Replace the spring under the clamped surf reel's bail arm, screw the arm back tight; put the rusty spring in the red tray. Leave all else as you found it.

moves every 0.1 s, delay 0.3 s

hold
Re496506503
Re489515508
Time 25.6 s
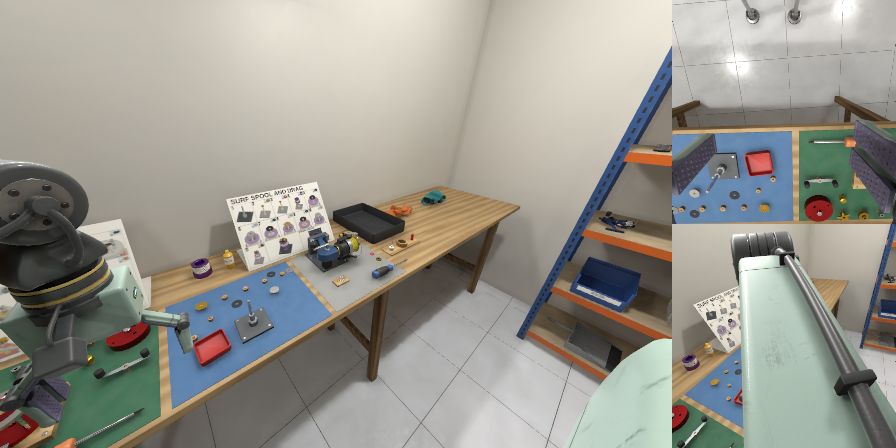C527 R431578297500600500417500444120e415545212 E466527

Re485522512
Re488518510
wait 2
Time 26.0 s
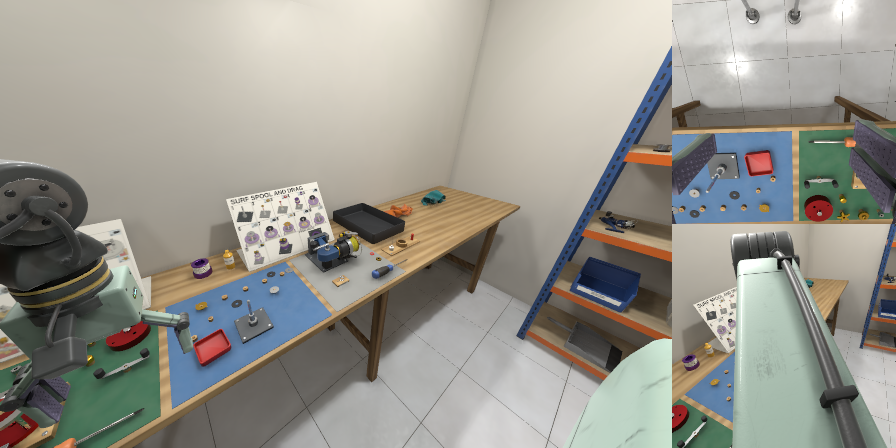C527 R431578296500600500417500444120e412551215 E466527

hold
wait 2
B500498500
B500495500
B500492500
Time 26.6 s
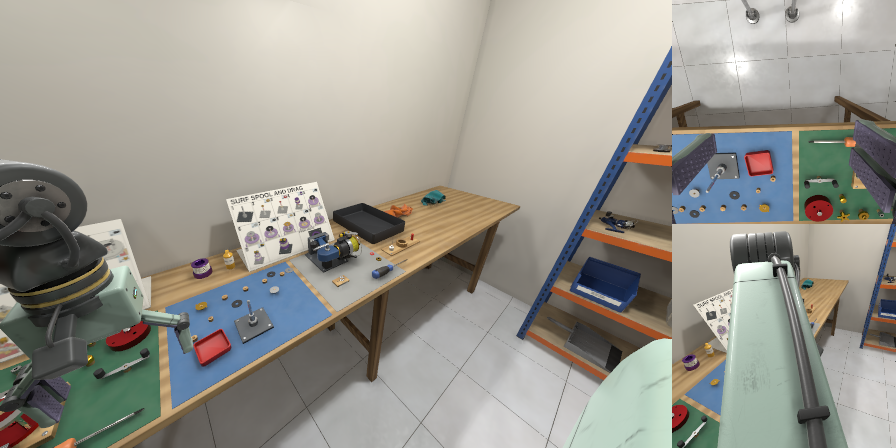C527 R431578297500600500417500444120e410553216 E466527

B500490500
B500487500
B500483500
B500480501
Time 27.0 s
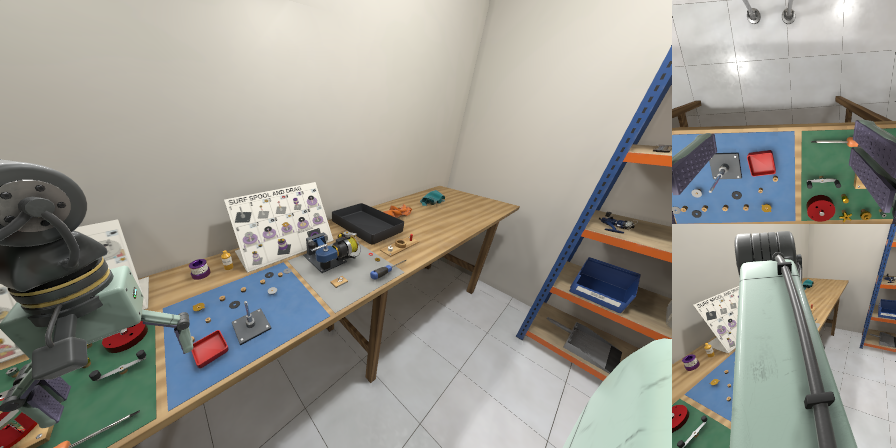C527 R431578297500600500417500444120e410553216 E466527

B500478501
B500475500
B500472500
B500469500
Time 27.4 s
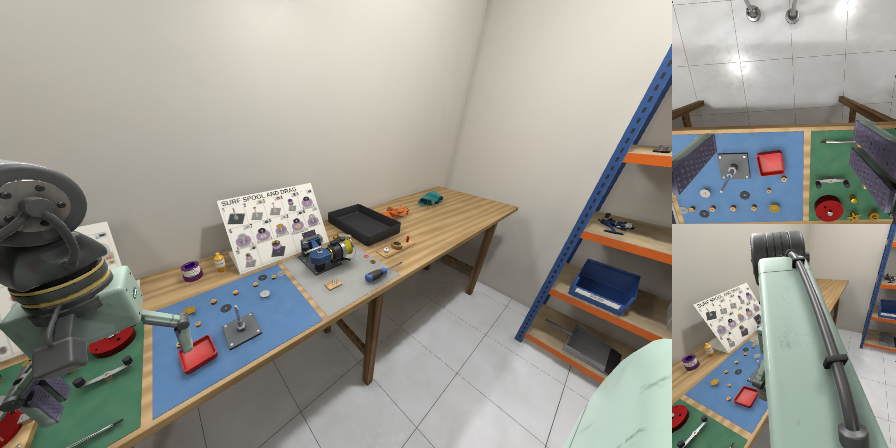C527 R431578297500600500417500444120e410553216 E466527

B500467501
B500465501
B500464501
B500462500
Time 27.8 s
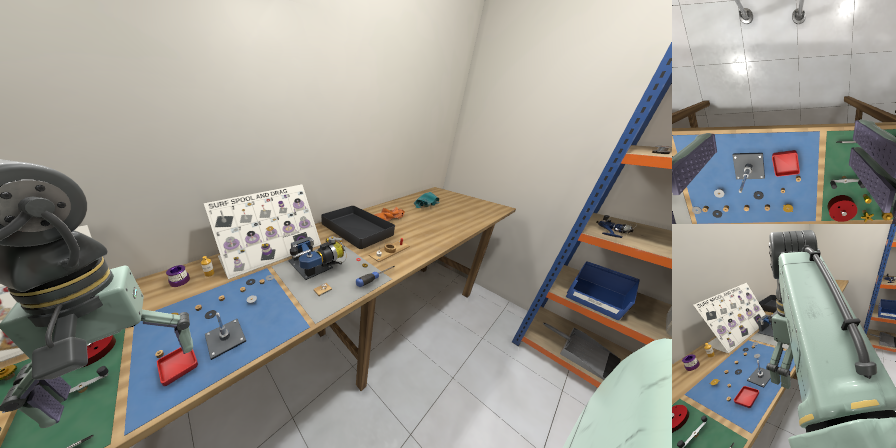C527 R431578297500600500417500444120e411553216 E466527

B500460500
B500458501
B500458501
B500456501
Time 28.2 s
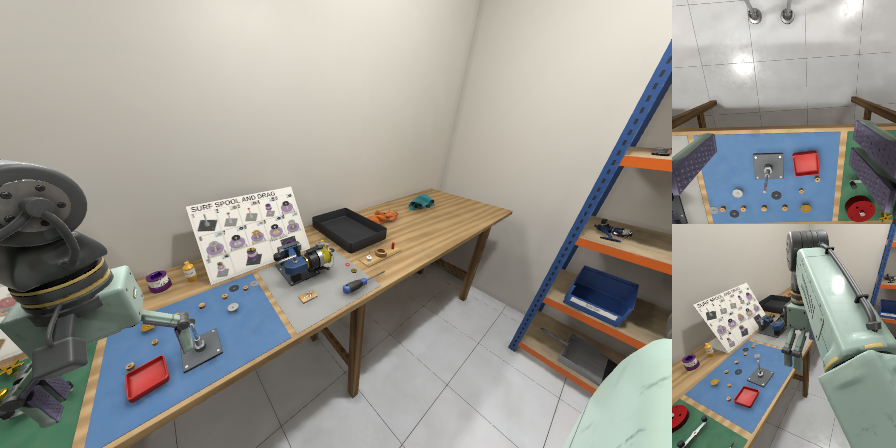C527 R431578297500600500417500444120e411553216 E466527

B500455500
B500454500
B500454501
B500454501
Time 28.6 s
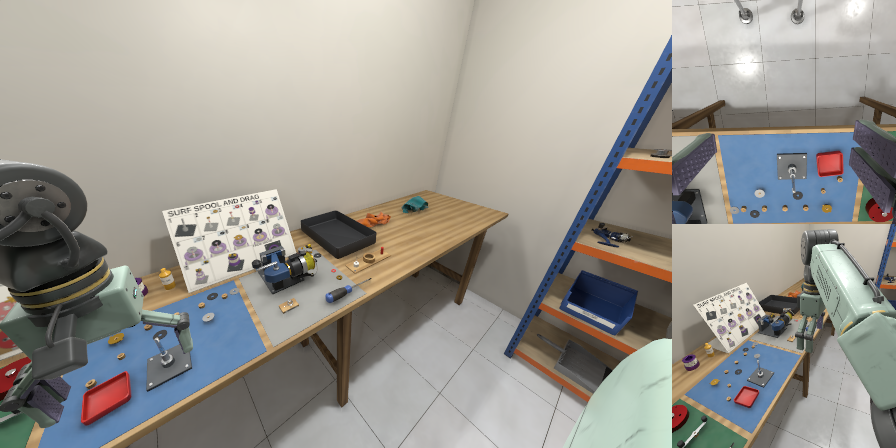C527 R431578297500600500417500444120e410553216 E466527

B499453501
B499453501
B500454501
B500455501
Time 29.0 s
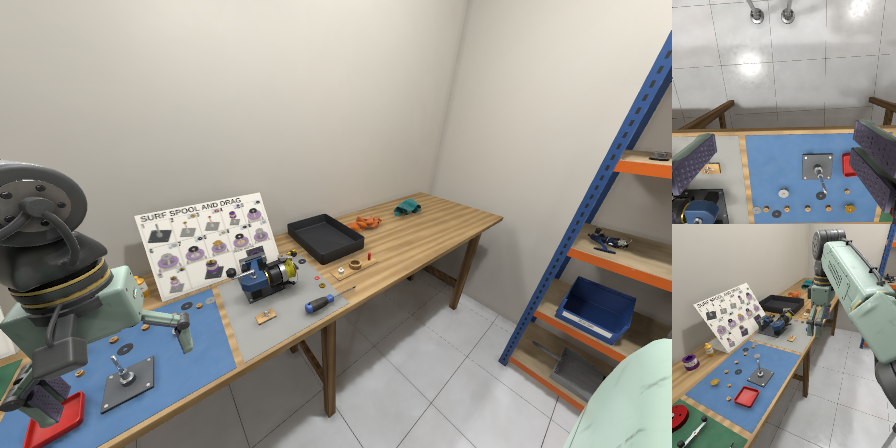C527 R431578296500600500417500444120e410553216 E466527

B500455500
B500456500
B500457501
B500459501
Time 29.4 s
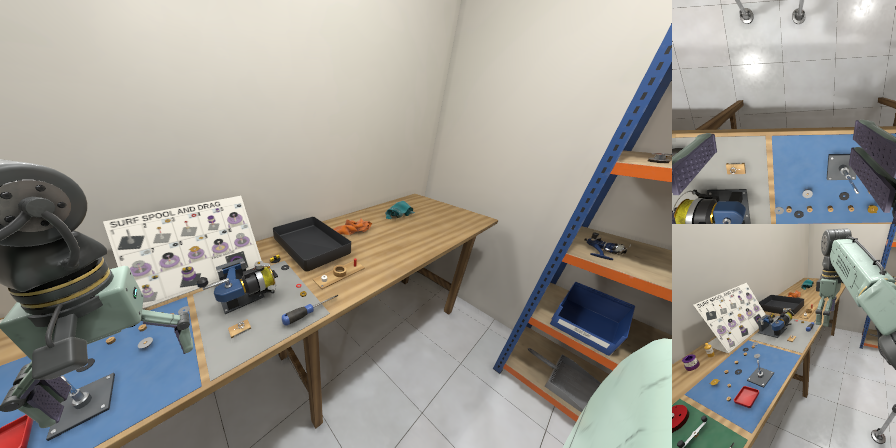C527 R431578297500600500417500444120e410553216 E466527

B500460501
B500462500
B500463500
B500466500
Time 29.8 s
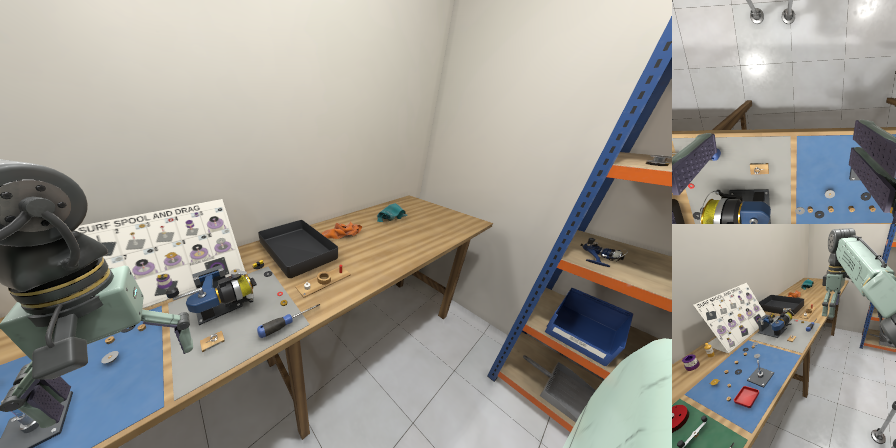C527 R431578297500600500417500444120e410553216 E466527

B500468501
B500470501
B500473501
B500475500
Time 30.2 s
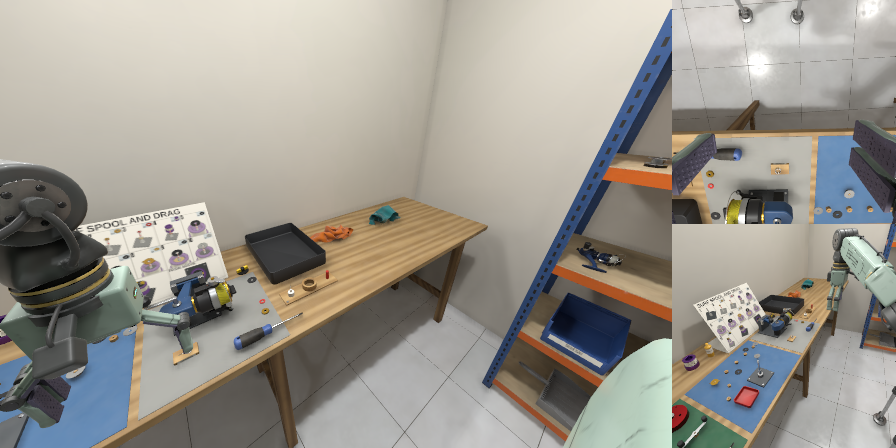C527 R431578297500600500417500444120e410553216 E466527

B500478500
B500481500
B500484500
B500487500
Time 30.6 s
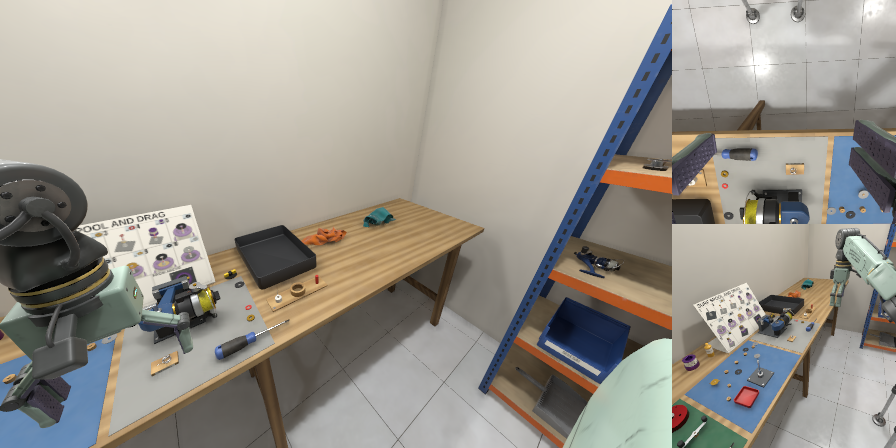C527 R431578297500600500417500444120e410553216 E466527

B500490500
B500493500
B500496500
hold
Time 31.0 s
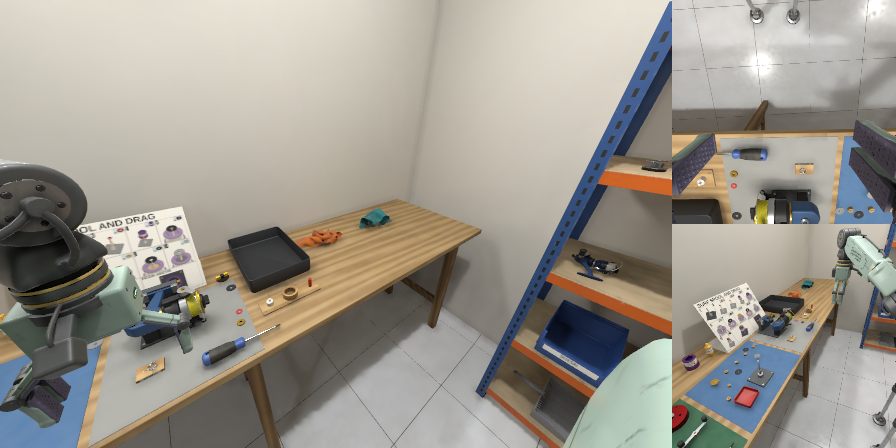C527 R431578296500600500417500444120e410553216 E466527

hold
E501500
E514505
E541514
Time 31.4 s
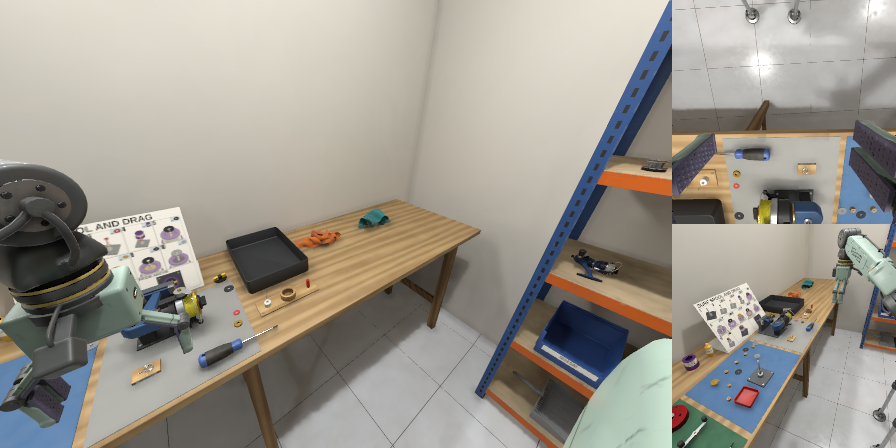C527 R431578297500600500417500444120e410553216 E466527

E575525
E602533
E614537
E605534
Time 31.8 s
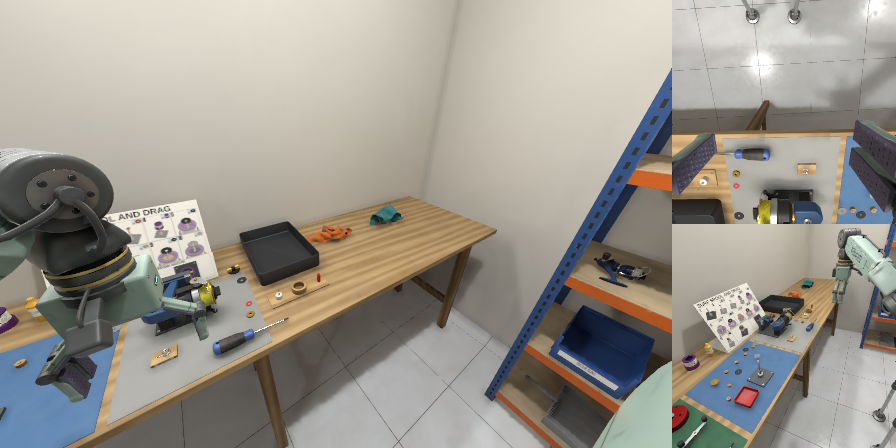C529 R441577305500600500411500455120e409552228 E473529

E577526
hold
hold
hold
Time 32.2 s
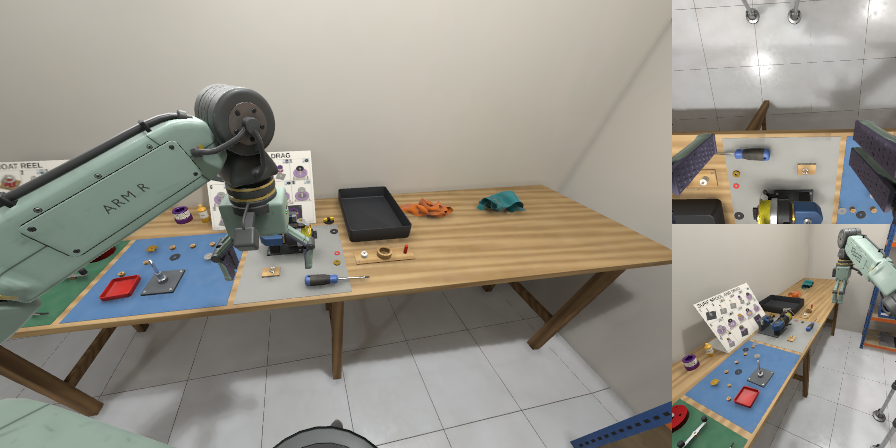C538 R479574324500600500400500497120e417549268 E499537

hold
hold
hold
hold
R504503507501506500460e503495502
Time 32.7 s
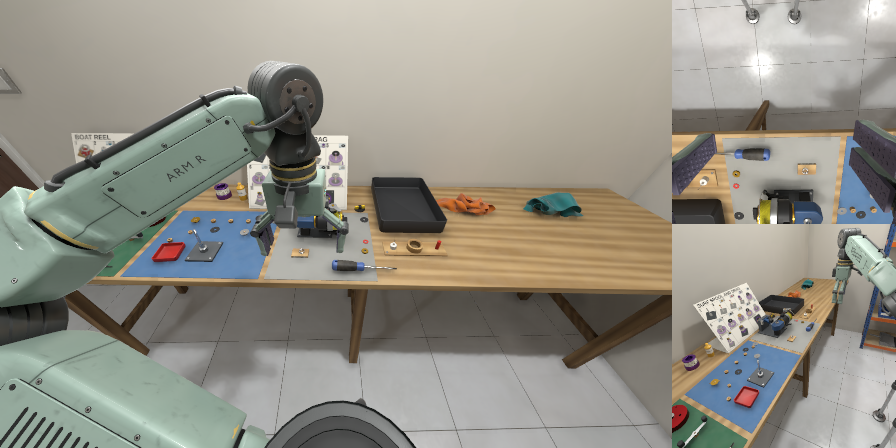C539 R485574326500600500400500504120e420548273 E503539

R508508516501513500460e506492507
R513513527502521500460e507501521
R518516536503527499460e508511533
R522520542504533498460e511508533
R523522545504536498460e513510534
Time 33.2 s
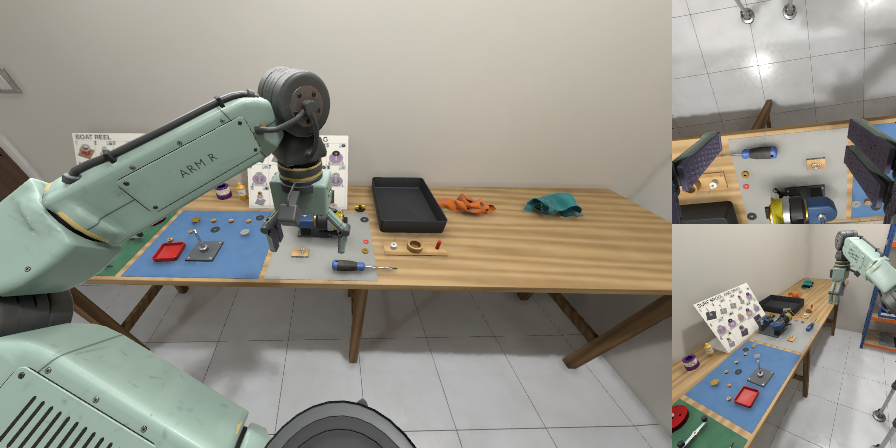C539 R488577332500600501402500522105e422547278 E503539

R522527544505538497500e512523537
R521532541504538496500e510534536
R518536534504537496500e508537529
R516538529503536496500e508536524
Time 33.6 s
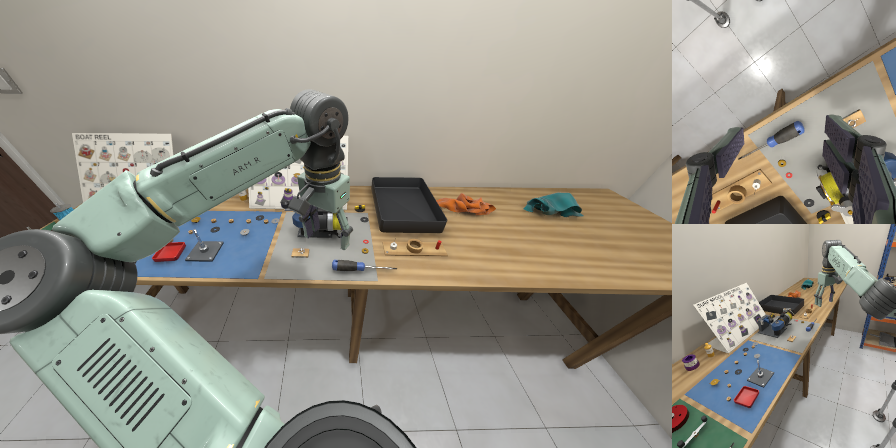C539 R497587350505600505426501567069e427554293 E503539

R512540523503534497500e506536518
R509541518502531497500e505535514
R507534513502524497500e504526509
R505525509501518498500
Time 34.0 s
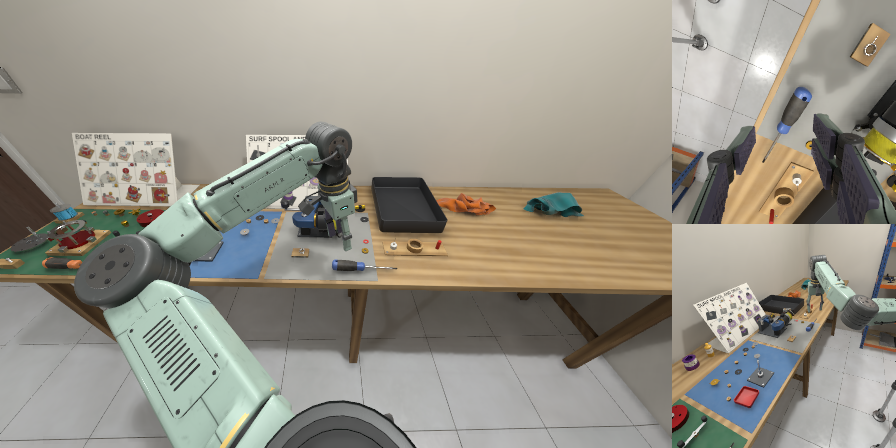C539 R504602363513599503470501595056e431568304 E503539

R503516506501511498500
R502509503501506499500
R500504501500503500500
R500501500500501500500
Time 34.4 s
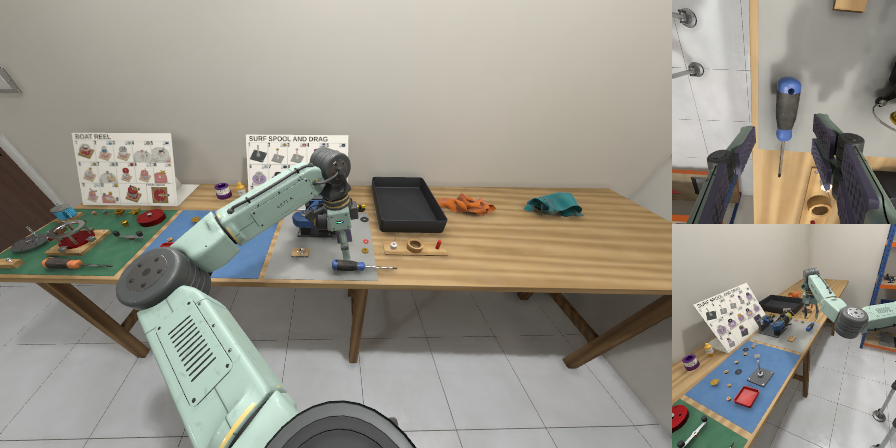C539 R506614367517599500498500600056e432577307 E503539

hold
hold
R502511500
R504522500500501500500
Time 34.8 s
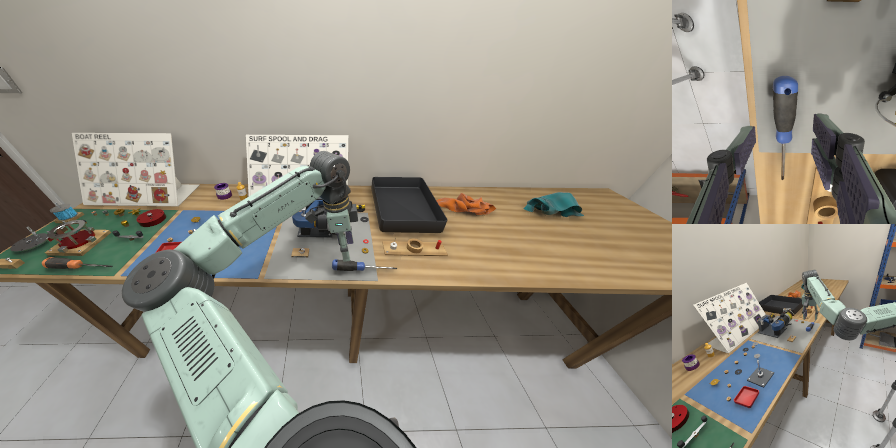C539 R506615368517598500501500600056e432578308 E503539

R505528500
R505528501500501500500e500511500
R505525500500501500500e501510500
R503519500
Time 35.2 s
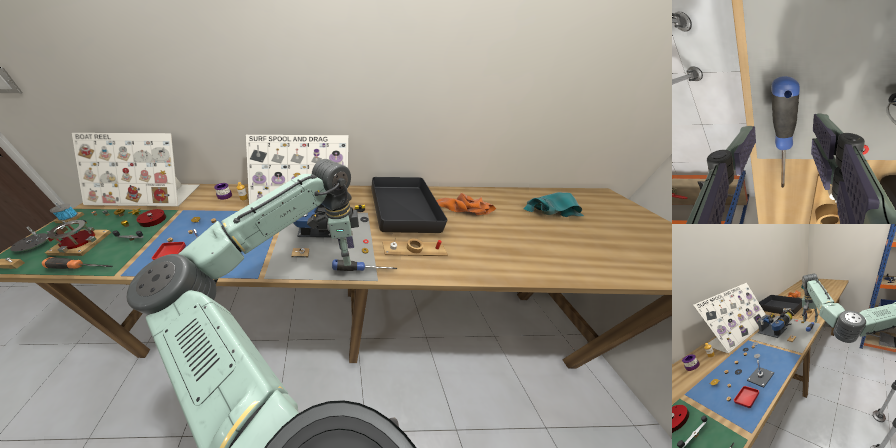C539 R508622368517598500501500600056e433583308 E503539

R503513500
R501512500
R501505500
hold
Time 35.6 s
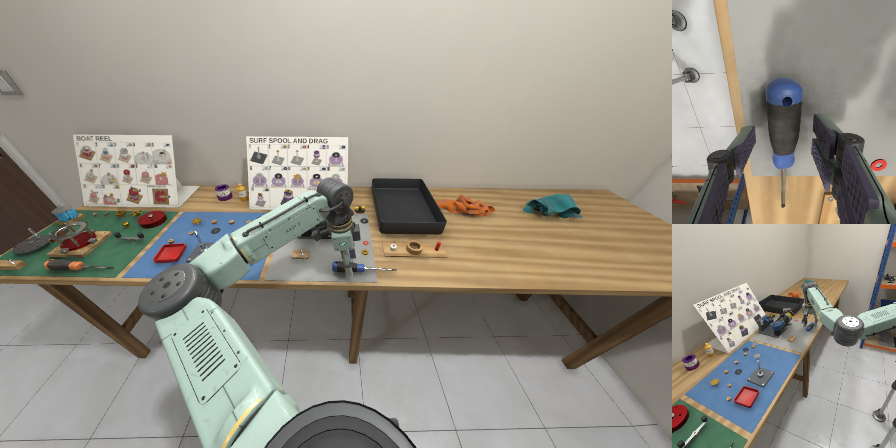C539 R509633368517599499502500600056e433588308 E503539

hold
R500500500
R500498500500500500460
R500498500500500500460
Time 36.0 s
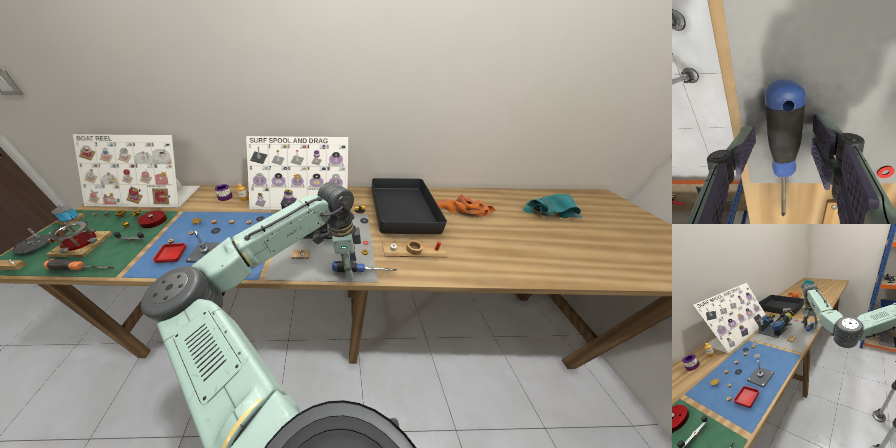C539 R510634368517599500502500600056e433589308 E503539

R500499500500500500460
R500500500500500500460
R500500500500500500460
R500500500500500500465
hold
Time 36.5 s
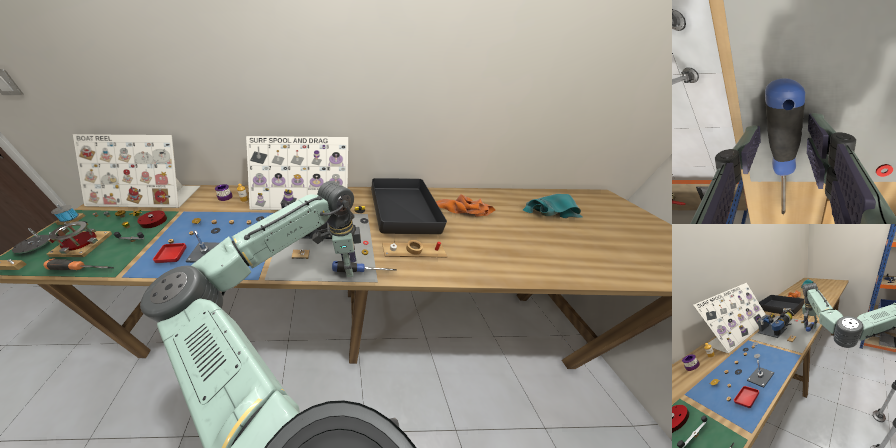C539 R510634368517599500502500600039e433589308 E503539

hold
hold
R500496500
R500490501
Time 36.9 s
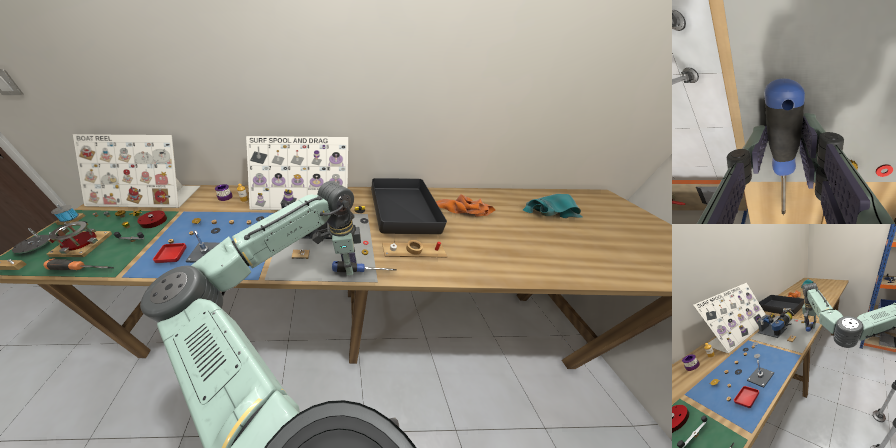C539 R510634368517599500502500600032e433589308 E503539

R499484503500501502500
R498480506500502505500
R496471511501504510500
R495462515501507514500e519457518
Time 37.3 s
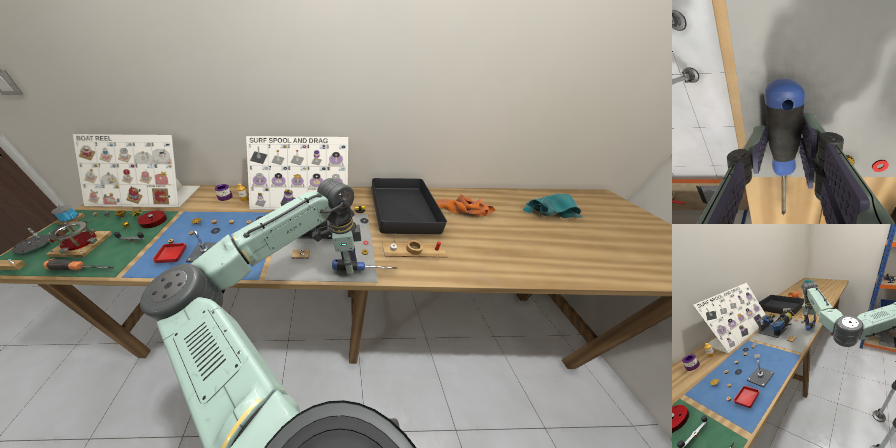C539 R509630368516599500503500600032e434587309 E503539

R494455519502511517500e525439517
R494453521503515518500e529431512
R495453522505518518500e530438506
R495453523506521519500e529452504
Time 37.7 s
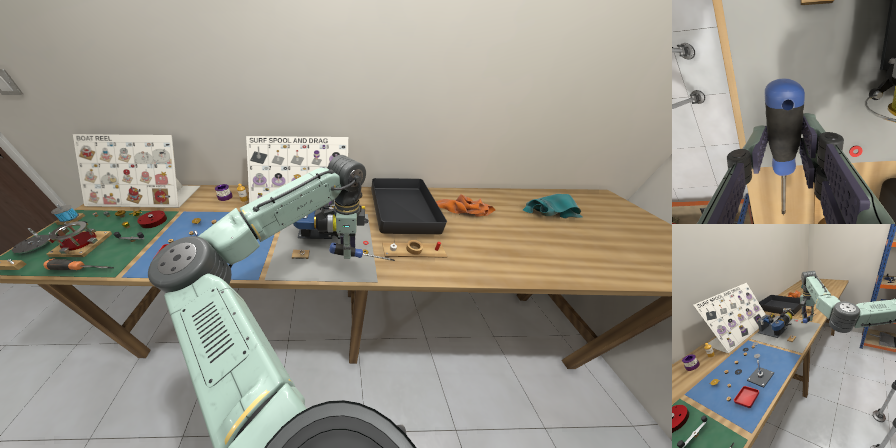C539 R507615374497600500513500599032e442569316 E503539

R495453524508524519500
R494454524510527519500
R494454525514530519500
R494453526517534520500e495482486
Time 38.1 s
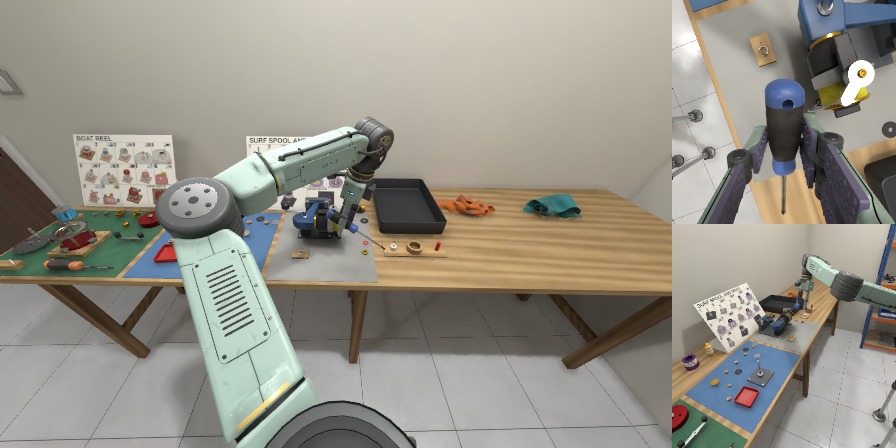C539 R505595384472595513543500590032e454548318 E503539

R493455526521537518500e477500484
R492456526524541516500e460522481
R491460524528543513500e444537471
R490465520531544509500
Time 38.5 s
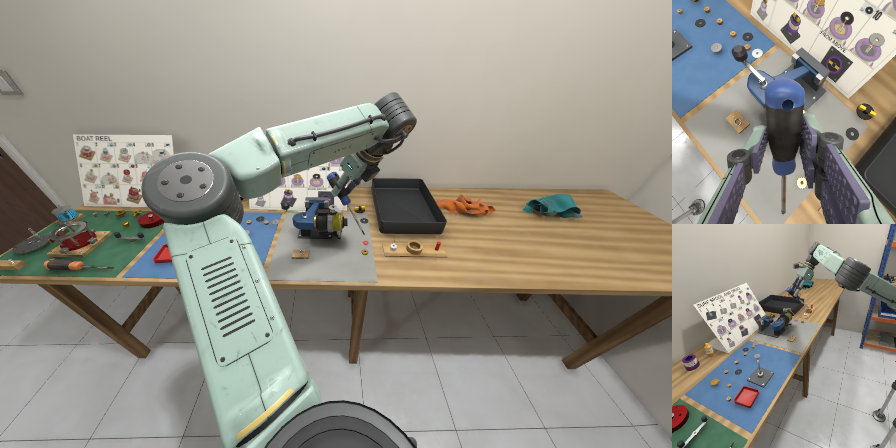C539 R503575395463578551580499560032e452541313 E503539

R490474513530541504500
R490483507527537500500
R493497503520527498500
R496509501512516497500
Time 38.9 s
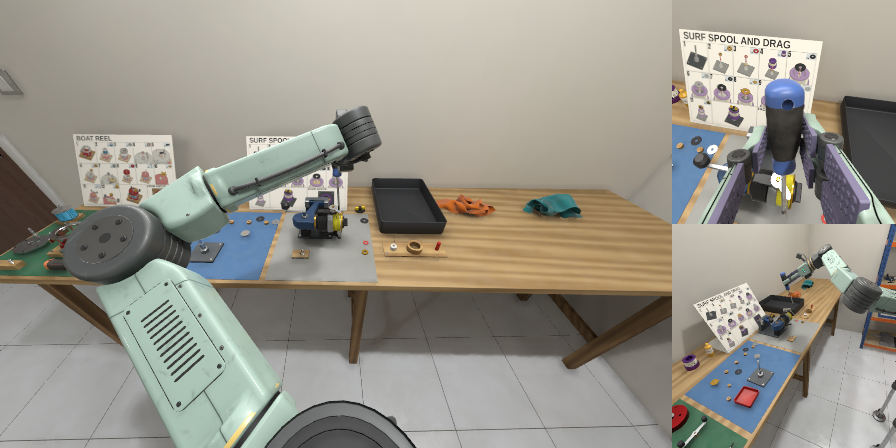C539 R499561403498544590600500502032e429559298 E503539

R499513501506508498500
R500511501
hold
R500502500
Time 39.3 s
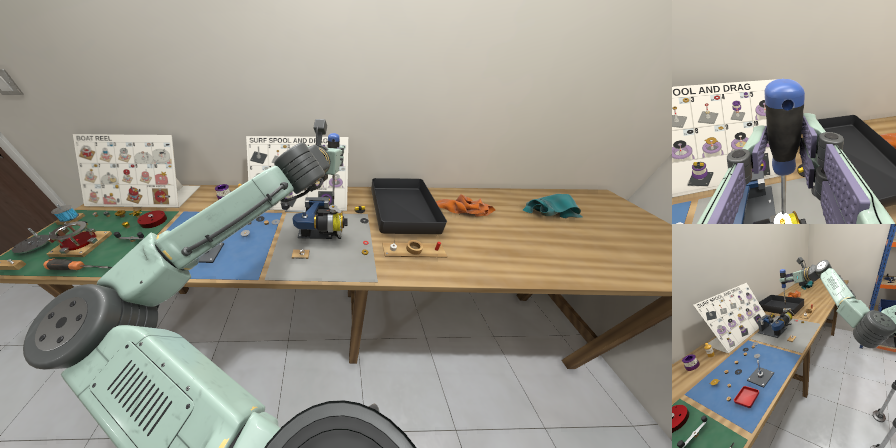C539 R497562404525524594597500474032e420577288 E503539

hold
hold
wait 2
R500502500
hold
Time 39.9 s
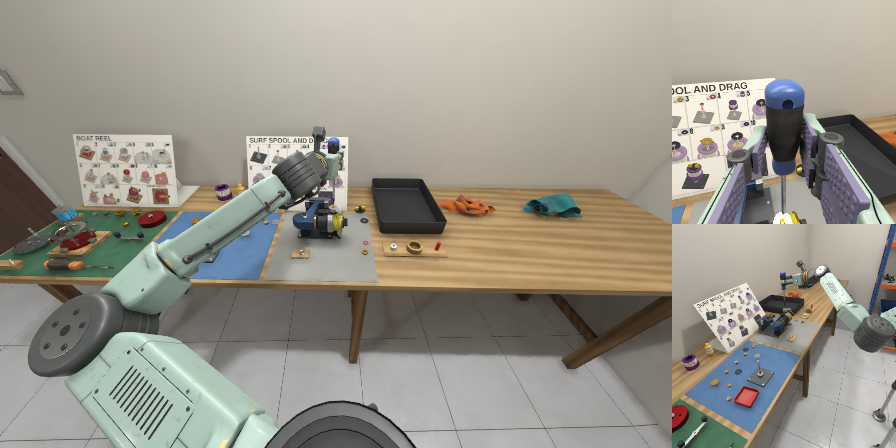C539 R497563404525524594597500474032e419578288 E503539

hold
hold
R498502498
R497504496500501500500
R497505497
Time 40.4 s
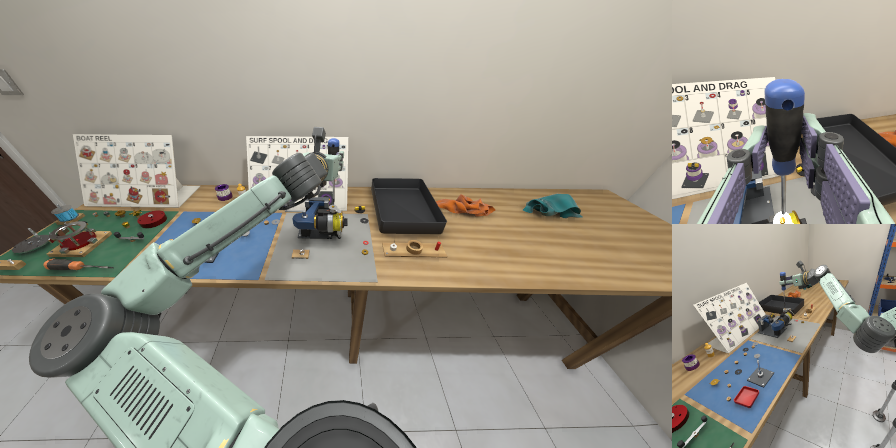C539 R497564404525524594597500474032e419579288 E503539

R499504499
hold
hold
hold
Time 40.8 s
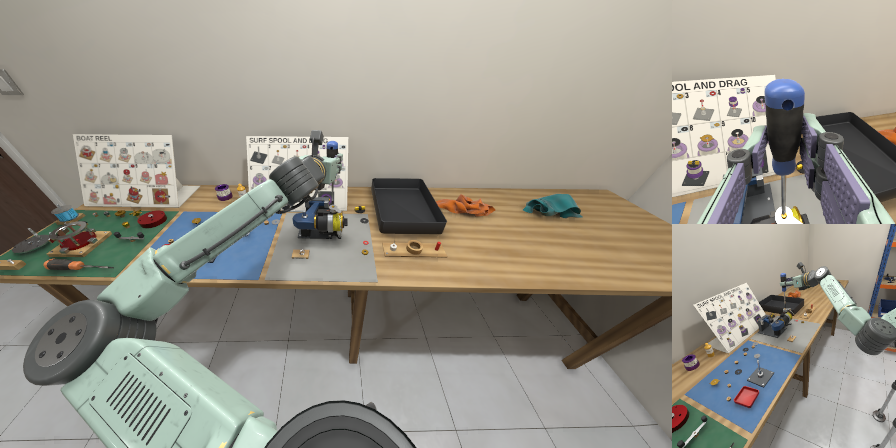C539 R496566403526524593596500473032e419580286 E503539

R500501500501500499500
R500502500
R500503501
R500503501
R500503501
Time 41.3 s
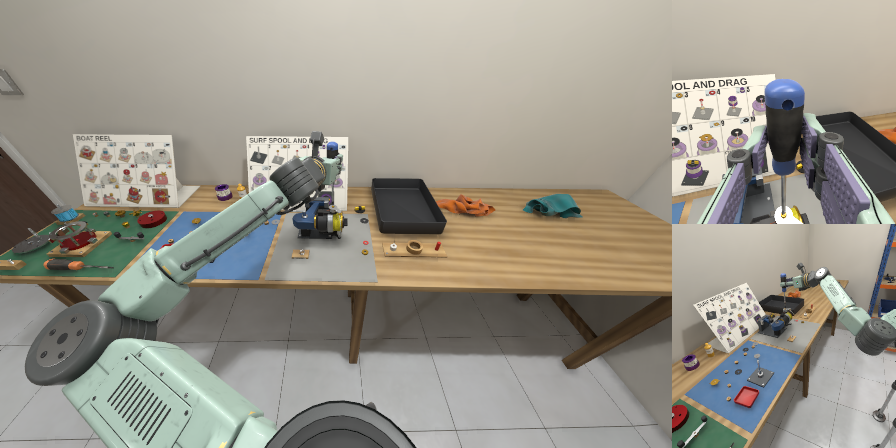C539 R496566403526524594596499473032e419582286 E503539

R500503501
R501503501
R501504500
hold
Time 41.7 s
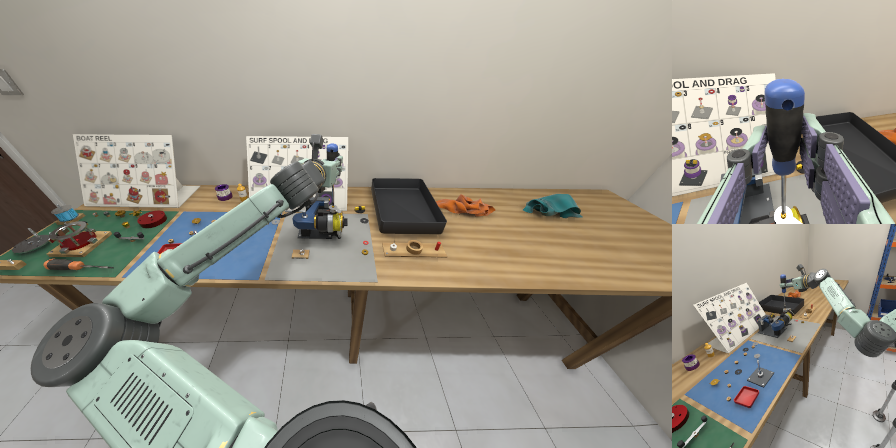C539 R496568404526523594596499473032e419582287 E503539

hold
hold
R501503501499493500500
R501503500499486500500
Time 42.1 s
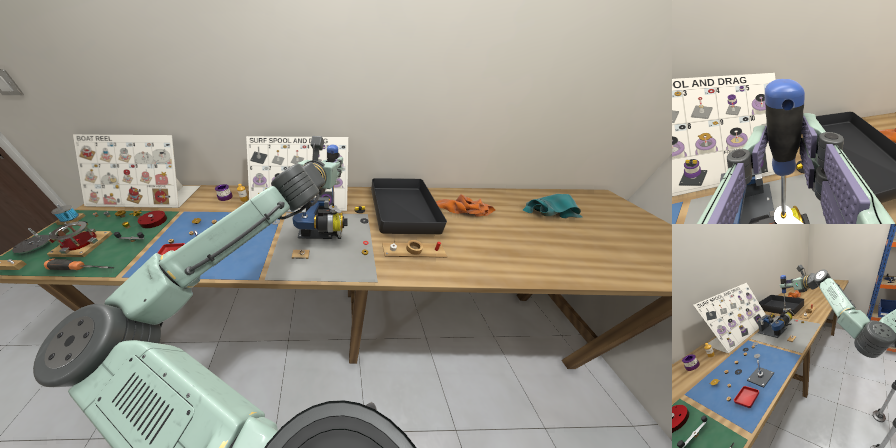C539 R496568404526523594596500473032e419583287 E503539

R502503500499483500500
R501503501499483499500
R501503501499483499500
R501503501499483499500
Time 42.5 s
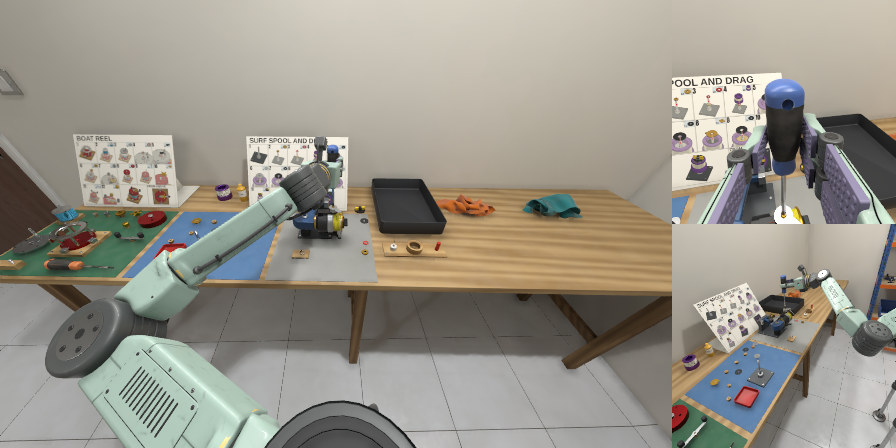C539 R496568404514523596599500486032e422583293 E503539

R501503501499483499500
R501503501499482499500
R501503501500482499500
R501503501500483499500
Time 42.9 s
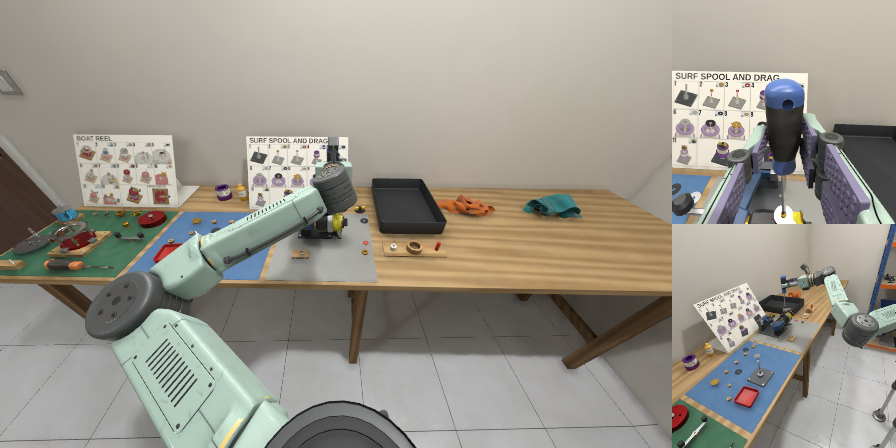C539 R497568404491523597600500510032e428578303 E503539

R501503501500483499500
R501503502499483499500
R501503502499483499500
R501503501500484499500
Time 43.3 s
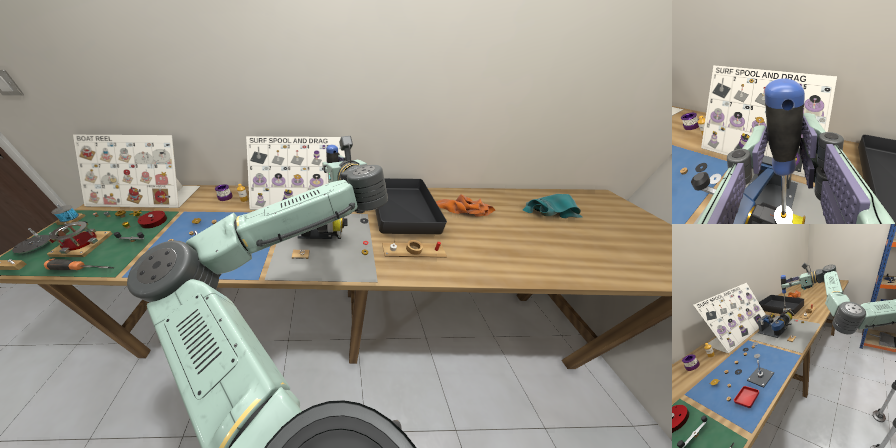C539 R498568404467523591594500534032e439573314 E503539

R500502500500489499500
hold
hold
hold
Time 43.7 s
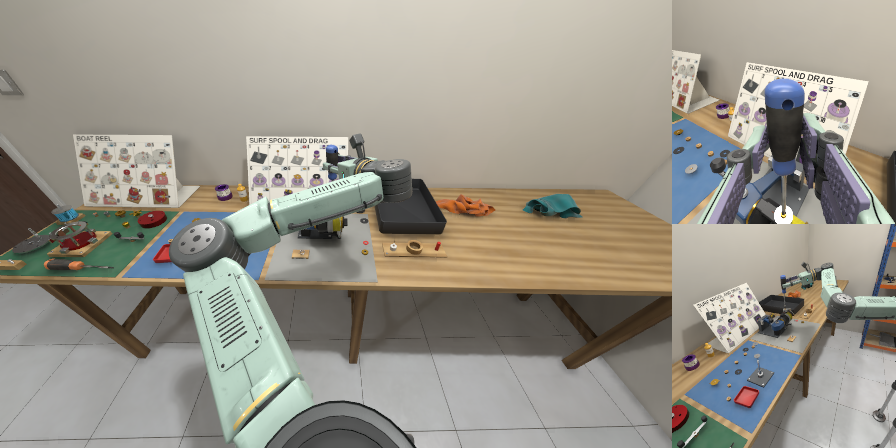C539 R498568404446523581583500555032e449570322 E503539

R500501501499502500500
R500500501499503500500
R499496500
R500491500500501500500
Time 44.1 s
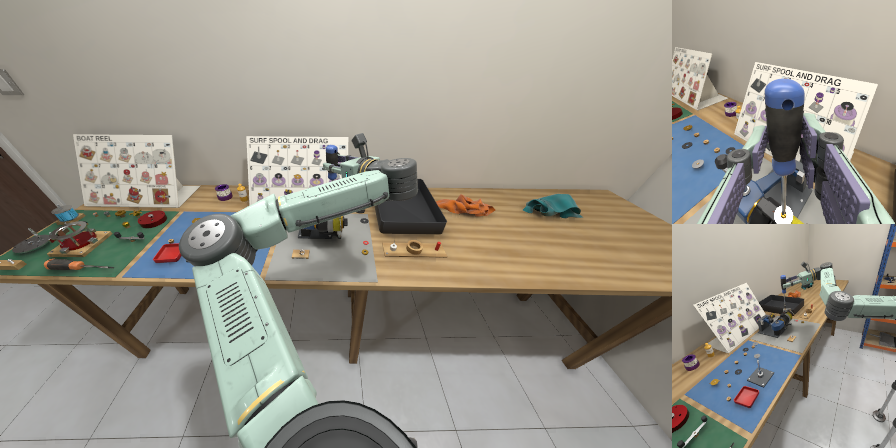C539 R498568404446523581583499556032e449570322 E503539

R500484500500501500500
R500480499499501499500
R501484498493500495500e504486500
R504494496486499491500e507478500
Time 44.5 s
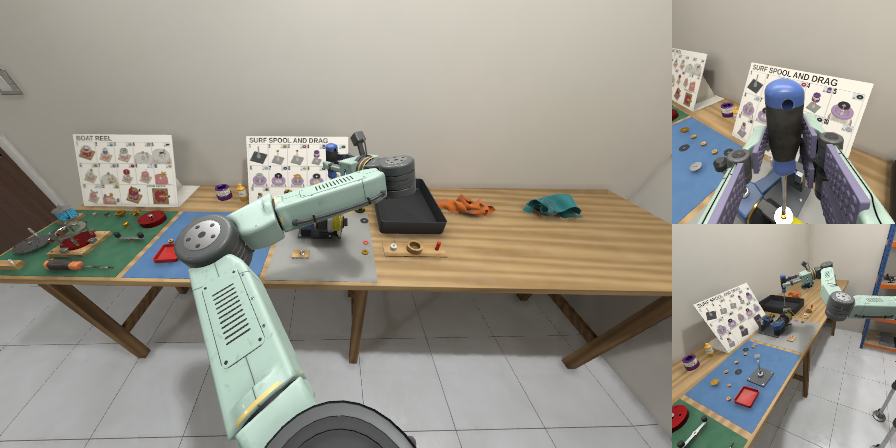C539 R498566404448524582584500554032e448569321 E503539

R506506494479498487500e509472499
R507516492474497483500e509470498
R507525489473495481500e509475498
R507531486473493480500e508480498
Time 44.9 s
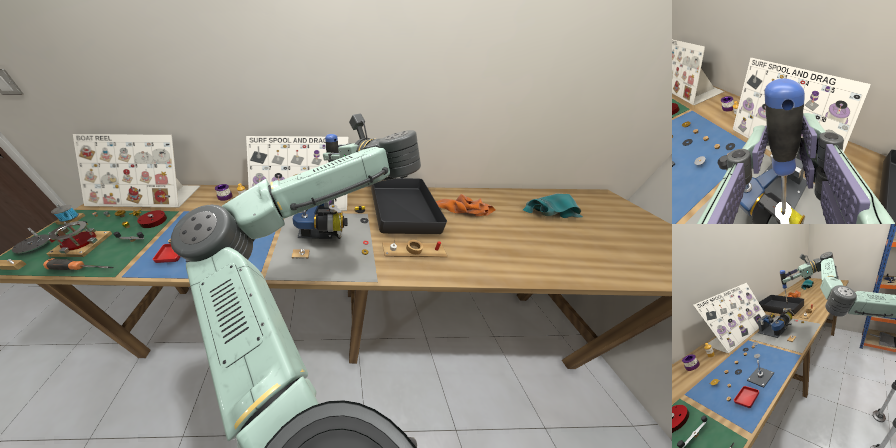C539 R499561403451540577584499554032e451560320 E503539

R507540483474490480500e506488499
R507547480476487480500e502494499
R506552478480484481500e497501499
R505551478485482483500e492510499
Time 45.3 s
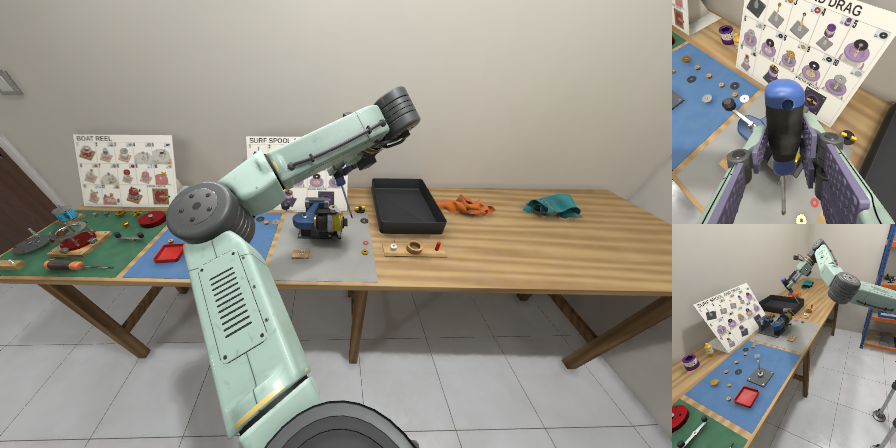C539 R502572398462578550579499562032e454552320 E503539

R504551478488481485500e489513498
R505551477490480486500e487514496
R505550475492479487500e483521495
R505549474493479487500e479530493
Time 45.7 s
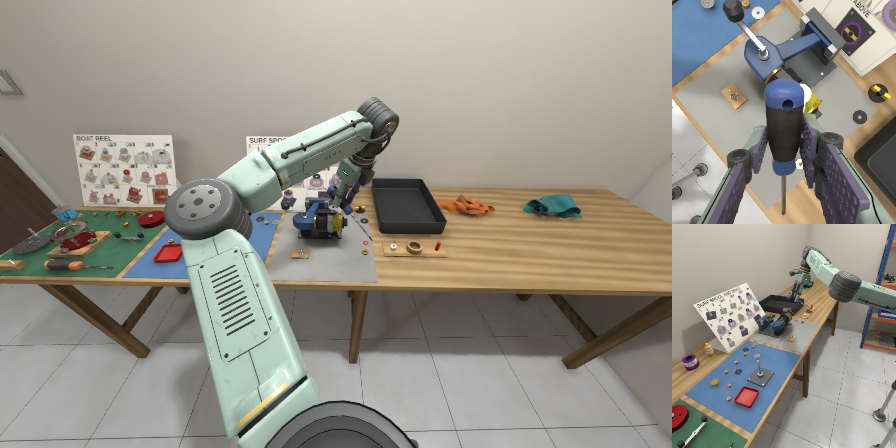C539 R504594389477595519561499579032e451555319 E503539

R505547473494478485500e475535489
R506544473495477484500e472537484
R507538474496478484500e473536481
R507528478497483485500e477538481
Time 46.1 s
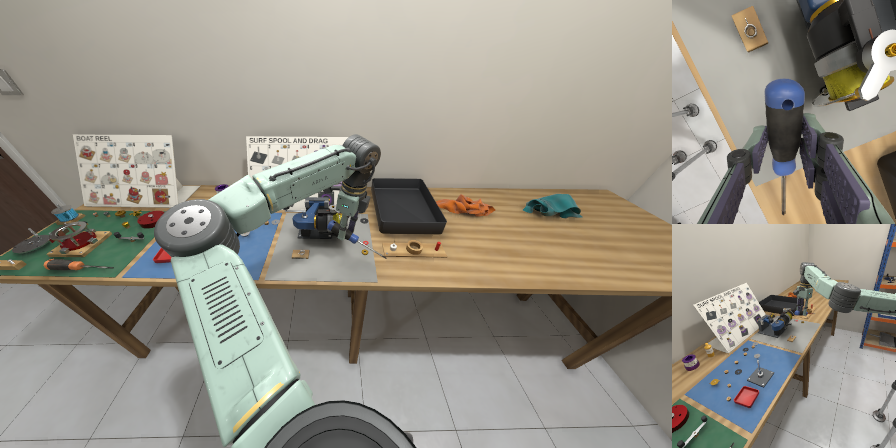C539 R507615379493600504534499594032e443566316 E503539

R505520486498489490500e484531486
R502513494499495495500
R500510497500498498500
R500507499
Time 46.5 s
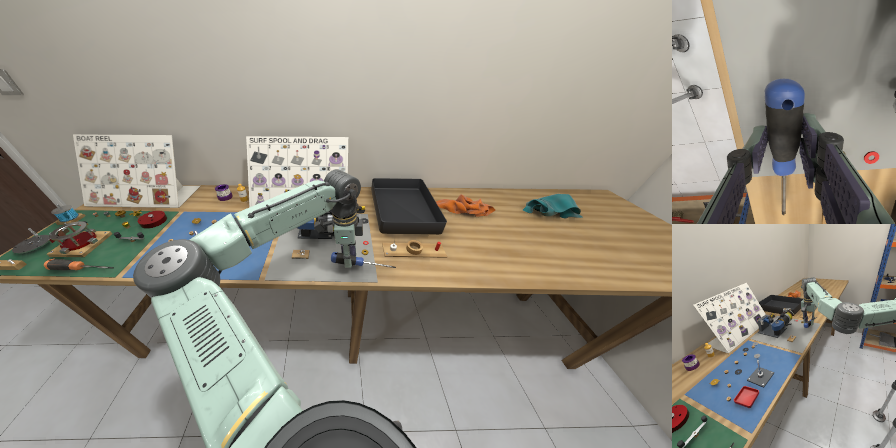C539 R510630368515599500506500600032e433581308 E503539

R500504500
R500502500500500500500
hold
hold
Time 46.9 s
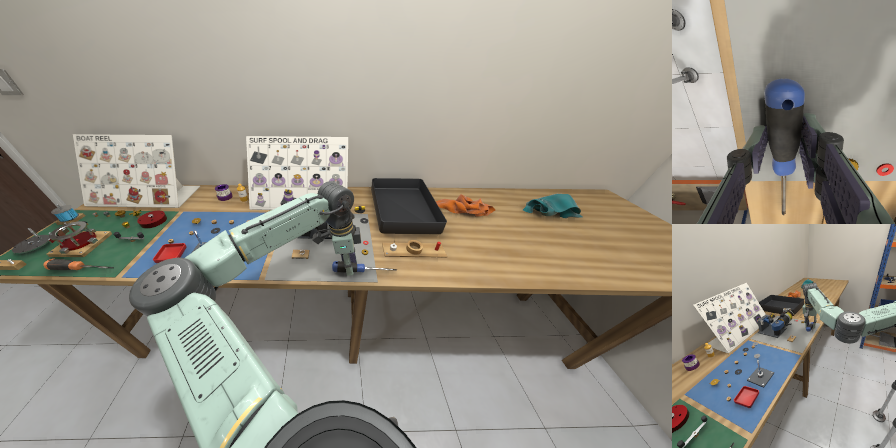C539 R510634367517598500502500600032e432583307 E503539

R500502500500500500518
hold
hold
hold
hold
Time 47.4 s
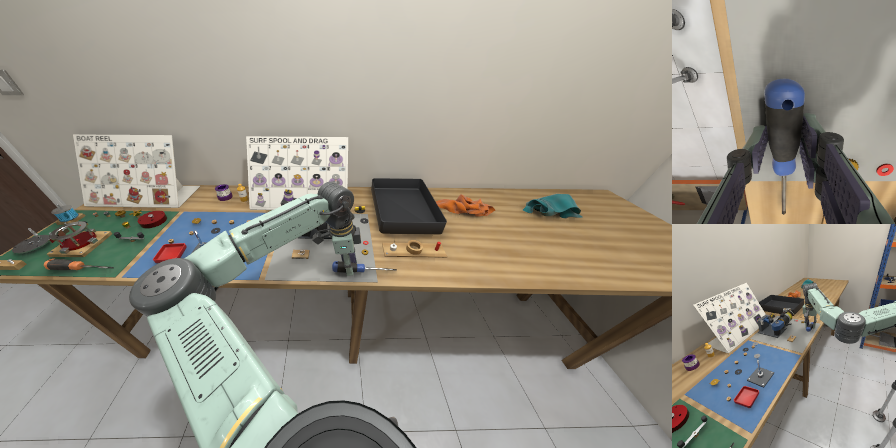C539 R510634367517598500502500600036e432583307 E503539

hold
R499495500
R497485500
R496475500500503500500
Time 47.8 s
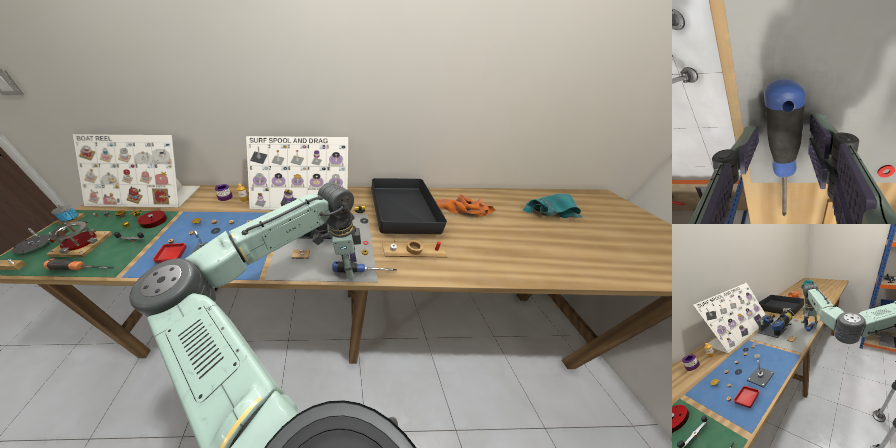C539 R510634367517598500502500600050e432583307 E503539

R496468500500508501500
R498461500500516502500e506477506
R499452500500525503500e511472510
R499448502501533504500e515466511
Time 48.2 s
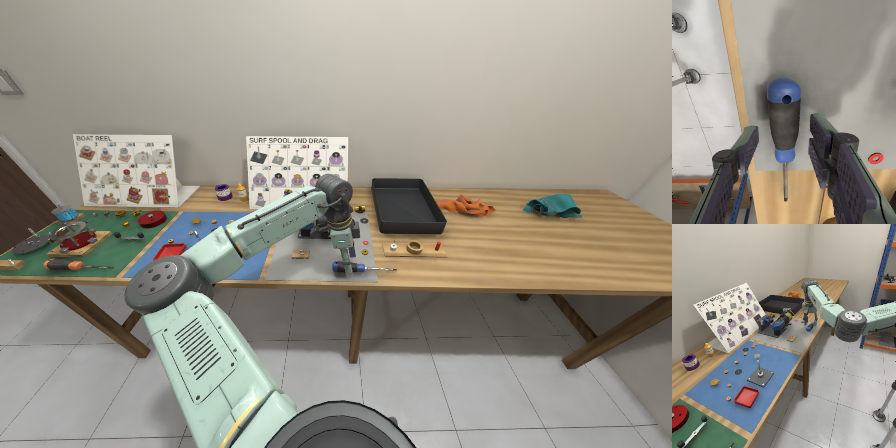C539 R508625367517599499507499600050e432580307 E503539

R498445506502538504500e517455508
R495452516502541504500e521451507
R491460530503544504500e526465513
R487473543503544503500e528485519
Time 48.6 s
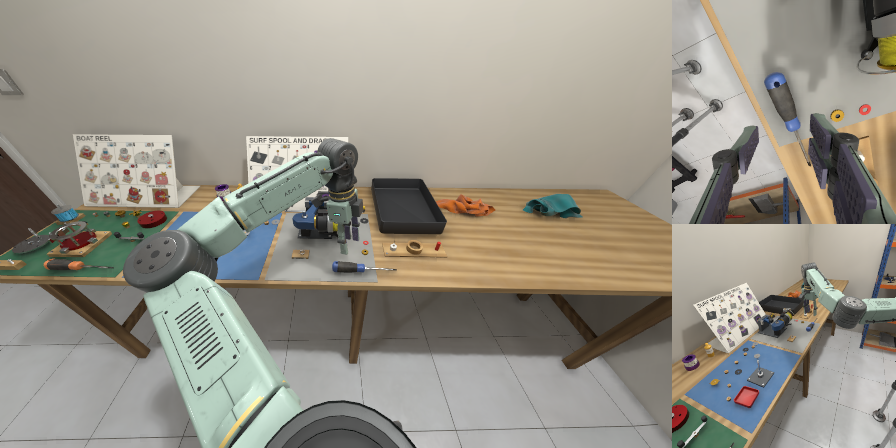C539 R508603368511599495550499587050e438565311 E503539

R485488550504541502500e528498521
R484498551504536502500e527502520
R485503550504534502500e527504519
R488508541504528501500e522505515
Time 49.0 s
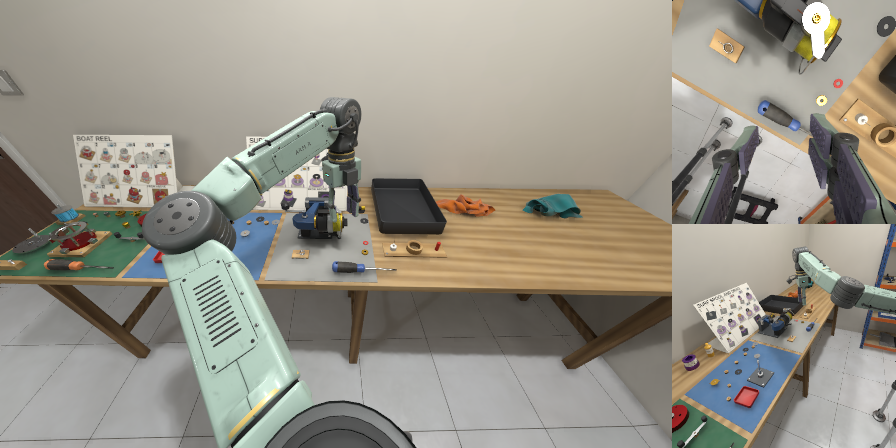C539 R503591384503600495591499541050e449555318 E503539

R490513531504522501500
R493513519503515501500
R497510510502509500500
R499507505502504500500
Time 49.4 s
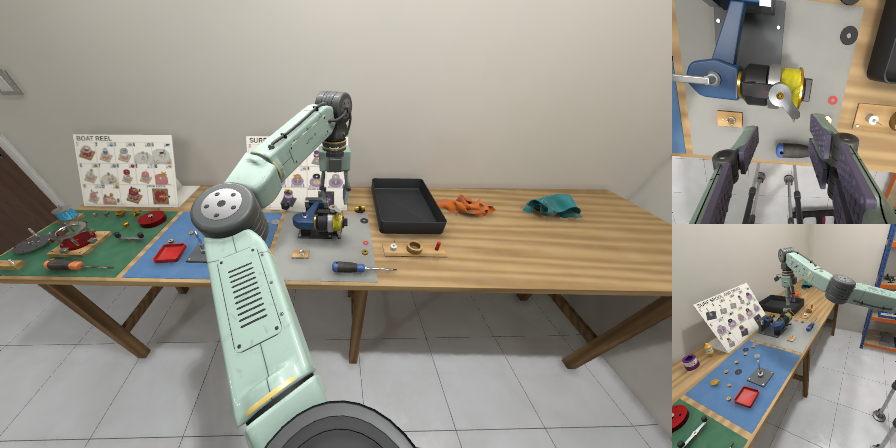C539 R497593402501600498600499500050e459557325 E503539

hold
hold
hold
R499508501500500500465
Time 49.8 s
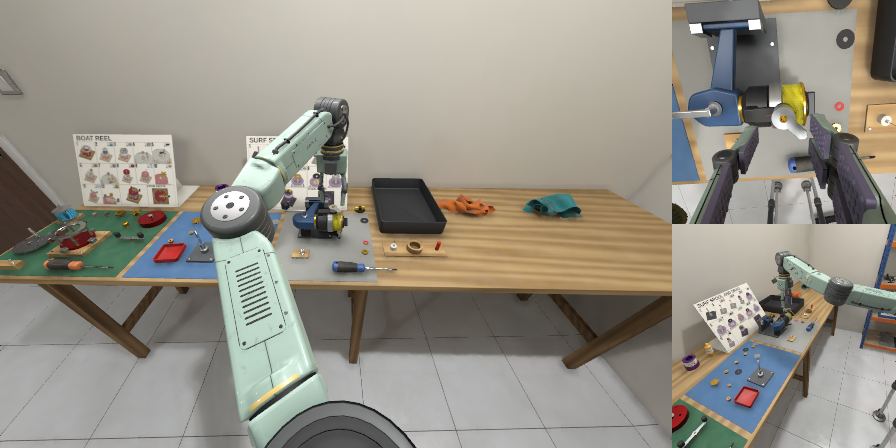C539 R497596404501600500600499491050e460559326 E503539

R499515501
R499515501499500501500
R500509501
R501506500500500500500
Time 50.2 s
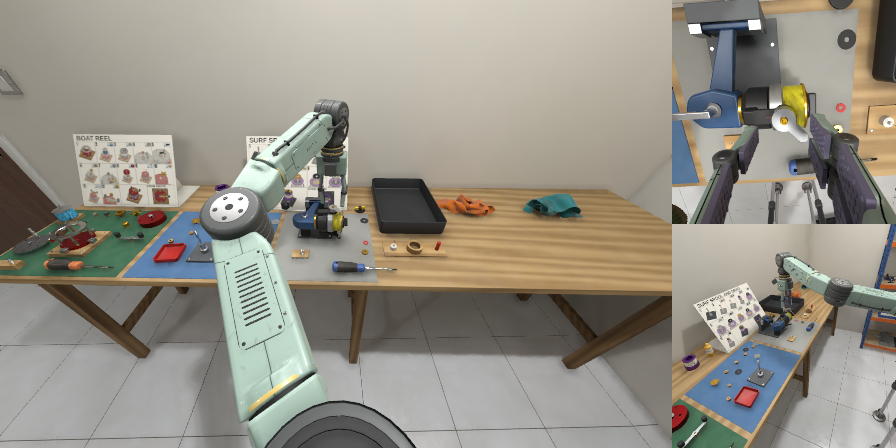C539 R497599405500600500600500491047e459561326 E503539

R500505500
hold
hold
R500502500500500500484
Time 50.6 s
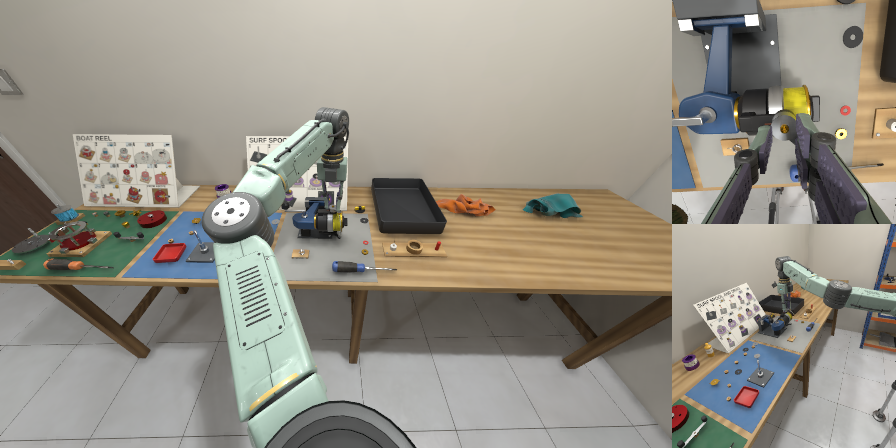C539 R497602405500600500600500491016e459562326 E503539

hold
hold
hold
hold
hold
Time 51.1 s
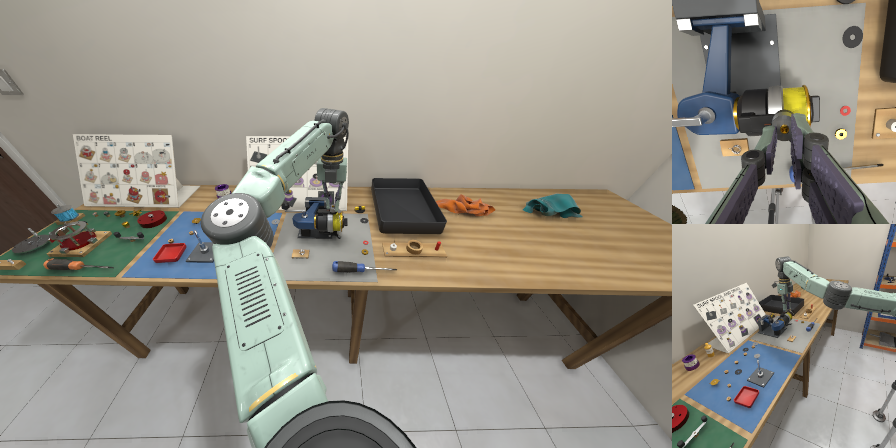C539 R497602405500600500600500491009e458563326 E503539

R499501500500496500500
R500501500500476500500e500496500
R501500500500455501500
R502500501500445501500e503497501
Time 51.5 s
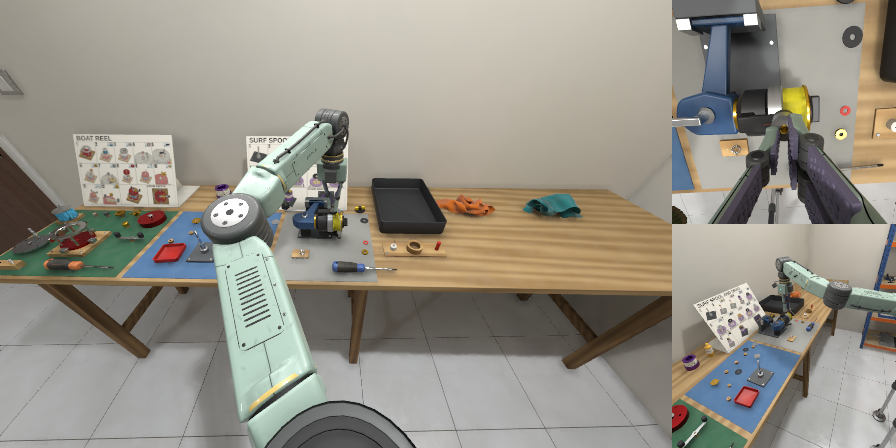C539 R497602405500600500600500492007e458563326 E503539

R502500502500442500500
R501500502500443500500e503495500
R501500503500443500500
R500500503500441500500
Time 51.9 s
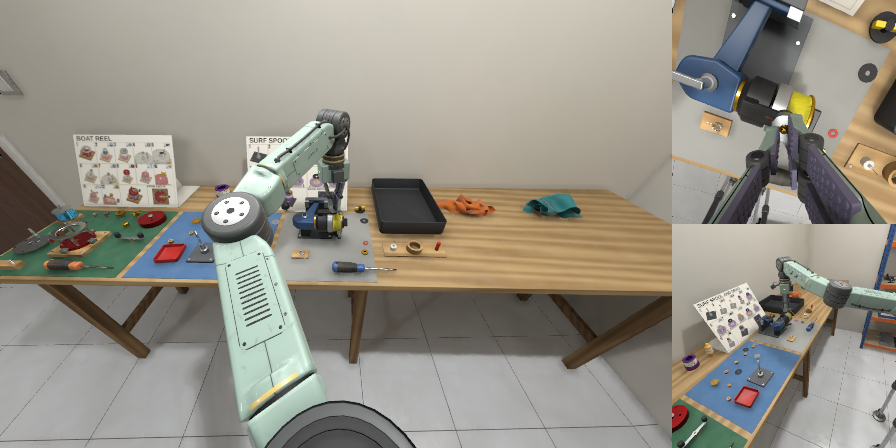C539 R498602405500600500585500553007e459562326 E503539

R500500503500443500500e503496501
R499500503500442501500
R499500503500442501500e503495500
R498500503500441501500
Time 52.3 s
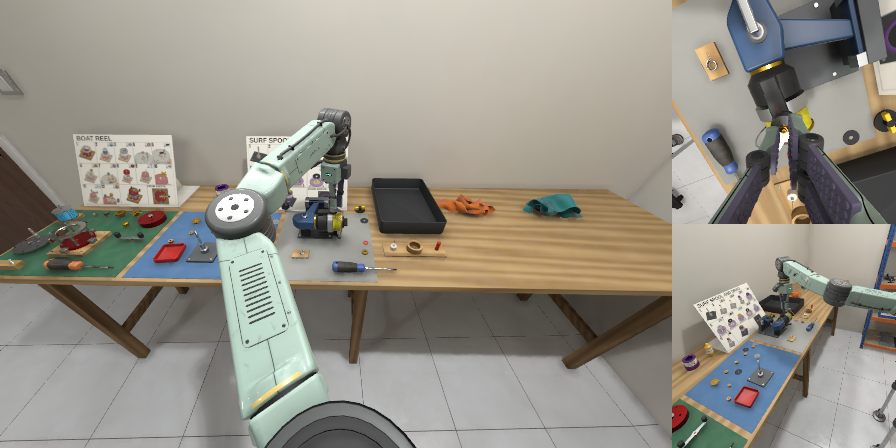C539 R498602406500600500517500599007e461560327 E503539

R497500503500443500500e502496500
R497500503501444500500
R496500502501442501500e501495500
R496500502500442501500e501495499
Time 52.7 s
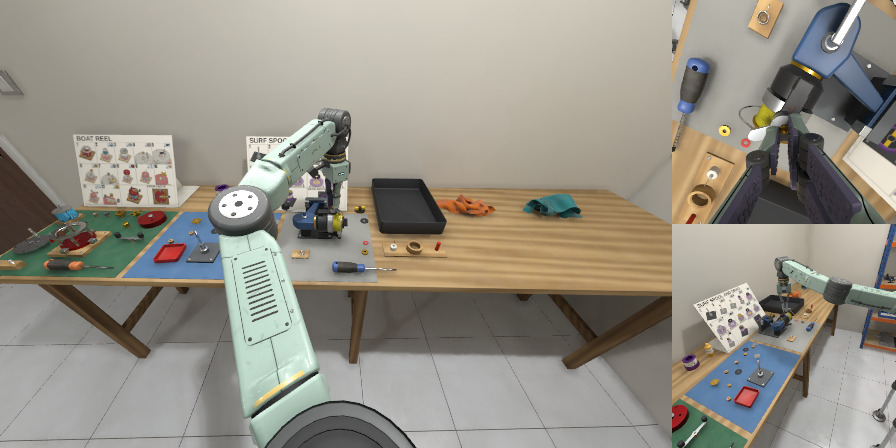C539 R498602407500600499438500578007e462559327 E503539

R496500501500442500500e500495499
R496500500500443500500e498495498
R496500500500443501500e498495497
R496500499500444501500e498495497
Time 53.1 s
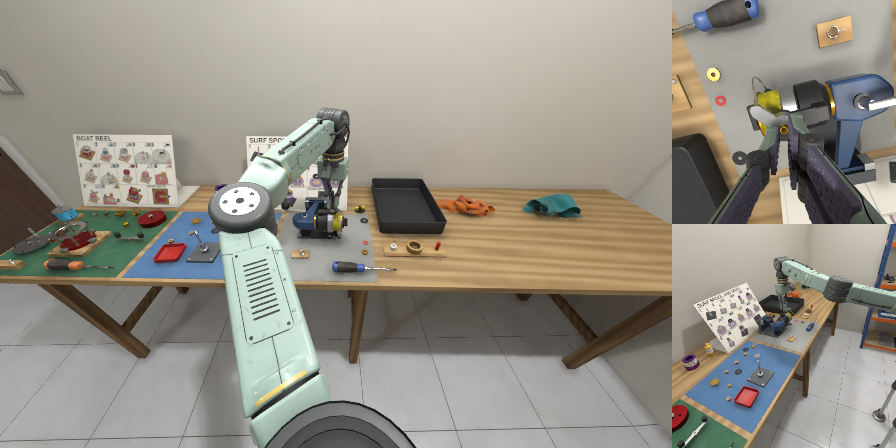C539 R497602408500600500400500505007e462557326 E503539

R496500499500442501500e497495497
R497500498500441501500e497494496
R497500498500443501500
R498500497500442501500e498493496
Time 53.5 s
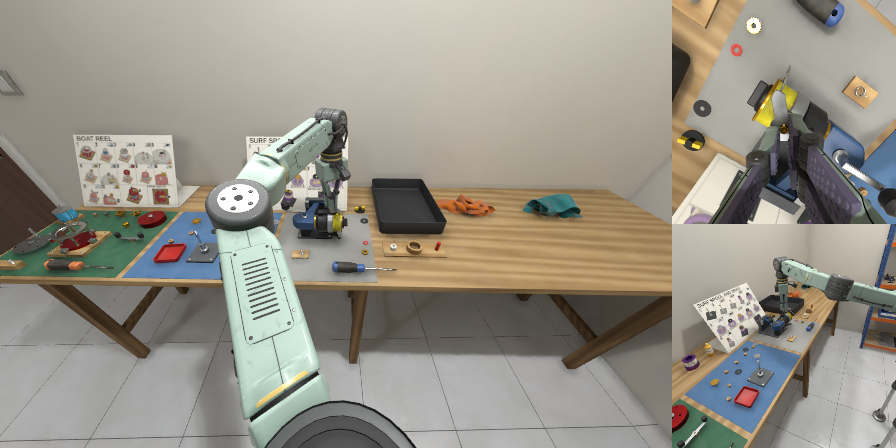C539 R496602408500600500430500429007e461555325 E503539

R498500497500443500500
R499500497500442500500e498492496
R500500498500447501500
R500500499500466501500
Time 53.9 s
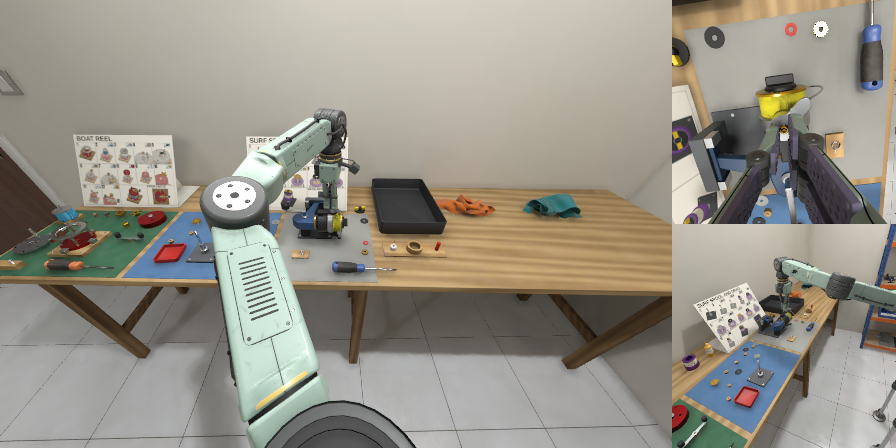C539 R495602406500600500506500400007e460553324 E503539

hold
hold
hold
R499500500500500500510
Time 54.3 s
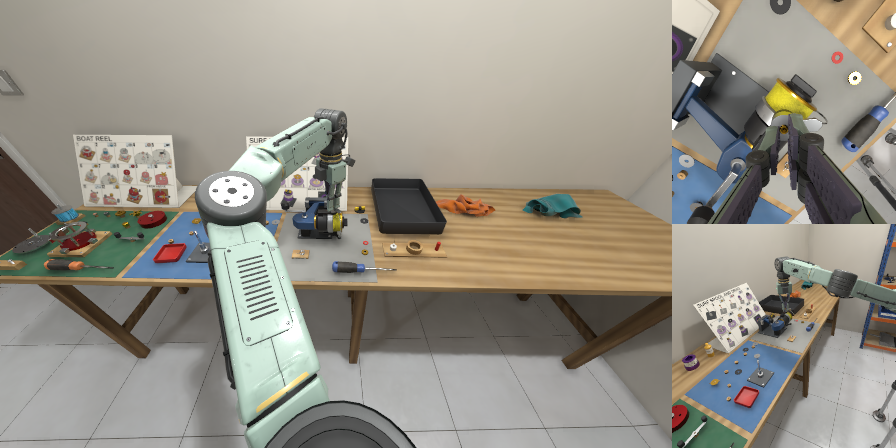C539 R496602405500600500563500422007e460551323 E503539

R499500500500500500507
hold
hold
R500500501500513500500
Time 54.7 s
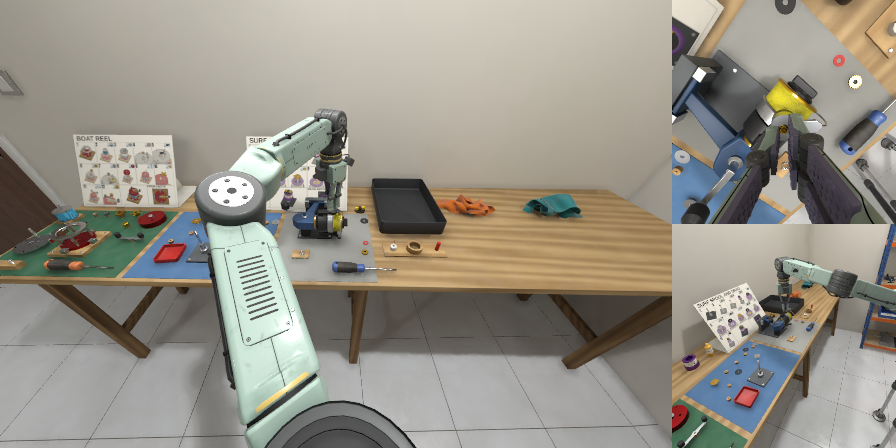C539 R495602405500600500563500423011e460551323 E503539

R499499502500535500500e501502501
R499499503500551500500
R500499503500558500500
R501500503500558500500e501506503
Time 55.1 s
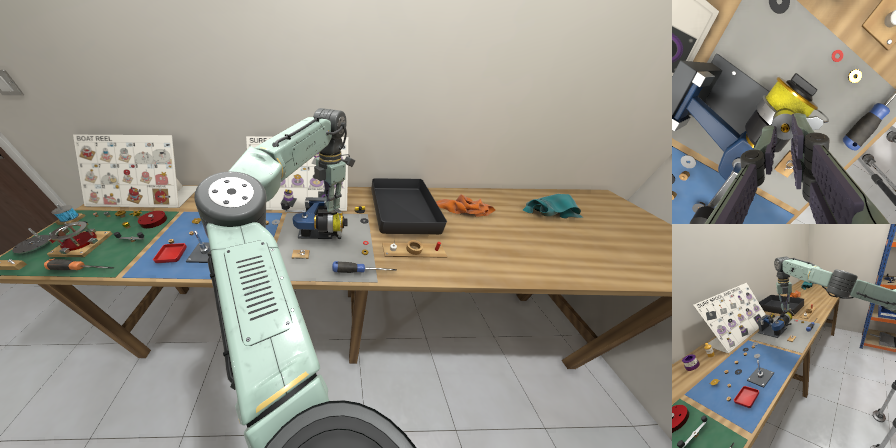C539 R495602406500600500544499410015e460552323 E503539

R500500503500558500500
R501500503500557500500e502504502
R502501503500557500500
R503500502500557500500
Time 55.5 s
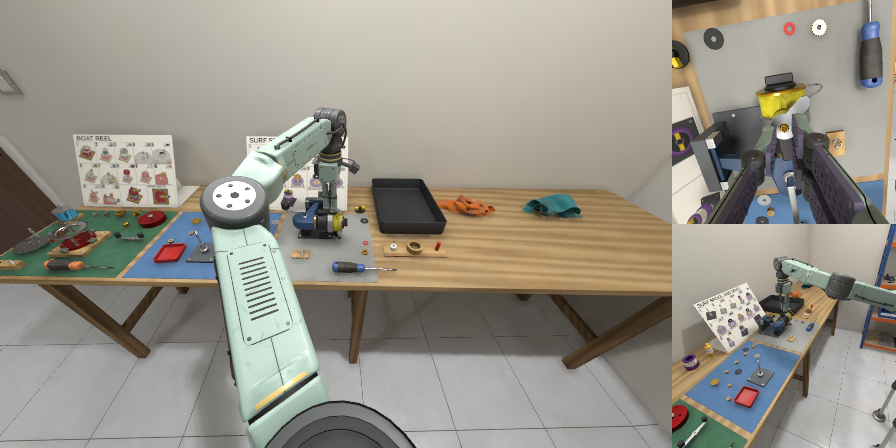C539 R495602407500600500462500407015e461554325 E503539

R503500501500557500500e502503502
R503500501500557500500
R503500500500557500500
R503501500500558500500e500503501
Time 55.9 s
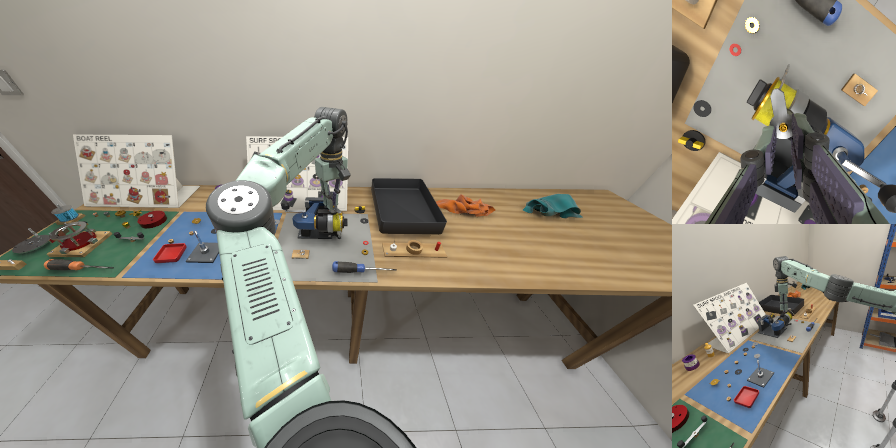C539 R496602408500600500406500467015e462557326 E503539

R503500499500558500500
R502499498500557500500
R502500497500558500500e498502500
R502501498500557500500
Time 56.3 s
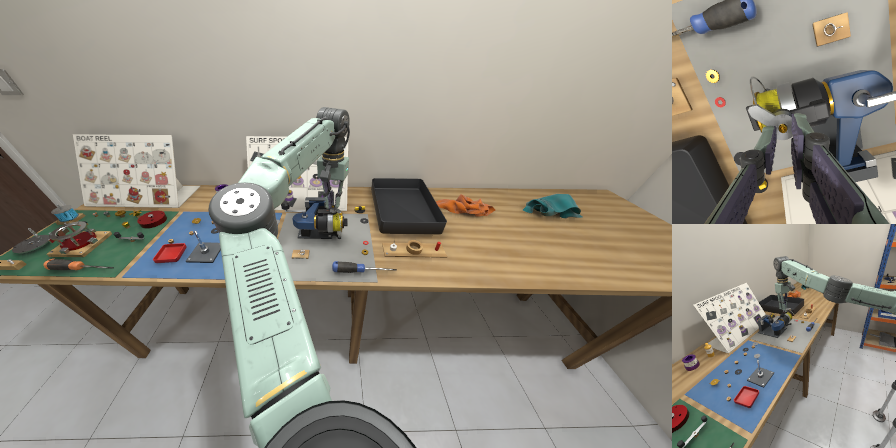C539 R497602408500600500412500548015e462558327 E503539

R501500497500557500500e498502500
R501500497500558500500
R500499497500558500500e497501499
R499500497500557500500
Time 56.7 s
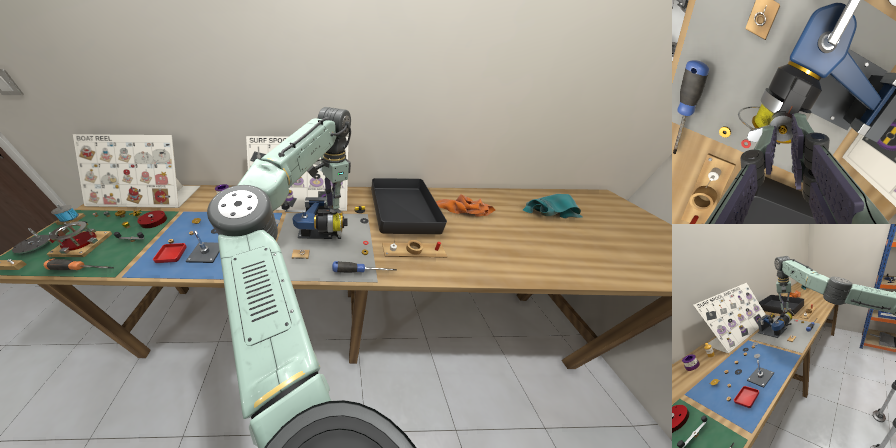C539 R498602407500600500477500597015e461559327 E503539

R498500497500557500500e497502500
R498501497500557500500
R498500498500558500500e498501500
R497500499500558500500
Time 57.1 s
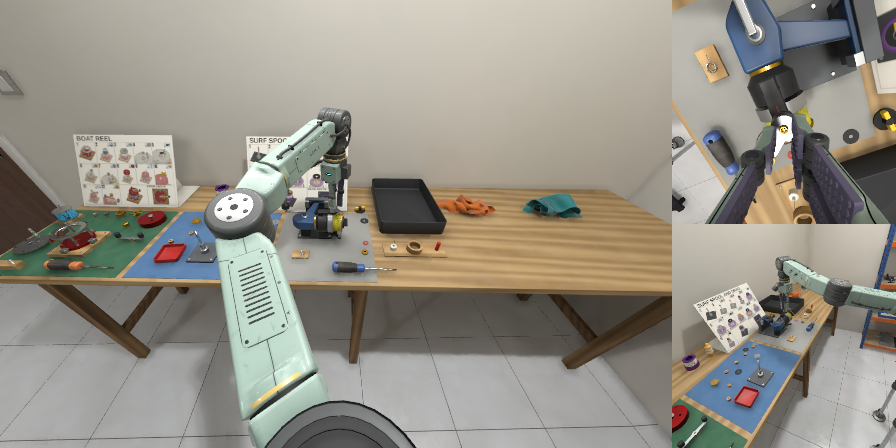C539 R498602406500600500557500582015e460561326 E503539

R497500500500557500500
R497501499500544500500e498502500
R499501500500522500500
hold
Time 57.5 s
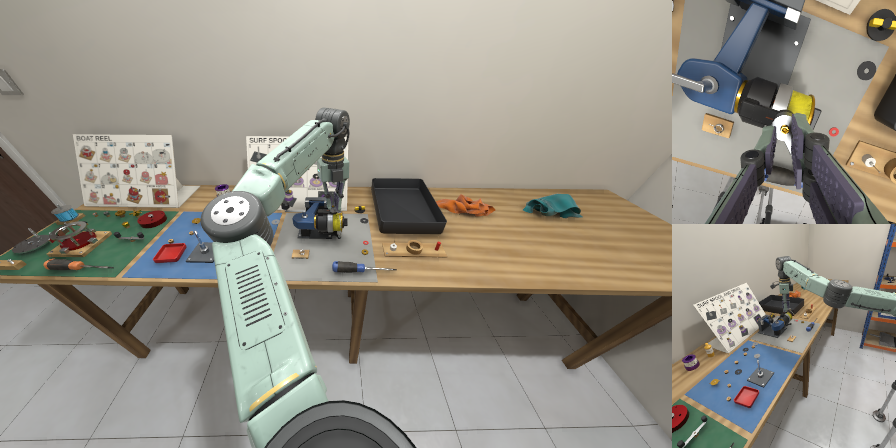C539 R497602405500600500599500510015e459562326 E503539

hold
hold
R500500500500499500485
hold
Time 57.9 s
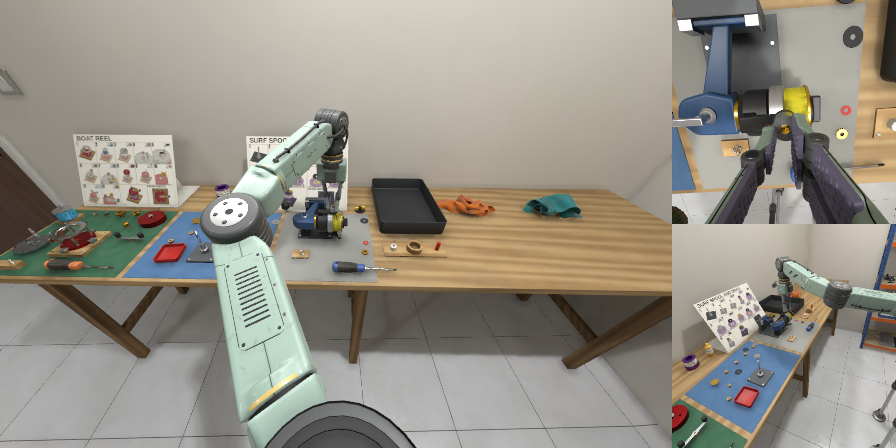C539 R496602405500600500600500491015e458562326 E503539

hold
hold
hold
hold
R499500500500496501500
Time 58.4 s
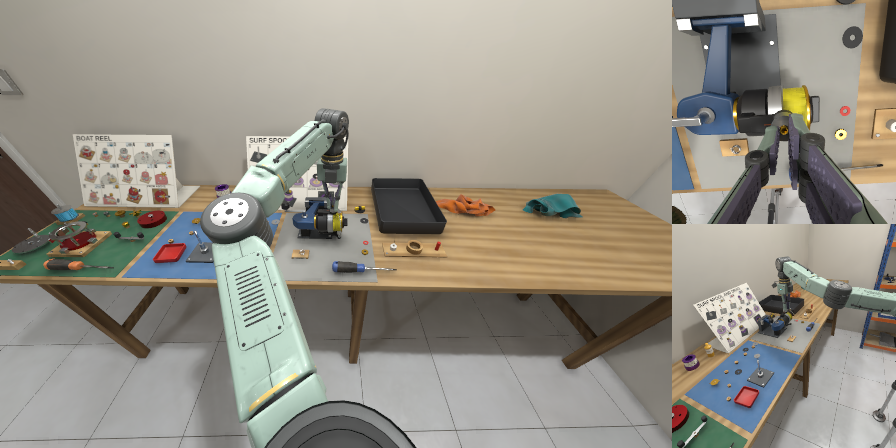C539 R497602405500600500600500491008e458562326 E503539

R501500500500477501500
R502500500500456500500e502496501
R502500501500444500500
R502500501500442500500
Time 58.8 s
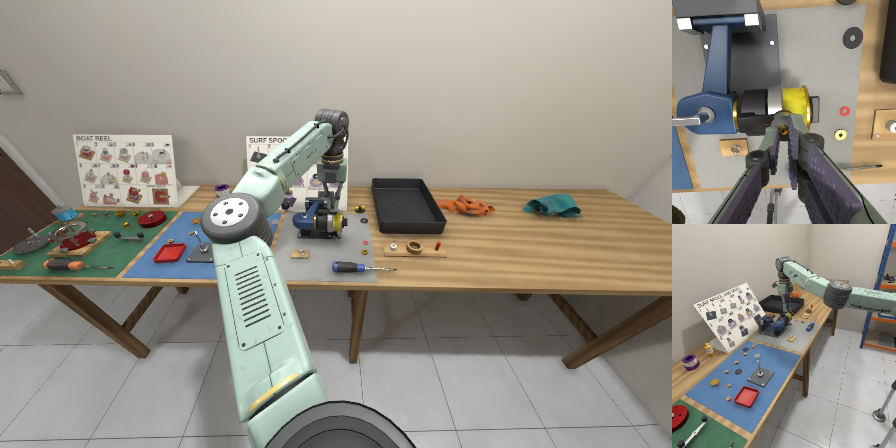C539 R497602405500600500600500497008e459562326 E503539

R502500502500441500500e503497501
R502500502500441500500
R501500503500442500500e503495500
R501500503500443500500
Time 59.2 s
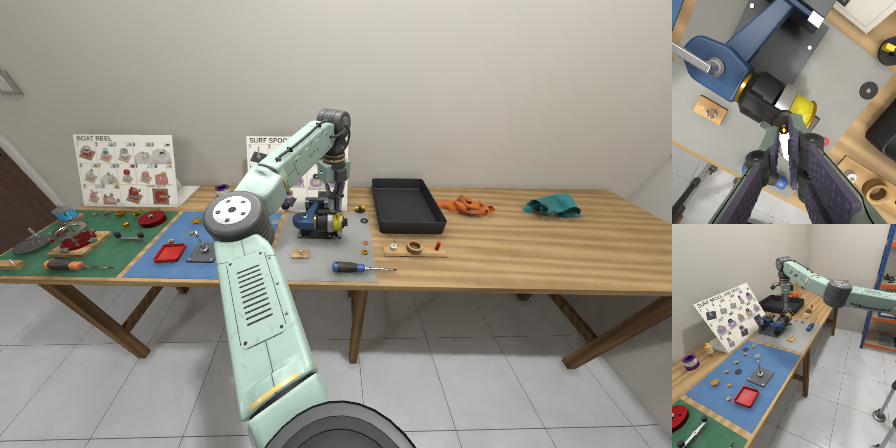C539 R498602405500600500572500569008e460561326 E503539

R500500503500443501500
R499500503500443501500e503496500
R499500503501442500500
R498500503501443500500e501495499
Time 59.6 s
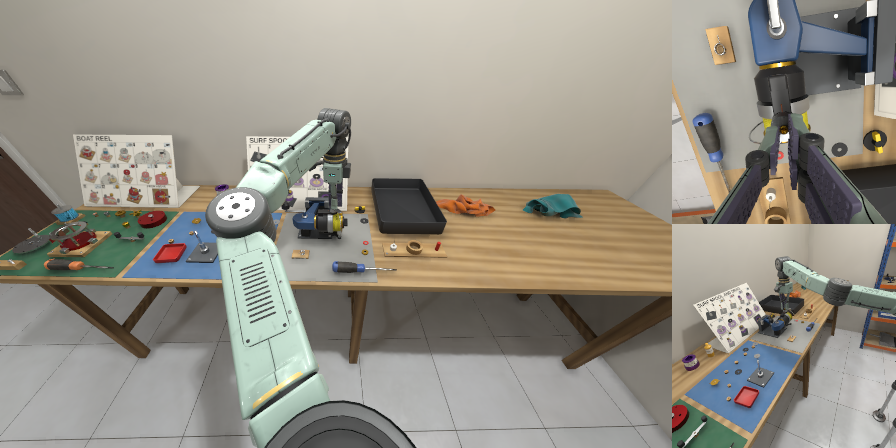C539 R498602406500600500496500600008e461560327 E503539

R498500503500442500500
R497500502500443500500
R497500502500443500500e500495499
R496500501500441501500
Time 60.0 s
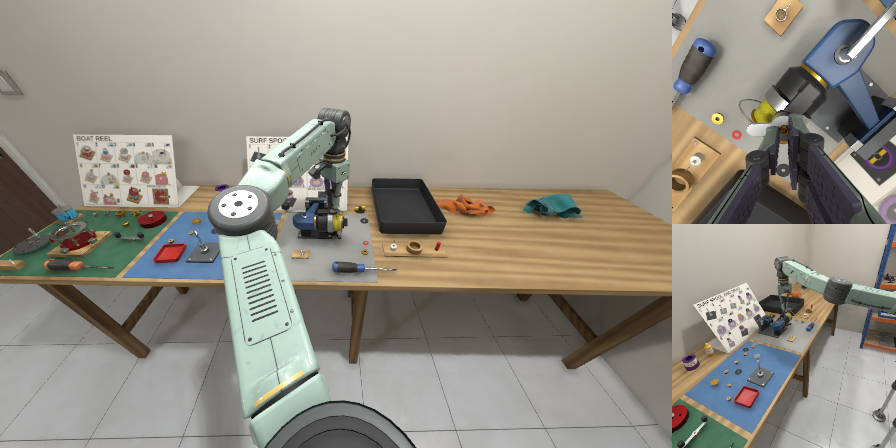C539 R498602408500600500422500563008e462558327 E503539

R496500500500443501500
R496500500501442501500e498495497
R497500499501442500500e497493497
R497500499500442500500
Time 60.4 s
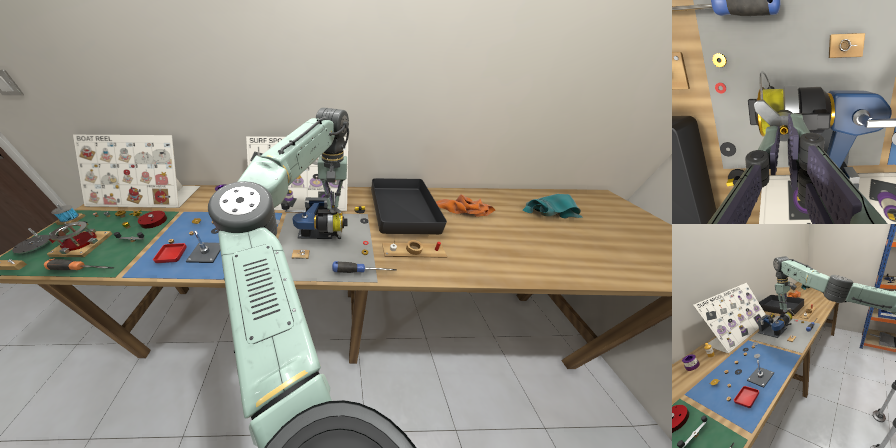C539 R497602408500600499401500484008e462557326 E503539

R497500498500443500500e498494498
R498500498500443501500
R498500497500443501500e498492496
R499500497500443500500
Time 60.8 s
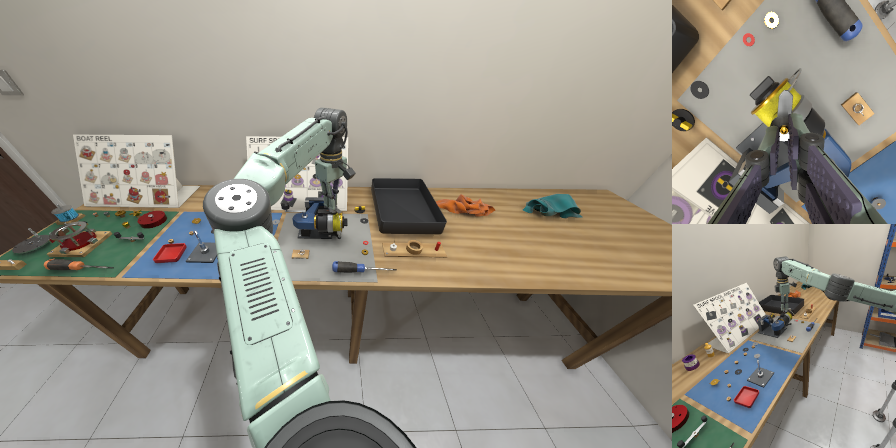C539 R496602407500600500446500416008e461555325 E503539

R499500497500443500500
R500500497500447501500e500492497
R500500498500465501500
hold
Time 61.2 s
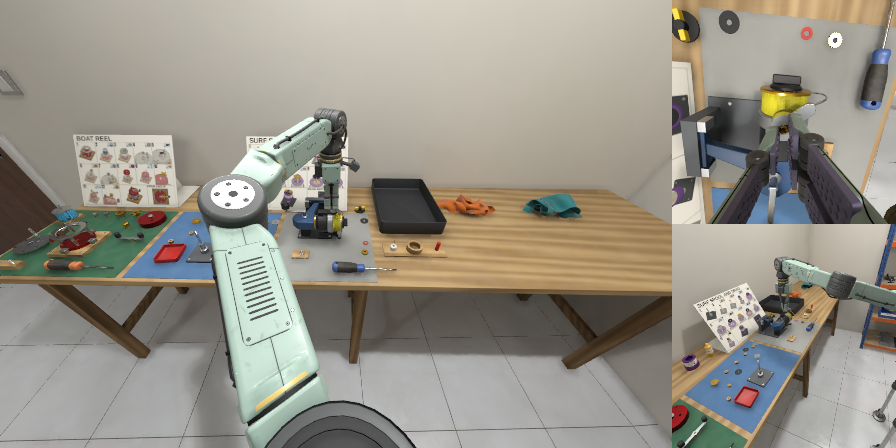C539 R495602406500600500527500404008e460553324 E503539

R499500500500498500500
hold
R499500500500500500510
R499500500500500500507
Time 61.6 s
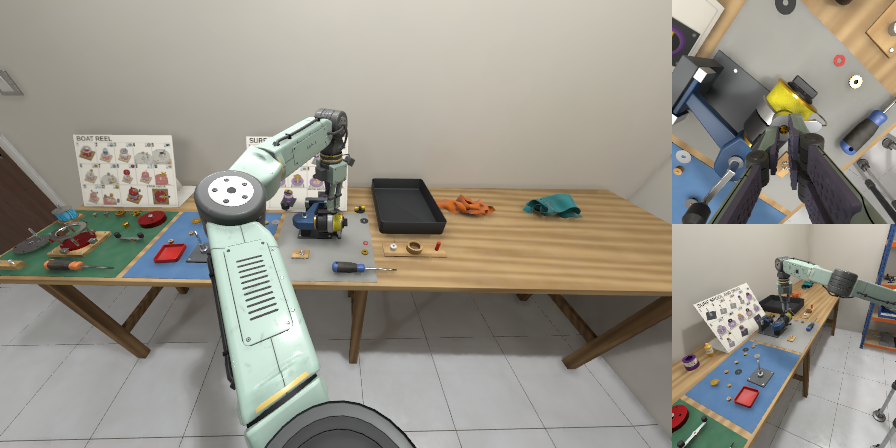C539 R496602405500600500563500423008e460551323 E503539

hold
hold
R500500500500505500500
R500499501500524500500
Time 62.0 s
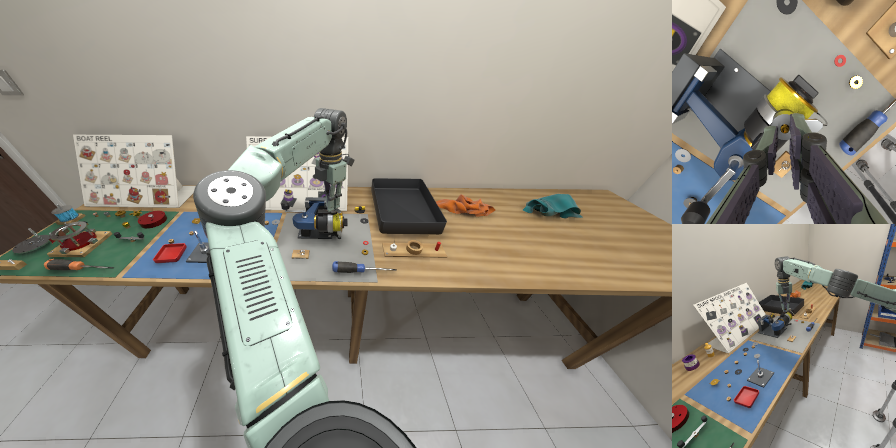C539 R495602405500600500564500423015e460551323 E503539

R499499502500544500500e501504502
R499500503500555500500
R500500503500558500500
R501500503500558500500e503505504
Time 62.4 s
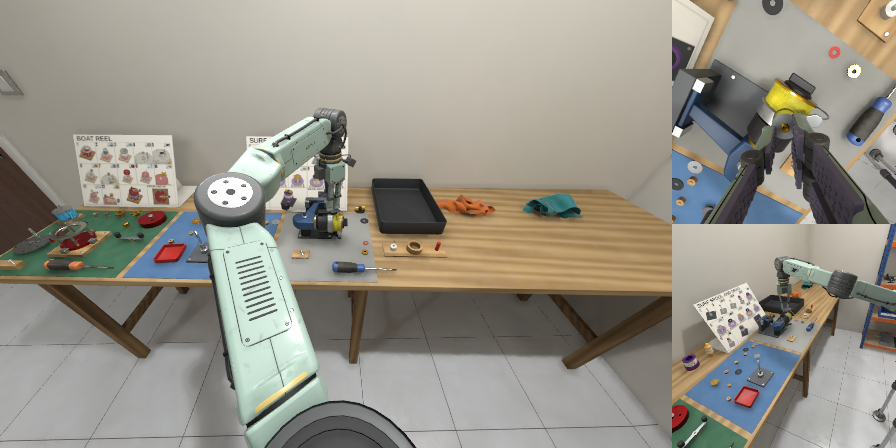C539 R495602406500600500536500407015e460552323 E503539

R501500503500558500500
R501500503500557500500
R502501502500558500500e503505504
R503500502500558501500
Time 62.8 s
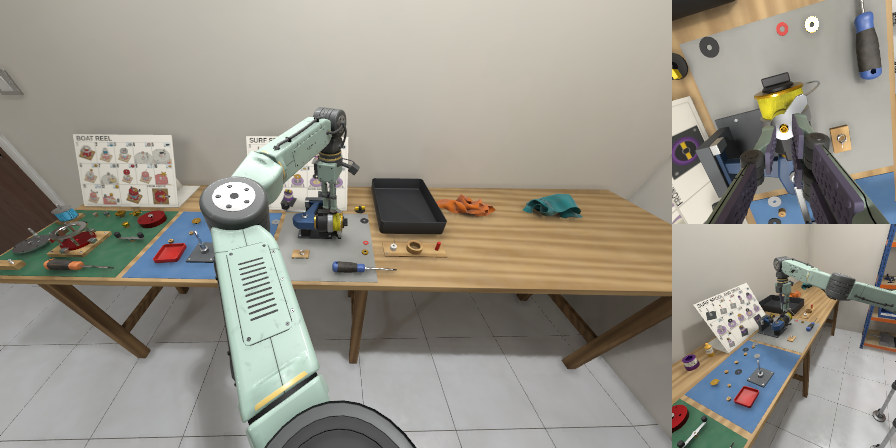C539 R495601407500600500454500411015e461555325 E503539

R503499501500557500500e503502502
R504500500500558500500
R503500500500557500500
R503500500500558500500e501503501
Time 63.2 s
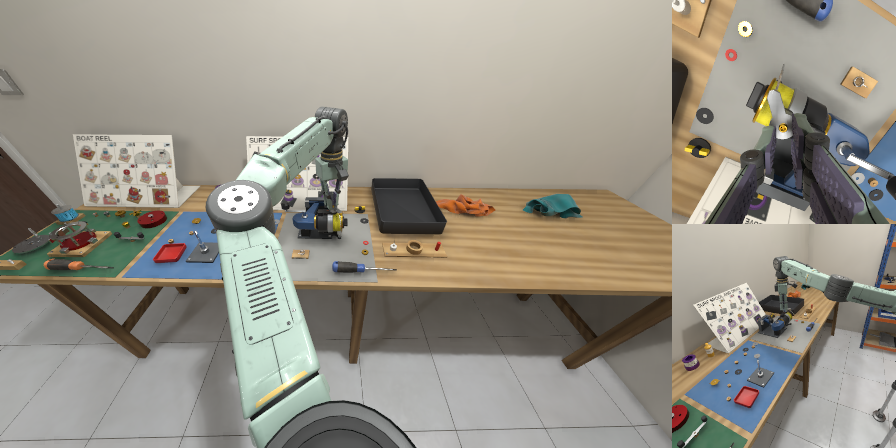C539 R496601408500600500403500477015e462557326 E503539

R502501499500557500500
R502500498500557500500e499502500
R502500497500557500500
R502500497500557500500e497502499
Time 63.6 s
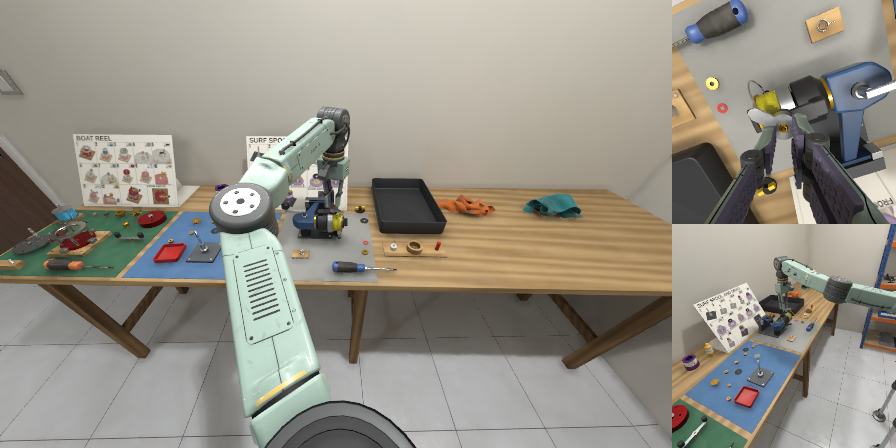C539 R498601408500600500418500557015e462558327 E503539

R501500497500557500500
R500500497500557500500e497501499
R500500497500557500500
R499500497500558500500
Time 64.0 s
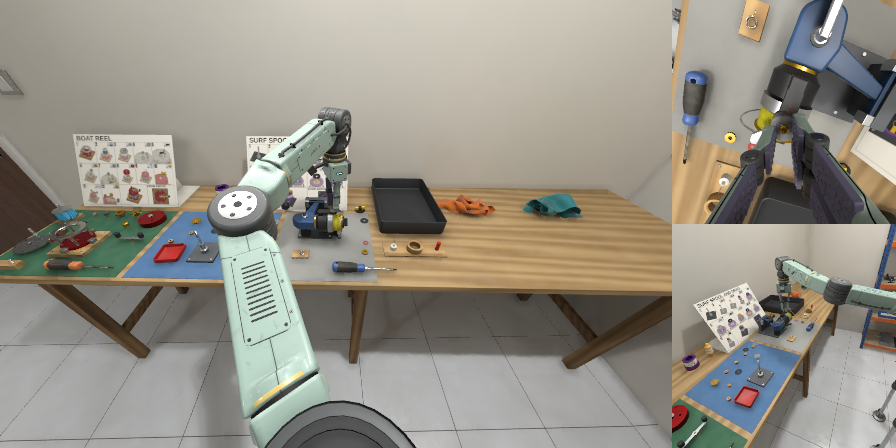C539 R498601407500600500488500599015e461560327 E503539

R498500497500557500500e497502500
R497501498500557500500
R497500499500558500500e497501498
R497500499500559500500
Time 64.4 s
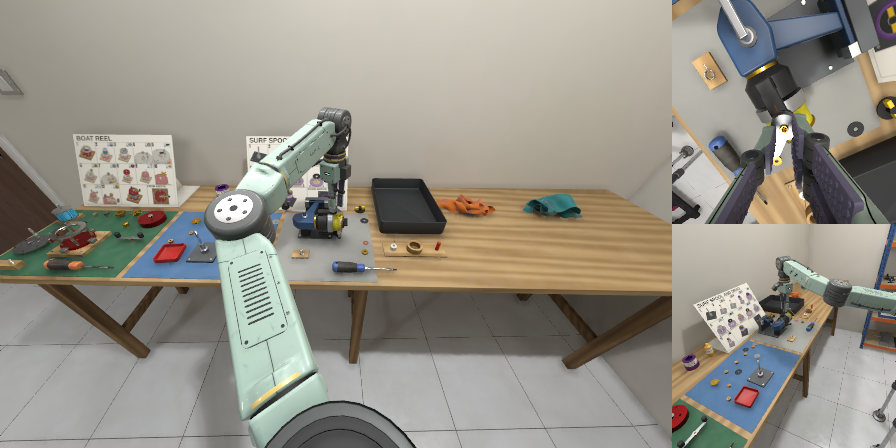C539 R498601405500600500565500576015e460561326 E503539

R497499499500553500500
R498501500500533500500
R500501500500514500500
R500501500
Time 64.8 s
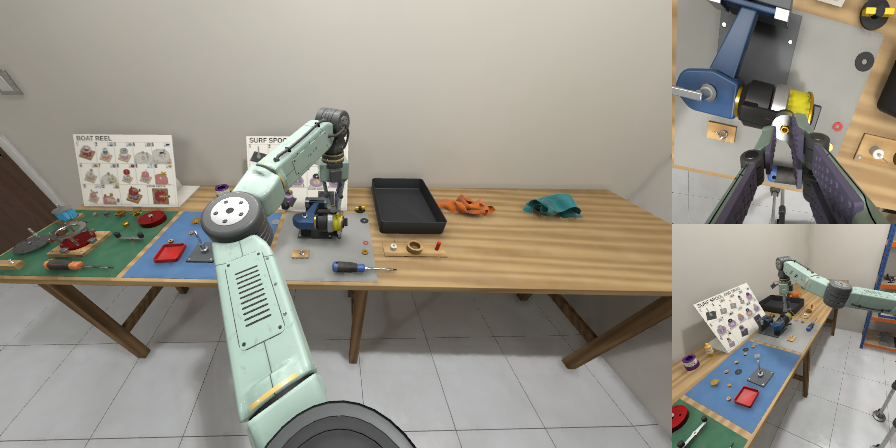C539 R497601405500600500600500504015e458562326 E503539

hold
hold
R500500500500500500485
Re500496500
hold
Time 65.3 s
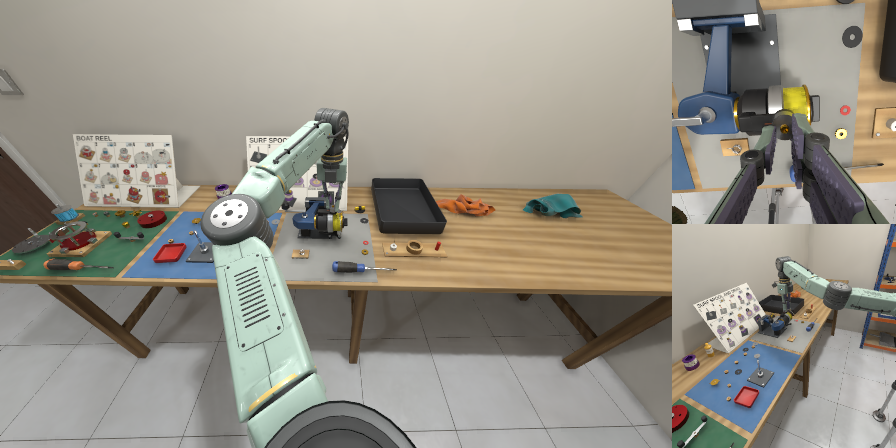C539 R497602405500600500600500491015e458563326 E503539

R500500500
hold
hold
R500500500500487501500
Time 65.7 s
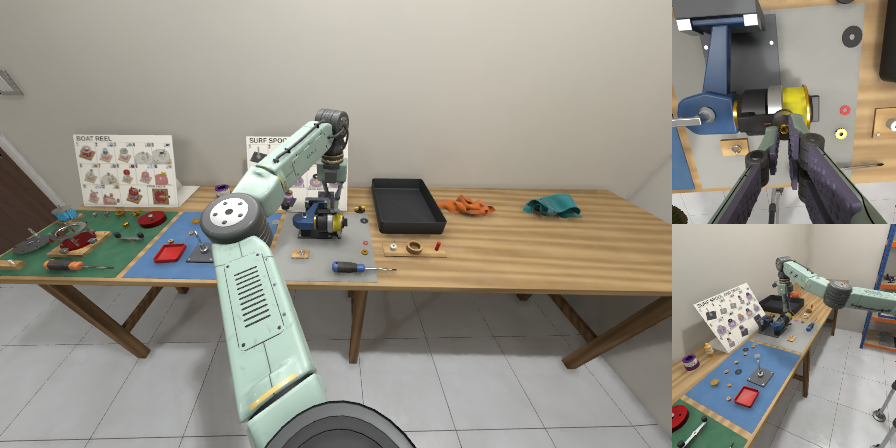C539 R497602405500600500600500491008e458562326 E503539

R501500500500464501500
R502500501500448500500e503497501
R502500501500444500500
R502500502500442500500e503496501
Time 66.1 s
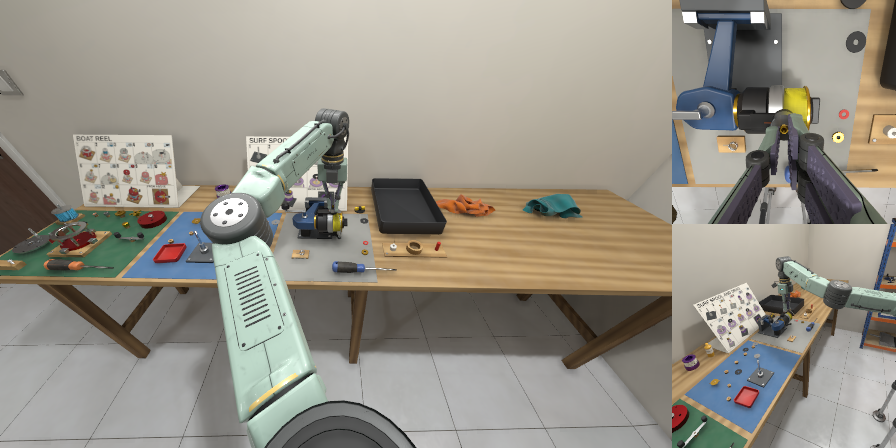C539 R497602405500600500599500515008e459562326 E503539

R502500503500442500500
R501500503500442500500e503495501
R500500503500443501500
R500500503500443501500
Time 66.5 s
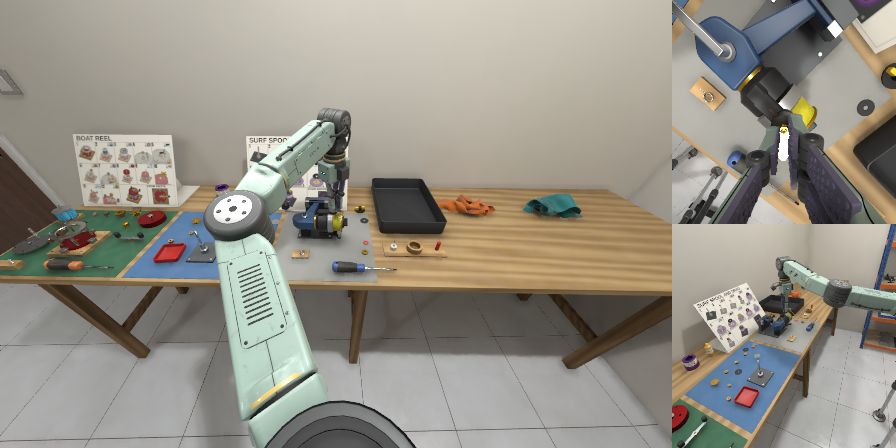C539 R498602406500600500555500583008e460561326 E503539

R499500503500442501500e503496500
R499500503501442500500
R498500503501442500500e501496500
R497500503500443500500
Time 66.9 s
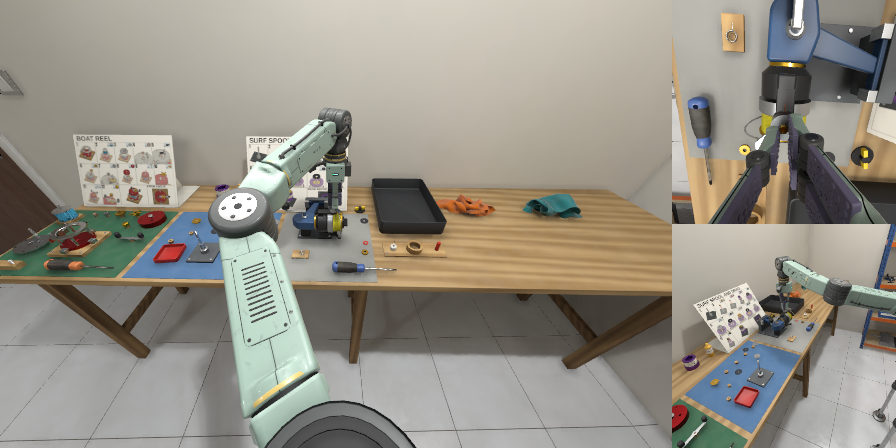C539 R498602407500600499475501597008e462560327 E503539

R497500502500443501500e502495499
R497500502500443501500
R496500501500442500500e500495499
R496500500500442500500e498495498
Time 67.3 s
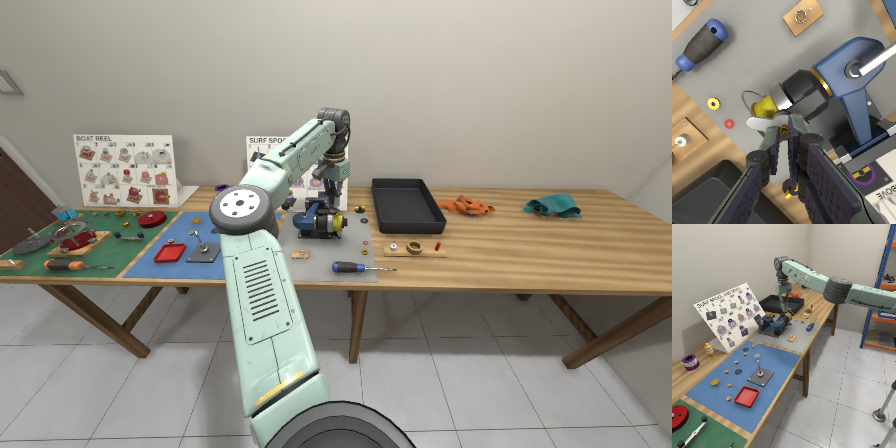C539 R498602408500600500411500546008e462558327 E503539

R496500500500443501500e498495497
R497500499500443501500e498496497
R497500498500442501500
R497500498500443501500e497495497
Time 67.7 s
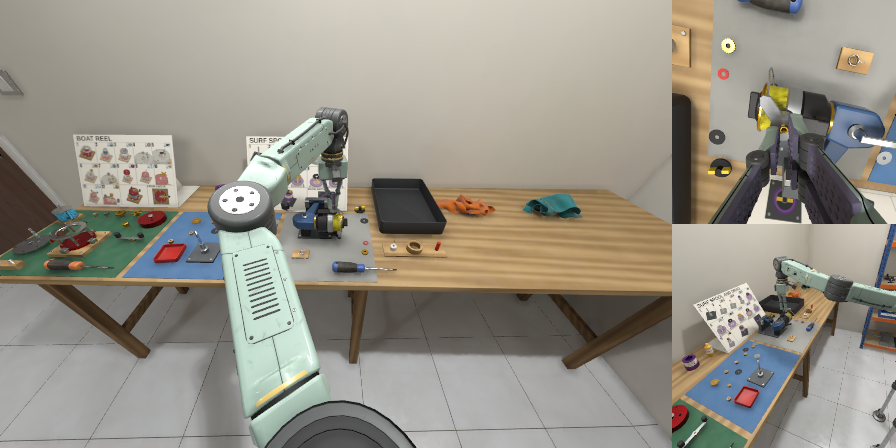C539 R496602408500600499407500464008e462556326 E503539

R498500497500442501500
R498500497500442501500e497493496
R499500497500442500500
R500500497500441500500e498492496
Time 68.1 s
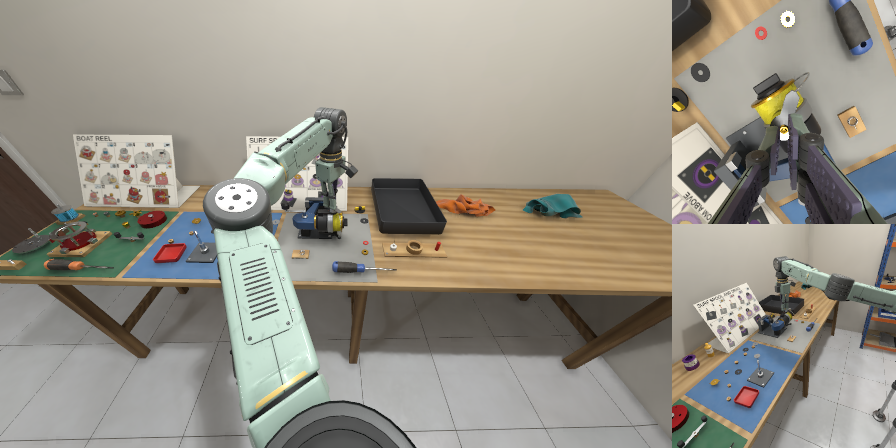C539 R495602407500600500464500407008e461555325 E503539

R500500497500443500500
R500500498500455501500
R500500499500477501500
hold
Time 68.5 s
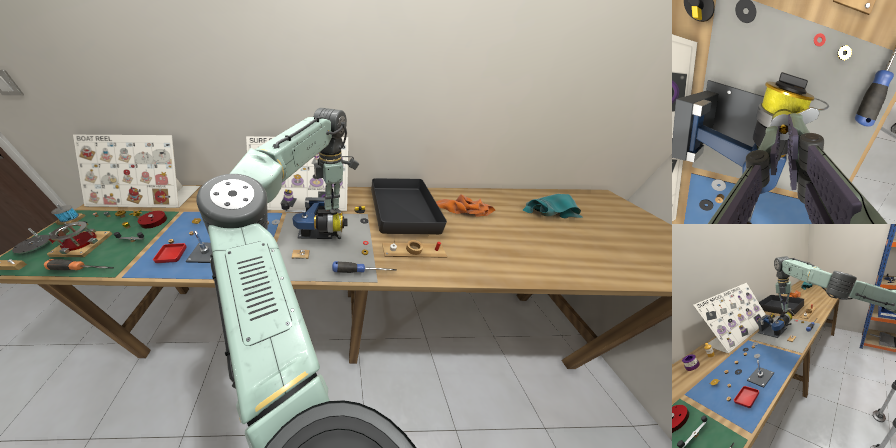C539 R495602406500600500546500411008e460552323 E503539

hold
R499500500500500500510
R499500500500500500507
hold
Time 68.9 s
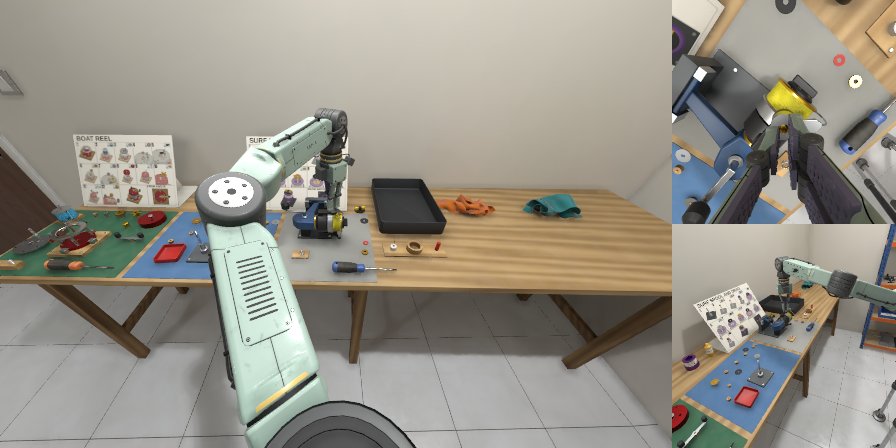C539 R496602405500600500563500423008e460551323 E503539

hold
R501500500500504500500
R500500501500524500500e501500501
R499500502500545500500
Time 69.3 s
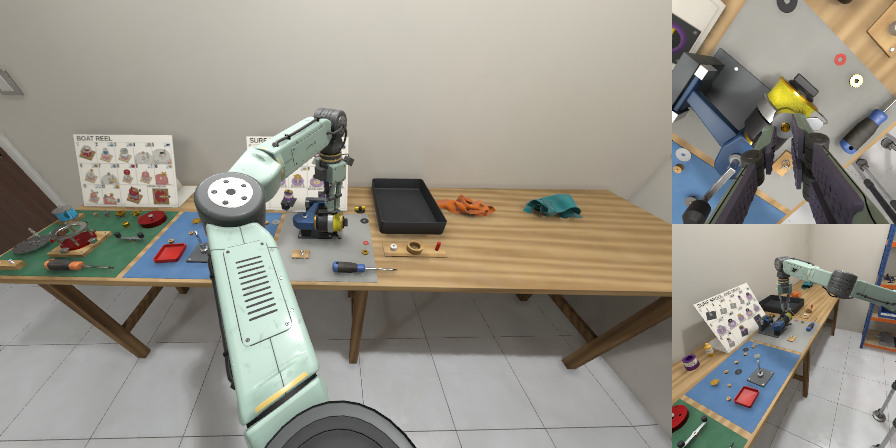C539 R495602405500600500563500423015e460552323 E503539

R500499503500555500500
R500500504500556500500e503506504
R500500503500558500500e503503503
R501500503500558500500
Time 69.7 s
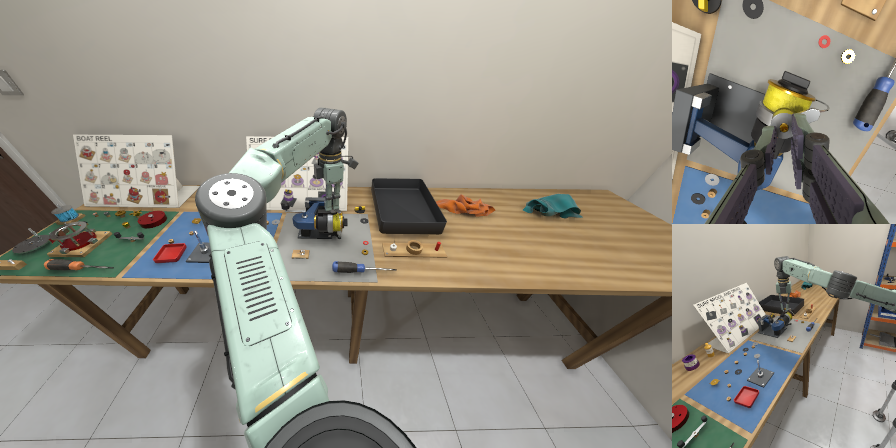C539 R495602406500600500515500401015e460553324 E503539

R502500503500557500500
R502500503500558500500e503504503
R502500502500557500500
R503500501500559500500
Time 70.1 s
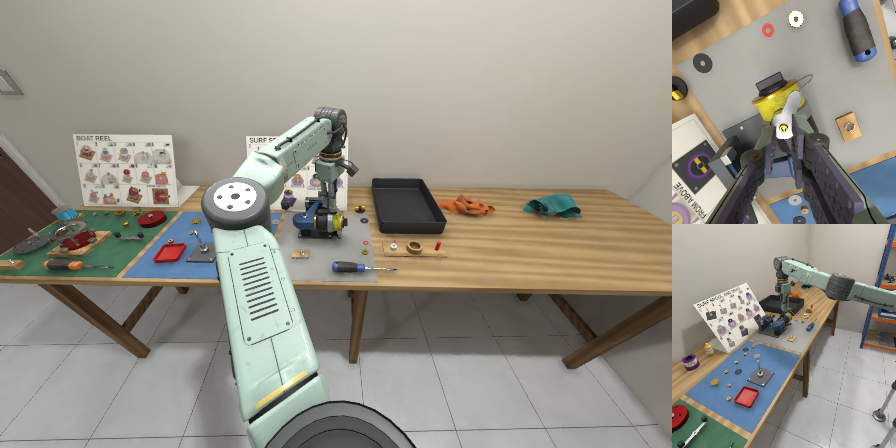C539 R496601408500600500436500423015e461556325 E503539

R504501500499558500500e502503502
R504500500500558500500e502501502
R503499499500558500500e501501501
R502500498500557500500
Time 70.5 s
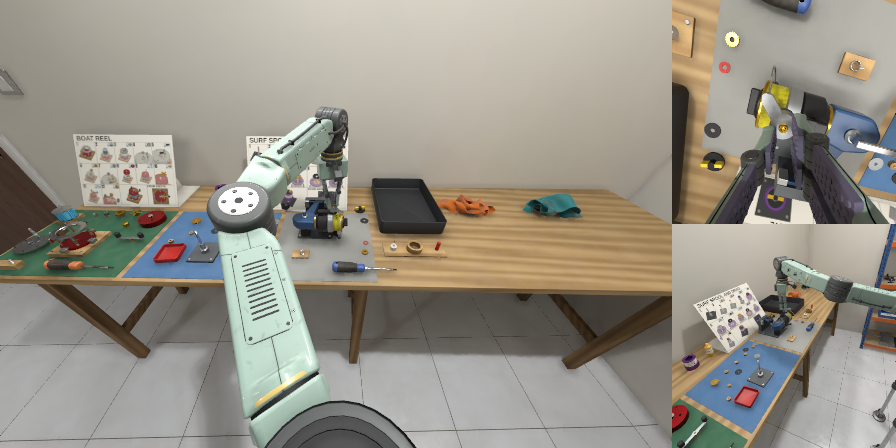C539 R497602408500600500400500496015e462557326 E503539

R502500498500558500500
R502500498500558500500e499502500
R501500497500557500500
R501500497500558500500
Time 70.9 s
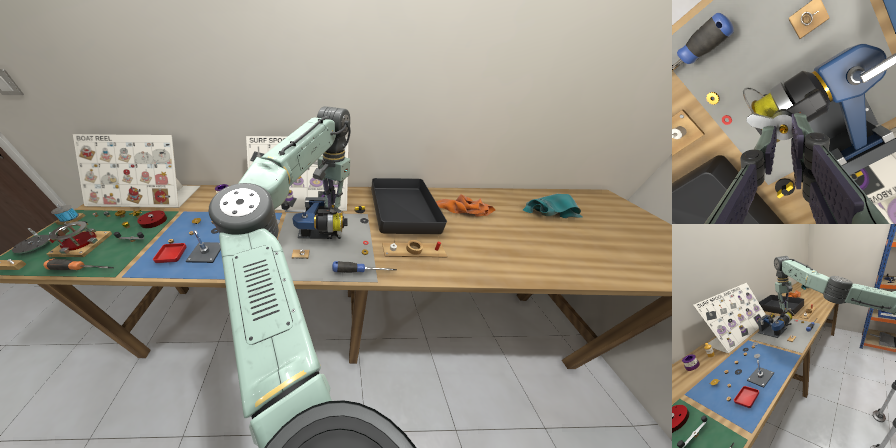C539 R498601407500600500432500573015e462559327 E503539

R500500497500557500500e497502500
R500500497500558500500
R499500497500557500500e497501499
R498501497500557500500
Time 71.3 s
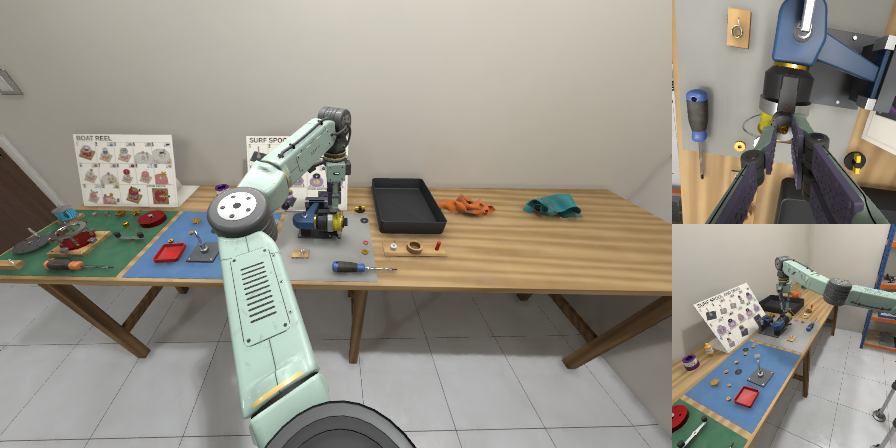C539 R498601406500600500508500600015e461560326 E503539

R498500498500558500500e497502499
R498500498500557500500
R497500499500557500500e498501500
R497501500500554500500
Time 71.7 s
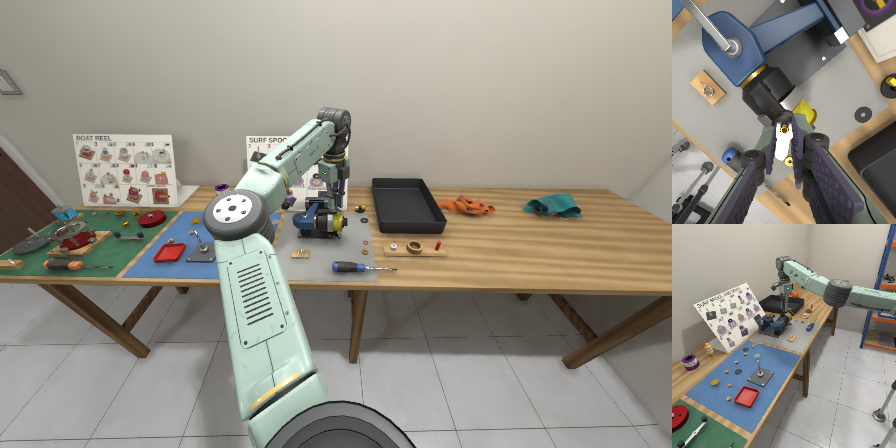C539 R498601405500600500580500560015e459561326 E503539

R498501500500535500500
hold
hold
hold
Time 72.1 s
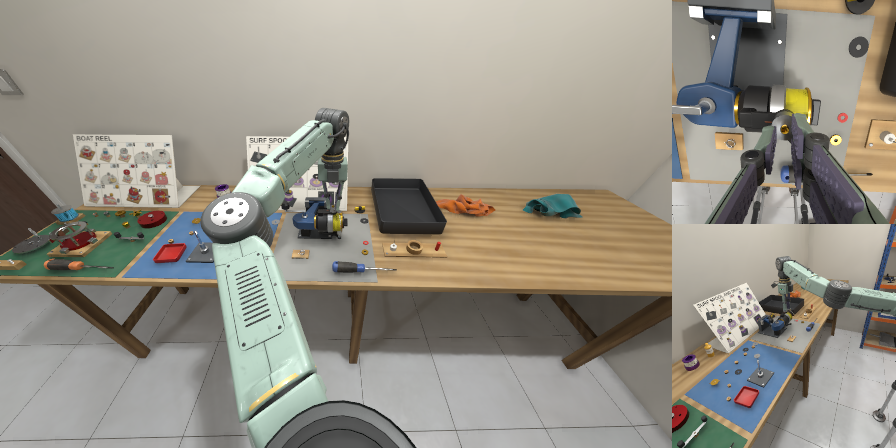C539 R497602405500600500600500493015e458563326 E503539

R500500500500500500485
hold
hold
hold
hold
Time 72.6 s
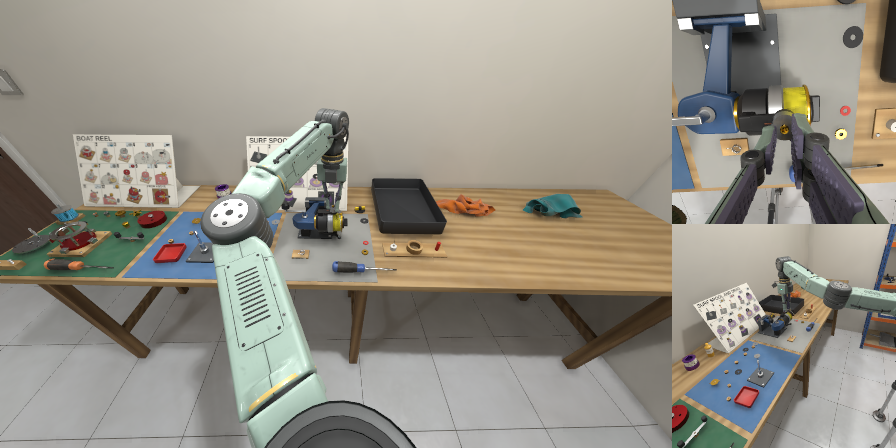C539 R497602405500600500600500491011e458563326 E503539

hold
R500500500500487500500
R501499500500465500500e502496501
R502499501500448501500
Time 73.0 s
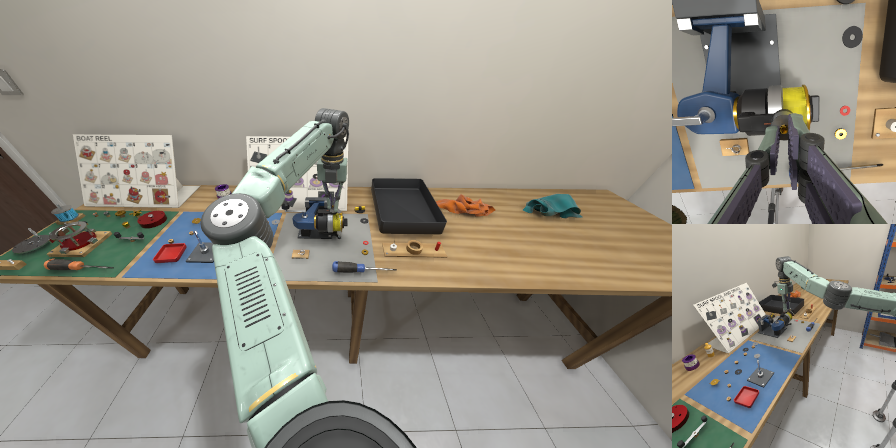C539 R497602405500600500600500491008e458563326 E503539

R502499501500444501500e504495501
R502499502500443500500
R502499502500443500500e503496501
R501499503501443500500
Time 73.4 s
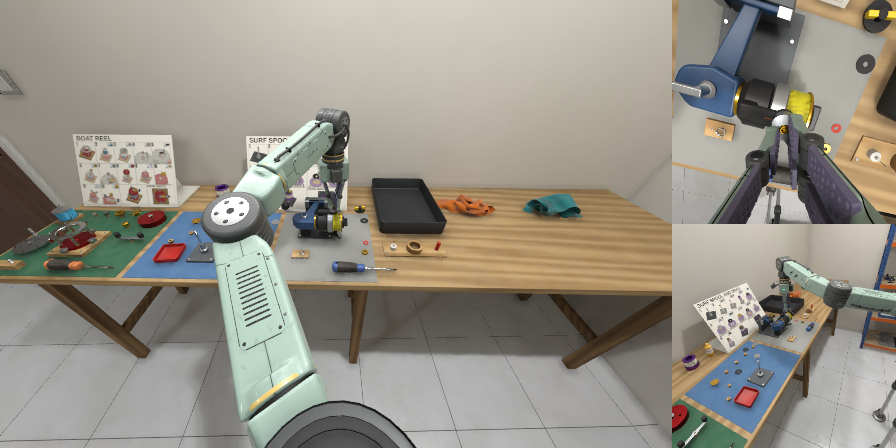C539 R498602405500600500590501544008e459561326 E503539

R501499503501443500500e502495500
R500499503500442500500
R499499503500442501500
R498499503500442501500e503497500
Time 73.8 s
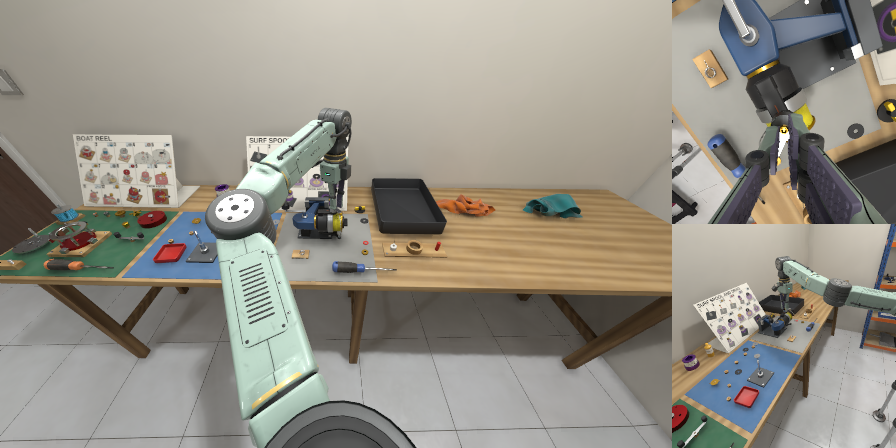C539 R498602406500600500527500596008e460560326 E503539

R498499503500443500500
R497499503500443500500e502494499
R497499502500443501500
R497499502501442501500
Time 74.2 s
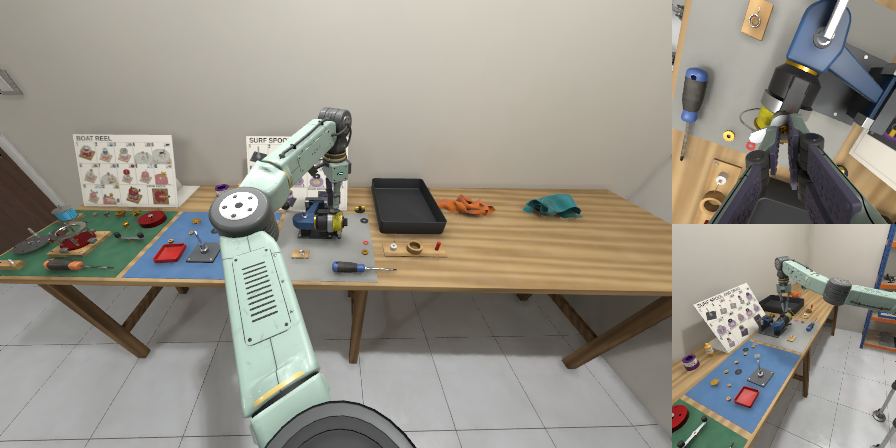C539 R498602407500600500446500584008e462559327 E503539

R496499501501442501500e499495498
R496499500500442500500e499493497
R496499500500442500500e499494498
R497499499500443501500e498495498
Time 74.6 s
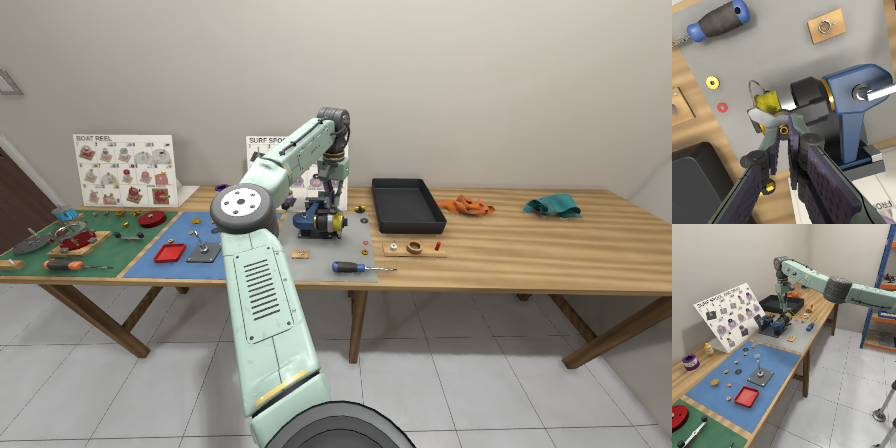C539 R497602408500600500401500516008e462558327 E503539

R497500498500442501500
R497500498500441500500e498494497
R498500498500442500500
R498500497500444501500
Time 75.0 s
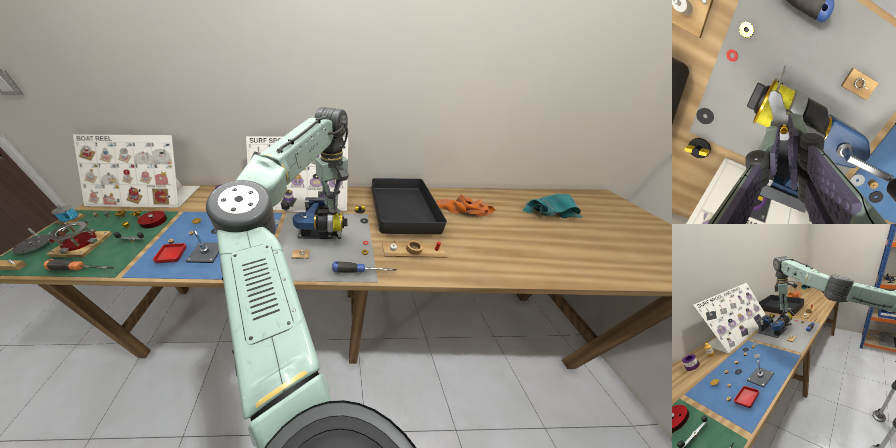C539 R496602408500600500422500437008e461556326 E503539

R499500497500443501500e497493496
R500500497500442500500
R500500497500443500500e499492496
R500500498500455501500
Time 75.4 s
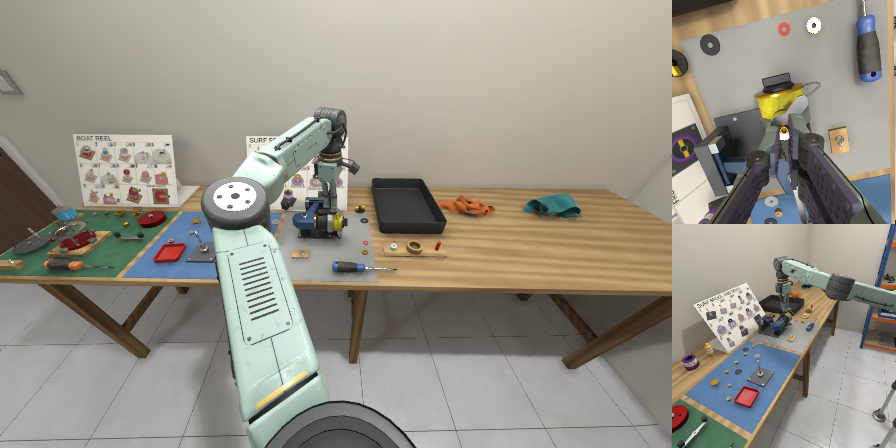C539 R495602406500600500496500400008e460553324 E503539

R500500499500478501500
hold
hold
R499500500500500500510
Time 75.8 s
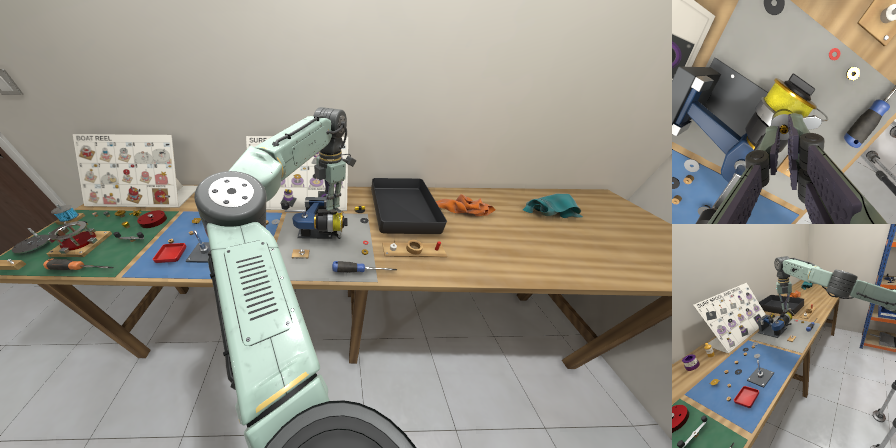C539 R496601405500600500562500422008e460551323 E503539

R499500500500500500507
hold
hold
R501500500500504500500
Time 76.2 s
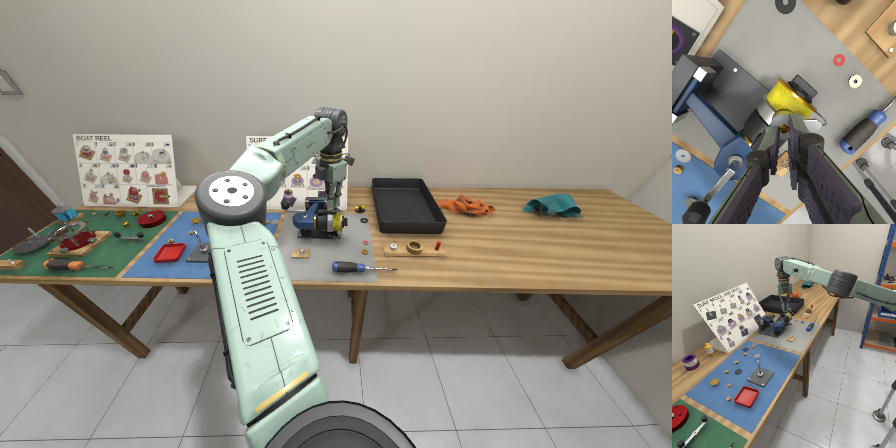C539 R496601405500600500563500423009e460551323 E503539

R500499501500524500500
R500499502500545500500e501504502
R500500503500554500500
R500499503500557500500
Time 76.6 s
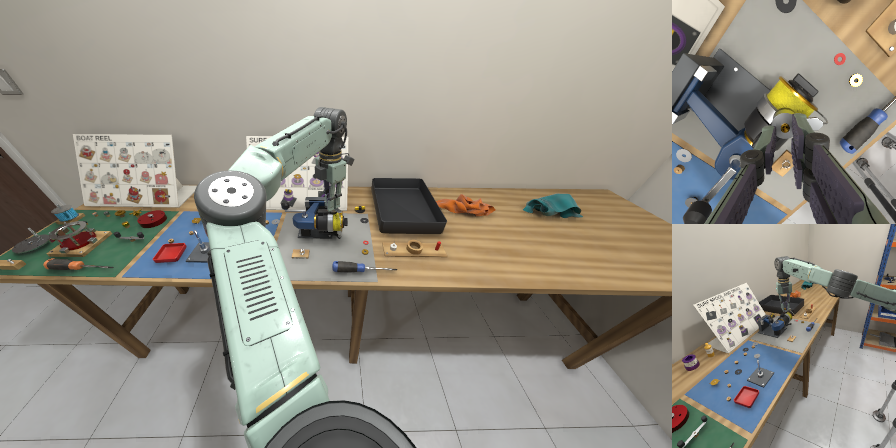C539 R495601405500600500558500419015e460552323 E503539

R500500503500558500500e502505504
R501501504500558500500
R501500503500557500500e503504503
R502500502500558500500
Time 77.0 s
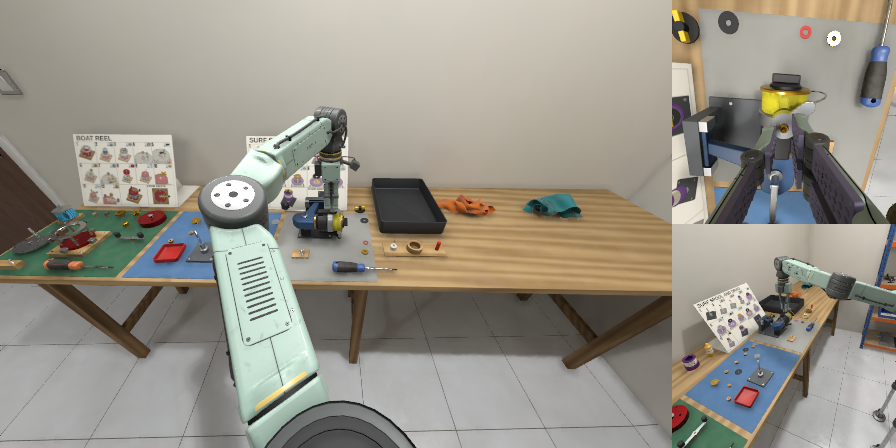C539 R495601407500600500482500402015e461554325 E503539

R503500501500557500500e503503504
R503500501499557500500
R503500501500557500500
R503500500500558500500e501503501
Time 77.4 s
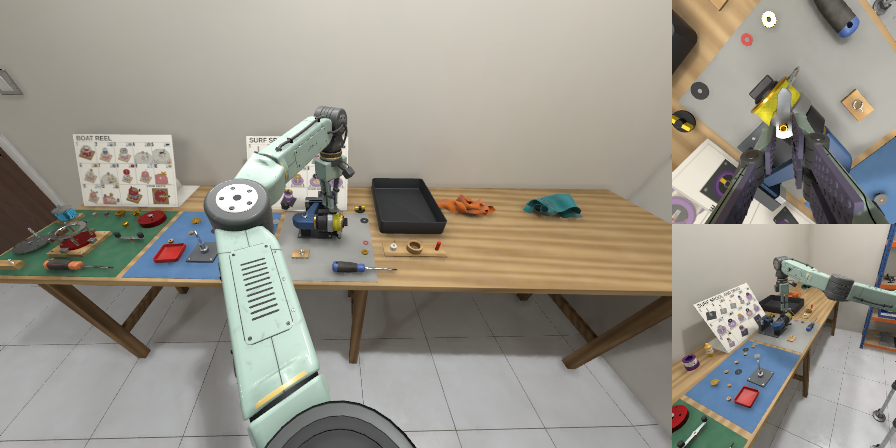C539 R496601408500600500415500447015e462556326 E503539

R503500499500557500500
R503500499500557500500e500501501
R502500498500557500500
R502500498500558500500
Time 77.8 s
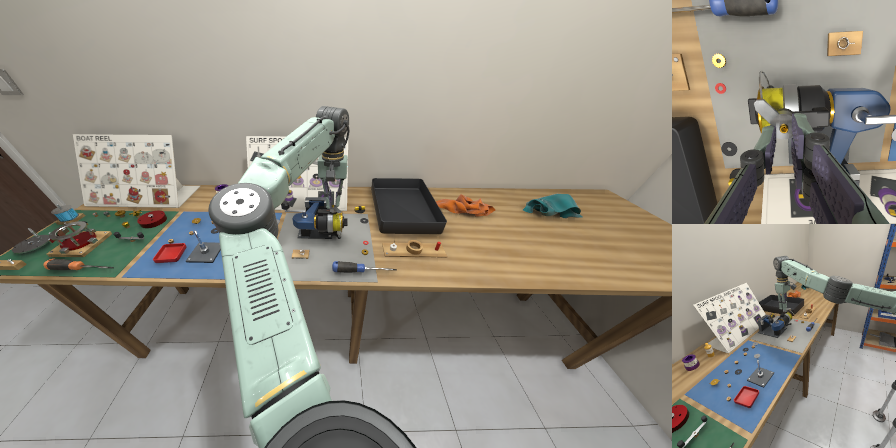C539 R497601408500600500404500529015e462558327 E503539

R502500497500558500500e498502500
R501500497500558500500
R499500497500558500500e497501499
R499500497499558500500
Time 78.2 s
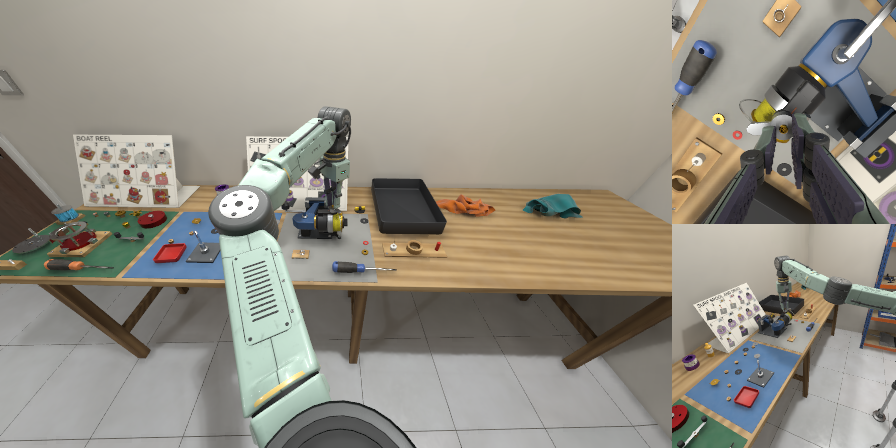C539 R498601407500600500457500590015e462560327 E503539

R499500497499558500500e497502499
R499500497500558500500
R498500498500558500500e496502498
R497501498500558500500
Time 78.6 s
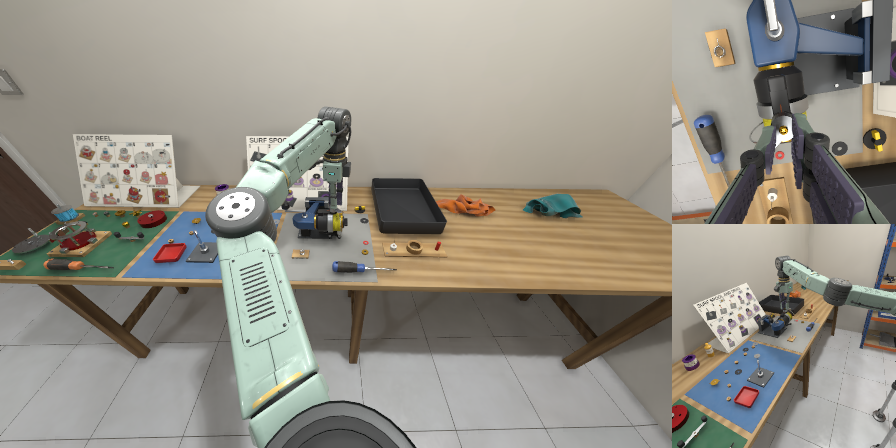C539 R498601406500600499539501592015e460560326 E503539

R497501499500557500500e497502499
R497501499500553500500
R499500500500533500500
R500500500500513500500
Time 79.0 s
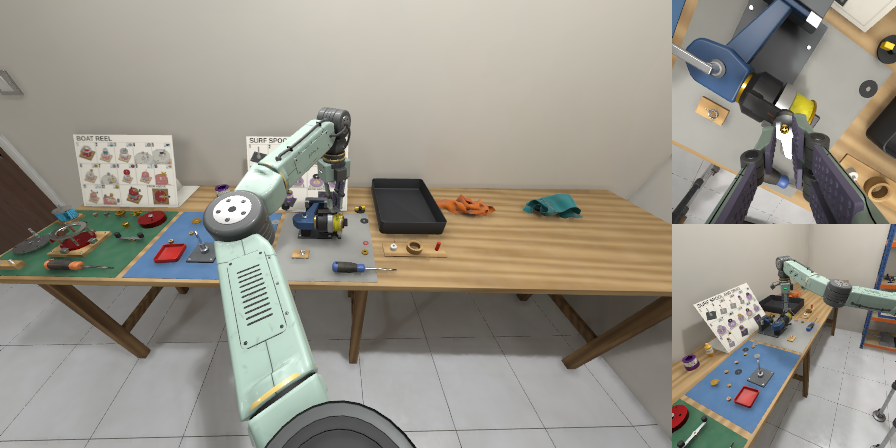C539 R497602405500600500595500531015e459562326 E503539

hold
hold
R499500500500500500485
hold
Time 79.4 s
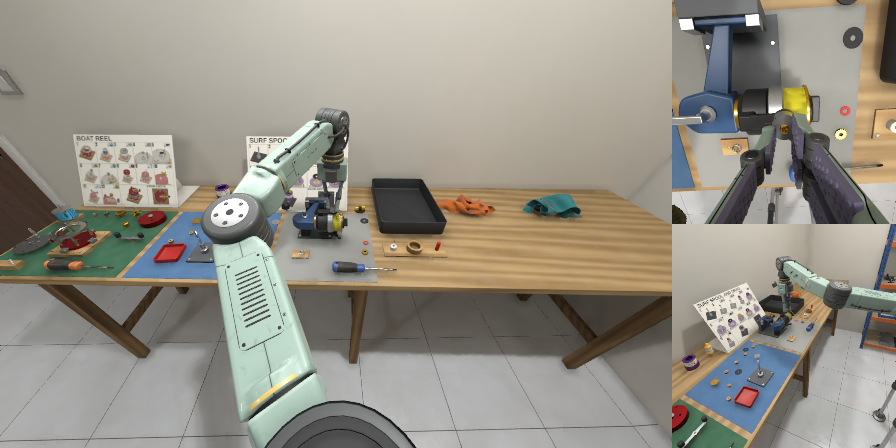C539 R497602405500600500600500491015e458562326 E503539

hold
hold
hold
hold
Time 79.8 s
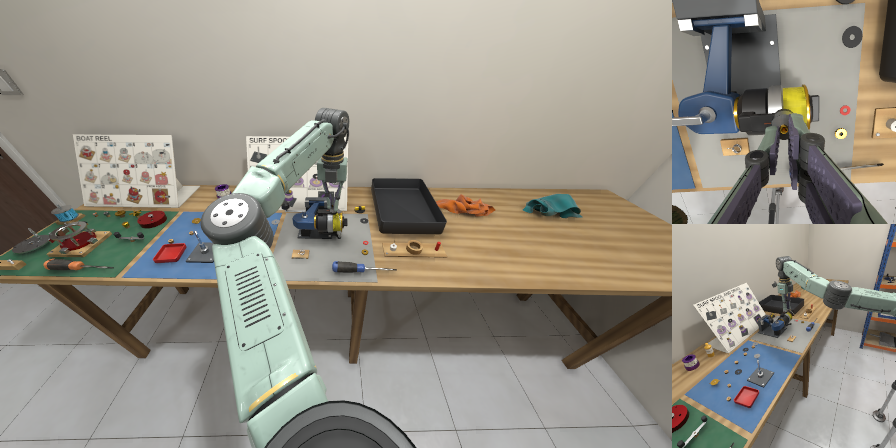C539 R497602405500600500600500491008e458563326 E503539

R500500500500496500500
R501500500500476500500e501497500
R502500501500455500500
R502500501500445500500e503496501
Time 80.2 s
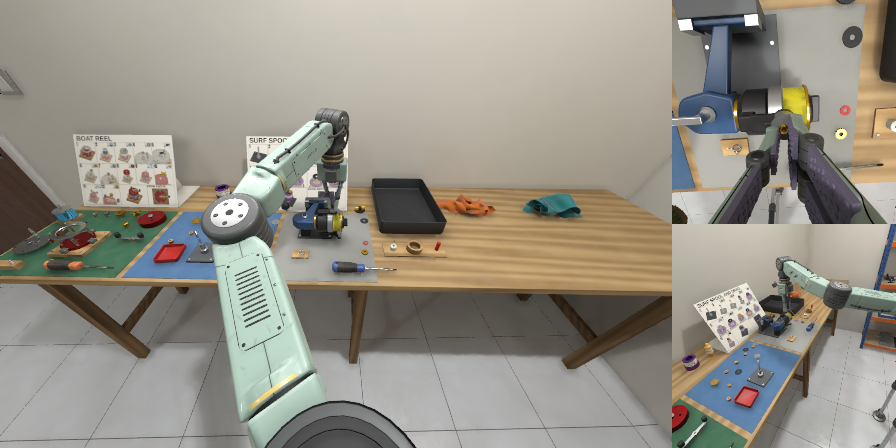C539 R497602405500600500600500493007e458563326 E503539

R502500502500442500500
R502500502500442500500e503496501
R501500503500442500500
R500500503500442500500e504496502
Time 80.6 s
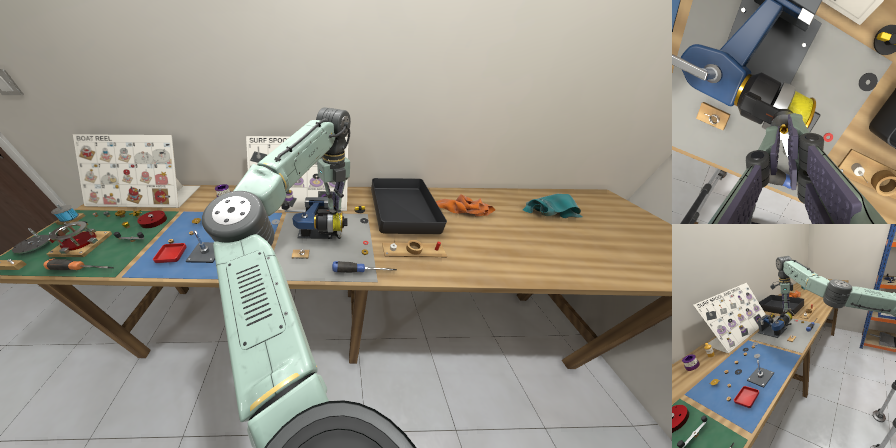C539 R498601405500600500579500562007e459561326 E503539

R500500503500442500500
R499500503500442501500e503496501
R499500503500443501500
R498500503500442501500e503496500
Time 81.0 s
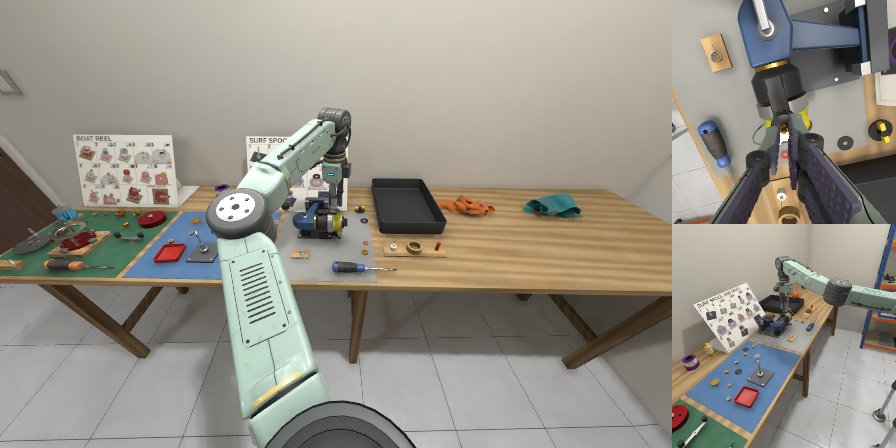C539 R498601406500600500506500600007e461560327 E503539

R497500503500443500500
R497500502500442500500e501496499
R496500502500442501500
R496500501500443501500e500495499
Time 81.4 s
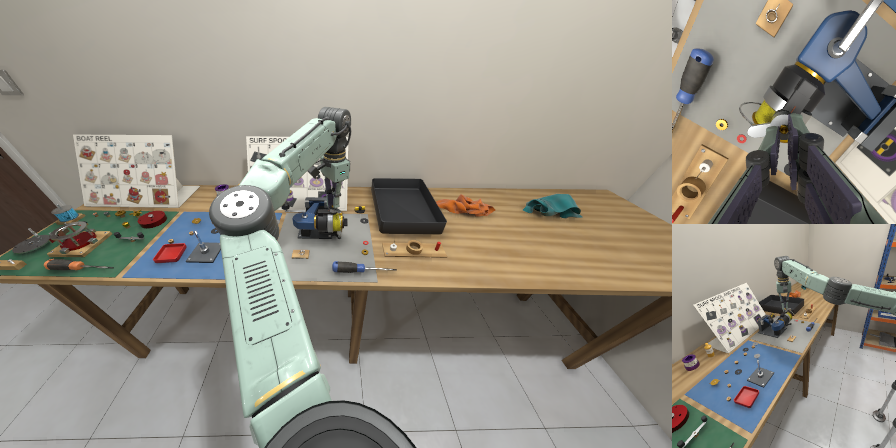C539 R498601408500600499430501571007e462559327 E503539

R496500501500443501500e499495498
R496500500500443500500e498495498
R496500499500443500500e497496497
R496500499500442501500e497496497
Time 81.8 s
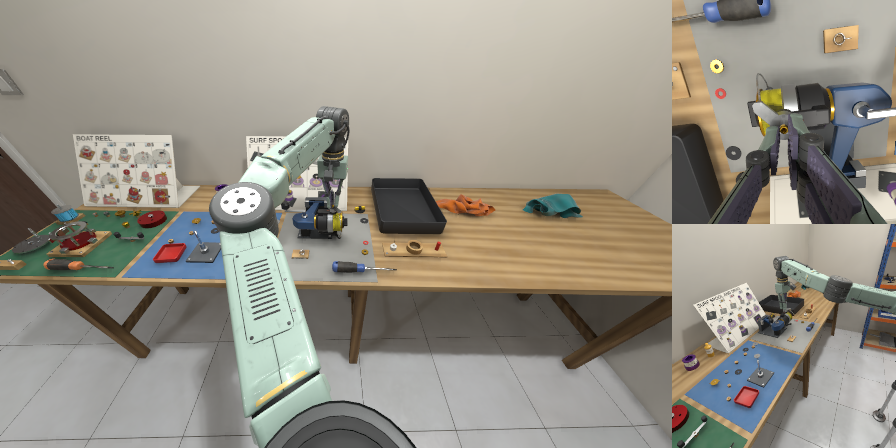C539 R497602408500600500400500495007e462557327 E503539

R497500498500443501500e498495497
R497500498500443501500
R498500497500443501500e497495497
R498500497500442500500
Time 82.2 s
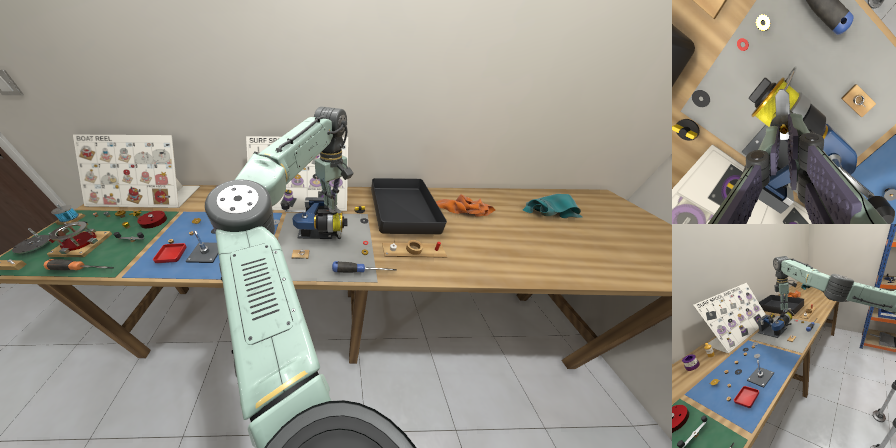C539 R496601407500600500438500422007e461555325 E503539

R499500497500442500500e498492496
R500500497500443501500
R500500497500446501500
R500500498500465500500
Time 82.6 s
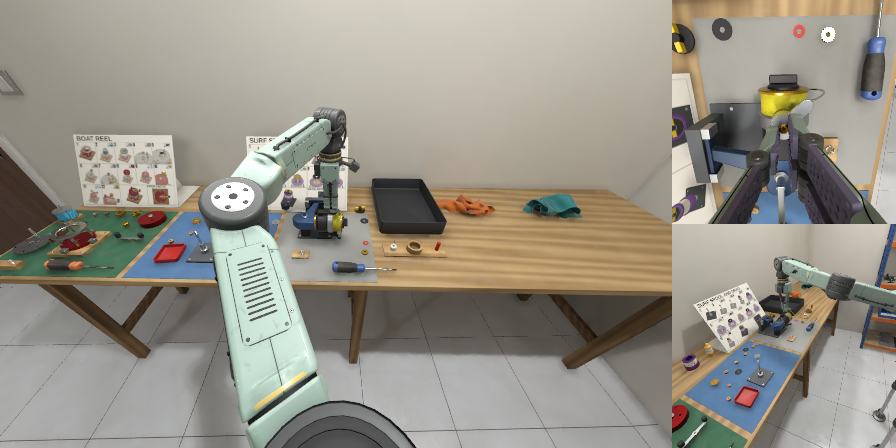C539 R495601406501600500516500401007e460553324 E503539

R499500500500487500500
R499500500
hold
R499501500500500500510
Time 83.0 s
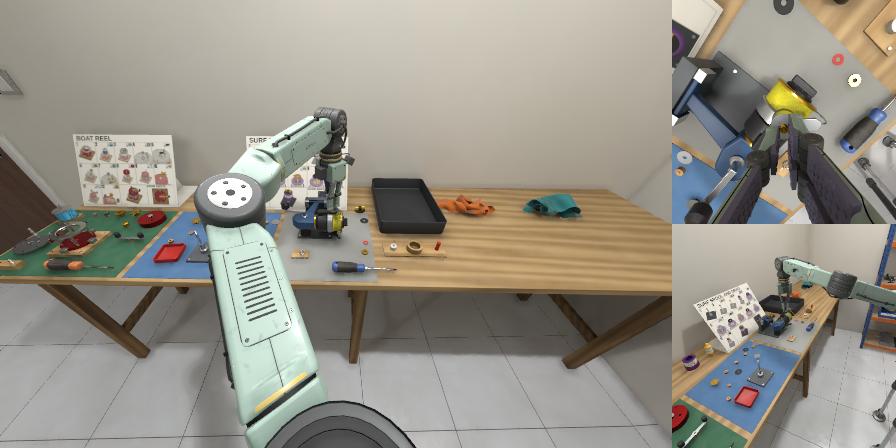C539 R496601405500600500563500423007e460552323 E503539

R499501500500500500507
hold
hold
R501499500500505500500e502496500
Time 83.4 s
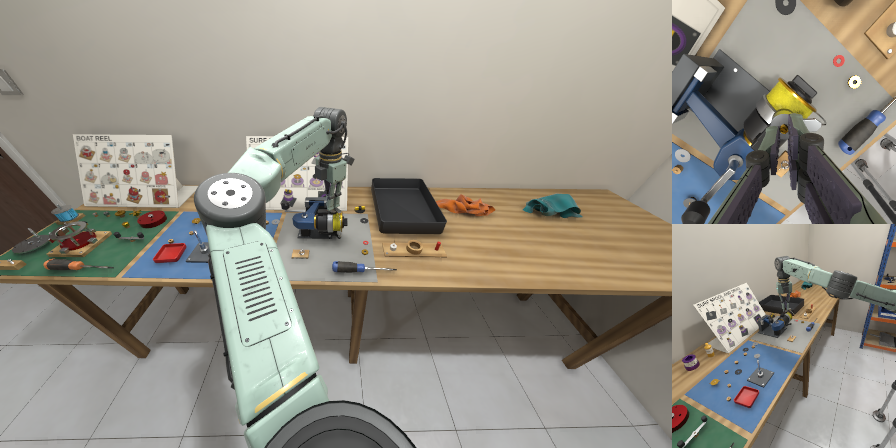C539 R495601405500600500564500423011e459552323 E503539

R500498501500524500500e502498501
R500498503500545500500
R499500503500556500500
R500501503500558500500e502506503
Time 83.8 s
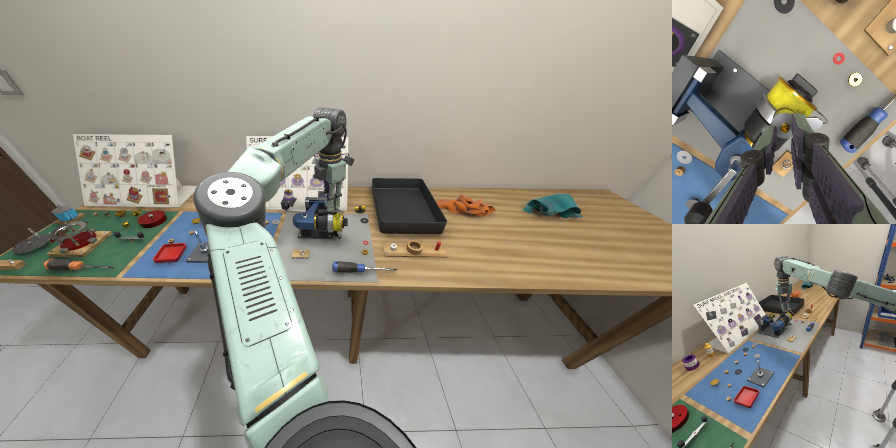C539 R495601406500600500552500415015e460551323 E503539

R500500503500558500500
R501500503500557500500e503504503
R502500503500558500500
R502500502500558500500
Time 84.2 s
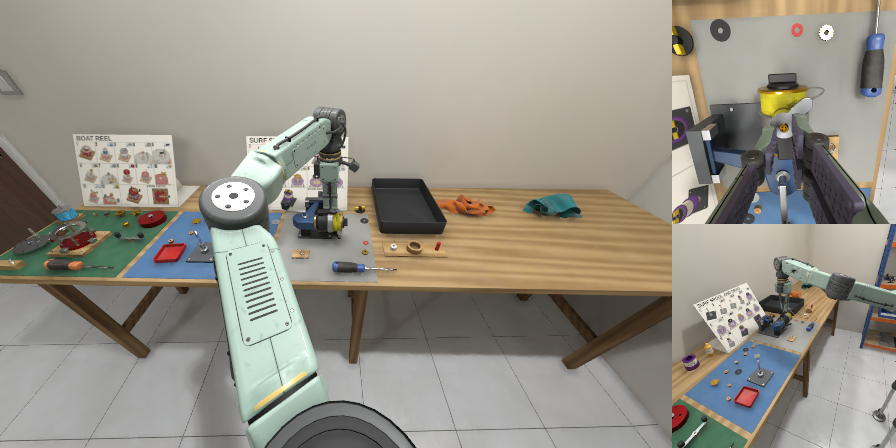C539 R495601407500600500473500404015e461554325 E503539

R503500502500558500500e503504502
R503501501500559500500
R503499501500558500500e502502501
R503500500500557500500
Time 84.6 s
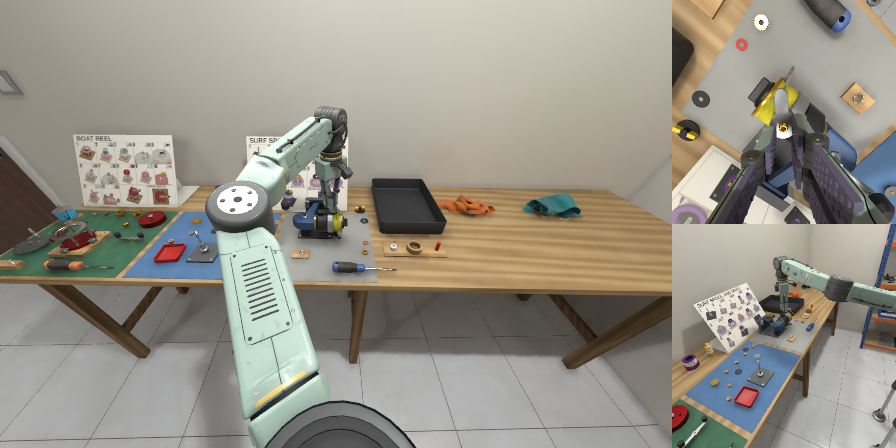C539 R496601408500600500410500456015e462557326 E503539

R503500499500557500500e500502501
R503501499500557500500
R502500498500558500500e499503501
R502500497500558500500
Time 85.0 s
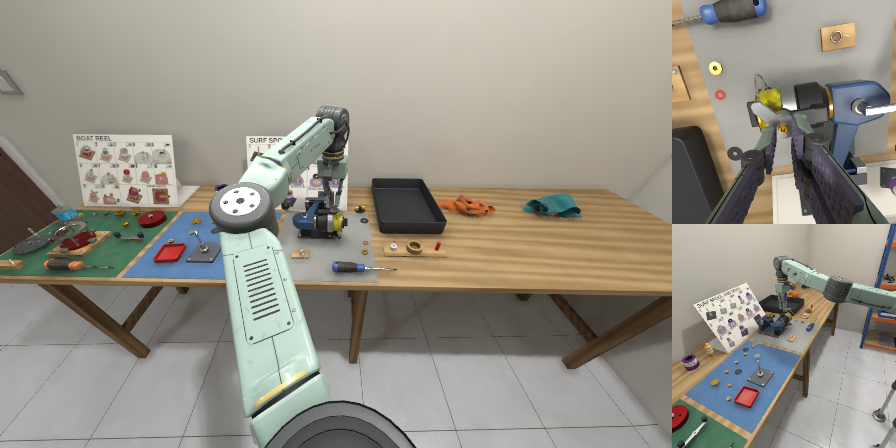C539 R497601408500600500407500537015e462558327 E503539

R501500497500558500500e497502499
R501500497500558500500
R500500497499557500500e498501499
R500500497499557500500
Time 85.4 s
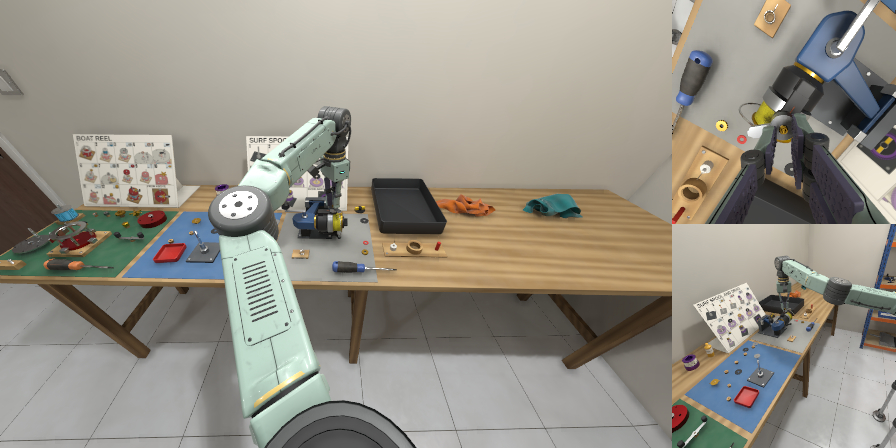C539 R498601407500600500467500594015e461560327 E503539

R499500497500558500500e497503500
R499500497500558500500
R498500498500557500500e497501499
R497500499500557499500
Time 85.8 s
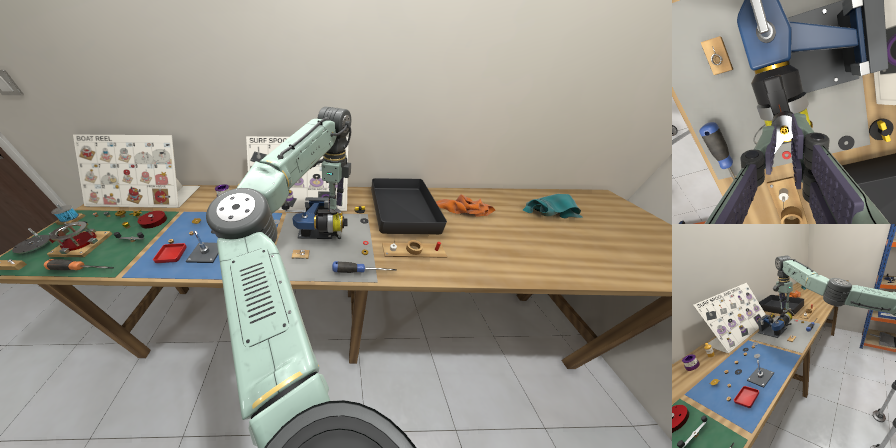C539 R498601406500600500549500587015e460561326 E503539

R497500499500557499500e497501499
R497501499500553500500
R498501499500533500500
R499501500500512500500
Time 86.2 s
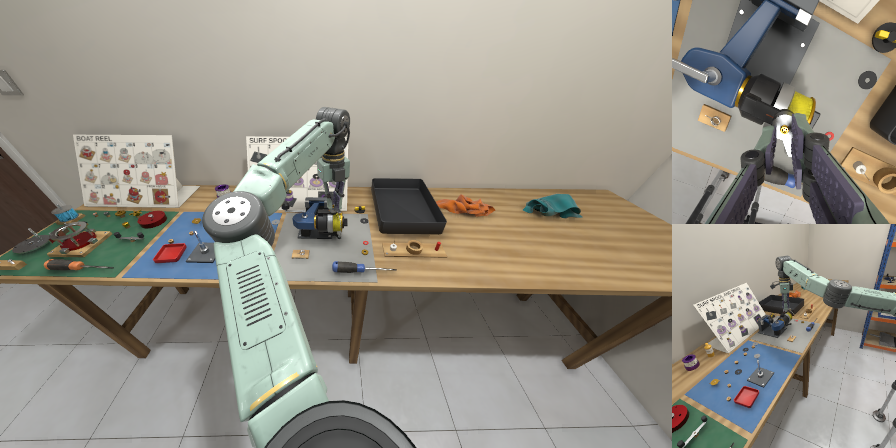C539 R497601405500600500598500521015e459562326 E503539

hold
hold
R500500500500500500485
hold
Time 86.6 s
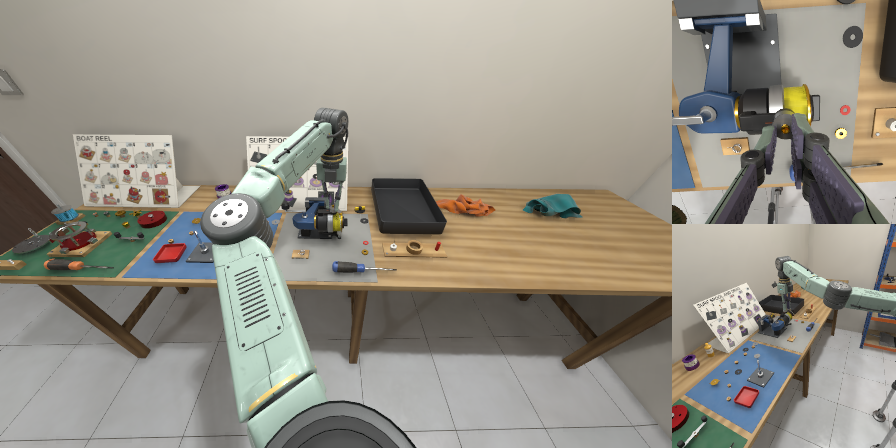C539 R496602405500600500600500491015e458563326 E503539

hold
hold
hold
hold
R500500500500496500500
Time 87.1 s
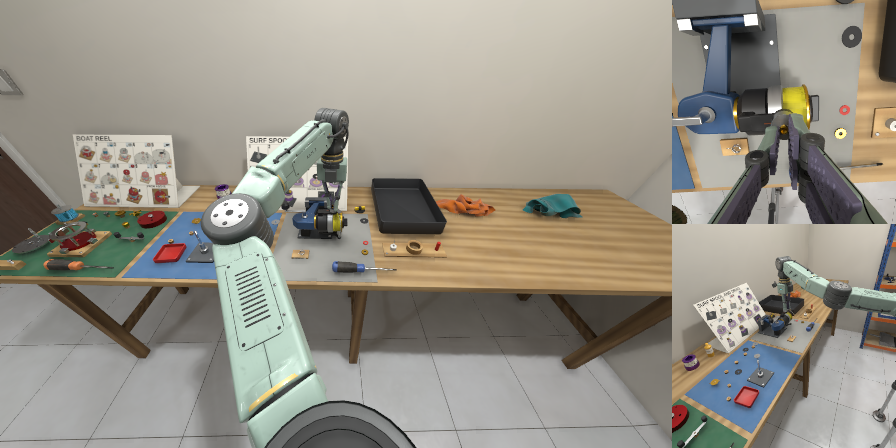C539 R497602405500600500600500491008e458563326 E503539

R501499500500476501500
R502499501500455501500e503496500
R503499501500444500500
R502499502500442500500e502495500
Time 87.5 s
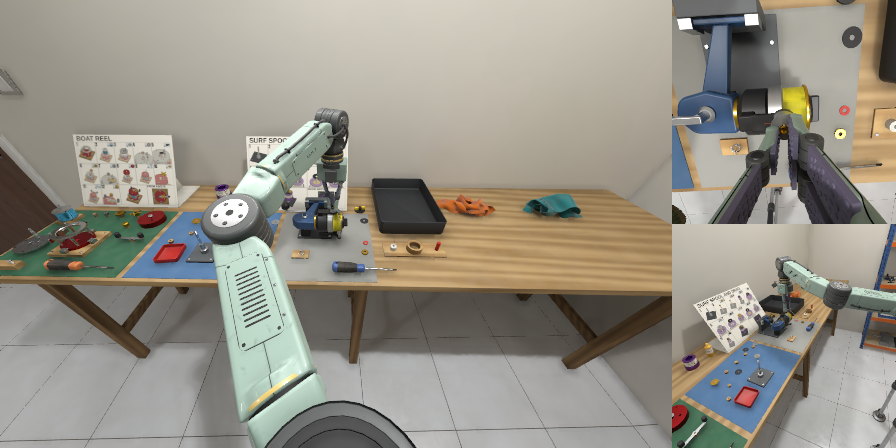C539 R497602405500600500600500497008e459563326 E503539

R502499502500443500500
R502500503500443500500e503496500
R501500503500442501500
R500500503500442501500
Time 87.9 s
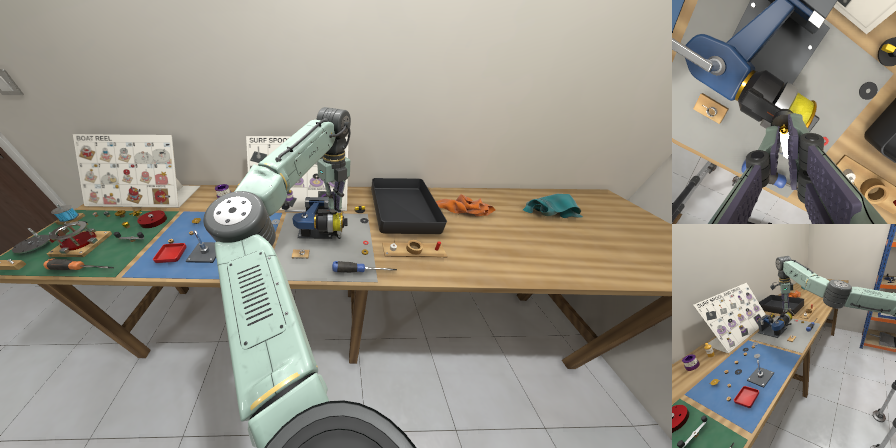C539 R498602405500600499572500570008e460561326 E503539

R500500503501443501500e502496500
R499500503501442500500
R498500503500443500500e502495500
R498500503500442500500
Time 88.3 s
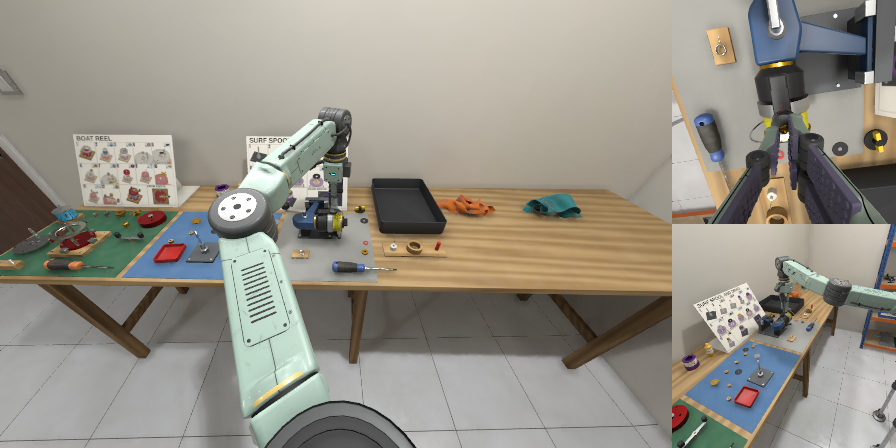C539 R498601406500600499496501600008e461560327 E503539

R497500502500442501500
R497500502500443501500e501496499
R497500501500442500500
R496500501500442500500e499495498
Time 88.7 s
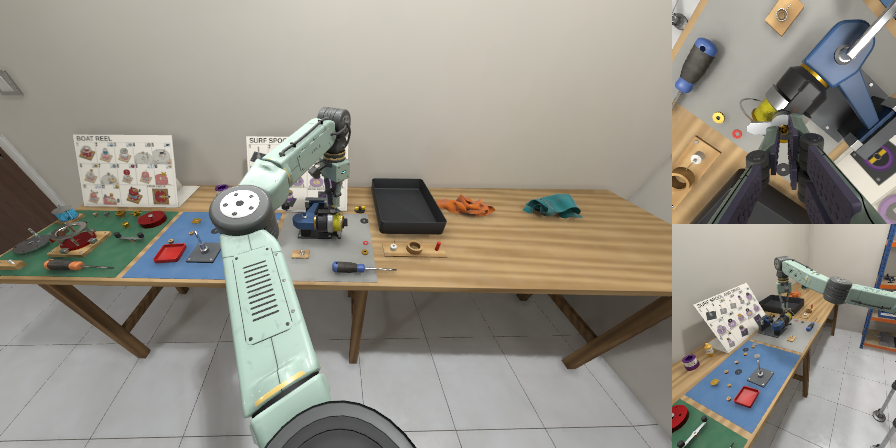C539 R498602408500600500423500563008e462559327 E503539

R496500500500443501500e499495498
R497500499500443501500e499495498
R497500499500443500500
R498500498500442500500e497495497
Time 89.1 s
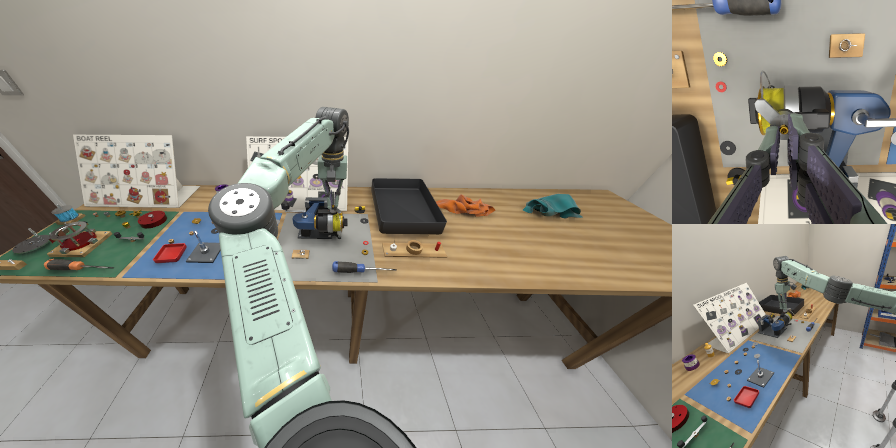C539 R497602408500600500401500484008e462557326 E503539

R498500497500442500500
R499500497500443500500
R499500497500442500500e498493496
R500500497500442500500
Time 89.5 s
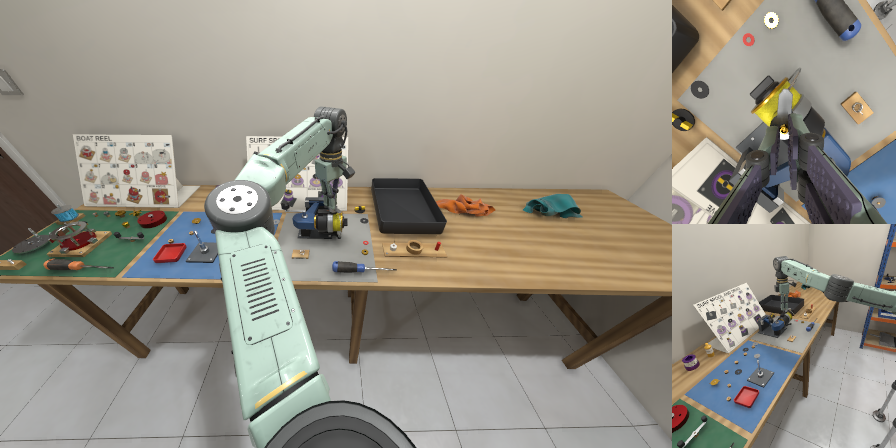C539 R496602407500600500446500416008e461555325 E503539

R500500497500443501500
R501500497500446500500e499493497
R501500498500465500500
R500500500500487500500
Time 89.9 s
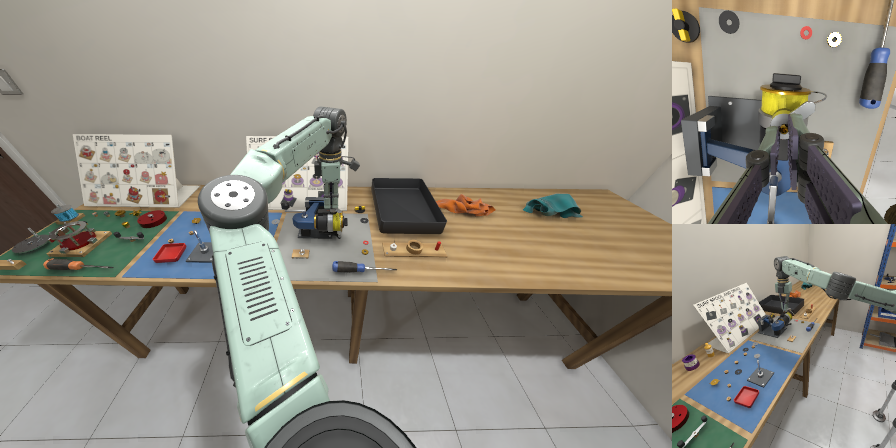C539 R495601406500600500526500404008e460553324 E503539

hold
R500500500
R500500500500500500534
hold
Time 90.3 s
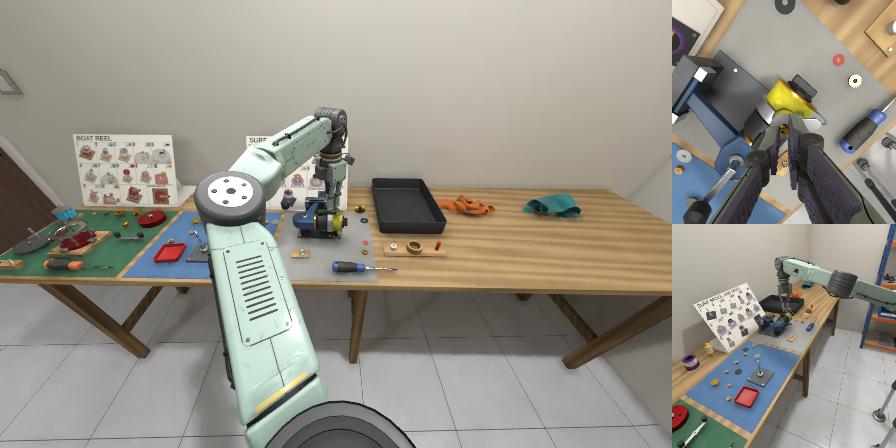C539 R496601405500600500563500422008e460551323 E503539

hold
hold
hold
hold
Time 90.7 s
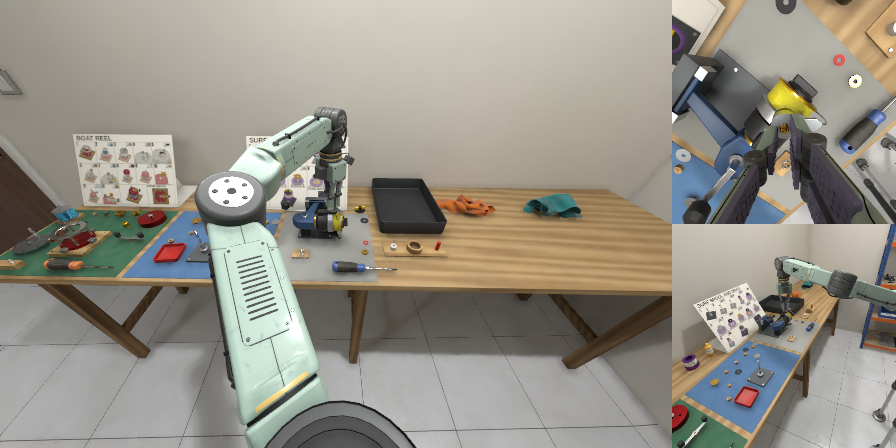C539 R496601405500600500563500423019e460551323 E503539

hold
hold
R500500500500502500500
R500500500500511500500
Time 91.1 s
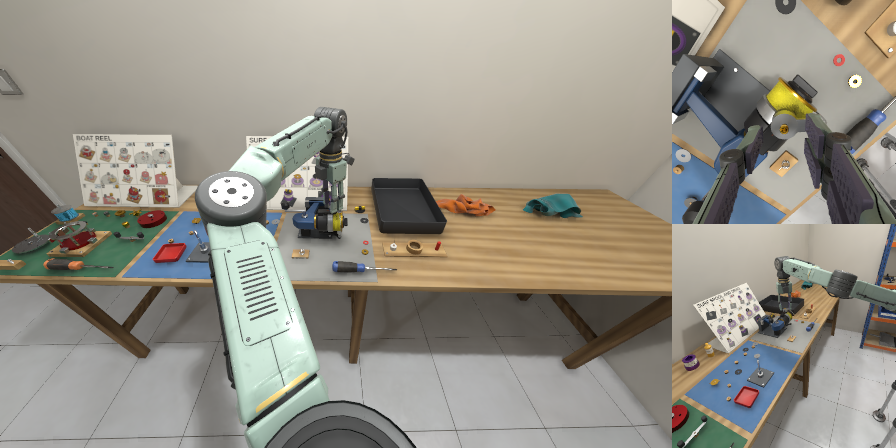C539 R496601405500600500563500422042e460551323 E503539

R501500500500523500500
R501500501500536500500
R502500501500546500500e501503502
R501500501500552500500
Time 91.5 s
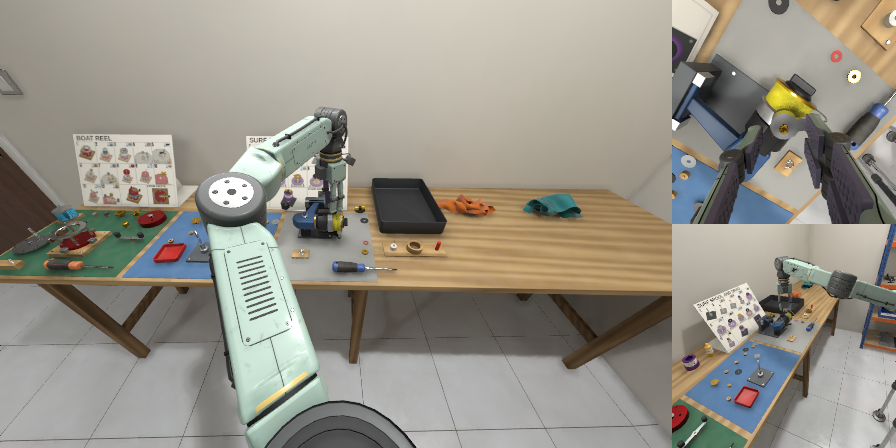C539 R496601405500600500549500413042e460552324 E503539

R502499501500553500500
R501500502500553500500e502504503
R501501502500549500500
R501501501500539500500
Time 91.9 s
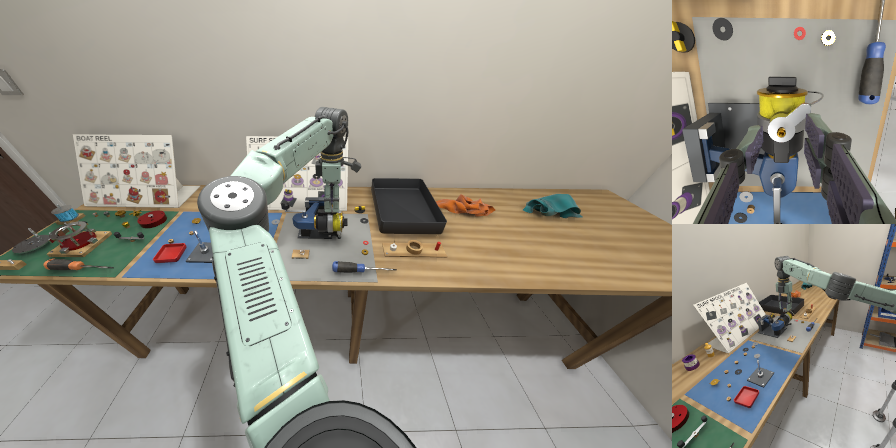C539 R496601406500600500479500402042e460555325 E503539

R501503500500527500500
R501506500500514500500
R500508500
hold
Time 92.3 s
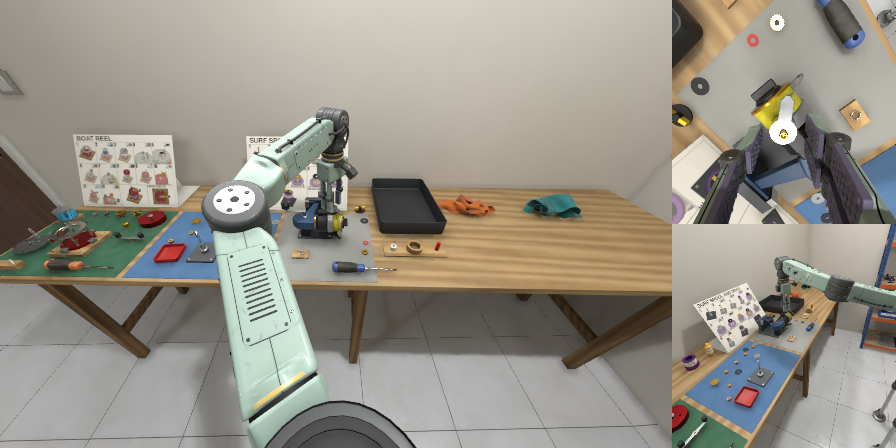C539 R497602406500600500429500430042e460557325 E503539

hold
R500500500
hold
R500500500500500500475
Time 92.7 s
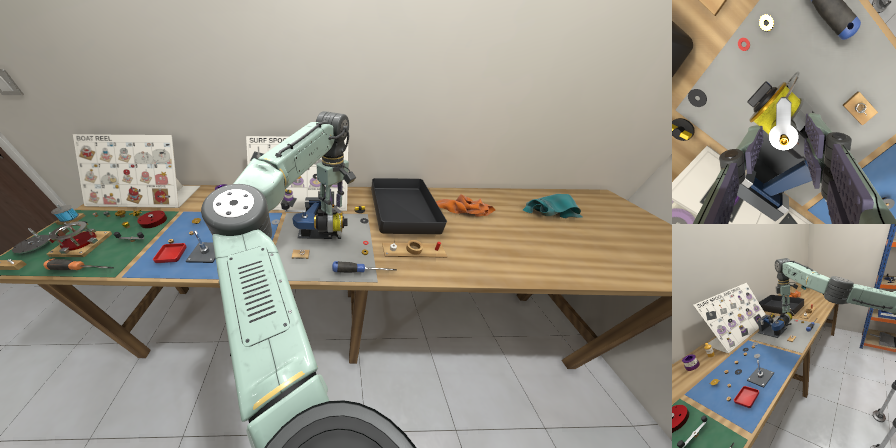C539 R497604406500600500426500433042e460558325 E503539

hold
hold
hold
hold
hold
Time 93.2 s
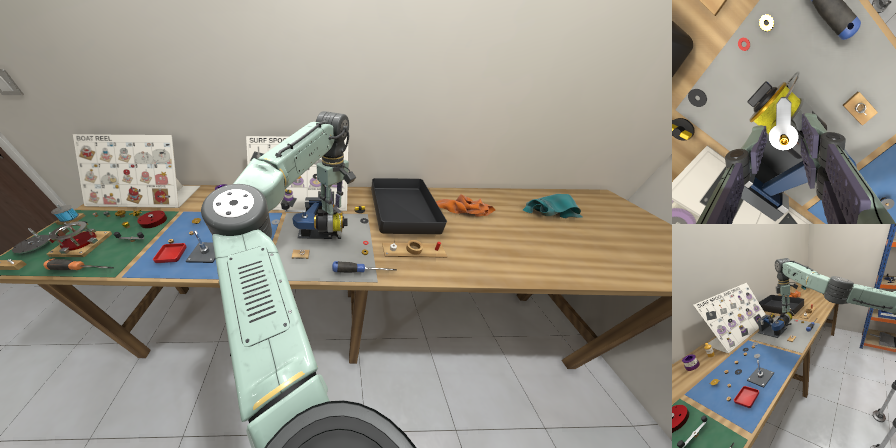C539 R497604406500600500426500433027e460558325 E503539

hold
R500497500
R500493500e503493500
R500491500
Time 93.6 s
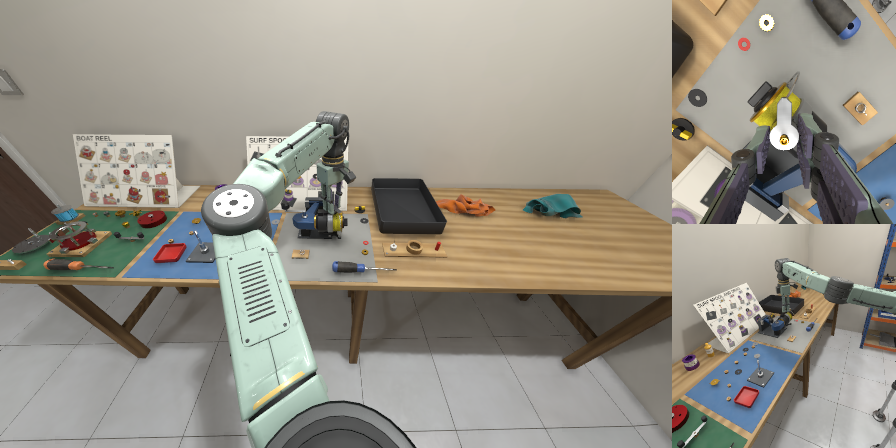C539 R497604406500600500426500433026e460558325 E503539

R500493500
R500497500
R500499500
hold
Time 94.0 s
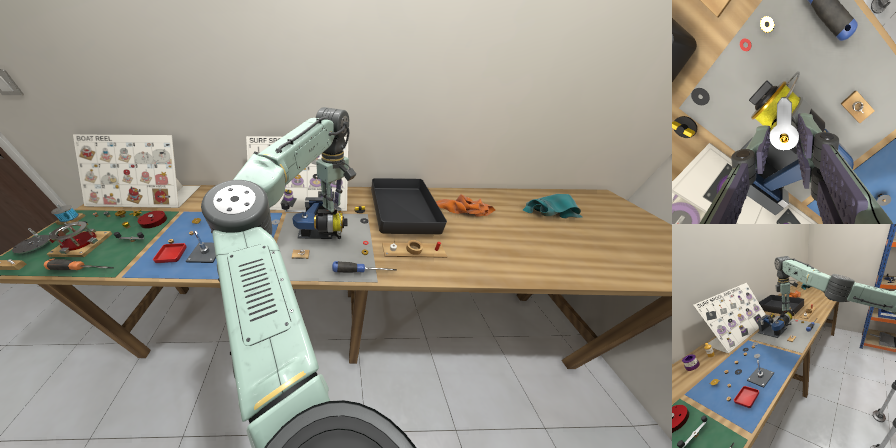C539 R497601406500600500426500433026e461556325 E503539

hold
R500502491
R499502482
R498500477
R499499478
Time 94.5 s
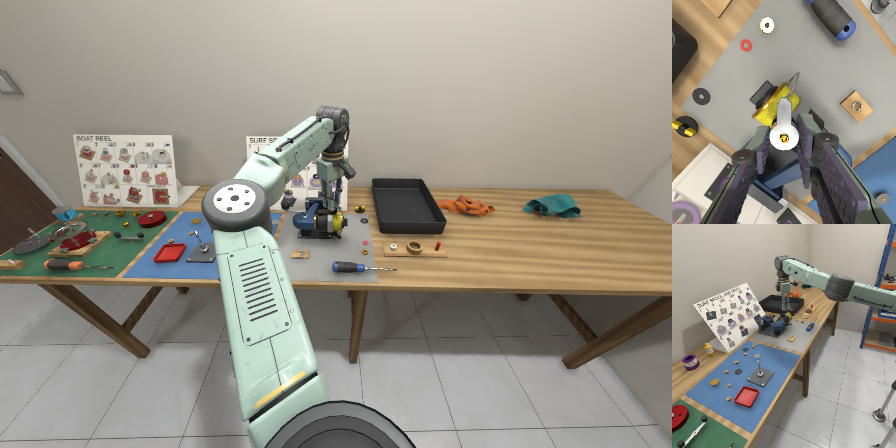C539 R497601406500600500426500433026e459556324 E503539

R499500484
R499500490
R500500495
hold
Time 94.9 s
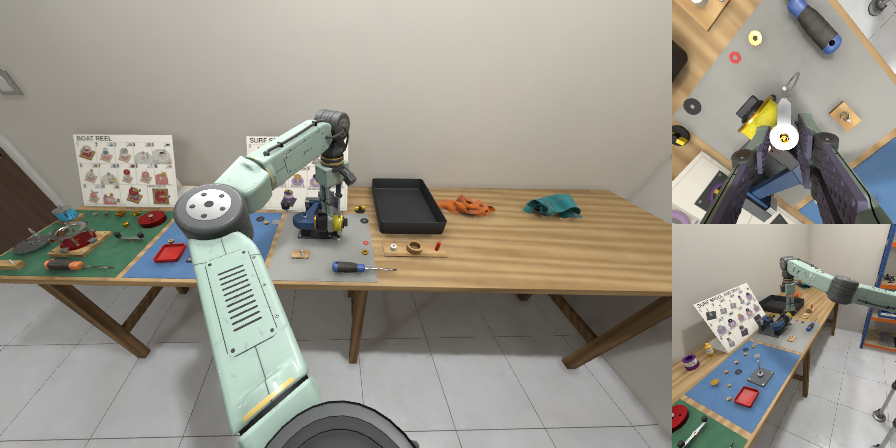C539 R496601397500600501426500433026e451555319 E503539

hold
hold
hold
hold
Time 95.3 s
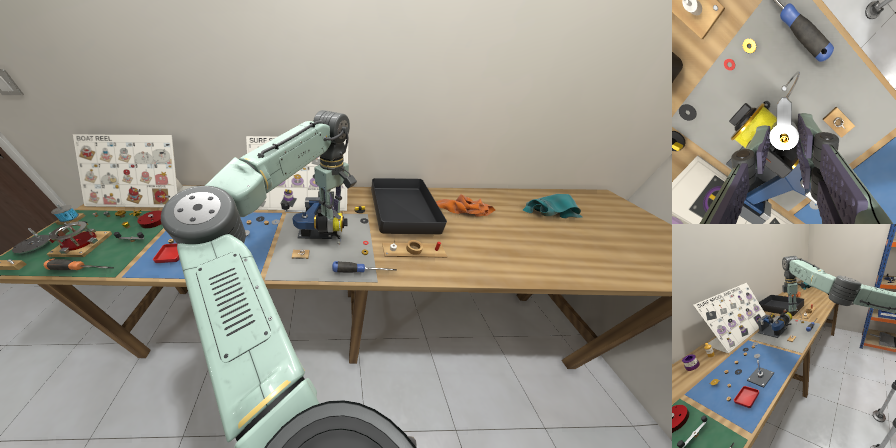C539 R496601395500600500426500433026e451555319 E503539

R500498500
hold
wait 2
R489501499498498498500
R477502499497496497500
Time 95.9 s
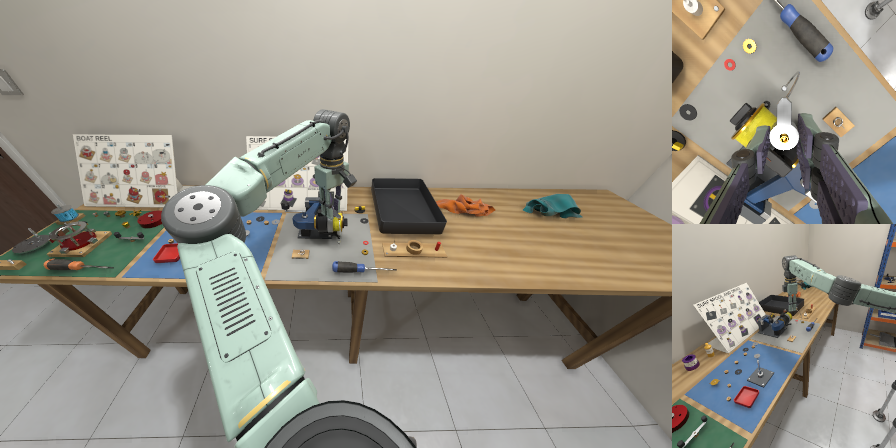C539 R496601395500600500426500433026e451555319 E503539

R468505501495493495500
R467507503494492494500
R472511508494493494500
R478514514494493493500
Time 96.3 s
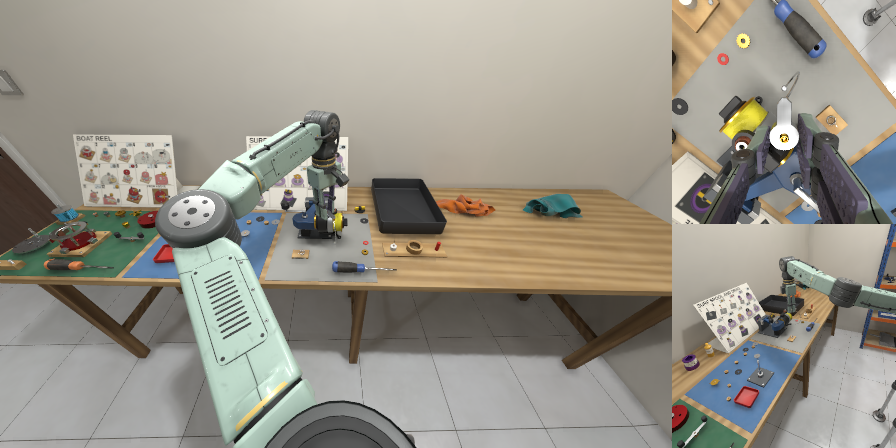C539 R488602395504600496430500428026e448557318 E503539

R484516517494494493500
R488515516495495494500
R492512511497497497500
R496509506499498499500
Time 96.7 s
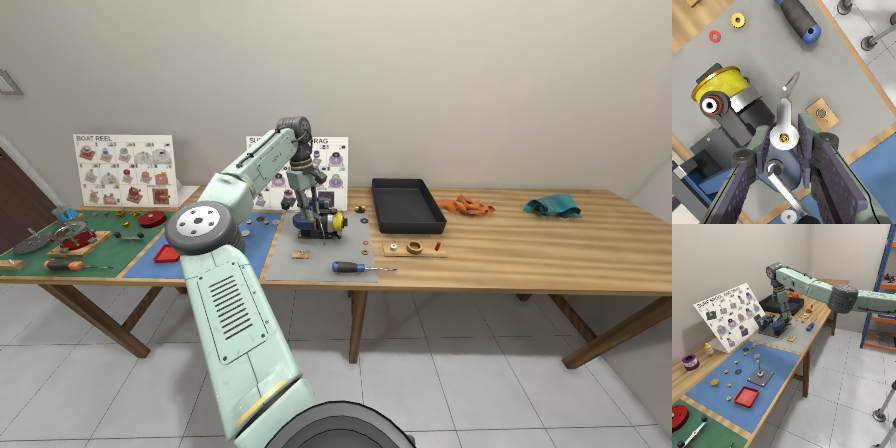C539 R478607400516598487438500422026e450564321 E503539

R498506502
R499505501
R499504501
hold
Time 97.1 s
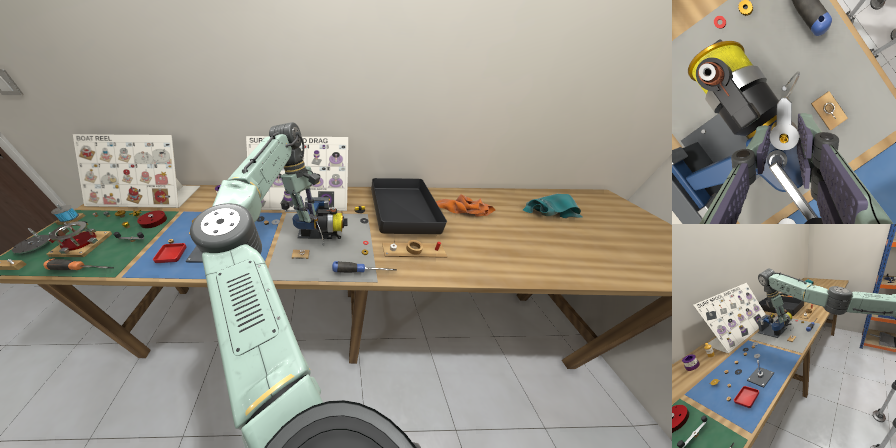C539 R476611403519597485440499420026e453567324 E503539

R500501500
hold
R500499500500500500510
R500499500500500500507
hold
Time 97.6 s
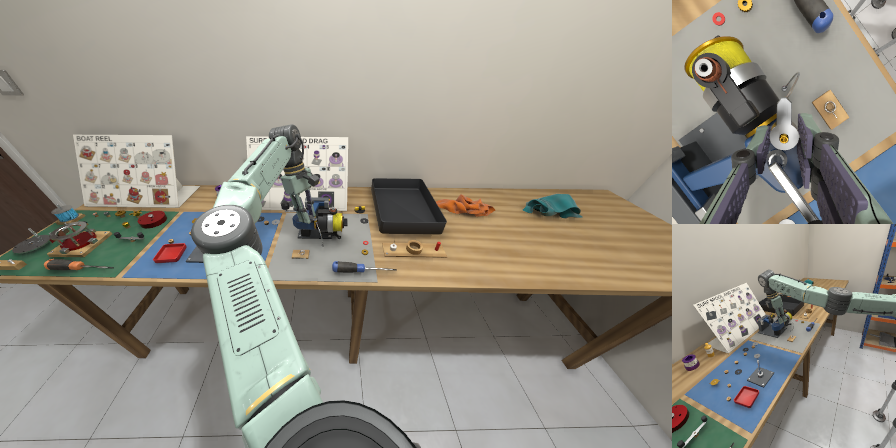C539 R476612403519597485440500420026e453567324 E503539

hold
R500498500
R499490502500501500500
R499481503501504500500
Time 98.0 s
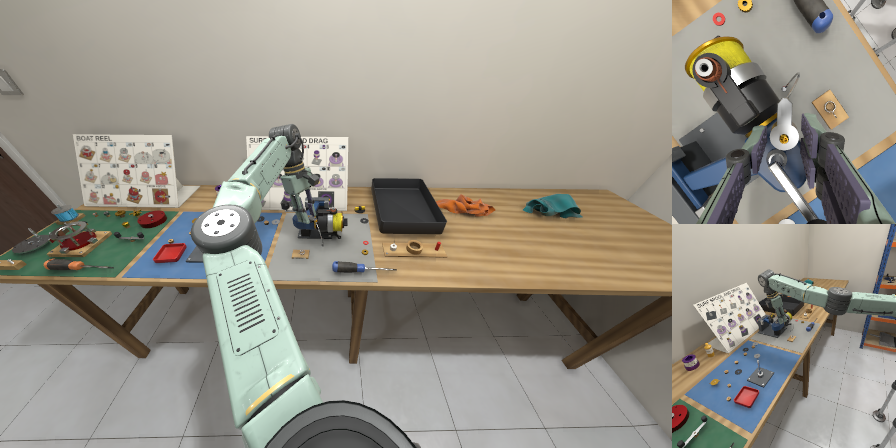C539 R476612403519597485440500420034e453567324 E503539

R507475502503515503500
R517474502506528505500
R530478503509541506500e514482503
R537485504510547506500e511485501
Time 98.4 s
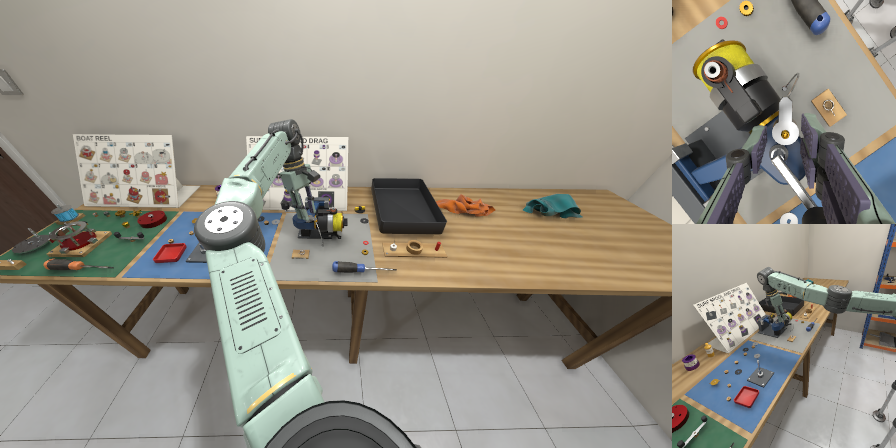C539 R475606404519597485437500423034e457564325 E503539

R539493504510544505500e506492501
R535499504509537502500e501498500
R522508502506524500500
R510515501503512500500
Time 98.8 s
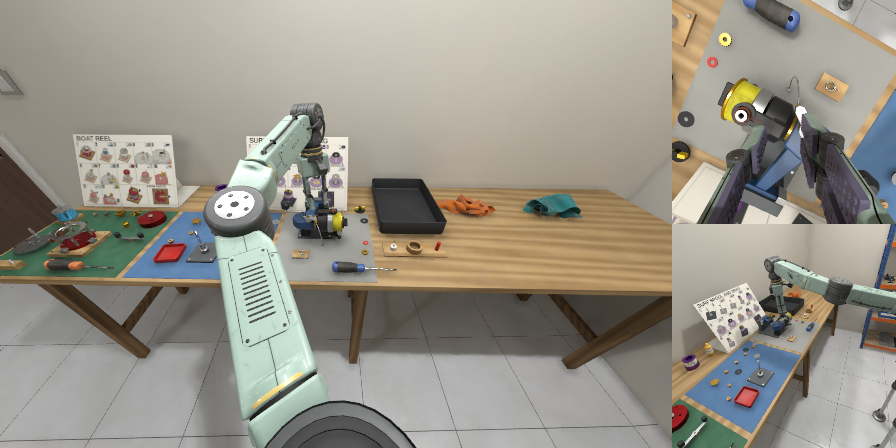C539 R489598405503600492404500472034e461558326 E503539

R503516501
R501512500
R500506500
hold
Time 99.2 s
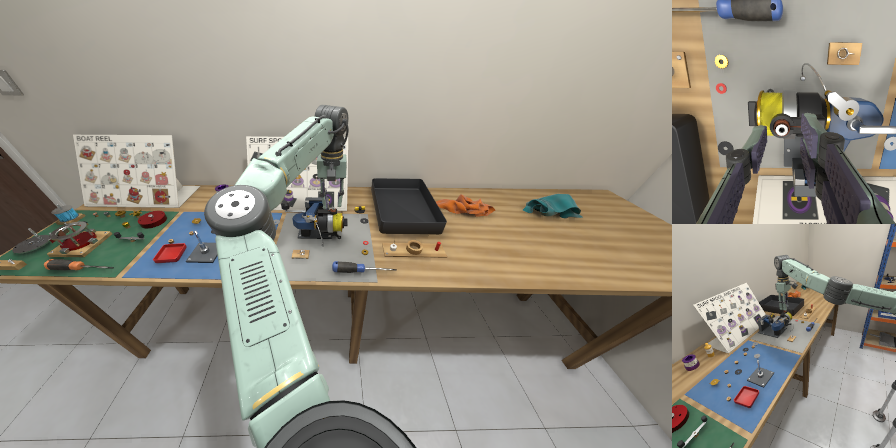C539 R497602406500600499400500503034e460560326 E503539

hold
hold
hold
R500501500
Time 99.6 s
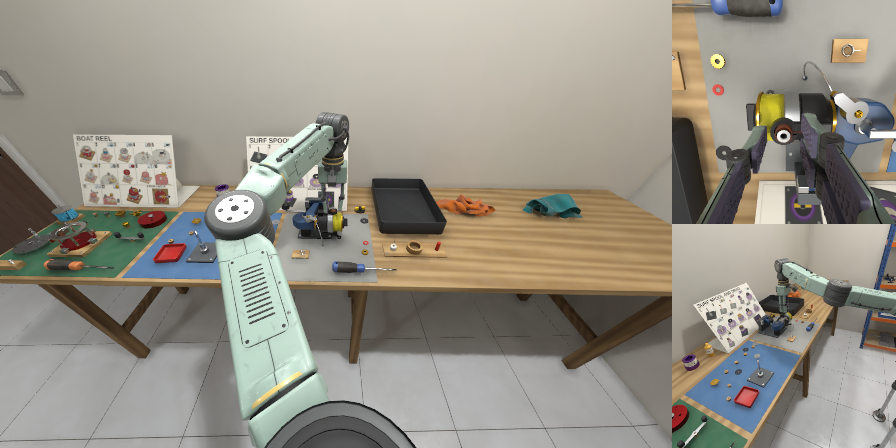C539 R497604406500600499400500502034e460561326 E503539

R500502500
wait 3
R500500500500500500478
hold
hold
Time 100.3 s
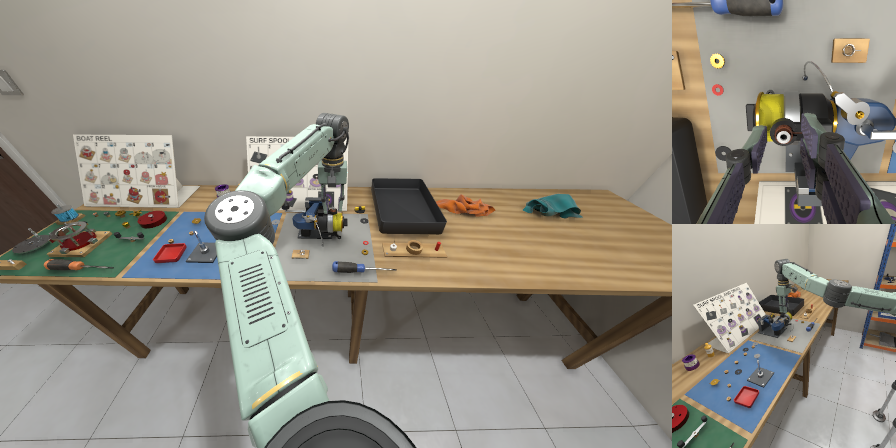C539 R497605406500600499400500502034e460561326 E503539

hold
hold
hold
R500497500
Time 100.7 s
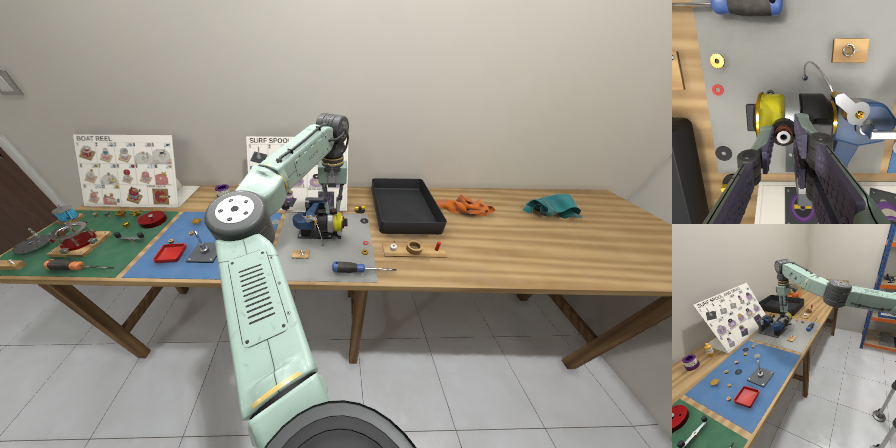C539 R497605406500600499400500502017e460561326 E503539

R500491500
R500482500
R499475501
R488474500501501500500e501486497
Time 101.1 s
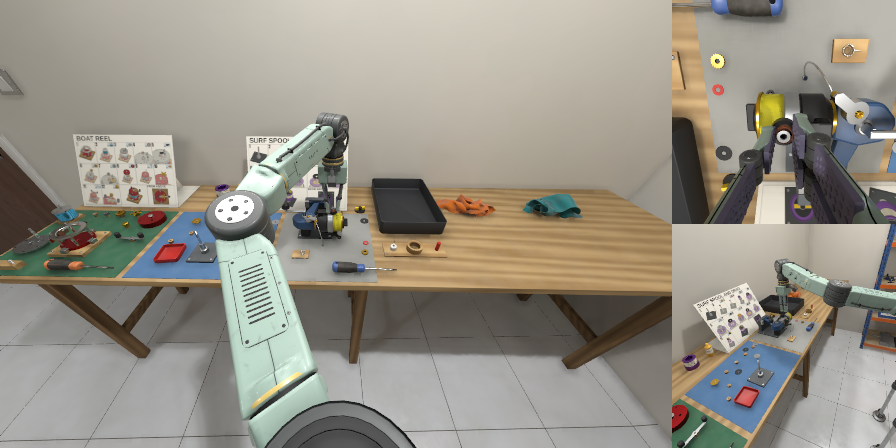C539 R497603406500600499400500502017e460561326 E503539

R470480496501501501500e487487489
R453488492502500502500e474492483
R445495490502499502500e468496480
R443499490502500502500e469499479
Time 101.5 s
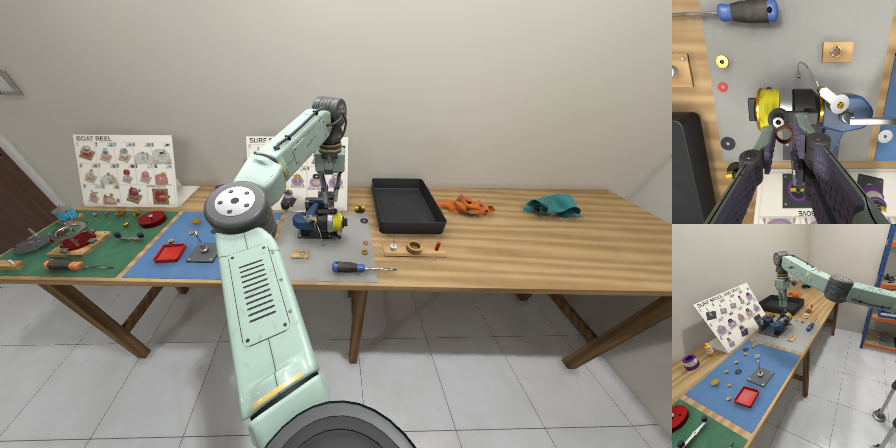C539 R491594406499600500400499503017e459556324 E503539

R444500490501500502500e472500479
R444500489502500502500e473501479
R444500489502500503500e476500479
R444500490502500503500e479500480
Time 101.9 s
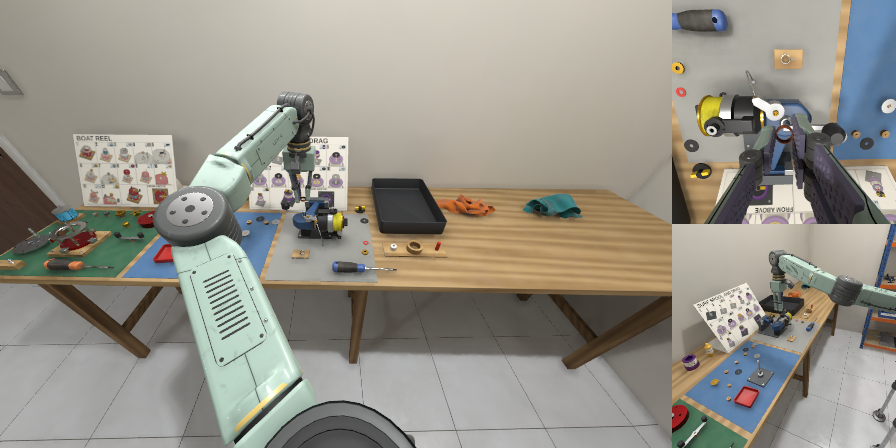C539 R467592402497600503400497503017e446555315 E503539

R445499490502500502500e481500481
R444500490502500502500e483500482
R444500490502500502500e485501483
R444500490502500503500e487501485
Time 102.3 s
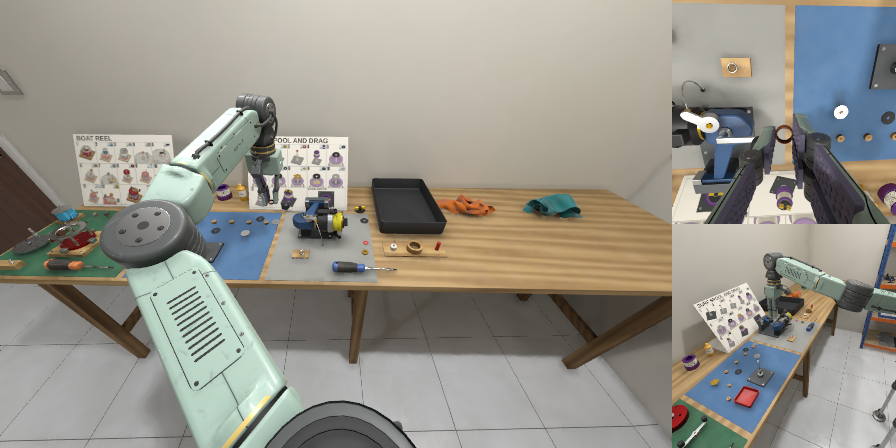C539 R443592397493600507400493503017e437555306 E503539

R444499489502500503500e488501486
R444500489502500503500e491500488
R443500489502499502500
R445499490502500503500
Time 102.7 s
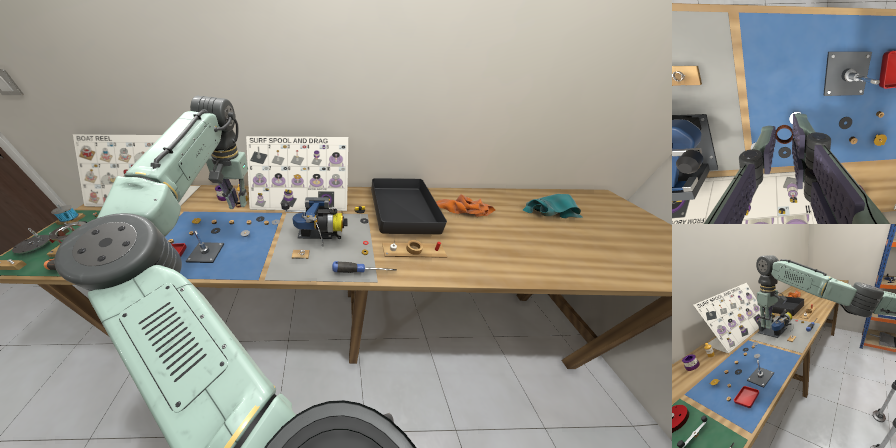C539 R420592393490599509401490503017e431555300 E503539

R444500490502500503500
R445503490503500503500
R445509491503500503500
R450516492502500503500e500507503
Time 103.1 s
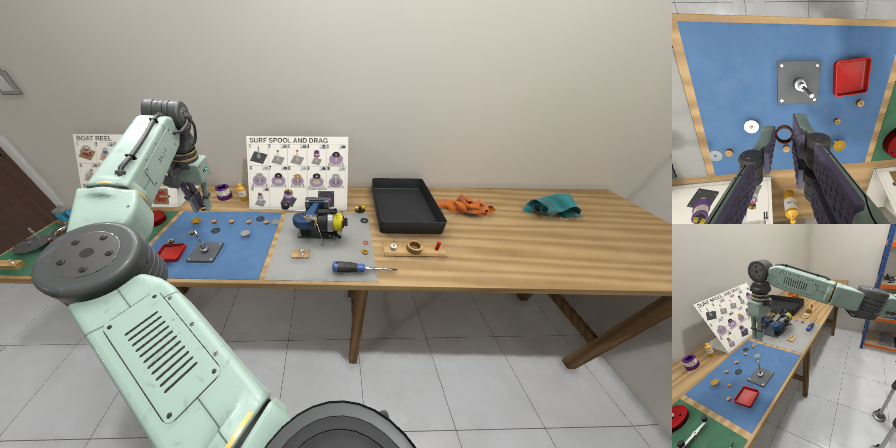C539 R396592388487598512401487502017e429556298 E503539

R454525493502500503500
R460532493502500503500
R467538495503500503500
R476537497503500503500
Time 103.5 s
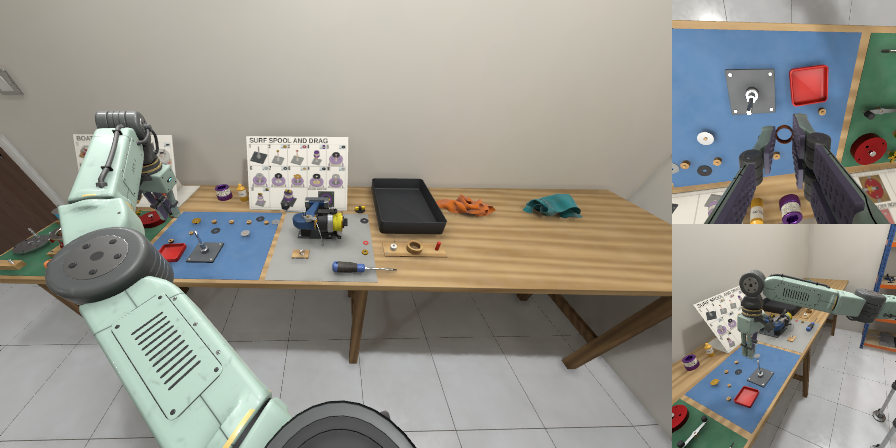C539 R374598384484598515401484502017e429560299 E503539

R483533498
R490525499501500501500
R494516499
R497508499
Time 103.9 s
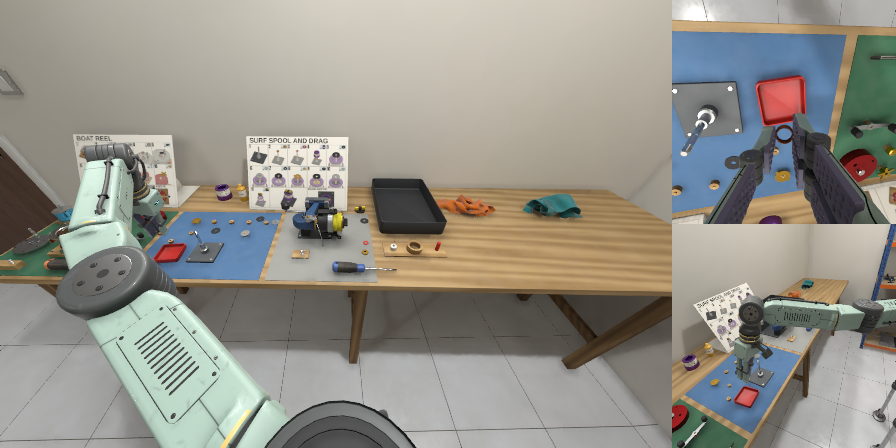C539 R363613382481597518402481501017e426569298 E503539

hold
hold
hold
R500512501501499501500
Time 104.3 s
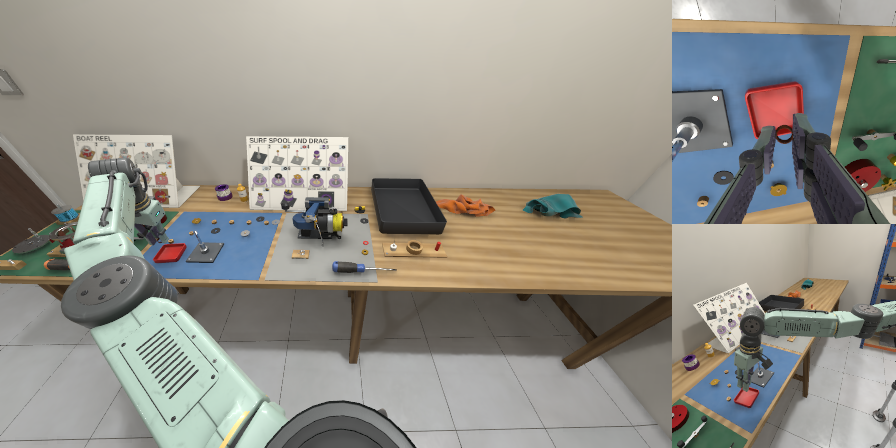C539 R361618381481596519402480501017e425571298 E503539

R500523503
R500528503
R500524503
R500521501
R500517501
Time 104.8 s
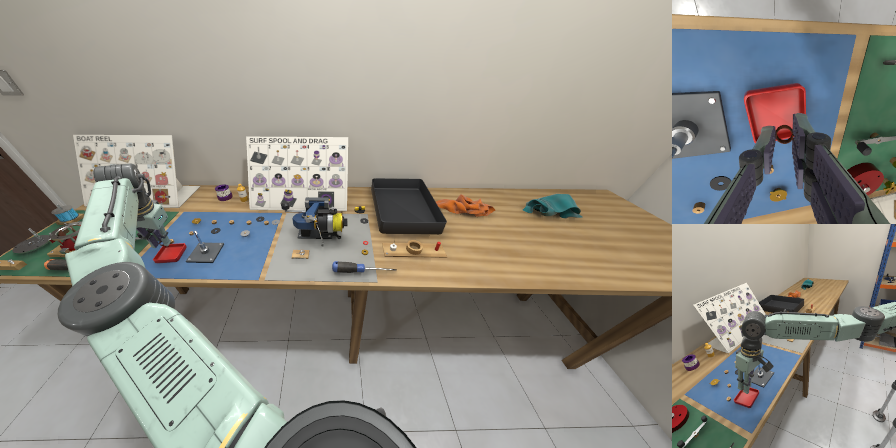C539 R361624382480596519402479500017e424575296 E503539

R500513501
R500510500
R500505500
hold
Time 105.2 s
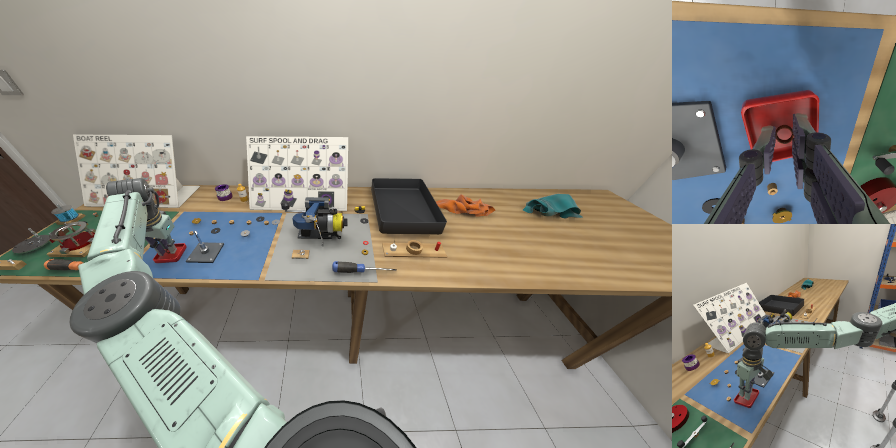C539 R361632383480596519402479500017e424579296 E503539

hold
R500500499500500500511
hold
R500500500
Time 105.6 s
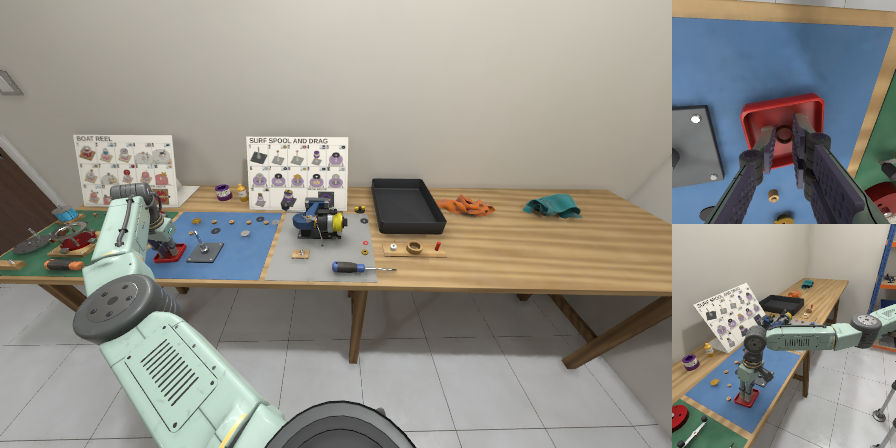C539 R361634383480596519402479500017e424580296 E503539

hold
hold
hold
R500495500
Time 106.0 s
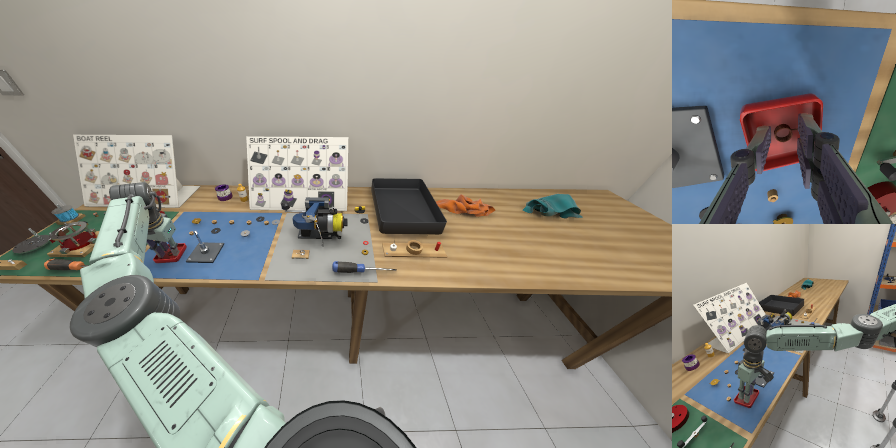C539 R361634383479596519402479500027e424580296 E503539

R501486500
R503472500
R508462500499500499500
R514455500498500498500
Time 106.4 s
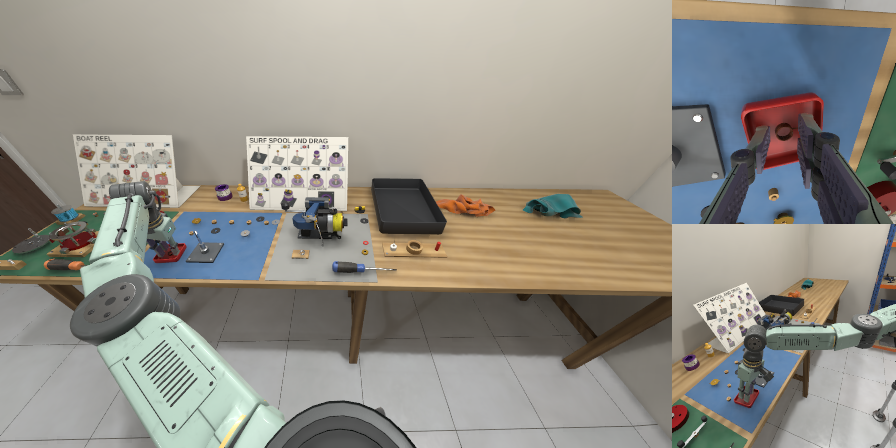C539 R361631383480596520402479500028e424579296 E503539

R518449501498500498500
R521450501497500498500
R525452501497500497500e511471508
R533458501497500497500
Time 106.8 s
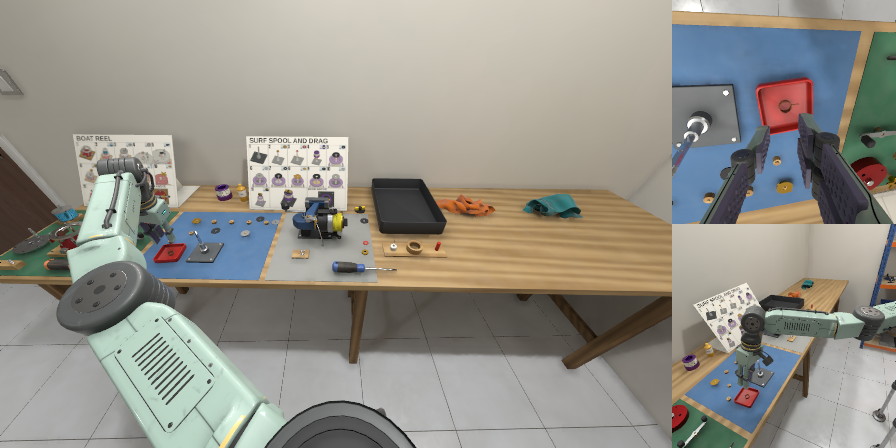C539 R366612383481597518402481500028e425570297 E503539

R542467500497500497500
R549479500497500497500
R553491499497500497500
R557497499498500497500e493497488
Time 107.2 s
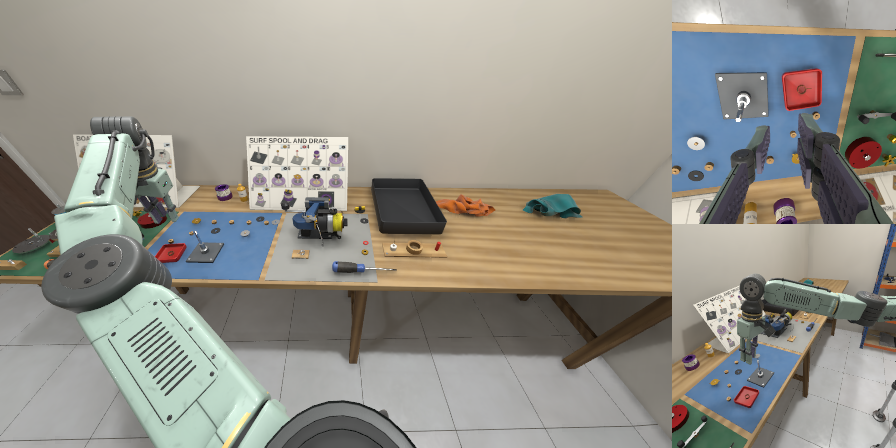C539 R381594383485598514401485501028e427560297 E503539

R556501499498500497500e495498492
R558502500497500496500e498500498
R558502500497500496500e501500503
R558502500497500497500e502501504
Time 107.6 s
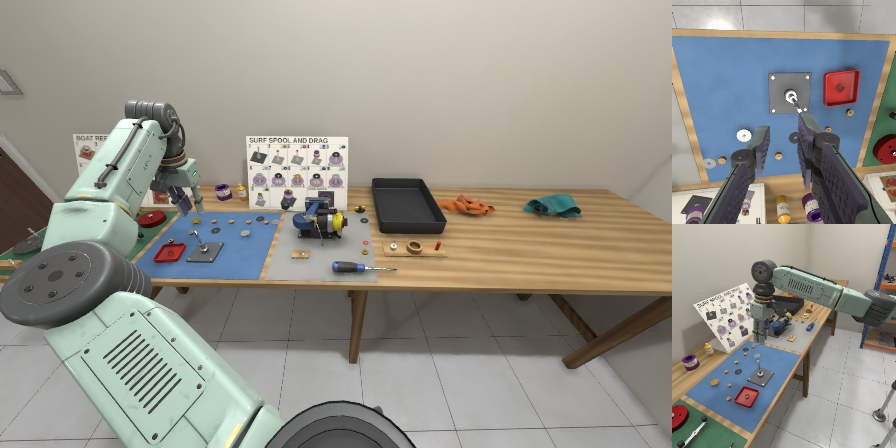C539 R404591383488599511401488502028e425558291 E503539

R557501500498500497500e504500508
R558501500498500496500e505499509
R557502500497500497500e508490508
R558502500497500497500e511488510
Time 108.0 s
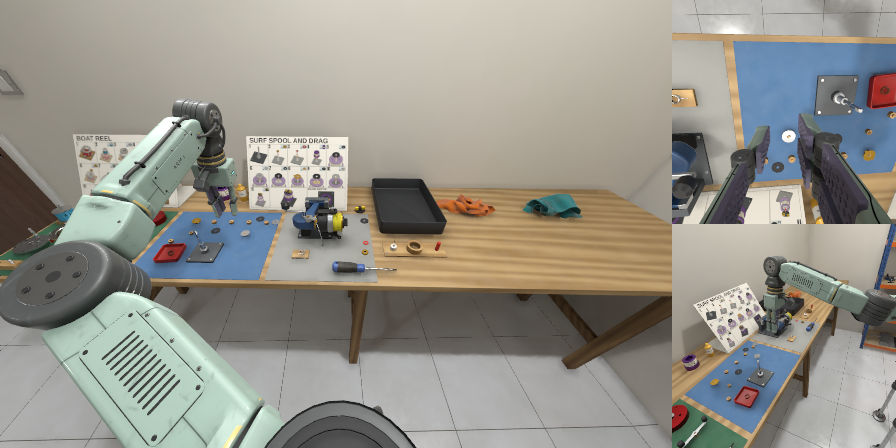C539 R428592383492599507400491502028e425558293 E503539

R557501500498500497500e511493513
R557504500498500496500e511500516
R554511500498500497500e511504517
R547523501498500497500e508510516
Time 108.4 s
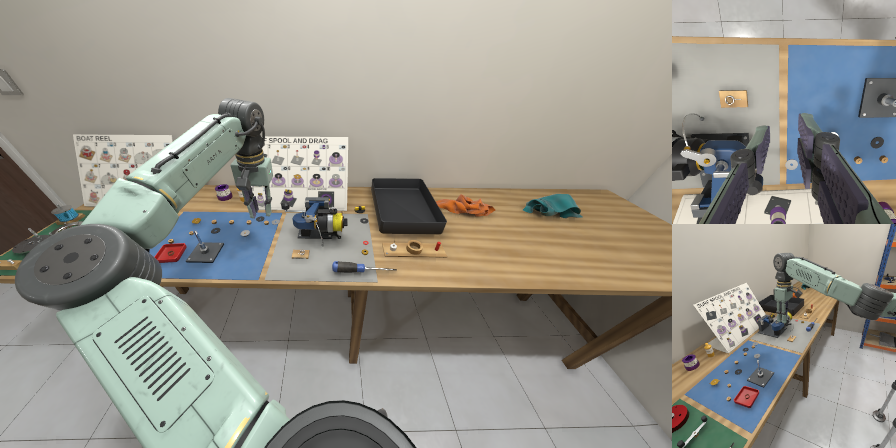C539 R452592383495600504400495502028e429554297 E503539

R533534502498500498500e504516513
R518543502e499522508
R505548502e495525503
R498545502500500499500e493523499
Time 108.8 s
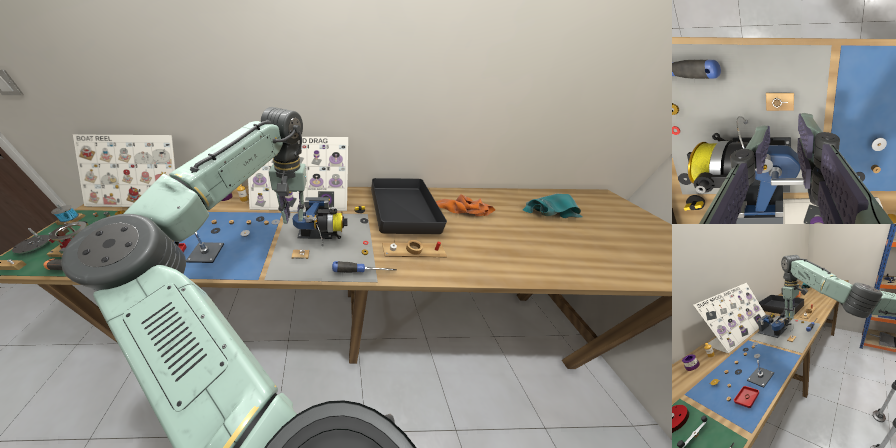C539 R471601383498600501400498502028e433558304 E503539

R495536502e494518498
R495526501
R496517500
R498509500
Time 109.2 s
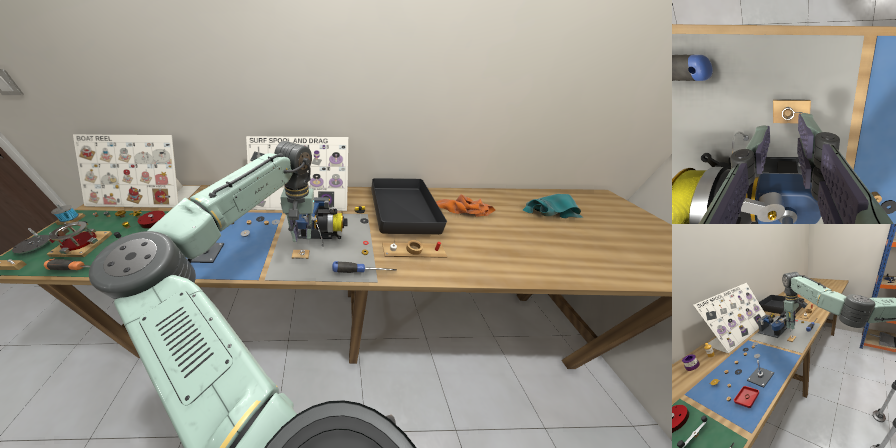C539 R472619384499600500400499502028e431567304 E503539

hold
hold
hold
R499510499
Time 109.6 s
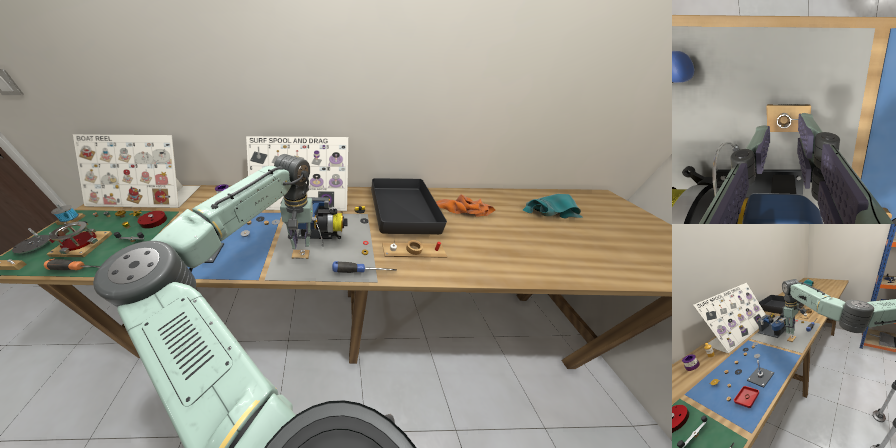C539 R471624384499600500400499502028e430570304 E503539

R499519499500500499500
R499520499
R500515499
R500511499
R500509500
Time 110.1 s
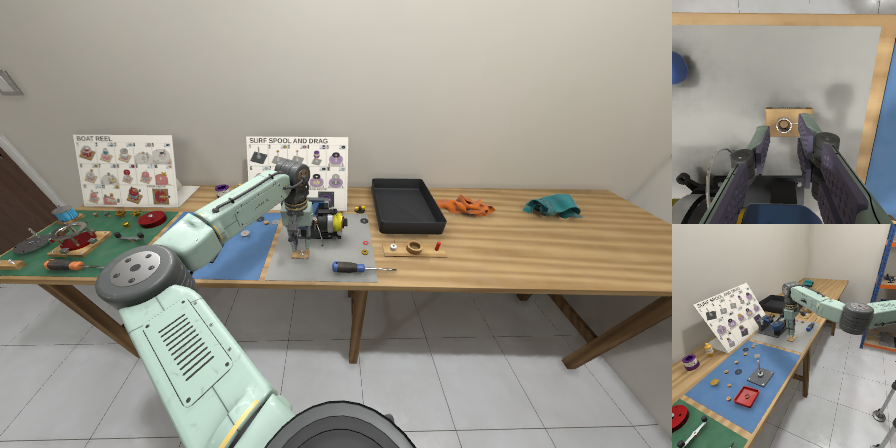C539 R471629384500600500400500502028e429574304 E503539

hold
hold
hold
hold
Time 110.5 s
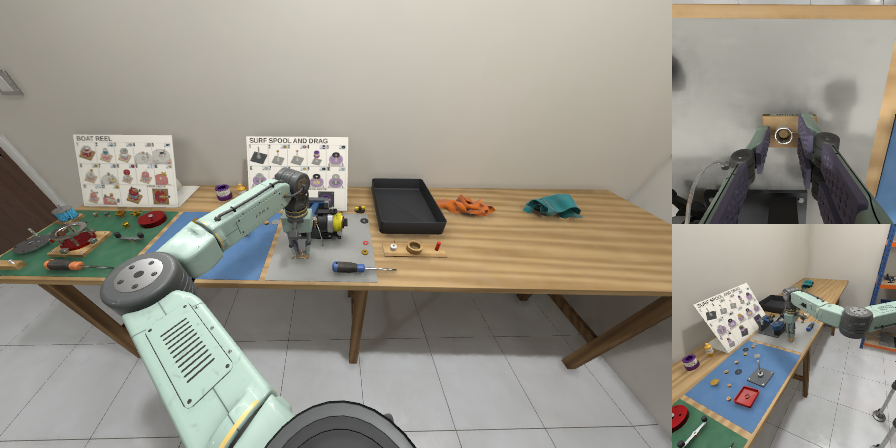C539 R471634384500600500400500502028e429576303 E503539

hold
R500499500
R500498500
hold
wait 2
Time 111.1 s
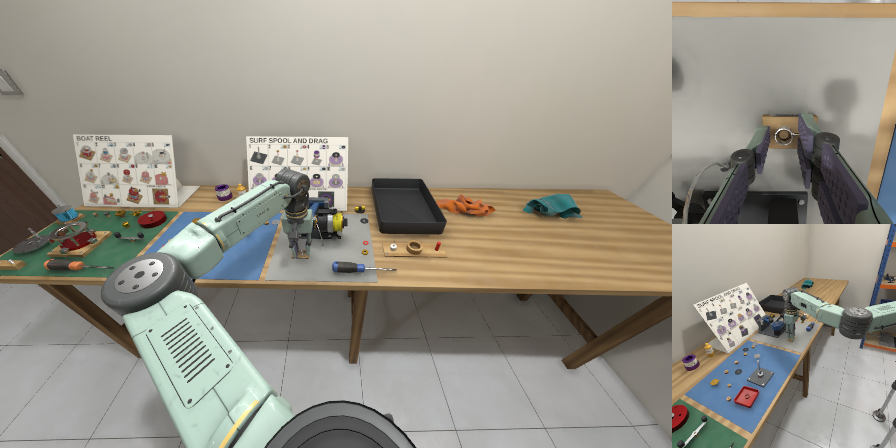C539 R471633384500600500400500502028e429576303 E503539

R500498500500501500484
hold
hold
hold
hold
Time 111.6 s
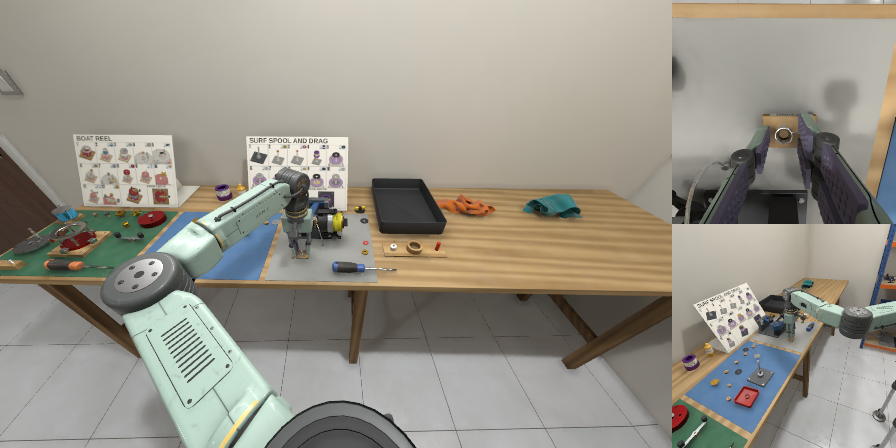C539 R471633384500600500400500503023e429575303 E503539

hold
R500497500
R500491500
R501482500499500500500
R503474499
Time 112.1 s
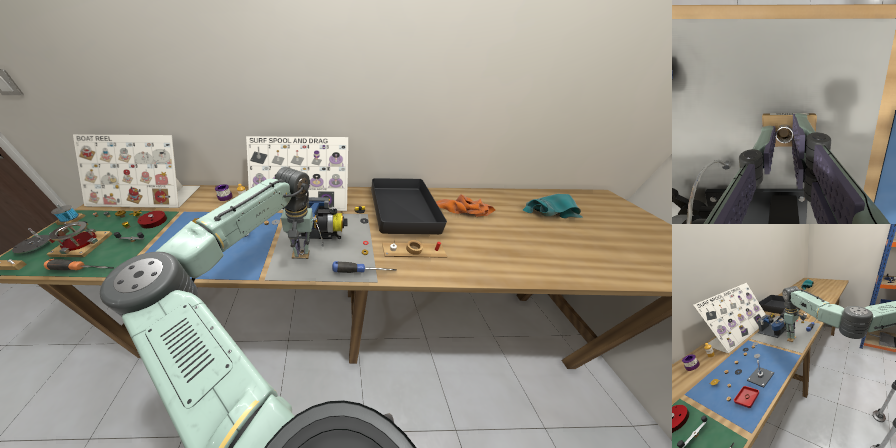C539 R471632384500600500400500503017e429575303 E503539

R506464499e504480502
R508452498e506474502
R512444499e510471505
R515443503e515471509
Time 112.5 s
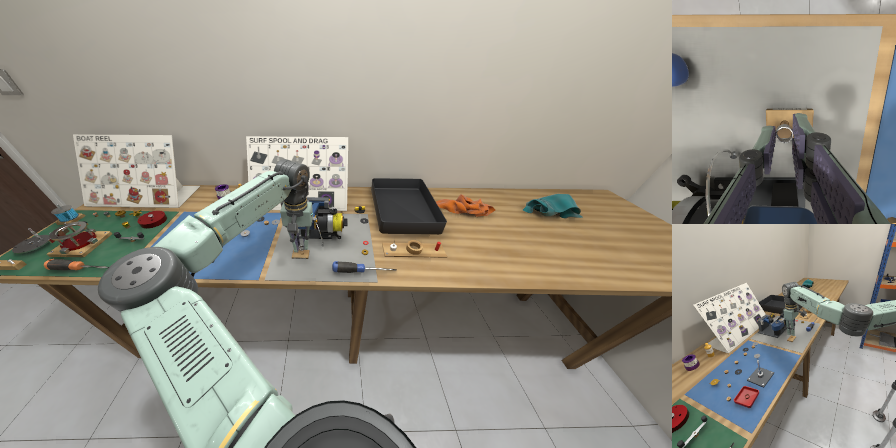C539 R472624384500600500400500503017e430570304 E503539

R521452512e523475517
R529467526e534482527
R535482538e544489535
R536496542e547497536
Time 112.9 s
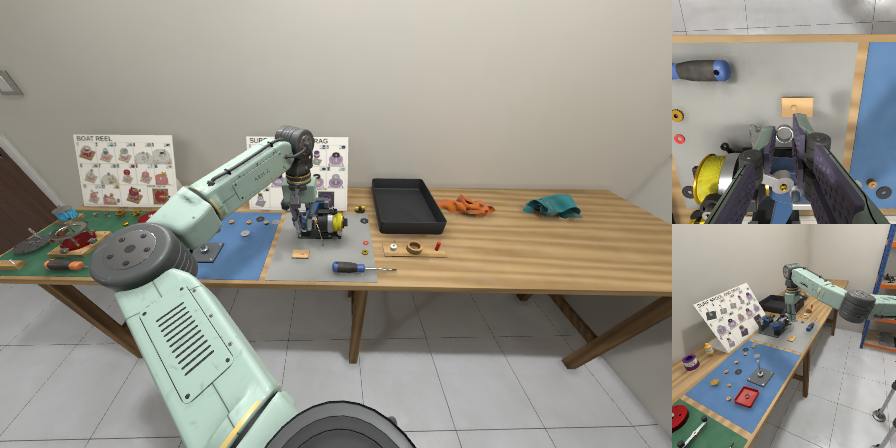C539 R477601384500600500400500503017e437558308 E503539

R532505538e543502530
R524514528
R514518517
R506516509
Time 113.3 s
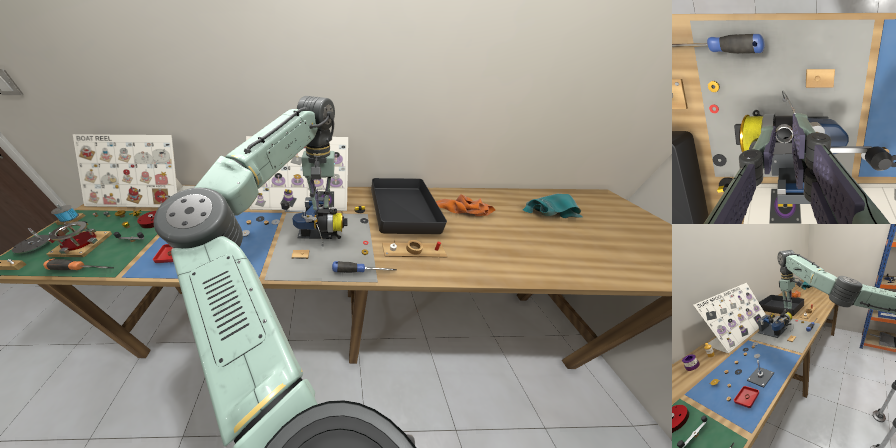C539 R492594400500600498400500503017e456556323 E503539

R502510504
R501505501
hold
hold
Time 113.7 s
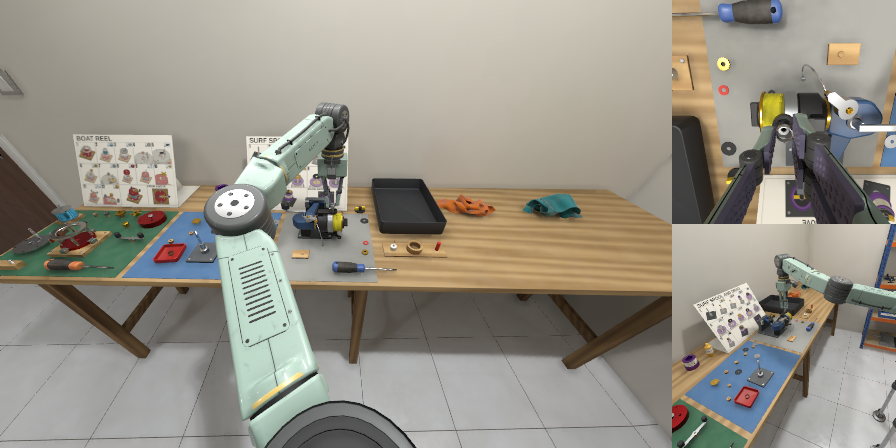C539 R497600406500600499400500503017e461559326 E503539

hold
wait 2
R500502500
hold
hold
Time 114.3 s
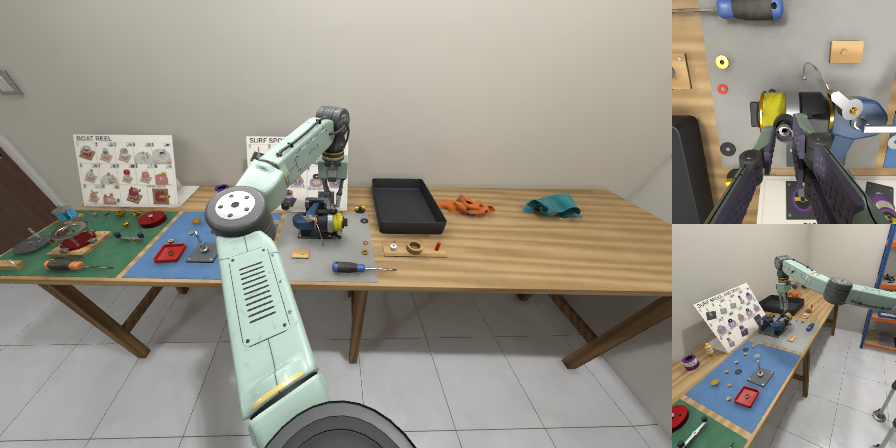C539 R497601406500600499400500503017e461559326 E503539

hold
R500501500
R499502501501499500500
R499503501
R500503500
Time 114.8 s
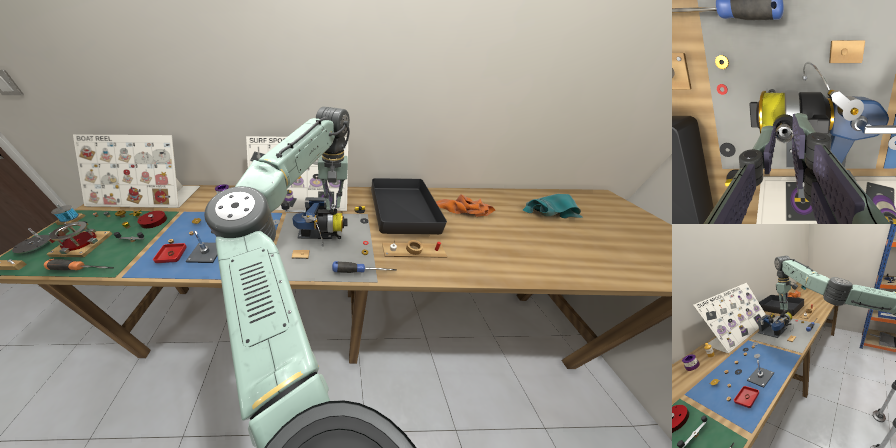C539 R497601406500600500400500503017e460560326 E503539

R500504500
R500505500
R500507500
R500507500
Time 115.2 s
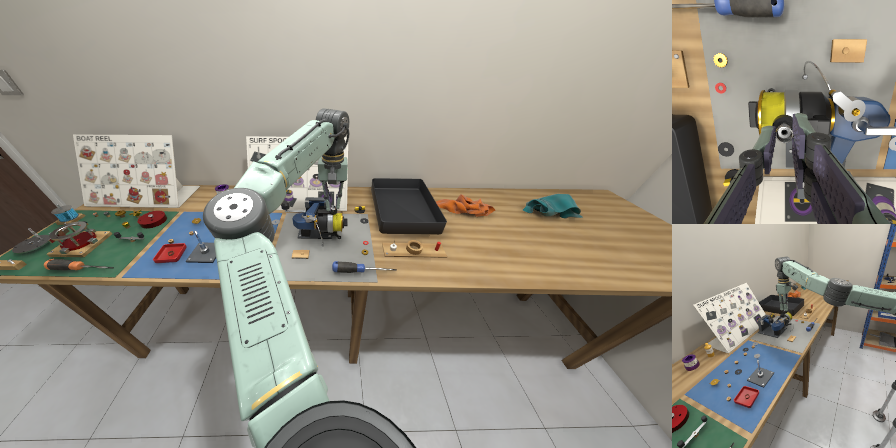C539 R497603406500600500400500502017e460560326 E503539

hold
R500503500
hold
hold
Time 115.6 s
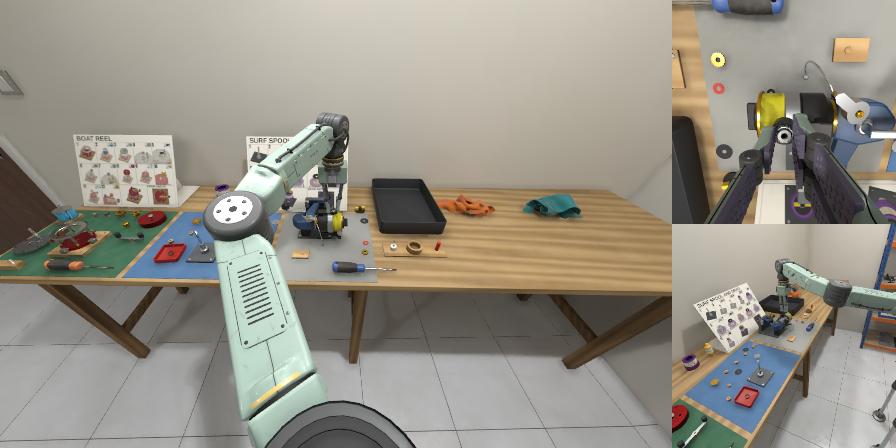C539 R497605407500600501400500502017e459561326 E503539

R500503500500500500517
hold
hold
hold
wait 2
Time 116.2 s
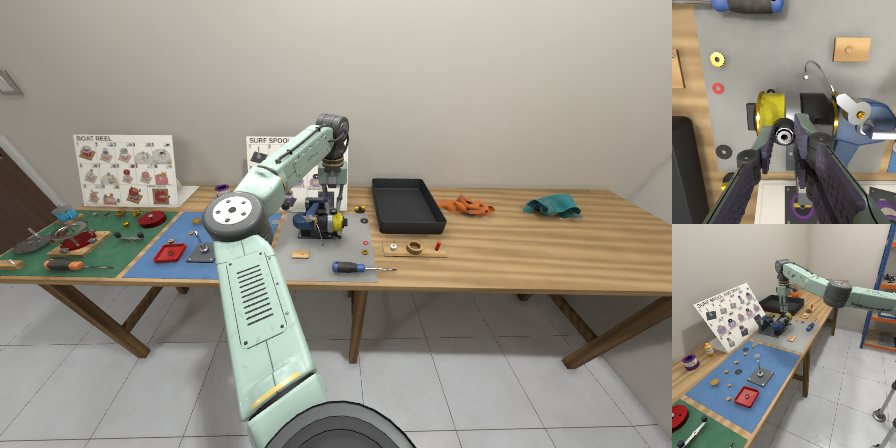C539 R497605406500600501400500502025e459562326 E503539

R500494500499497500500
R500486499497490500500
R491483498494479499500
R475487497492468499500e506492501
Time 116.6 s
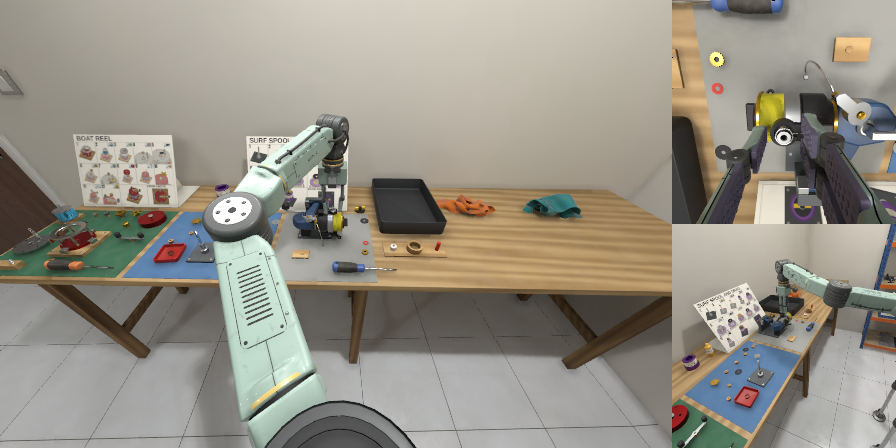C539 R497605406500600500400500501034e459561326 E503539

R463495496490461497500e498497498
R458504496490459495500e491504497
R462513497492462495500
R471520498493468495500
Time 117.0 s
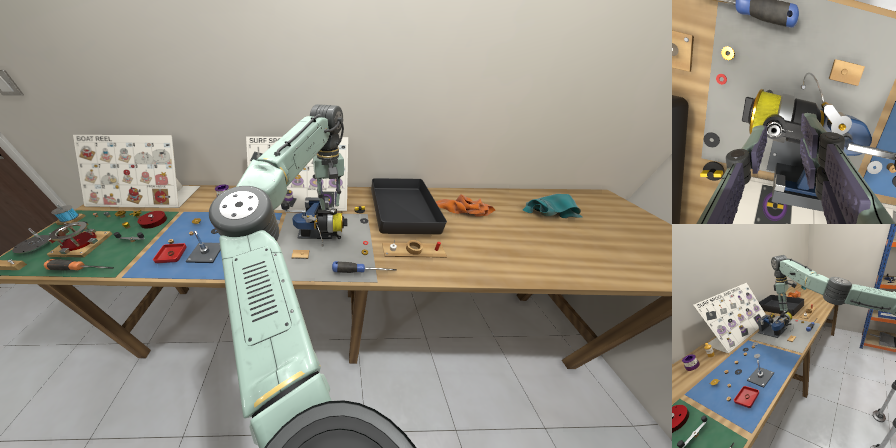C539 R490599405503600492406500466034e461559327 E503539

R483522498496478496500
R493520498498488498500
R500515498
R502512499
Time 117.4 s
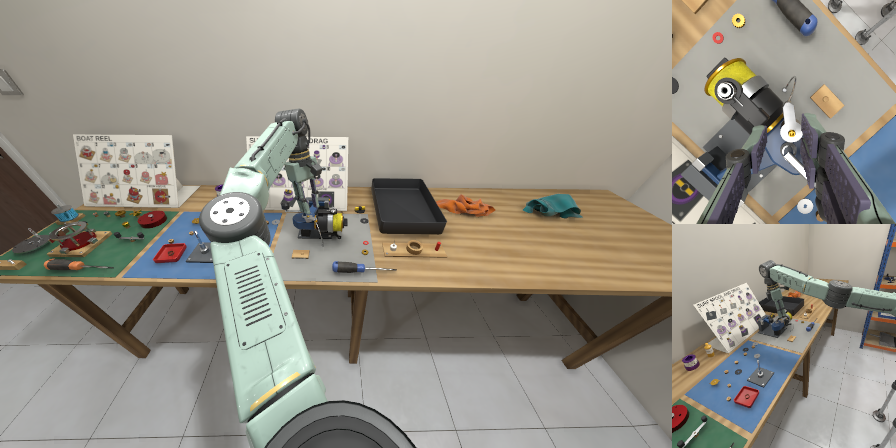C539 R476605404518597485435500424034e456564325 E503539

R501508499500500500500
R501504499
hold
hold
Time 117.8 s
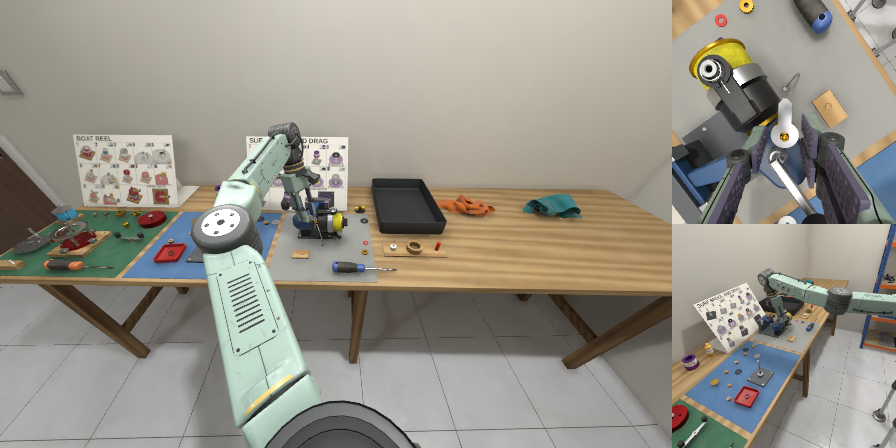C539 R475612403519597485440500420034e453568324 E503539

hold
R500500500500500500483
hold
hold
hold
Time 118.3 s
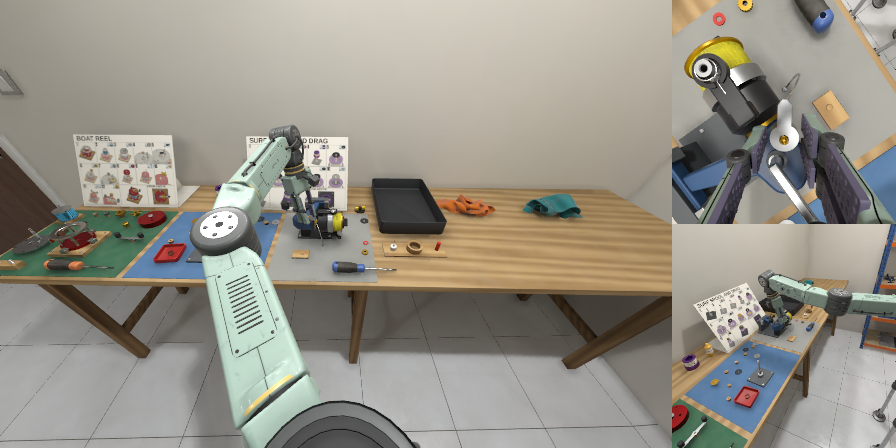C539 R476612403520597485441500420034e453568324 E503539

hold
hold
R500497500500501501500
R501493499501501502500
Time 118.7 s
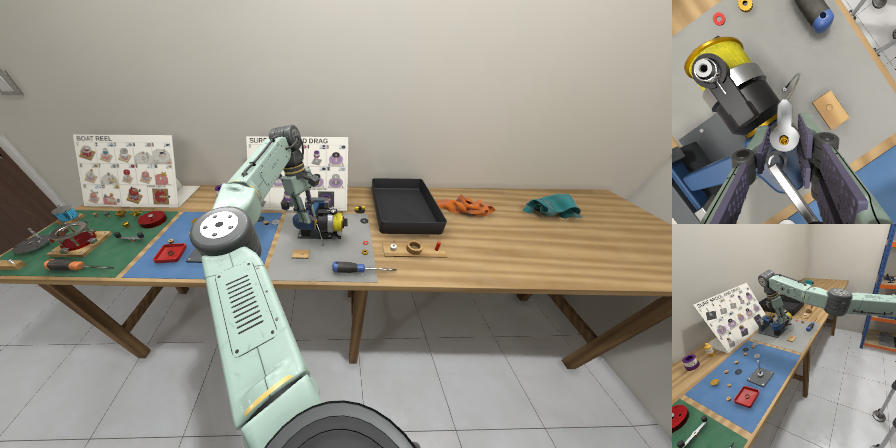C539 R476612403520597485441500420027e453568324 E503539

R504489495503502503500
R509485489504504505500e486486488
R514484484505505506500
R518483482505506507500
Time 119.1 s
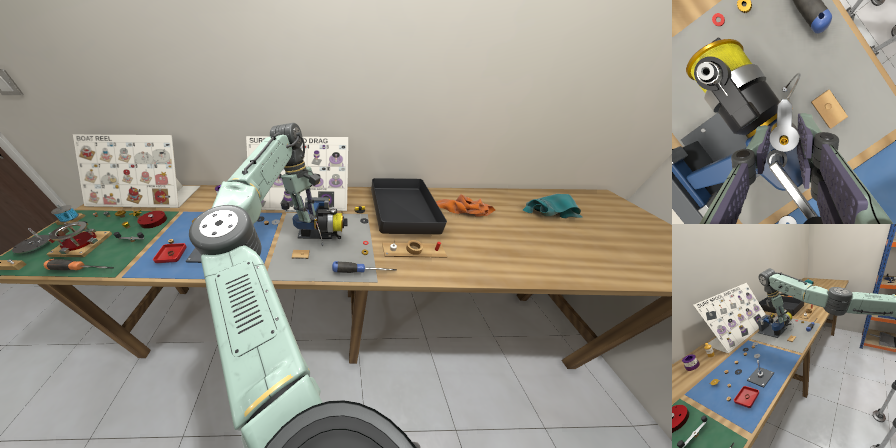C539 R476610402517598487439500421026e452566323 E503539

R522485486505506506500
R526489492505507505500
R528494496504507504500
R527496500503506503500e509492504
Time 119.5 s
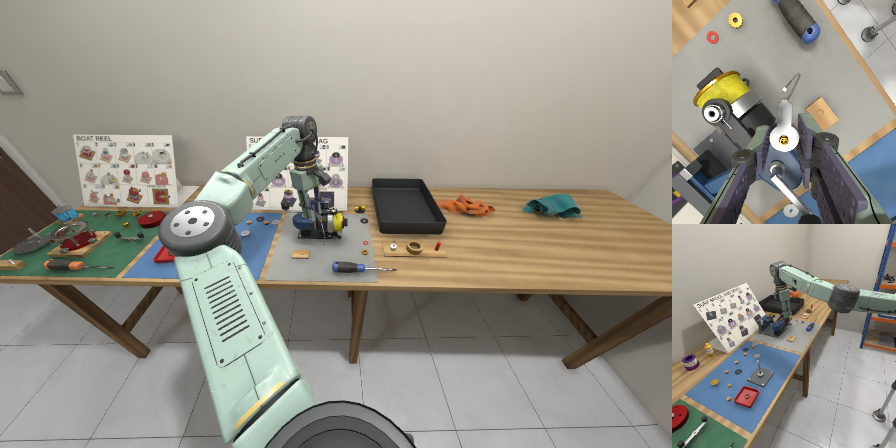C539 R484603396506600494433500426026e447560318 E503539

R521498501503504502500
R514499501502503502500
R507499500
hold
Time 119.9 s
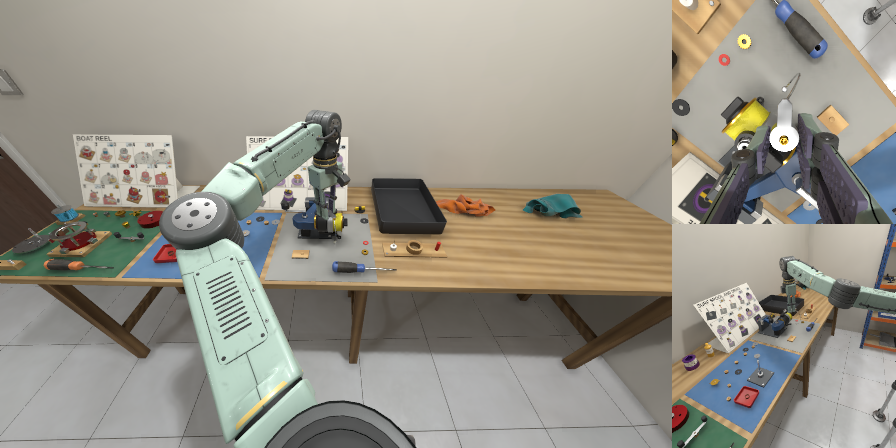C539 R495601395501600499427500432026e450557319 E503539

R500500500
hold
hold
R500503509
R501503518
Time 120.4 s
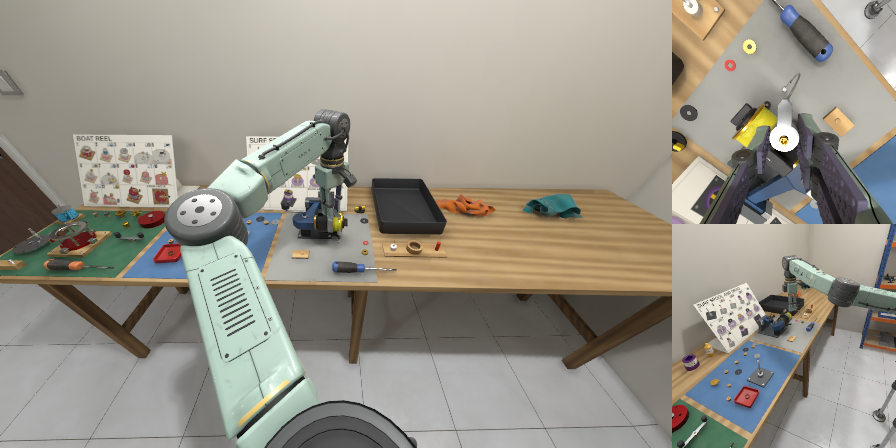C539 R497601395500600500426500433026e451557320 E503539

R502502523
R502500522
R501501516
R500503509
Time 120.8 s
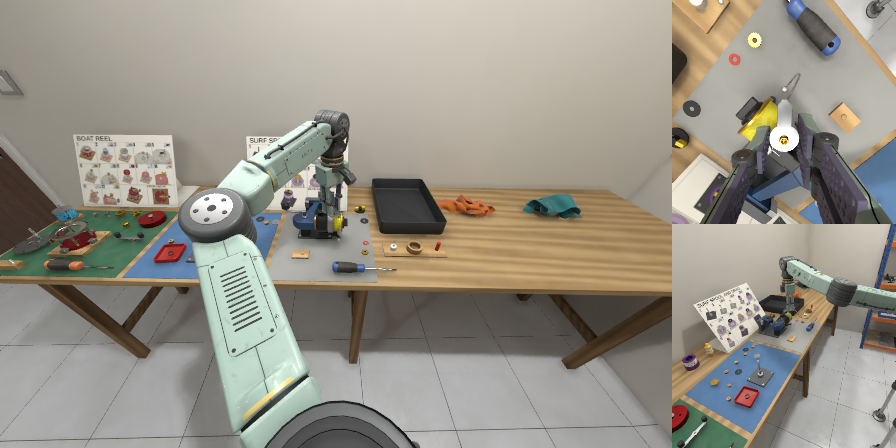C539 R497601401500600499426499433026e456558323 E503539

R500502504
R500500501501499500500
R500500500
hold
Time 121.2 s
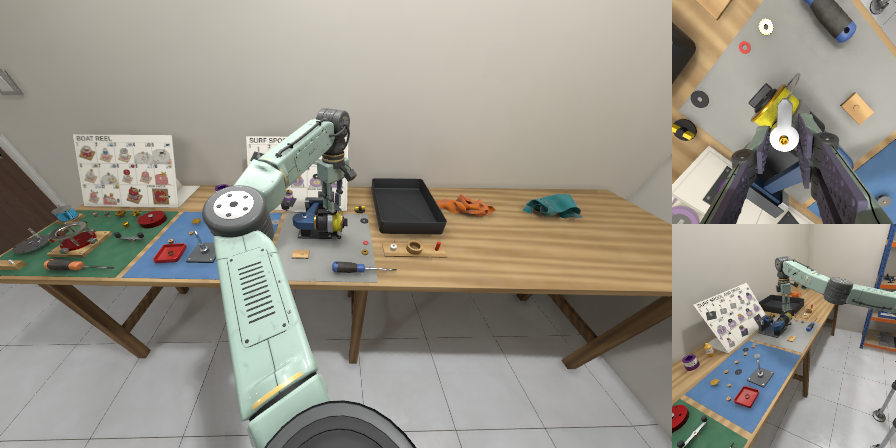C539 R497602406500600500426500433026e460559326 E503539

hold
hold
R500498500
R500497500
hold
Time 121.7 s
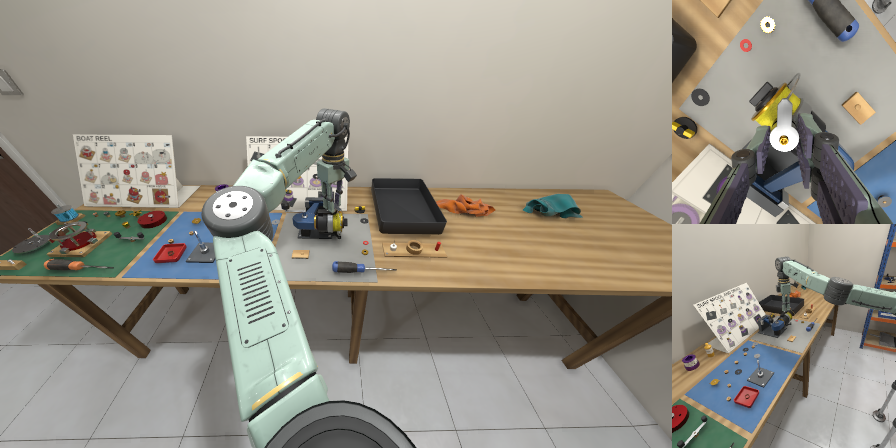C539 R497602406500600500426500432026e460559326 E503539

hold
hold
R500498500
R500499500
hold
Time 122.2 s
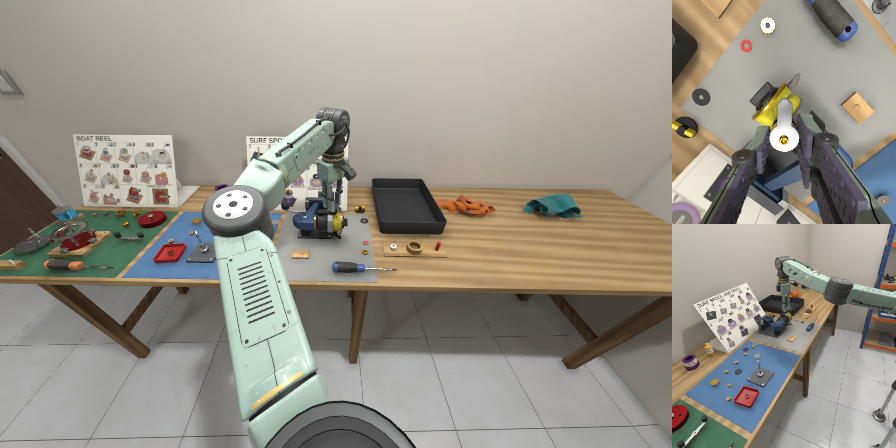C539 R497601406500600500426500432026e460559326 E503539

R500503500
R500503500499501500500
R500503500
R500503500
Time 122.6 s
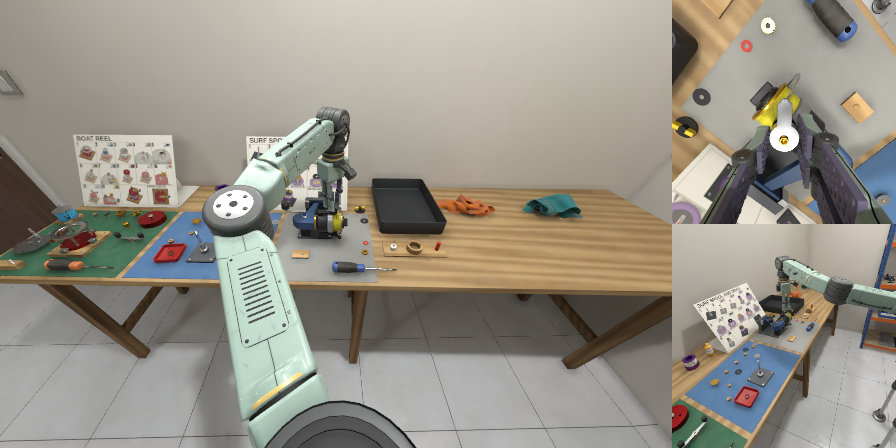C539 R497602406500600500426500432026e460559326 E503539

R500503500
R500503500
R500503500
R500502500
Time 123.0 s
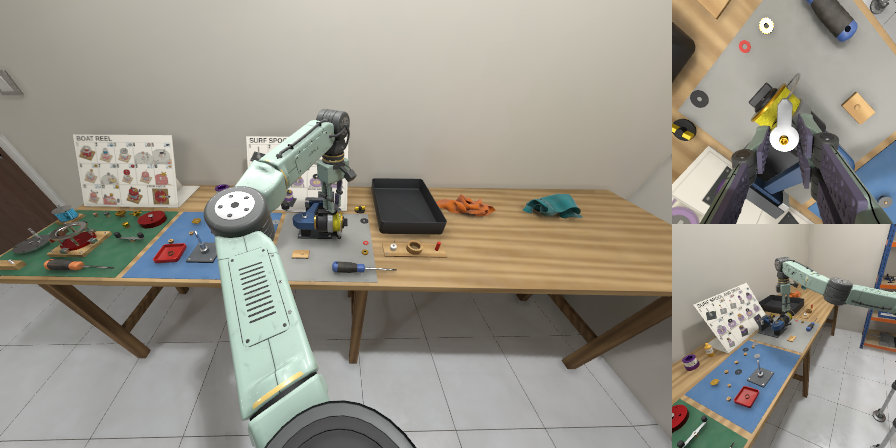C539 R497603406500600499426499433026e460559326 E503539

hold
hold
hold
hold
R500502500
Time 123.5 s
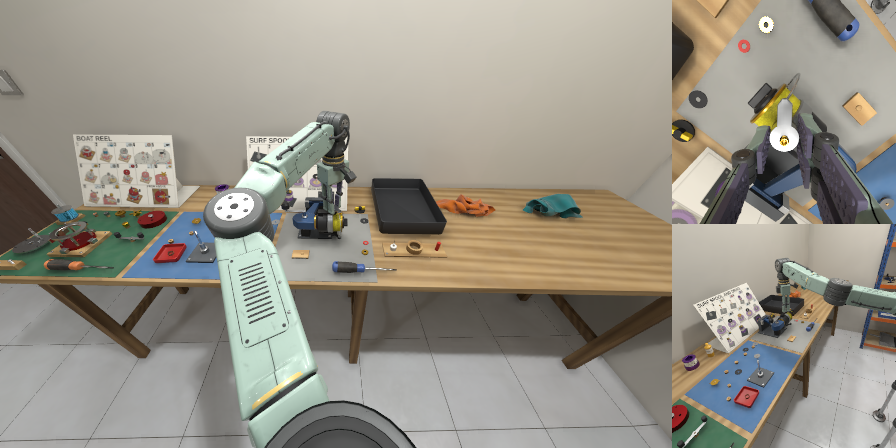C539 R497604406500600500426500433026e460560326 E503539

hold
R500502500
hold
hold
R500502500500500500510
R500502500500500500507
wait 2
R500497500500499500500
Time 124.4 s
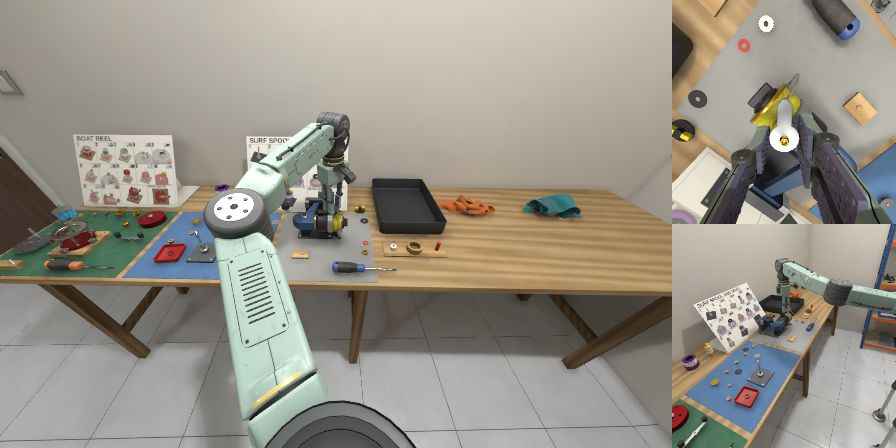C539 R497604406500600500426500433032e460560326 E503539

R500493500500497500500
R500491500500491500500
R500494499500478500500
R499497499500466500500e500496499
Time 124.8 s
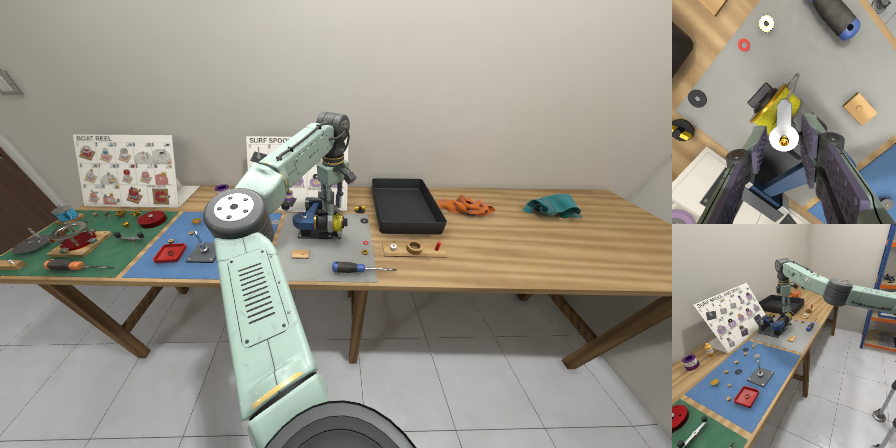C539 R497603406500600500427500432034e460560326 E503539

R499499499500459500500
R498500499500454500500e499494498
R498501499500453500500
R498500499500453500500
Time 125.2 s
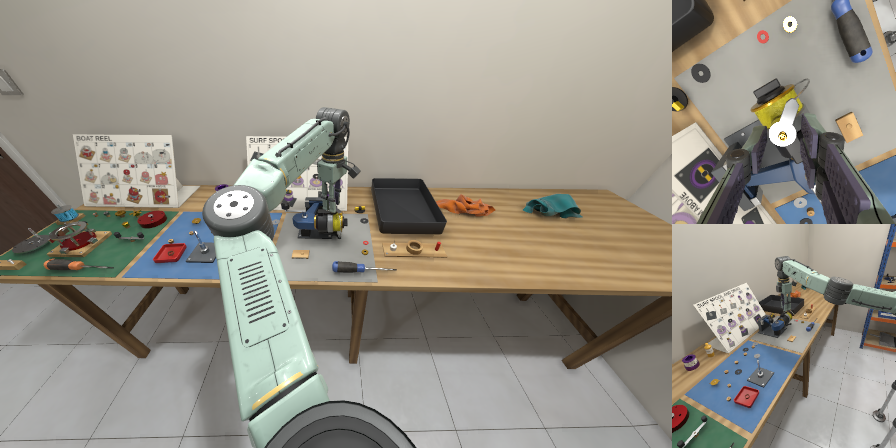C539 R497601406500600500464500407034e460558326 E503539

R499499499501454500500e497496498
R499500499501458500500
R499500499500467500500
R499500500500476500500
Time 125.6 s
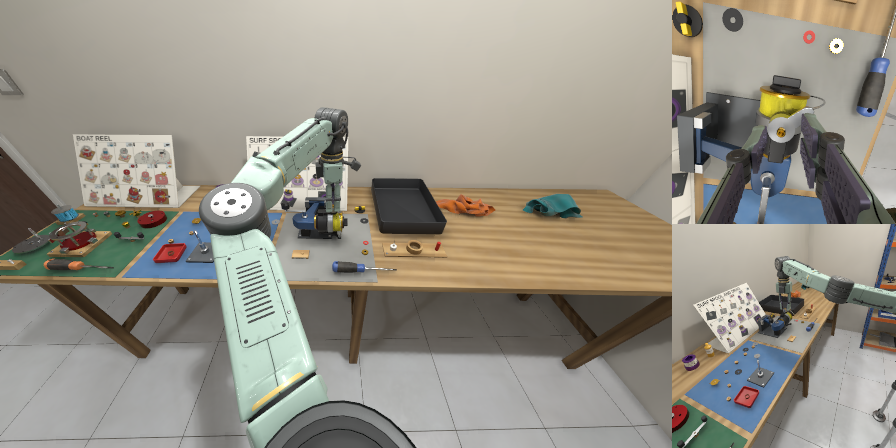C539 R496602405500600500530500405034e459557325 E503539

R500500500500486500500e501495499
R500500500500492500500
hold
R500500500
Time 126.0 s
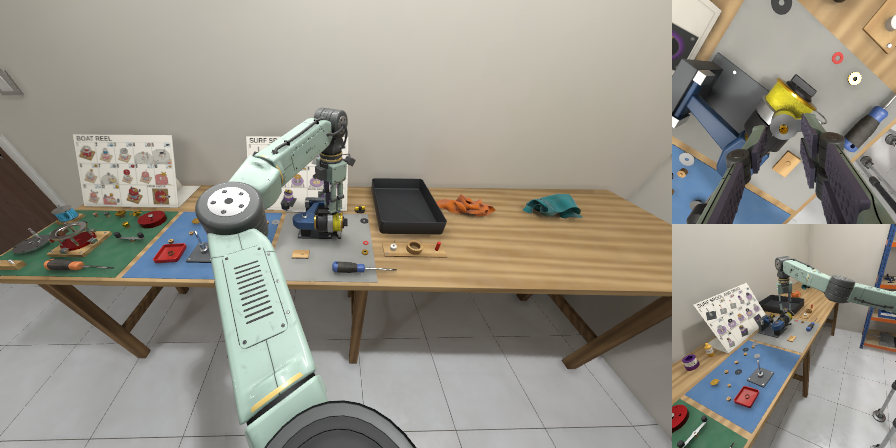C539 R496602405500600500563500422034e459556324 E503539

hold
hold
R500500500500500500466
hold
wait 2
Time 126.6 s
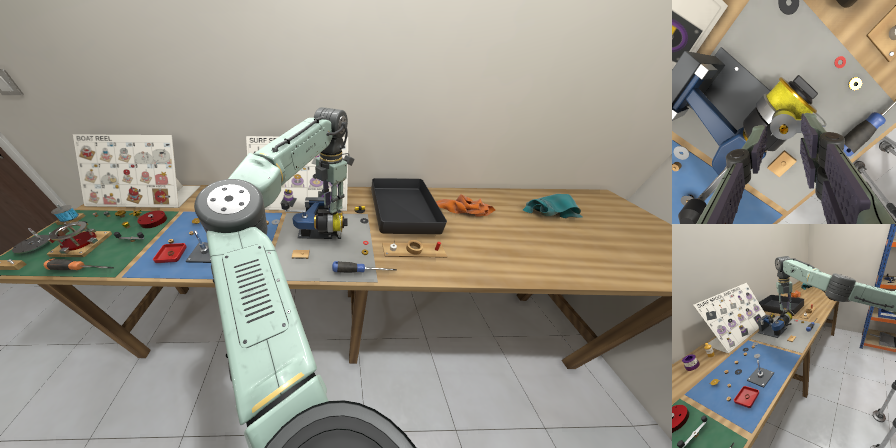C539 R496601405500600500565500424034e459555324 E503539

hold
hold
hold
hold
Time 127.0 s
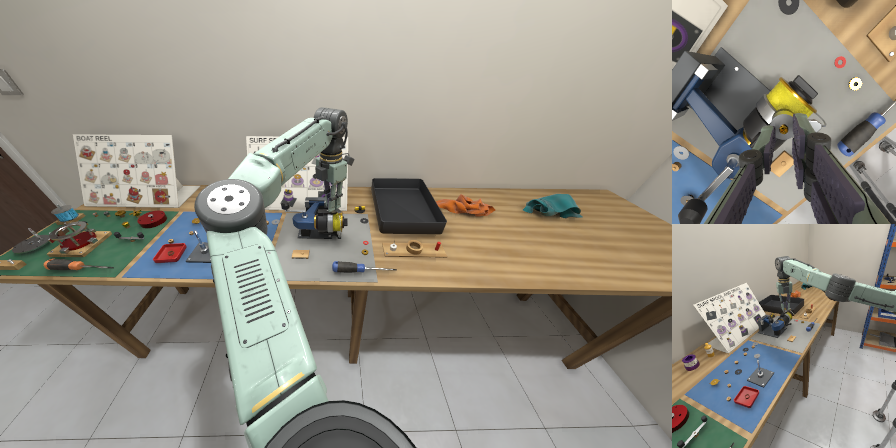C539 R496601405500600500566500425009e459555324 E503539

R500500500500509500500
R499500501500531500500
R499500502500549500500
R500500502499557500500e503504503
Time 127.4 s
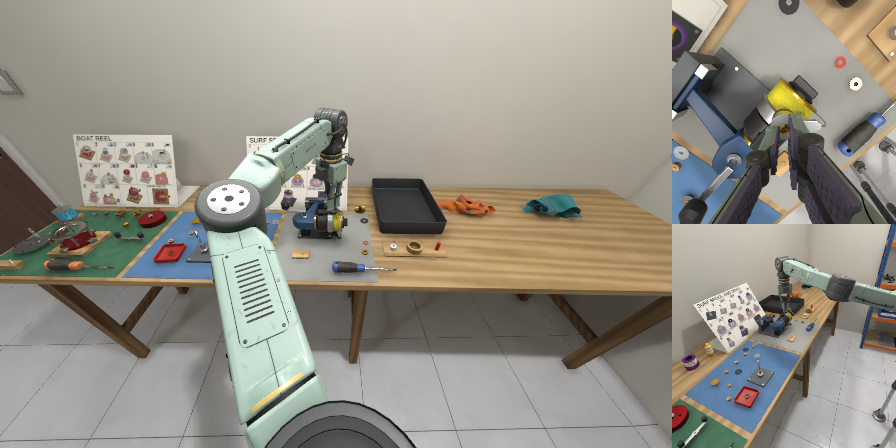C539 R496601405500600500564500424008e459555324 E503539

R500500503499559500500
R501500502500558500500
R501500502500558500500e502503502
R502500502500559500500
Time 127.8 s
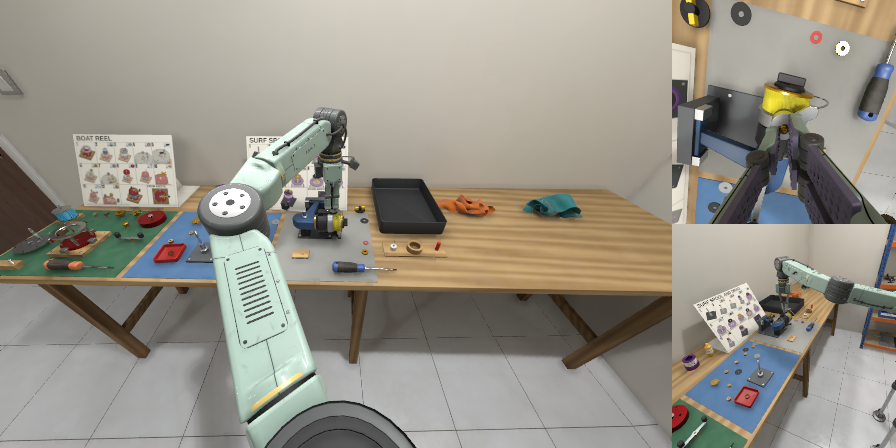C539 R495602406500600500499500400008e460558325 E503539

R503500502500560500500e503502502
R503500501499558500500
R503500500499559500500e503502502
R504500500500559500500
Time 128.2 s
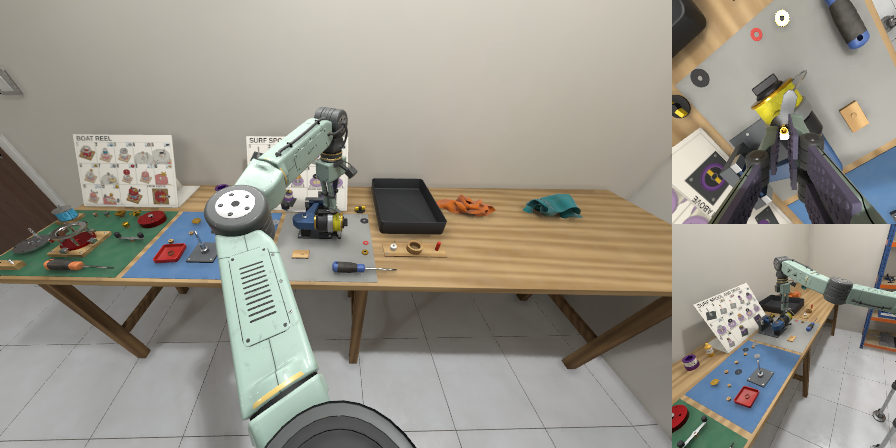C539 R496602408500600500424500435008e461559326 E503539

R504499499500559499500e500502501
R503499498499560499500e500501501
R503499498499559500500
R503499497500559500500
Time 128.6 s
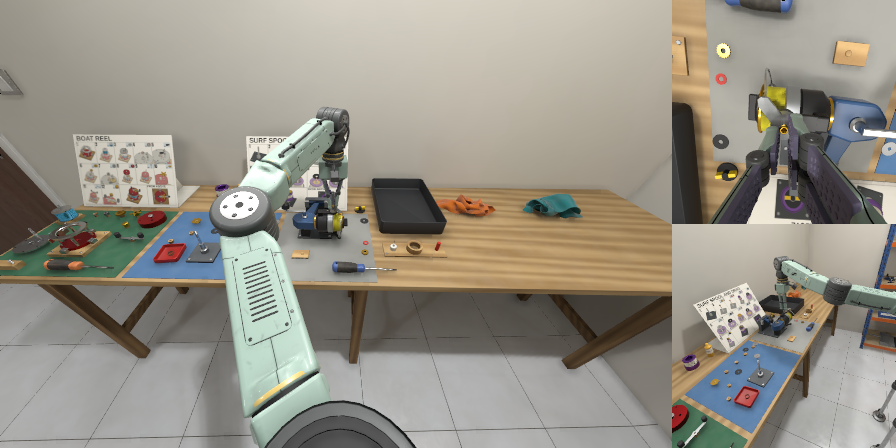C539 R497602408499600500401499515008e462560327 E503539

R502499497500557500500e497501499
R501499496500559500500
R501499496500558500500e497501499
R500499496499558500500e497501499
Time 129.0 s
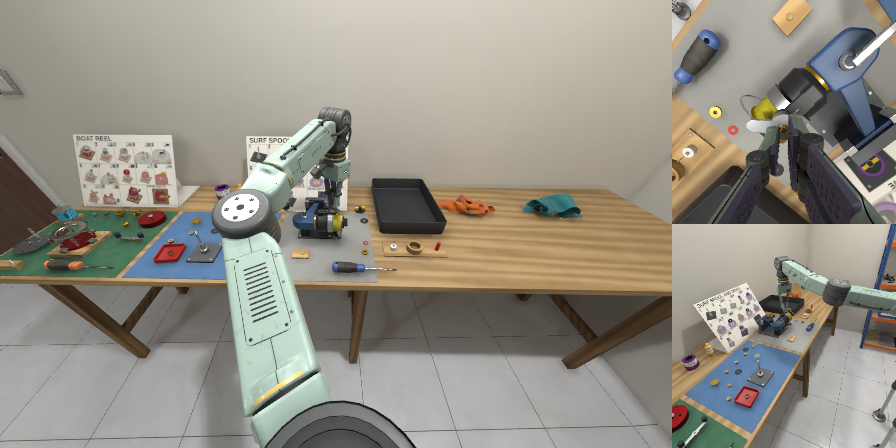C539 R498602407500600500447500585008e462562327 E503539

R499499496499559500500e497501499
R499499496499560500500e497502499
R498499497500560500500e496502498
R498499497500558500500
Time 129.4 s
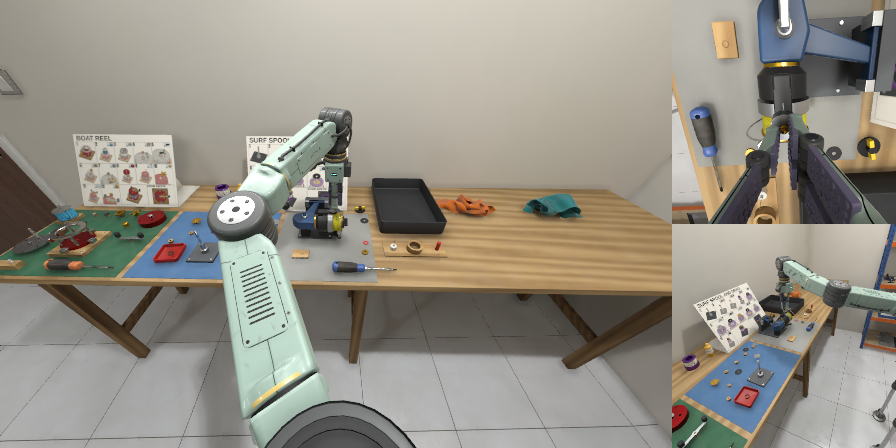C539 R499602406500600500529500596008e460562327 E503539

R497499498499559500500e498502499
R497499499499558500500
R498499499500551500500
R499499499500529500500
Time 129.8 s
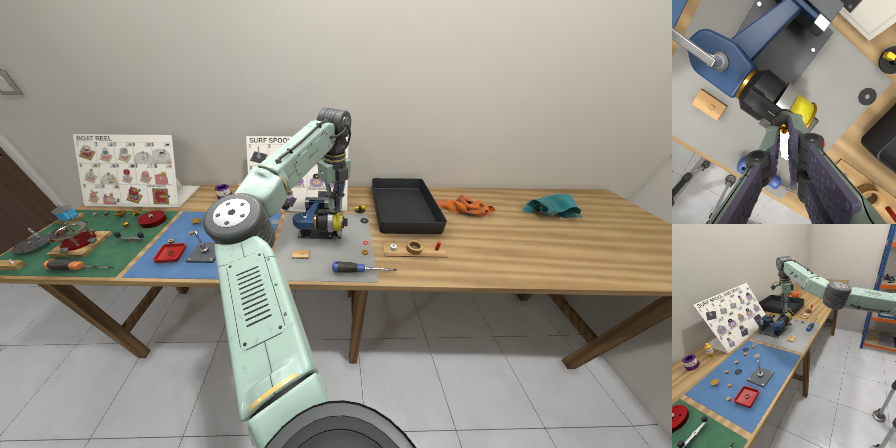C539 R498602405500600500591500541008e459563326 E503539

Re500497499
hold
hold
R500499499499499500510
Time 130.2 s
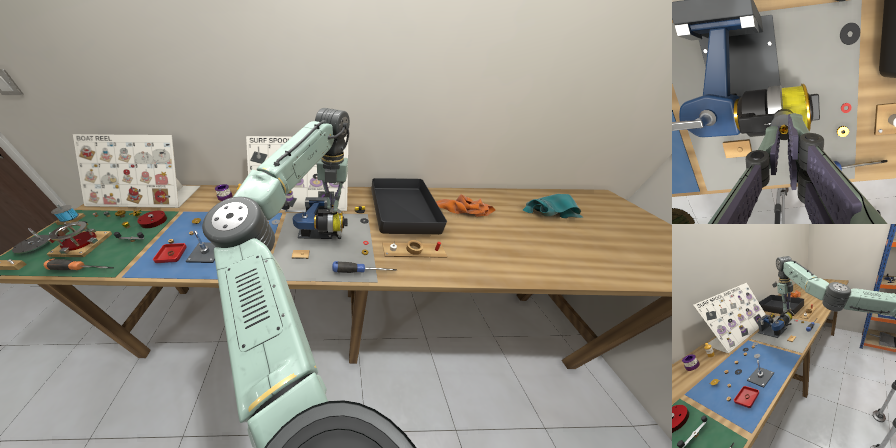C539 R497602405500600500599500484008e458564326 E503539

R500499499499499500507
R500499499500500500500
hold
R501500501500491500500
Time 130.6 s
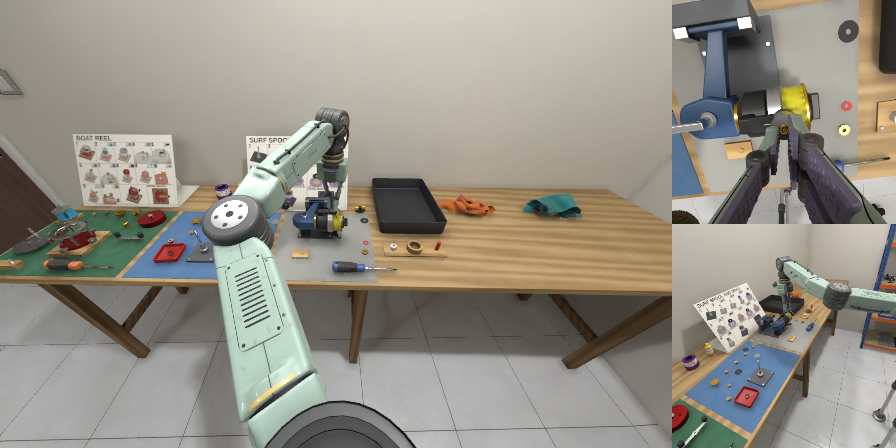C539 R497601405500600500599500484010e459563326 E503539

R502500501500469500500
R503499500500450500500e501497500
R503499501500442500500
R503499502500441500500e502496501
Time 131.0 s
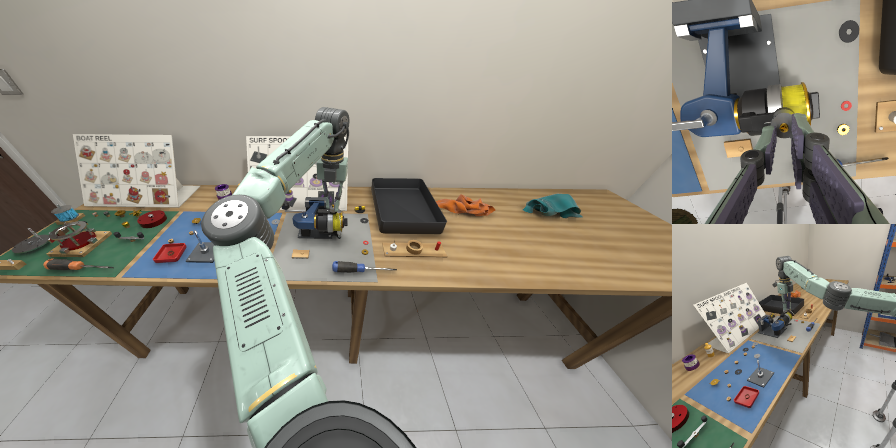C539 R497601405500600500600500494015e459564326 E503539

R502501502500442500500
R502500502500442500500
R501500503500441500500e503497501
R501500503500441500500
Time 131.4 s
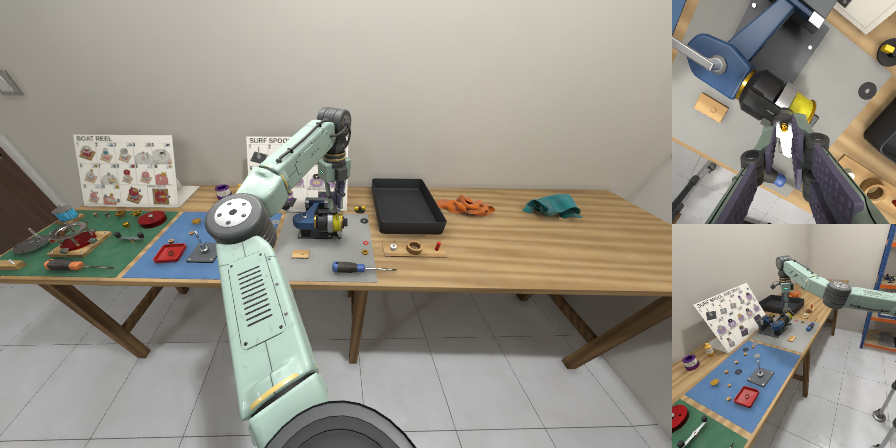C539 R498601405500600500572500570015e460562327 E503539

R500500503500442500500e503497501
R500500503500440500500
R499500503500441501500e502496500
R498500503500442501500
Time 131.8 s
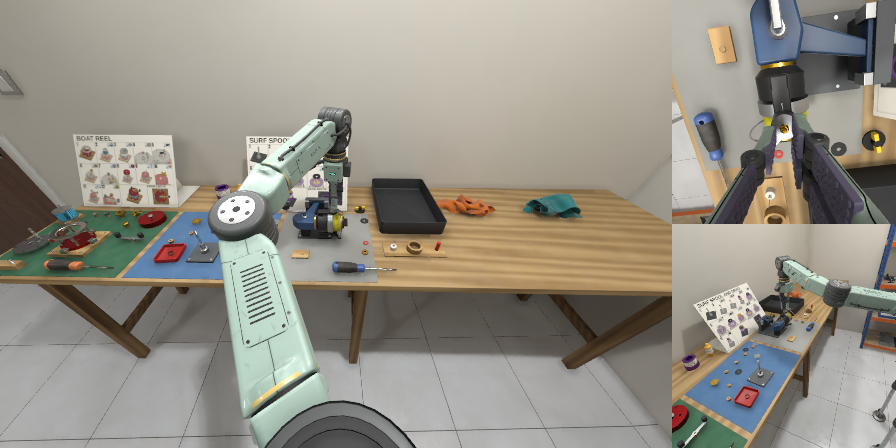C539 R499601406500600500494500600015e461562327 E503539

R497499502500441500500
R497500501501441500500e499498500
R497501501500442500500
R497500500500442500500e499495498
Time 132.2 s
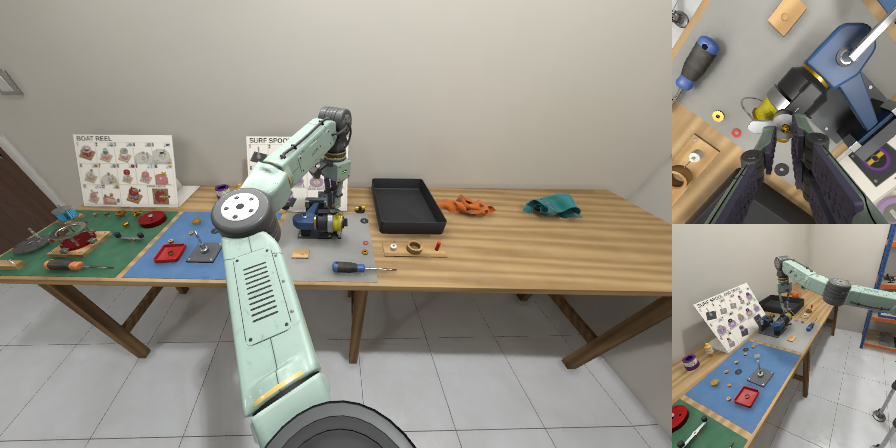C539 R498601408500600500420500560015e462561328 E503539

R497500500500441500500
R496499499500441500500
R497500498500442500500e496496497
R498500497500442500500
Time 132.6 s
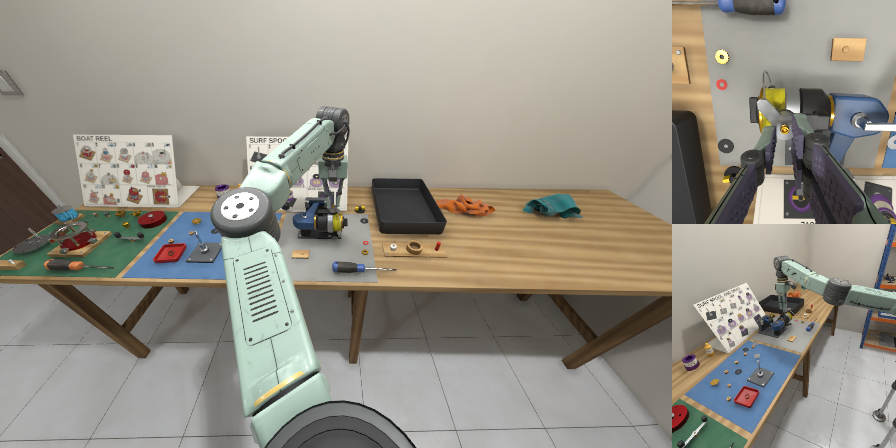C539 R497601408500600500402500479015e462559327 E503539

R499499497500441500500e497494497
R499500497500441500500
R499501497500441501500
R500500497500442500500e497495497
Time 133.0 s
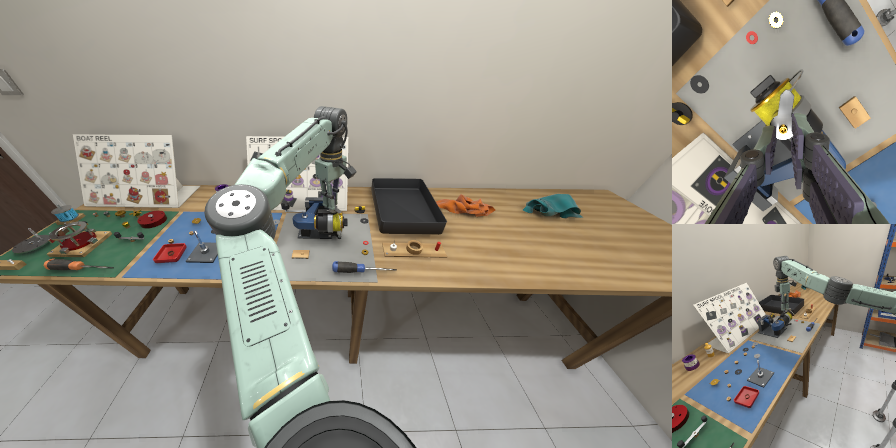C539 R496601407500600500452500412015e460558326 E503539

R501501497500441500500
R501500498500450500500
R501501499500472500500
Re500496499
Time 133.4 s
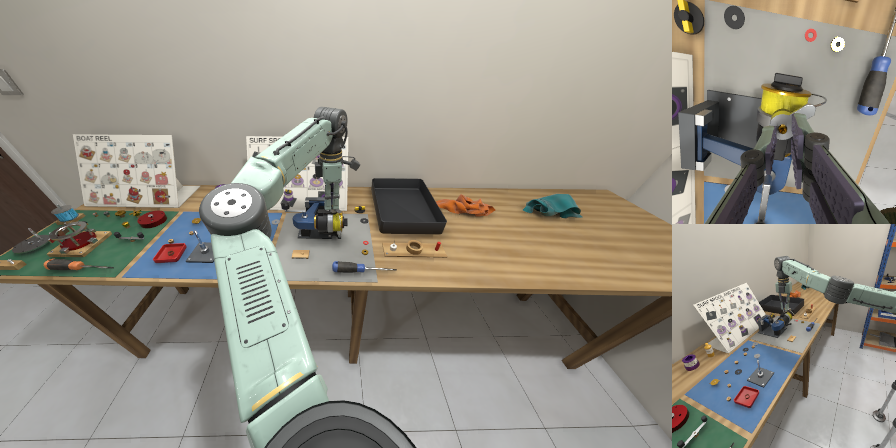C539 R495601406500600500535500406015e459556324 E503539

hold
hold
hold
R500500500500500500485
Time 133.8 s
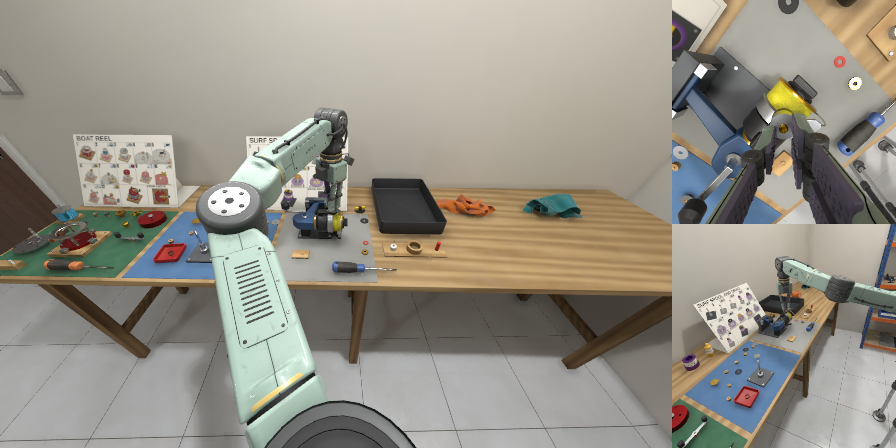C539 R496601405500600500566500425015e459555324 E503539

hold
hold
hold
hold
hold
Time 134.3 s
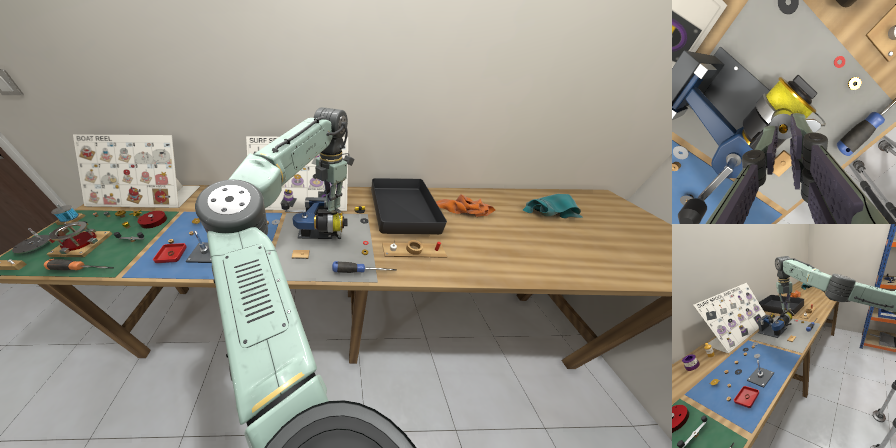C539 R496601405500600500566500425008e459555324 E503539

R500500500500509500500
R500500501500531500500
R499500502500550500500e501505502
R500500503500557500500
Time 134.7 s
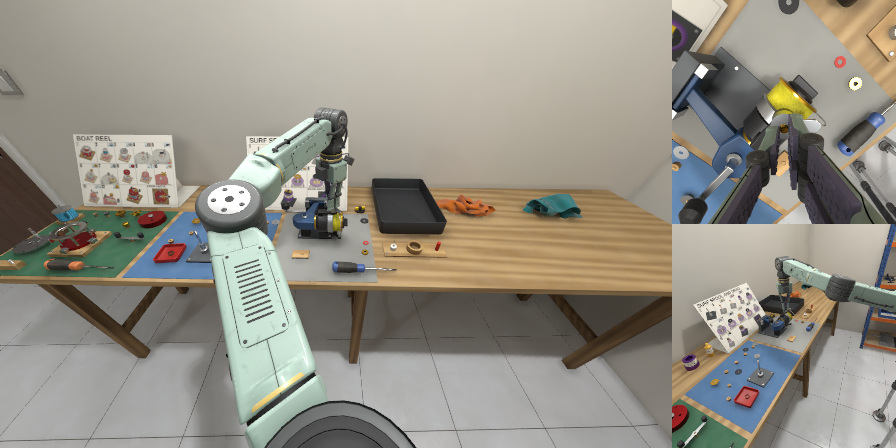C539 R496601405500600500565500424008e459555324 E503539

R501500503500558500500e503504503
R501500503500558500500
R502500502500559500500e503503503
R502500502499560500500
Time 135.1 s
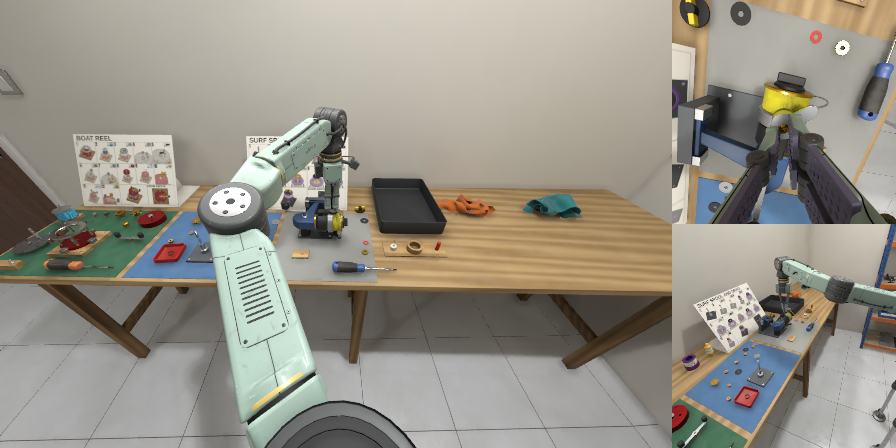C539 R495601406500600500500500400007e460557325 E503539

R503500502499560500500e504503503
R503500501500560500500
R504500500500559500500e501502501
R504500500499559500500e502502501
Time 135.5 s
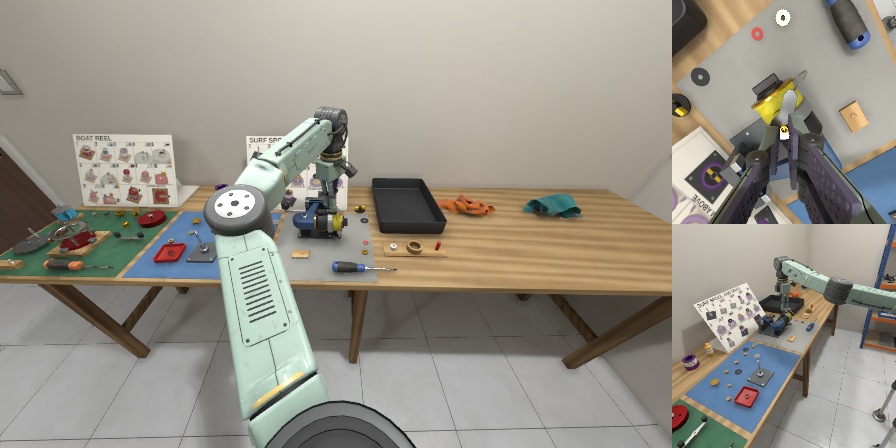C539 R496601408500600500424500435007e461559326 E503539

R504500499499559500500e502502501
R503500498499558499500e500503501
R503500497499559499500
R503500497500559500500e498503500
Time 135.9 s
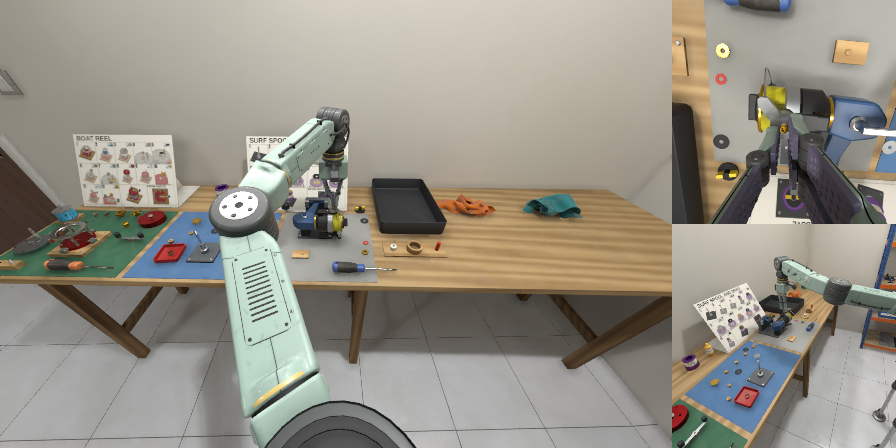C539 R497602408499600500401499515008e462560327 E503539

R502500497500558500500
R501500496499559500500e498501499
R501500496499558500500e497501499
R500500496500558500500e496502499
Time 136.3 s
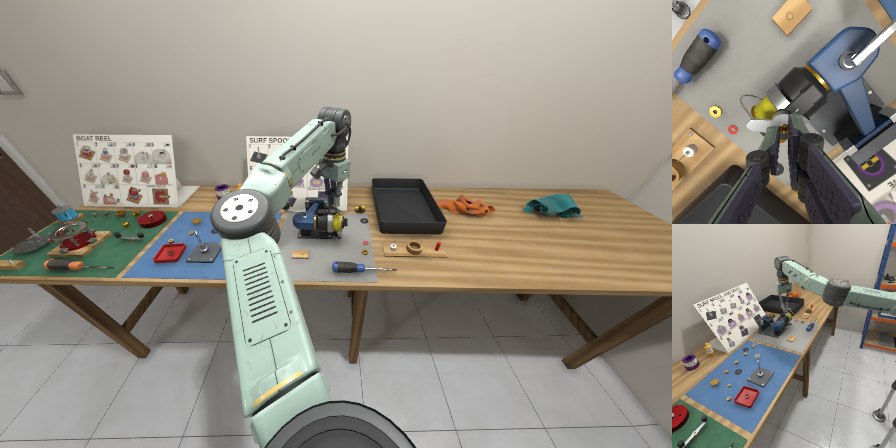C539 R498602407500600500447499585008e461562327 E503539

R499500496500559500500e496502499
R499500497499559500500e497502499
R498500497499558500500
R498500498500559500500e497502499
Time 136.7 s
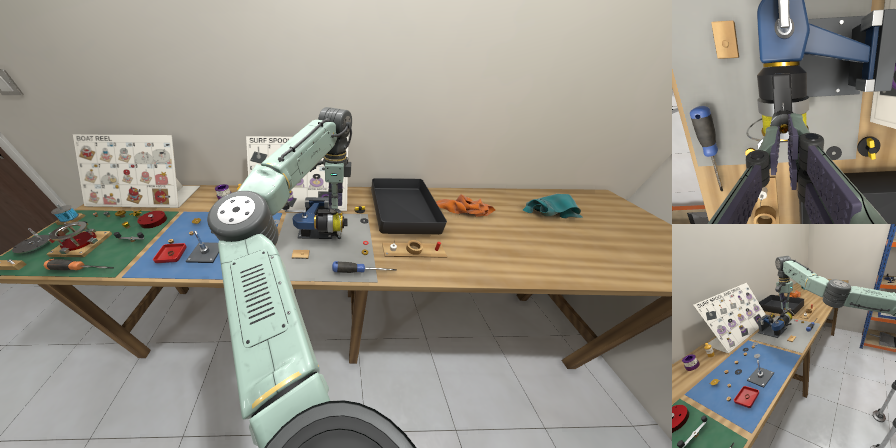C539 R499602406500600500530500595008e460562327 E503539

R497500498500559500500
R497500499500558500500e497501499
R497500499500549500500
R499500500500527500500
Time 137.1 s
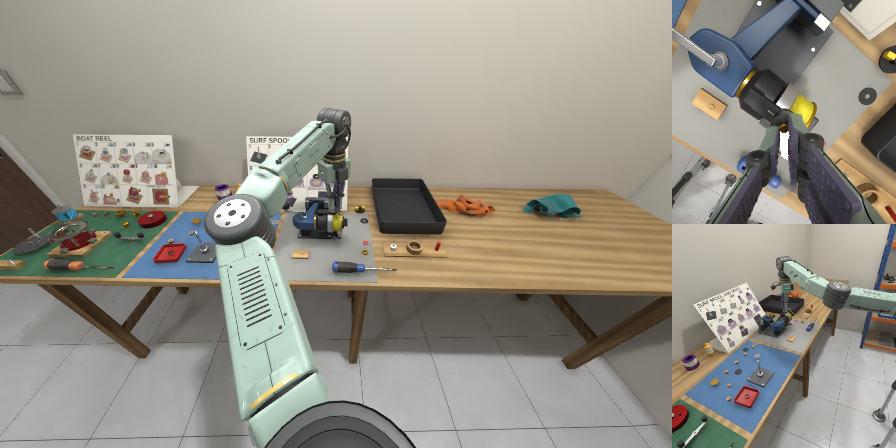C539 R498602405500600500592500540008e459563326 E503539

R500500500499510500500
hold
R500500500500500500500
R500500500500500500510
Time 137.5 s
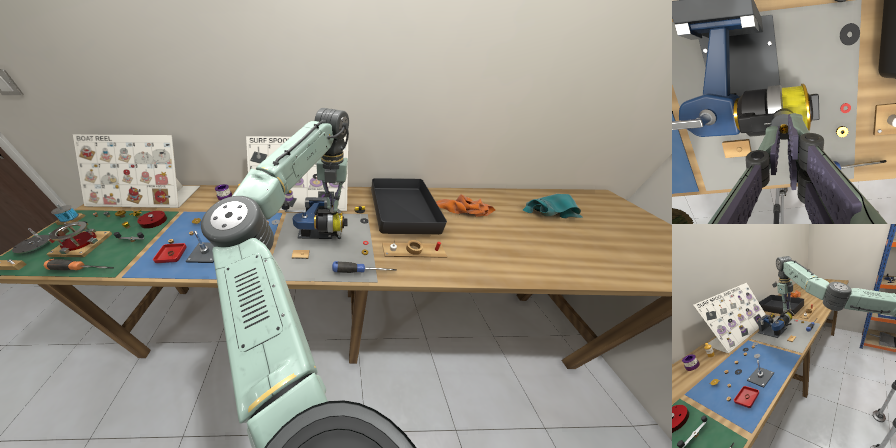C539 R497602405500600500599500485008e458564326 E503539

R500500500500500500507
hold
hold
R500500500500491500500
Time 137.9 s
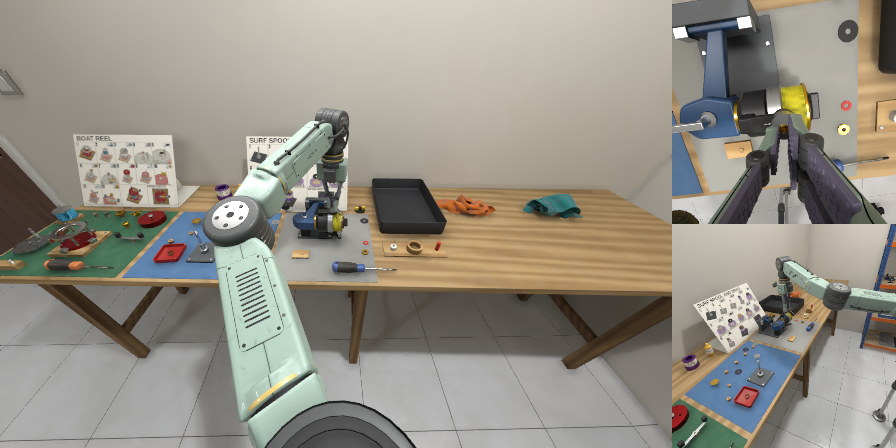C539 R497602405500600500599500484009e459564326 E503539

R502499500500469500500e500497500
R503499500500450500500
R503499501500443500500e502497500
R503500502500441500500
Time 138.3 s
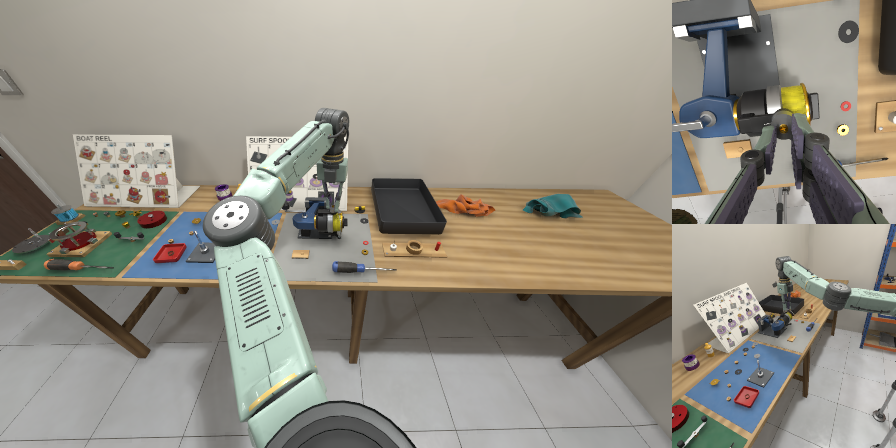C539 R497602405500600500600500495015e459564326 E503539

R503500502500442500500e503497501
R502500502500441500500
R501500503500442500500
R501500503500441500500e503497501
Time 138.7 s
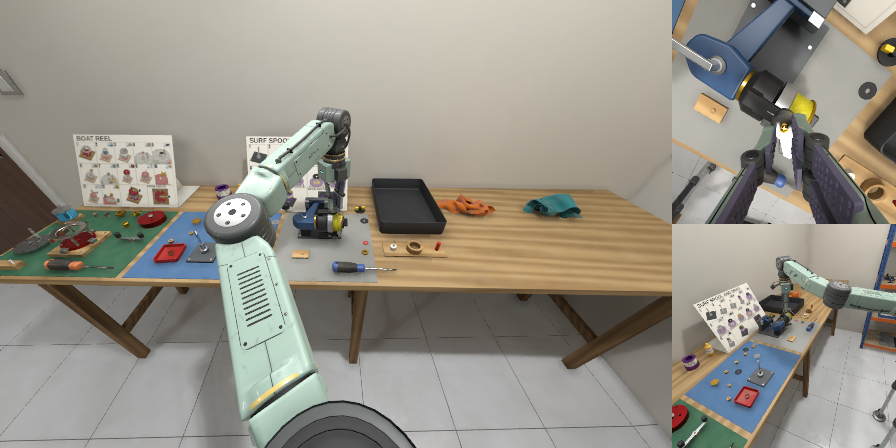C539 R498601405500600500571500571015e460563327 E503539

R500501503500441500500
R499500503500442500500e502496500
R499500503500442500500
R498499503500441500500
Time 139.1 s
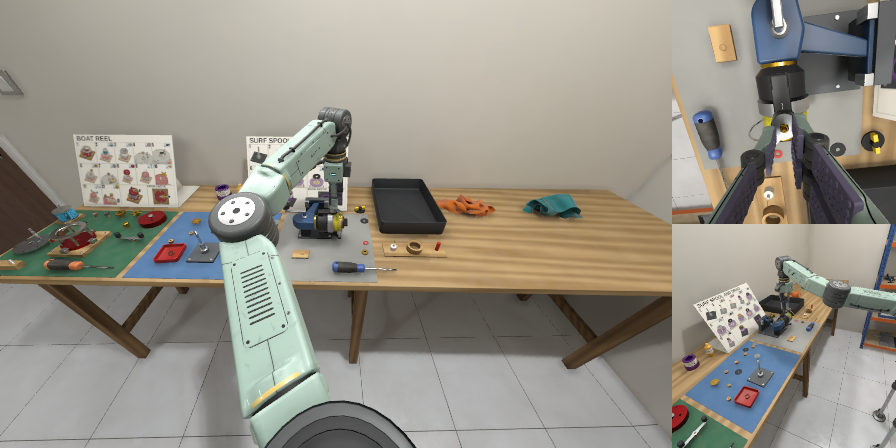C539 R499601406500600500493500600015e461562327 E503539

R497500502500441500500e501497500
R497500501500440500500
R497500501500442500500e499496499
R497500500500442500500
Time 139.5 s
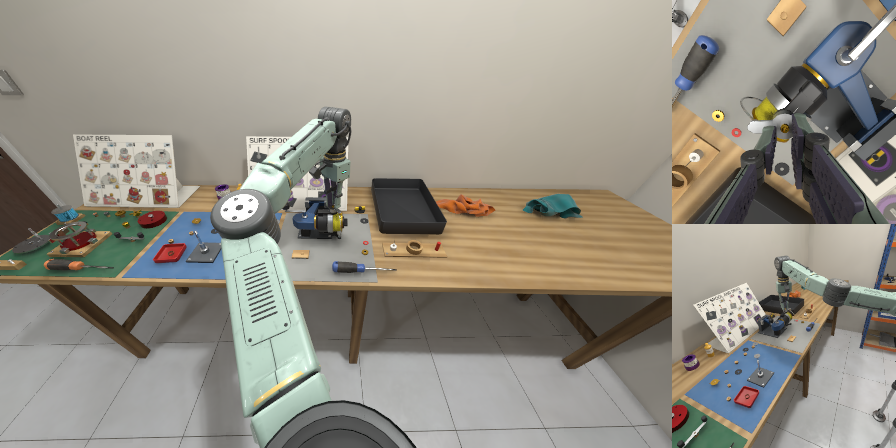C539 R498601408500600500420500560015e462561327 E503539

R496500499500442500500e497497498
R497500499500441500500e498496498
R497500498500441500500
R498500498500442500500e497496498
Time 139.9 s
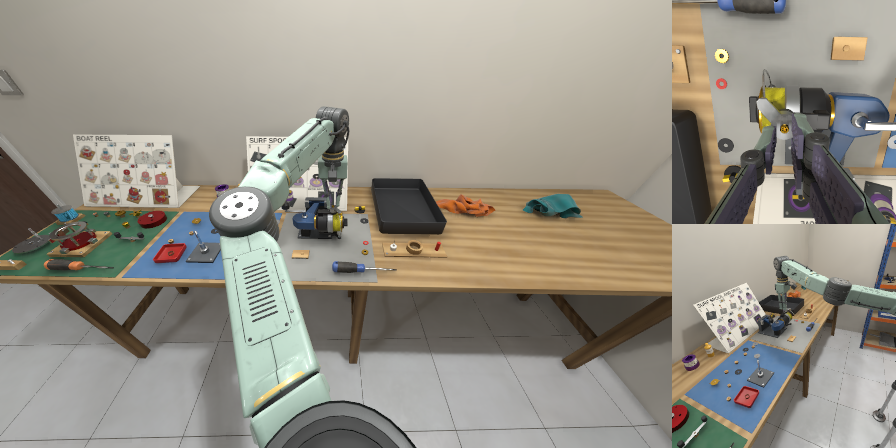C539 R497601408500600500402500479015e461560327 E503539

R499500497500441500500
R499499497500440500500
R499500497500441500500e497495497
R500501497500442500500
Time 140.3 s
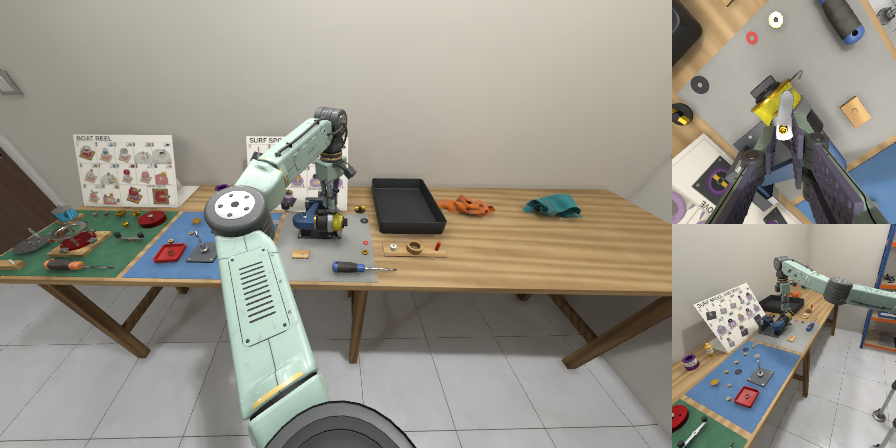C539 R496601407500600500452500412015e460558326 E503539

R501501497500441500500e498494497
R501501498500450500500
R501500499500472500500
hold
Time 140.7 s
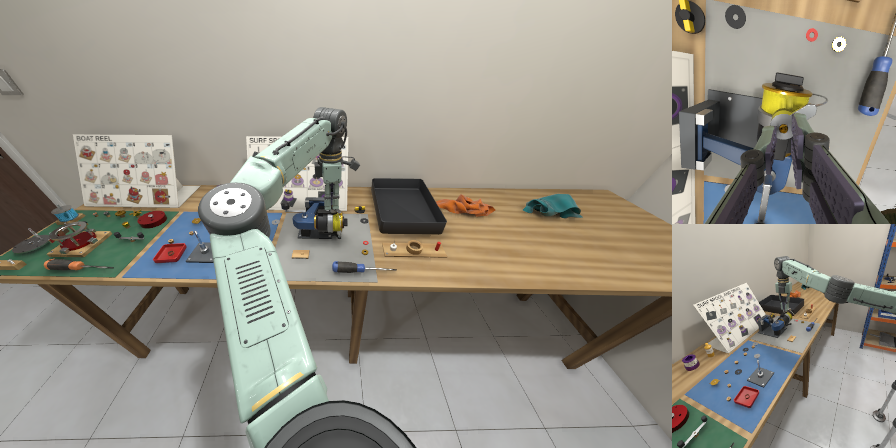C539 R496602406500600500535500406015e459556325 E503539

R500500500500499500500
R500500500
hold
R500500500500500500485
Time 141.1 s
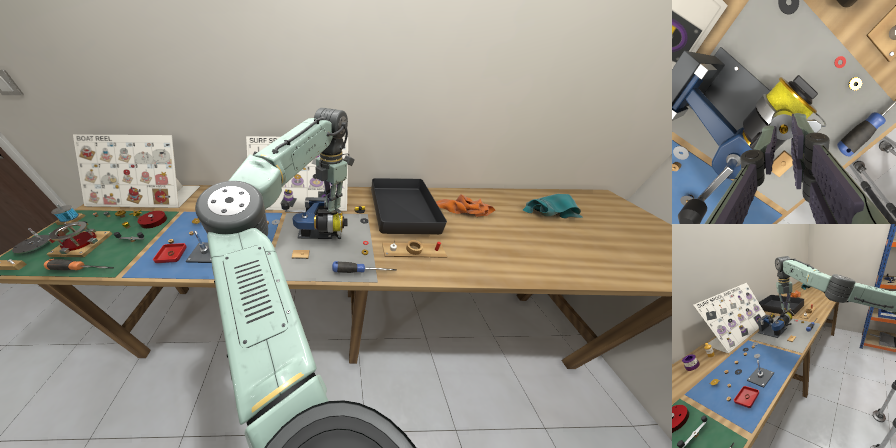C539 R496602405500600500566500425015e459556324 E503539

hold
hold
hold
hold
hold
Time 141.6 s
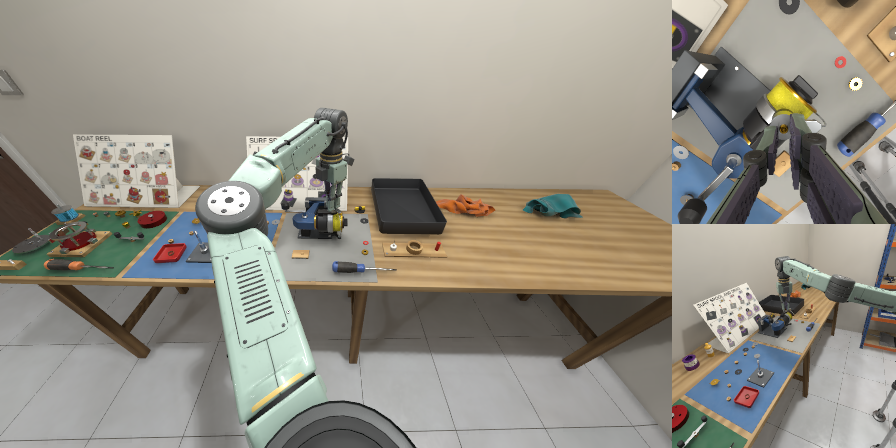C539 R496602405500600500566500425008e459556324 E503539

R500500500500509500500
R500500501500531500500e500502501
R499500502500550499500
R500500503500558499500e502505503
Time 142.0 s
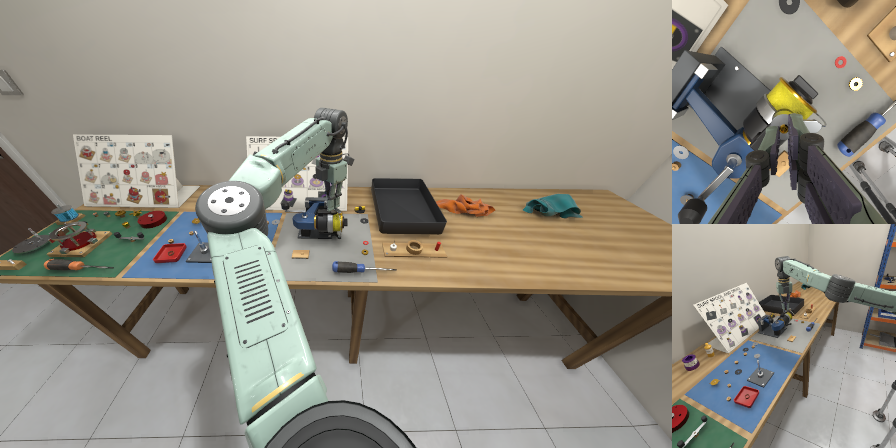C539 R496602405500600500565500424008e459556324 E503539

R500500503500559500500
R501500503500559500500e503503503
R502500502500559500500
R502500502500560500500e503503502
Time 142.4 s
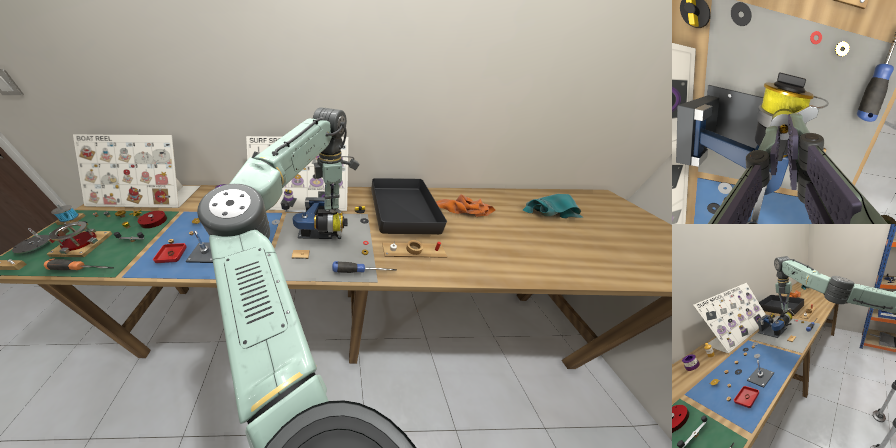C539 R495602406500600500500500400008e460558325 E503539

R503500502500558500500
R503500501500558500500e502502502
R504500500500558500500
R504500500500559500500
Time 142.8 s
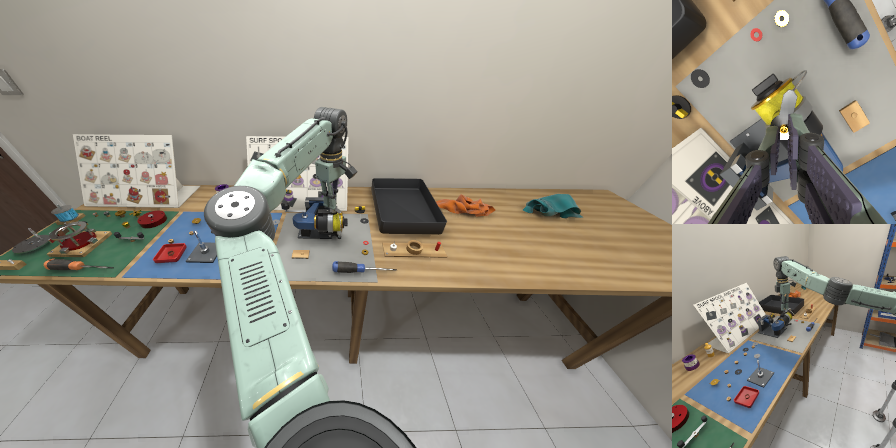C539 R496602408500600500423500436008e461559326 E503539

R504500499500559500500e501502501
R504500498500559500500
R503500498500559500500e499501500
R503500497499560500500
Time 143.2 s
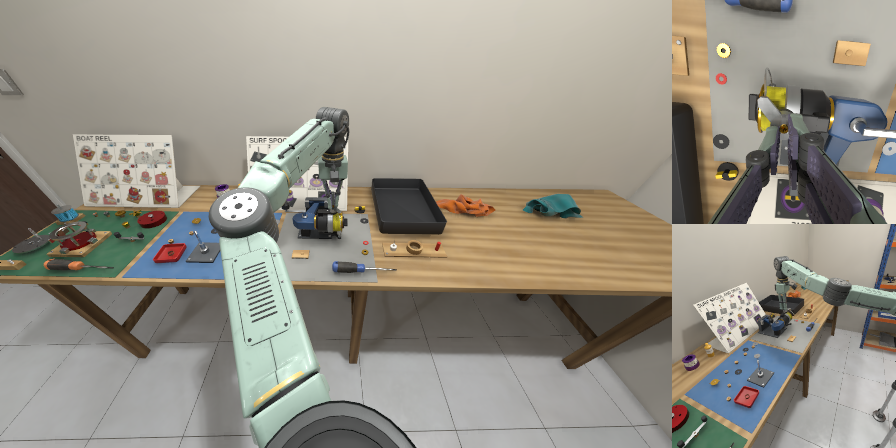C539 R497602408500600500401500515008e462561327 E503539

R502500497499559500500e499502500
R502500496500559500500
R501500496500558500500e496502499
R500500496499558500500e497501499
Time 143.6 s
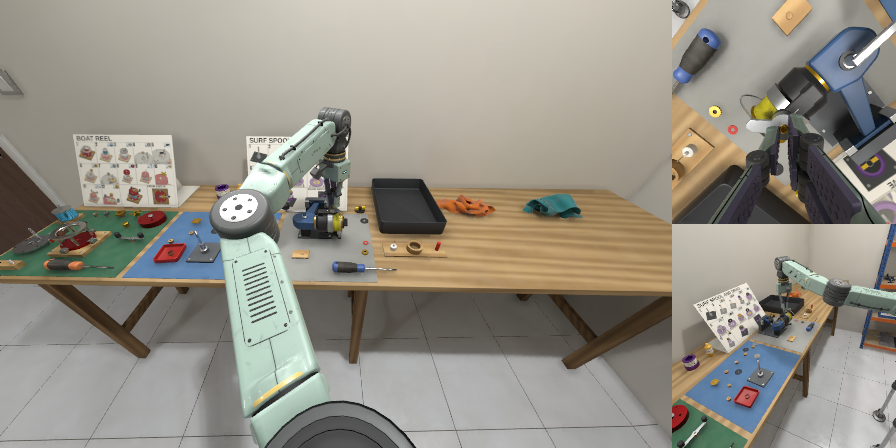C539 R498602407500600500447500585008e462562327 E503539

R500500496499559500500e497501499
R499500497499559500500e497502499
R498500497500560500500
R498500498500558500500e497503499
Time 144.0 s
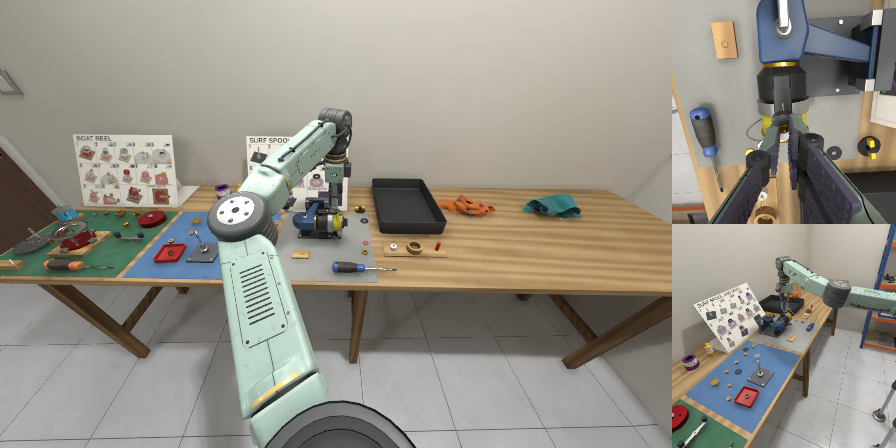C539 R499602406500600500529500596008e460562327 E503539

R497500498499559500500
R497500499499559500500e498501499
R498500499500550500500
R499500500500527500500
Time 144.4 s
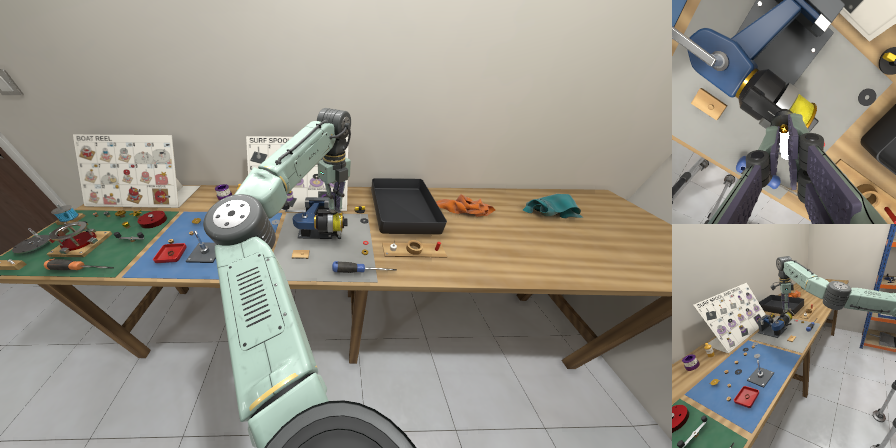C539 R498602405500600500592500540008e459564326 E503539

hold
hold
R500500499500500500510
R500500499500500500507
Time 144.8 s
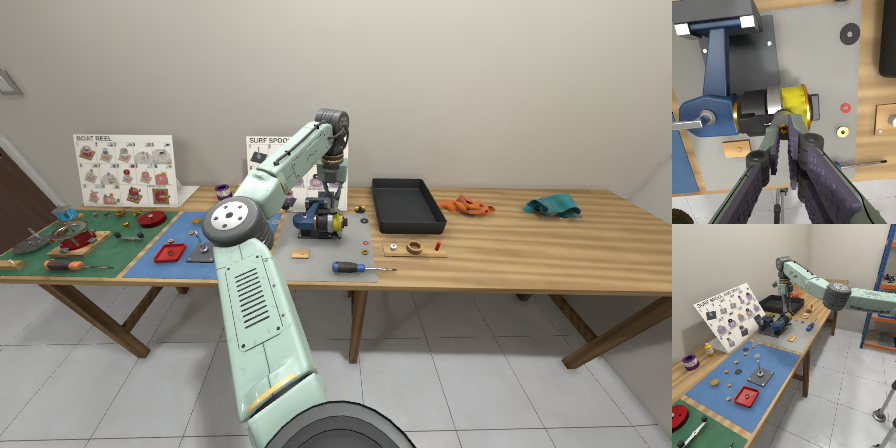C539 R497602405500600500599500484008e458564326 E503539

hold
hold
R500500501500498500500
R501500501500481500500
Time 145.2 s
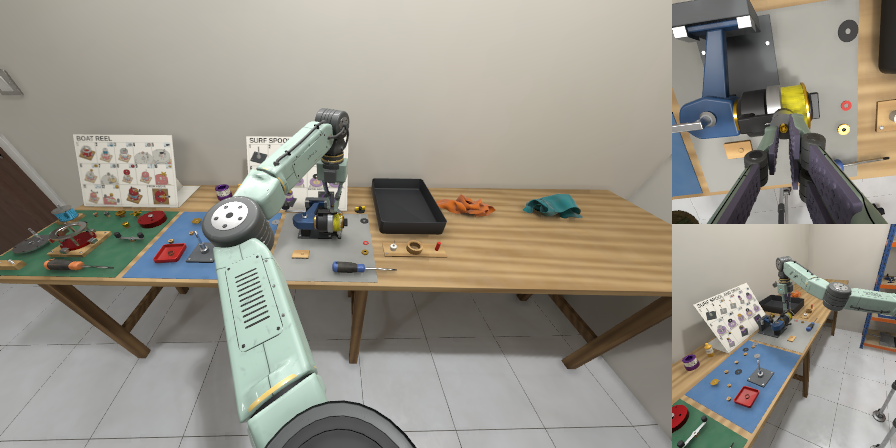C539 R497602404500600500599500484015e458564326 E503539

R503499500500458500500e501497499
R503499500500444500500
R503499501500442500500e502496500
R503500502500442500500
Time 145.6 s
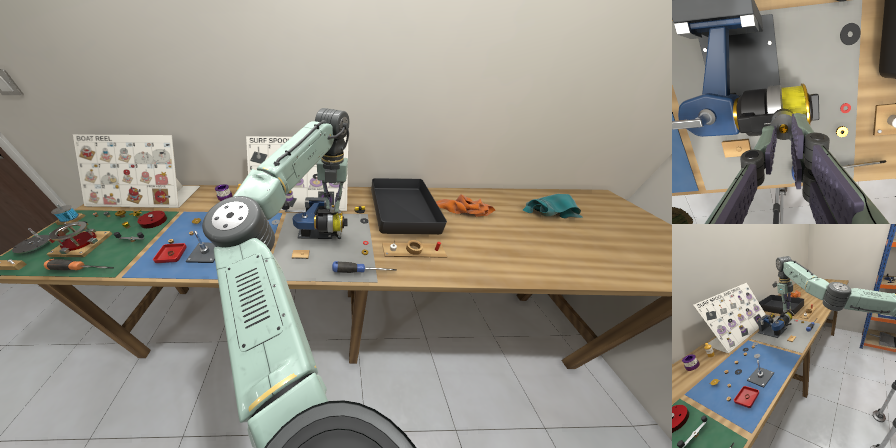C539 R497602405500600500600500503015e459564326 E503539

R502500503500441500500e503497501
R501500503500441500500
R501500503500442500500e503497501
R501500503500441500500
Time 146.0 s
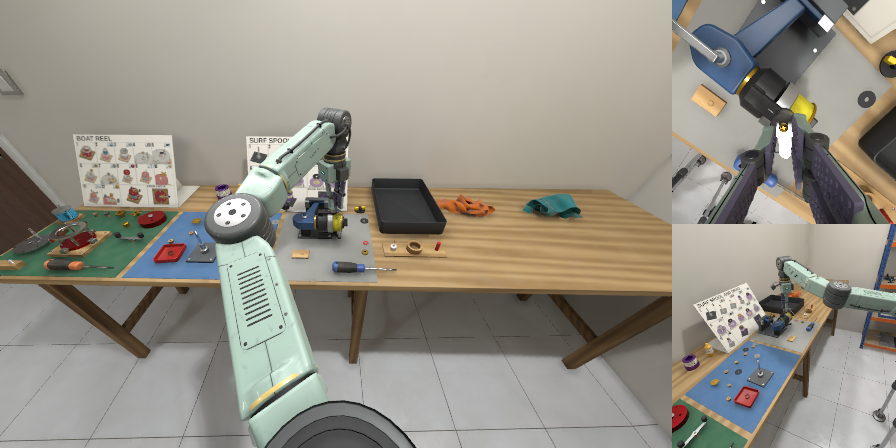C539 R498601405500600500563500578015e460563327 E503539

R500500503500442500500e502497500
R499500503500441500500
R498500503500441500500
R498500502500441500500e500497498
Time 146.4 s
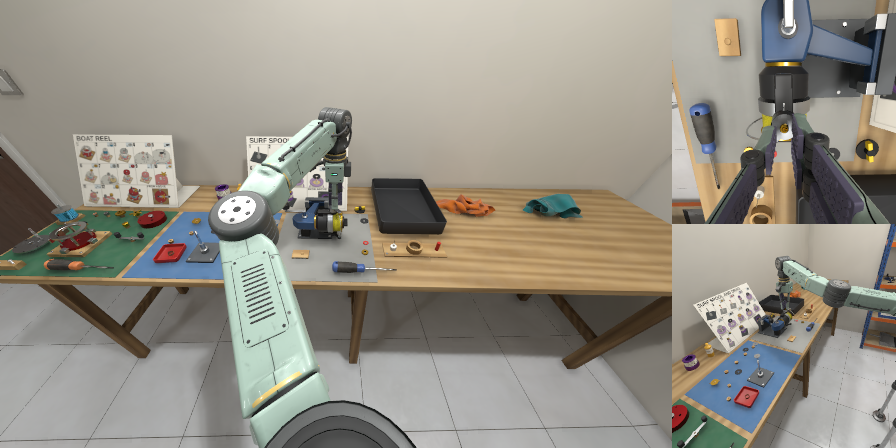C539 R499602407500600500483500599015e461562327 E503539

R497500501500442500500
R496499501500441500500
R497500501500441500500e499497499
R497501500500441500500
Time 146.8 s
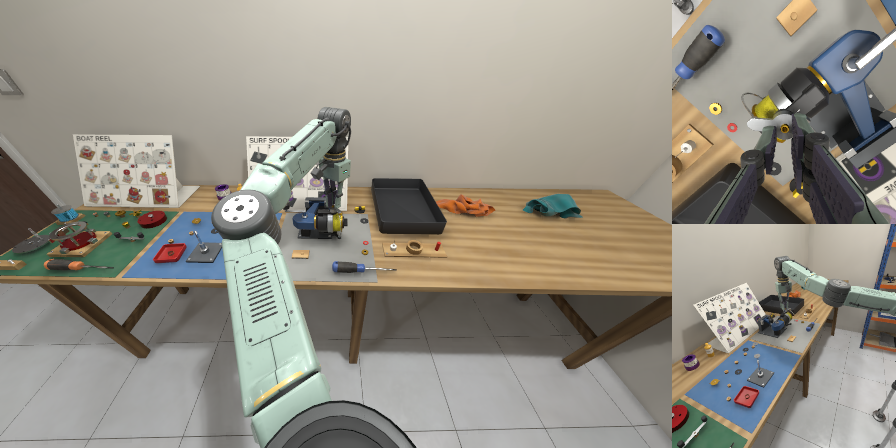C539 R498601407500600500415500552015e462561327 E503539

R497500499500441500500e497495498
R497500498500442500500
R498499498500441500500
R498500498500442500500e497496497
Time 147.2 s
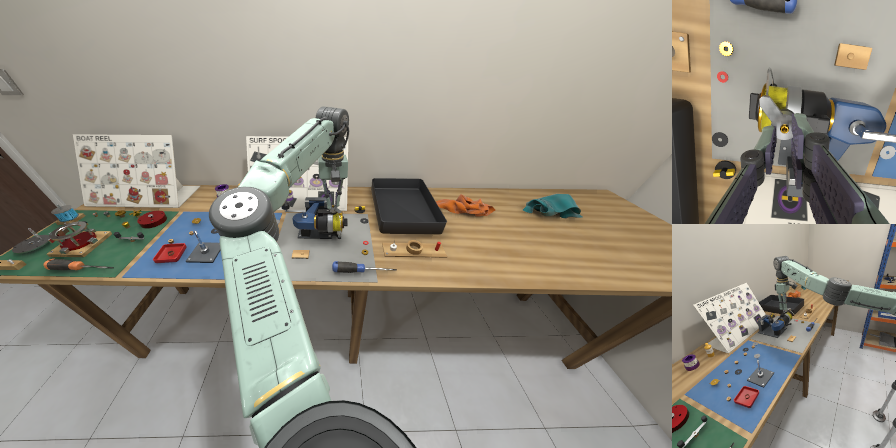C539 R496602408500600500405500469015e461560327 E503539

R498500498500440500500
R499500497500442500500e497494497
R500500496500442500500
R501500497500442500500
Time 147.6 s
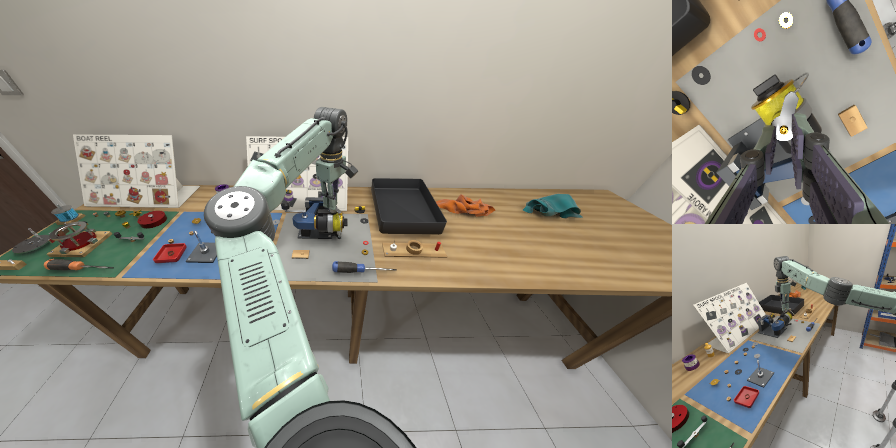C539 R496601407500600500462500407015e460558326 E503539

R501500497500442500500e499495498
R501500498500460500500
R501500499500484500500
R501501500
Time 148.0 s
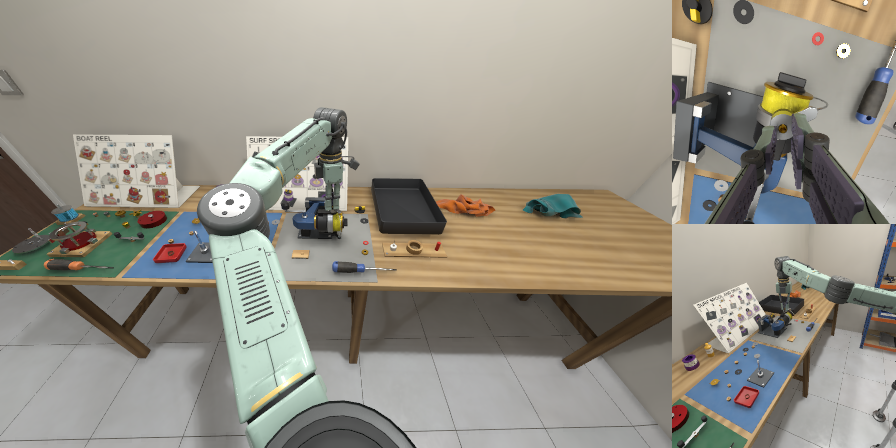C539 R496602406500600500545500411015e459556324 E503539

hold
hold
R500500500500500500500
R500500500500500500485
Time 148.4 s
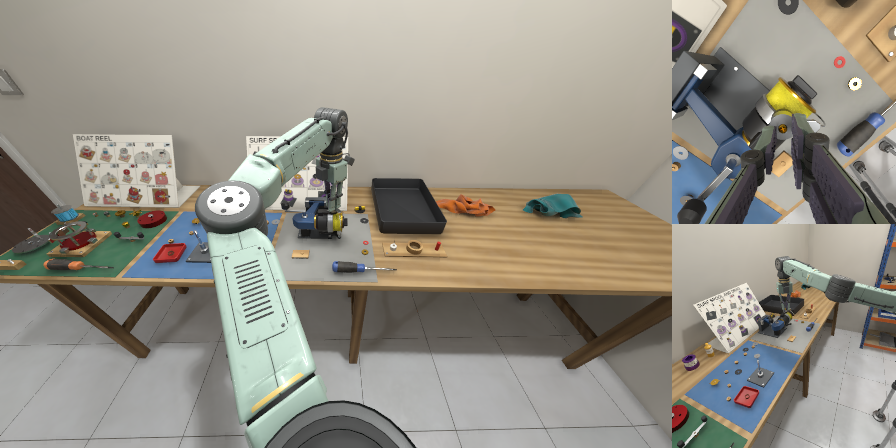C539 R496602405500600500566500424015e459556324 E503539

hold
hold
hold
hold
hold
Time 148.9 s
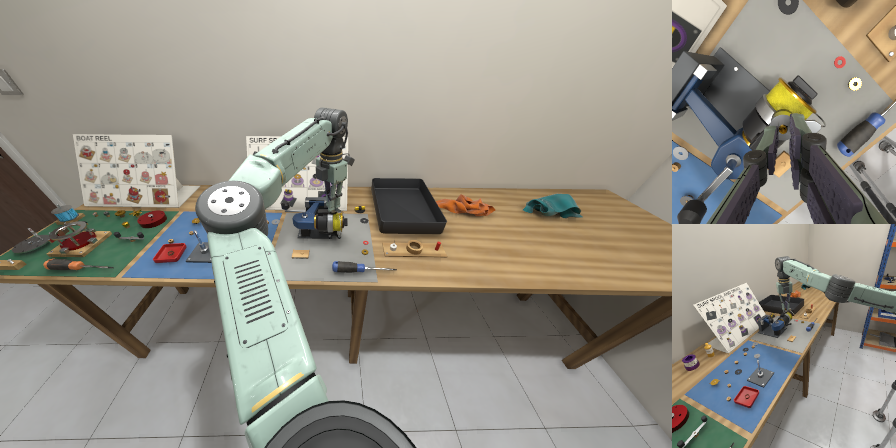C539 R496602405500600500566500424008e459556324 E503539

R500500499500502500500
R500500500500519500500
R499500501500542500500e500503501
R499500502500556500500
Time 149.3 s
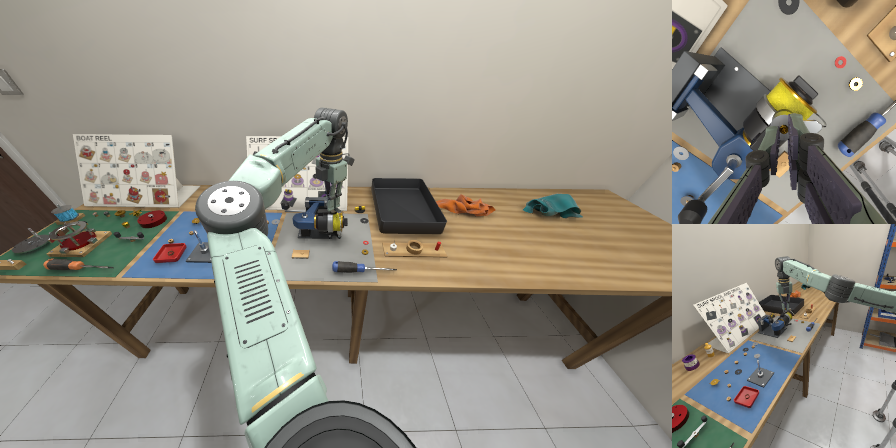C539 R496602405500600500565500424008e459556324 E503539

R499500503500559500500e502504503
R500500503499559500500
R501500503500559500500e504504504
R502500502500558500500
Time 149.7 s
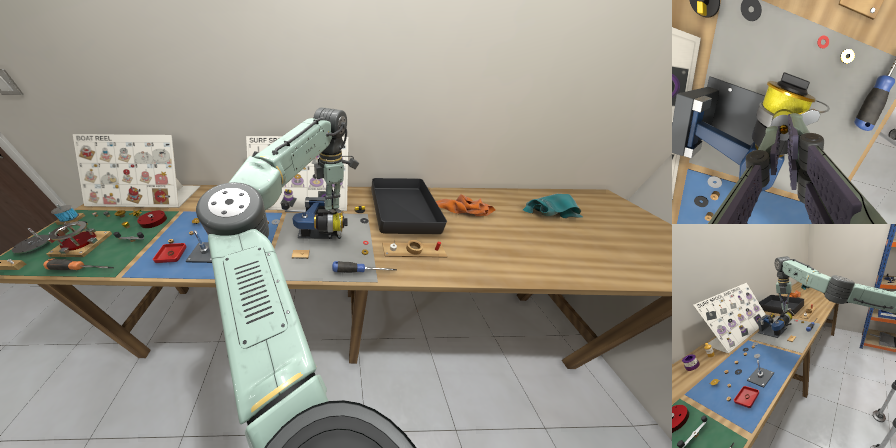C539 R495602406500600500510500401008e459558325 E503539

R502500502500558500500e503502502
R503500502500559500500
R503500501500558500500
R503500500500559500500e501502501
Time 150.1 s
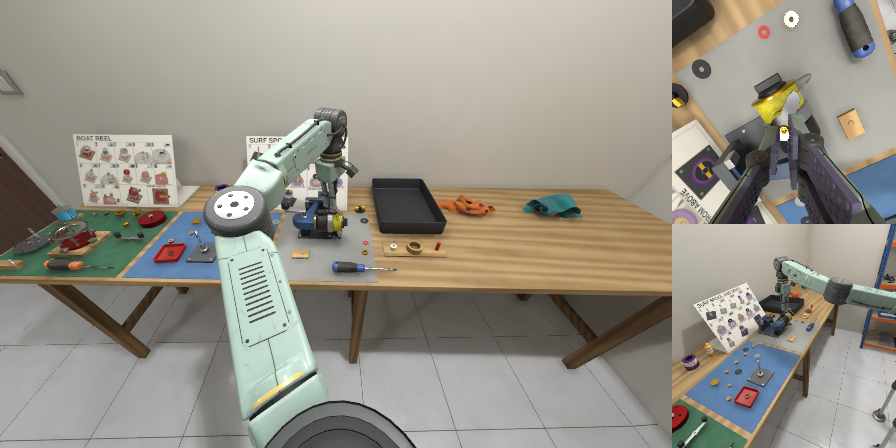C539 R496602407500600500431500427008e461559326 E503539

R503500500500558500500
R503500499500559500500e501501501
R503500498500558500500
R503500498500558500500e499502500
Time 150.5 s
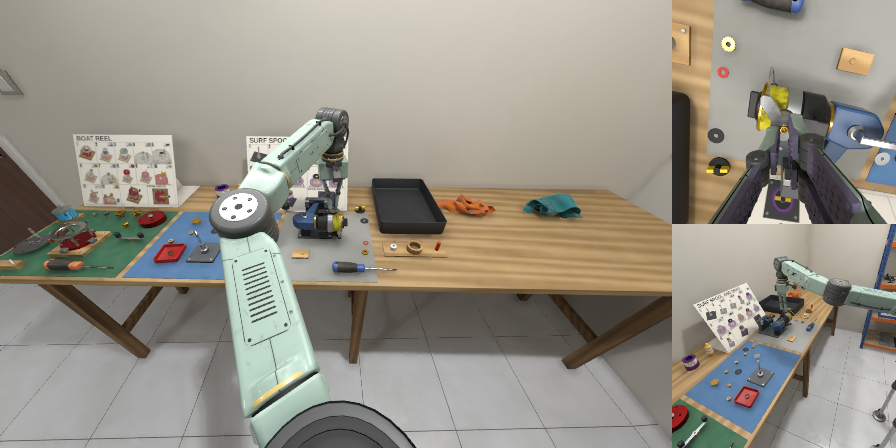C539 R497602408500600500400500505008e462561327 E503539

R502500497500558500500
R502500497500559500500e498501500
R501500497499559500500
R501500496499559500500
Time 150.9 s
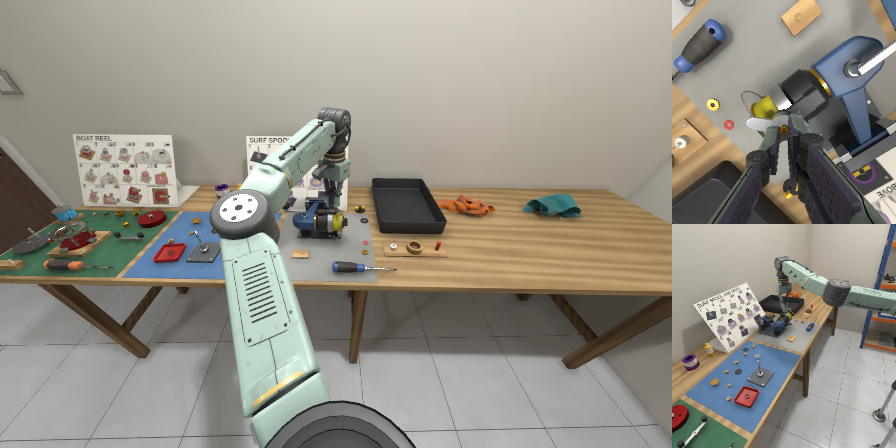C539 R498602407500600500438500579008e461562327 E503539

R500500496500558500500e496501499
R499500496500559500500e495500497
R499500497500559500500e497501499
R498500497499559500500
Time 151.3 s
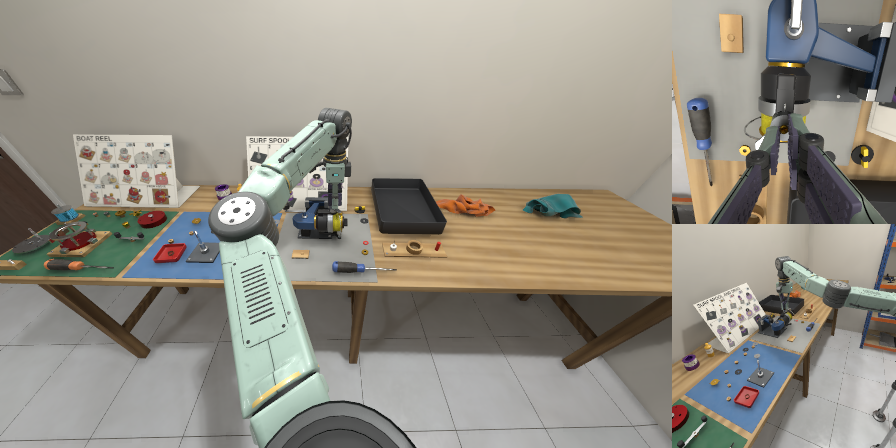C539 R498602406500600500519500598008e460563327 E503539

R498500498499559500500e498502499
R497500498499558500500
R497500499500557500500
R498500499500539500500e498501499
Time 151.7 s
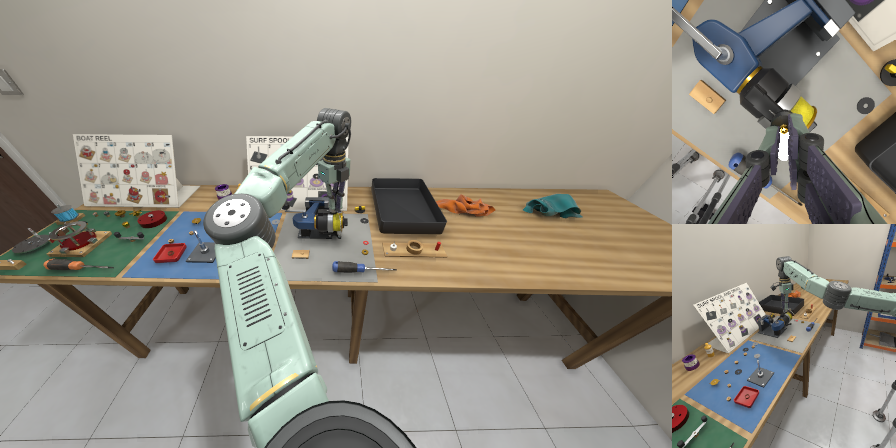C539 R498602405500600500587500550008e459563326 E503539

R499500499500517500500
hold
hold
R500500499499500500510
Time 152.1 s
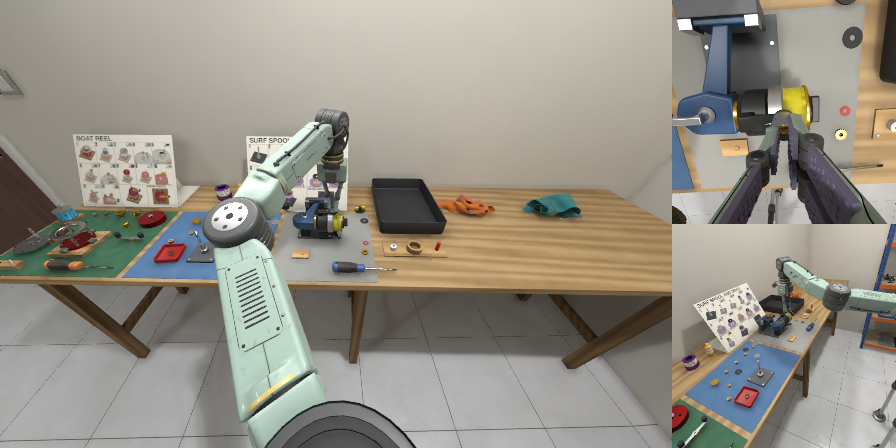C539 R497602405500600501599500485008e458564326 E503539

R500500499499500500507
hold
R500500500500499500500
R501500501500490500500
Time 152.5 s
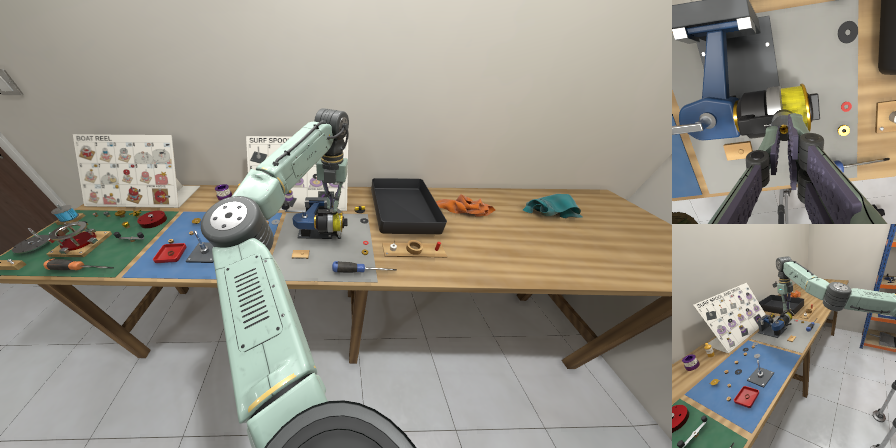C539 R497602405500600500599500484009e458564326 E503539

R502499501500469500500
R503499500500450500500e501497500
R502499501500443500500
R502499501500442500500e502496500
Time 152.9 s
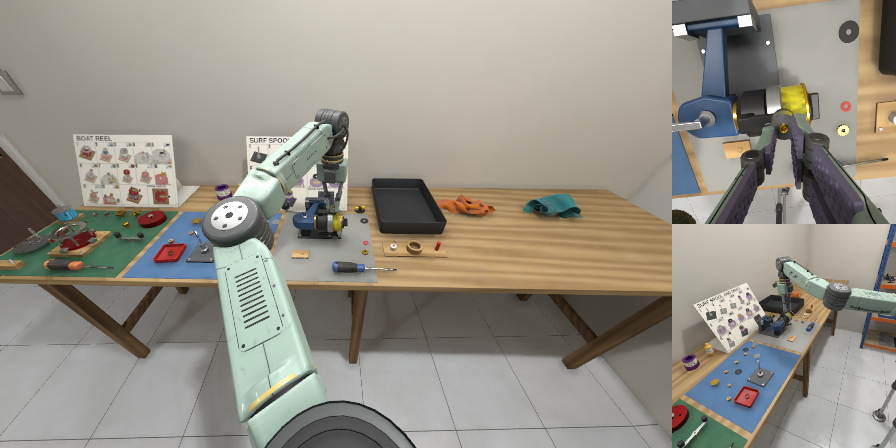C539 R497602405500600500600500495015e459564326 E503539

R503500502500442500500
R502500503500441500500e503497501
R501500503500441500500
R501500503500442500500e503497501
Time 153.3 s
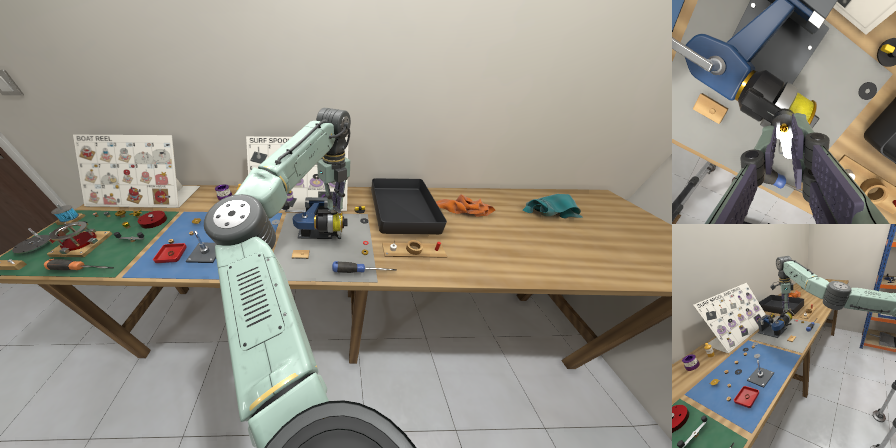C539 R498601405500600500571500570015e460563327 E503539

R500501503500442500500
R499500503500441500500e503497501
R499500503500442500500
R498499503500441500500e502496500
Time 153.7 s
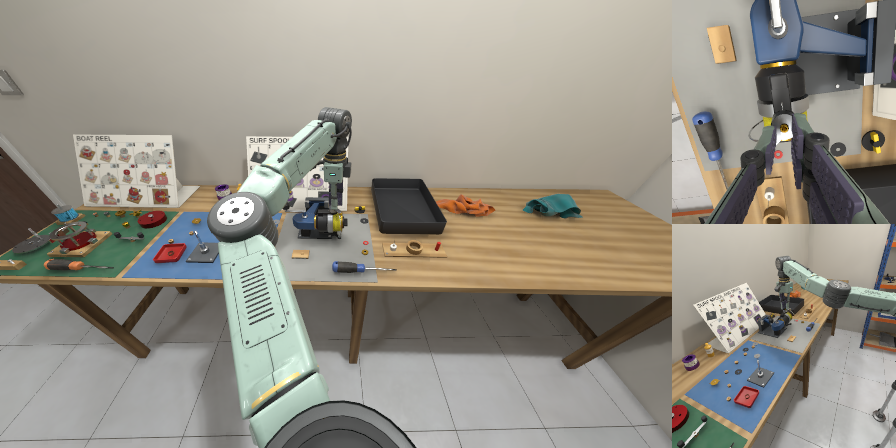C539 R499602406500600500493500600015e461562327 E503539

R498500502500441500500
R497500501500441500500e499497499
R497501501500442500500
R496500500500442500500e498497498
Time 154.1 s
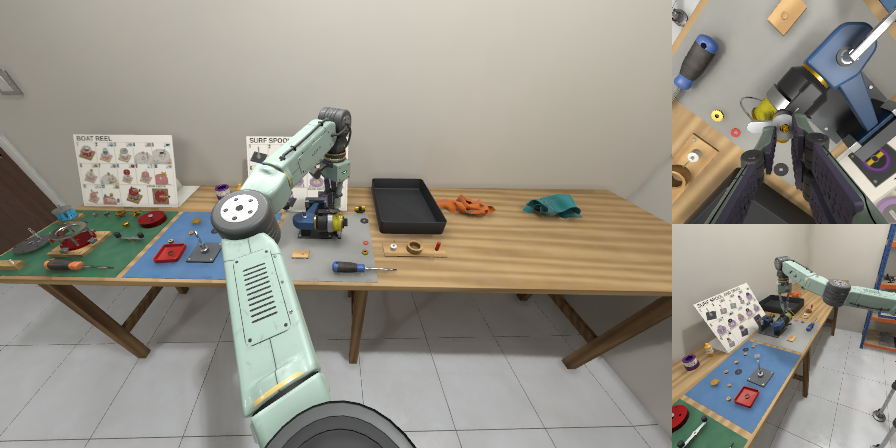C539 R498602408500600500420500560015e462561327 E503539

R497500499500442500500e497496498
R497500499500442500500
R498500498500441500500e497497498
R498500498500440500500
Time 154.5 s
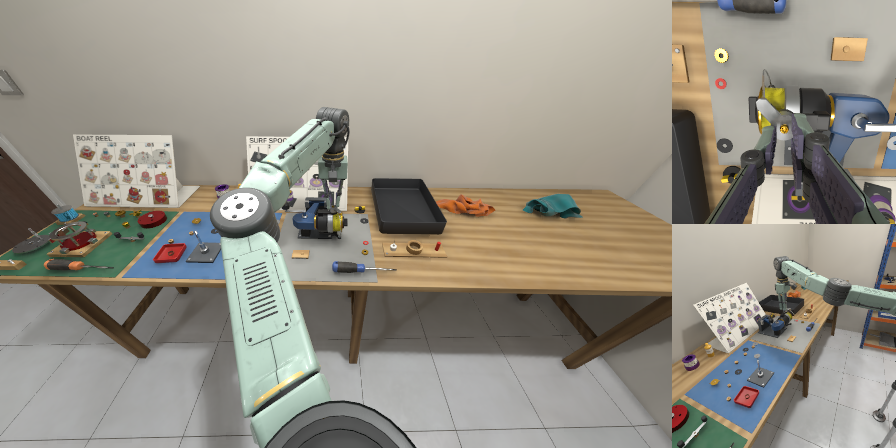C539 R497602408500600500402500479015e461560327 E503539

R498499497500441500500e496495497
R499500497500441500500
R499500497500441500500e496495497
R500500497500441500500
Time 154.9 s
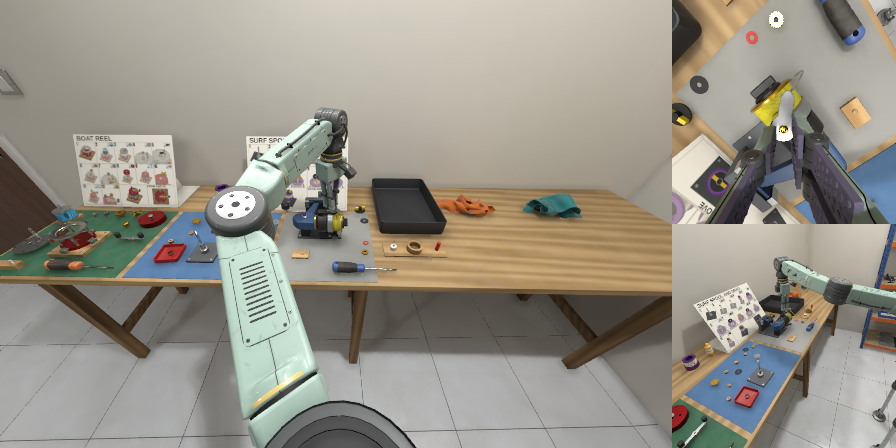C539 R496602407500600500452500412015e460559326 E503539

R501500497500441500500e497494497
R502500497500450500500
R501500499500473500500
R500501500500492500500
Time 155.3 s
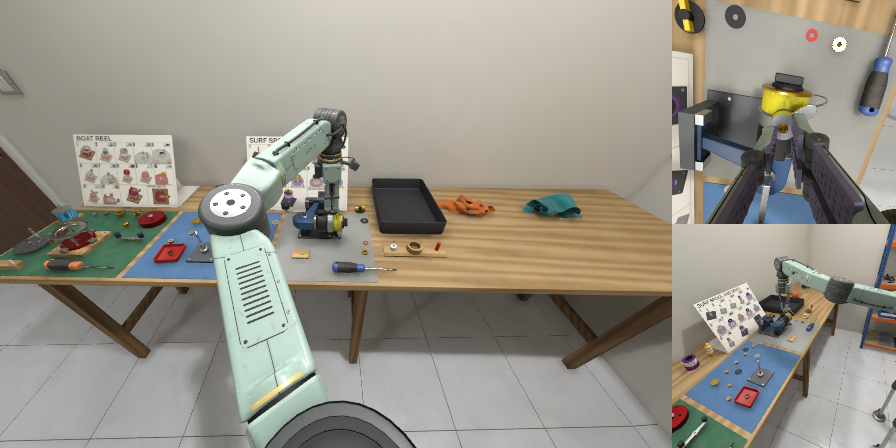C539 R496602406500600500535500406015e459557325 E503539

R500501500500499500500
hold
hold
R500500500500500500485
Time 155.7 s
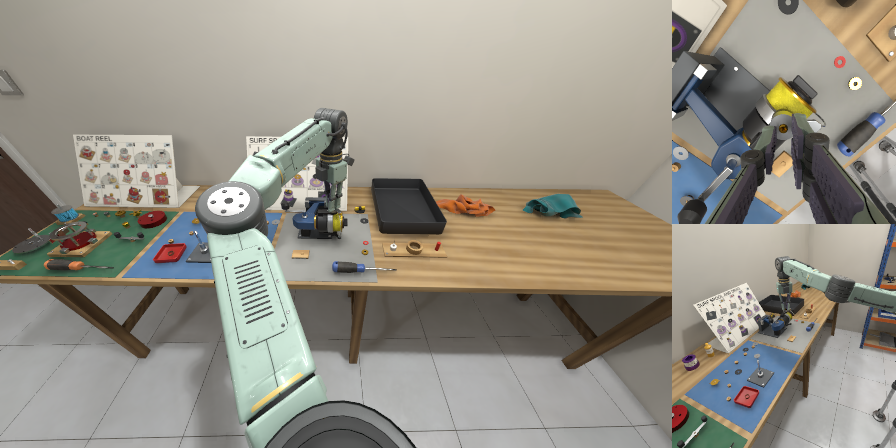C539 R496602405500600500566500425015e459556324 E503539

hold
hold
hold
hold
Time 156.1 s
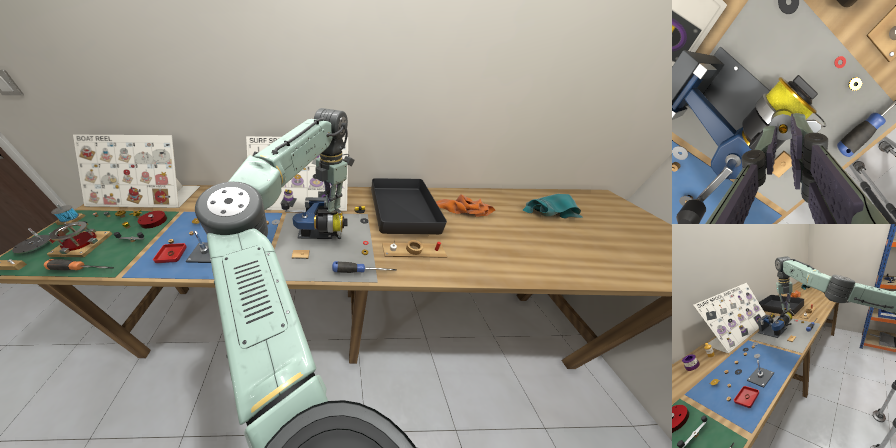C539 R496602405500600500566500425008e459556324 E503539

hold
R500500500500502500500
R500500501500520500500
R499500502500542500500e501503501
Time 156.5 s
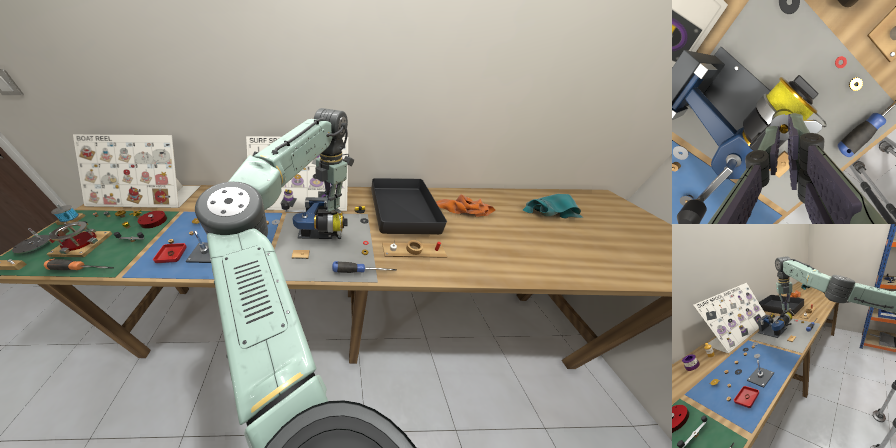C539 R496602405500600500566500425008e459556324 E503539

R499500503500555500500
R500500503500558500500e502504503
R501500503500560500500
R501500503500558500500e503503503
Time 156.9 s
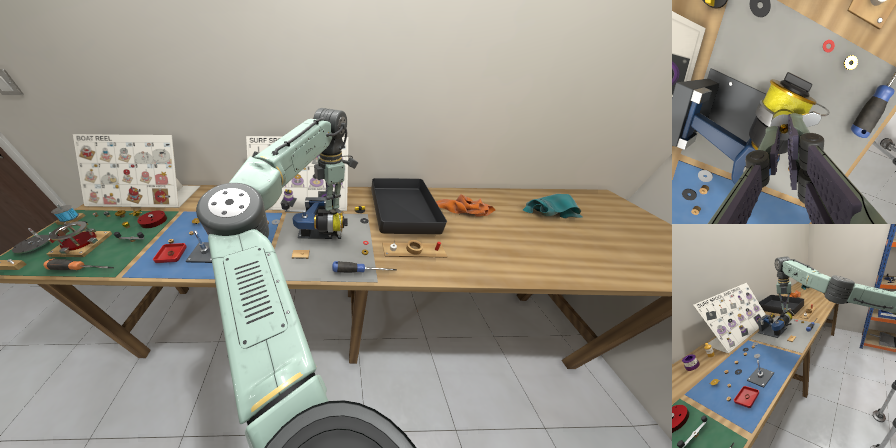C539 R495602406500600500522500402008e459557325 E503539

R502500502500558500500
R503500502500559500500e503502502
R503500501500559500500
R503500501500559500500
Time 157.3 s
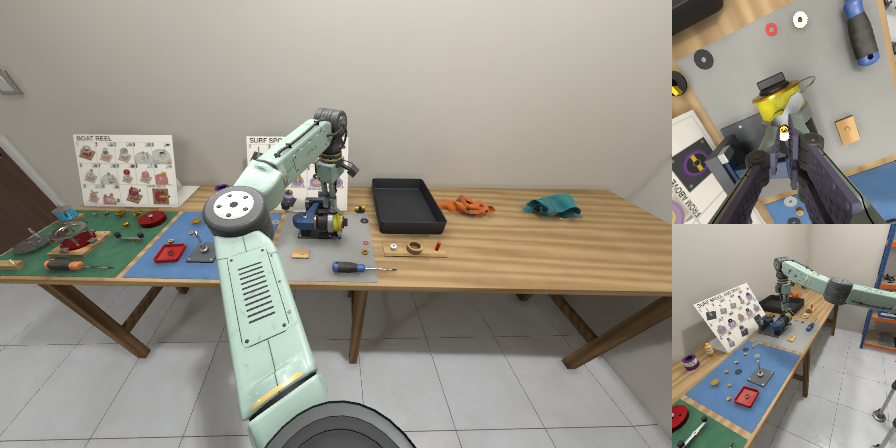C539 R496602407500600500440500420008e460559326 E503539

R504500500499559500500e503502502
R504500499499559500500e503500501
R503500499500558500500e500502501
R503500498500559500500
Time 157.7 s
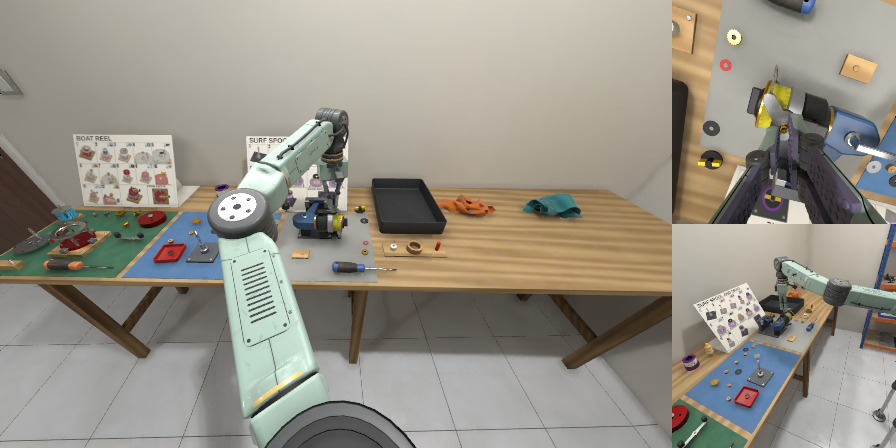C539 R497602408500600500400500494008e462561327 E503539

R503500497500560500500e499502501
R502500497499559500500
R502500497499559500500
R501500496500558500500e496501499
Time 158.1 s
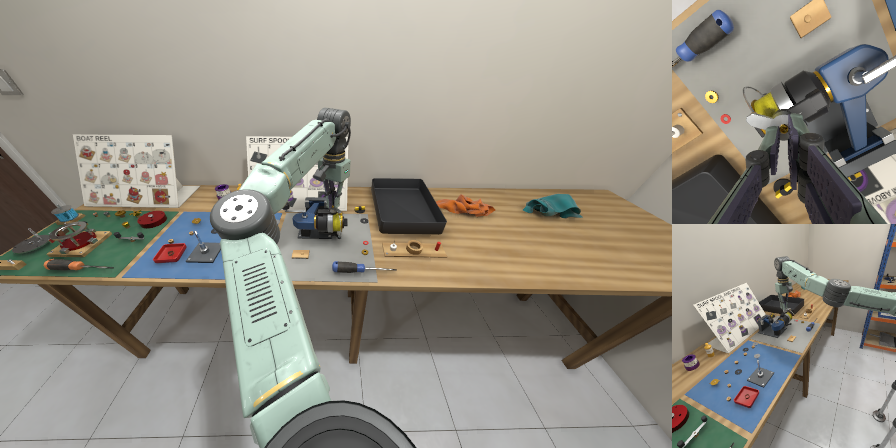C539 R498602407500600501430500571008e461562327 E503539

R500500496500558499500e496501499
R500500496500559500500e496501499
R499500497500559500500e497501499
R498500497500559500500
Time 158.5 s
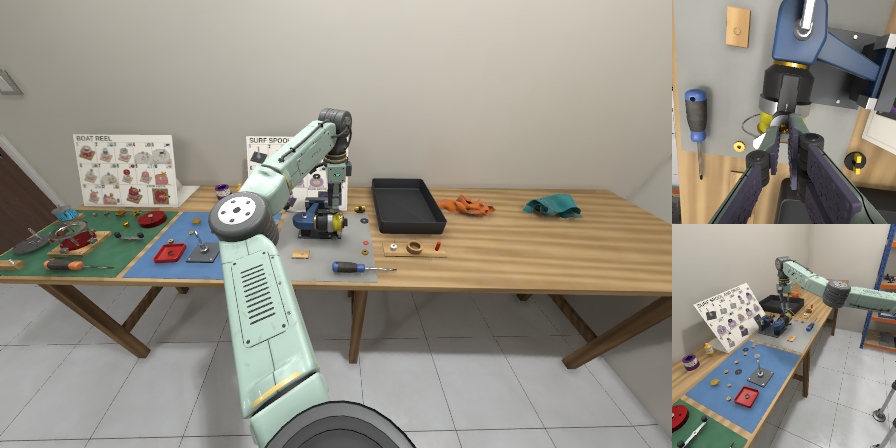C539 R499602406500600500509500600008e460563327 E503539

R498500498500558500500
R497500498500558500500e497502499
R497500499500558500500
R497500499500557500500e498500499
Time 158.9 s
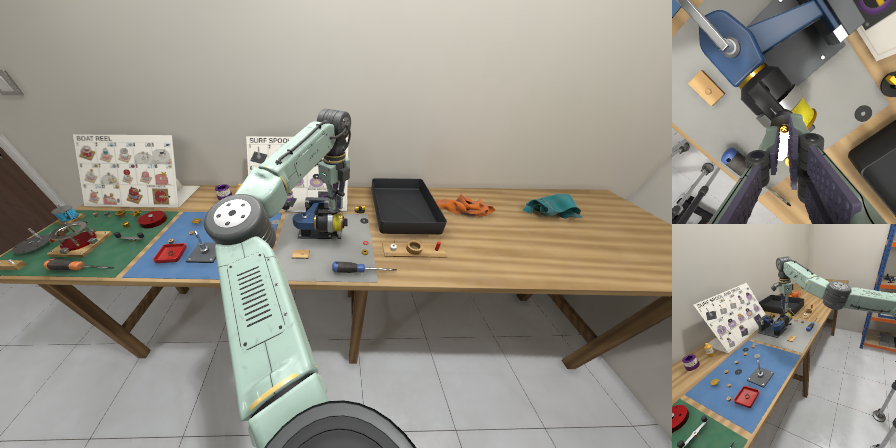C539 R498602405500600500581500558008e459564327 E503539

R498500500500540500500
R499500500500517500500
hold
hold
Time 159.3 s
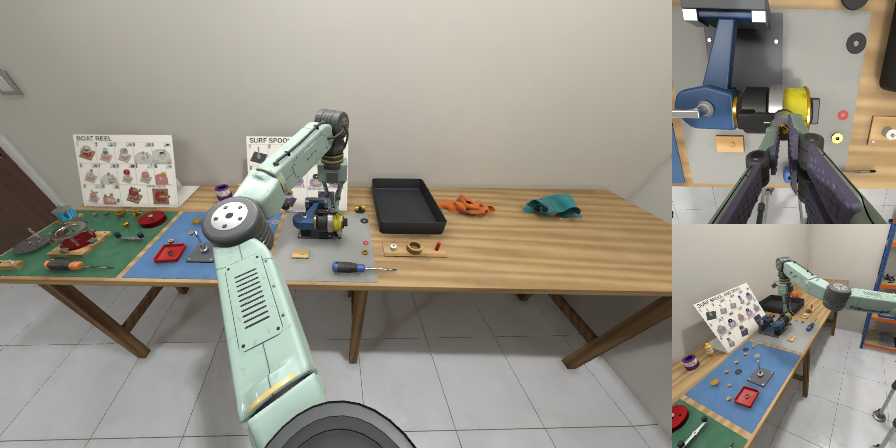C539 R497602405501600500599499488008e458564326 E503539

R500500500500500500510
R500500500500500500507
hold
hold
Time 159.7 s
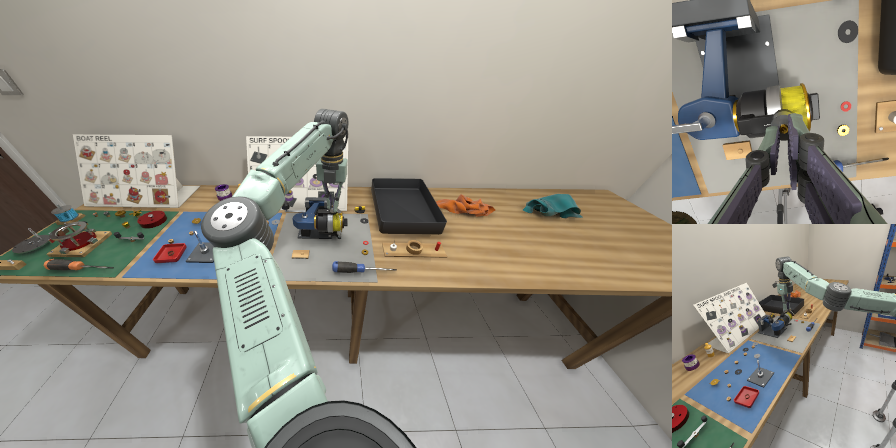C539 R497602405501600500599499484009e458564326 E503539

R500500500500498500500
R501499500500480500500
R503499500500457500500e502497501
R504499501500443500500
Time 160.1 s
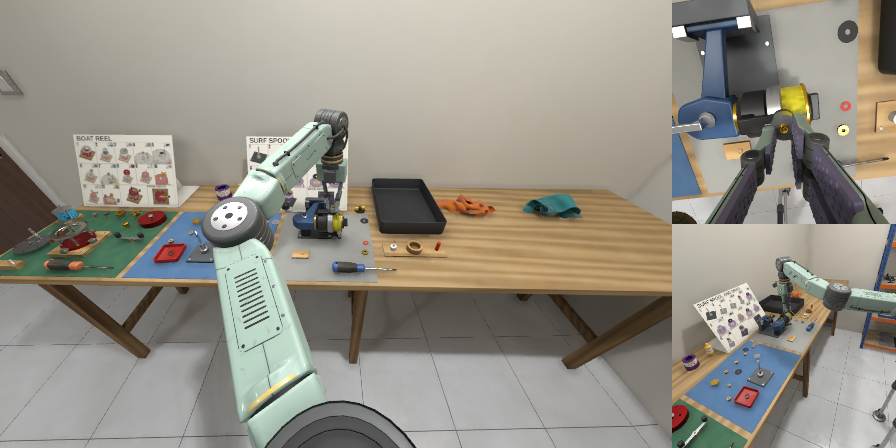C539 R497602405501600500599499485015e458564326 E503539

R503499501500439500500e503496502
R502500502499440500500
R502500502499439500500e504496501
R502500503500440500500
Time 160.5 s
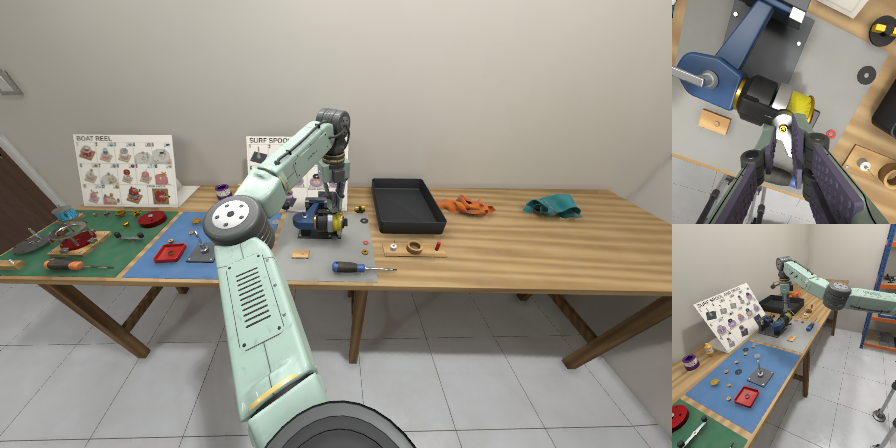C539 R498602405500600500584500555015e459563326 E503539

R501500503500439500500
R500500503500439500500e503497501
R499500503500439500500
R499499503500439500500e502496500
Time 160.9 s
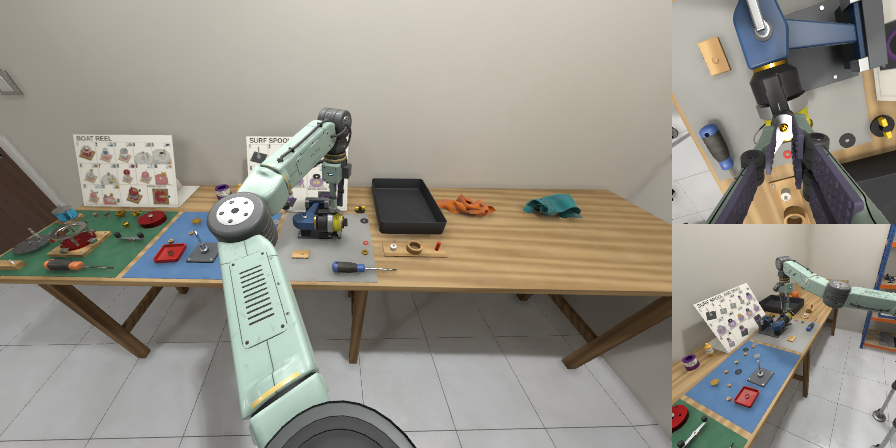C539 R499602406500600500509500600015e461563327 E503539

R499500503500440500500
R498500502500439500500e501497500
R497500502500438500500
R496500501500440500500e499496499
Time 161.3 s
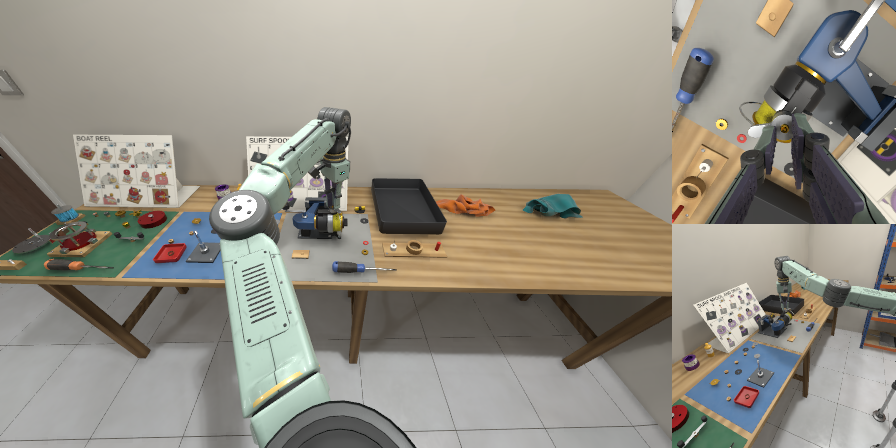C539 R498602407500600500429500571015e462561327 E503539

R496500500500439500500e499495499
R496500499500439500500e497496498
R497500499500439500500e497498498
R498500498500440500500
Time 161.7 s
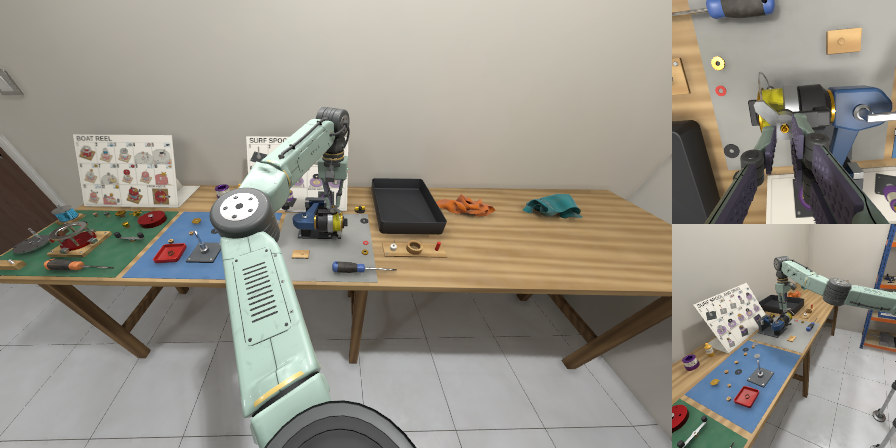C539 R497602408500600500401500490015e462560327 E503539

R498500498500439500500e497496497
R498500497500438500500
R499500497500441500500
R500501498500459499500e497497498
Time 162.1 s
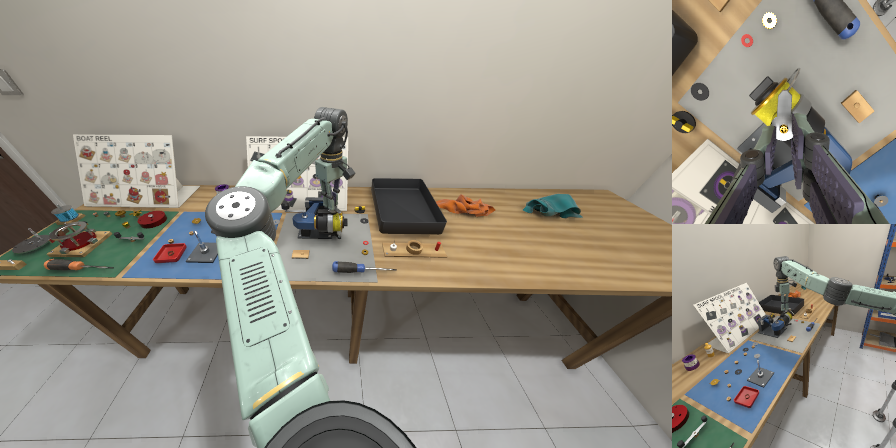C539 R496602407500600500446500416015e460559326 E503539

R500502499500483500500
R499501499500496500500
hold
hold
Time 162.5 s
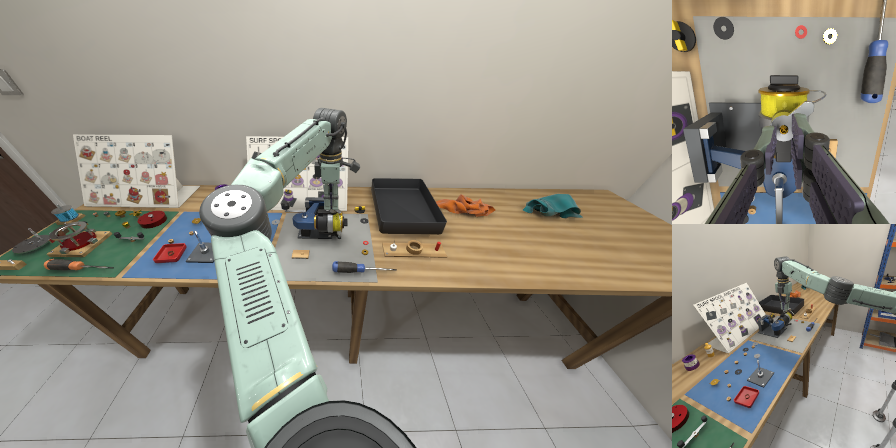C539 R495602406500600500502500400015e459558325 E503539

hold
R500500501500500500491
hold
hold
hold
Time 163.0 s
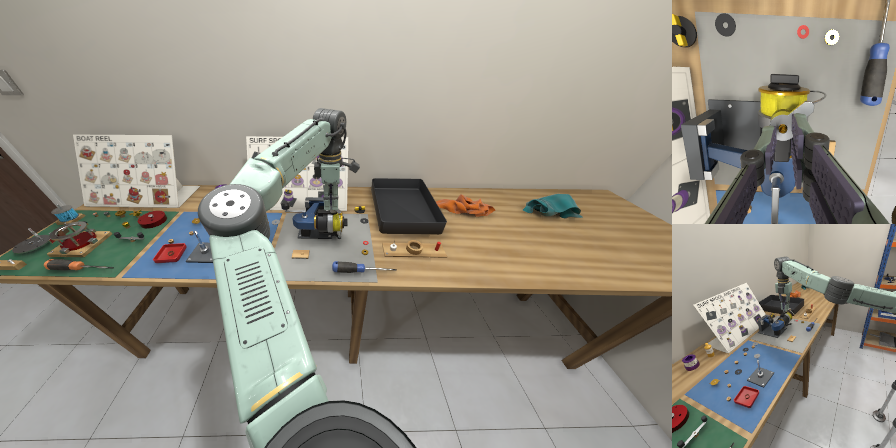C539 R495602406500600500502500400015e459558325 E503539

hold
hold
R501500500500509500500
R501500502500532500500
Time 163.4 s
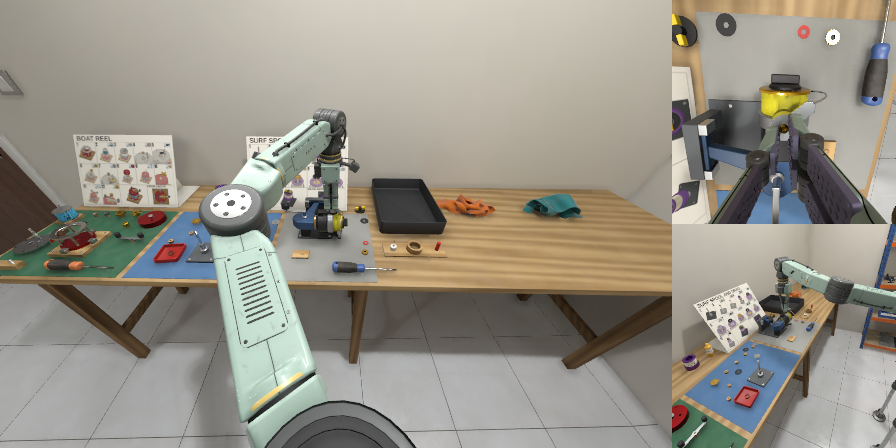C539 R495602406500600500502500400008e459558325 E503539

R501500503500552500500e504503503
R502500503500560500500
R503500502500560500500
R503500502500560500500e503502502
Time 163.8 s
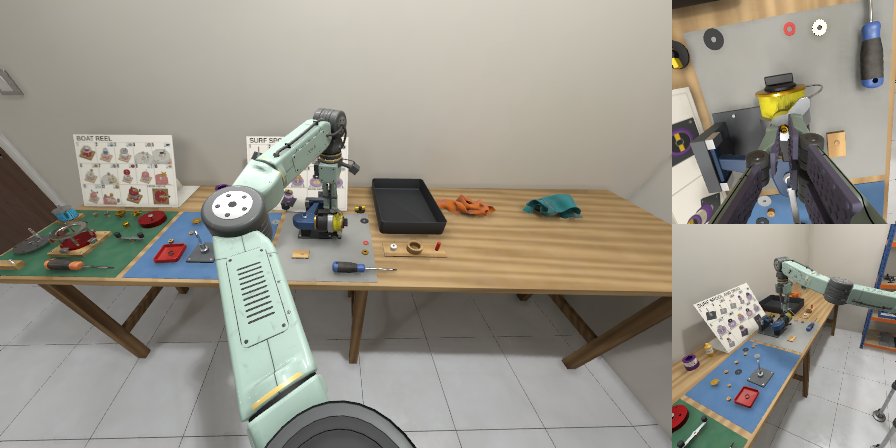C539 R495602407500600500461500408008e460559326 E503539

R504500501500561500500
R504500500500560500500
R504500500500560500500e501502501
R504500499500561500500
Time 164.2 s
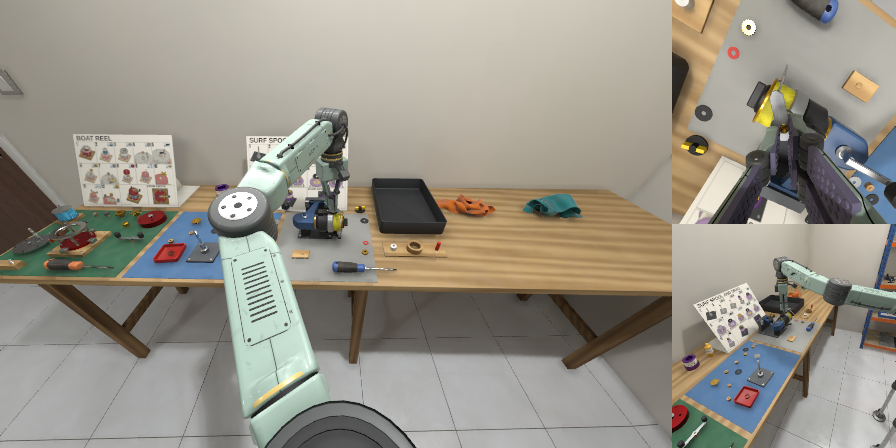C539 R496602408500600500404500472008e462560327 E503539

R503500498500560499500e499501500
R503500498500562499500
R502500497500560500500
R502500497500560500500e498502500
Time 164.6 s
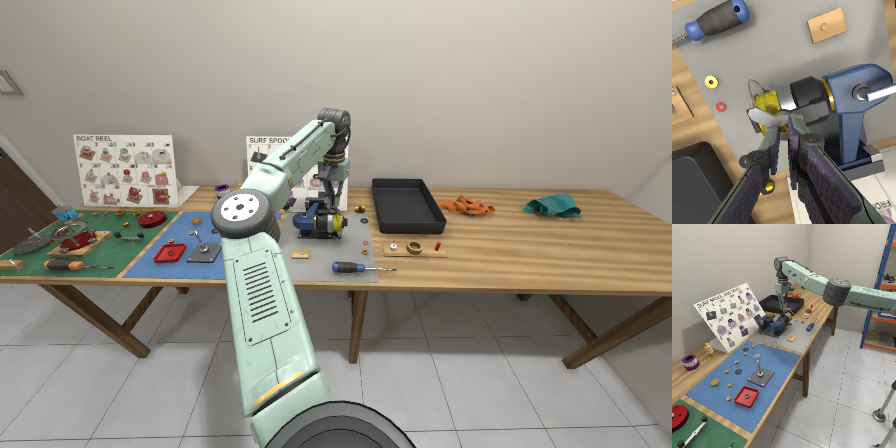C539 R498602408500600500418500557008e462561327 E503539

R501500497500561500500
R500500497500561500500e497501499
R500500497500560500500
R499500497500561500500e497501499
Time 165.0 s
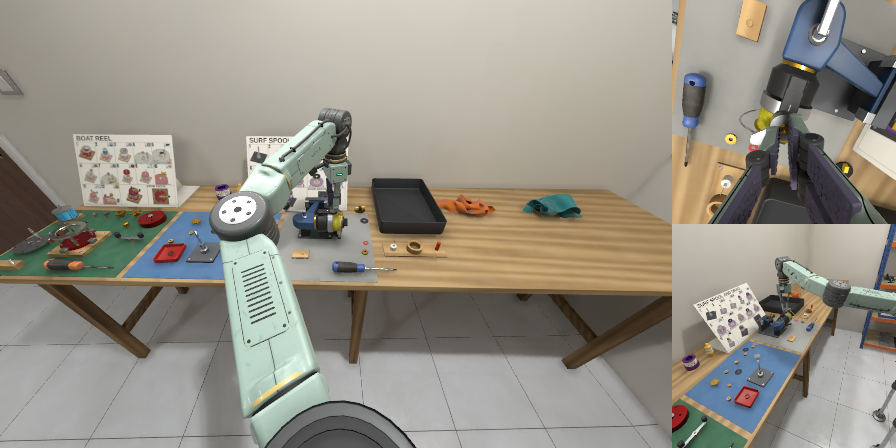C539 R499602406500600500492500600008e461563327 E503539

R498500497500561500500
R497500498500561500500e497501499
R496500500500560500500
R495500501500560500500e499501500
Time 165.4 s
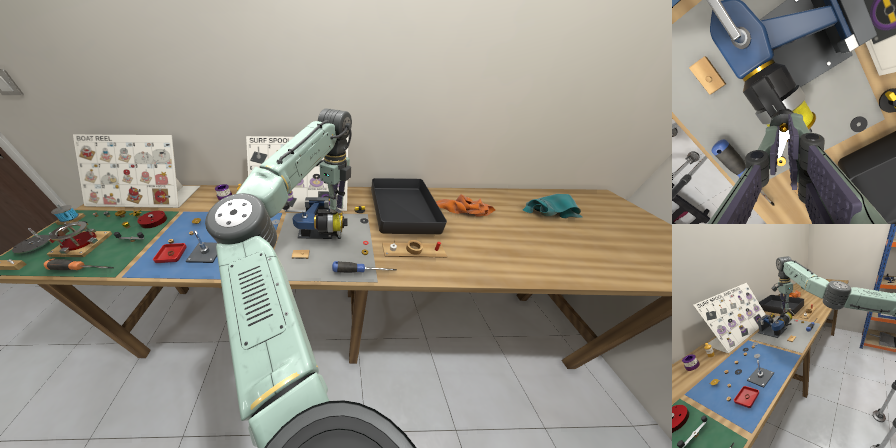C539 R498602405500600500572500569008e459563327 E503539

R496500503501552500500e499500500
R497500504501529500500
hold
hold
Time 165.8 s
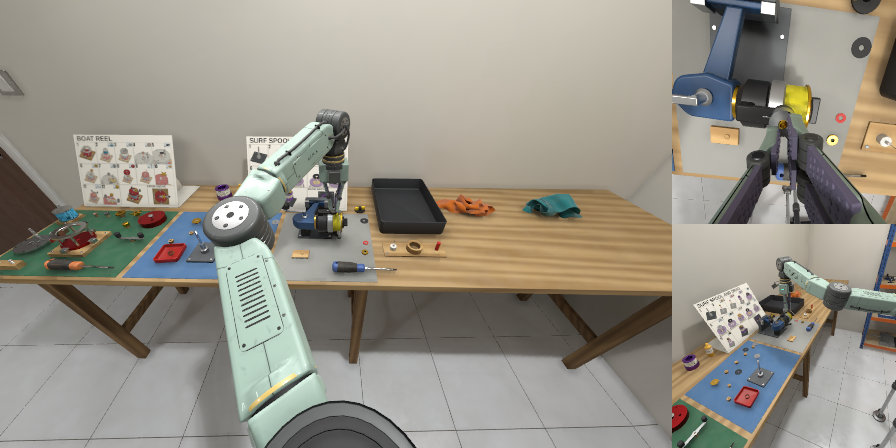C539 R497602404500600499600500493006e458564326 E503539

R500500505502499500509
hold
hold
hold
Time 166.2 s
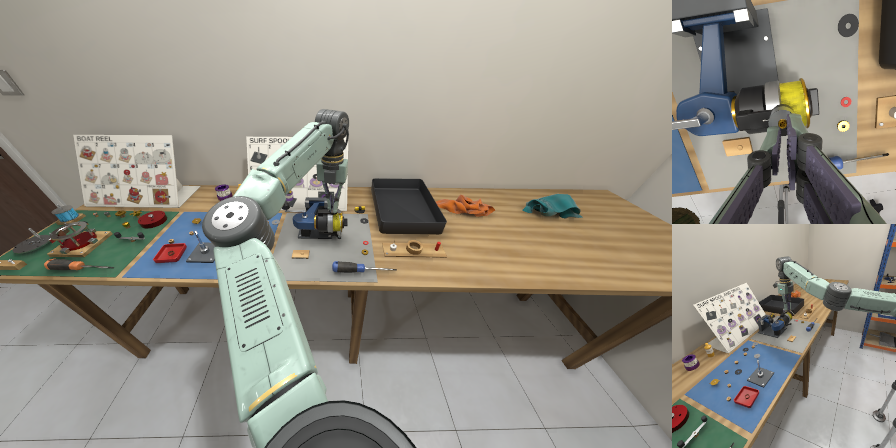C539 R497602404500600498599500484006e458564327 E503539

R499500505502498500500
R501500505502480500500
R502499505502456500500e501497501
R502499505501441501500e503495501
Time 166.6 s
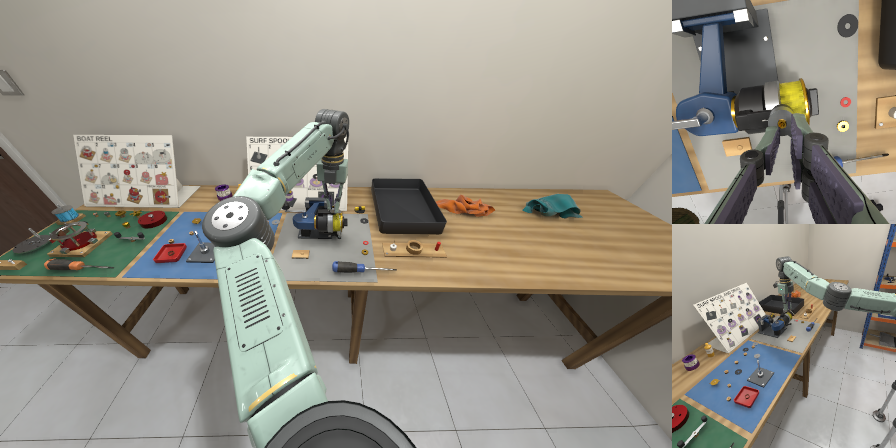C539 R497602404500600499599500484013e458564327 E503539

R502499505501438501500e503495501
R501499505501437501500e503497501
R500499504501438501500e502498501
R501500503501439500500e501498500
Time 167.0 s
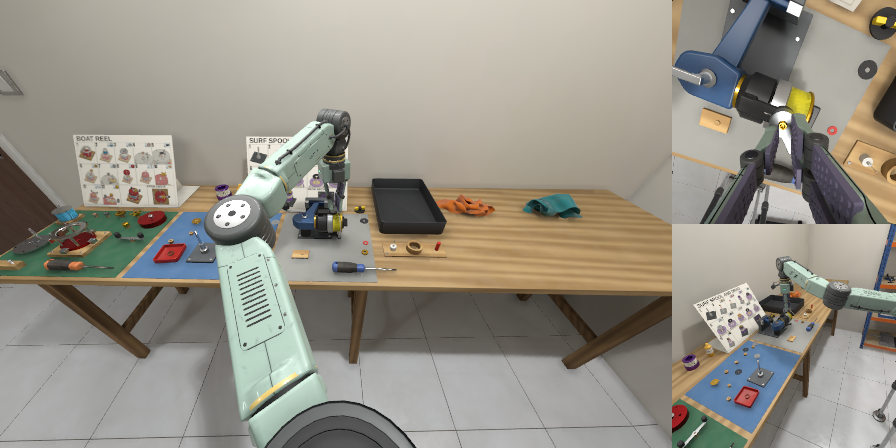C539 R498602405500600499584500554014e460563327 E503539

R501500503501440500500
R500500503500440500500e503497501
R500500504500438500500
R499500503500440500500e503497501
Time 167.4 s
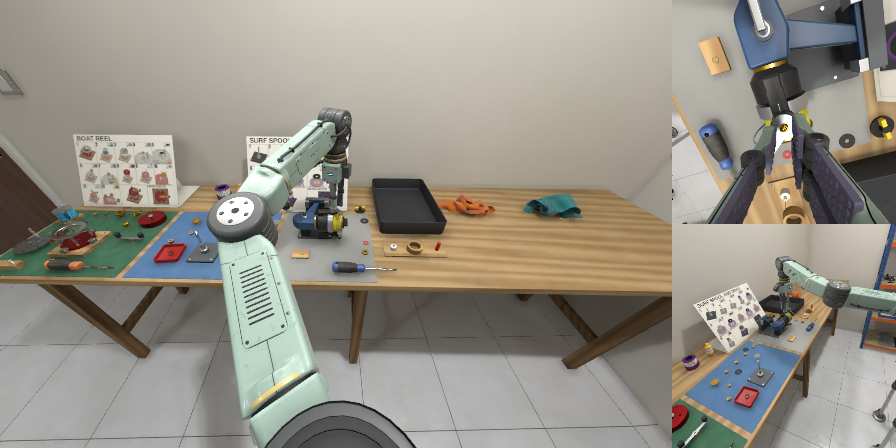C539 R498602406500600500510500599015e460562327 E503539

R499500503500439500500
R497500502500440500500e501497500
R497500502500439500500
R496500501500440500500e499496499
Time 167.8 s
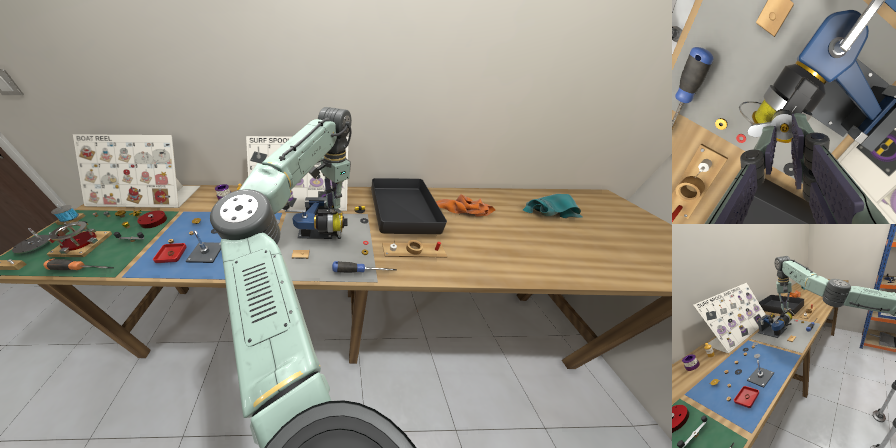C539 R498601407500600500429500570015e462561327 E503539

R497500500500440500500e498496498
R497500499500439500500
R497500498500440500500e497498498
R497500498500440500500
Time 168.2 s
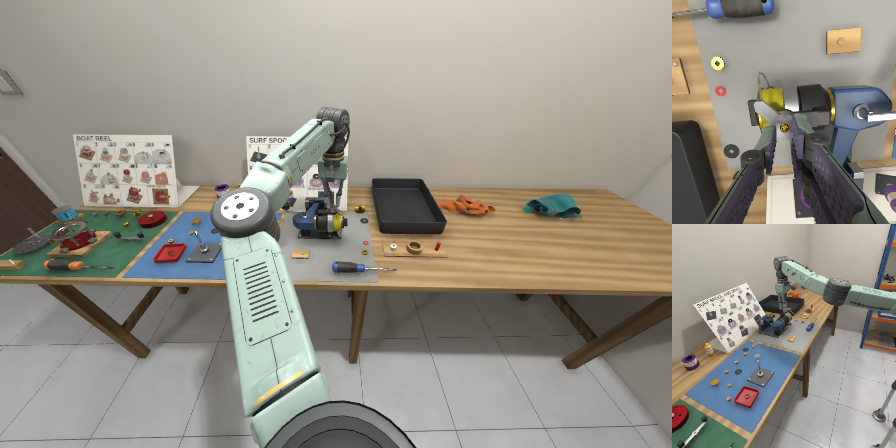C539 R497602408500600500401500489015e462560327 E503539

R498500498500439500500e497495497
R499500498500440500500
R499500497500440500500
R499501497500460500500e497498498
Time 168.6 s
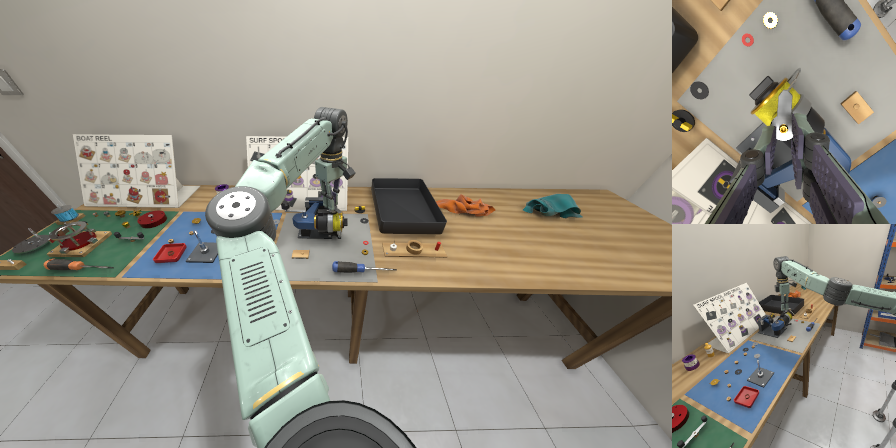C539 R496602407500600500445500416015e460559326 E503539

R499502499500482500500
hold
hold
R500501500500500500491
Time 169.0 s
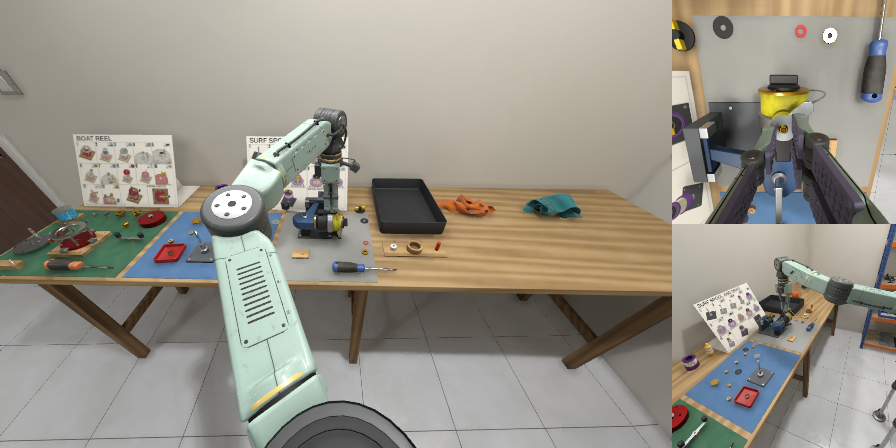C539 R495602406500600500502500400015e459558325 E503539

hold
hold
hold
R500500500500502500500
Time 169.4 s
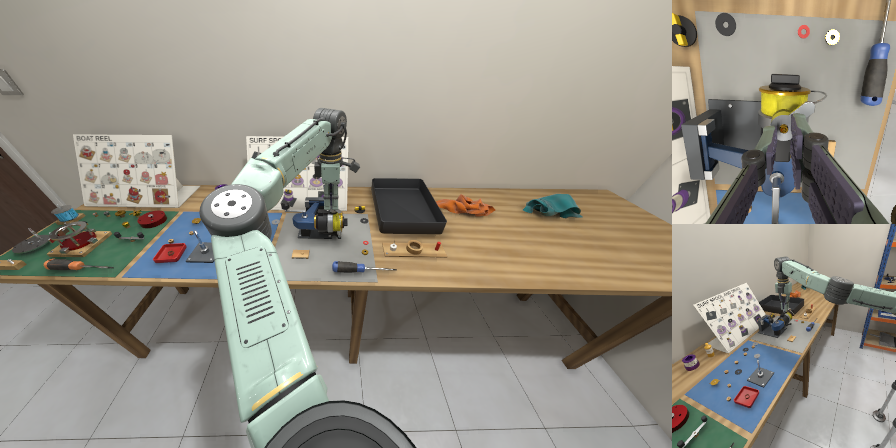C539 R495602406500600500502500400009e459558325 E503539

R501500501500521500500
R501501502500544500500e502502502
R502501503500557500500
R502501503500561500500
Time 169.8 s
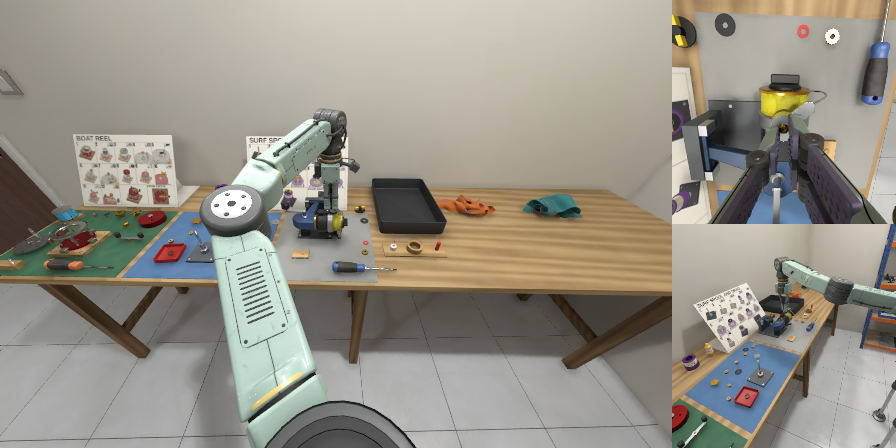C539 R495602407500600500490500400008e459559325 E503539

R502501502500561500500e503504503
R503501502500560500500
R503501501500560500500e502501502
R504501501500562500500
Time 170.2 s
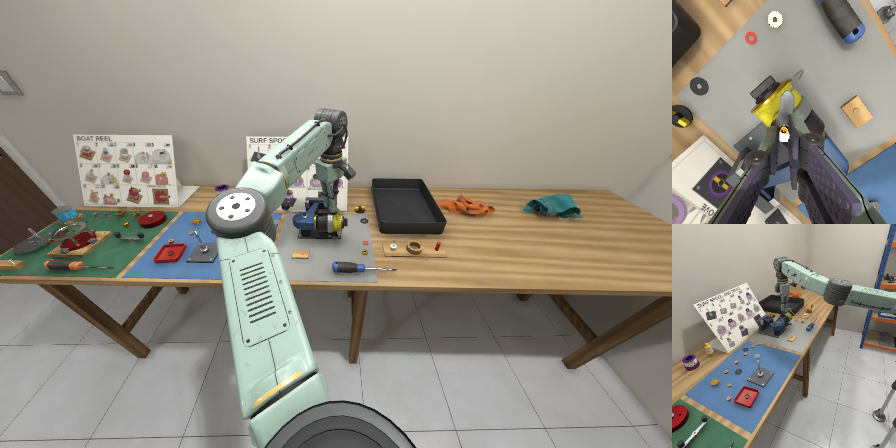C539 R496602408500600500418500442008e461560327 E503539

R504501500500561500500e501502501
R504501499500561500500e500502501
R503501498500561500500e499502500
R503501498500561500500
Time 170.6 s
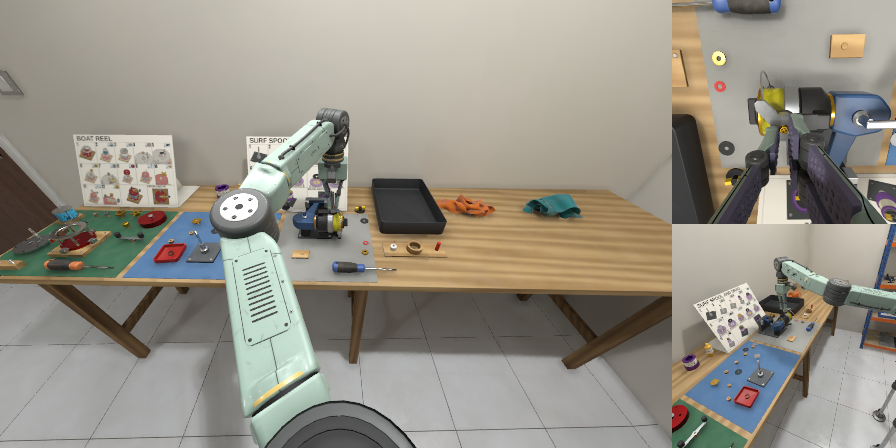C539 R497602408500600500403500526008e462561327 E503539

R502501497500562500500e497503500
R502501497500562500500
R501501496499562500500e497502499
R500501496499562500500e497501499
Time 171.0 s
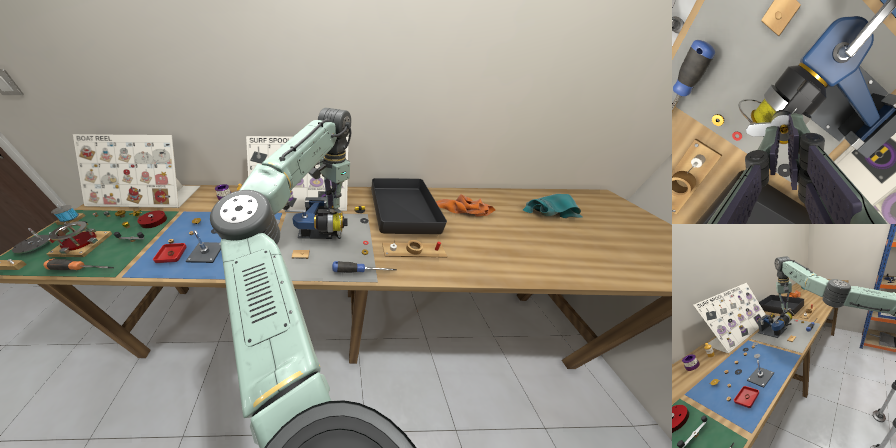C539 R498602407500600500459500591008e461562327 E503539

R499501497500561500500e495502497
R498501497500560500500
R498501498500560500500e496503499
R497501498500561500500
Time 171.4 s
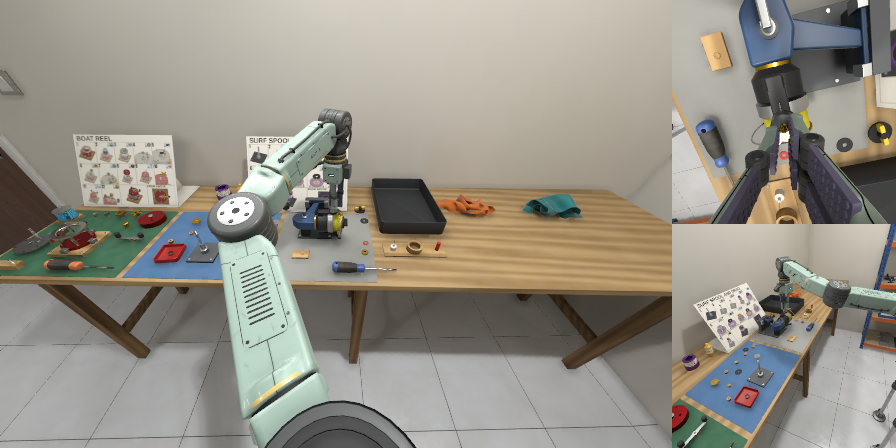C539 R499602406500600500547500589008e460563327 E503539

R497501499500562500500e498501500
R497501500500560500500
R498501501500541500500
R499501502500517500500
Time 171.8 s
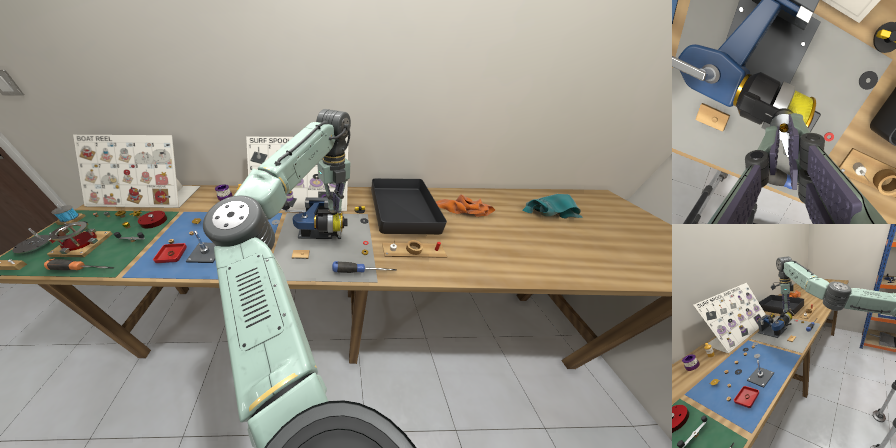C539 R497602404500600500598500520008e458564326 E503539

hold
hold
R501501503501499500540
R501501503501499500540
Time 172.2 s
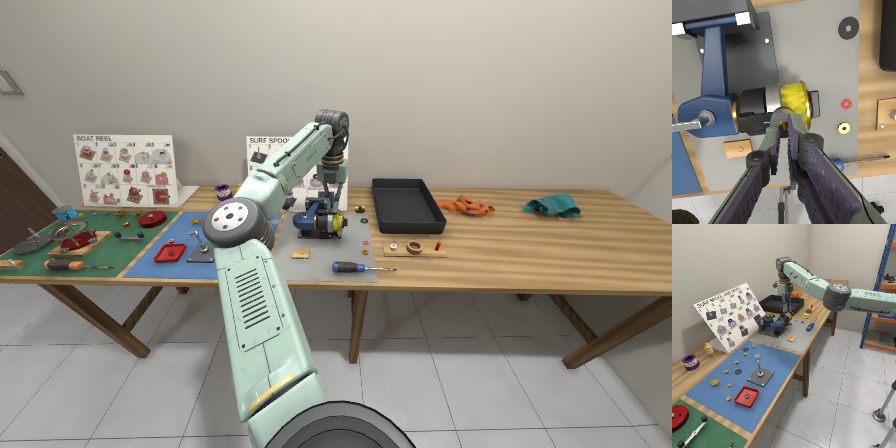C539 R497602404500600499599500483007e458565327 E503539

R501501503501499500540
R500501503501499500540
R500502502500500500538
hold
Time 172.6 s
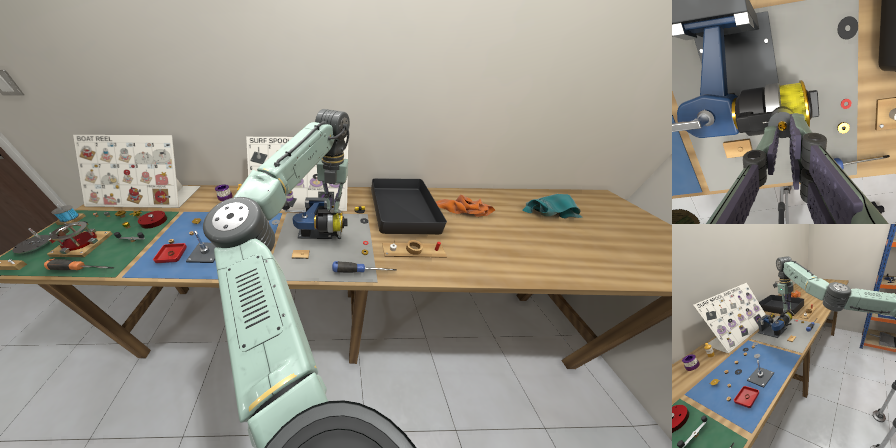C539 R497602404500600500599500484018e458565327 E503539

hold
R500501500501499500500
hold
R500494500500495500500
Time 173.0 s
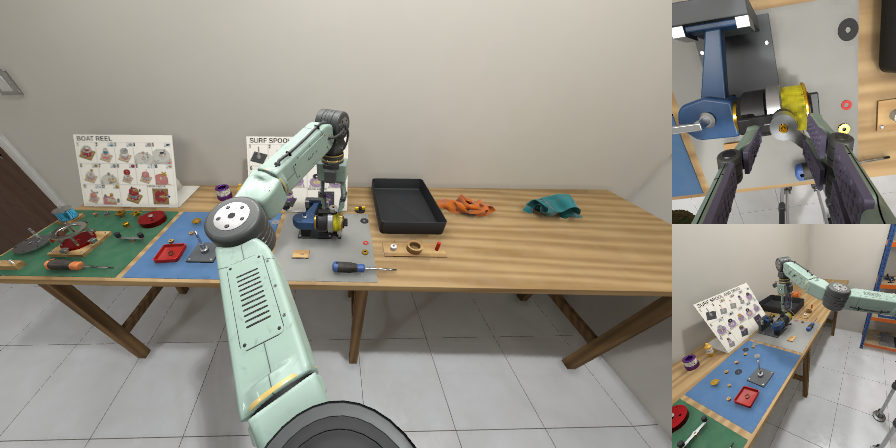C539 R497602405500600499599500483054e459565327 E503539

R501486500499488500500e506488501
R502477493498480500500e504476496
R503472483497473500500e498474492
R507478469496465499500e486483487
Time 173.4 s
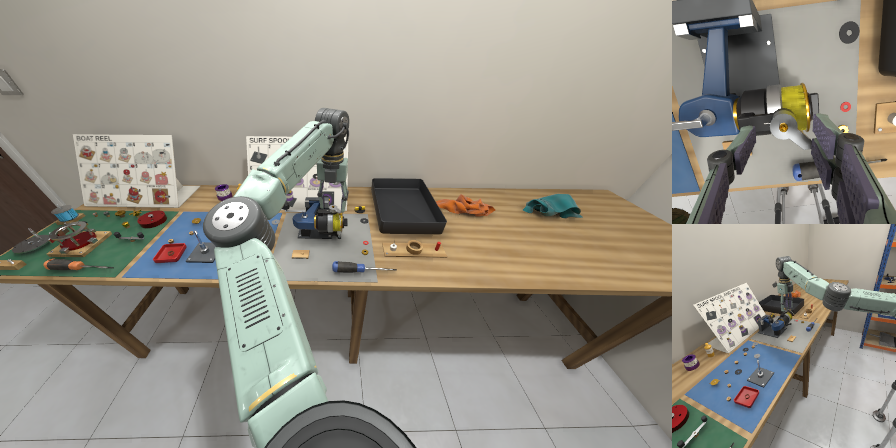C539 R497600405500600499600500492056e459563326 E503539

R511491456496461498500e473492482
R513504450496457498500e466499478
R513512450495454497500e466503476
R511523458495455496500e469508478
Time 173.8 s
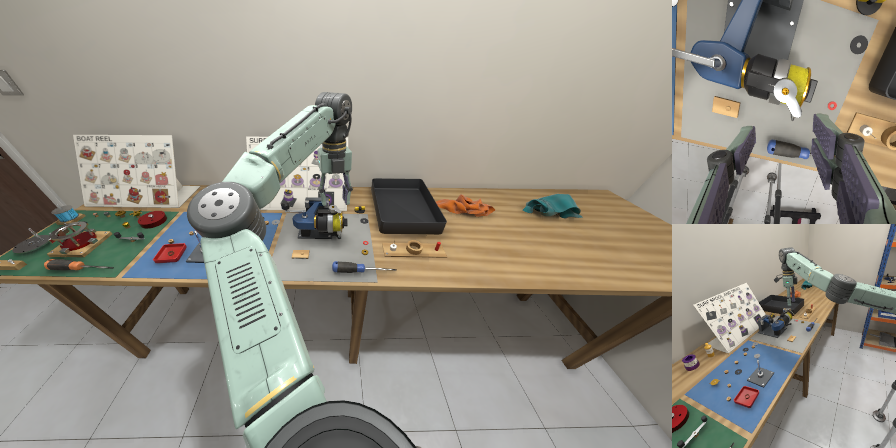C539 R500592393502600495592500538056e454555321 E503539

R508533467496457496500e471512479
R506539476497461496500e475516482
R506541482498465496500e479516484
R504535487499472496500e483519488
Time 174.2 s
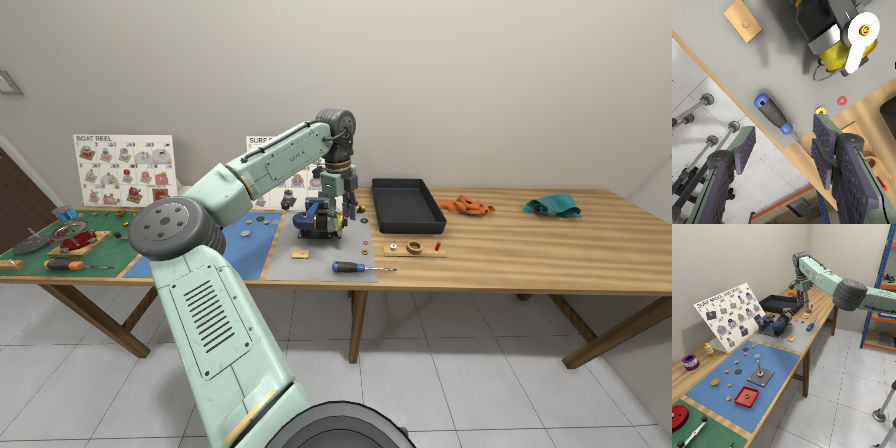C539 R505600375510599495551500586056e440557311 E503539

R503525491499479497500e488518492
R502515495499487498500
R501509497500492499500
R500504498
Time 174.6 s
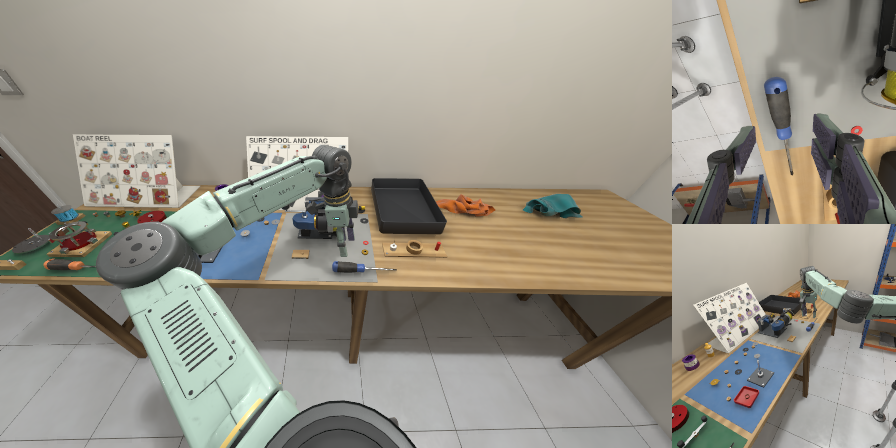C539 R506615369517599499510500599056e433565306 E503539

R500502499500499500500
hold
hold
hold
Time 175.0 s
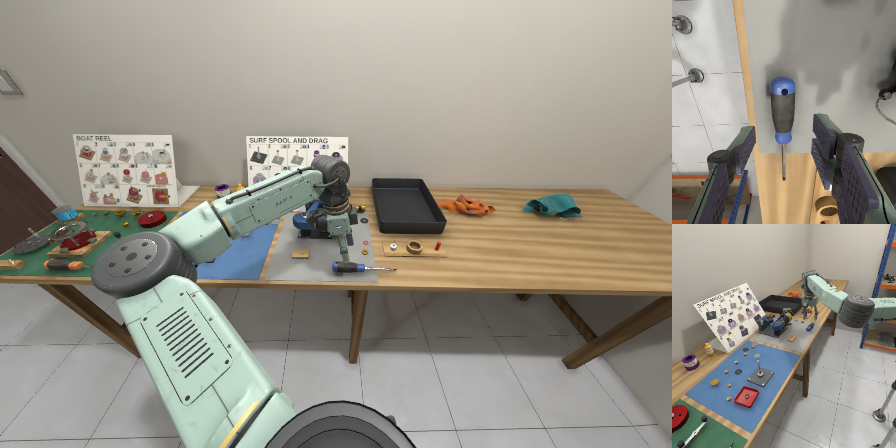C539 R507617368517598500503500600056e432566305 E503539

R502510499
R504521499500499500500
R506528499e500512503
R506528499500499500500e501510503
R504524500
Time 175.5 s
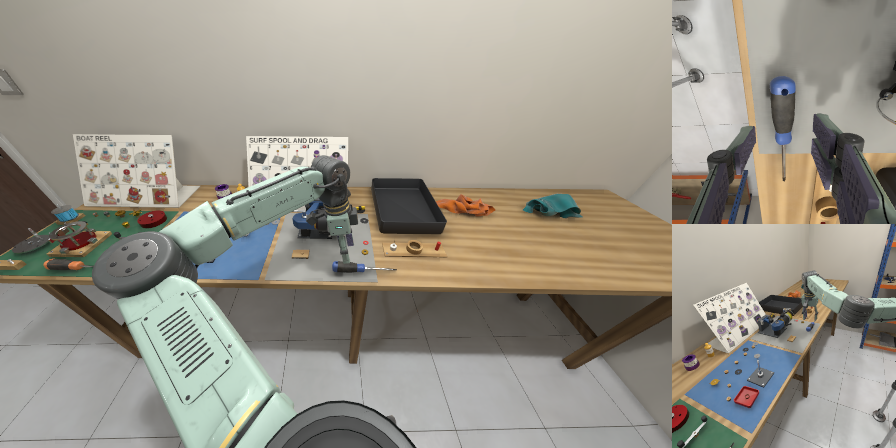C539 R507620368517598500503500600056e432568306 E503539

R503520500
R502514500
R502509499
R501505500
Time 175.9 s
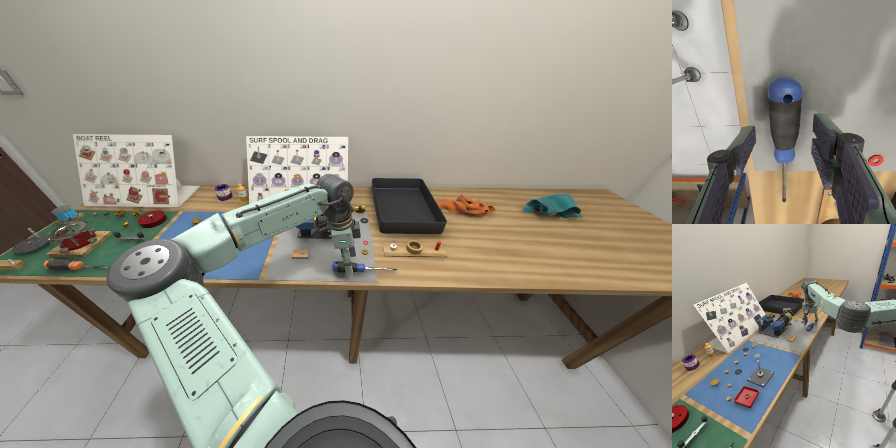C539 R509631367517598500502500600056e432573307 E503539

R500502500
hold
hold
R500500500500500500460
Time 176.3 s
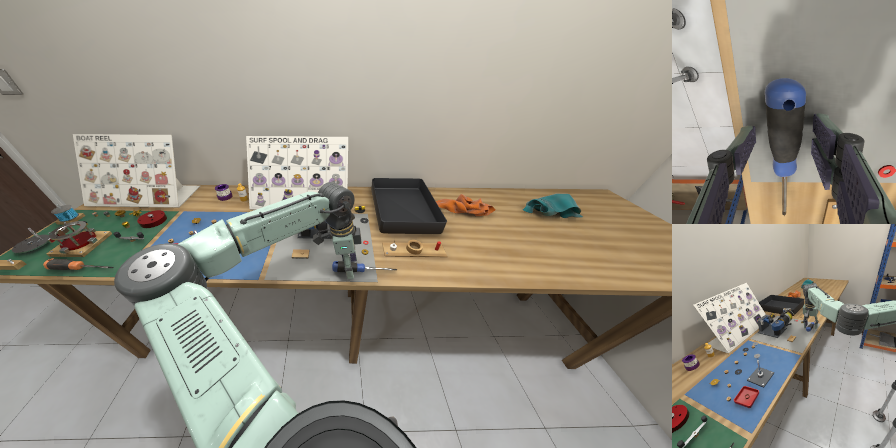C539 R510634367517598500502500600056e432574307 E503539

R500500500500500500460
R500500500500500500460
R500500500500500500460
R500500500500500500460
R500500500500500500466
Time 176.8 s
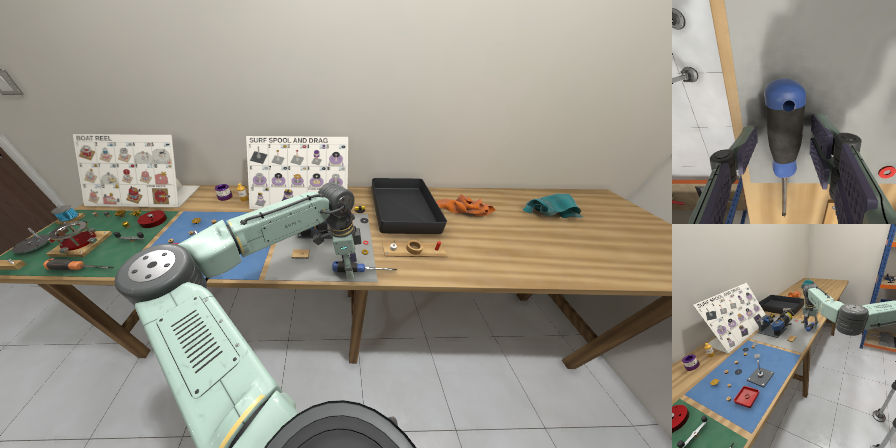C539 R510634367517598500502500600046e432574307 E503539

hold
hold
R500497500
R500493500
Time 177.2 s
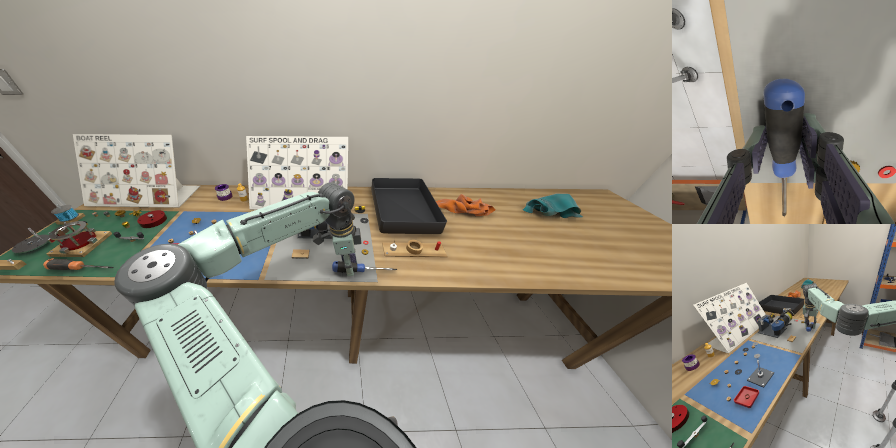C539 R510634367517598500502500600032e432574307 E503539

R499487503500501502500
R498483507500503506500e510481509
R496476512500506511500
R494467519501509516500
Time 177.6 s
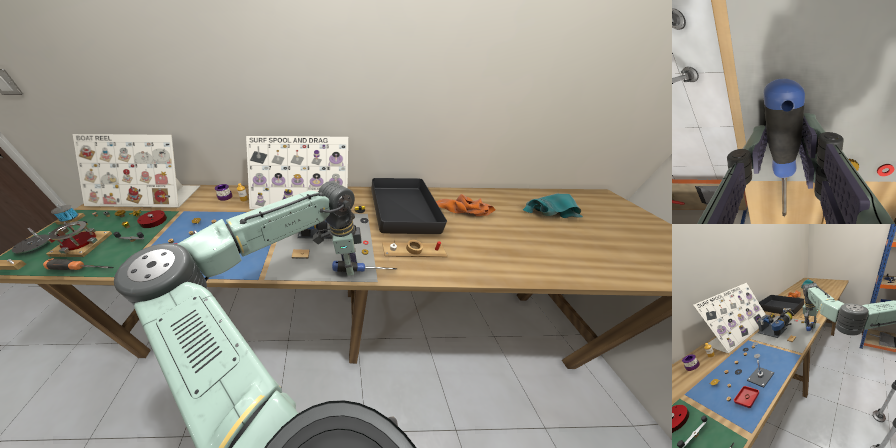C539 R510632367517599500502500600032e433573307 E503539

R493459524502512517500
R494454526503515515500e530466515
R493451526504516513500e526466509
R493451525504516512500e524470506
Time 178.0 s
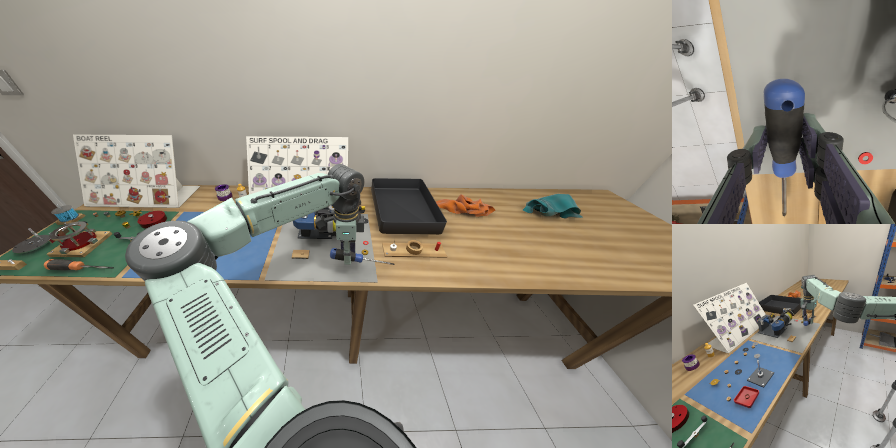C539 R508621374499600500512500599032e443561314 E503539

R493452525504516511500e523473504
R494452525505516512500e522474502
R493451525508516514500e521474500
R493449525510517516500
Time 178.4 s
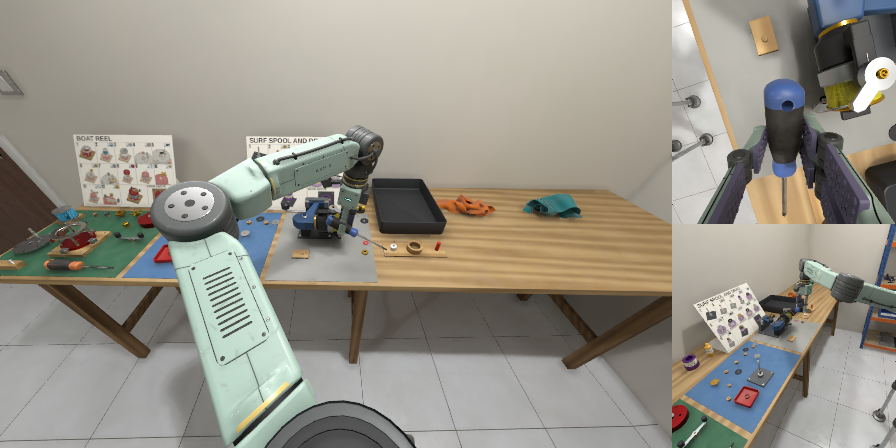C539 R505600385481598507535500594032e453548318 E503539

R493452523513516519500e513483498
R493455522518515523500e508490499
R494461520521512525500e503494498
R495469515522509525500e498499498
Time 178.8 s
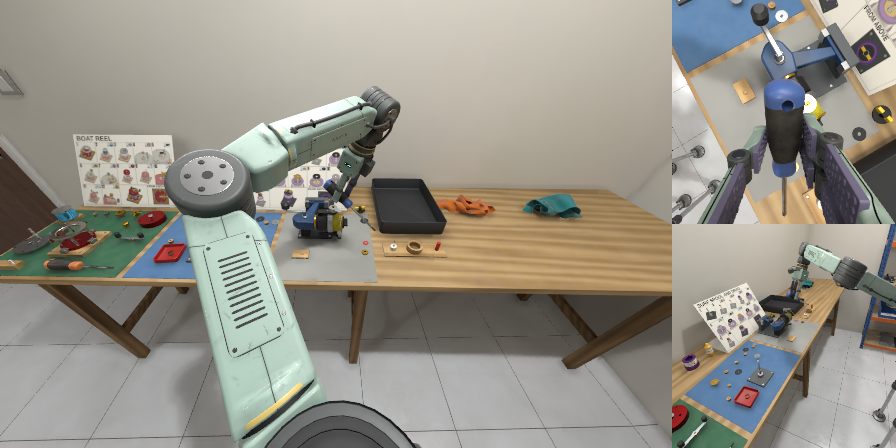C539 R502579395465590524556500583032e461538317 E503539

R496476511523507525500e496504500
R496481508524505524500e495507502
R497491505521504520500e495512504
R498502504516502515500e496513506
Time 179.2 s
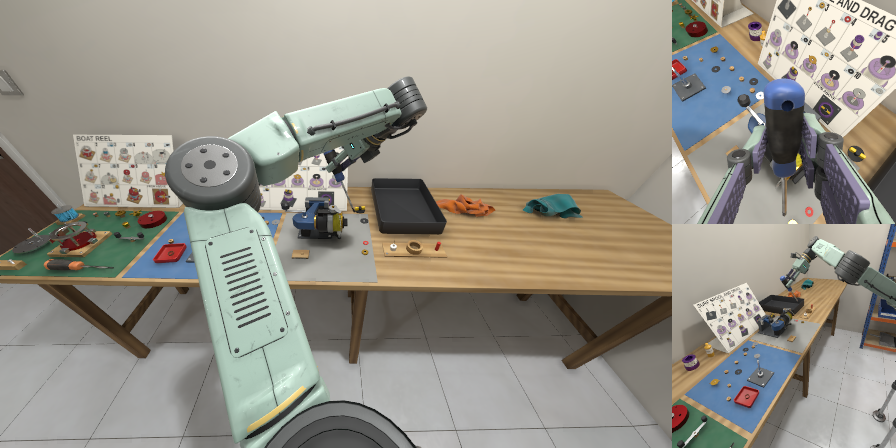C539 R499564403443561555569500572032e461537317 E503539

R498509503510501509500e498510505
R499510502504500504500
R499508500501500501500
hold
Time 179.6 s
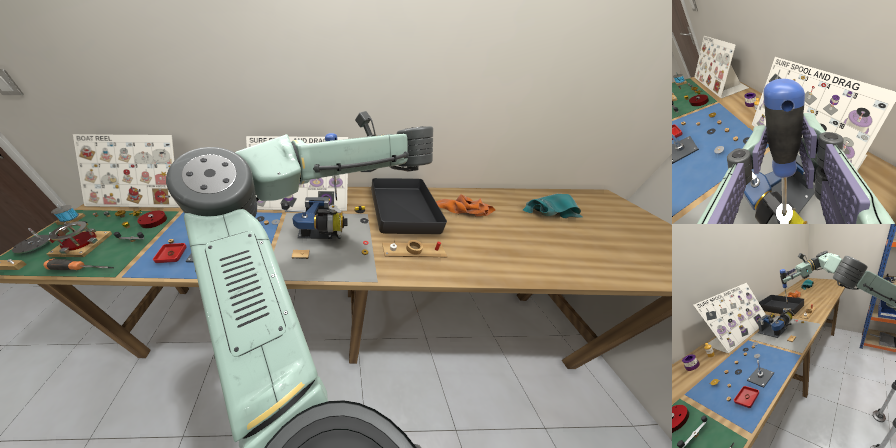C539 R498562405434528570573500569032e460542318 E503539

hold
hold
R502505498500500501500
R504507497501500502500
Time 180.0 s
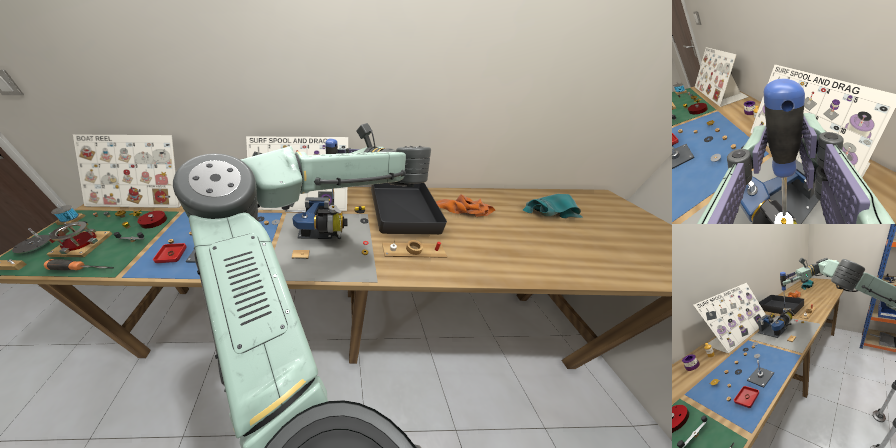C539 R498564405434525570573500569032e459543319 E503539

R504506498
R501504499
hold
R499501500
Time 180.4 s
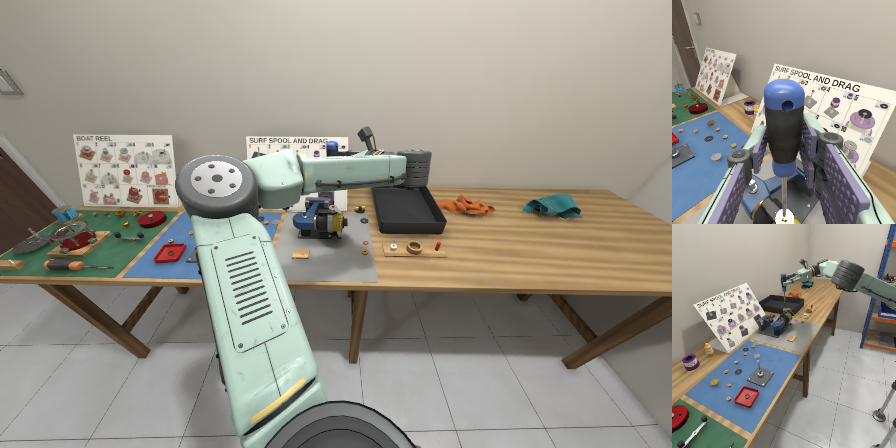C539 R499566404433523571573501569032e460544320 E503539

hold
hold
hold
hold
R500498500
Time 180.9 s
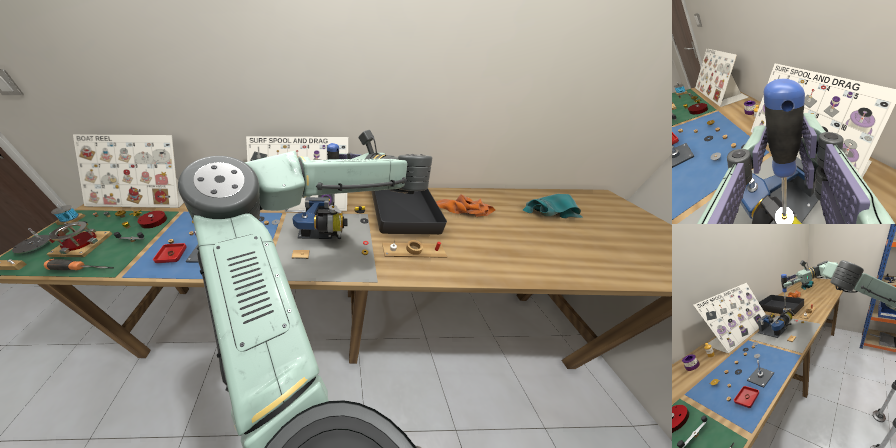C539 R499567404433523571573500569032e460544320 E503539

R500497500
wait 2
R500497500
R500498500
R500501500
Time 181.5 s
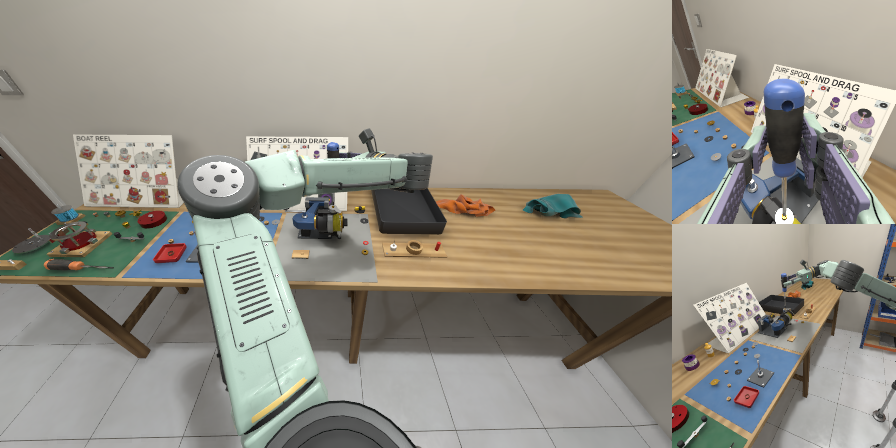C539 R499566404433523571573500569032e460544320 E503539

R500504501
R500504501
R499503501
R499503501
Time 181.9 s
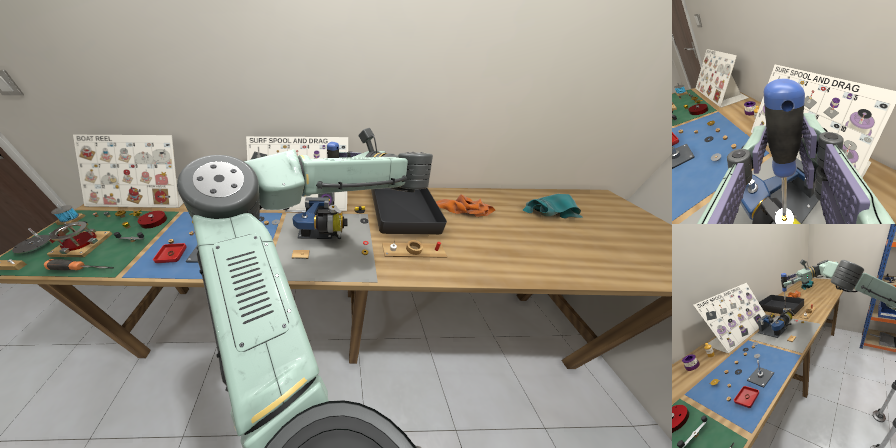C539 R499567404433523571573500569032e460544320 E503539

R499503500
R500503500
hold
hold
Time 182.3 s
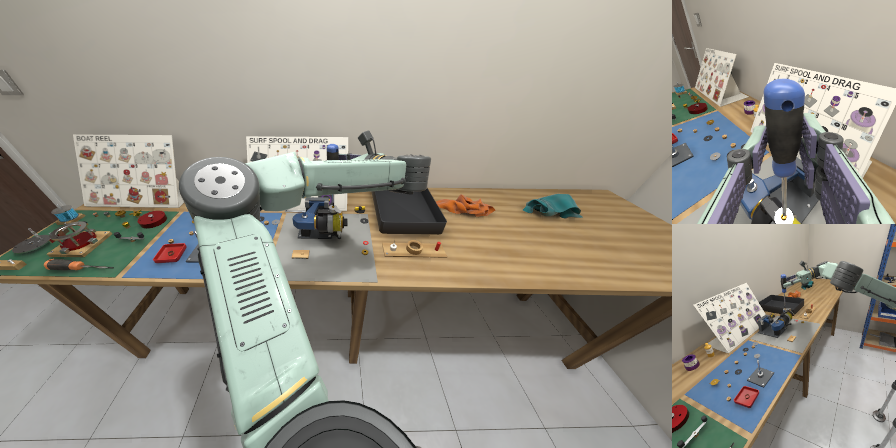C539 R498568405433523571573500569032e460545320 E503539

R500501500501508500500
R499501499501516500500
R499501499500520499500e463507478
R499501500499519500500e463517481
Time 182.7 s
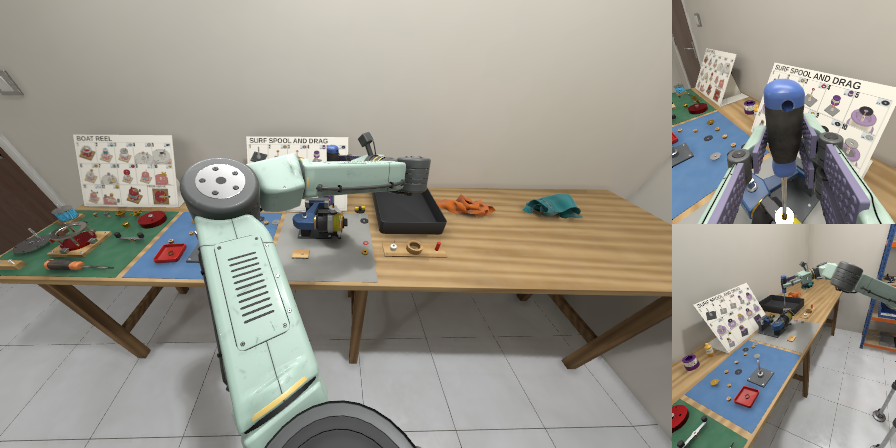C539 R498568405436522573575501566032e458545319 E503539

R500501500499519500500e463525481
R499501499500519500500e464528479
R499501499500519499500
R499501500500519499500
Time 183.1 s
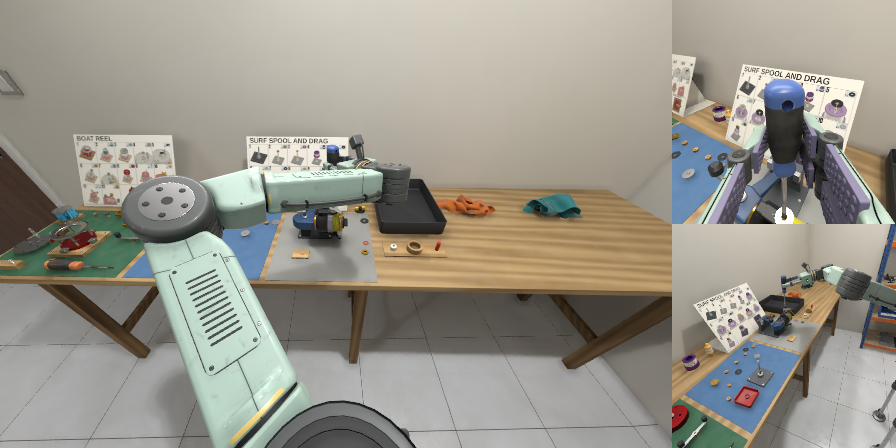C539 R498568404459523588591501542032e442550310 E503539

R499501500500519500500
R499501500500519500500
R499501500500519500500
R499501500500519500500
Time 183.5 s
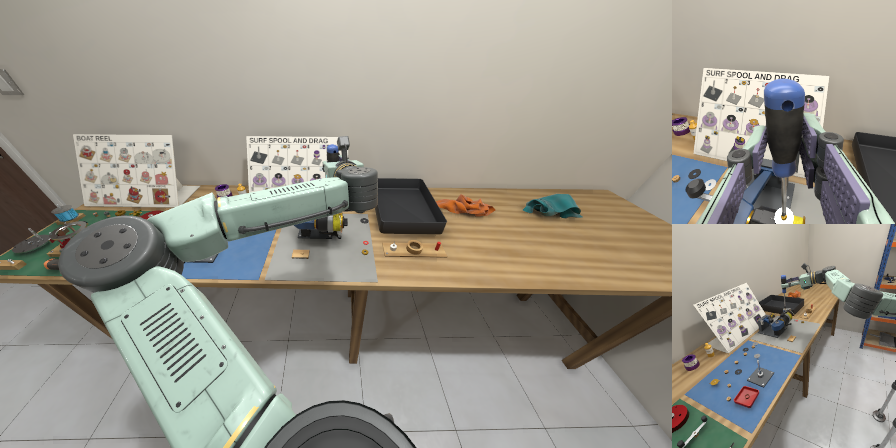C539 R497568404484522596599501516032e429558299 E503539

R499500500499519500500
R499500500499519500500
R499501500500519500500
R500501500500520500500
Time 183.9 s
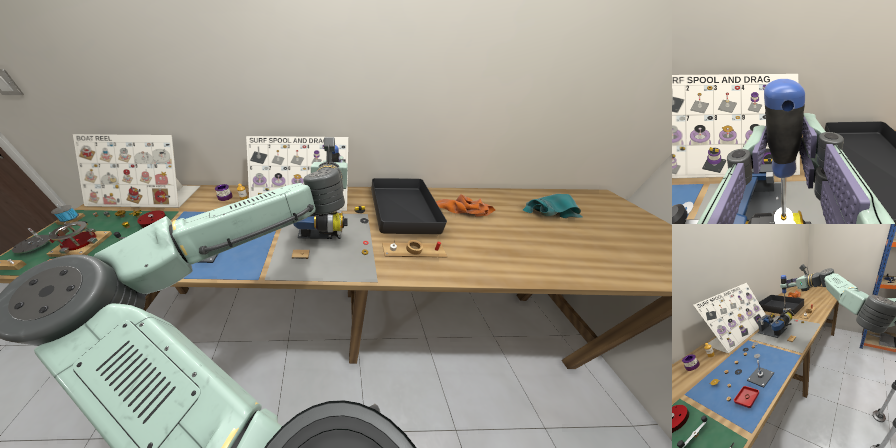C539 R497568404512523597599500488032e421562287 E503539

R500501500499521500500
R500501500500519501500
R499500500500511500500
R499500500500504501500
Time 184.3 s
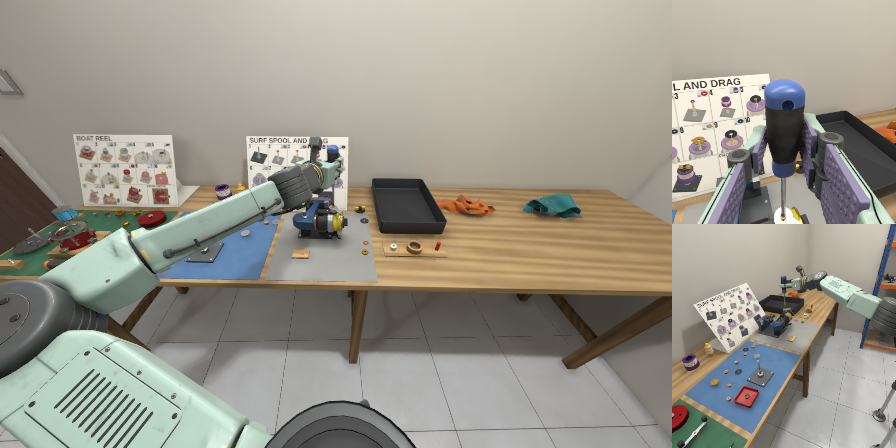C539 R496568404538523590592500461032e419556277 E503539

hold
hold
R501499500500499501500
R501497500500497501500
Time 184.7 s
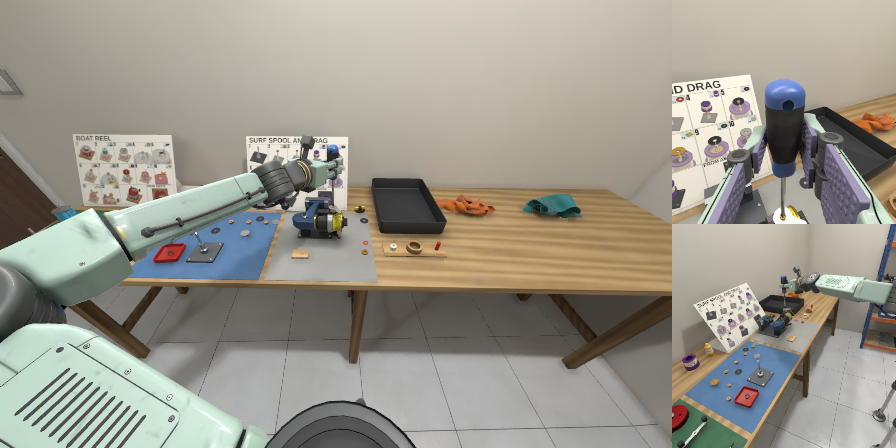C539 R496568404546523586588500453032e421547275 E503539

R500494500500496500500
R501493499500494500500
R502496499500485500500
R502497500500475500500e500534529
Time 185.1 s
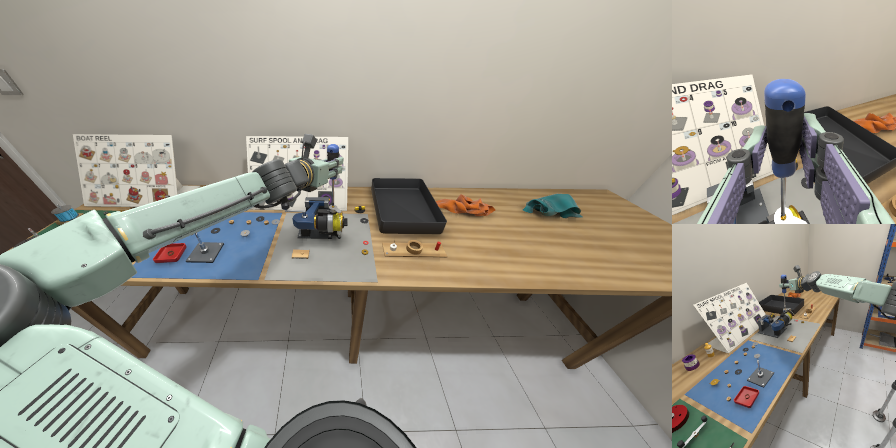C539 R496567404543523587590500456032e420550275 E503539

R502497501501468500500
R502496501501466500500
R502497500501465499500
R502497500501465500500
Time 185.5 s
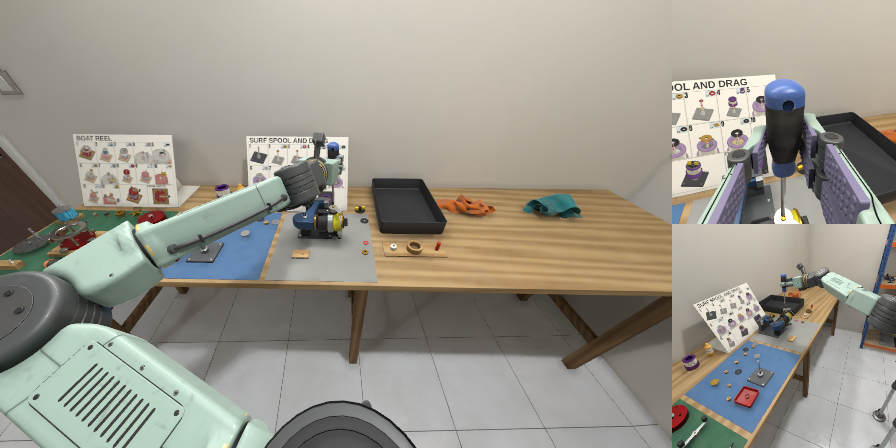C539 R497566404514524596599501486032e421560286 E503539

R503497501500465500500
R503497501500465500500
R502498501500465500500
R502498501500465500500e563491540
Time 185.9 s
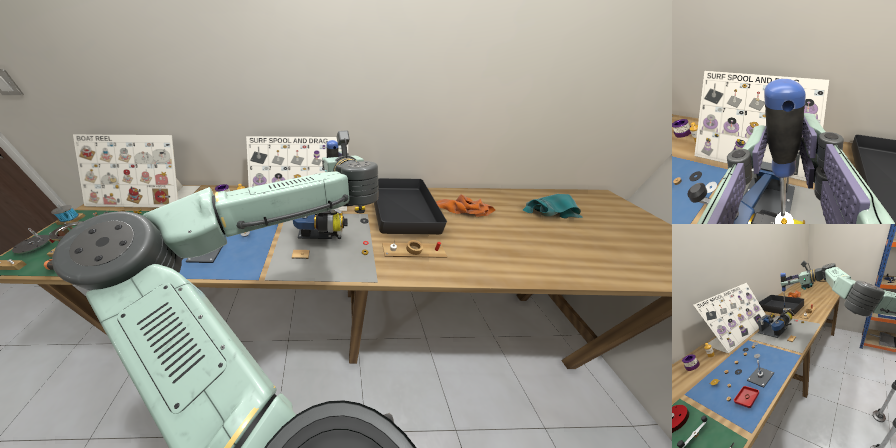C539 R498565405466523591594500535032e438552307 E503539

R503500501500465501500e569476528
R503500501500467501500e576456512
R501495500501477500500e556463502
R500494499501490499500e524483498
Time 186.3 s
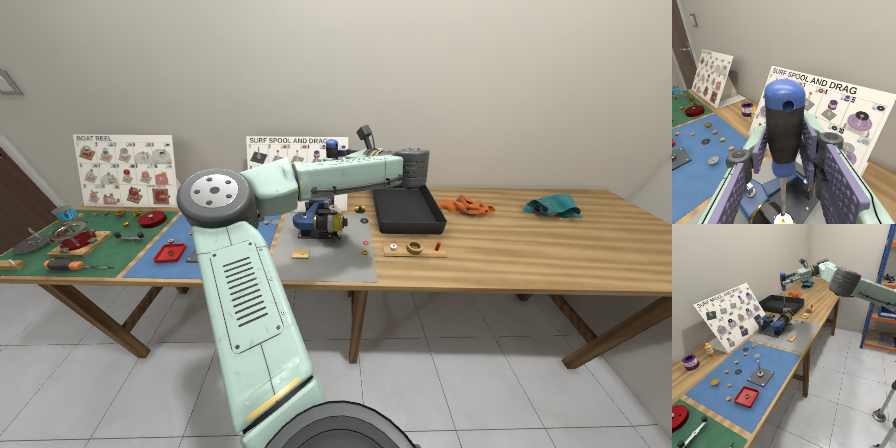C539 R498565405426523563565501576032e465546323 E503539

hold
hold
hold
hold
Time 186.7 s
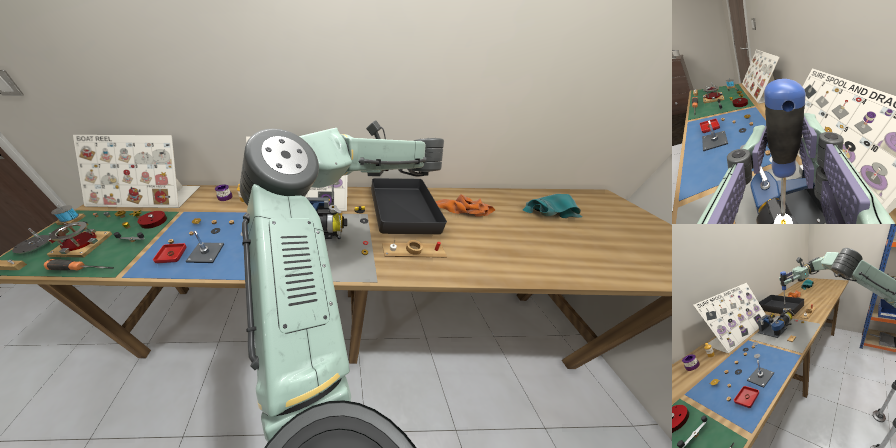C539 R499564405415523547548500588032e479536324 E503539

hold
R500501500
R500502500
hold
hold
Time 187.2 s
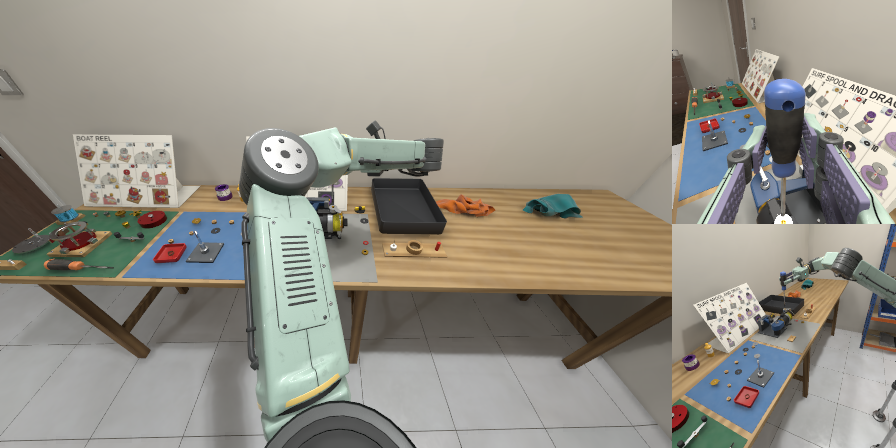C539 R499564405415523547548500588032e479536324 E503539

hold
R502505498
R503507497501500500500
R503506498e503502498
R501503500
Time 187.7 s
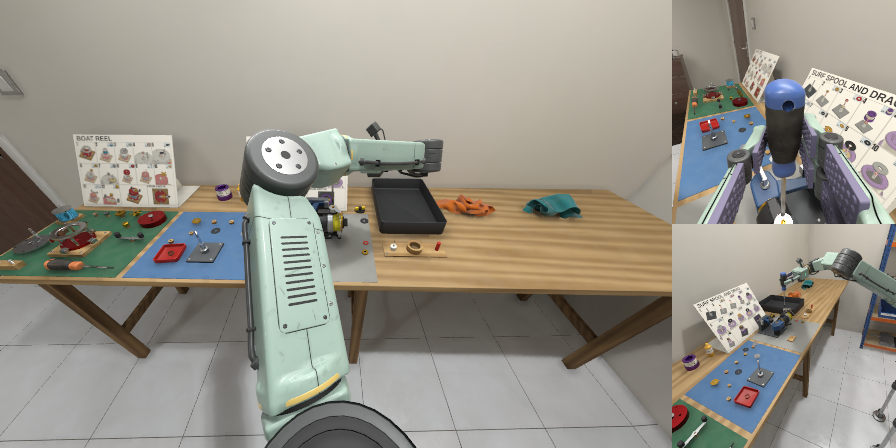C539 R499565405415523547548500588032e479537324 E503539

R500501500
hold
hold
hold
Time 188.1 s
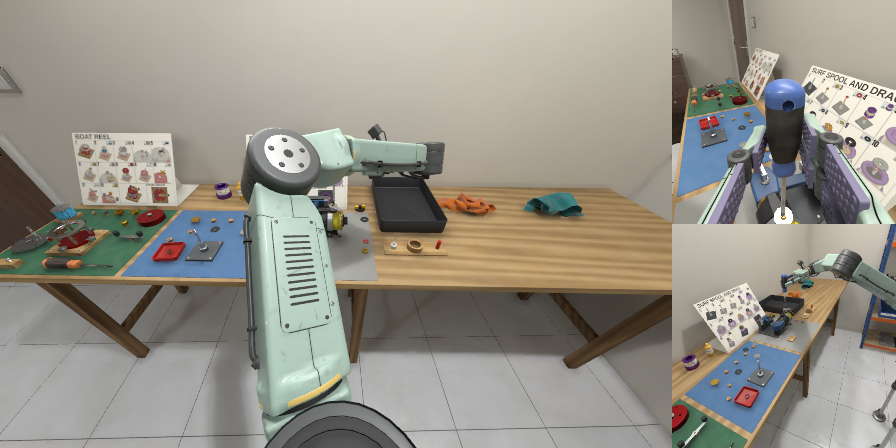C539 R499565405415522547548499588032e480536323 E503539

hold
hold
R500499500
R500498500
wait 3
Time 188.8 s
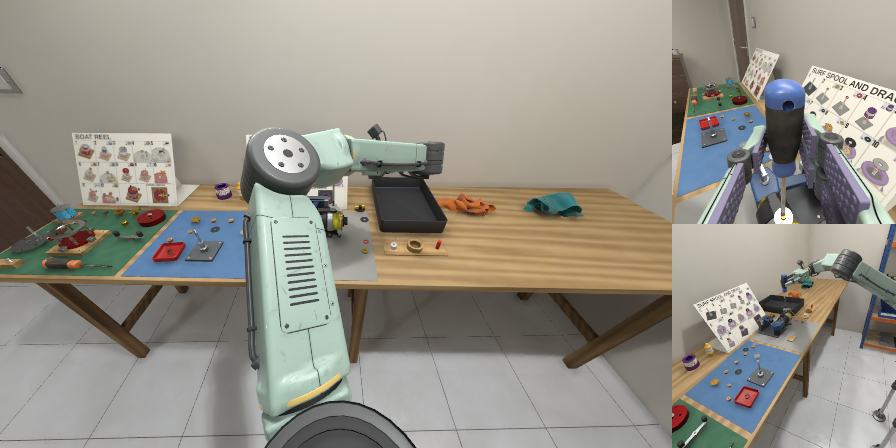C539 R499565405415522547548499588032e480536323 E503539

hold
R500501501
R499502501
R499503501
R499503500
R499504500
R499503500
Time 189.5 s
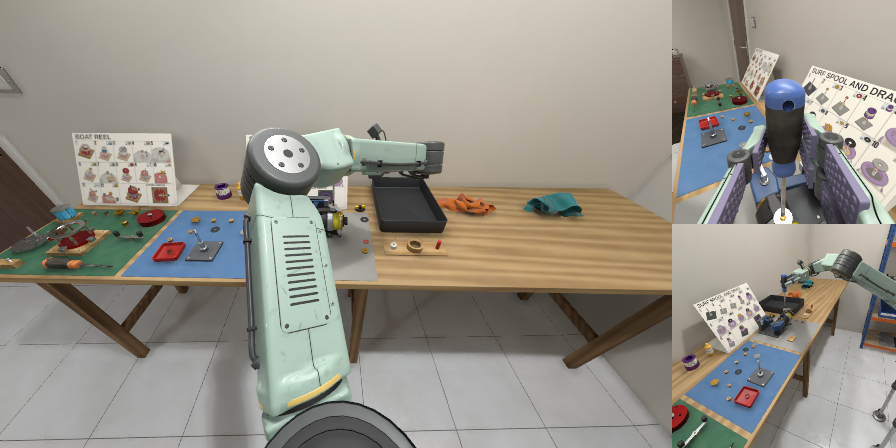C539 R499566405415522547548499588032e480536324 E503539

R500503500
R500503500500500500500
hold
hold
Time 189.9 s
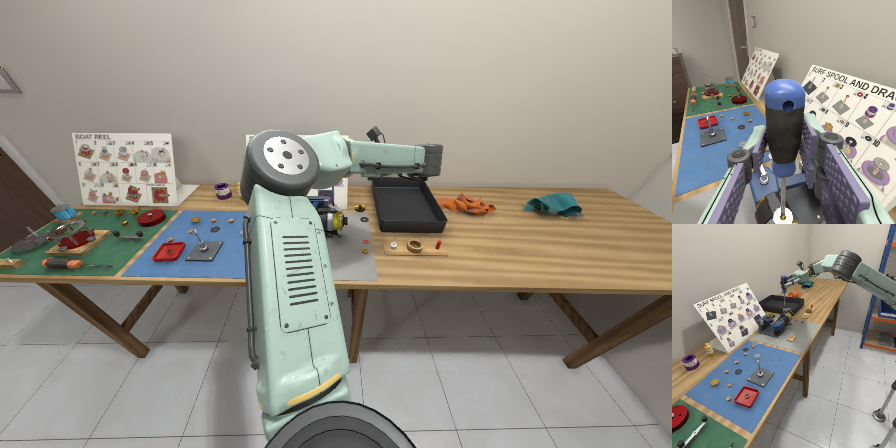C539 R499567405415522547548499588032e479537324 E503539

R499503501499508500500
R499503500499516500500e472495488
R499503499500520500500e462500486
R499503500499520500500e460506486
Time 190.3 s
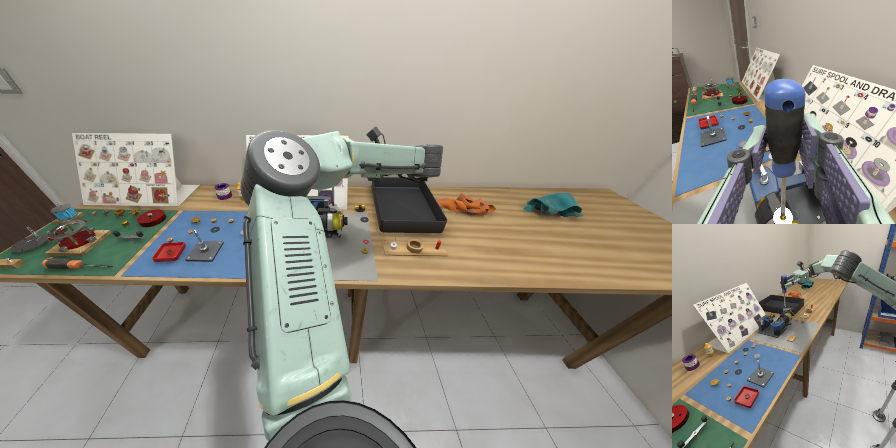C539 R499567405416522550551499586032e478536323 E503539

R499503500499520500500e460509486
R499503500499520500500e459512484
R499503500499520500500e459515483
R500503500499519500500e461518483
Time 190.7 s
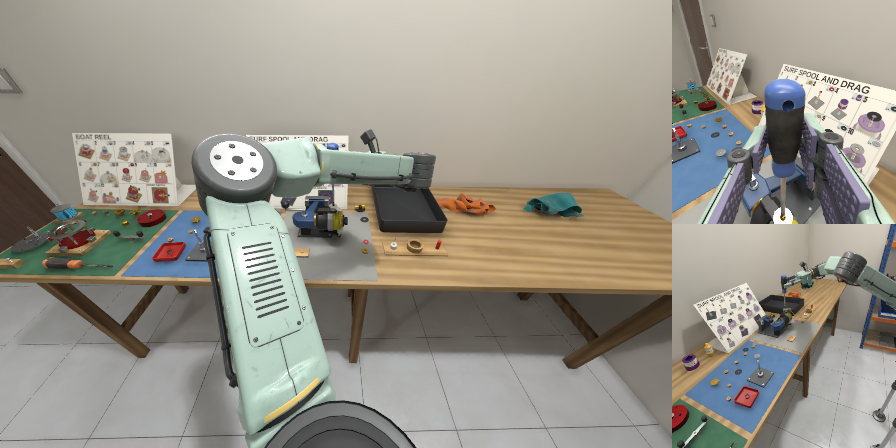C539 R498567405433522571572499569032e462538318 E503539

R500503500500514500500
hold
hold
R501501502499499500500e501506504
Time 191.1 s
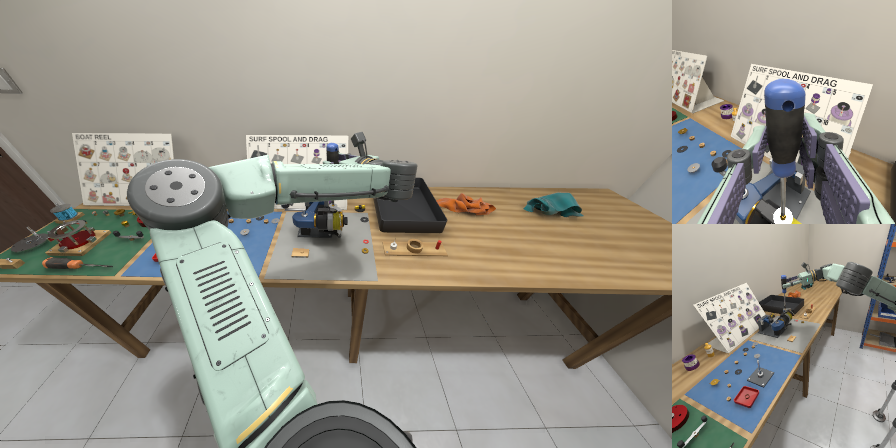C539 R498567404450522584586498551032e449543312 E503539

R501500501499496500500e504510509
R501496501500496500500e505509509
R501491500500497500500e503506506
R500484500
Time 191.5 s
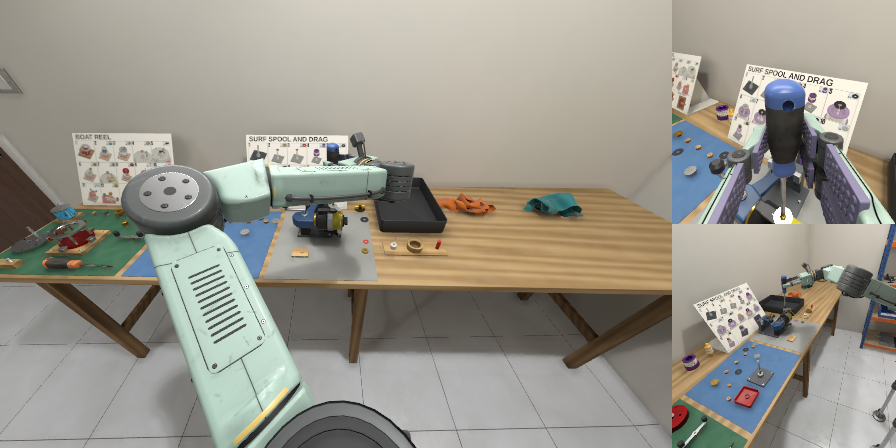C539 R498567404449522583585500553032e449545313 E503539

R500481500500499499500
R501483500495499496500
R503491499488499492500
R504502499481498487500
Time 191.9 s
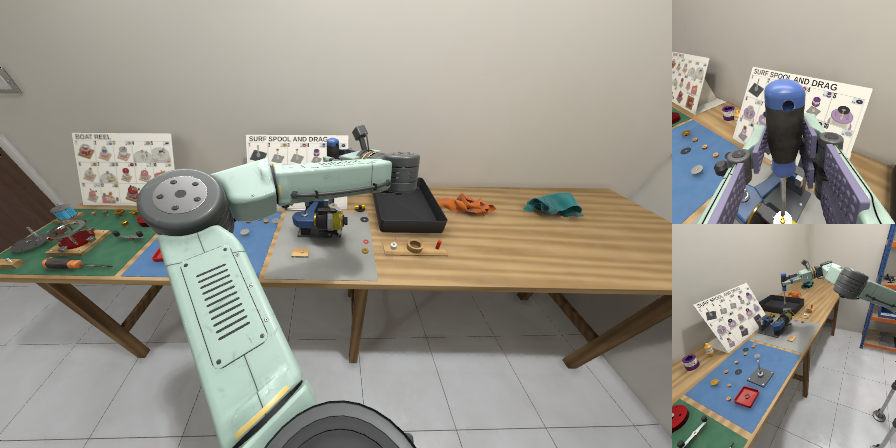C539 R498561404446523581583499555032e450545314 E503539

R505512498476497483500e510504509
R506520496475495482500e513503510
R507524493475493481500e514507513
R507531490476490480500e513513515
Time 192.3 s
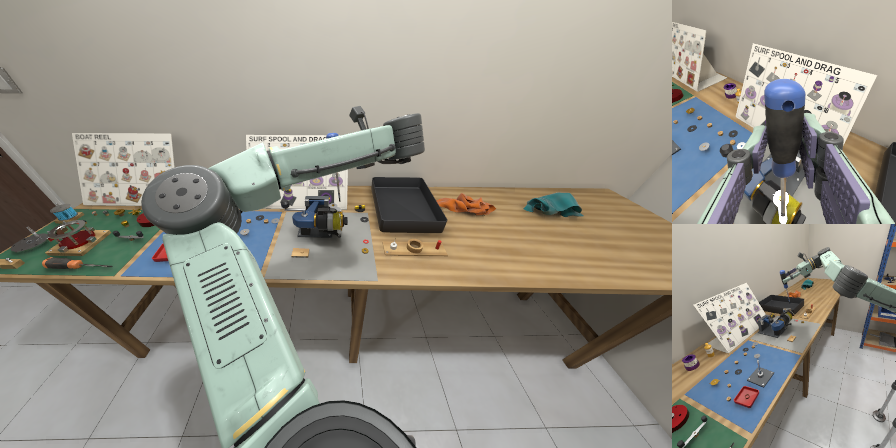C539 R500561404451552570581499558032e453546316 E503539

R506538486477487480500e509514512
R505545482481484481500e503510506
R506546480485482483500e496506500
R505547478488481486500e491509498
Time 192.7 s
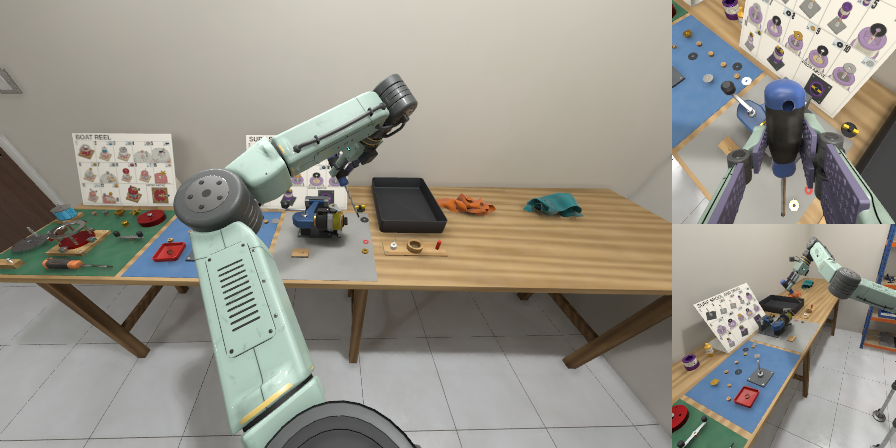C539 R503575400464585539572499569032e458551322 E503539

R504546477491482488500e487510496
R504548476493481489500e483512493
R504545475495482489500e481517493
R505545473496482489500e478526493
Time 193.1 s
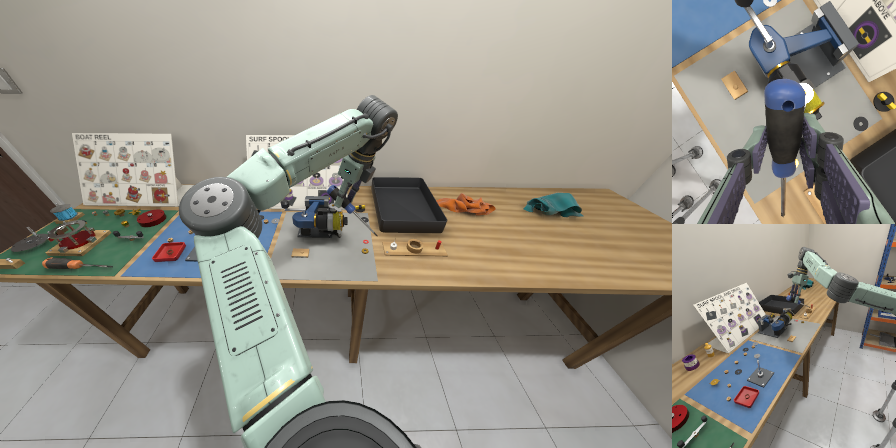C539 R505595390477596514551500586032e455554321 E503539

R505544472496482488500e476530491
R506542472496482486500e474532487
R507540472496483484500e471536482
R506532476497486484500e473534480
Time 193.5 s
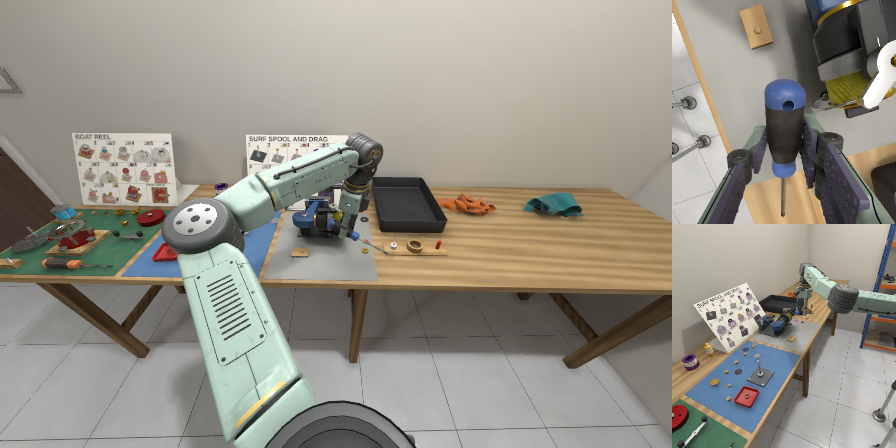C539 R507614379490599504526499597032e446564318 E503539

R505525480498490485500e477530480
R504516488499494490500
R502511494500497495500
R500508498
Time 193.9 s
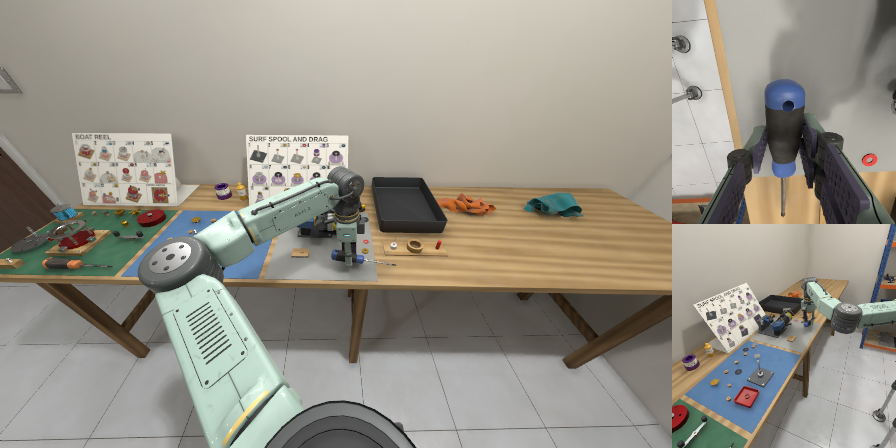C539 R510629369513599500505500600032e435578310 E503539

R500507499500500499500
R500504500
hold
hold
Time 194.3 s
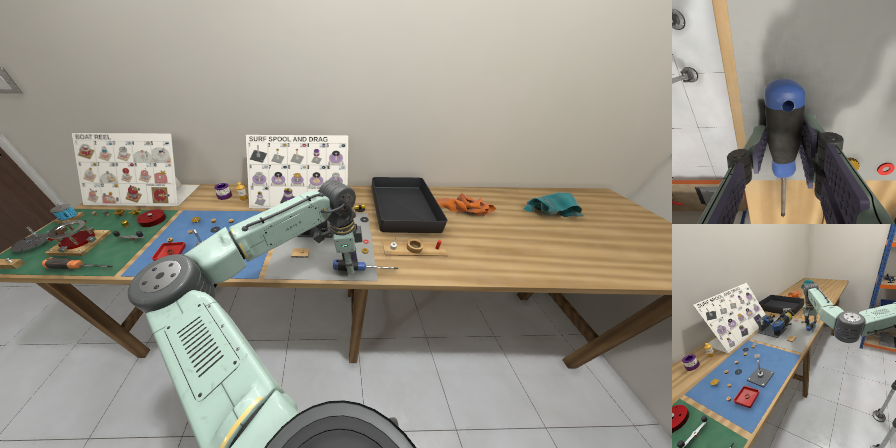C539 R510633367517598500502500600032e432582308 E503539

R500501501500500500524
hold
hold
hold
hold
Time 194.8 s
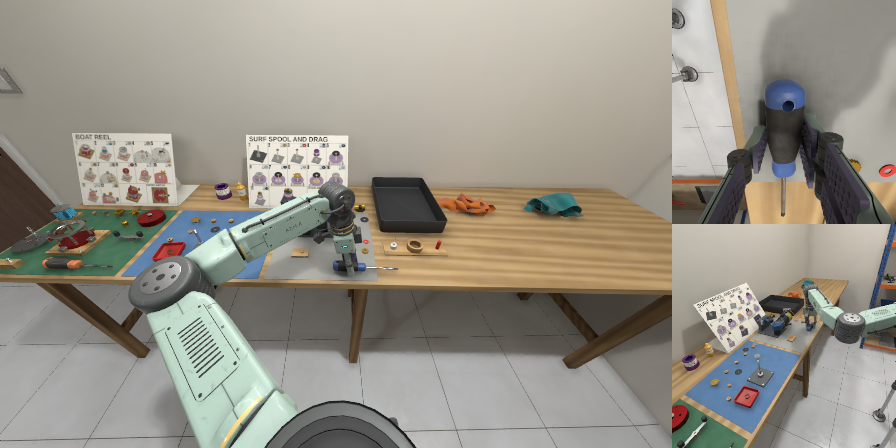C539 R510633367517598500502500600036e432582308 E503539

hold
R499495500
R497485500
R496476500
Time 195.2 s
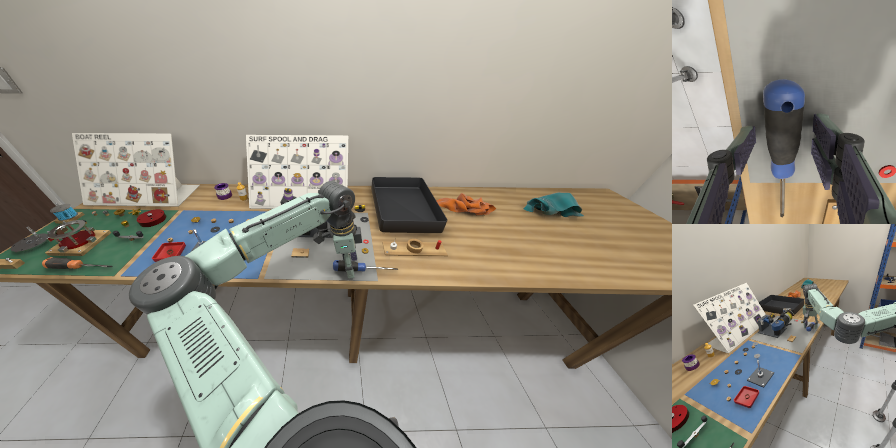C539 R510633367518598500502500600056e432582308 E503539

R496470500
R497465500e501481500
R498458500e503475501
R500458500e504475501
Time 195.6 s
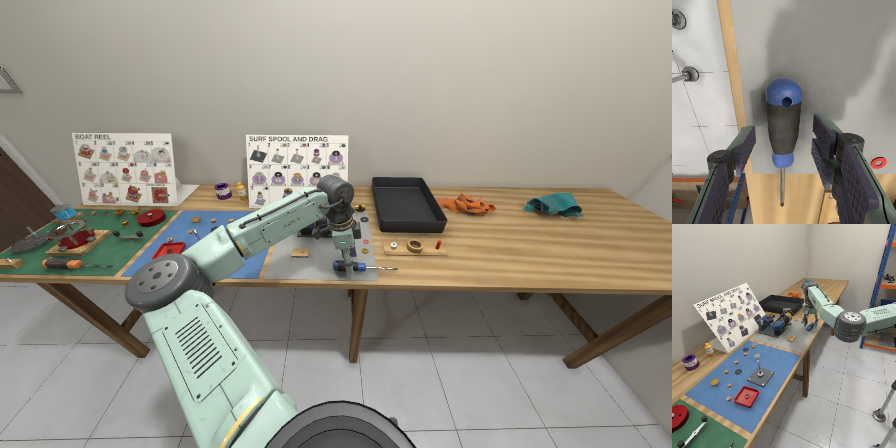C539 R509626367518598500502500600056e432578307 E503539

R501464500
R500476500
R500486500
R500493500
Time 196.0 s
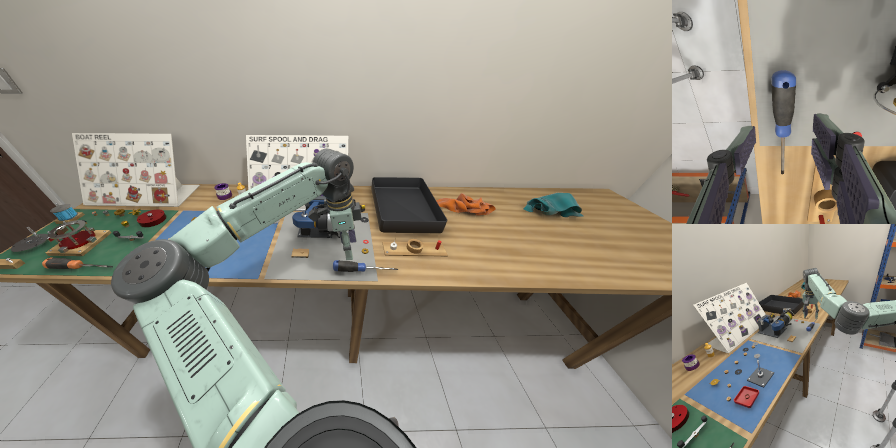C539 R509609367517598500502499600056e434569308 E503539

hold
hold
hold
hold
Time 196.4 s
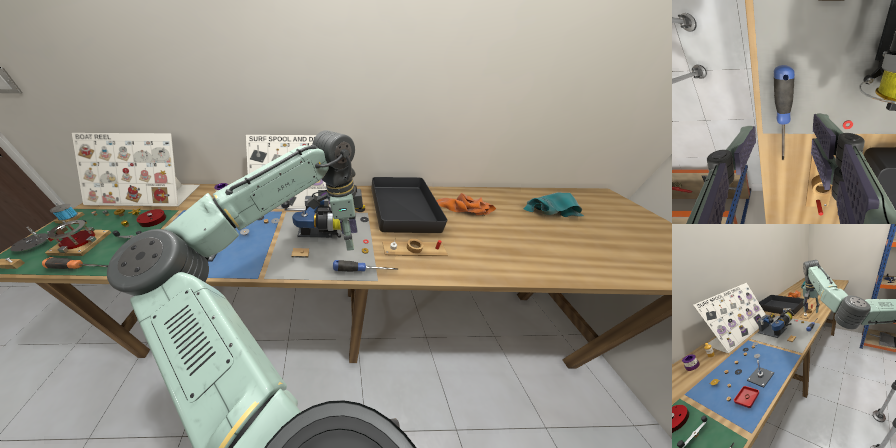C539 R509603367518598500502500600056e434567308 E503539

hold
hold
hold
hold
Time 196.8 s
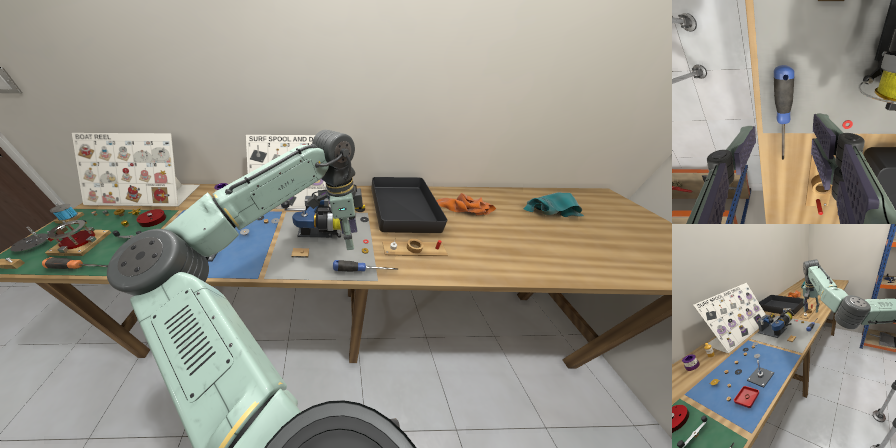C539 R509603367518598500502500600056e434567308 E503539

hold
hold
hold
hold
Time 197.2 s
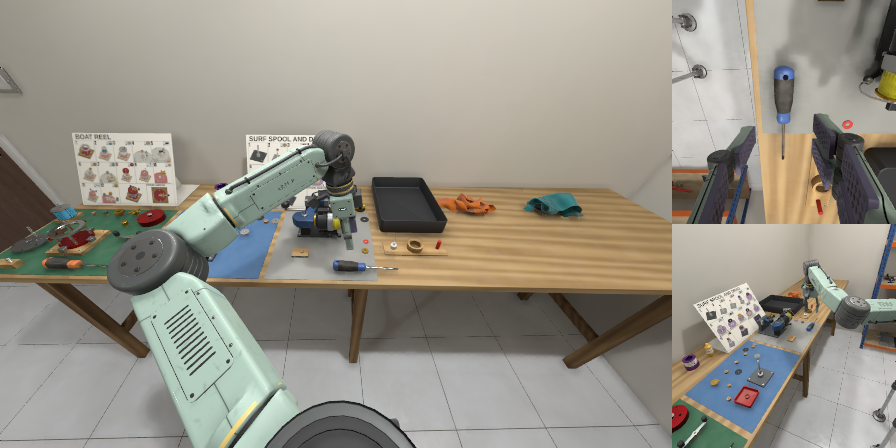C539 R509603367518598500502500600056e434567308 E503539

done
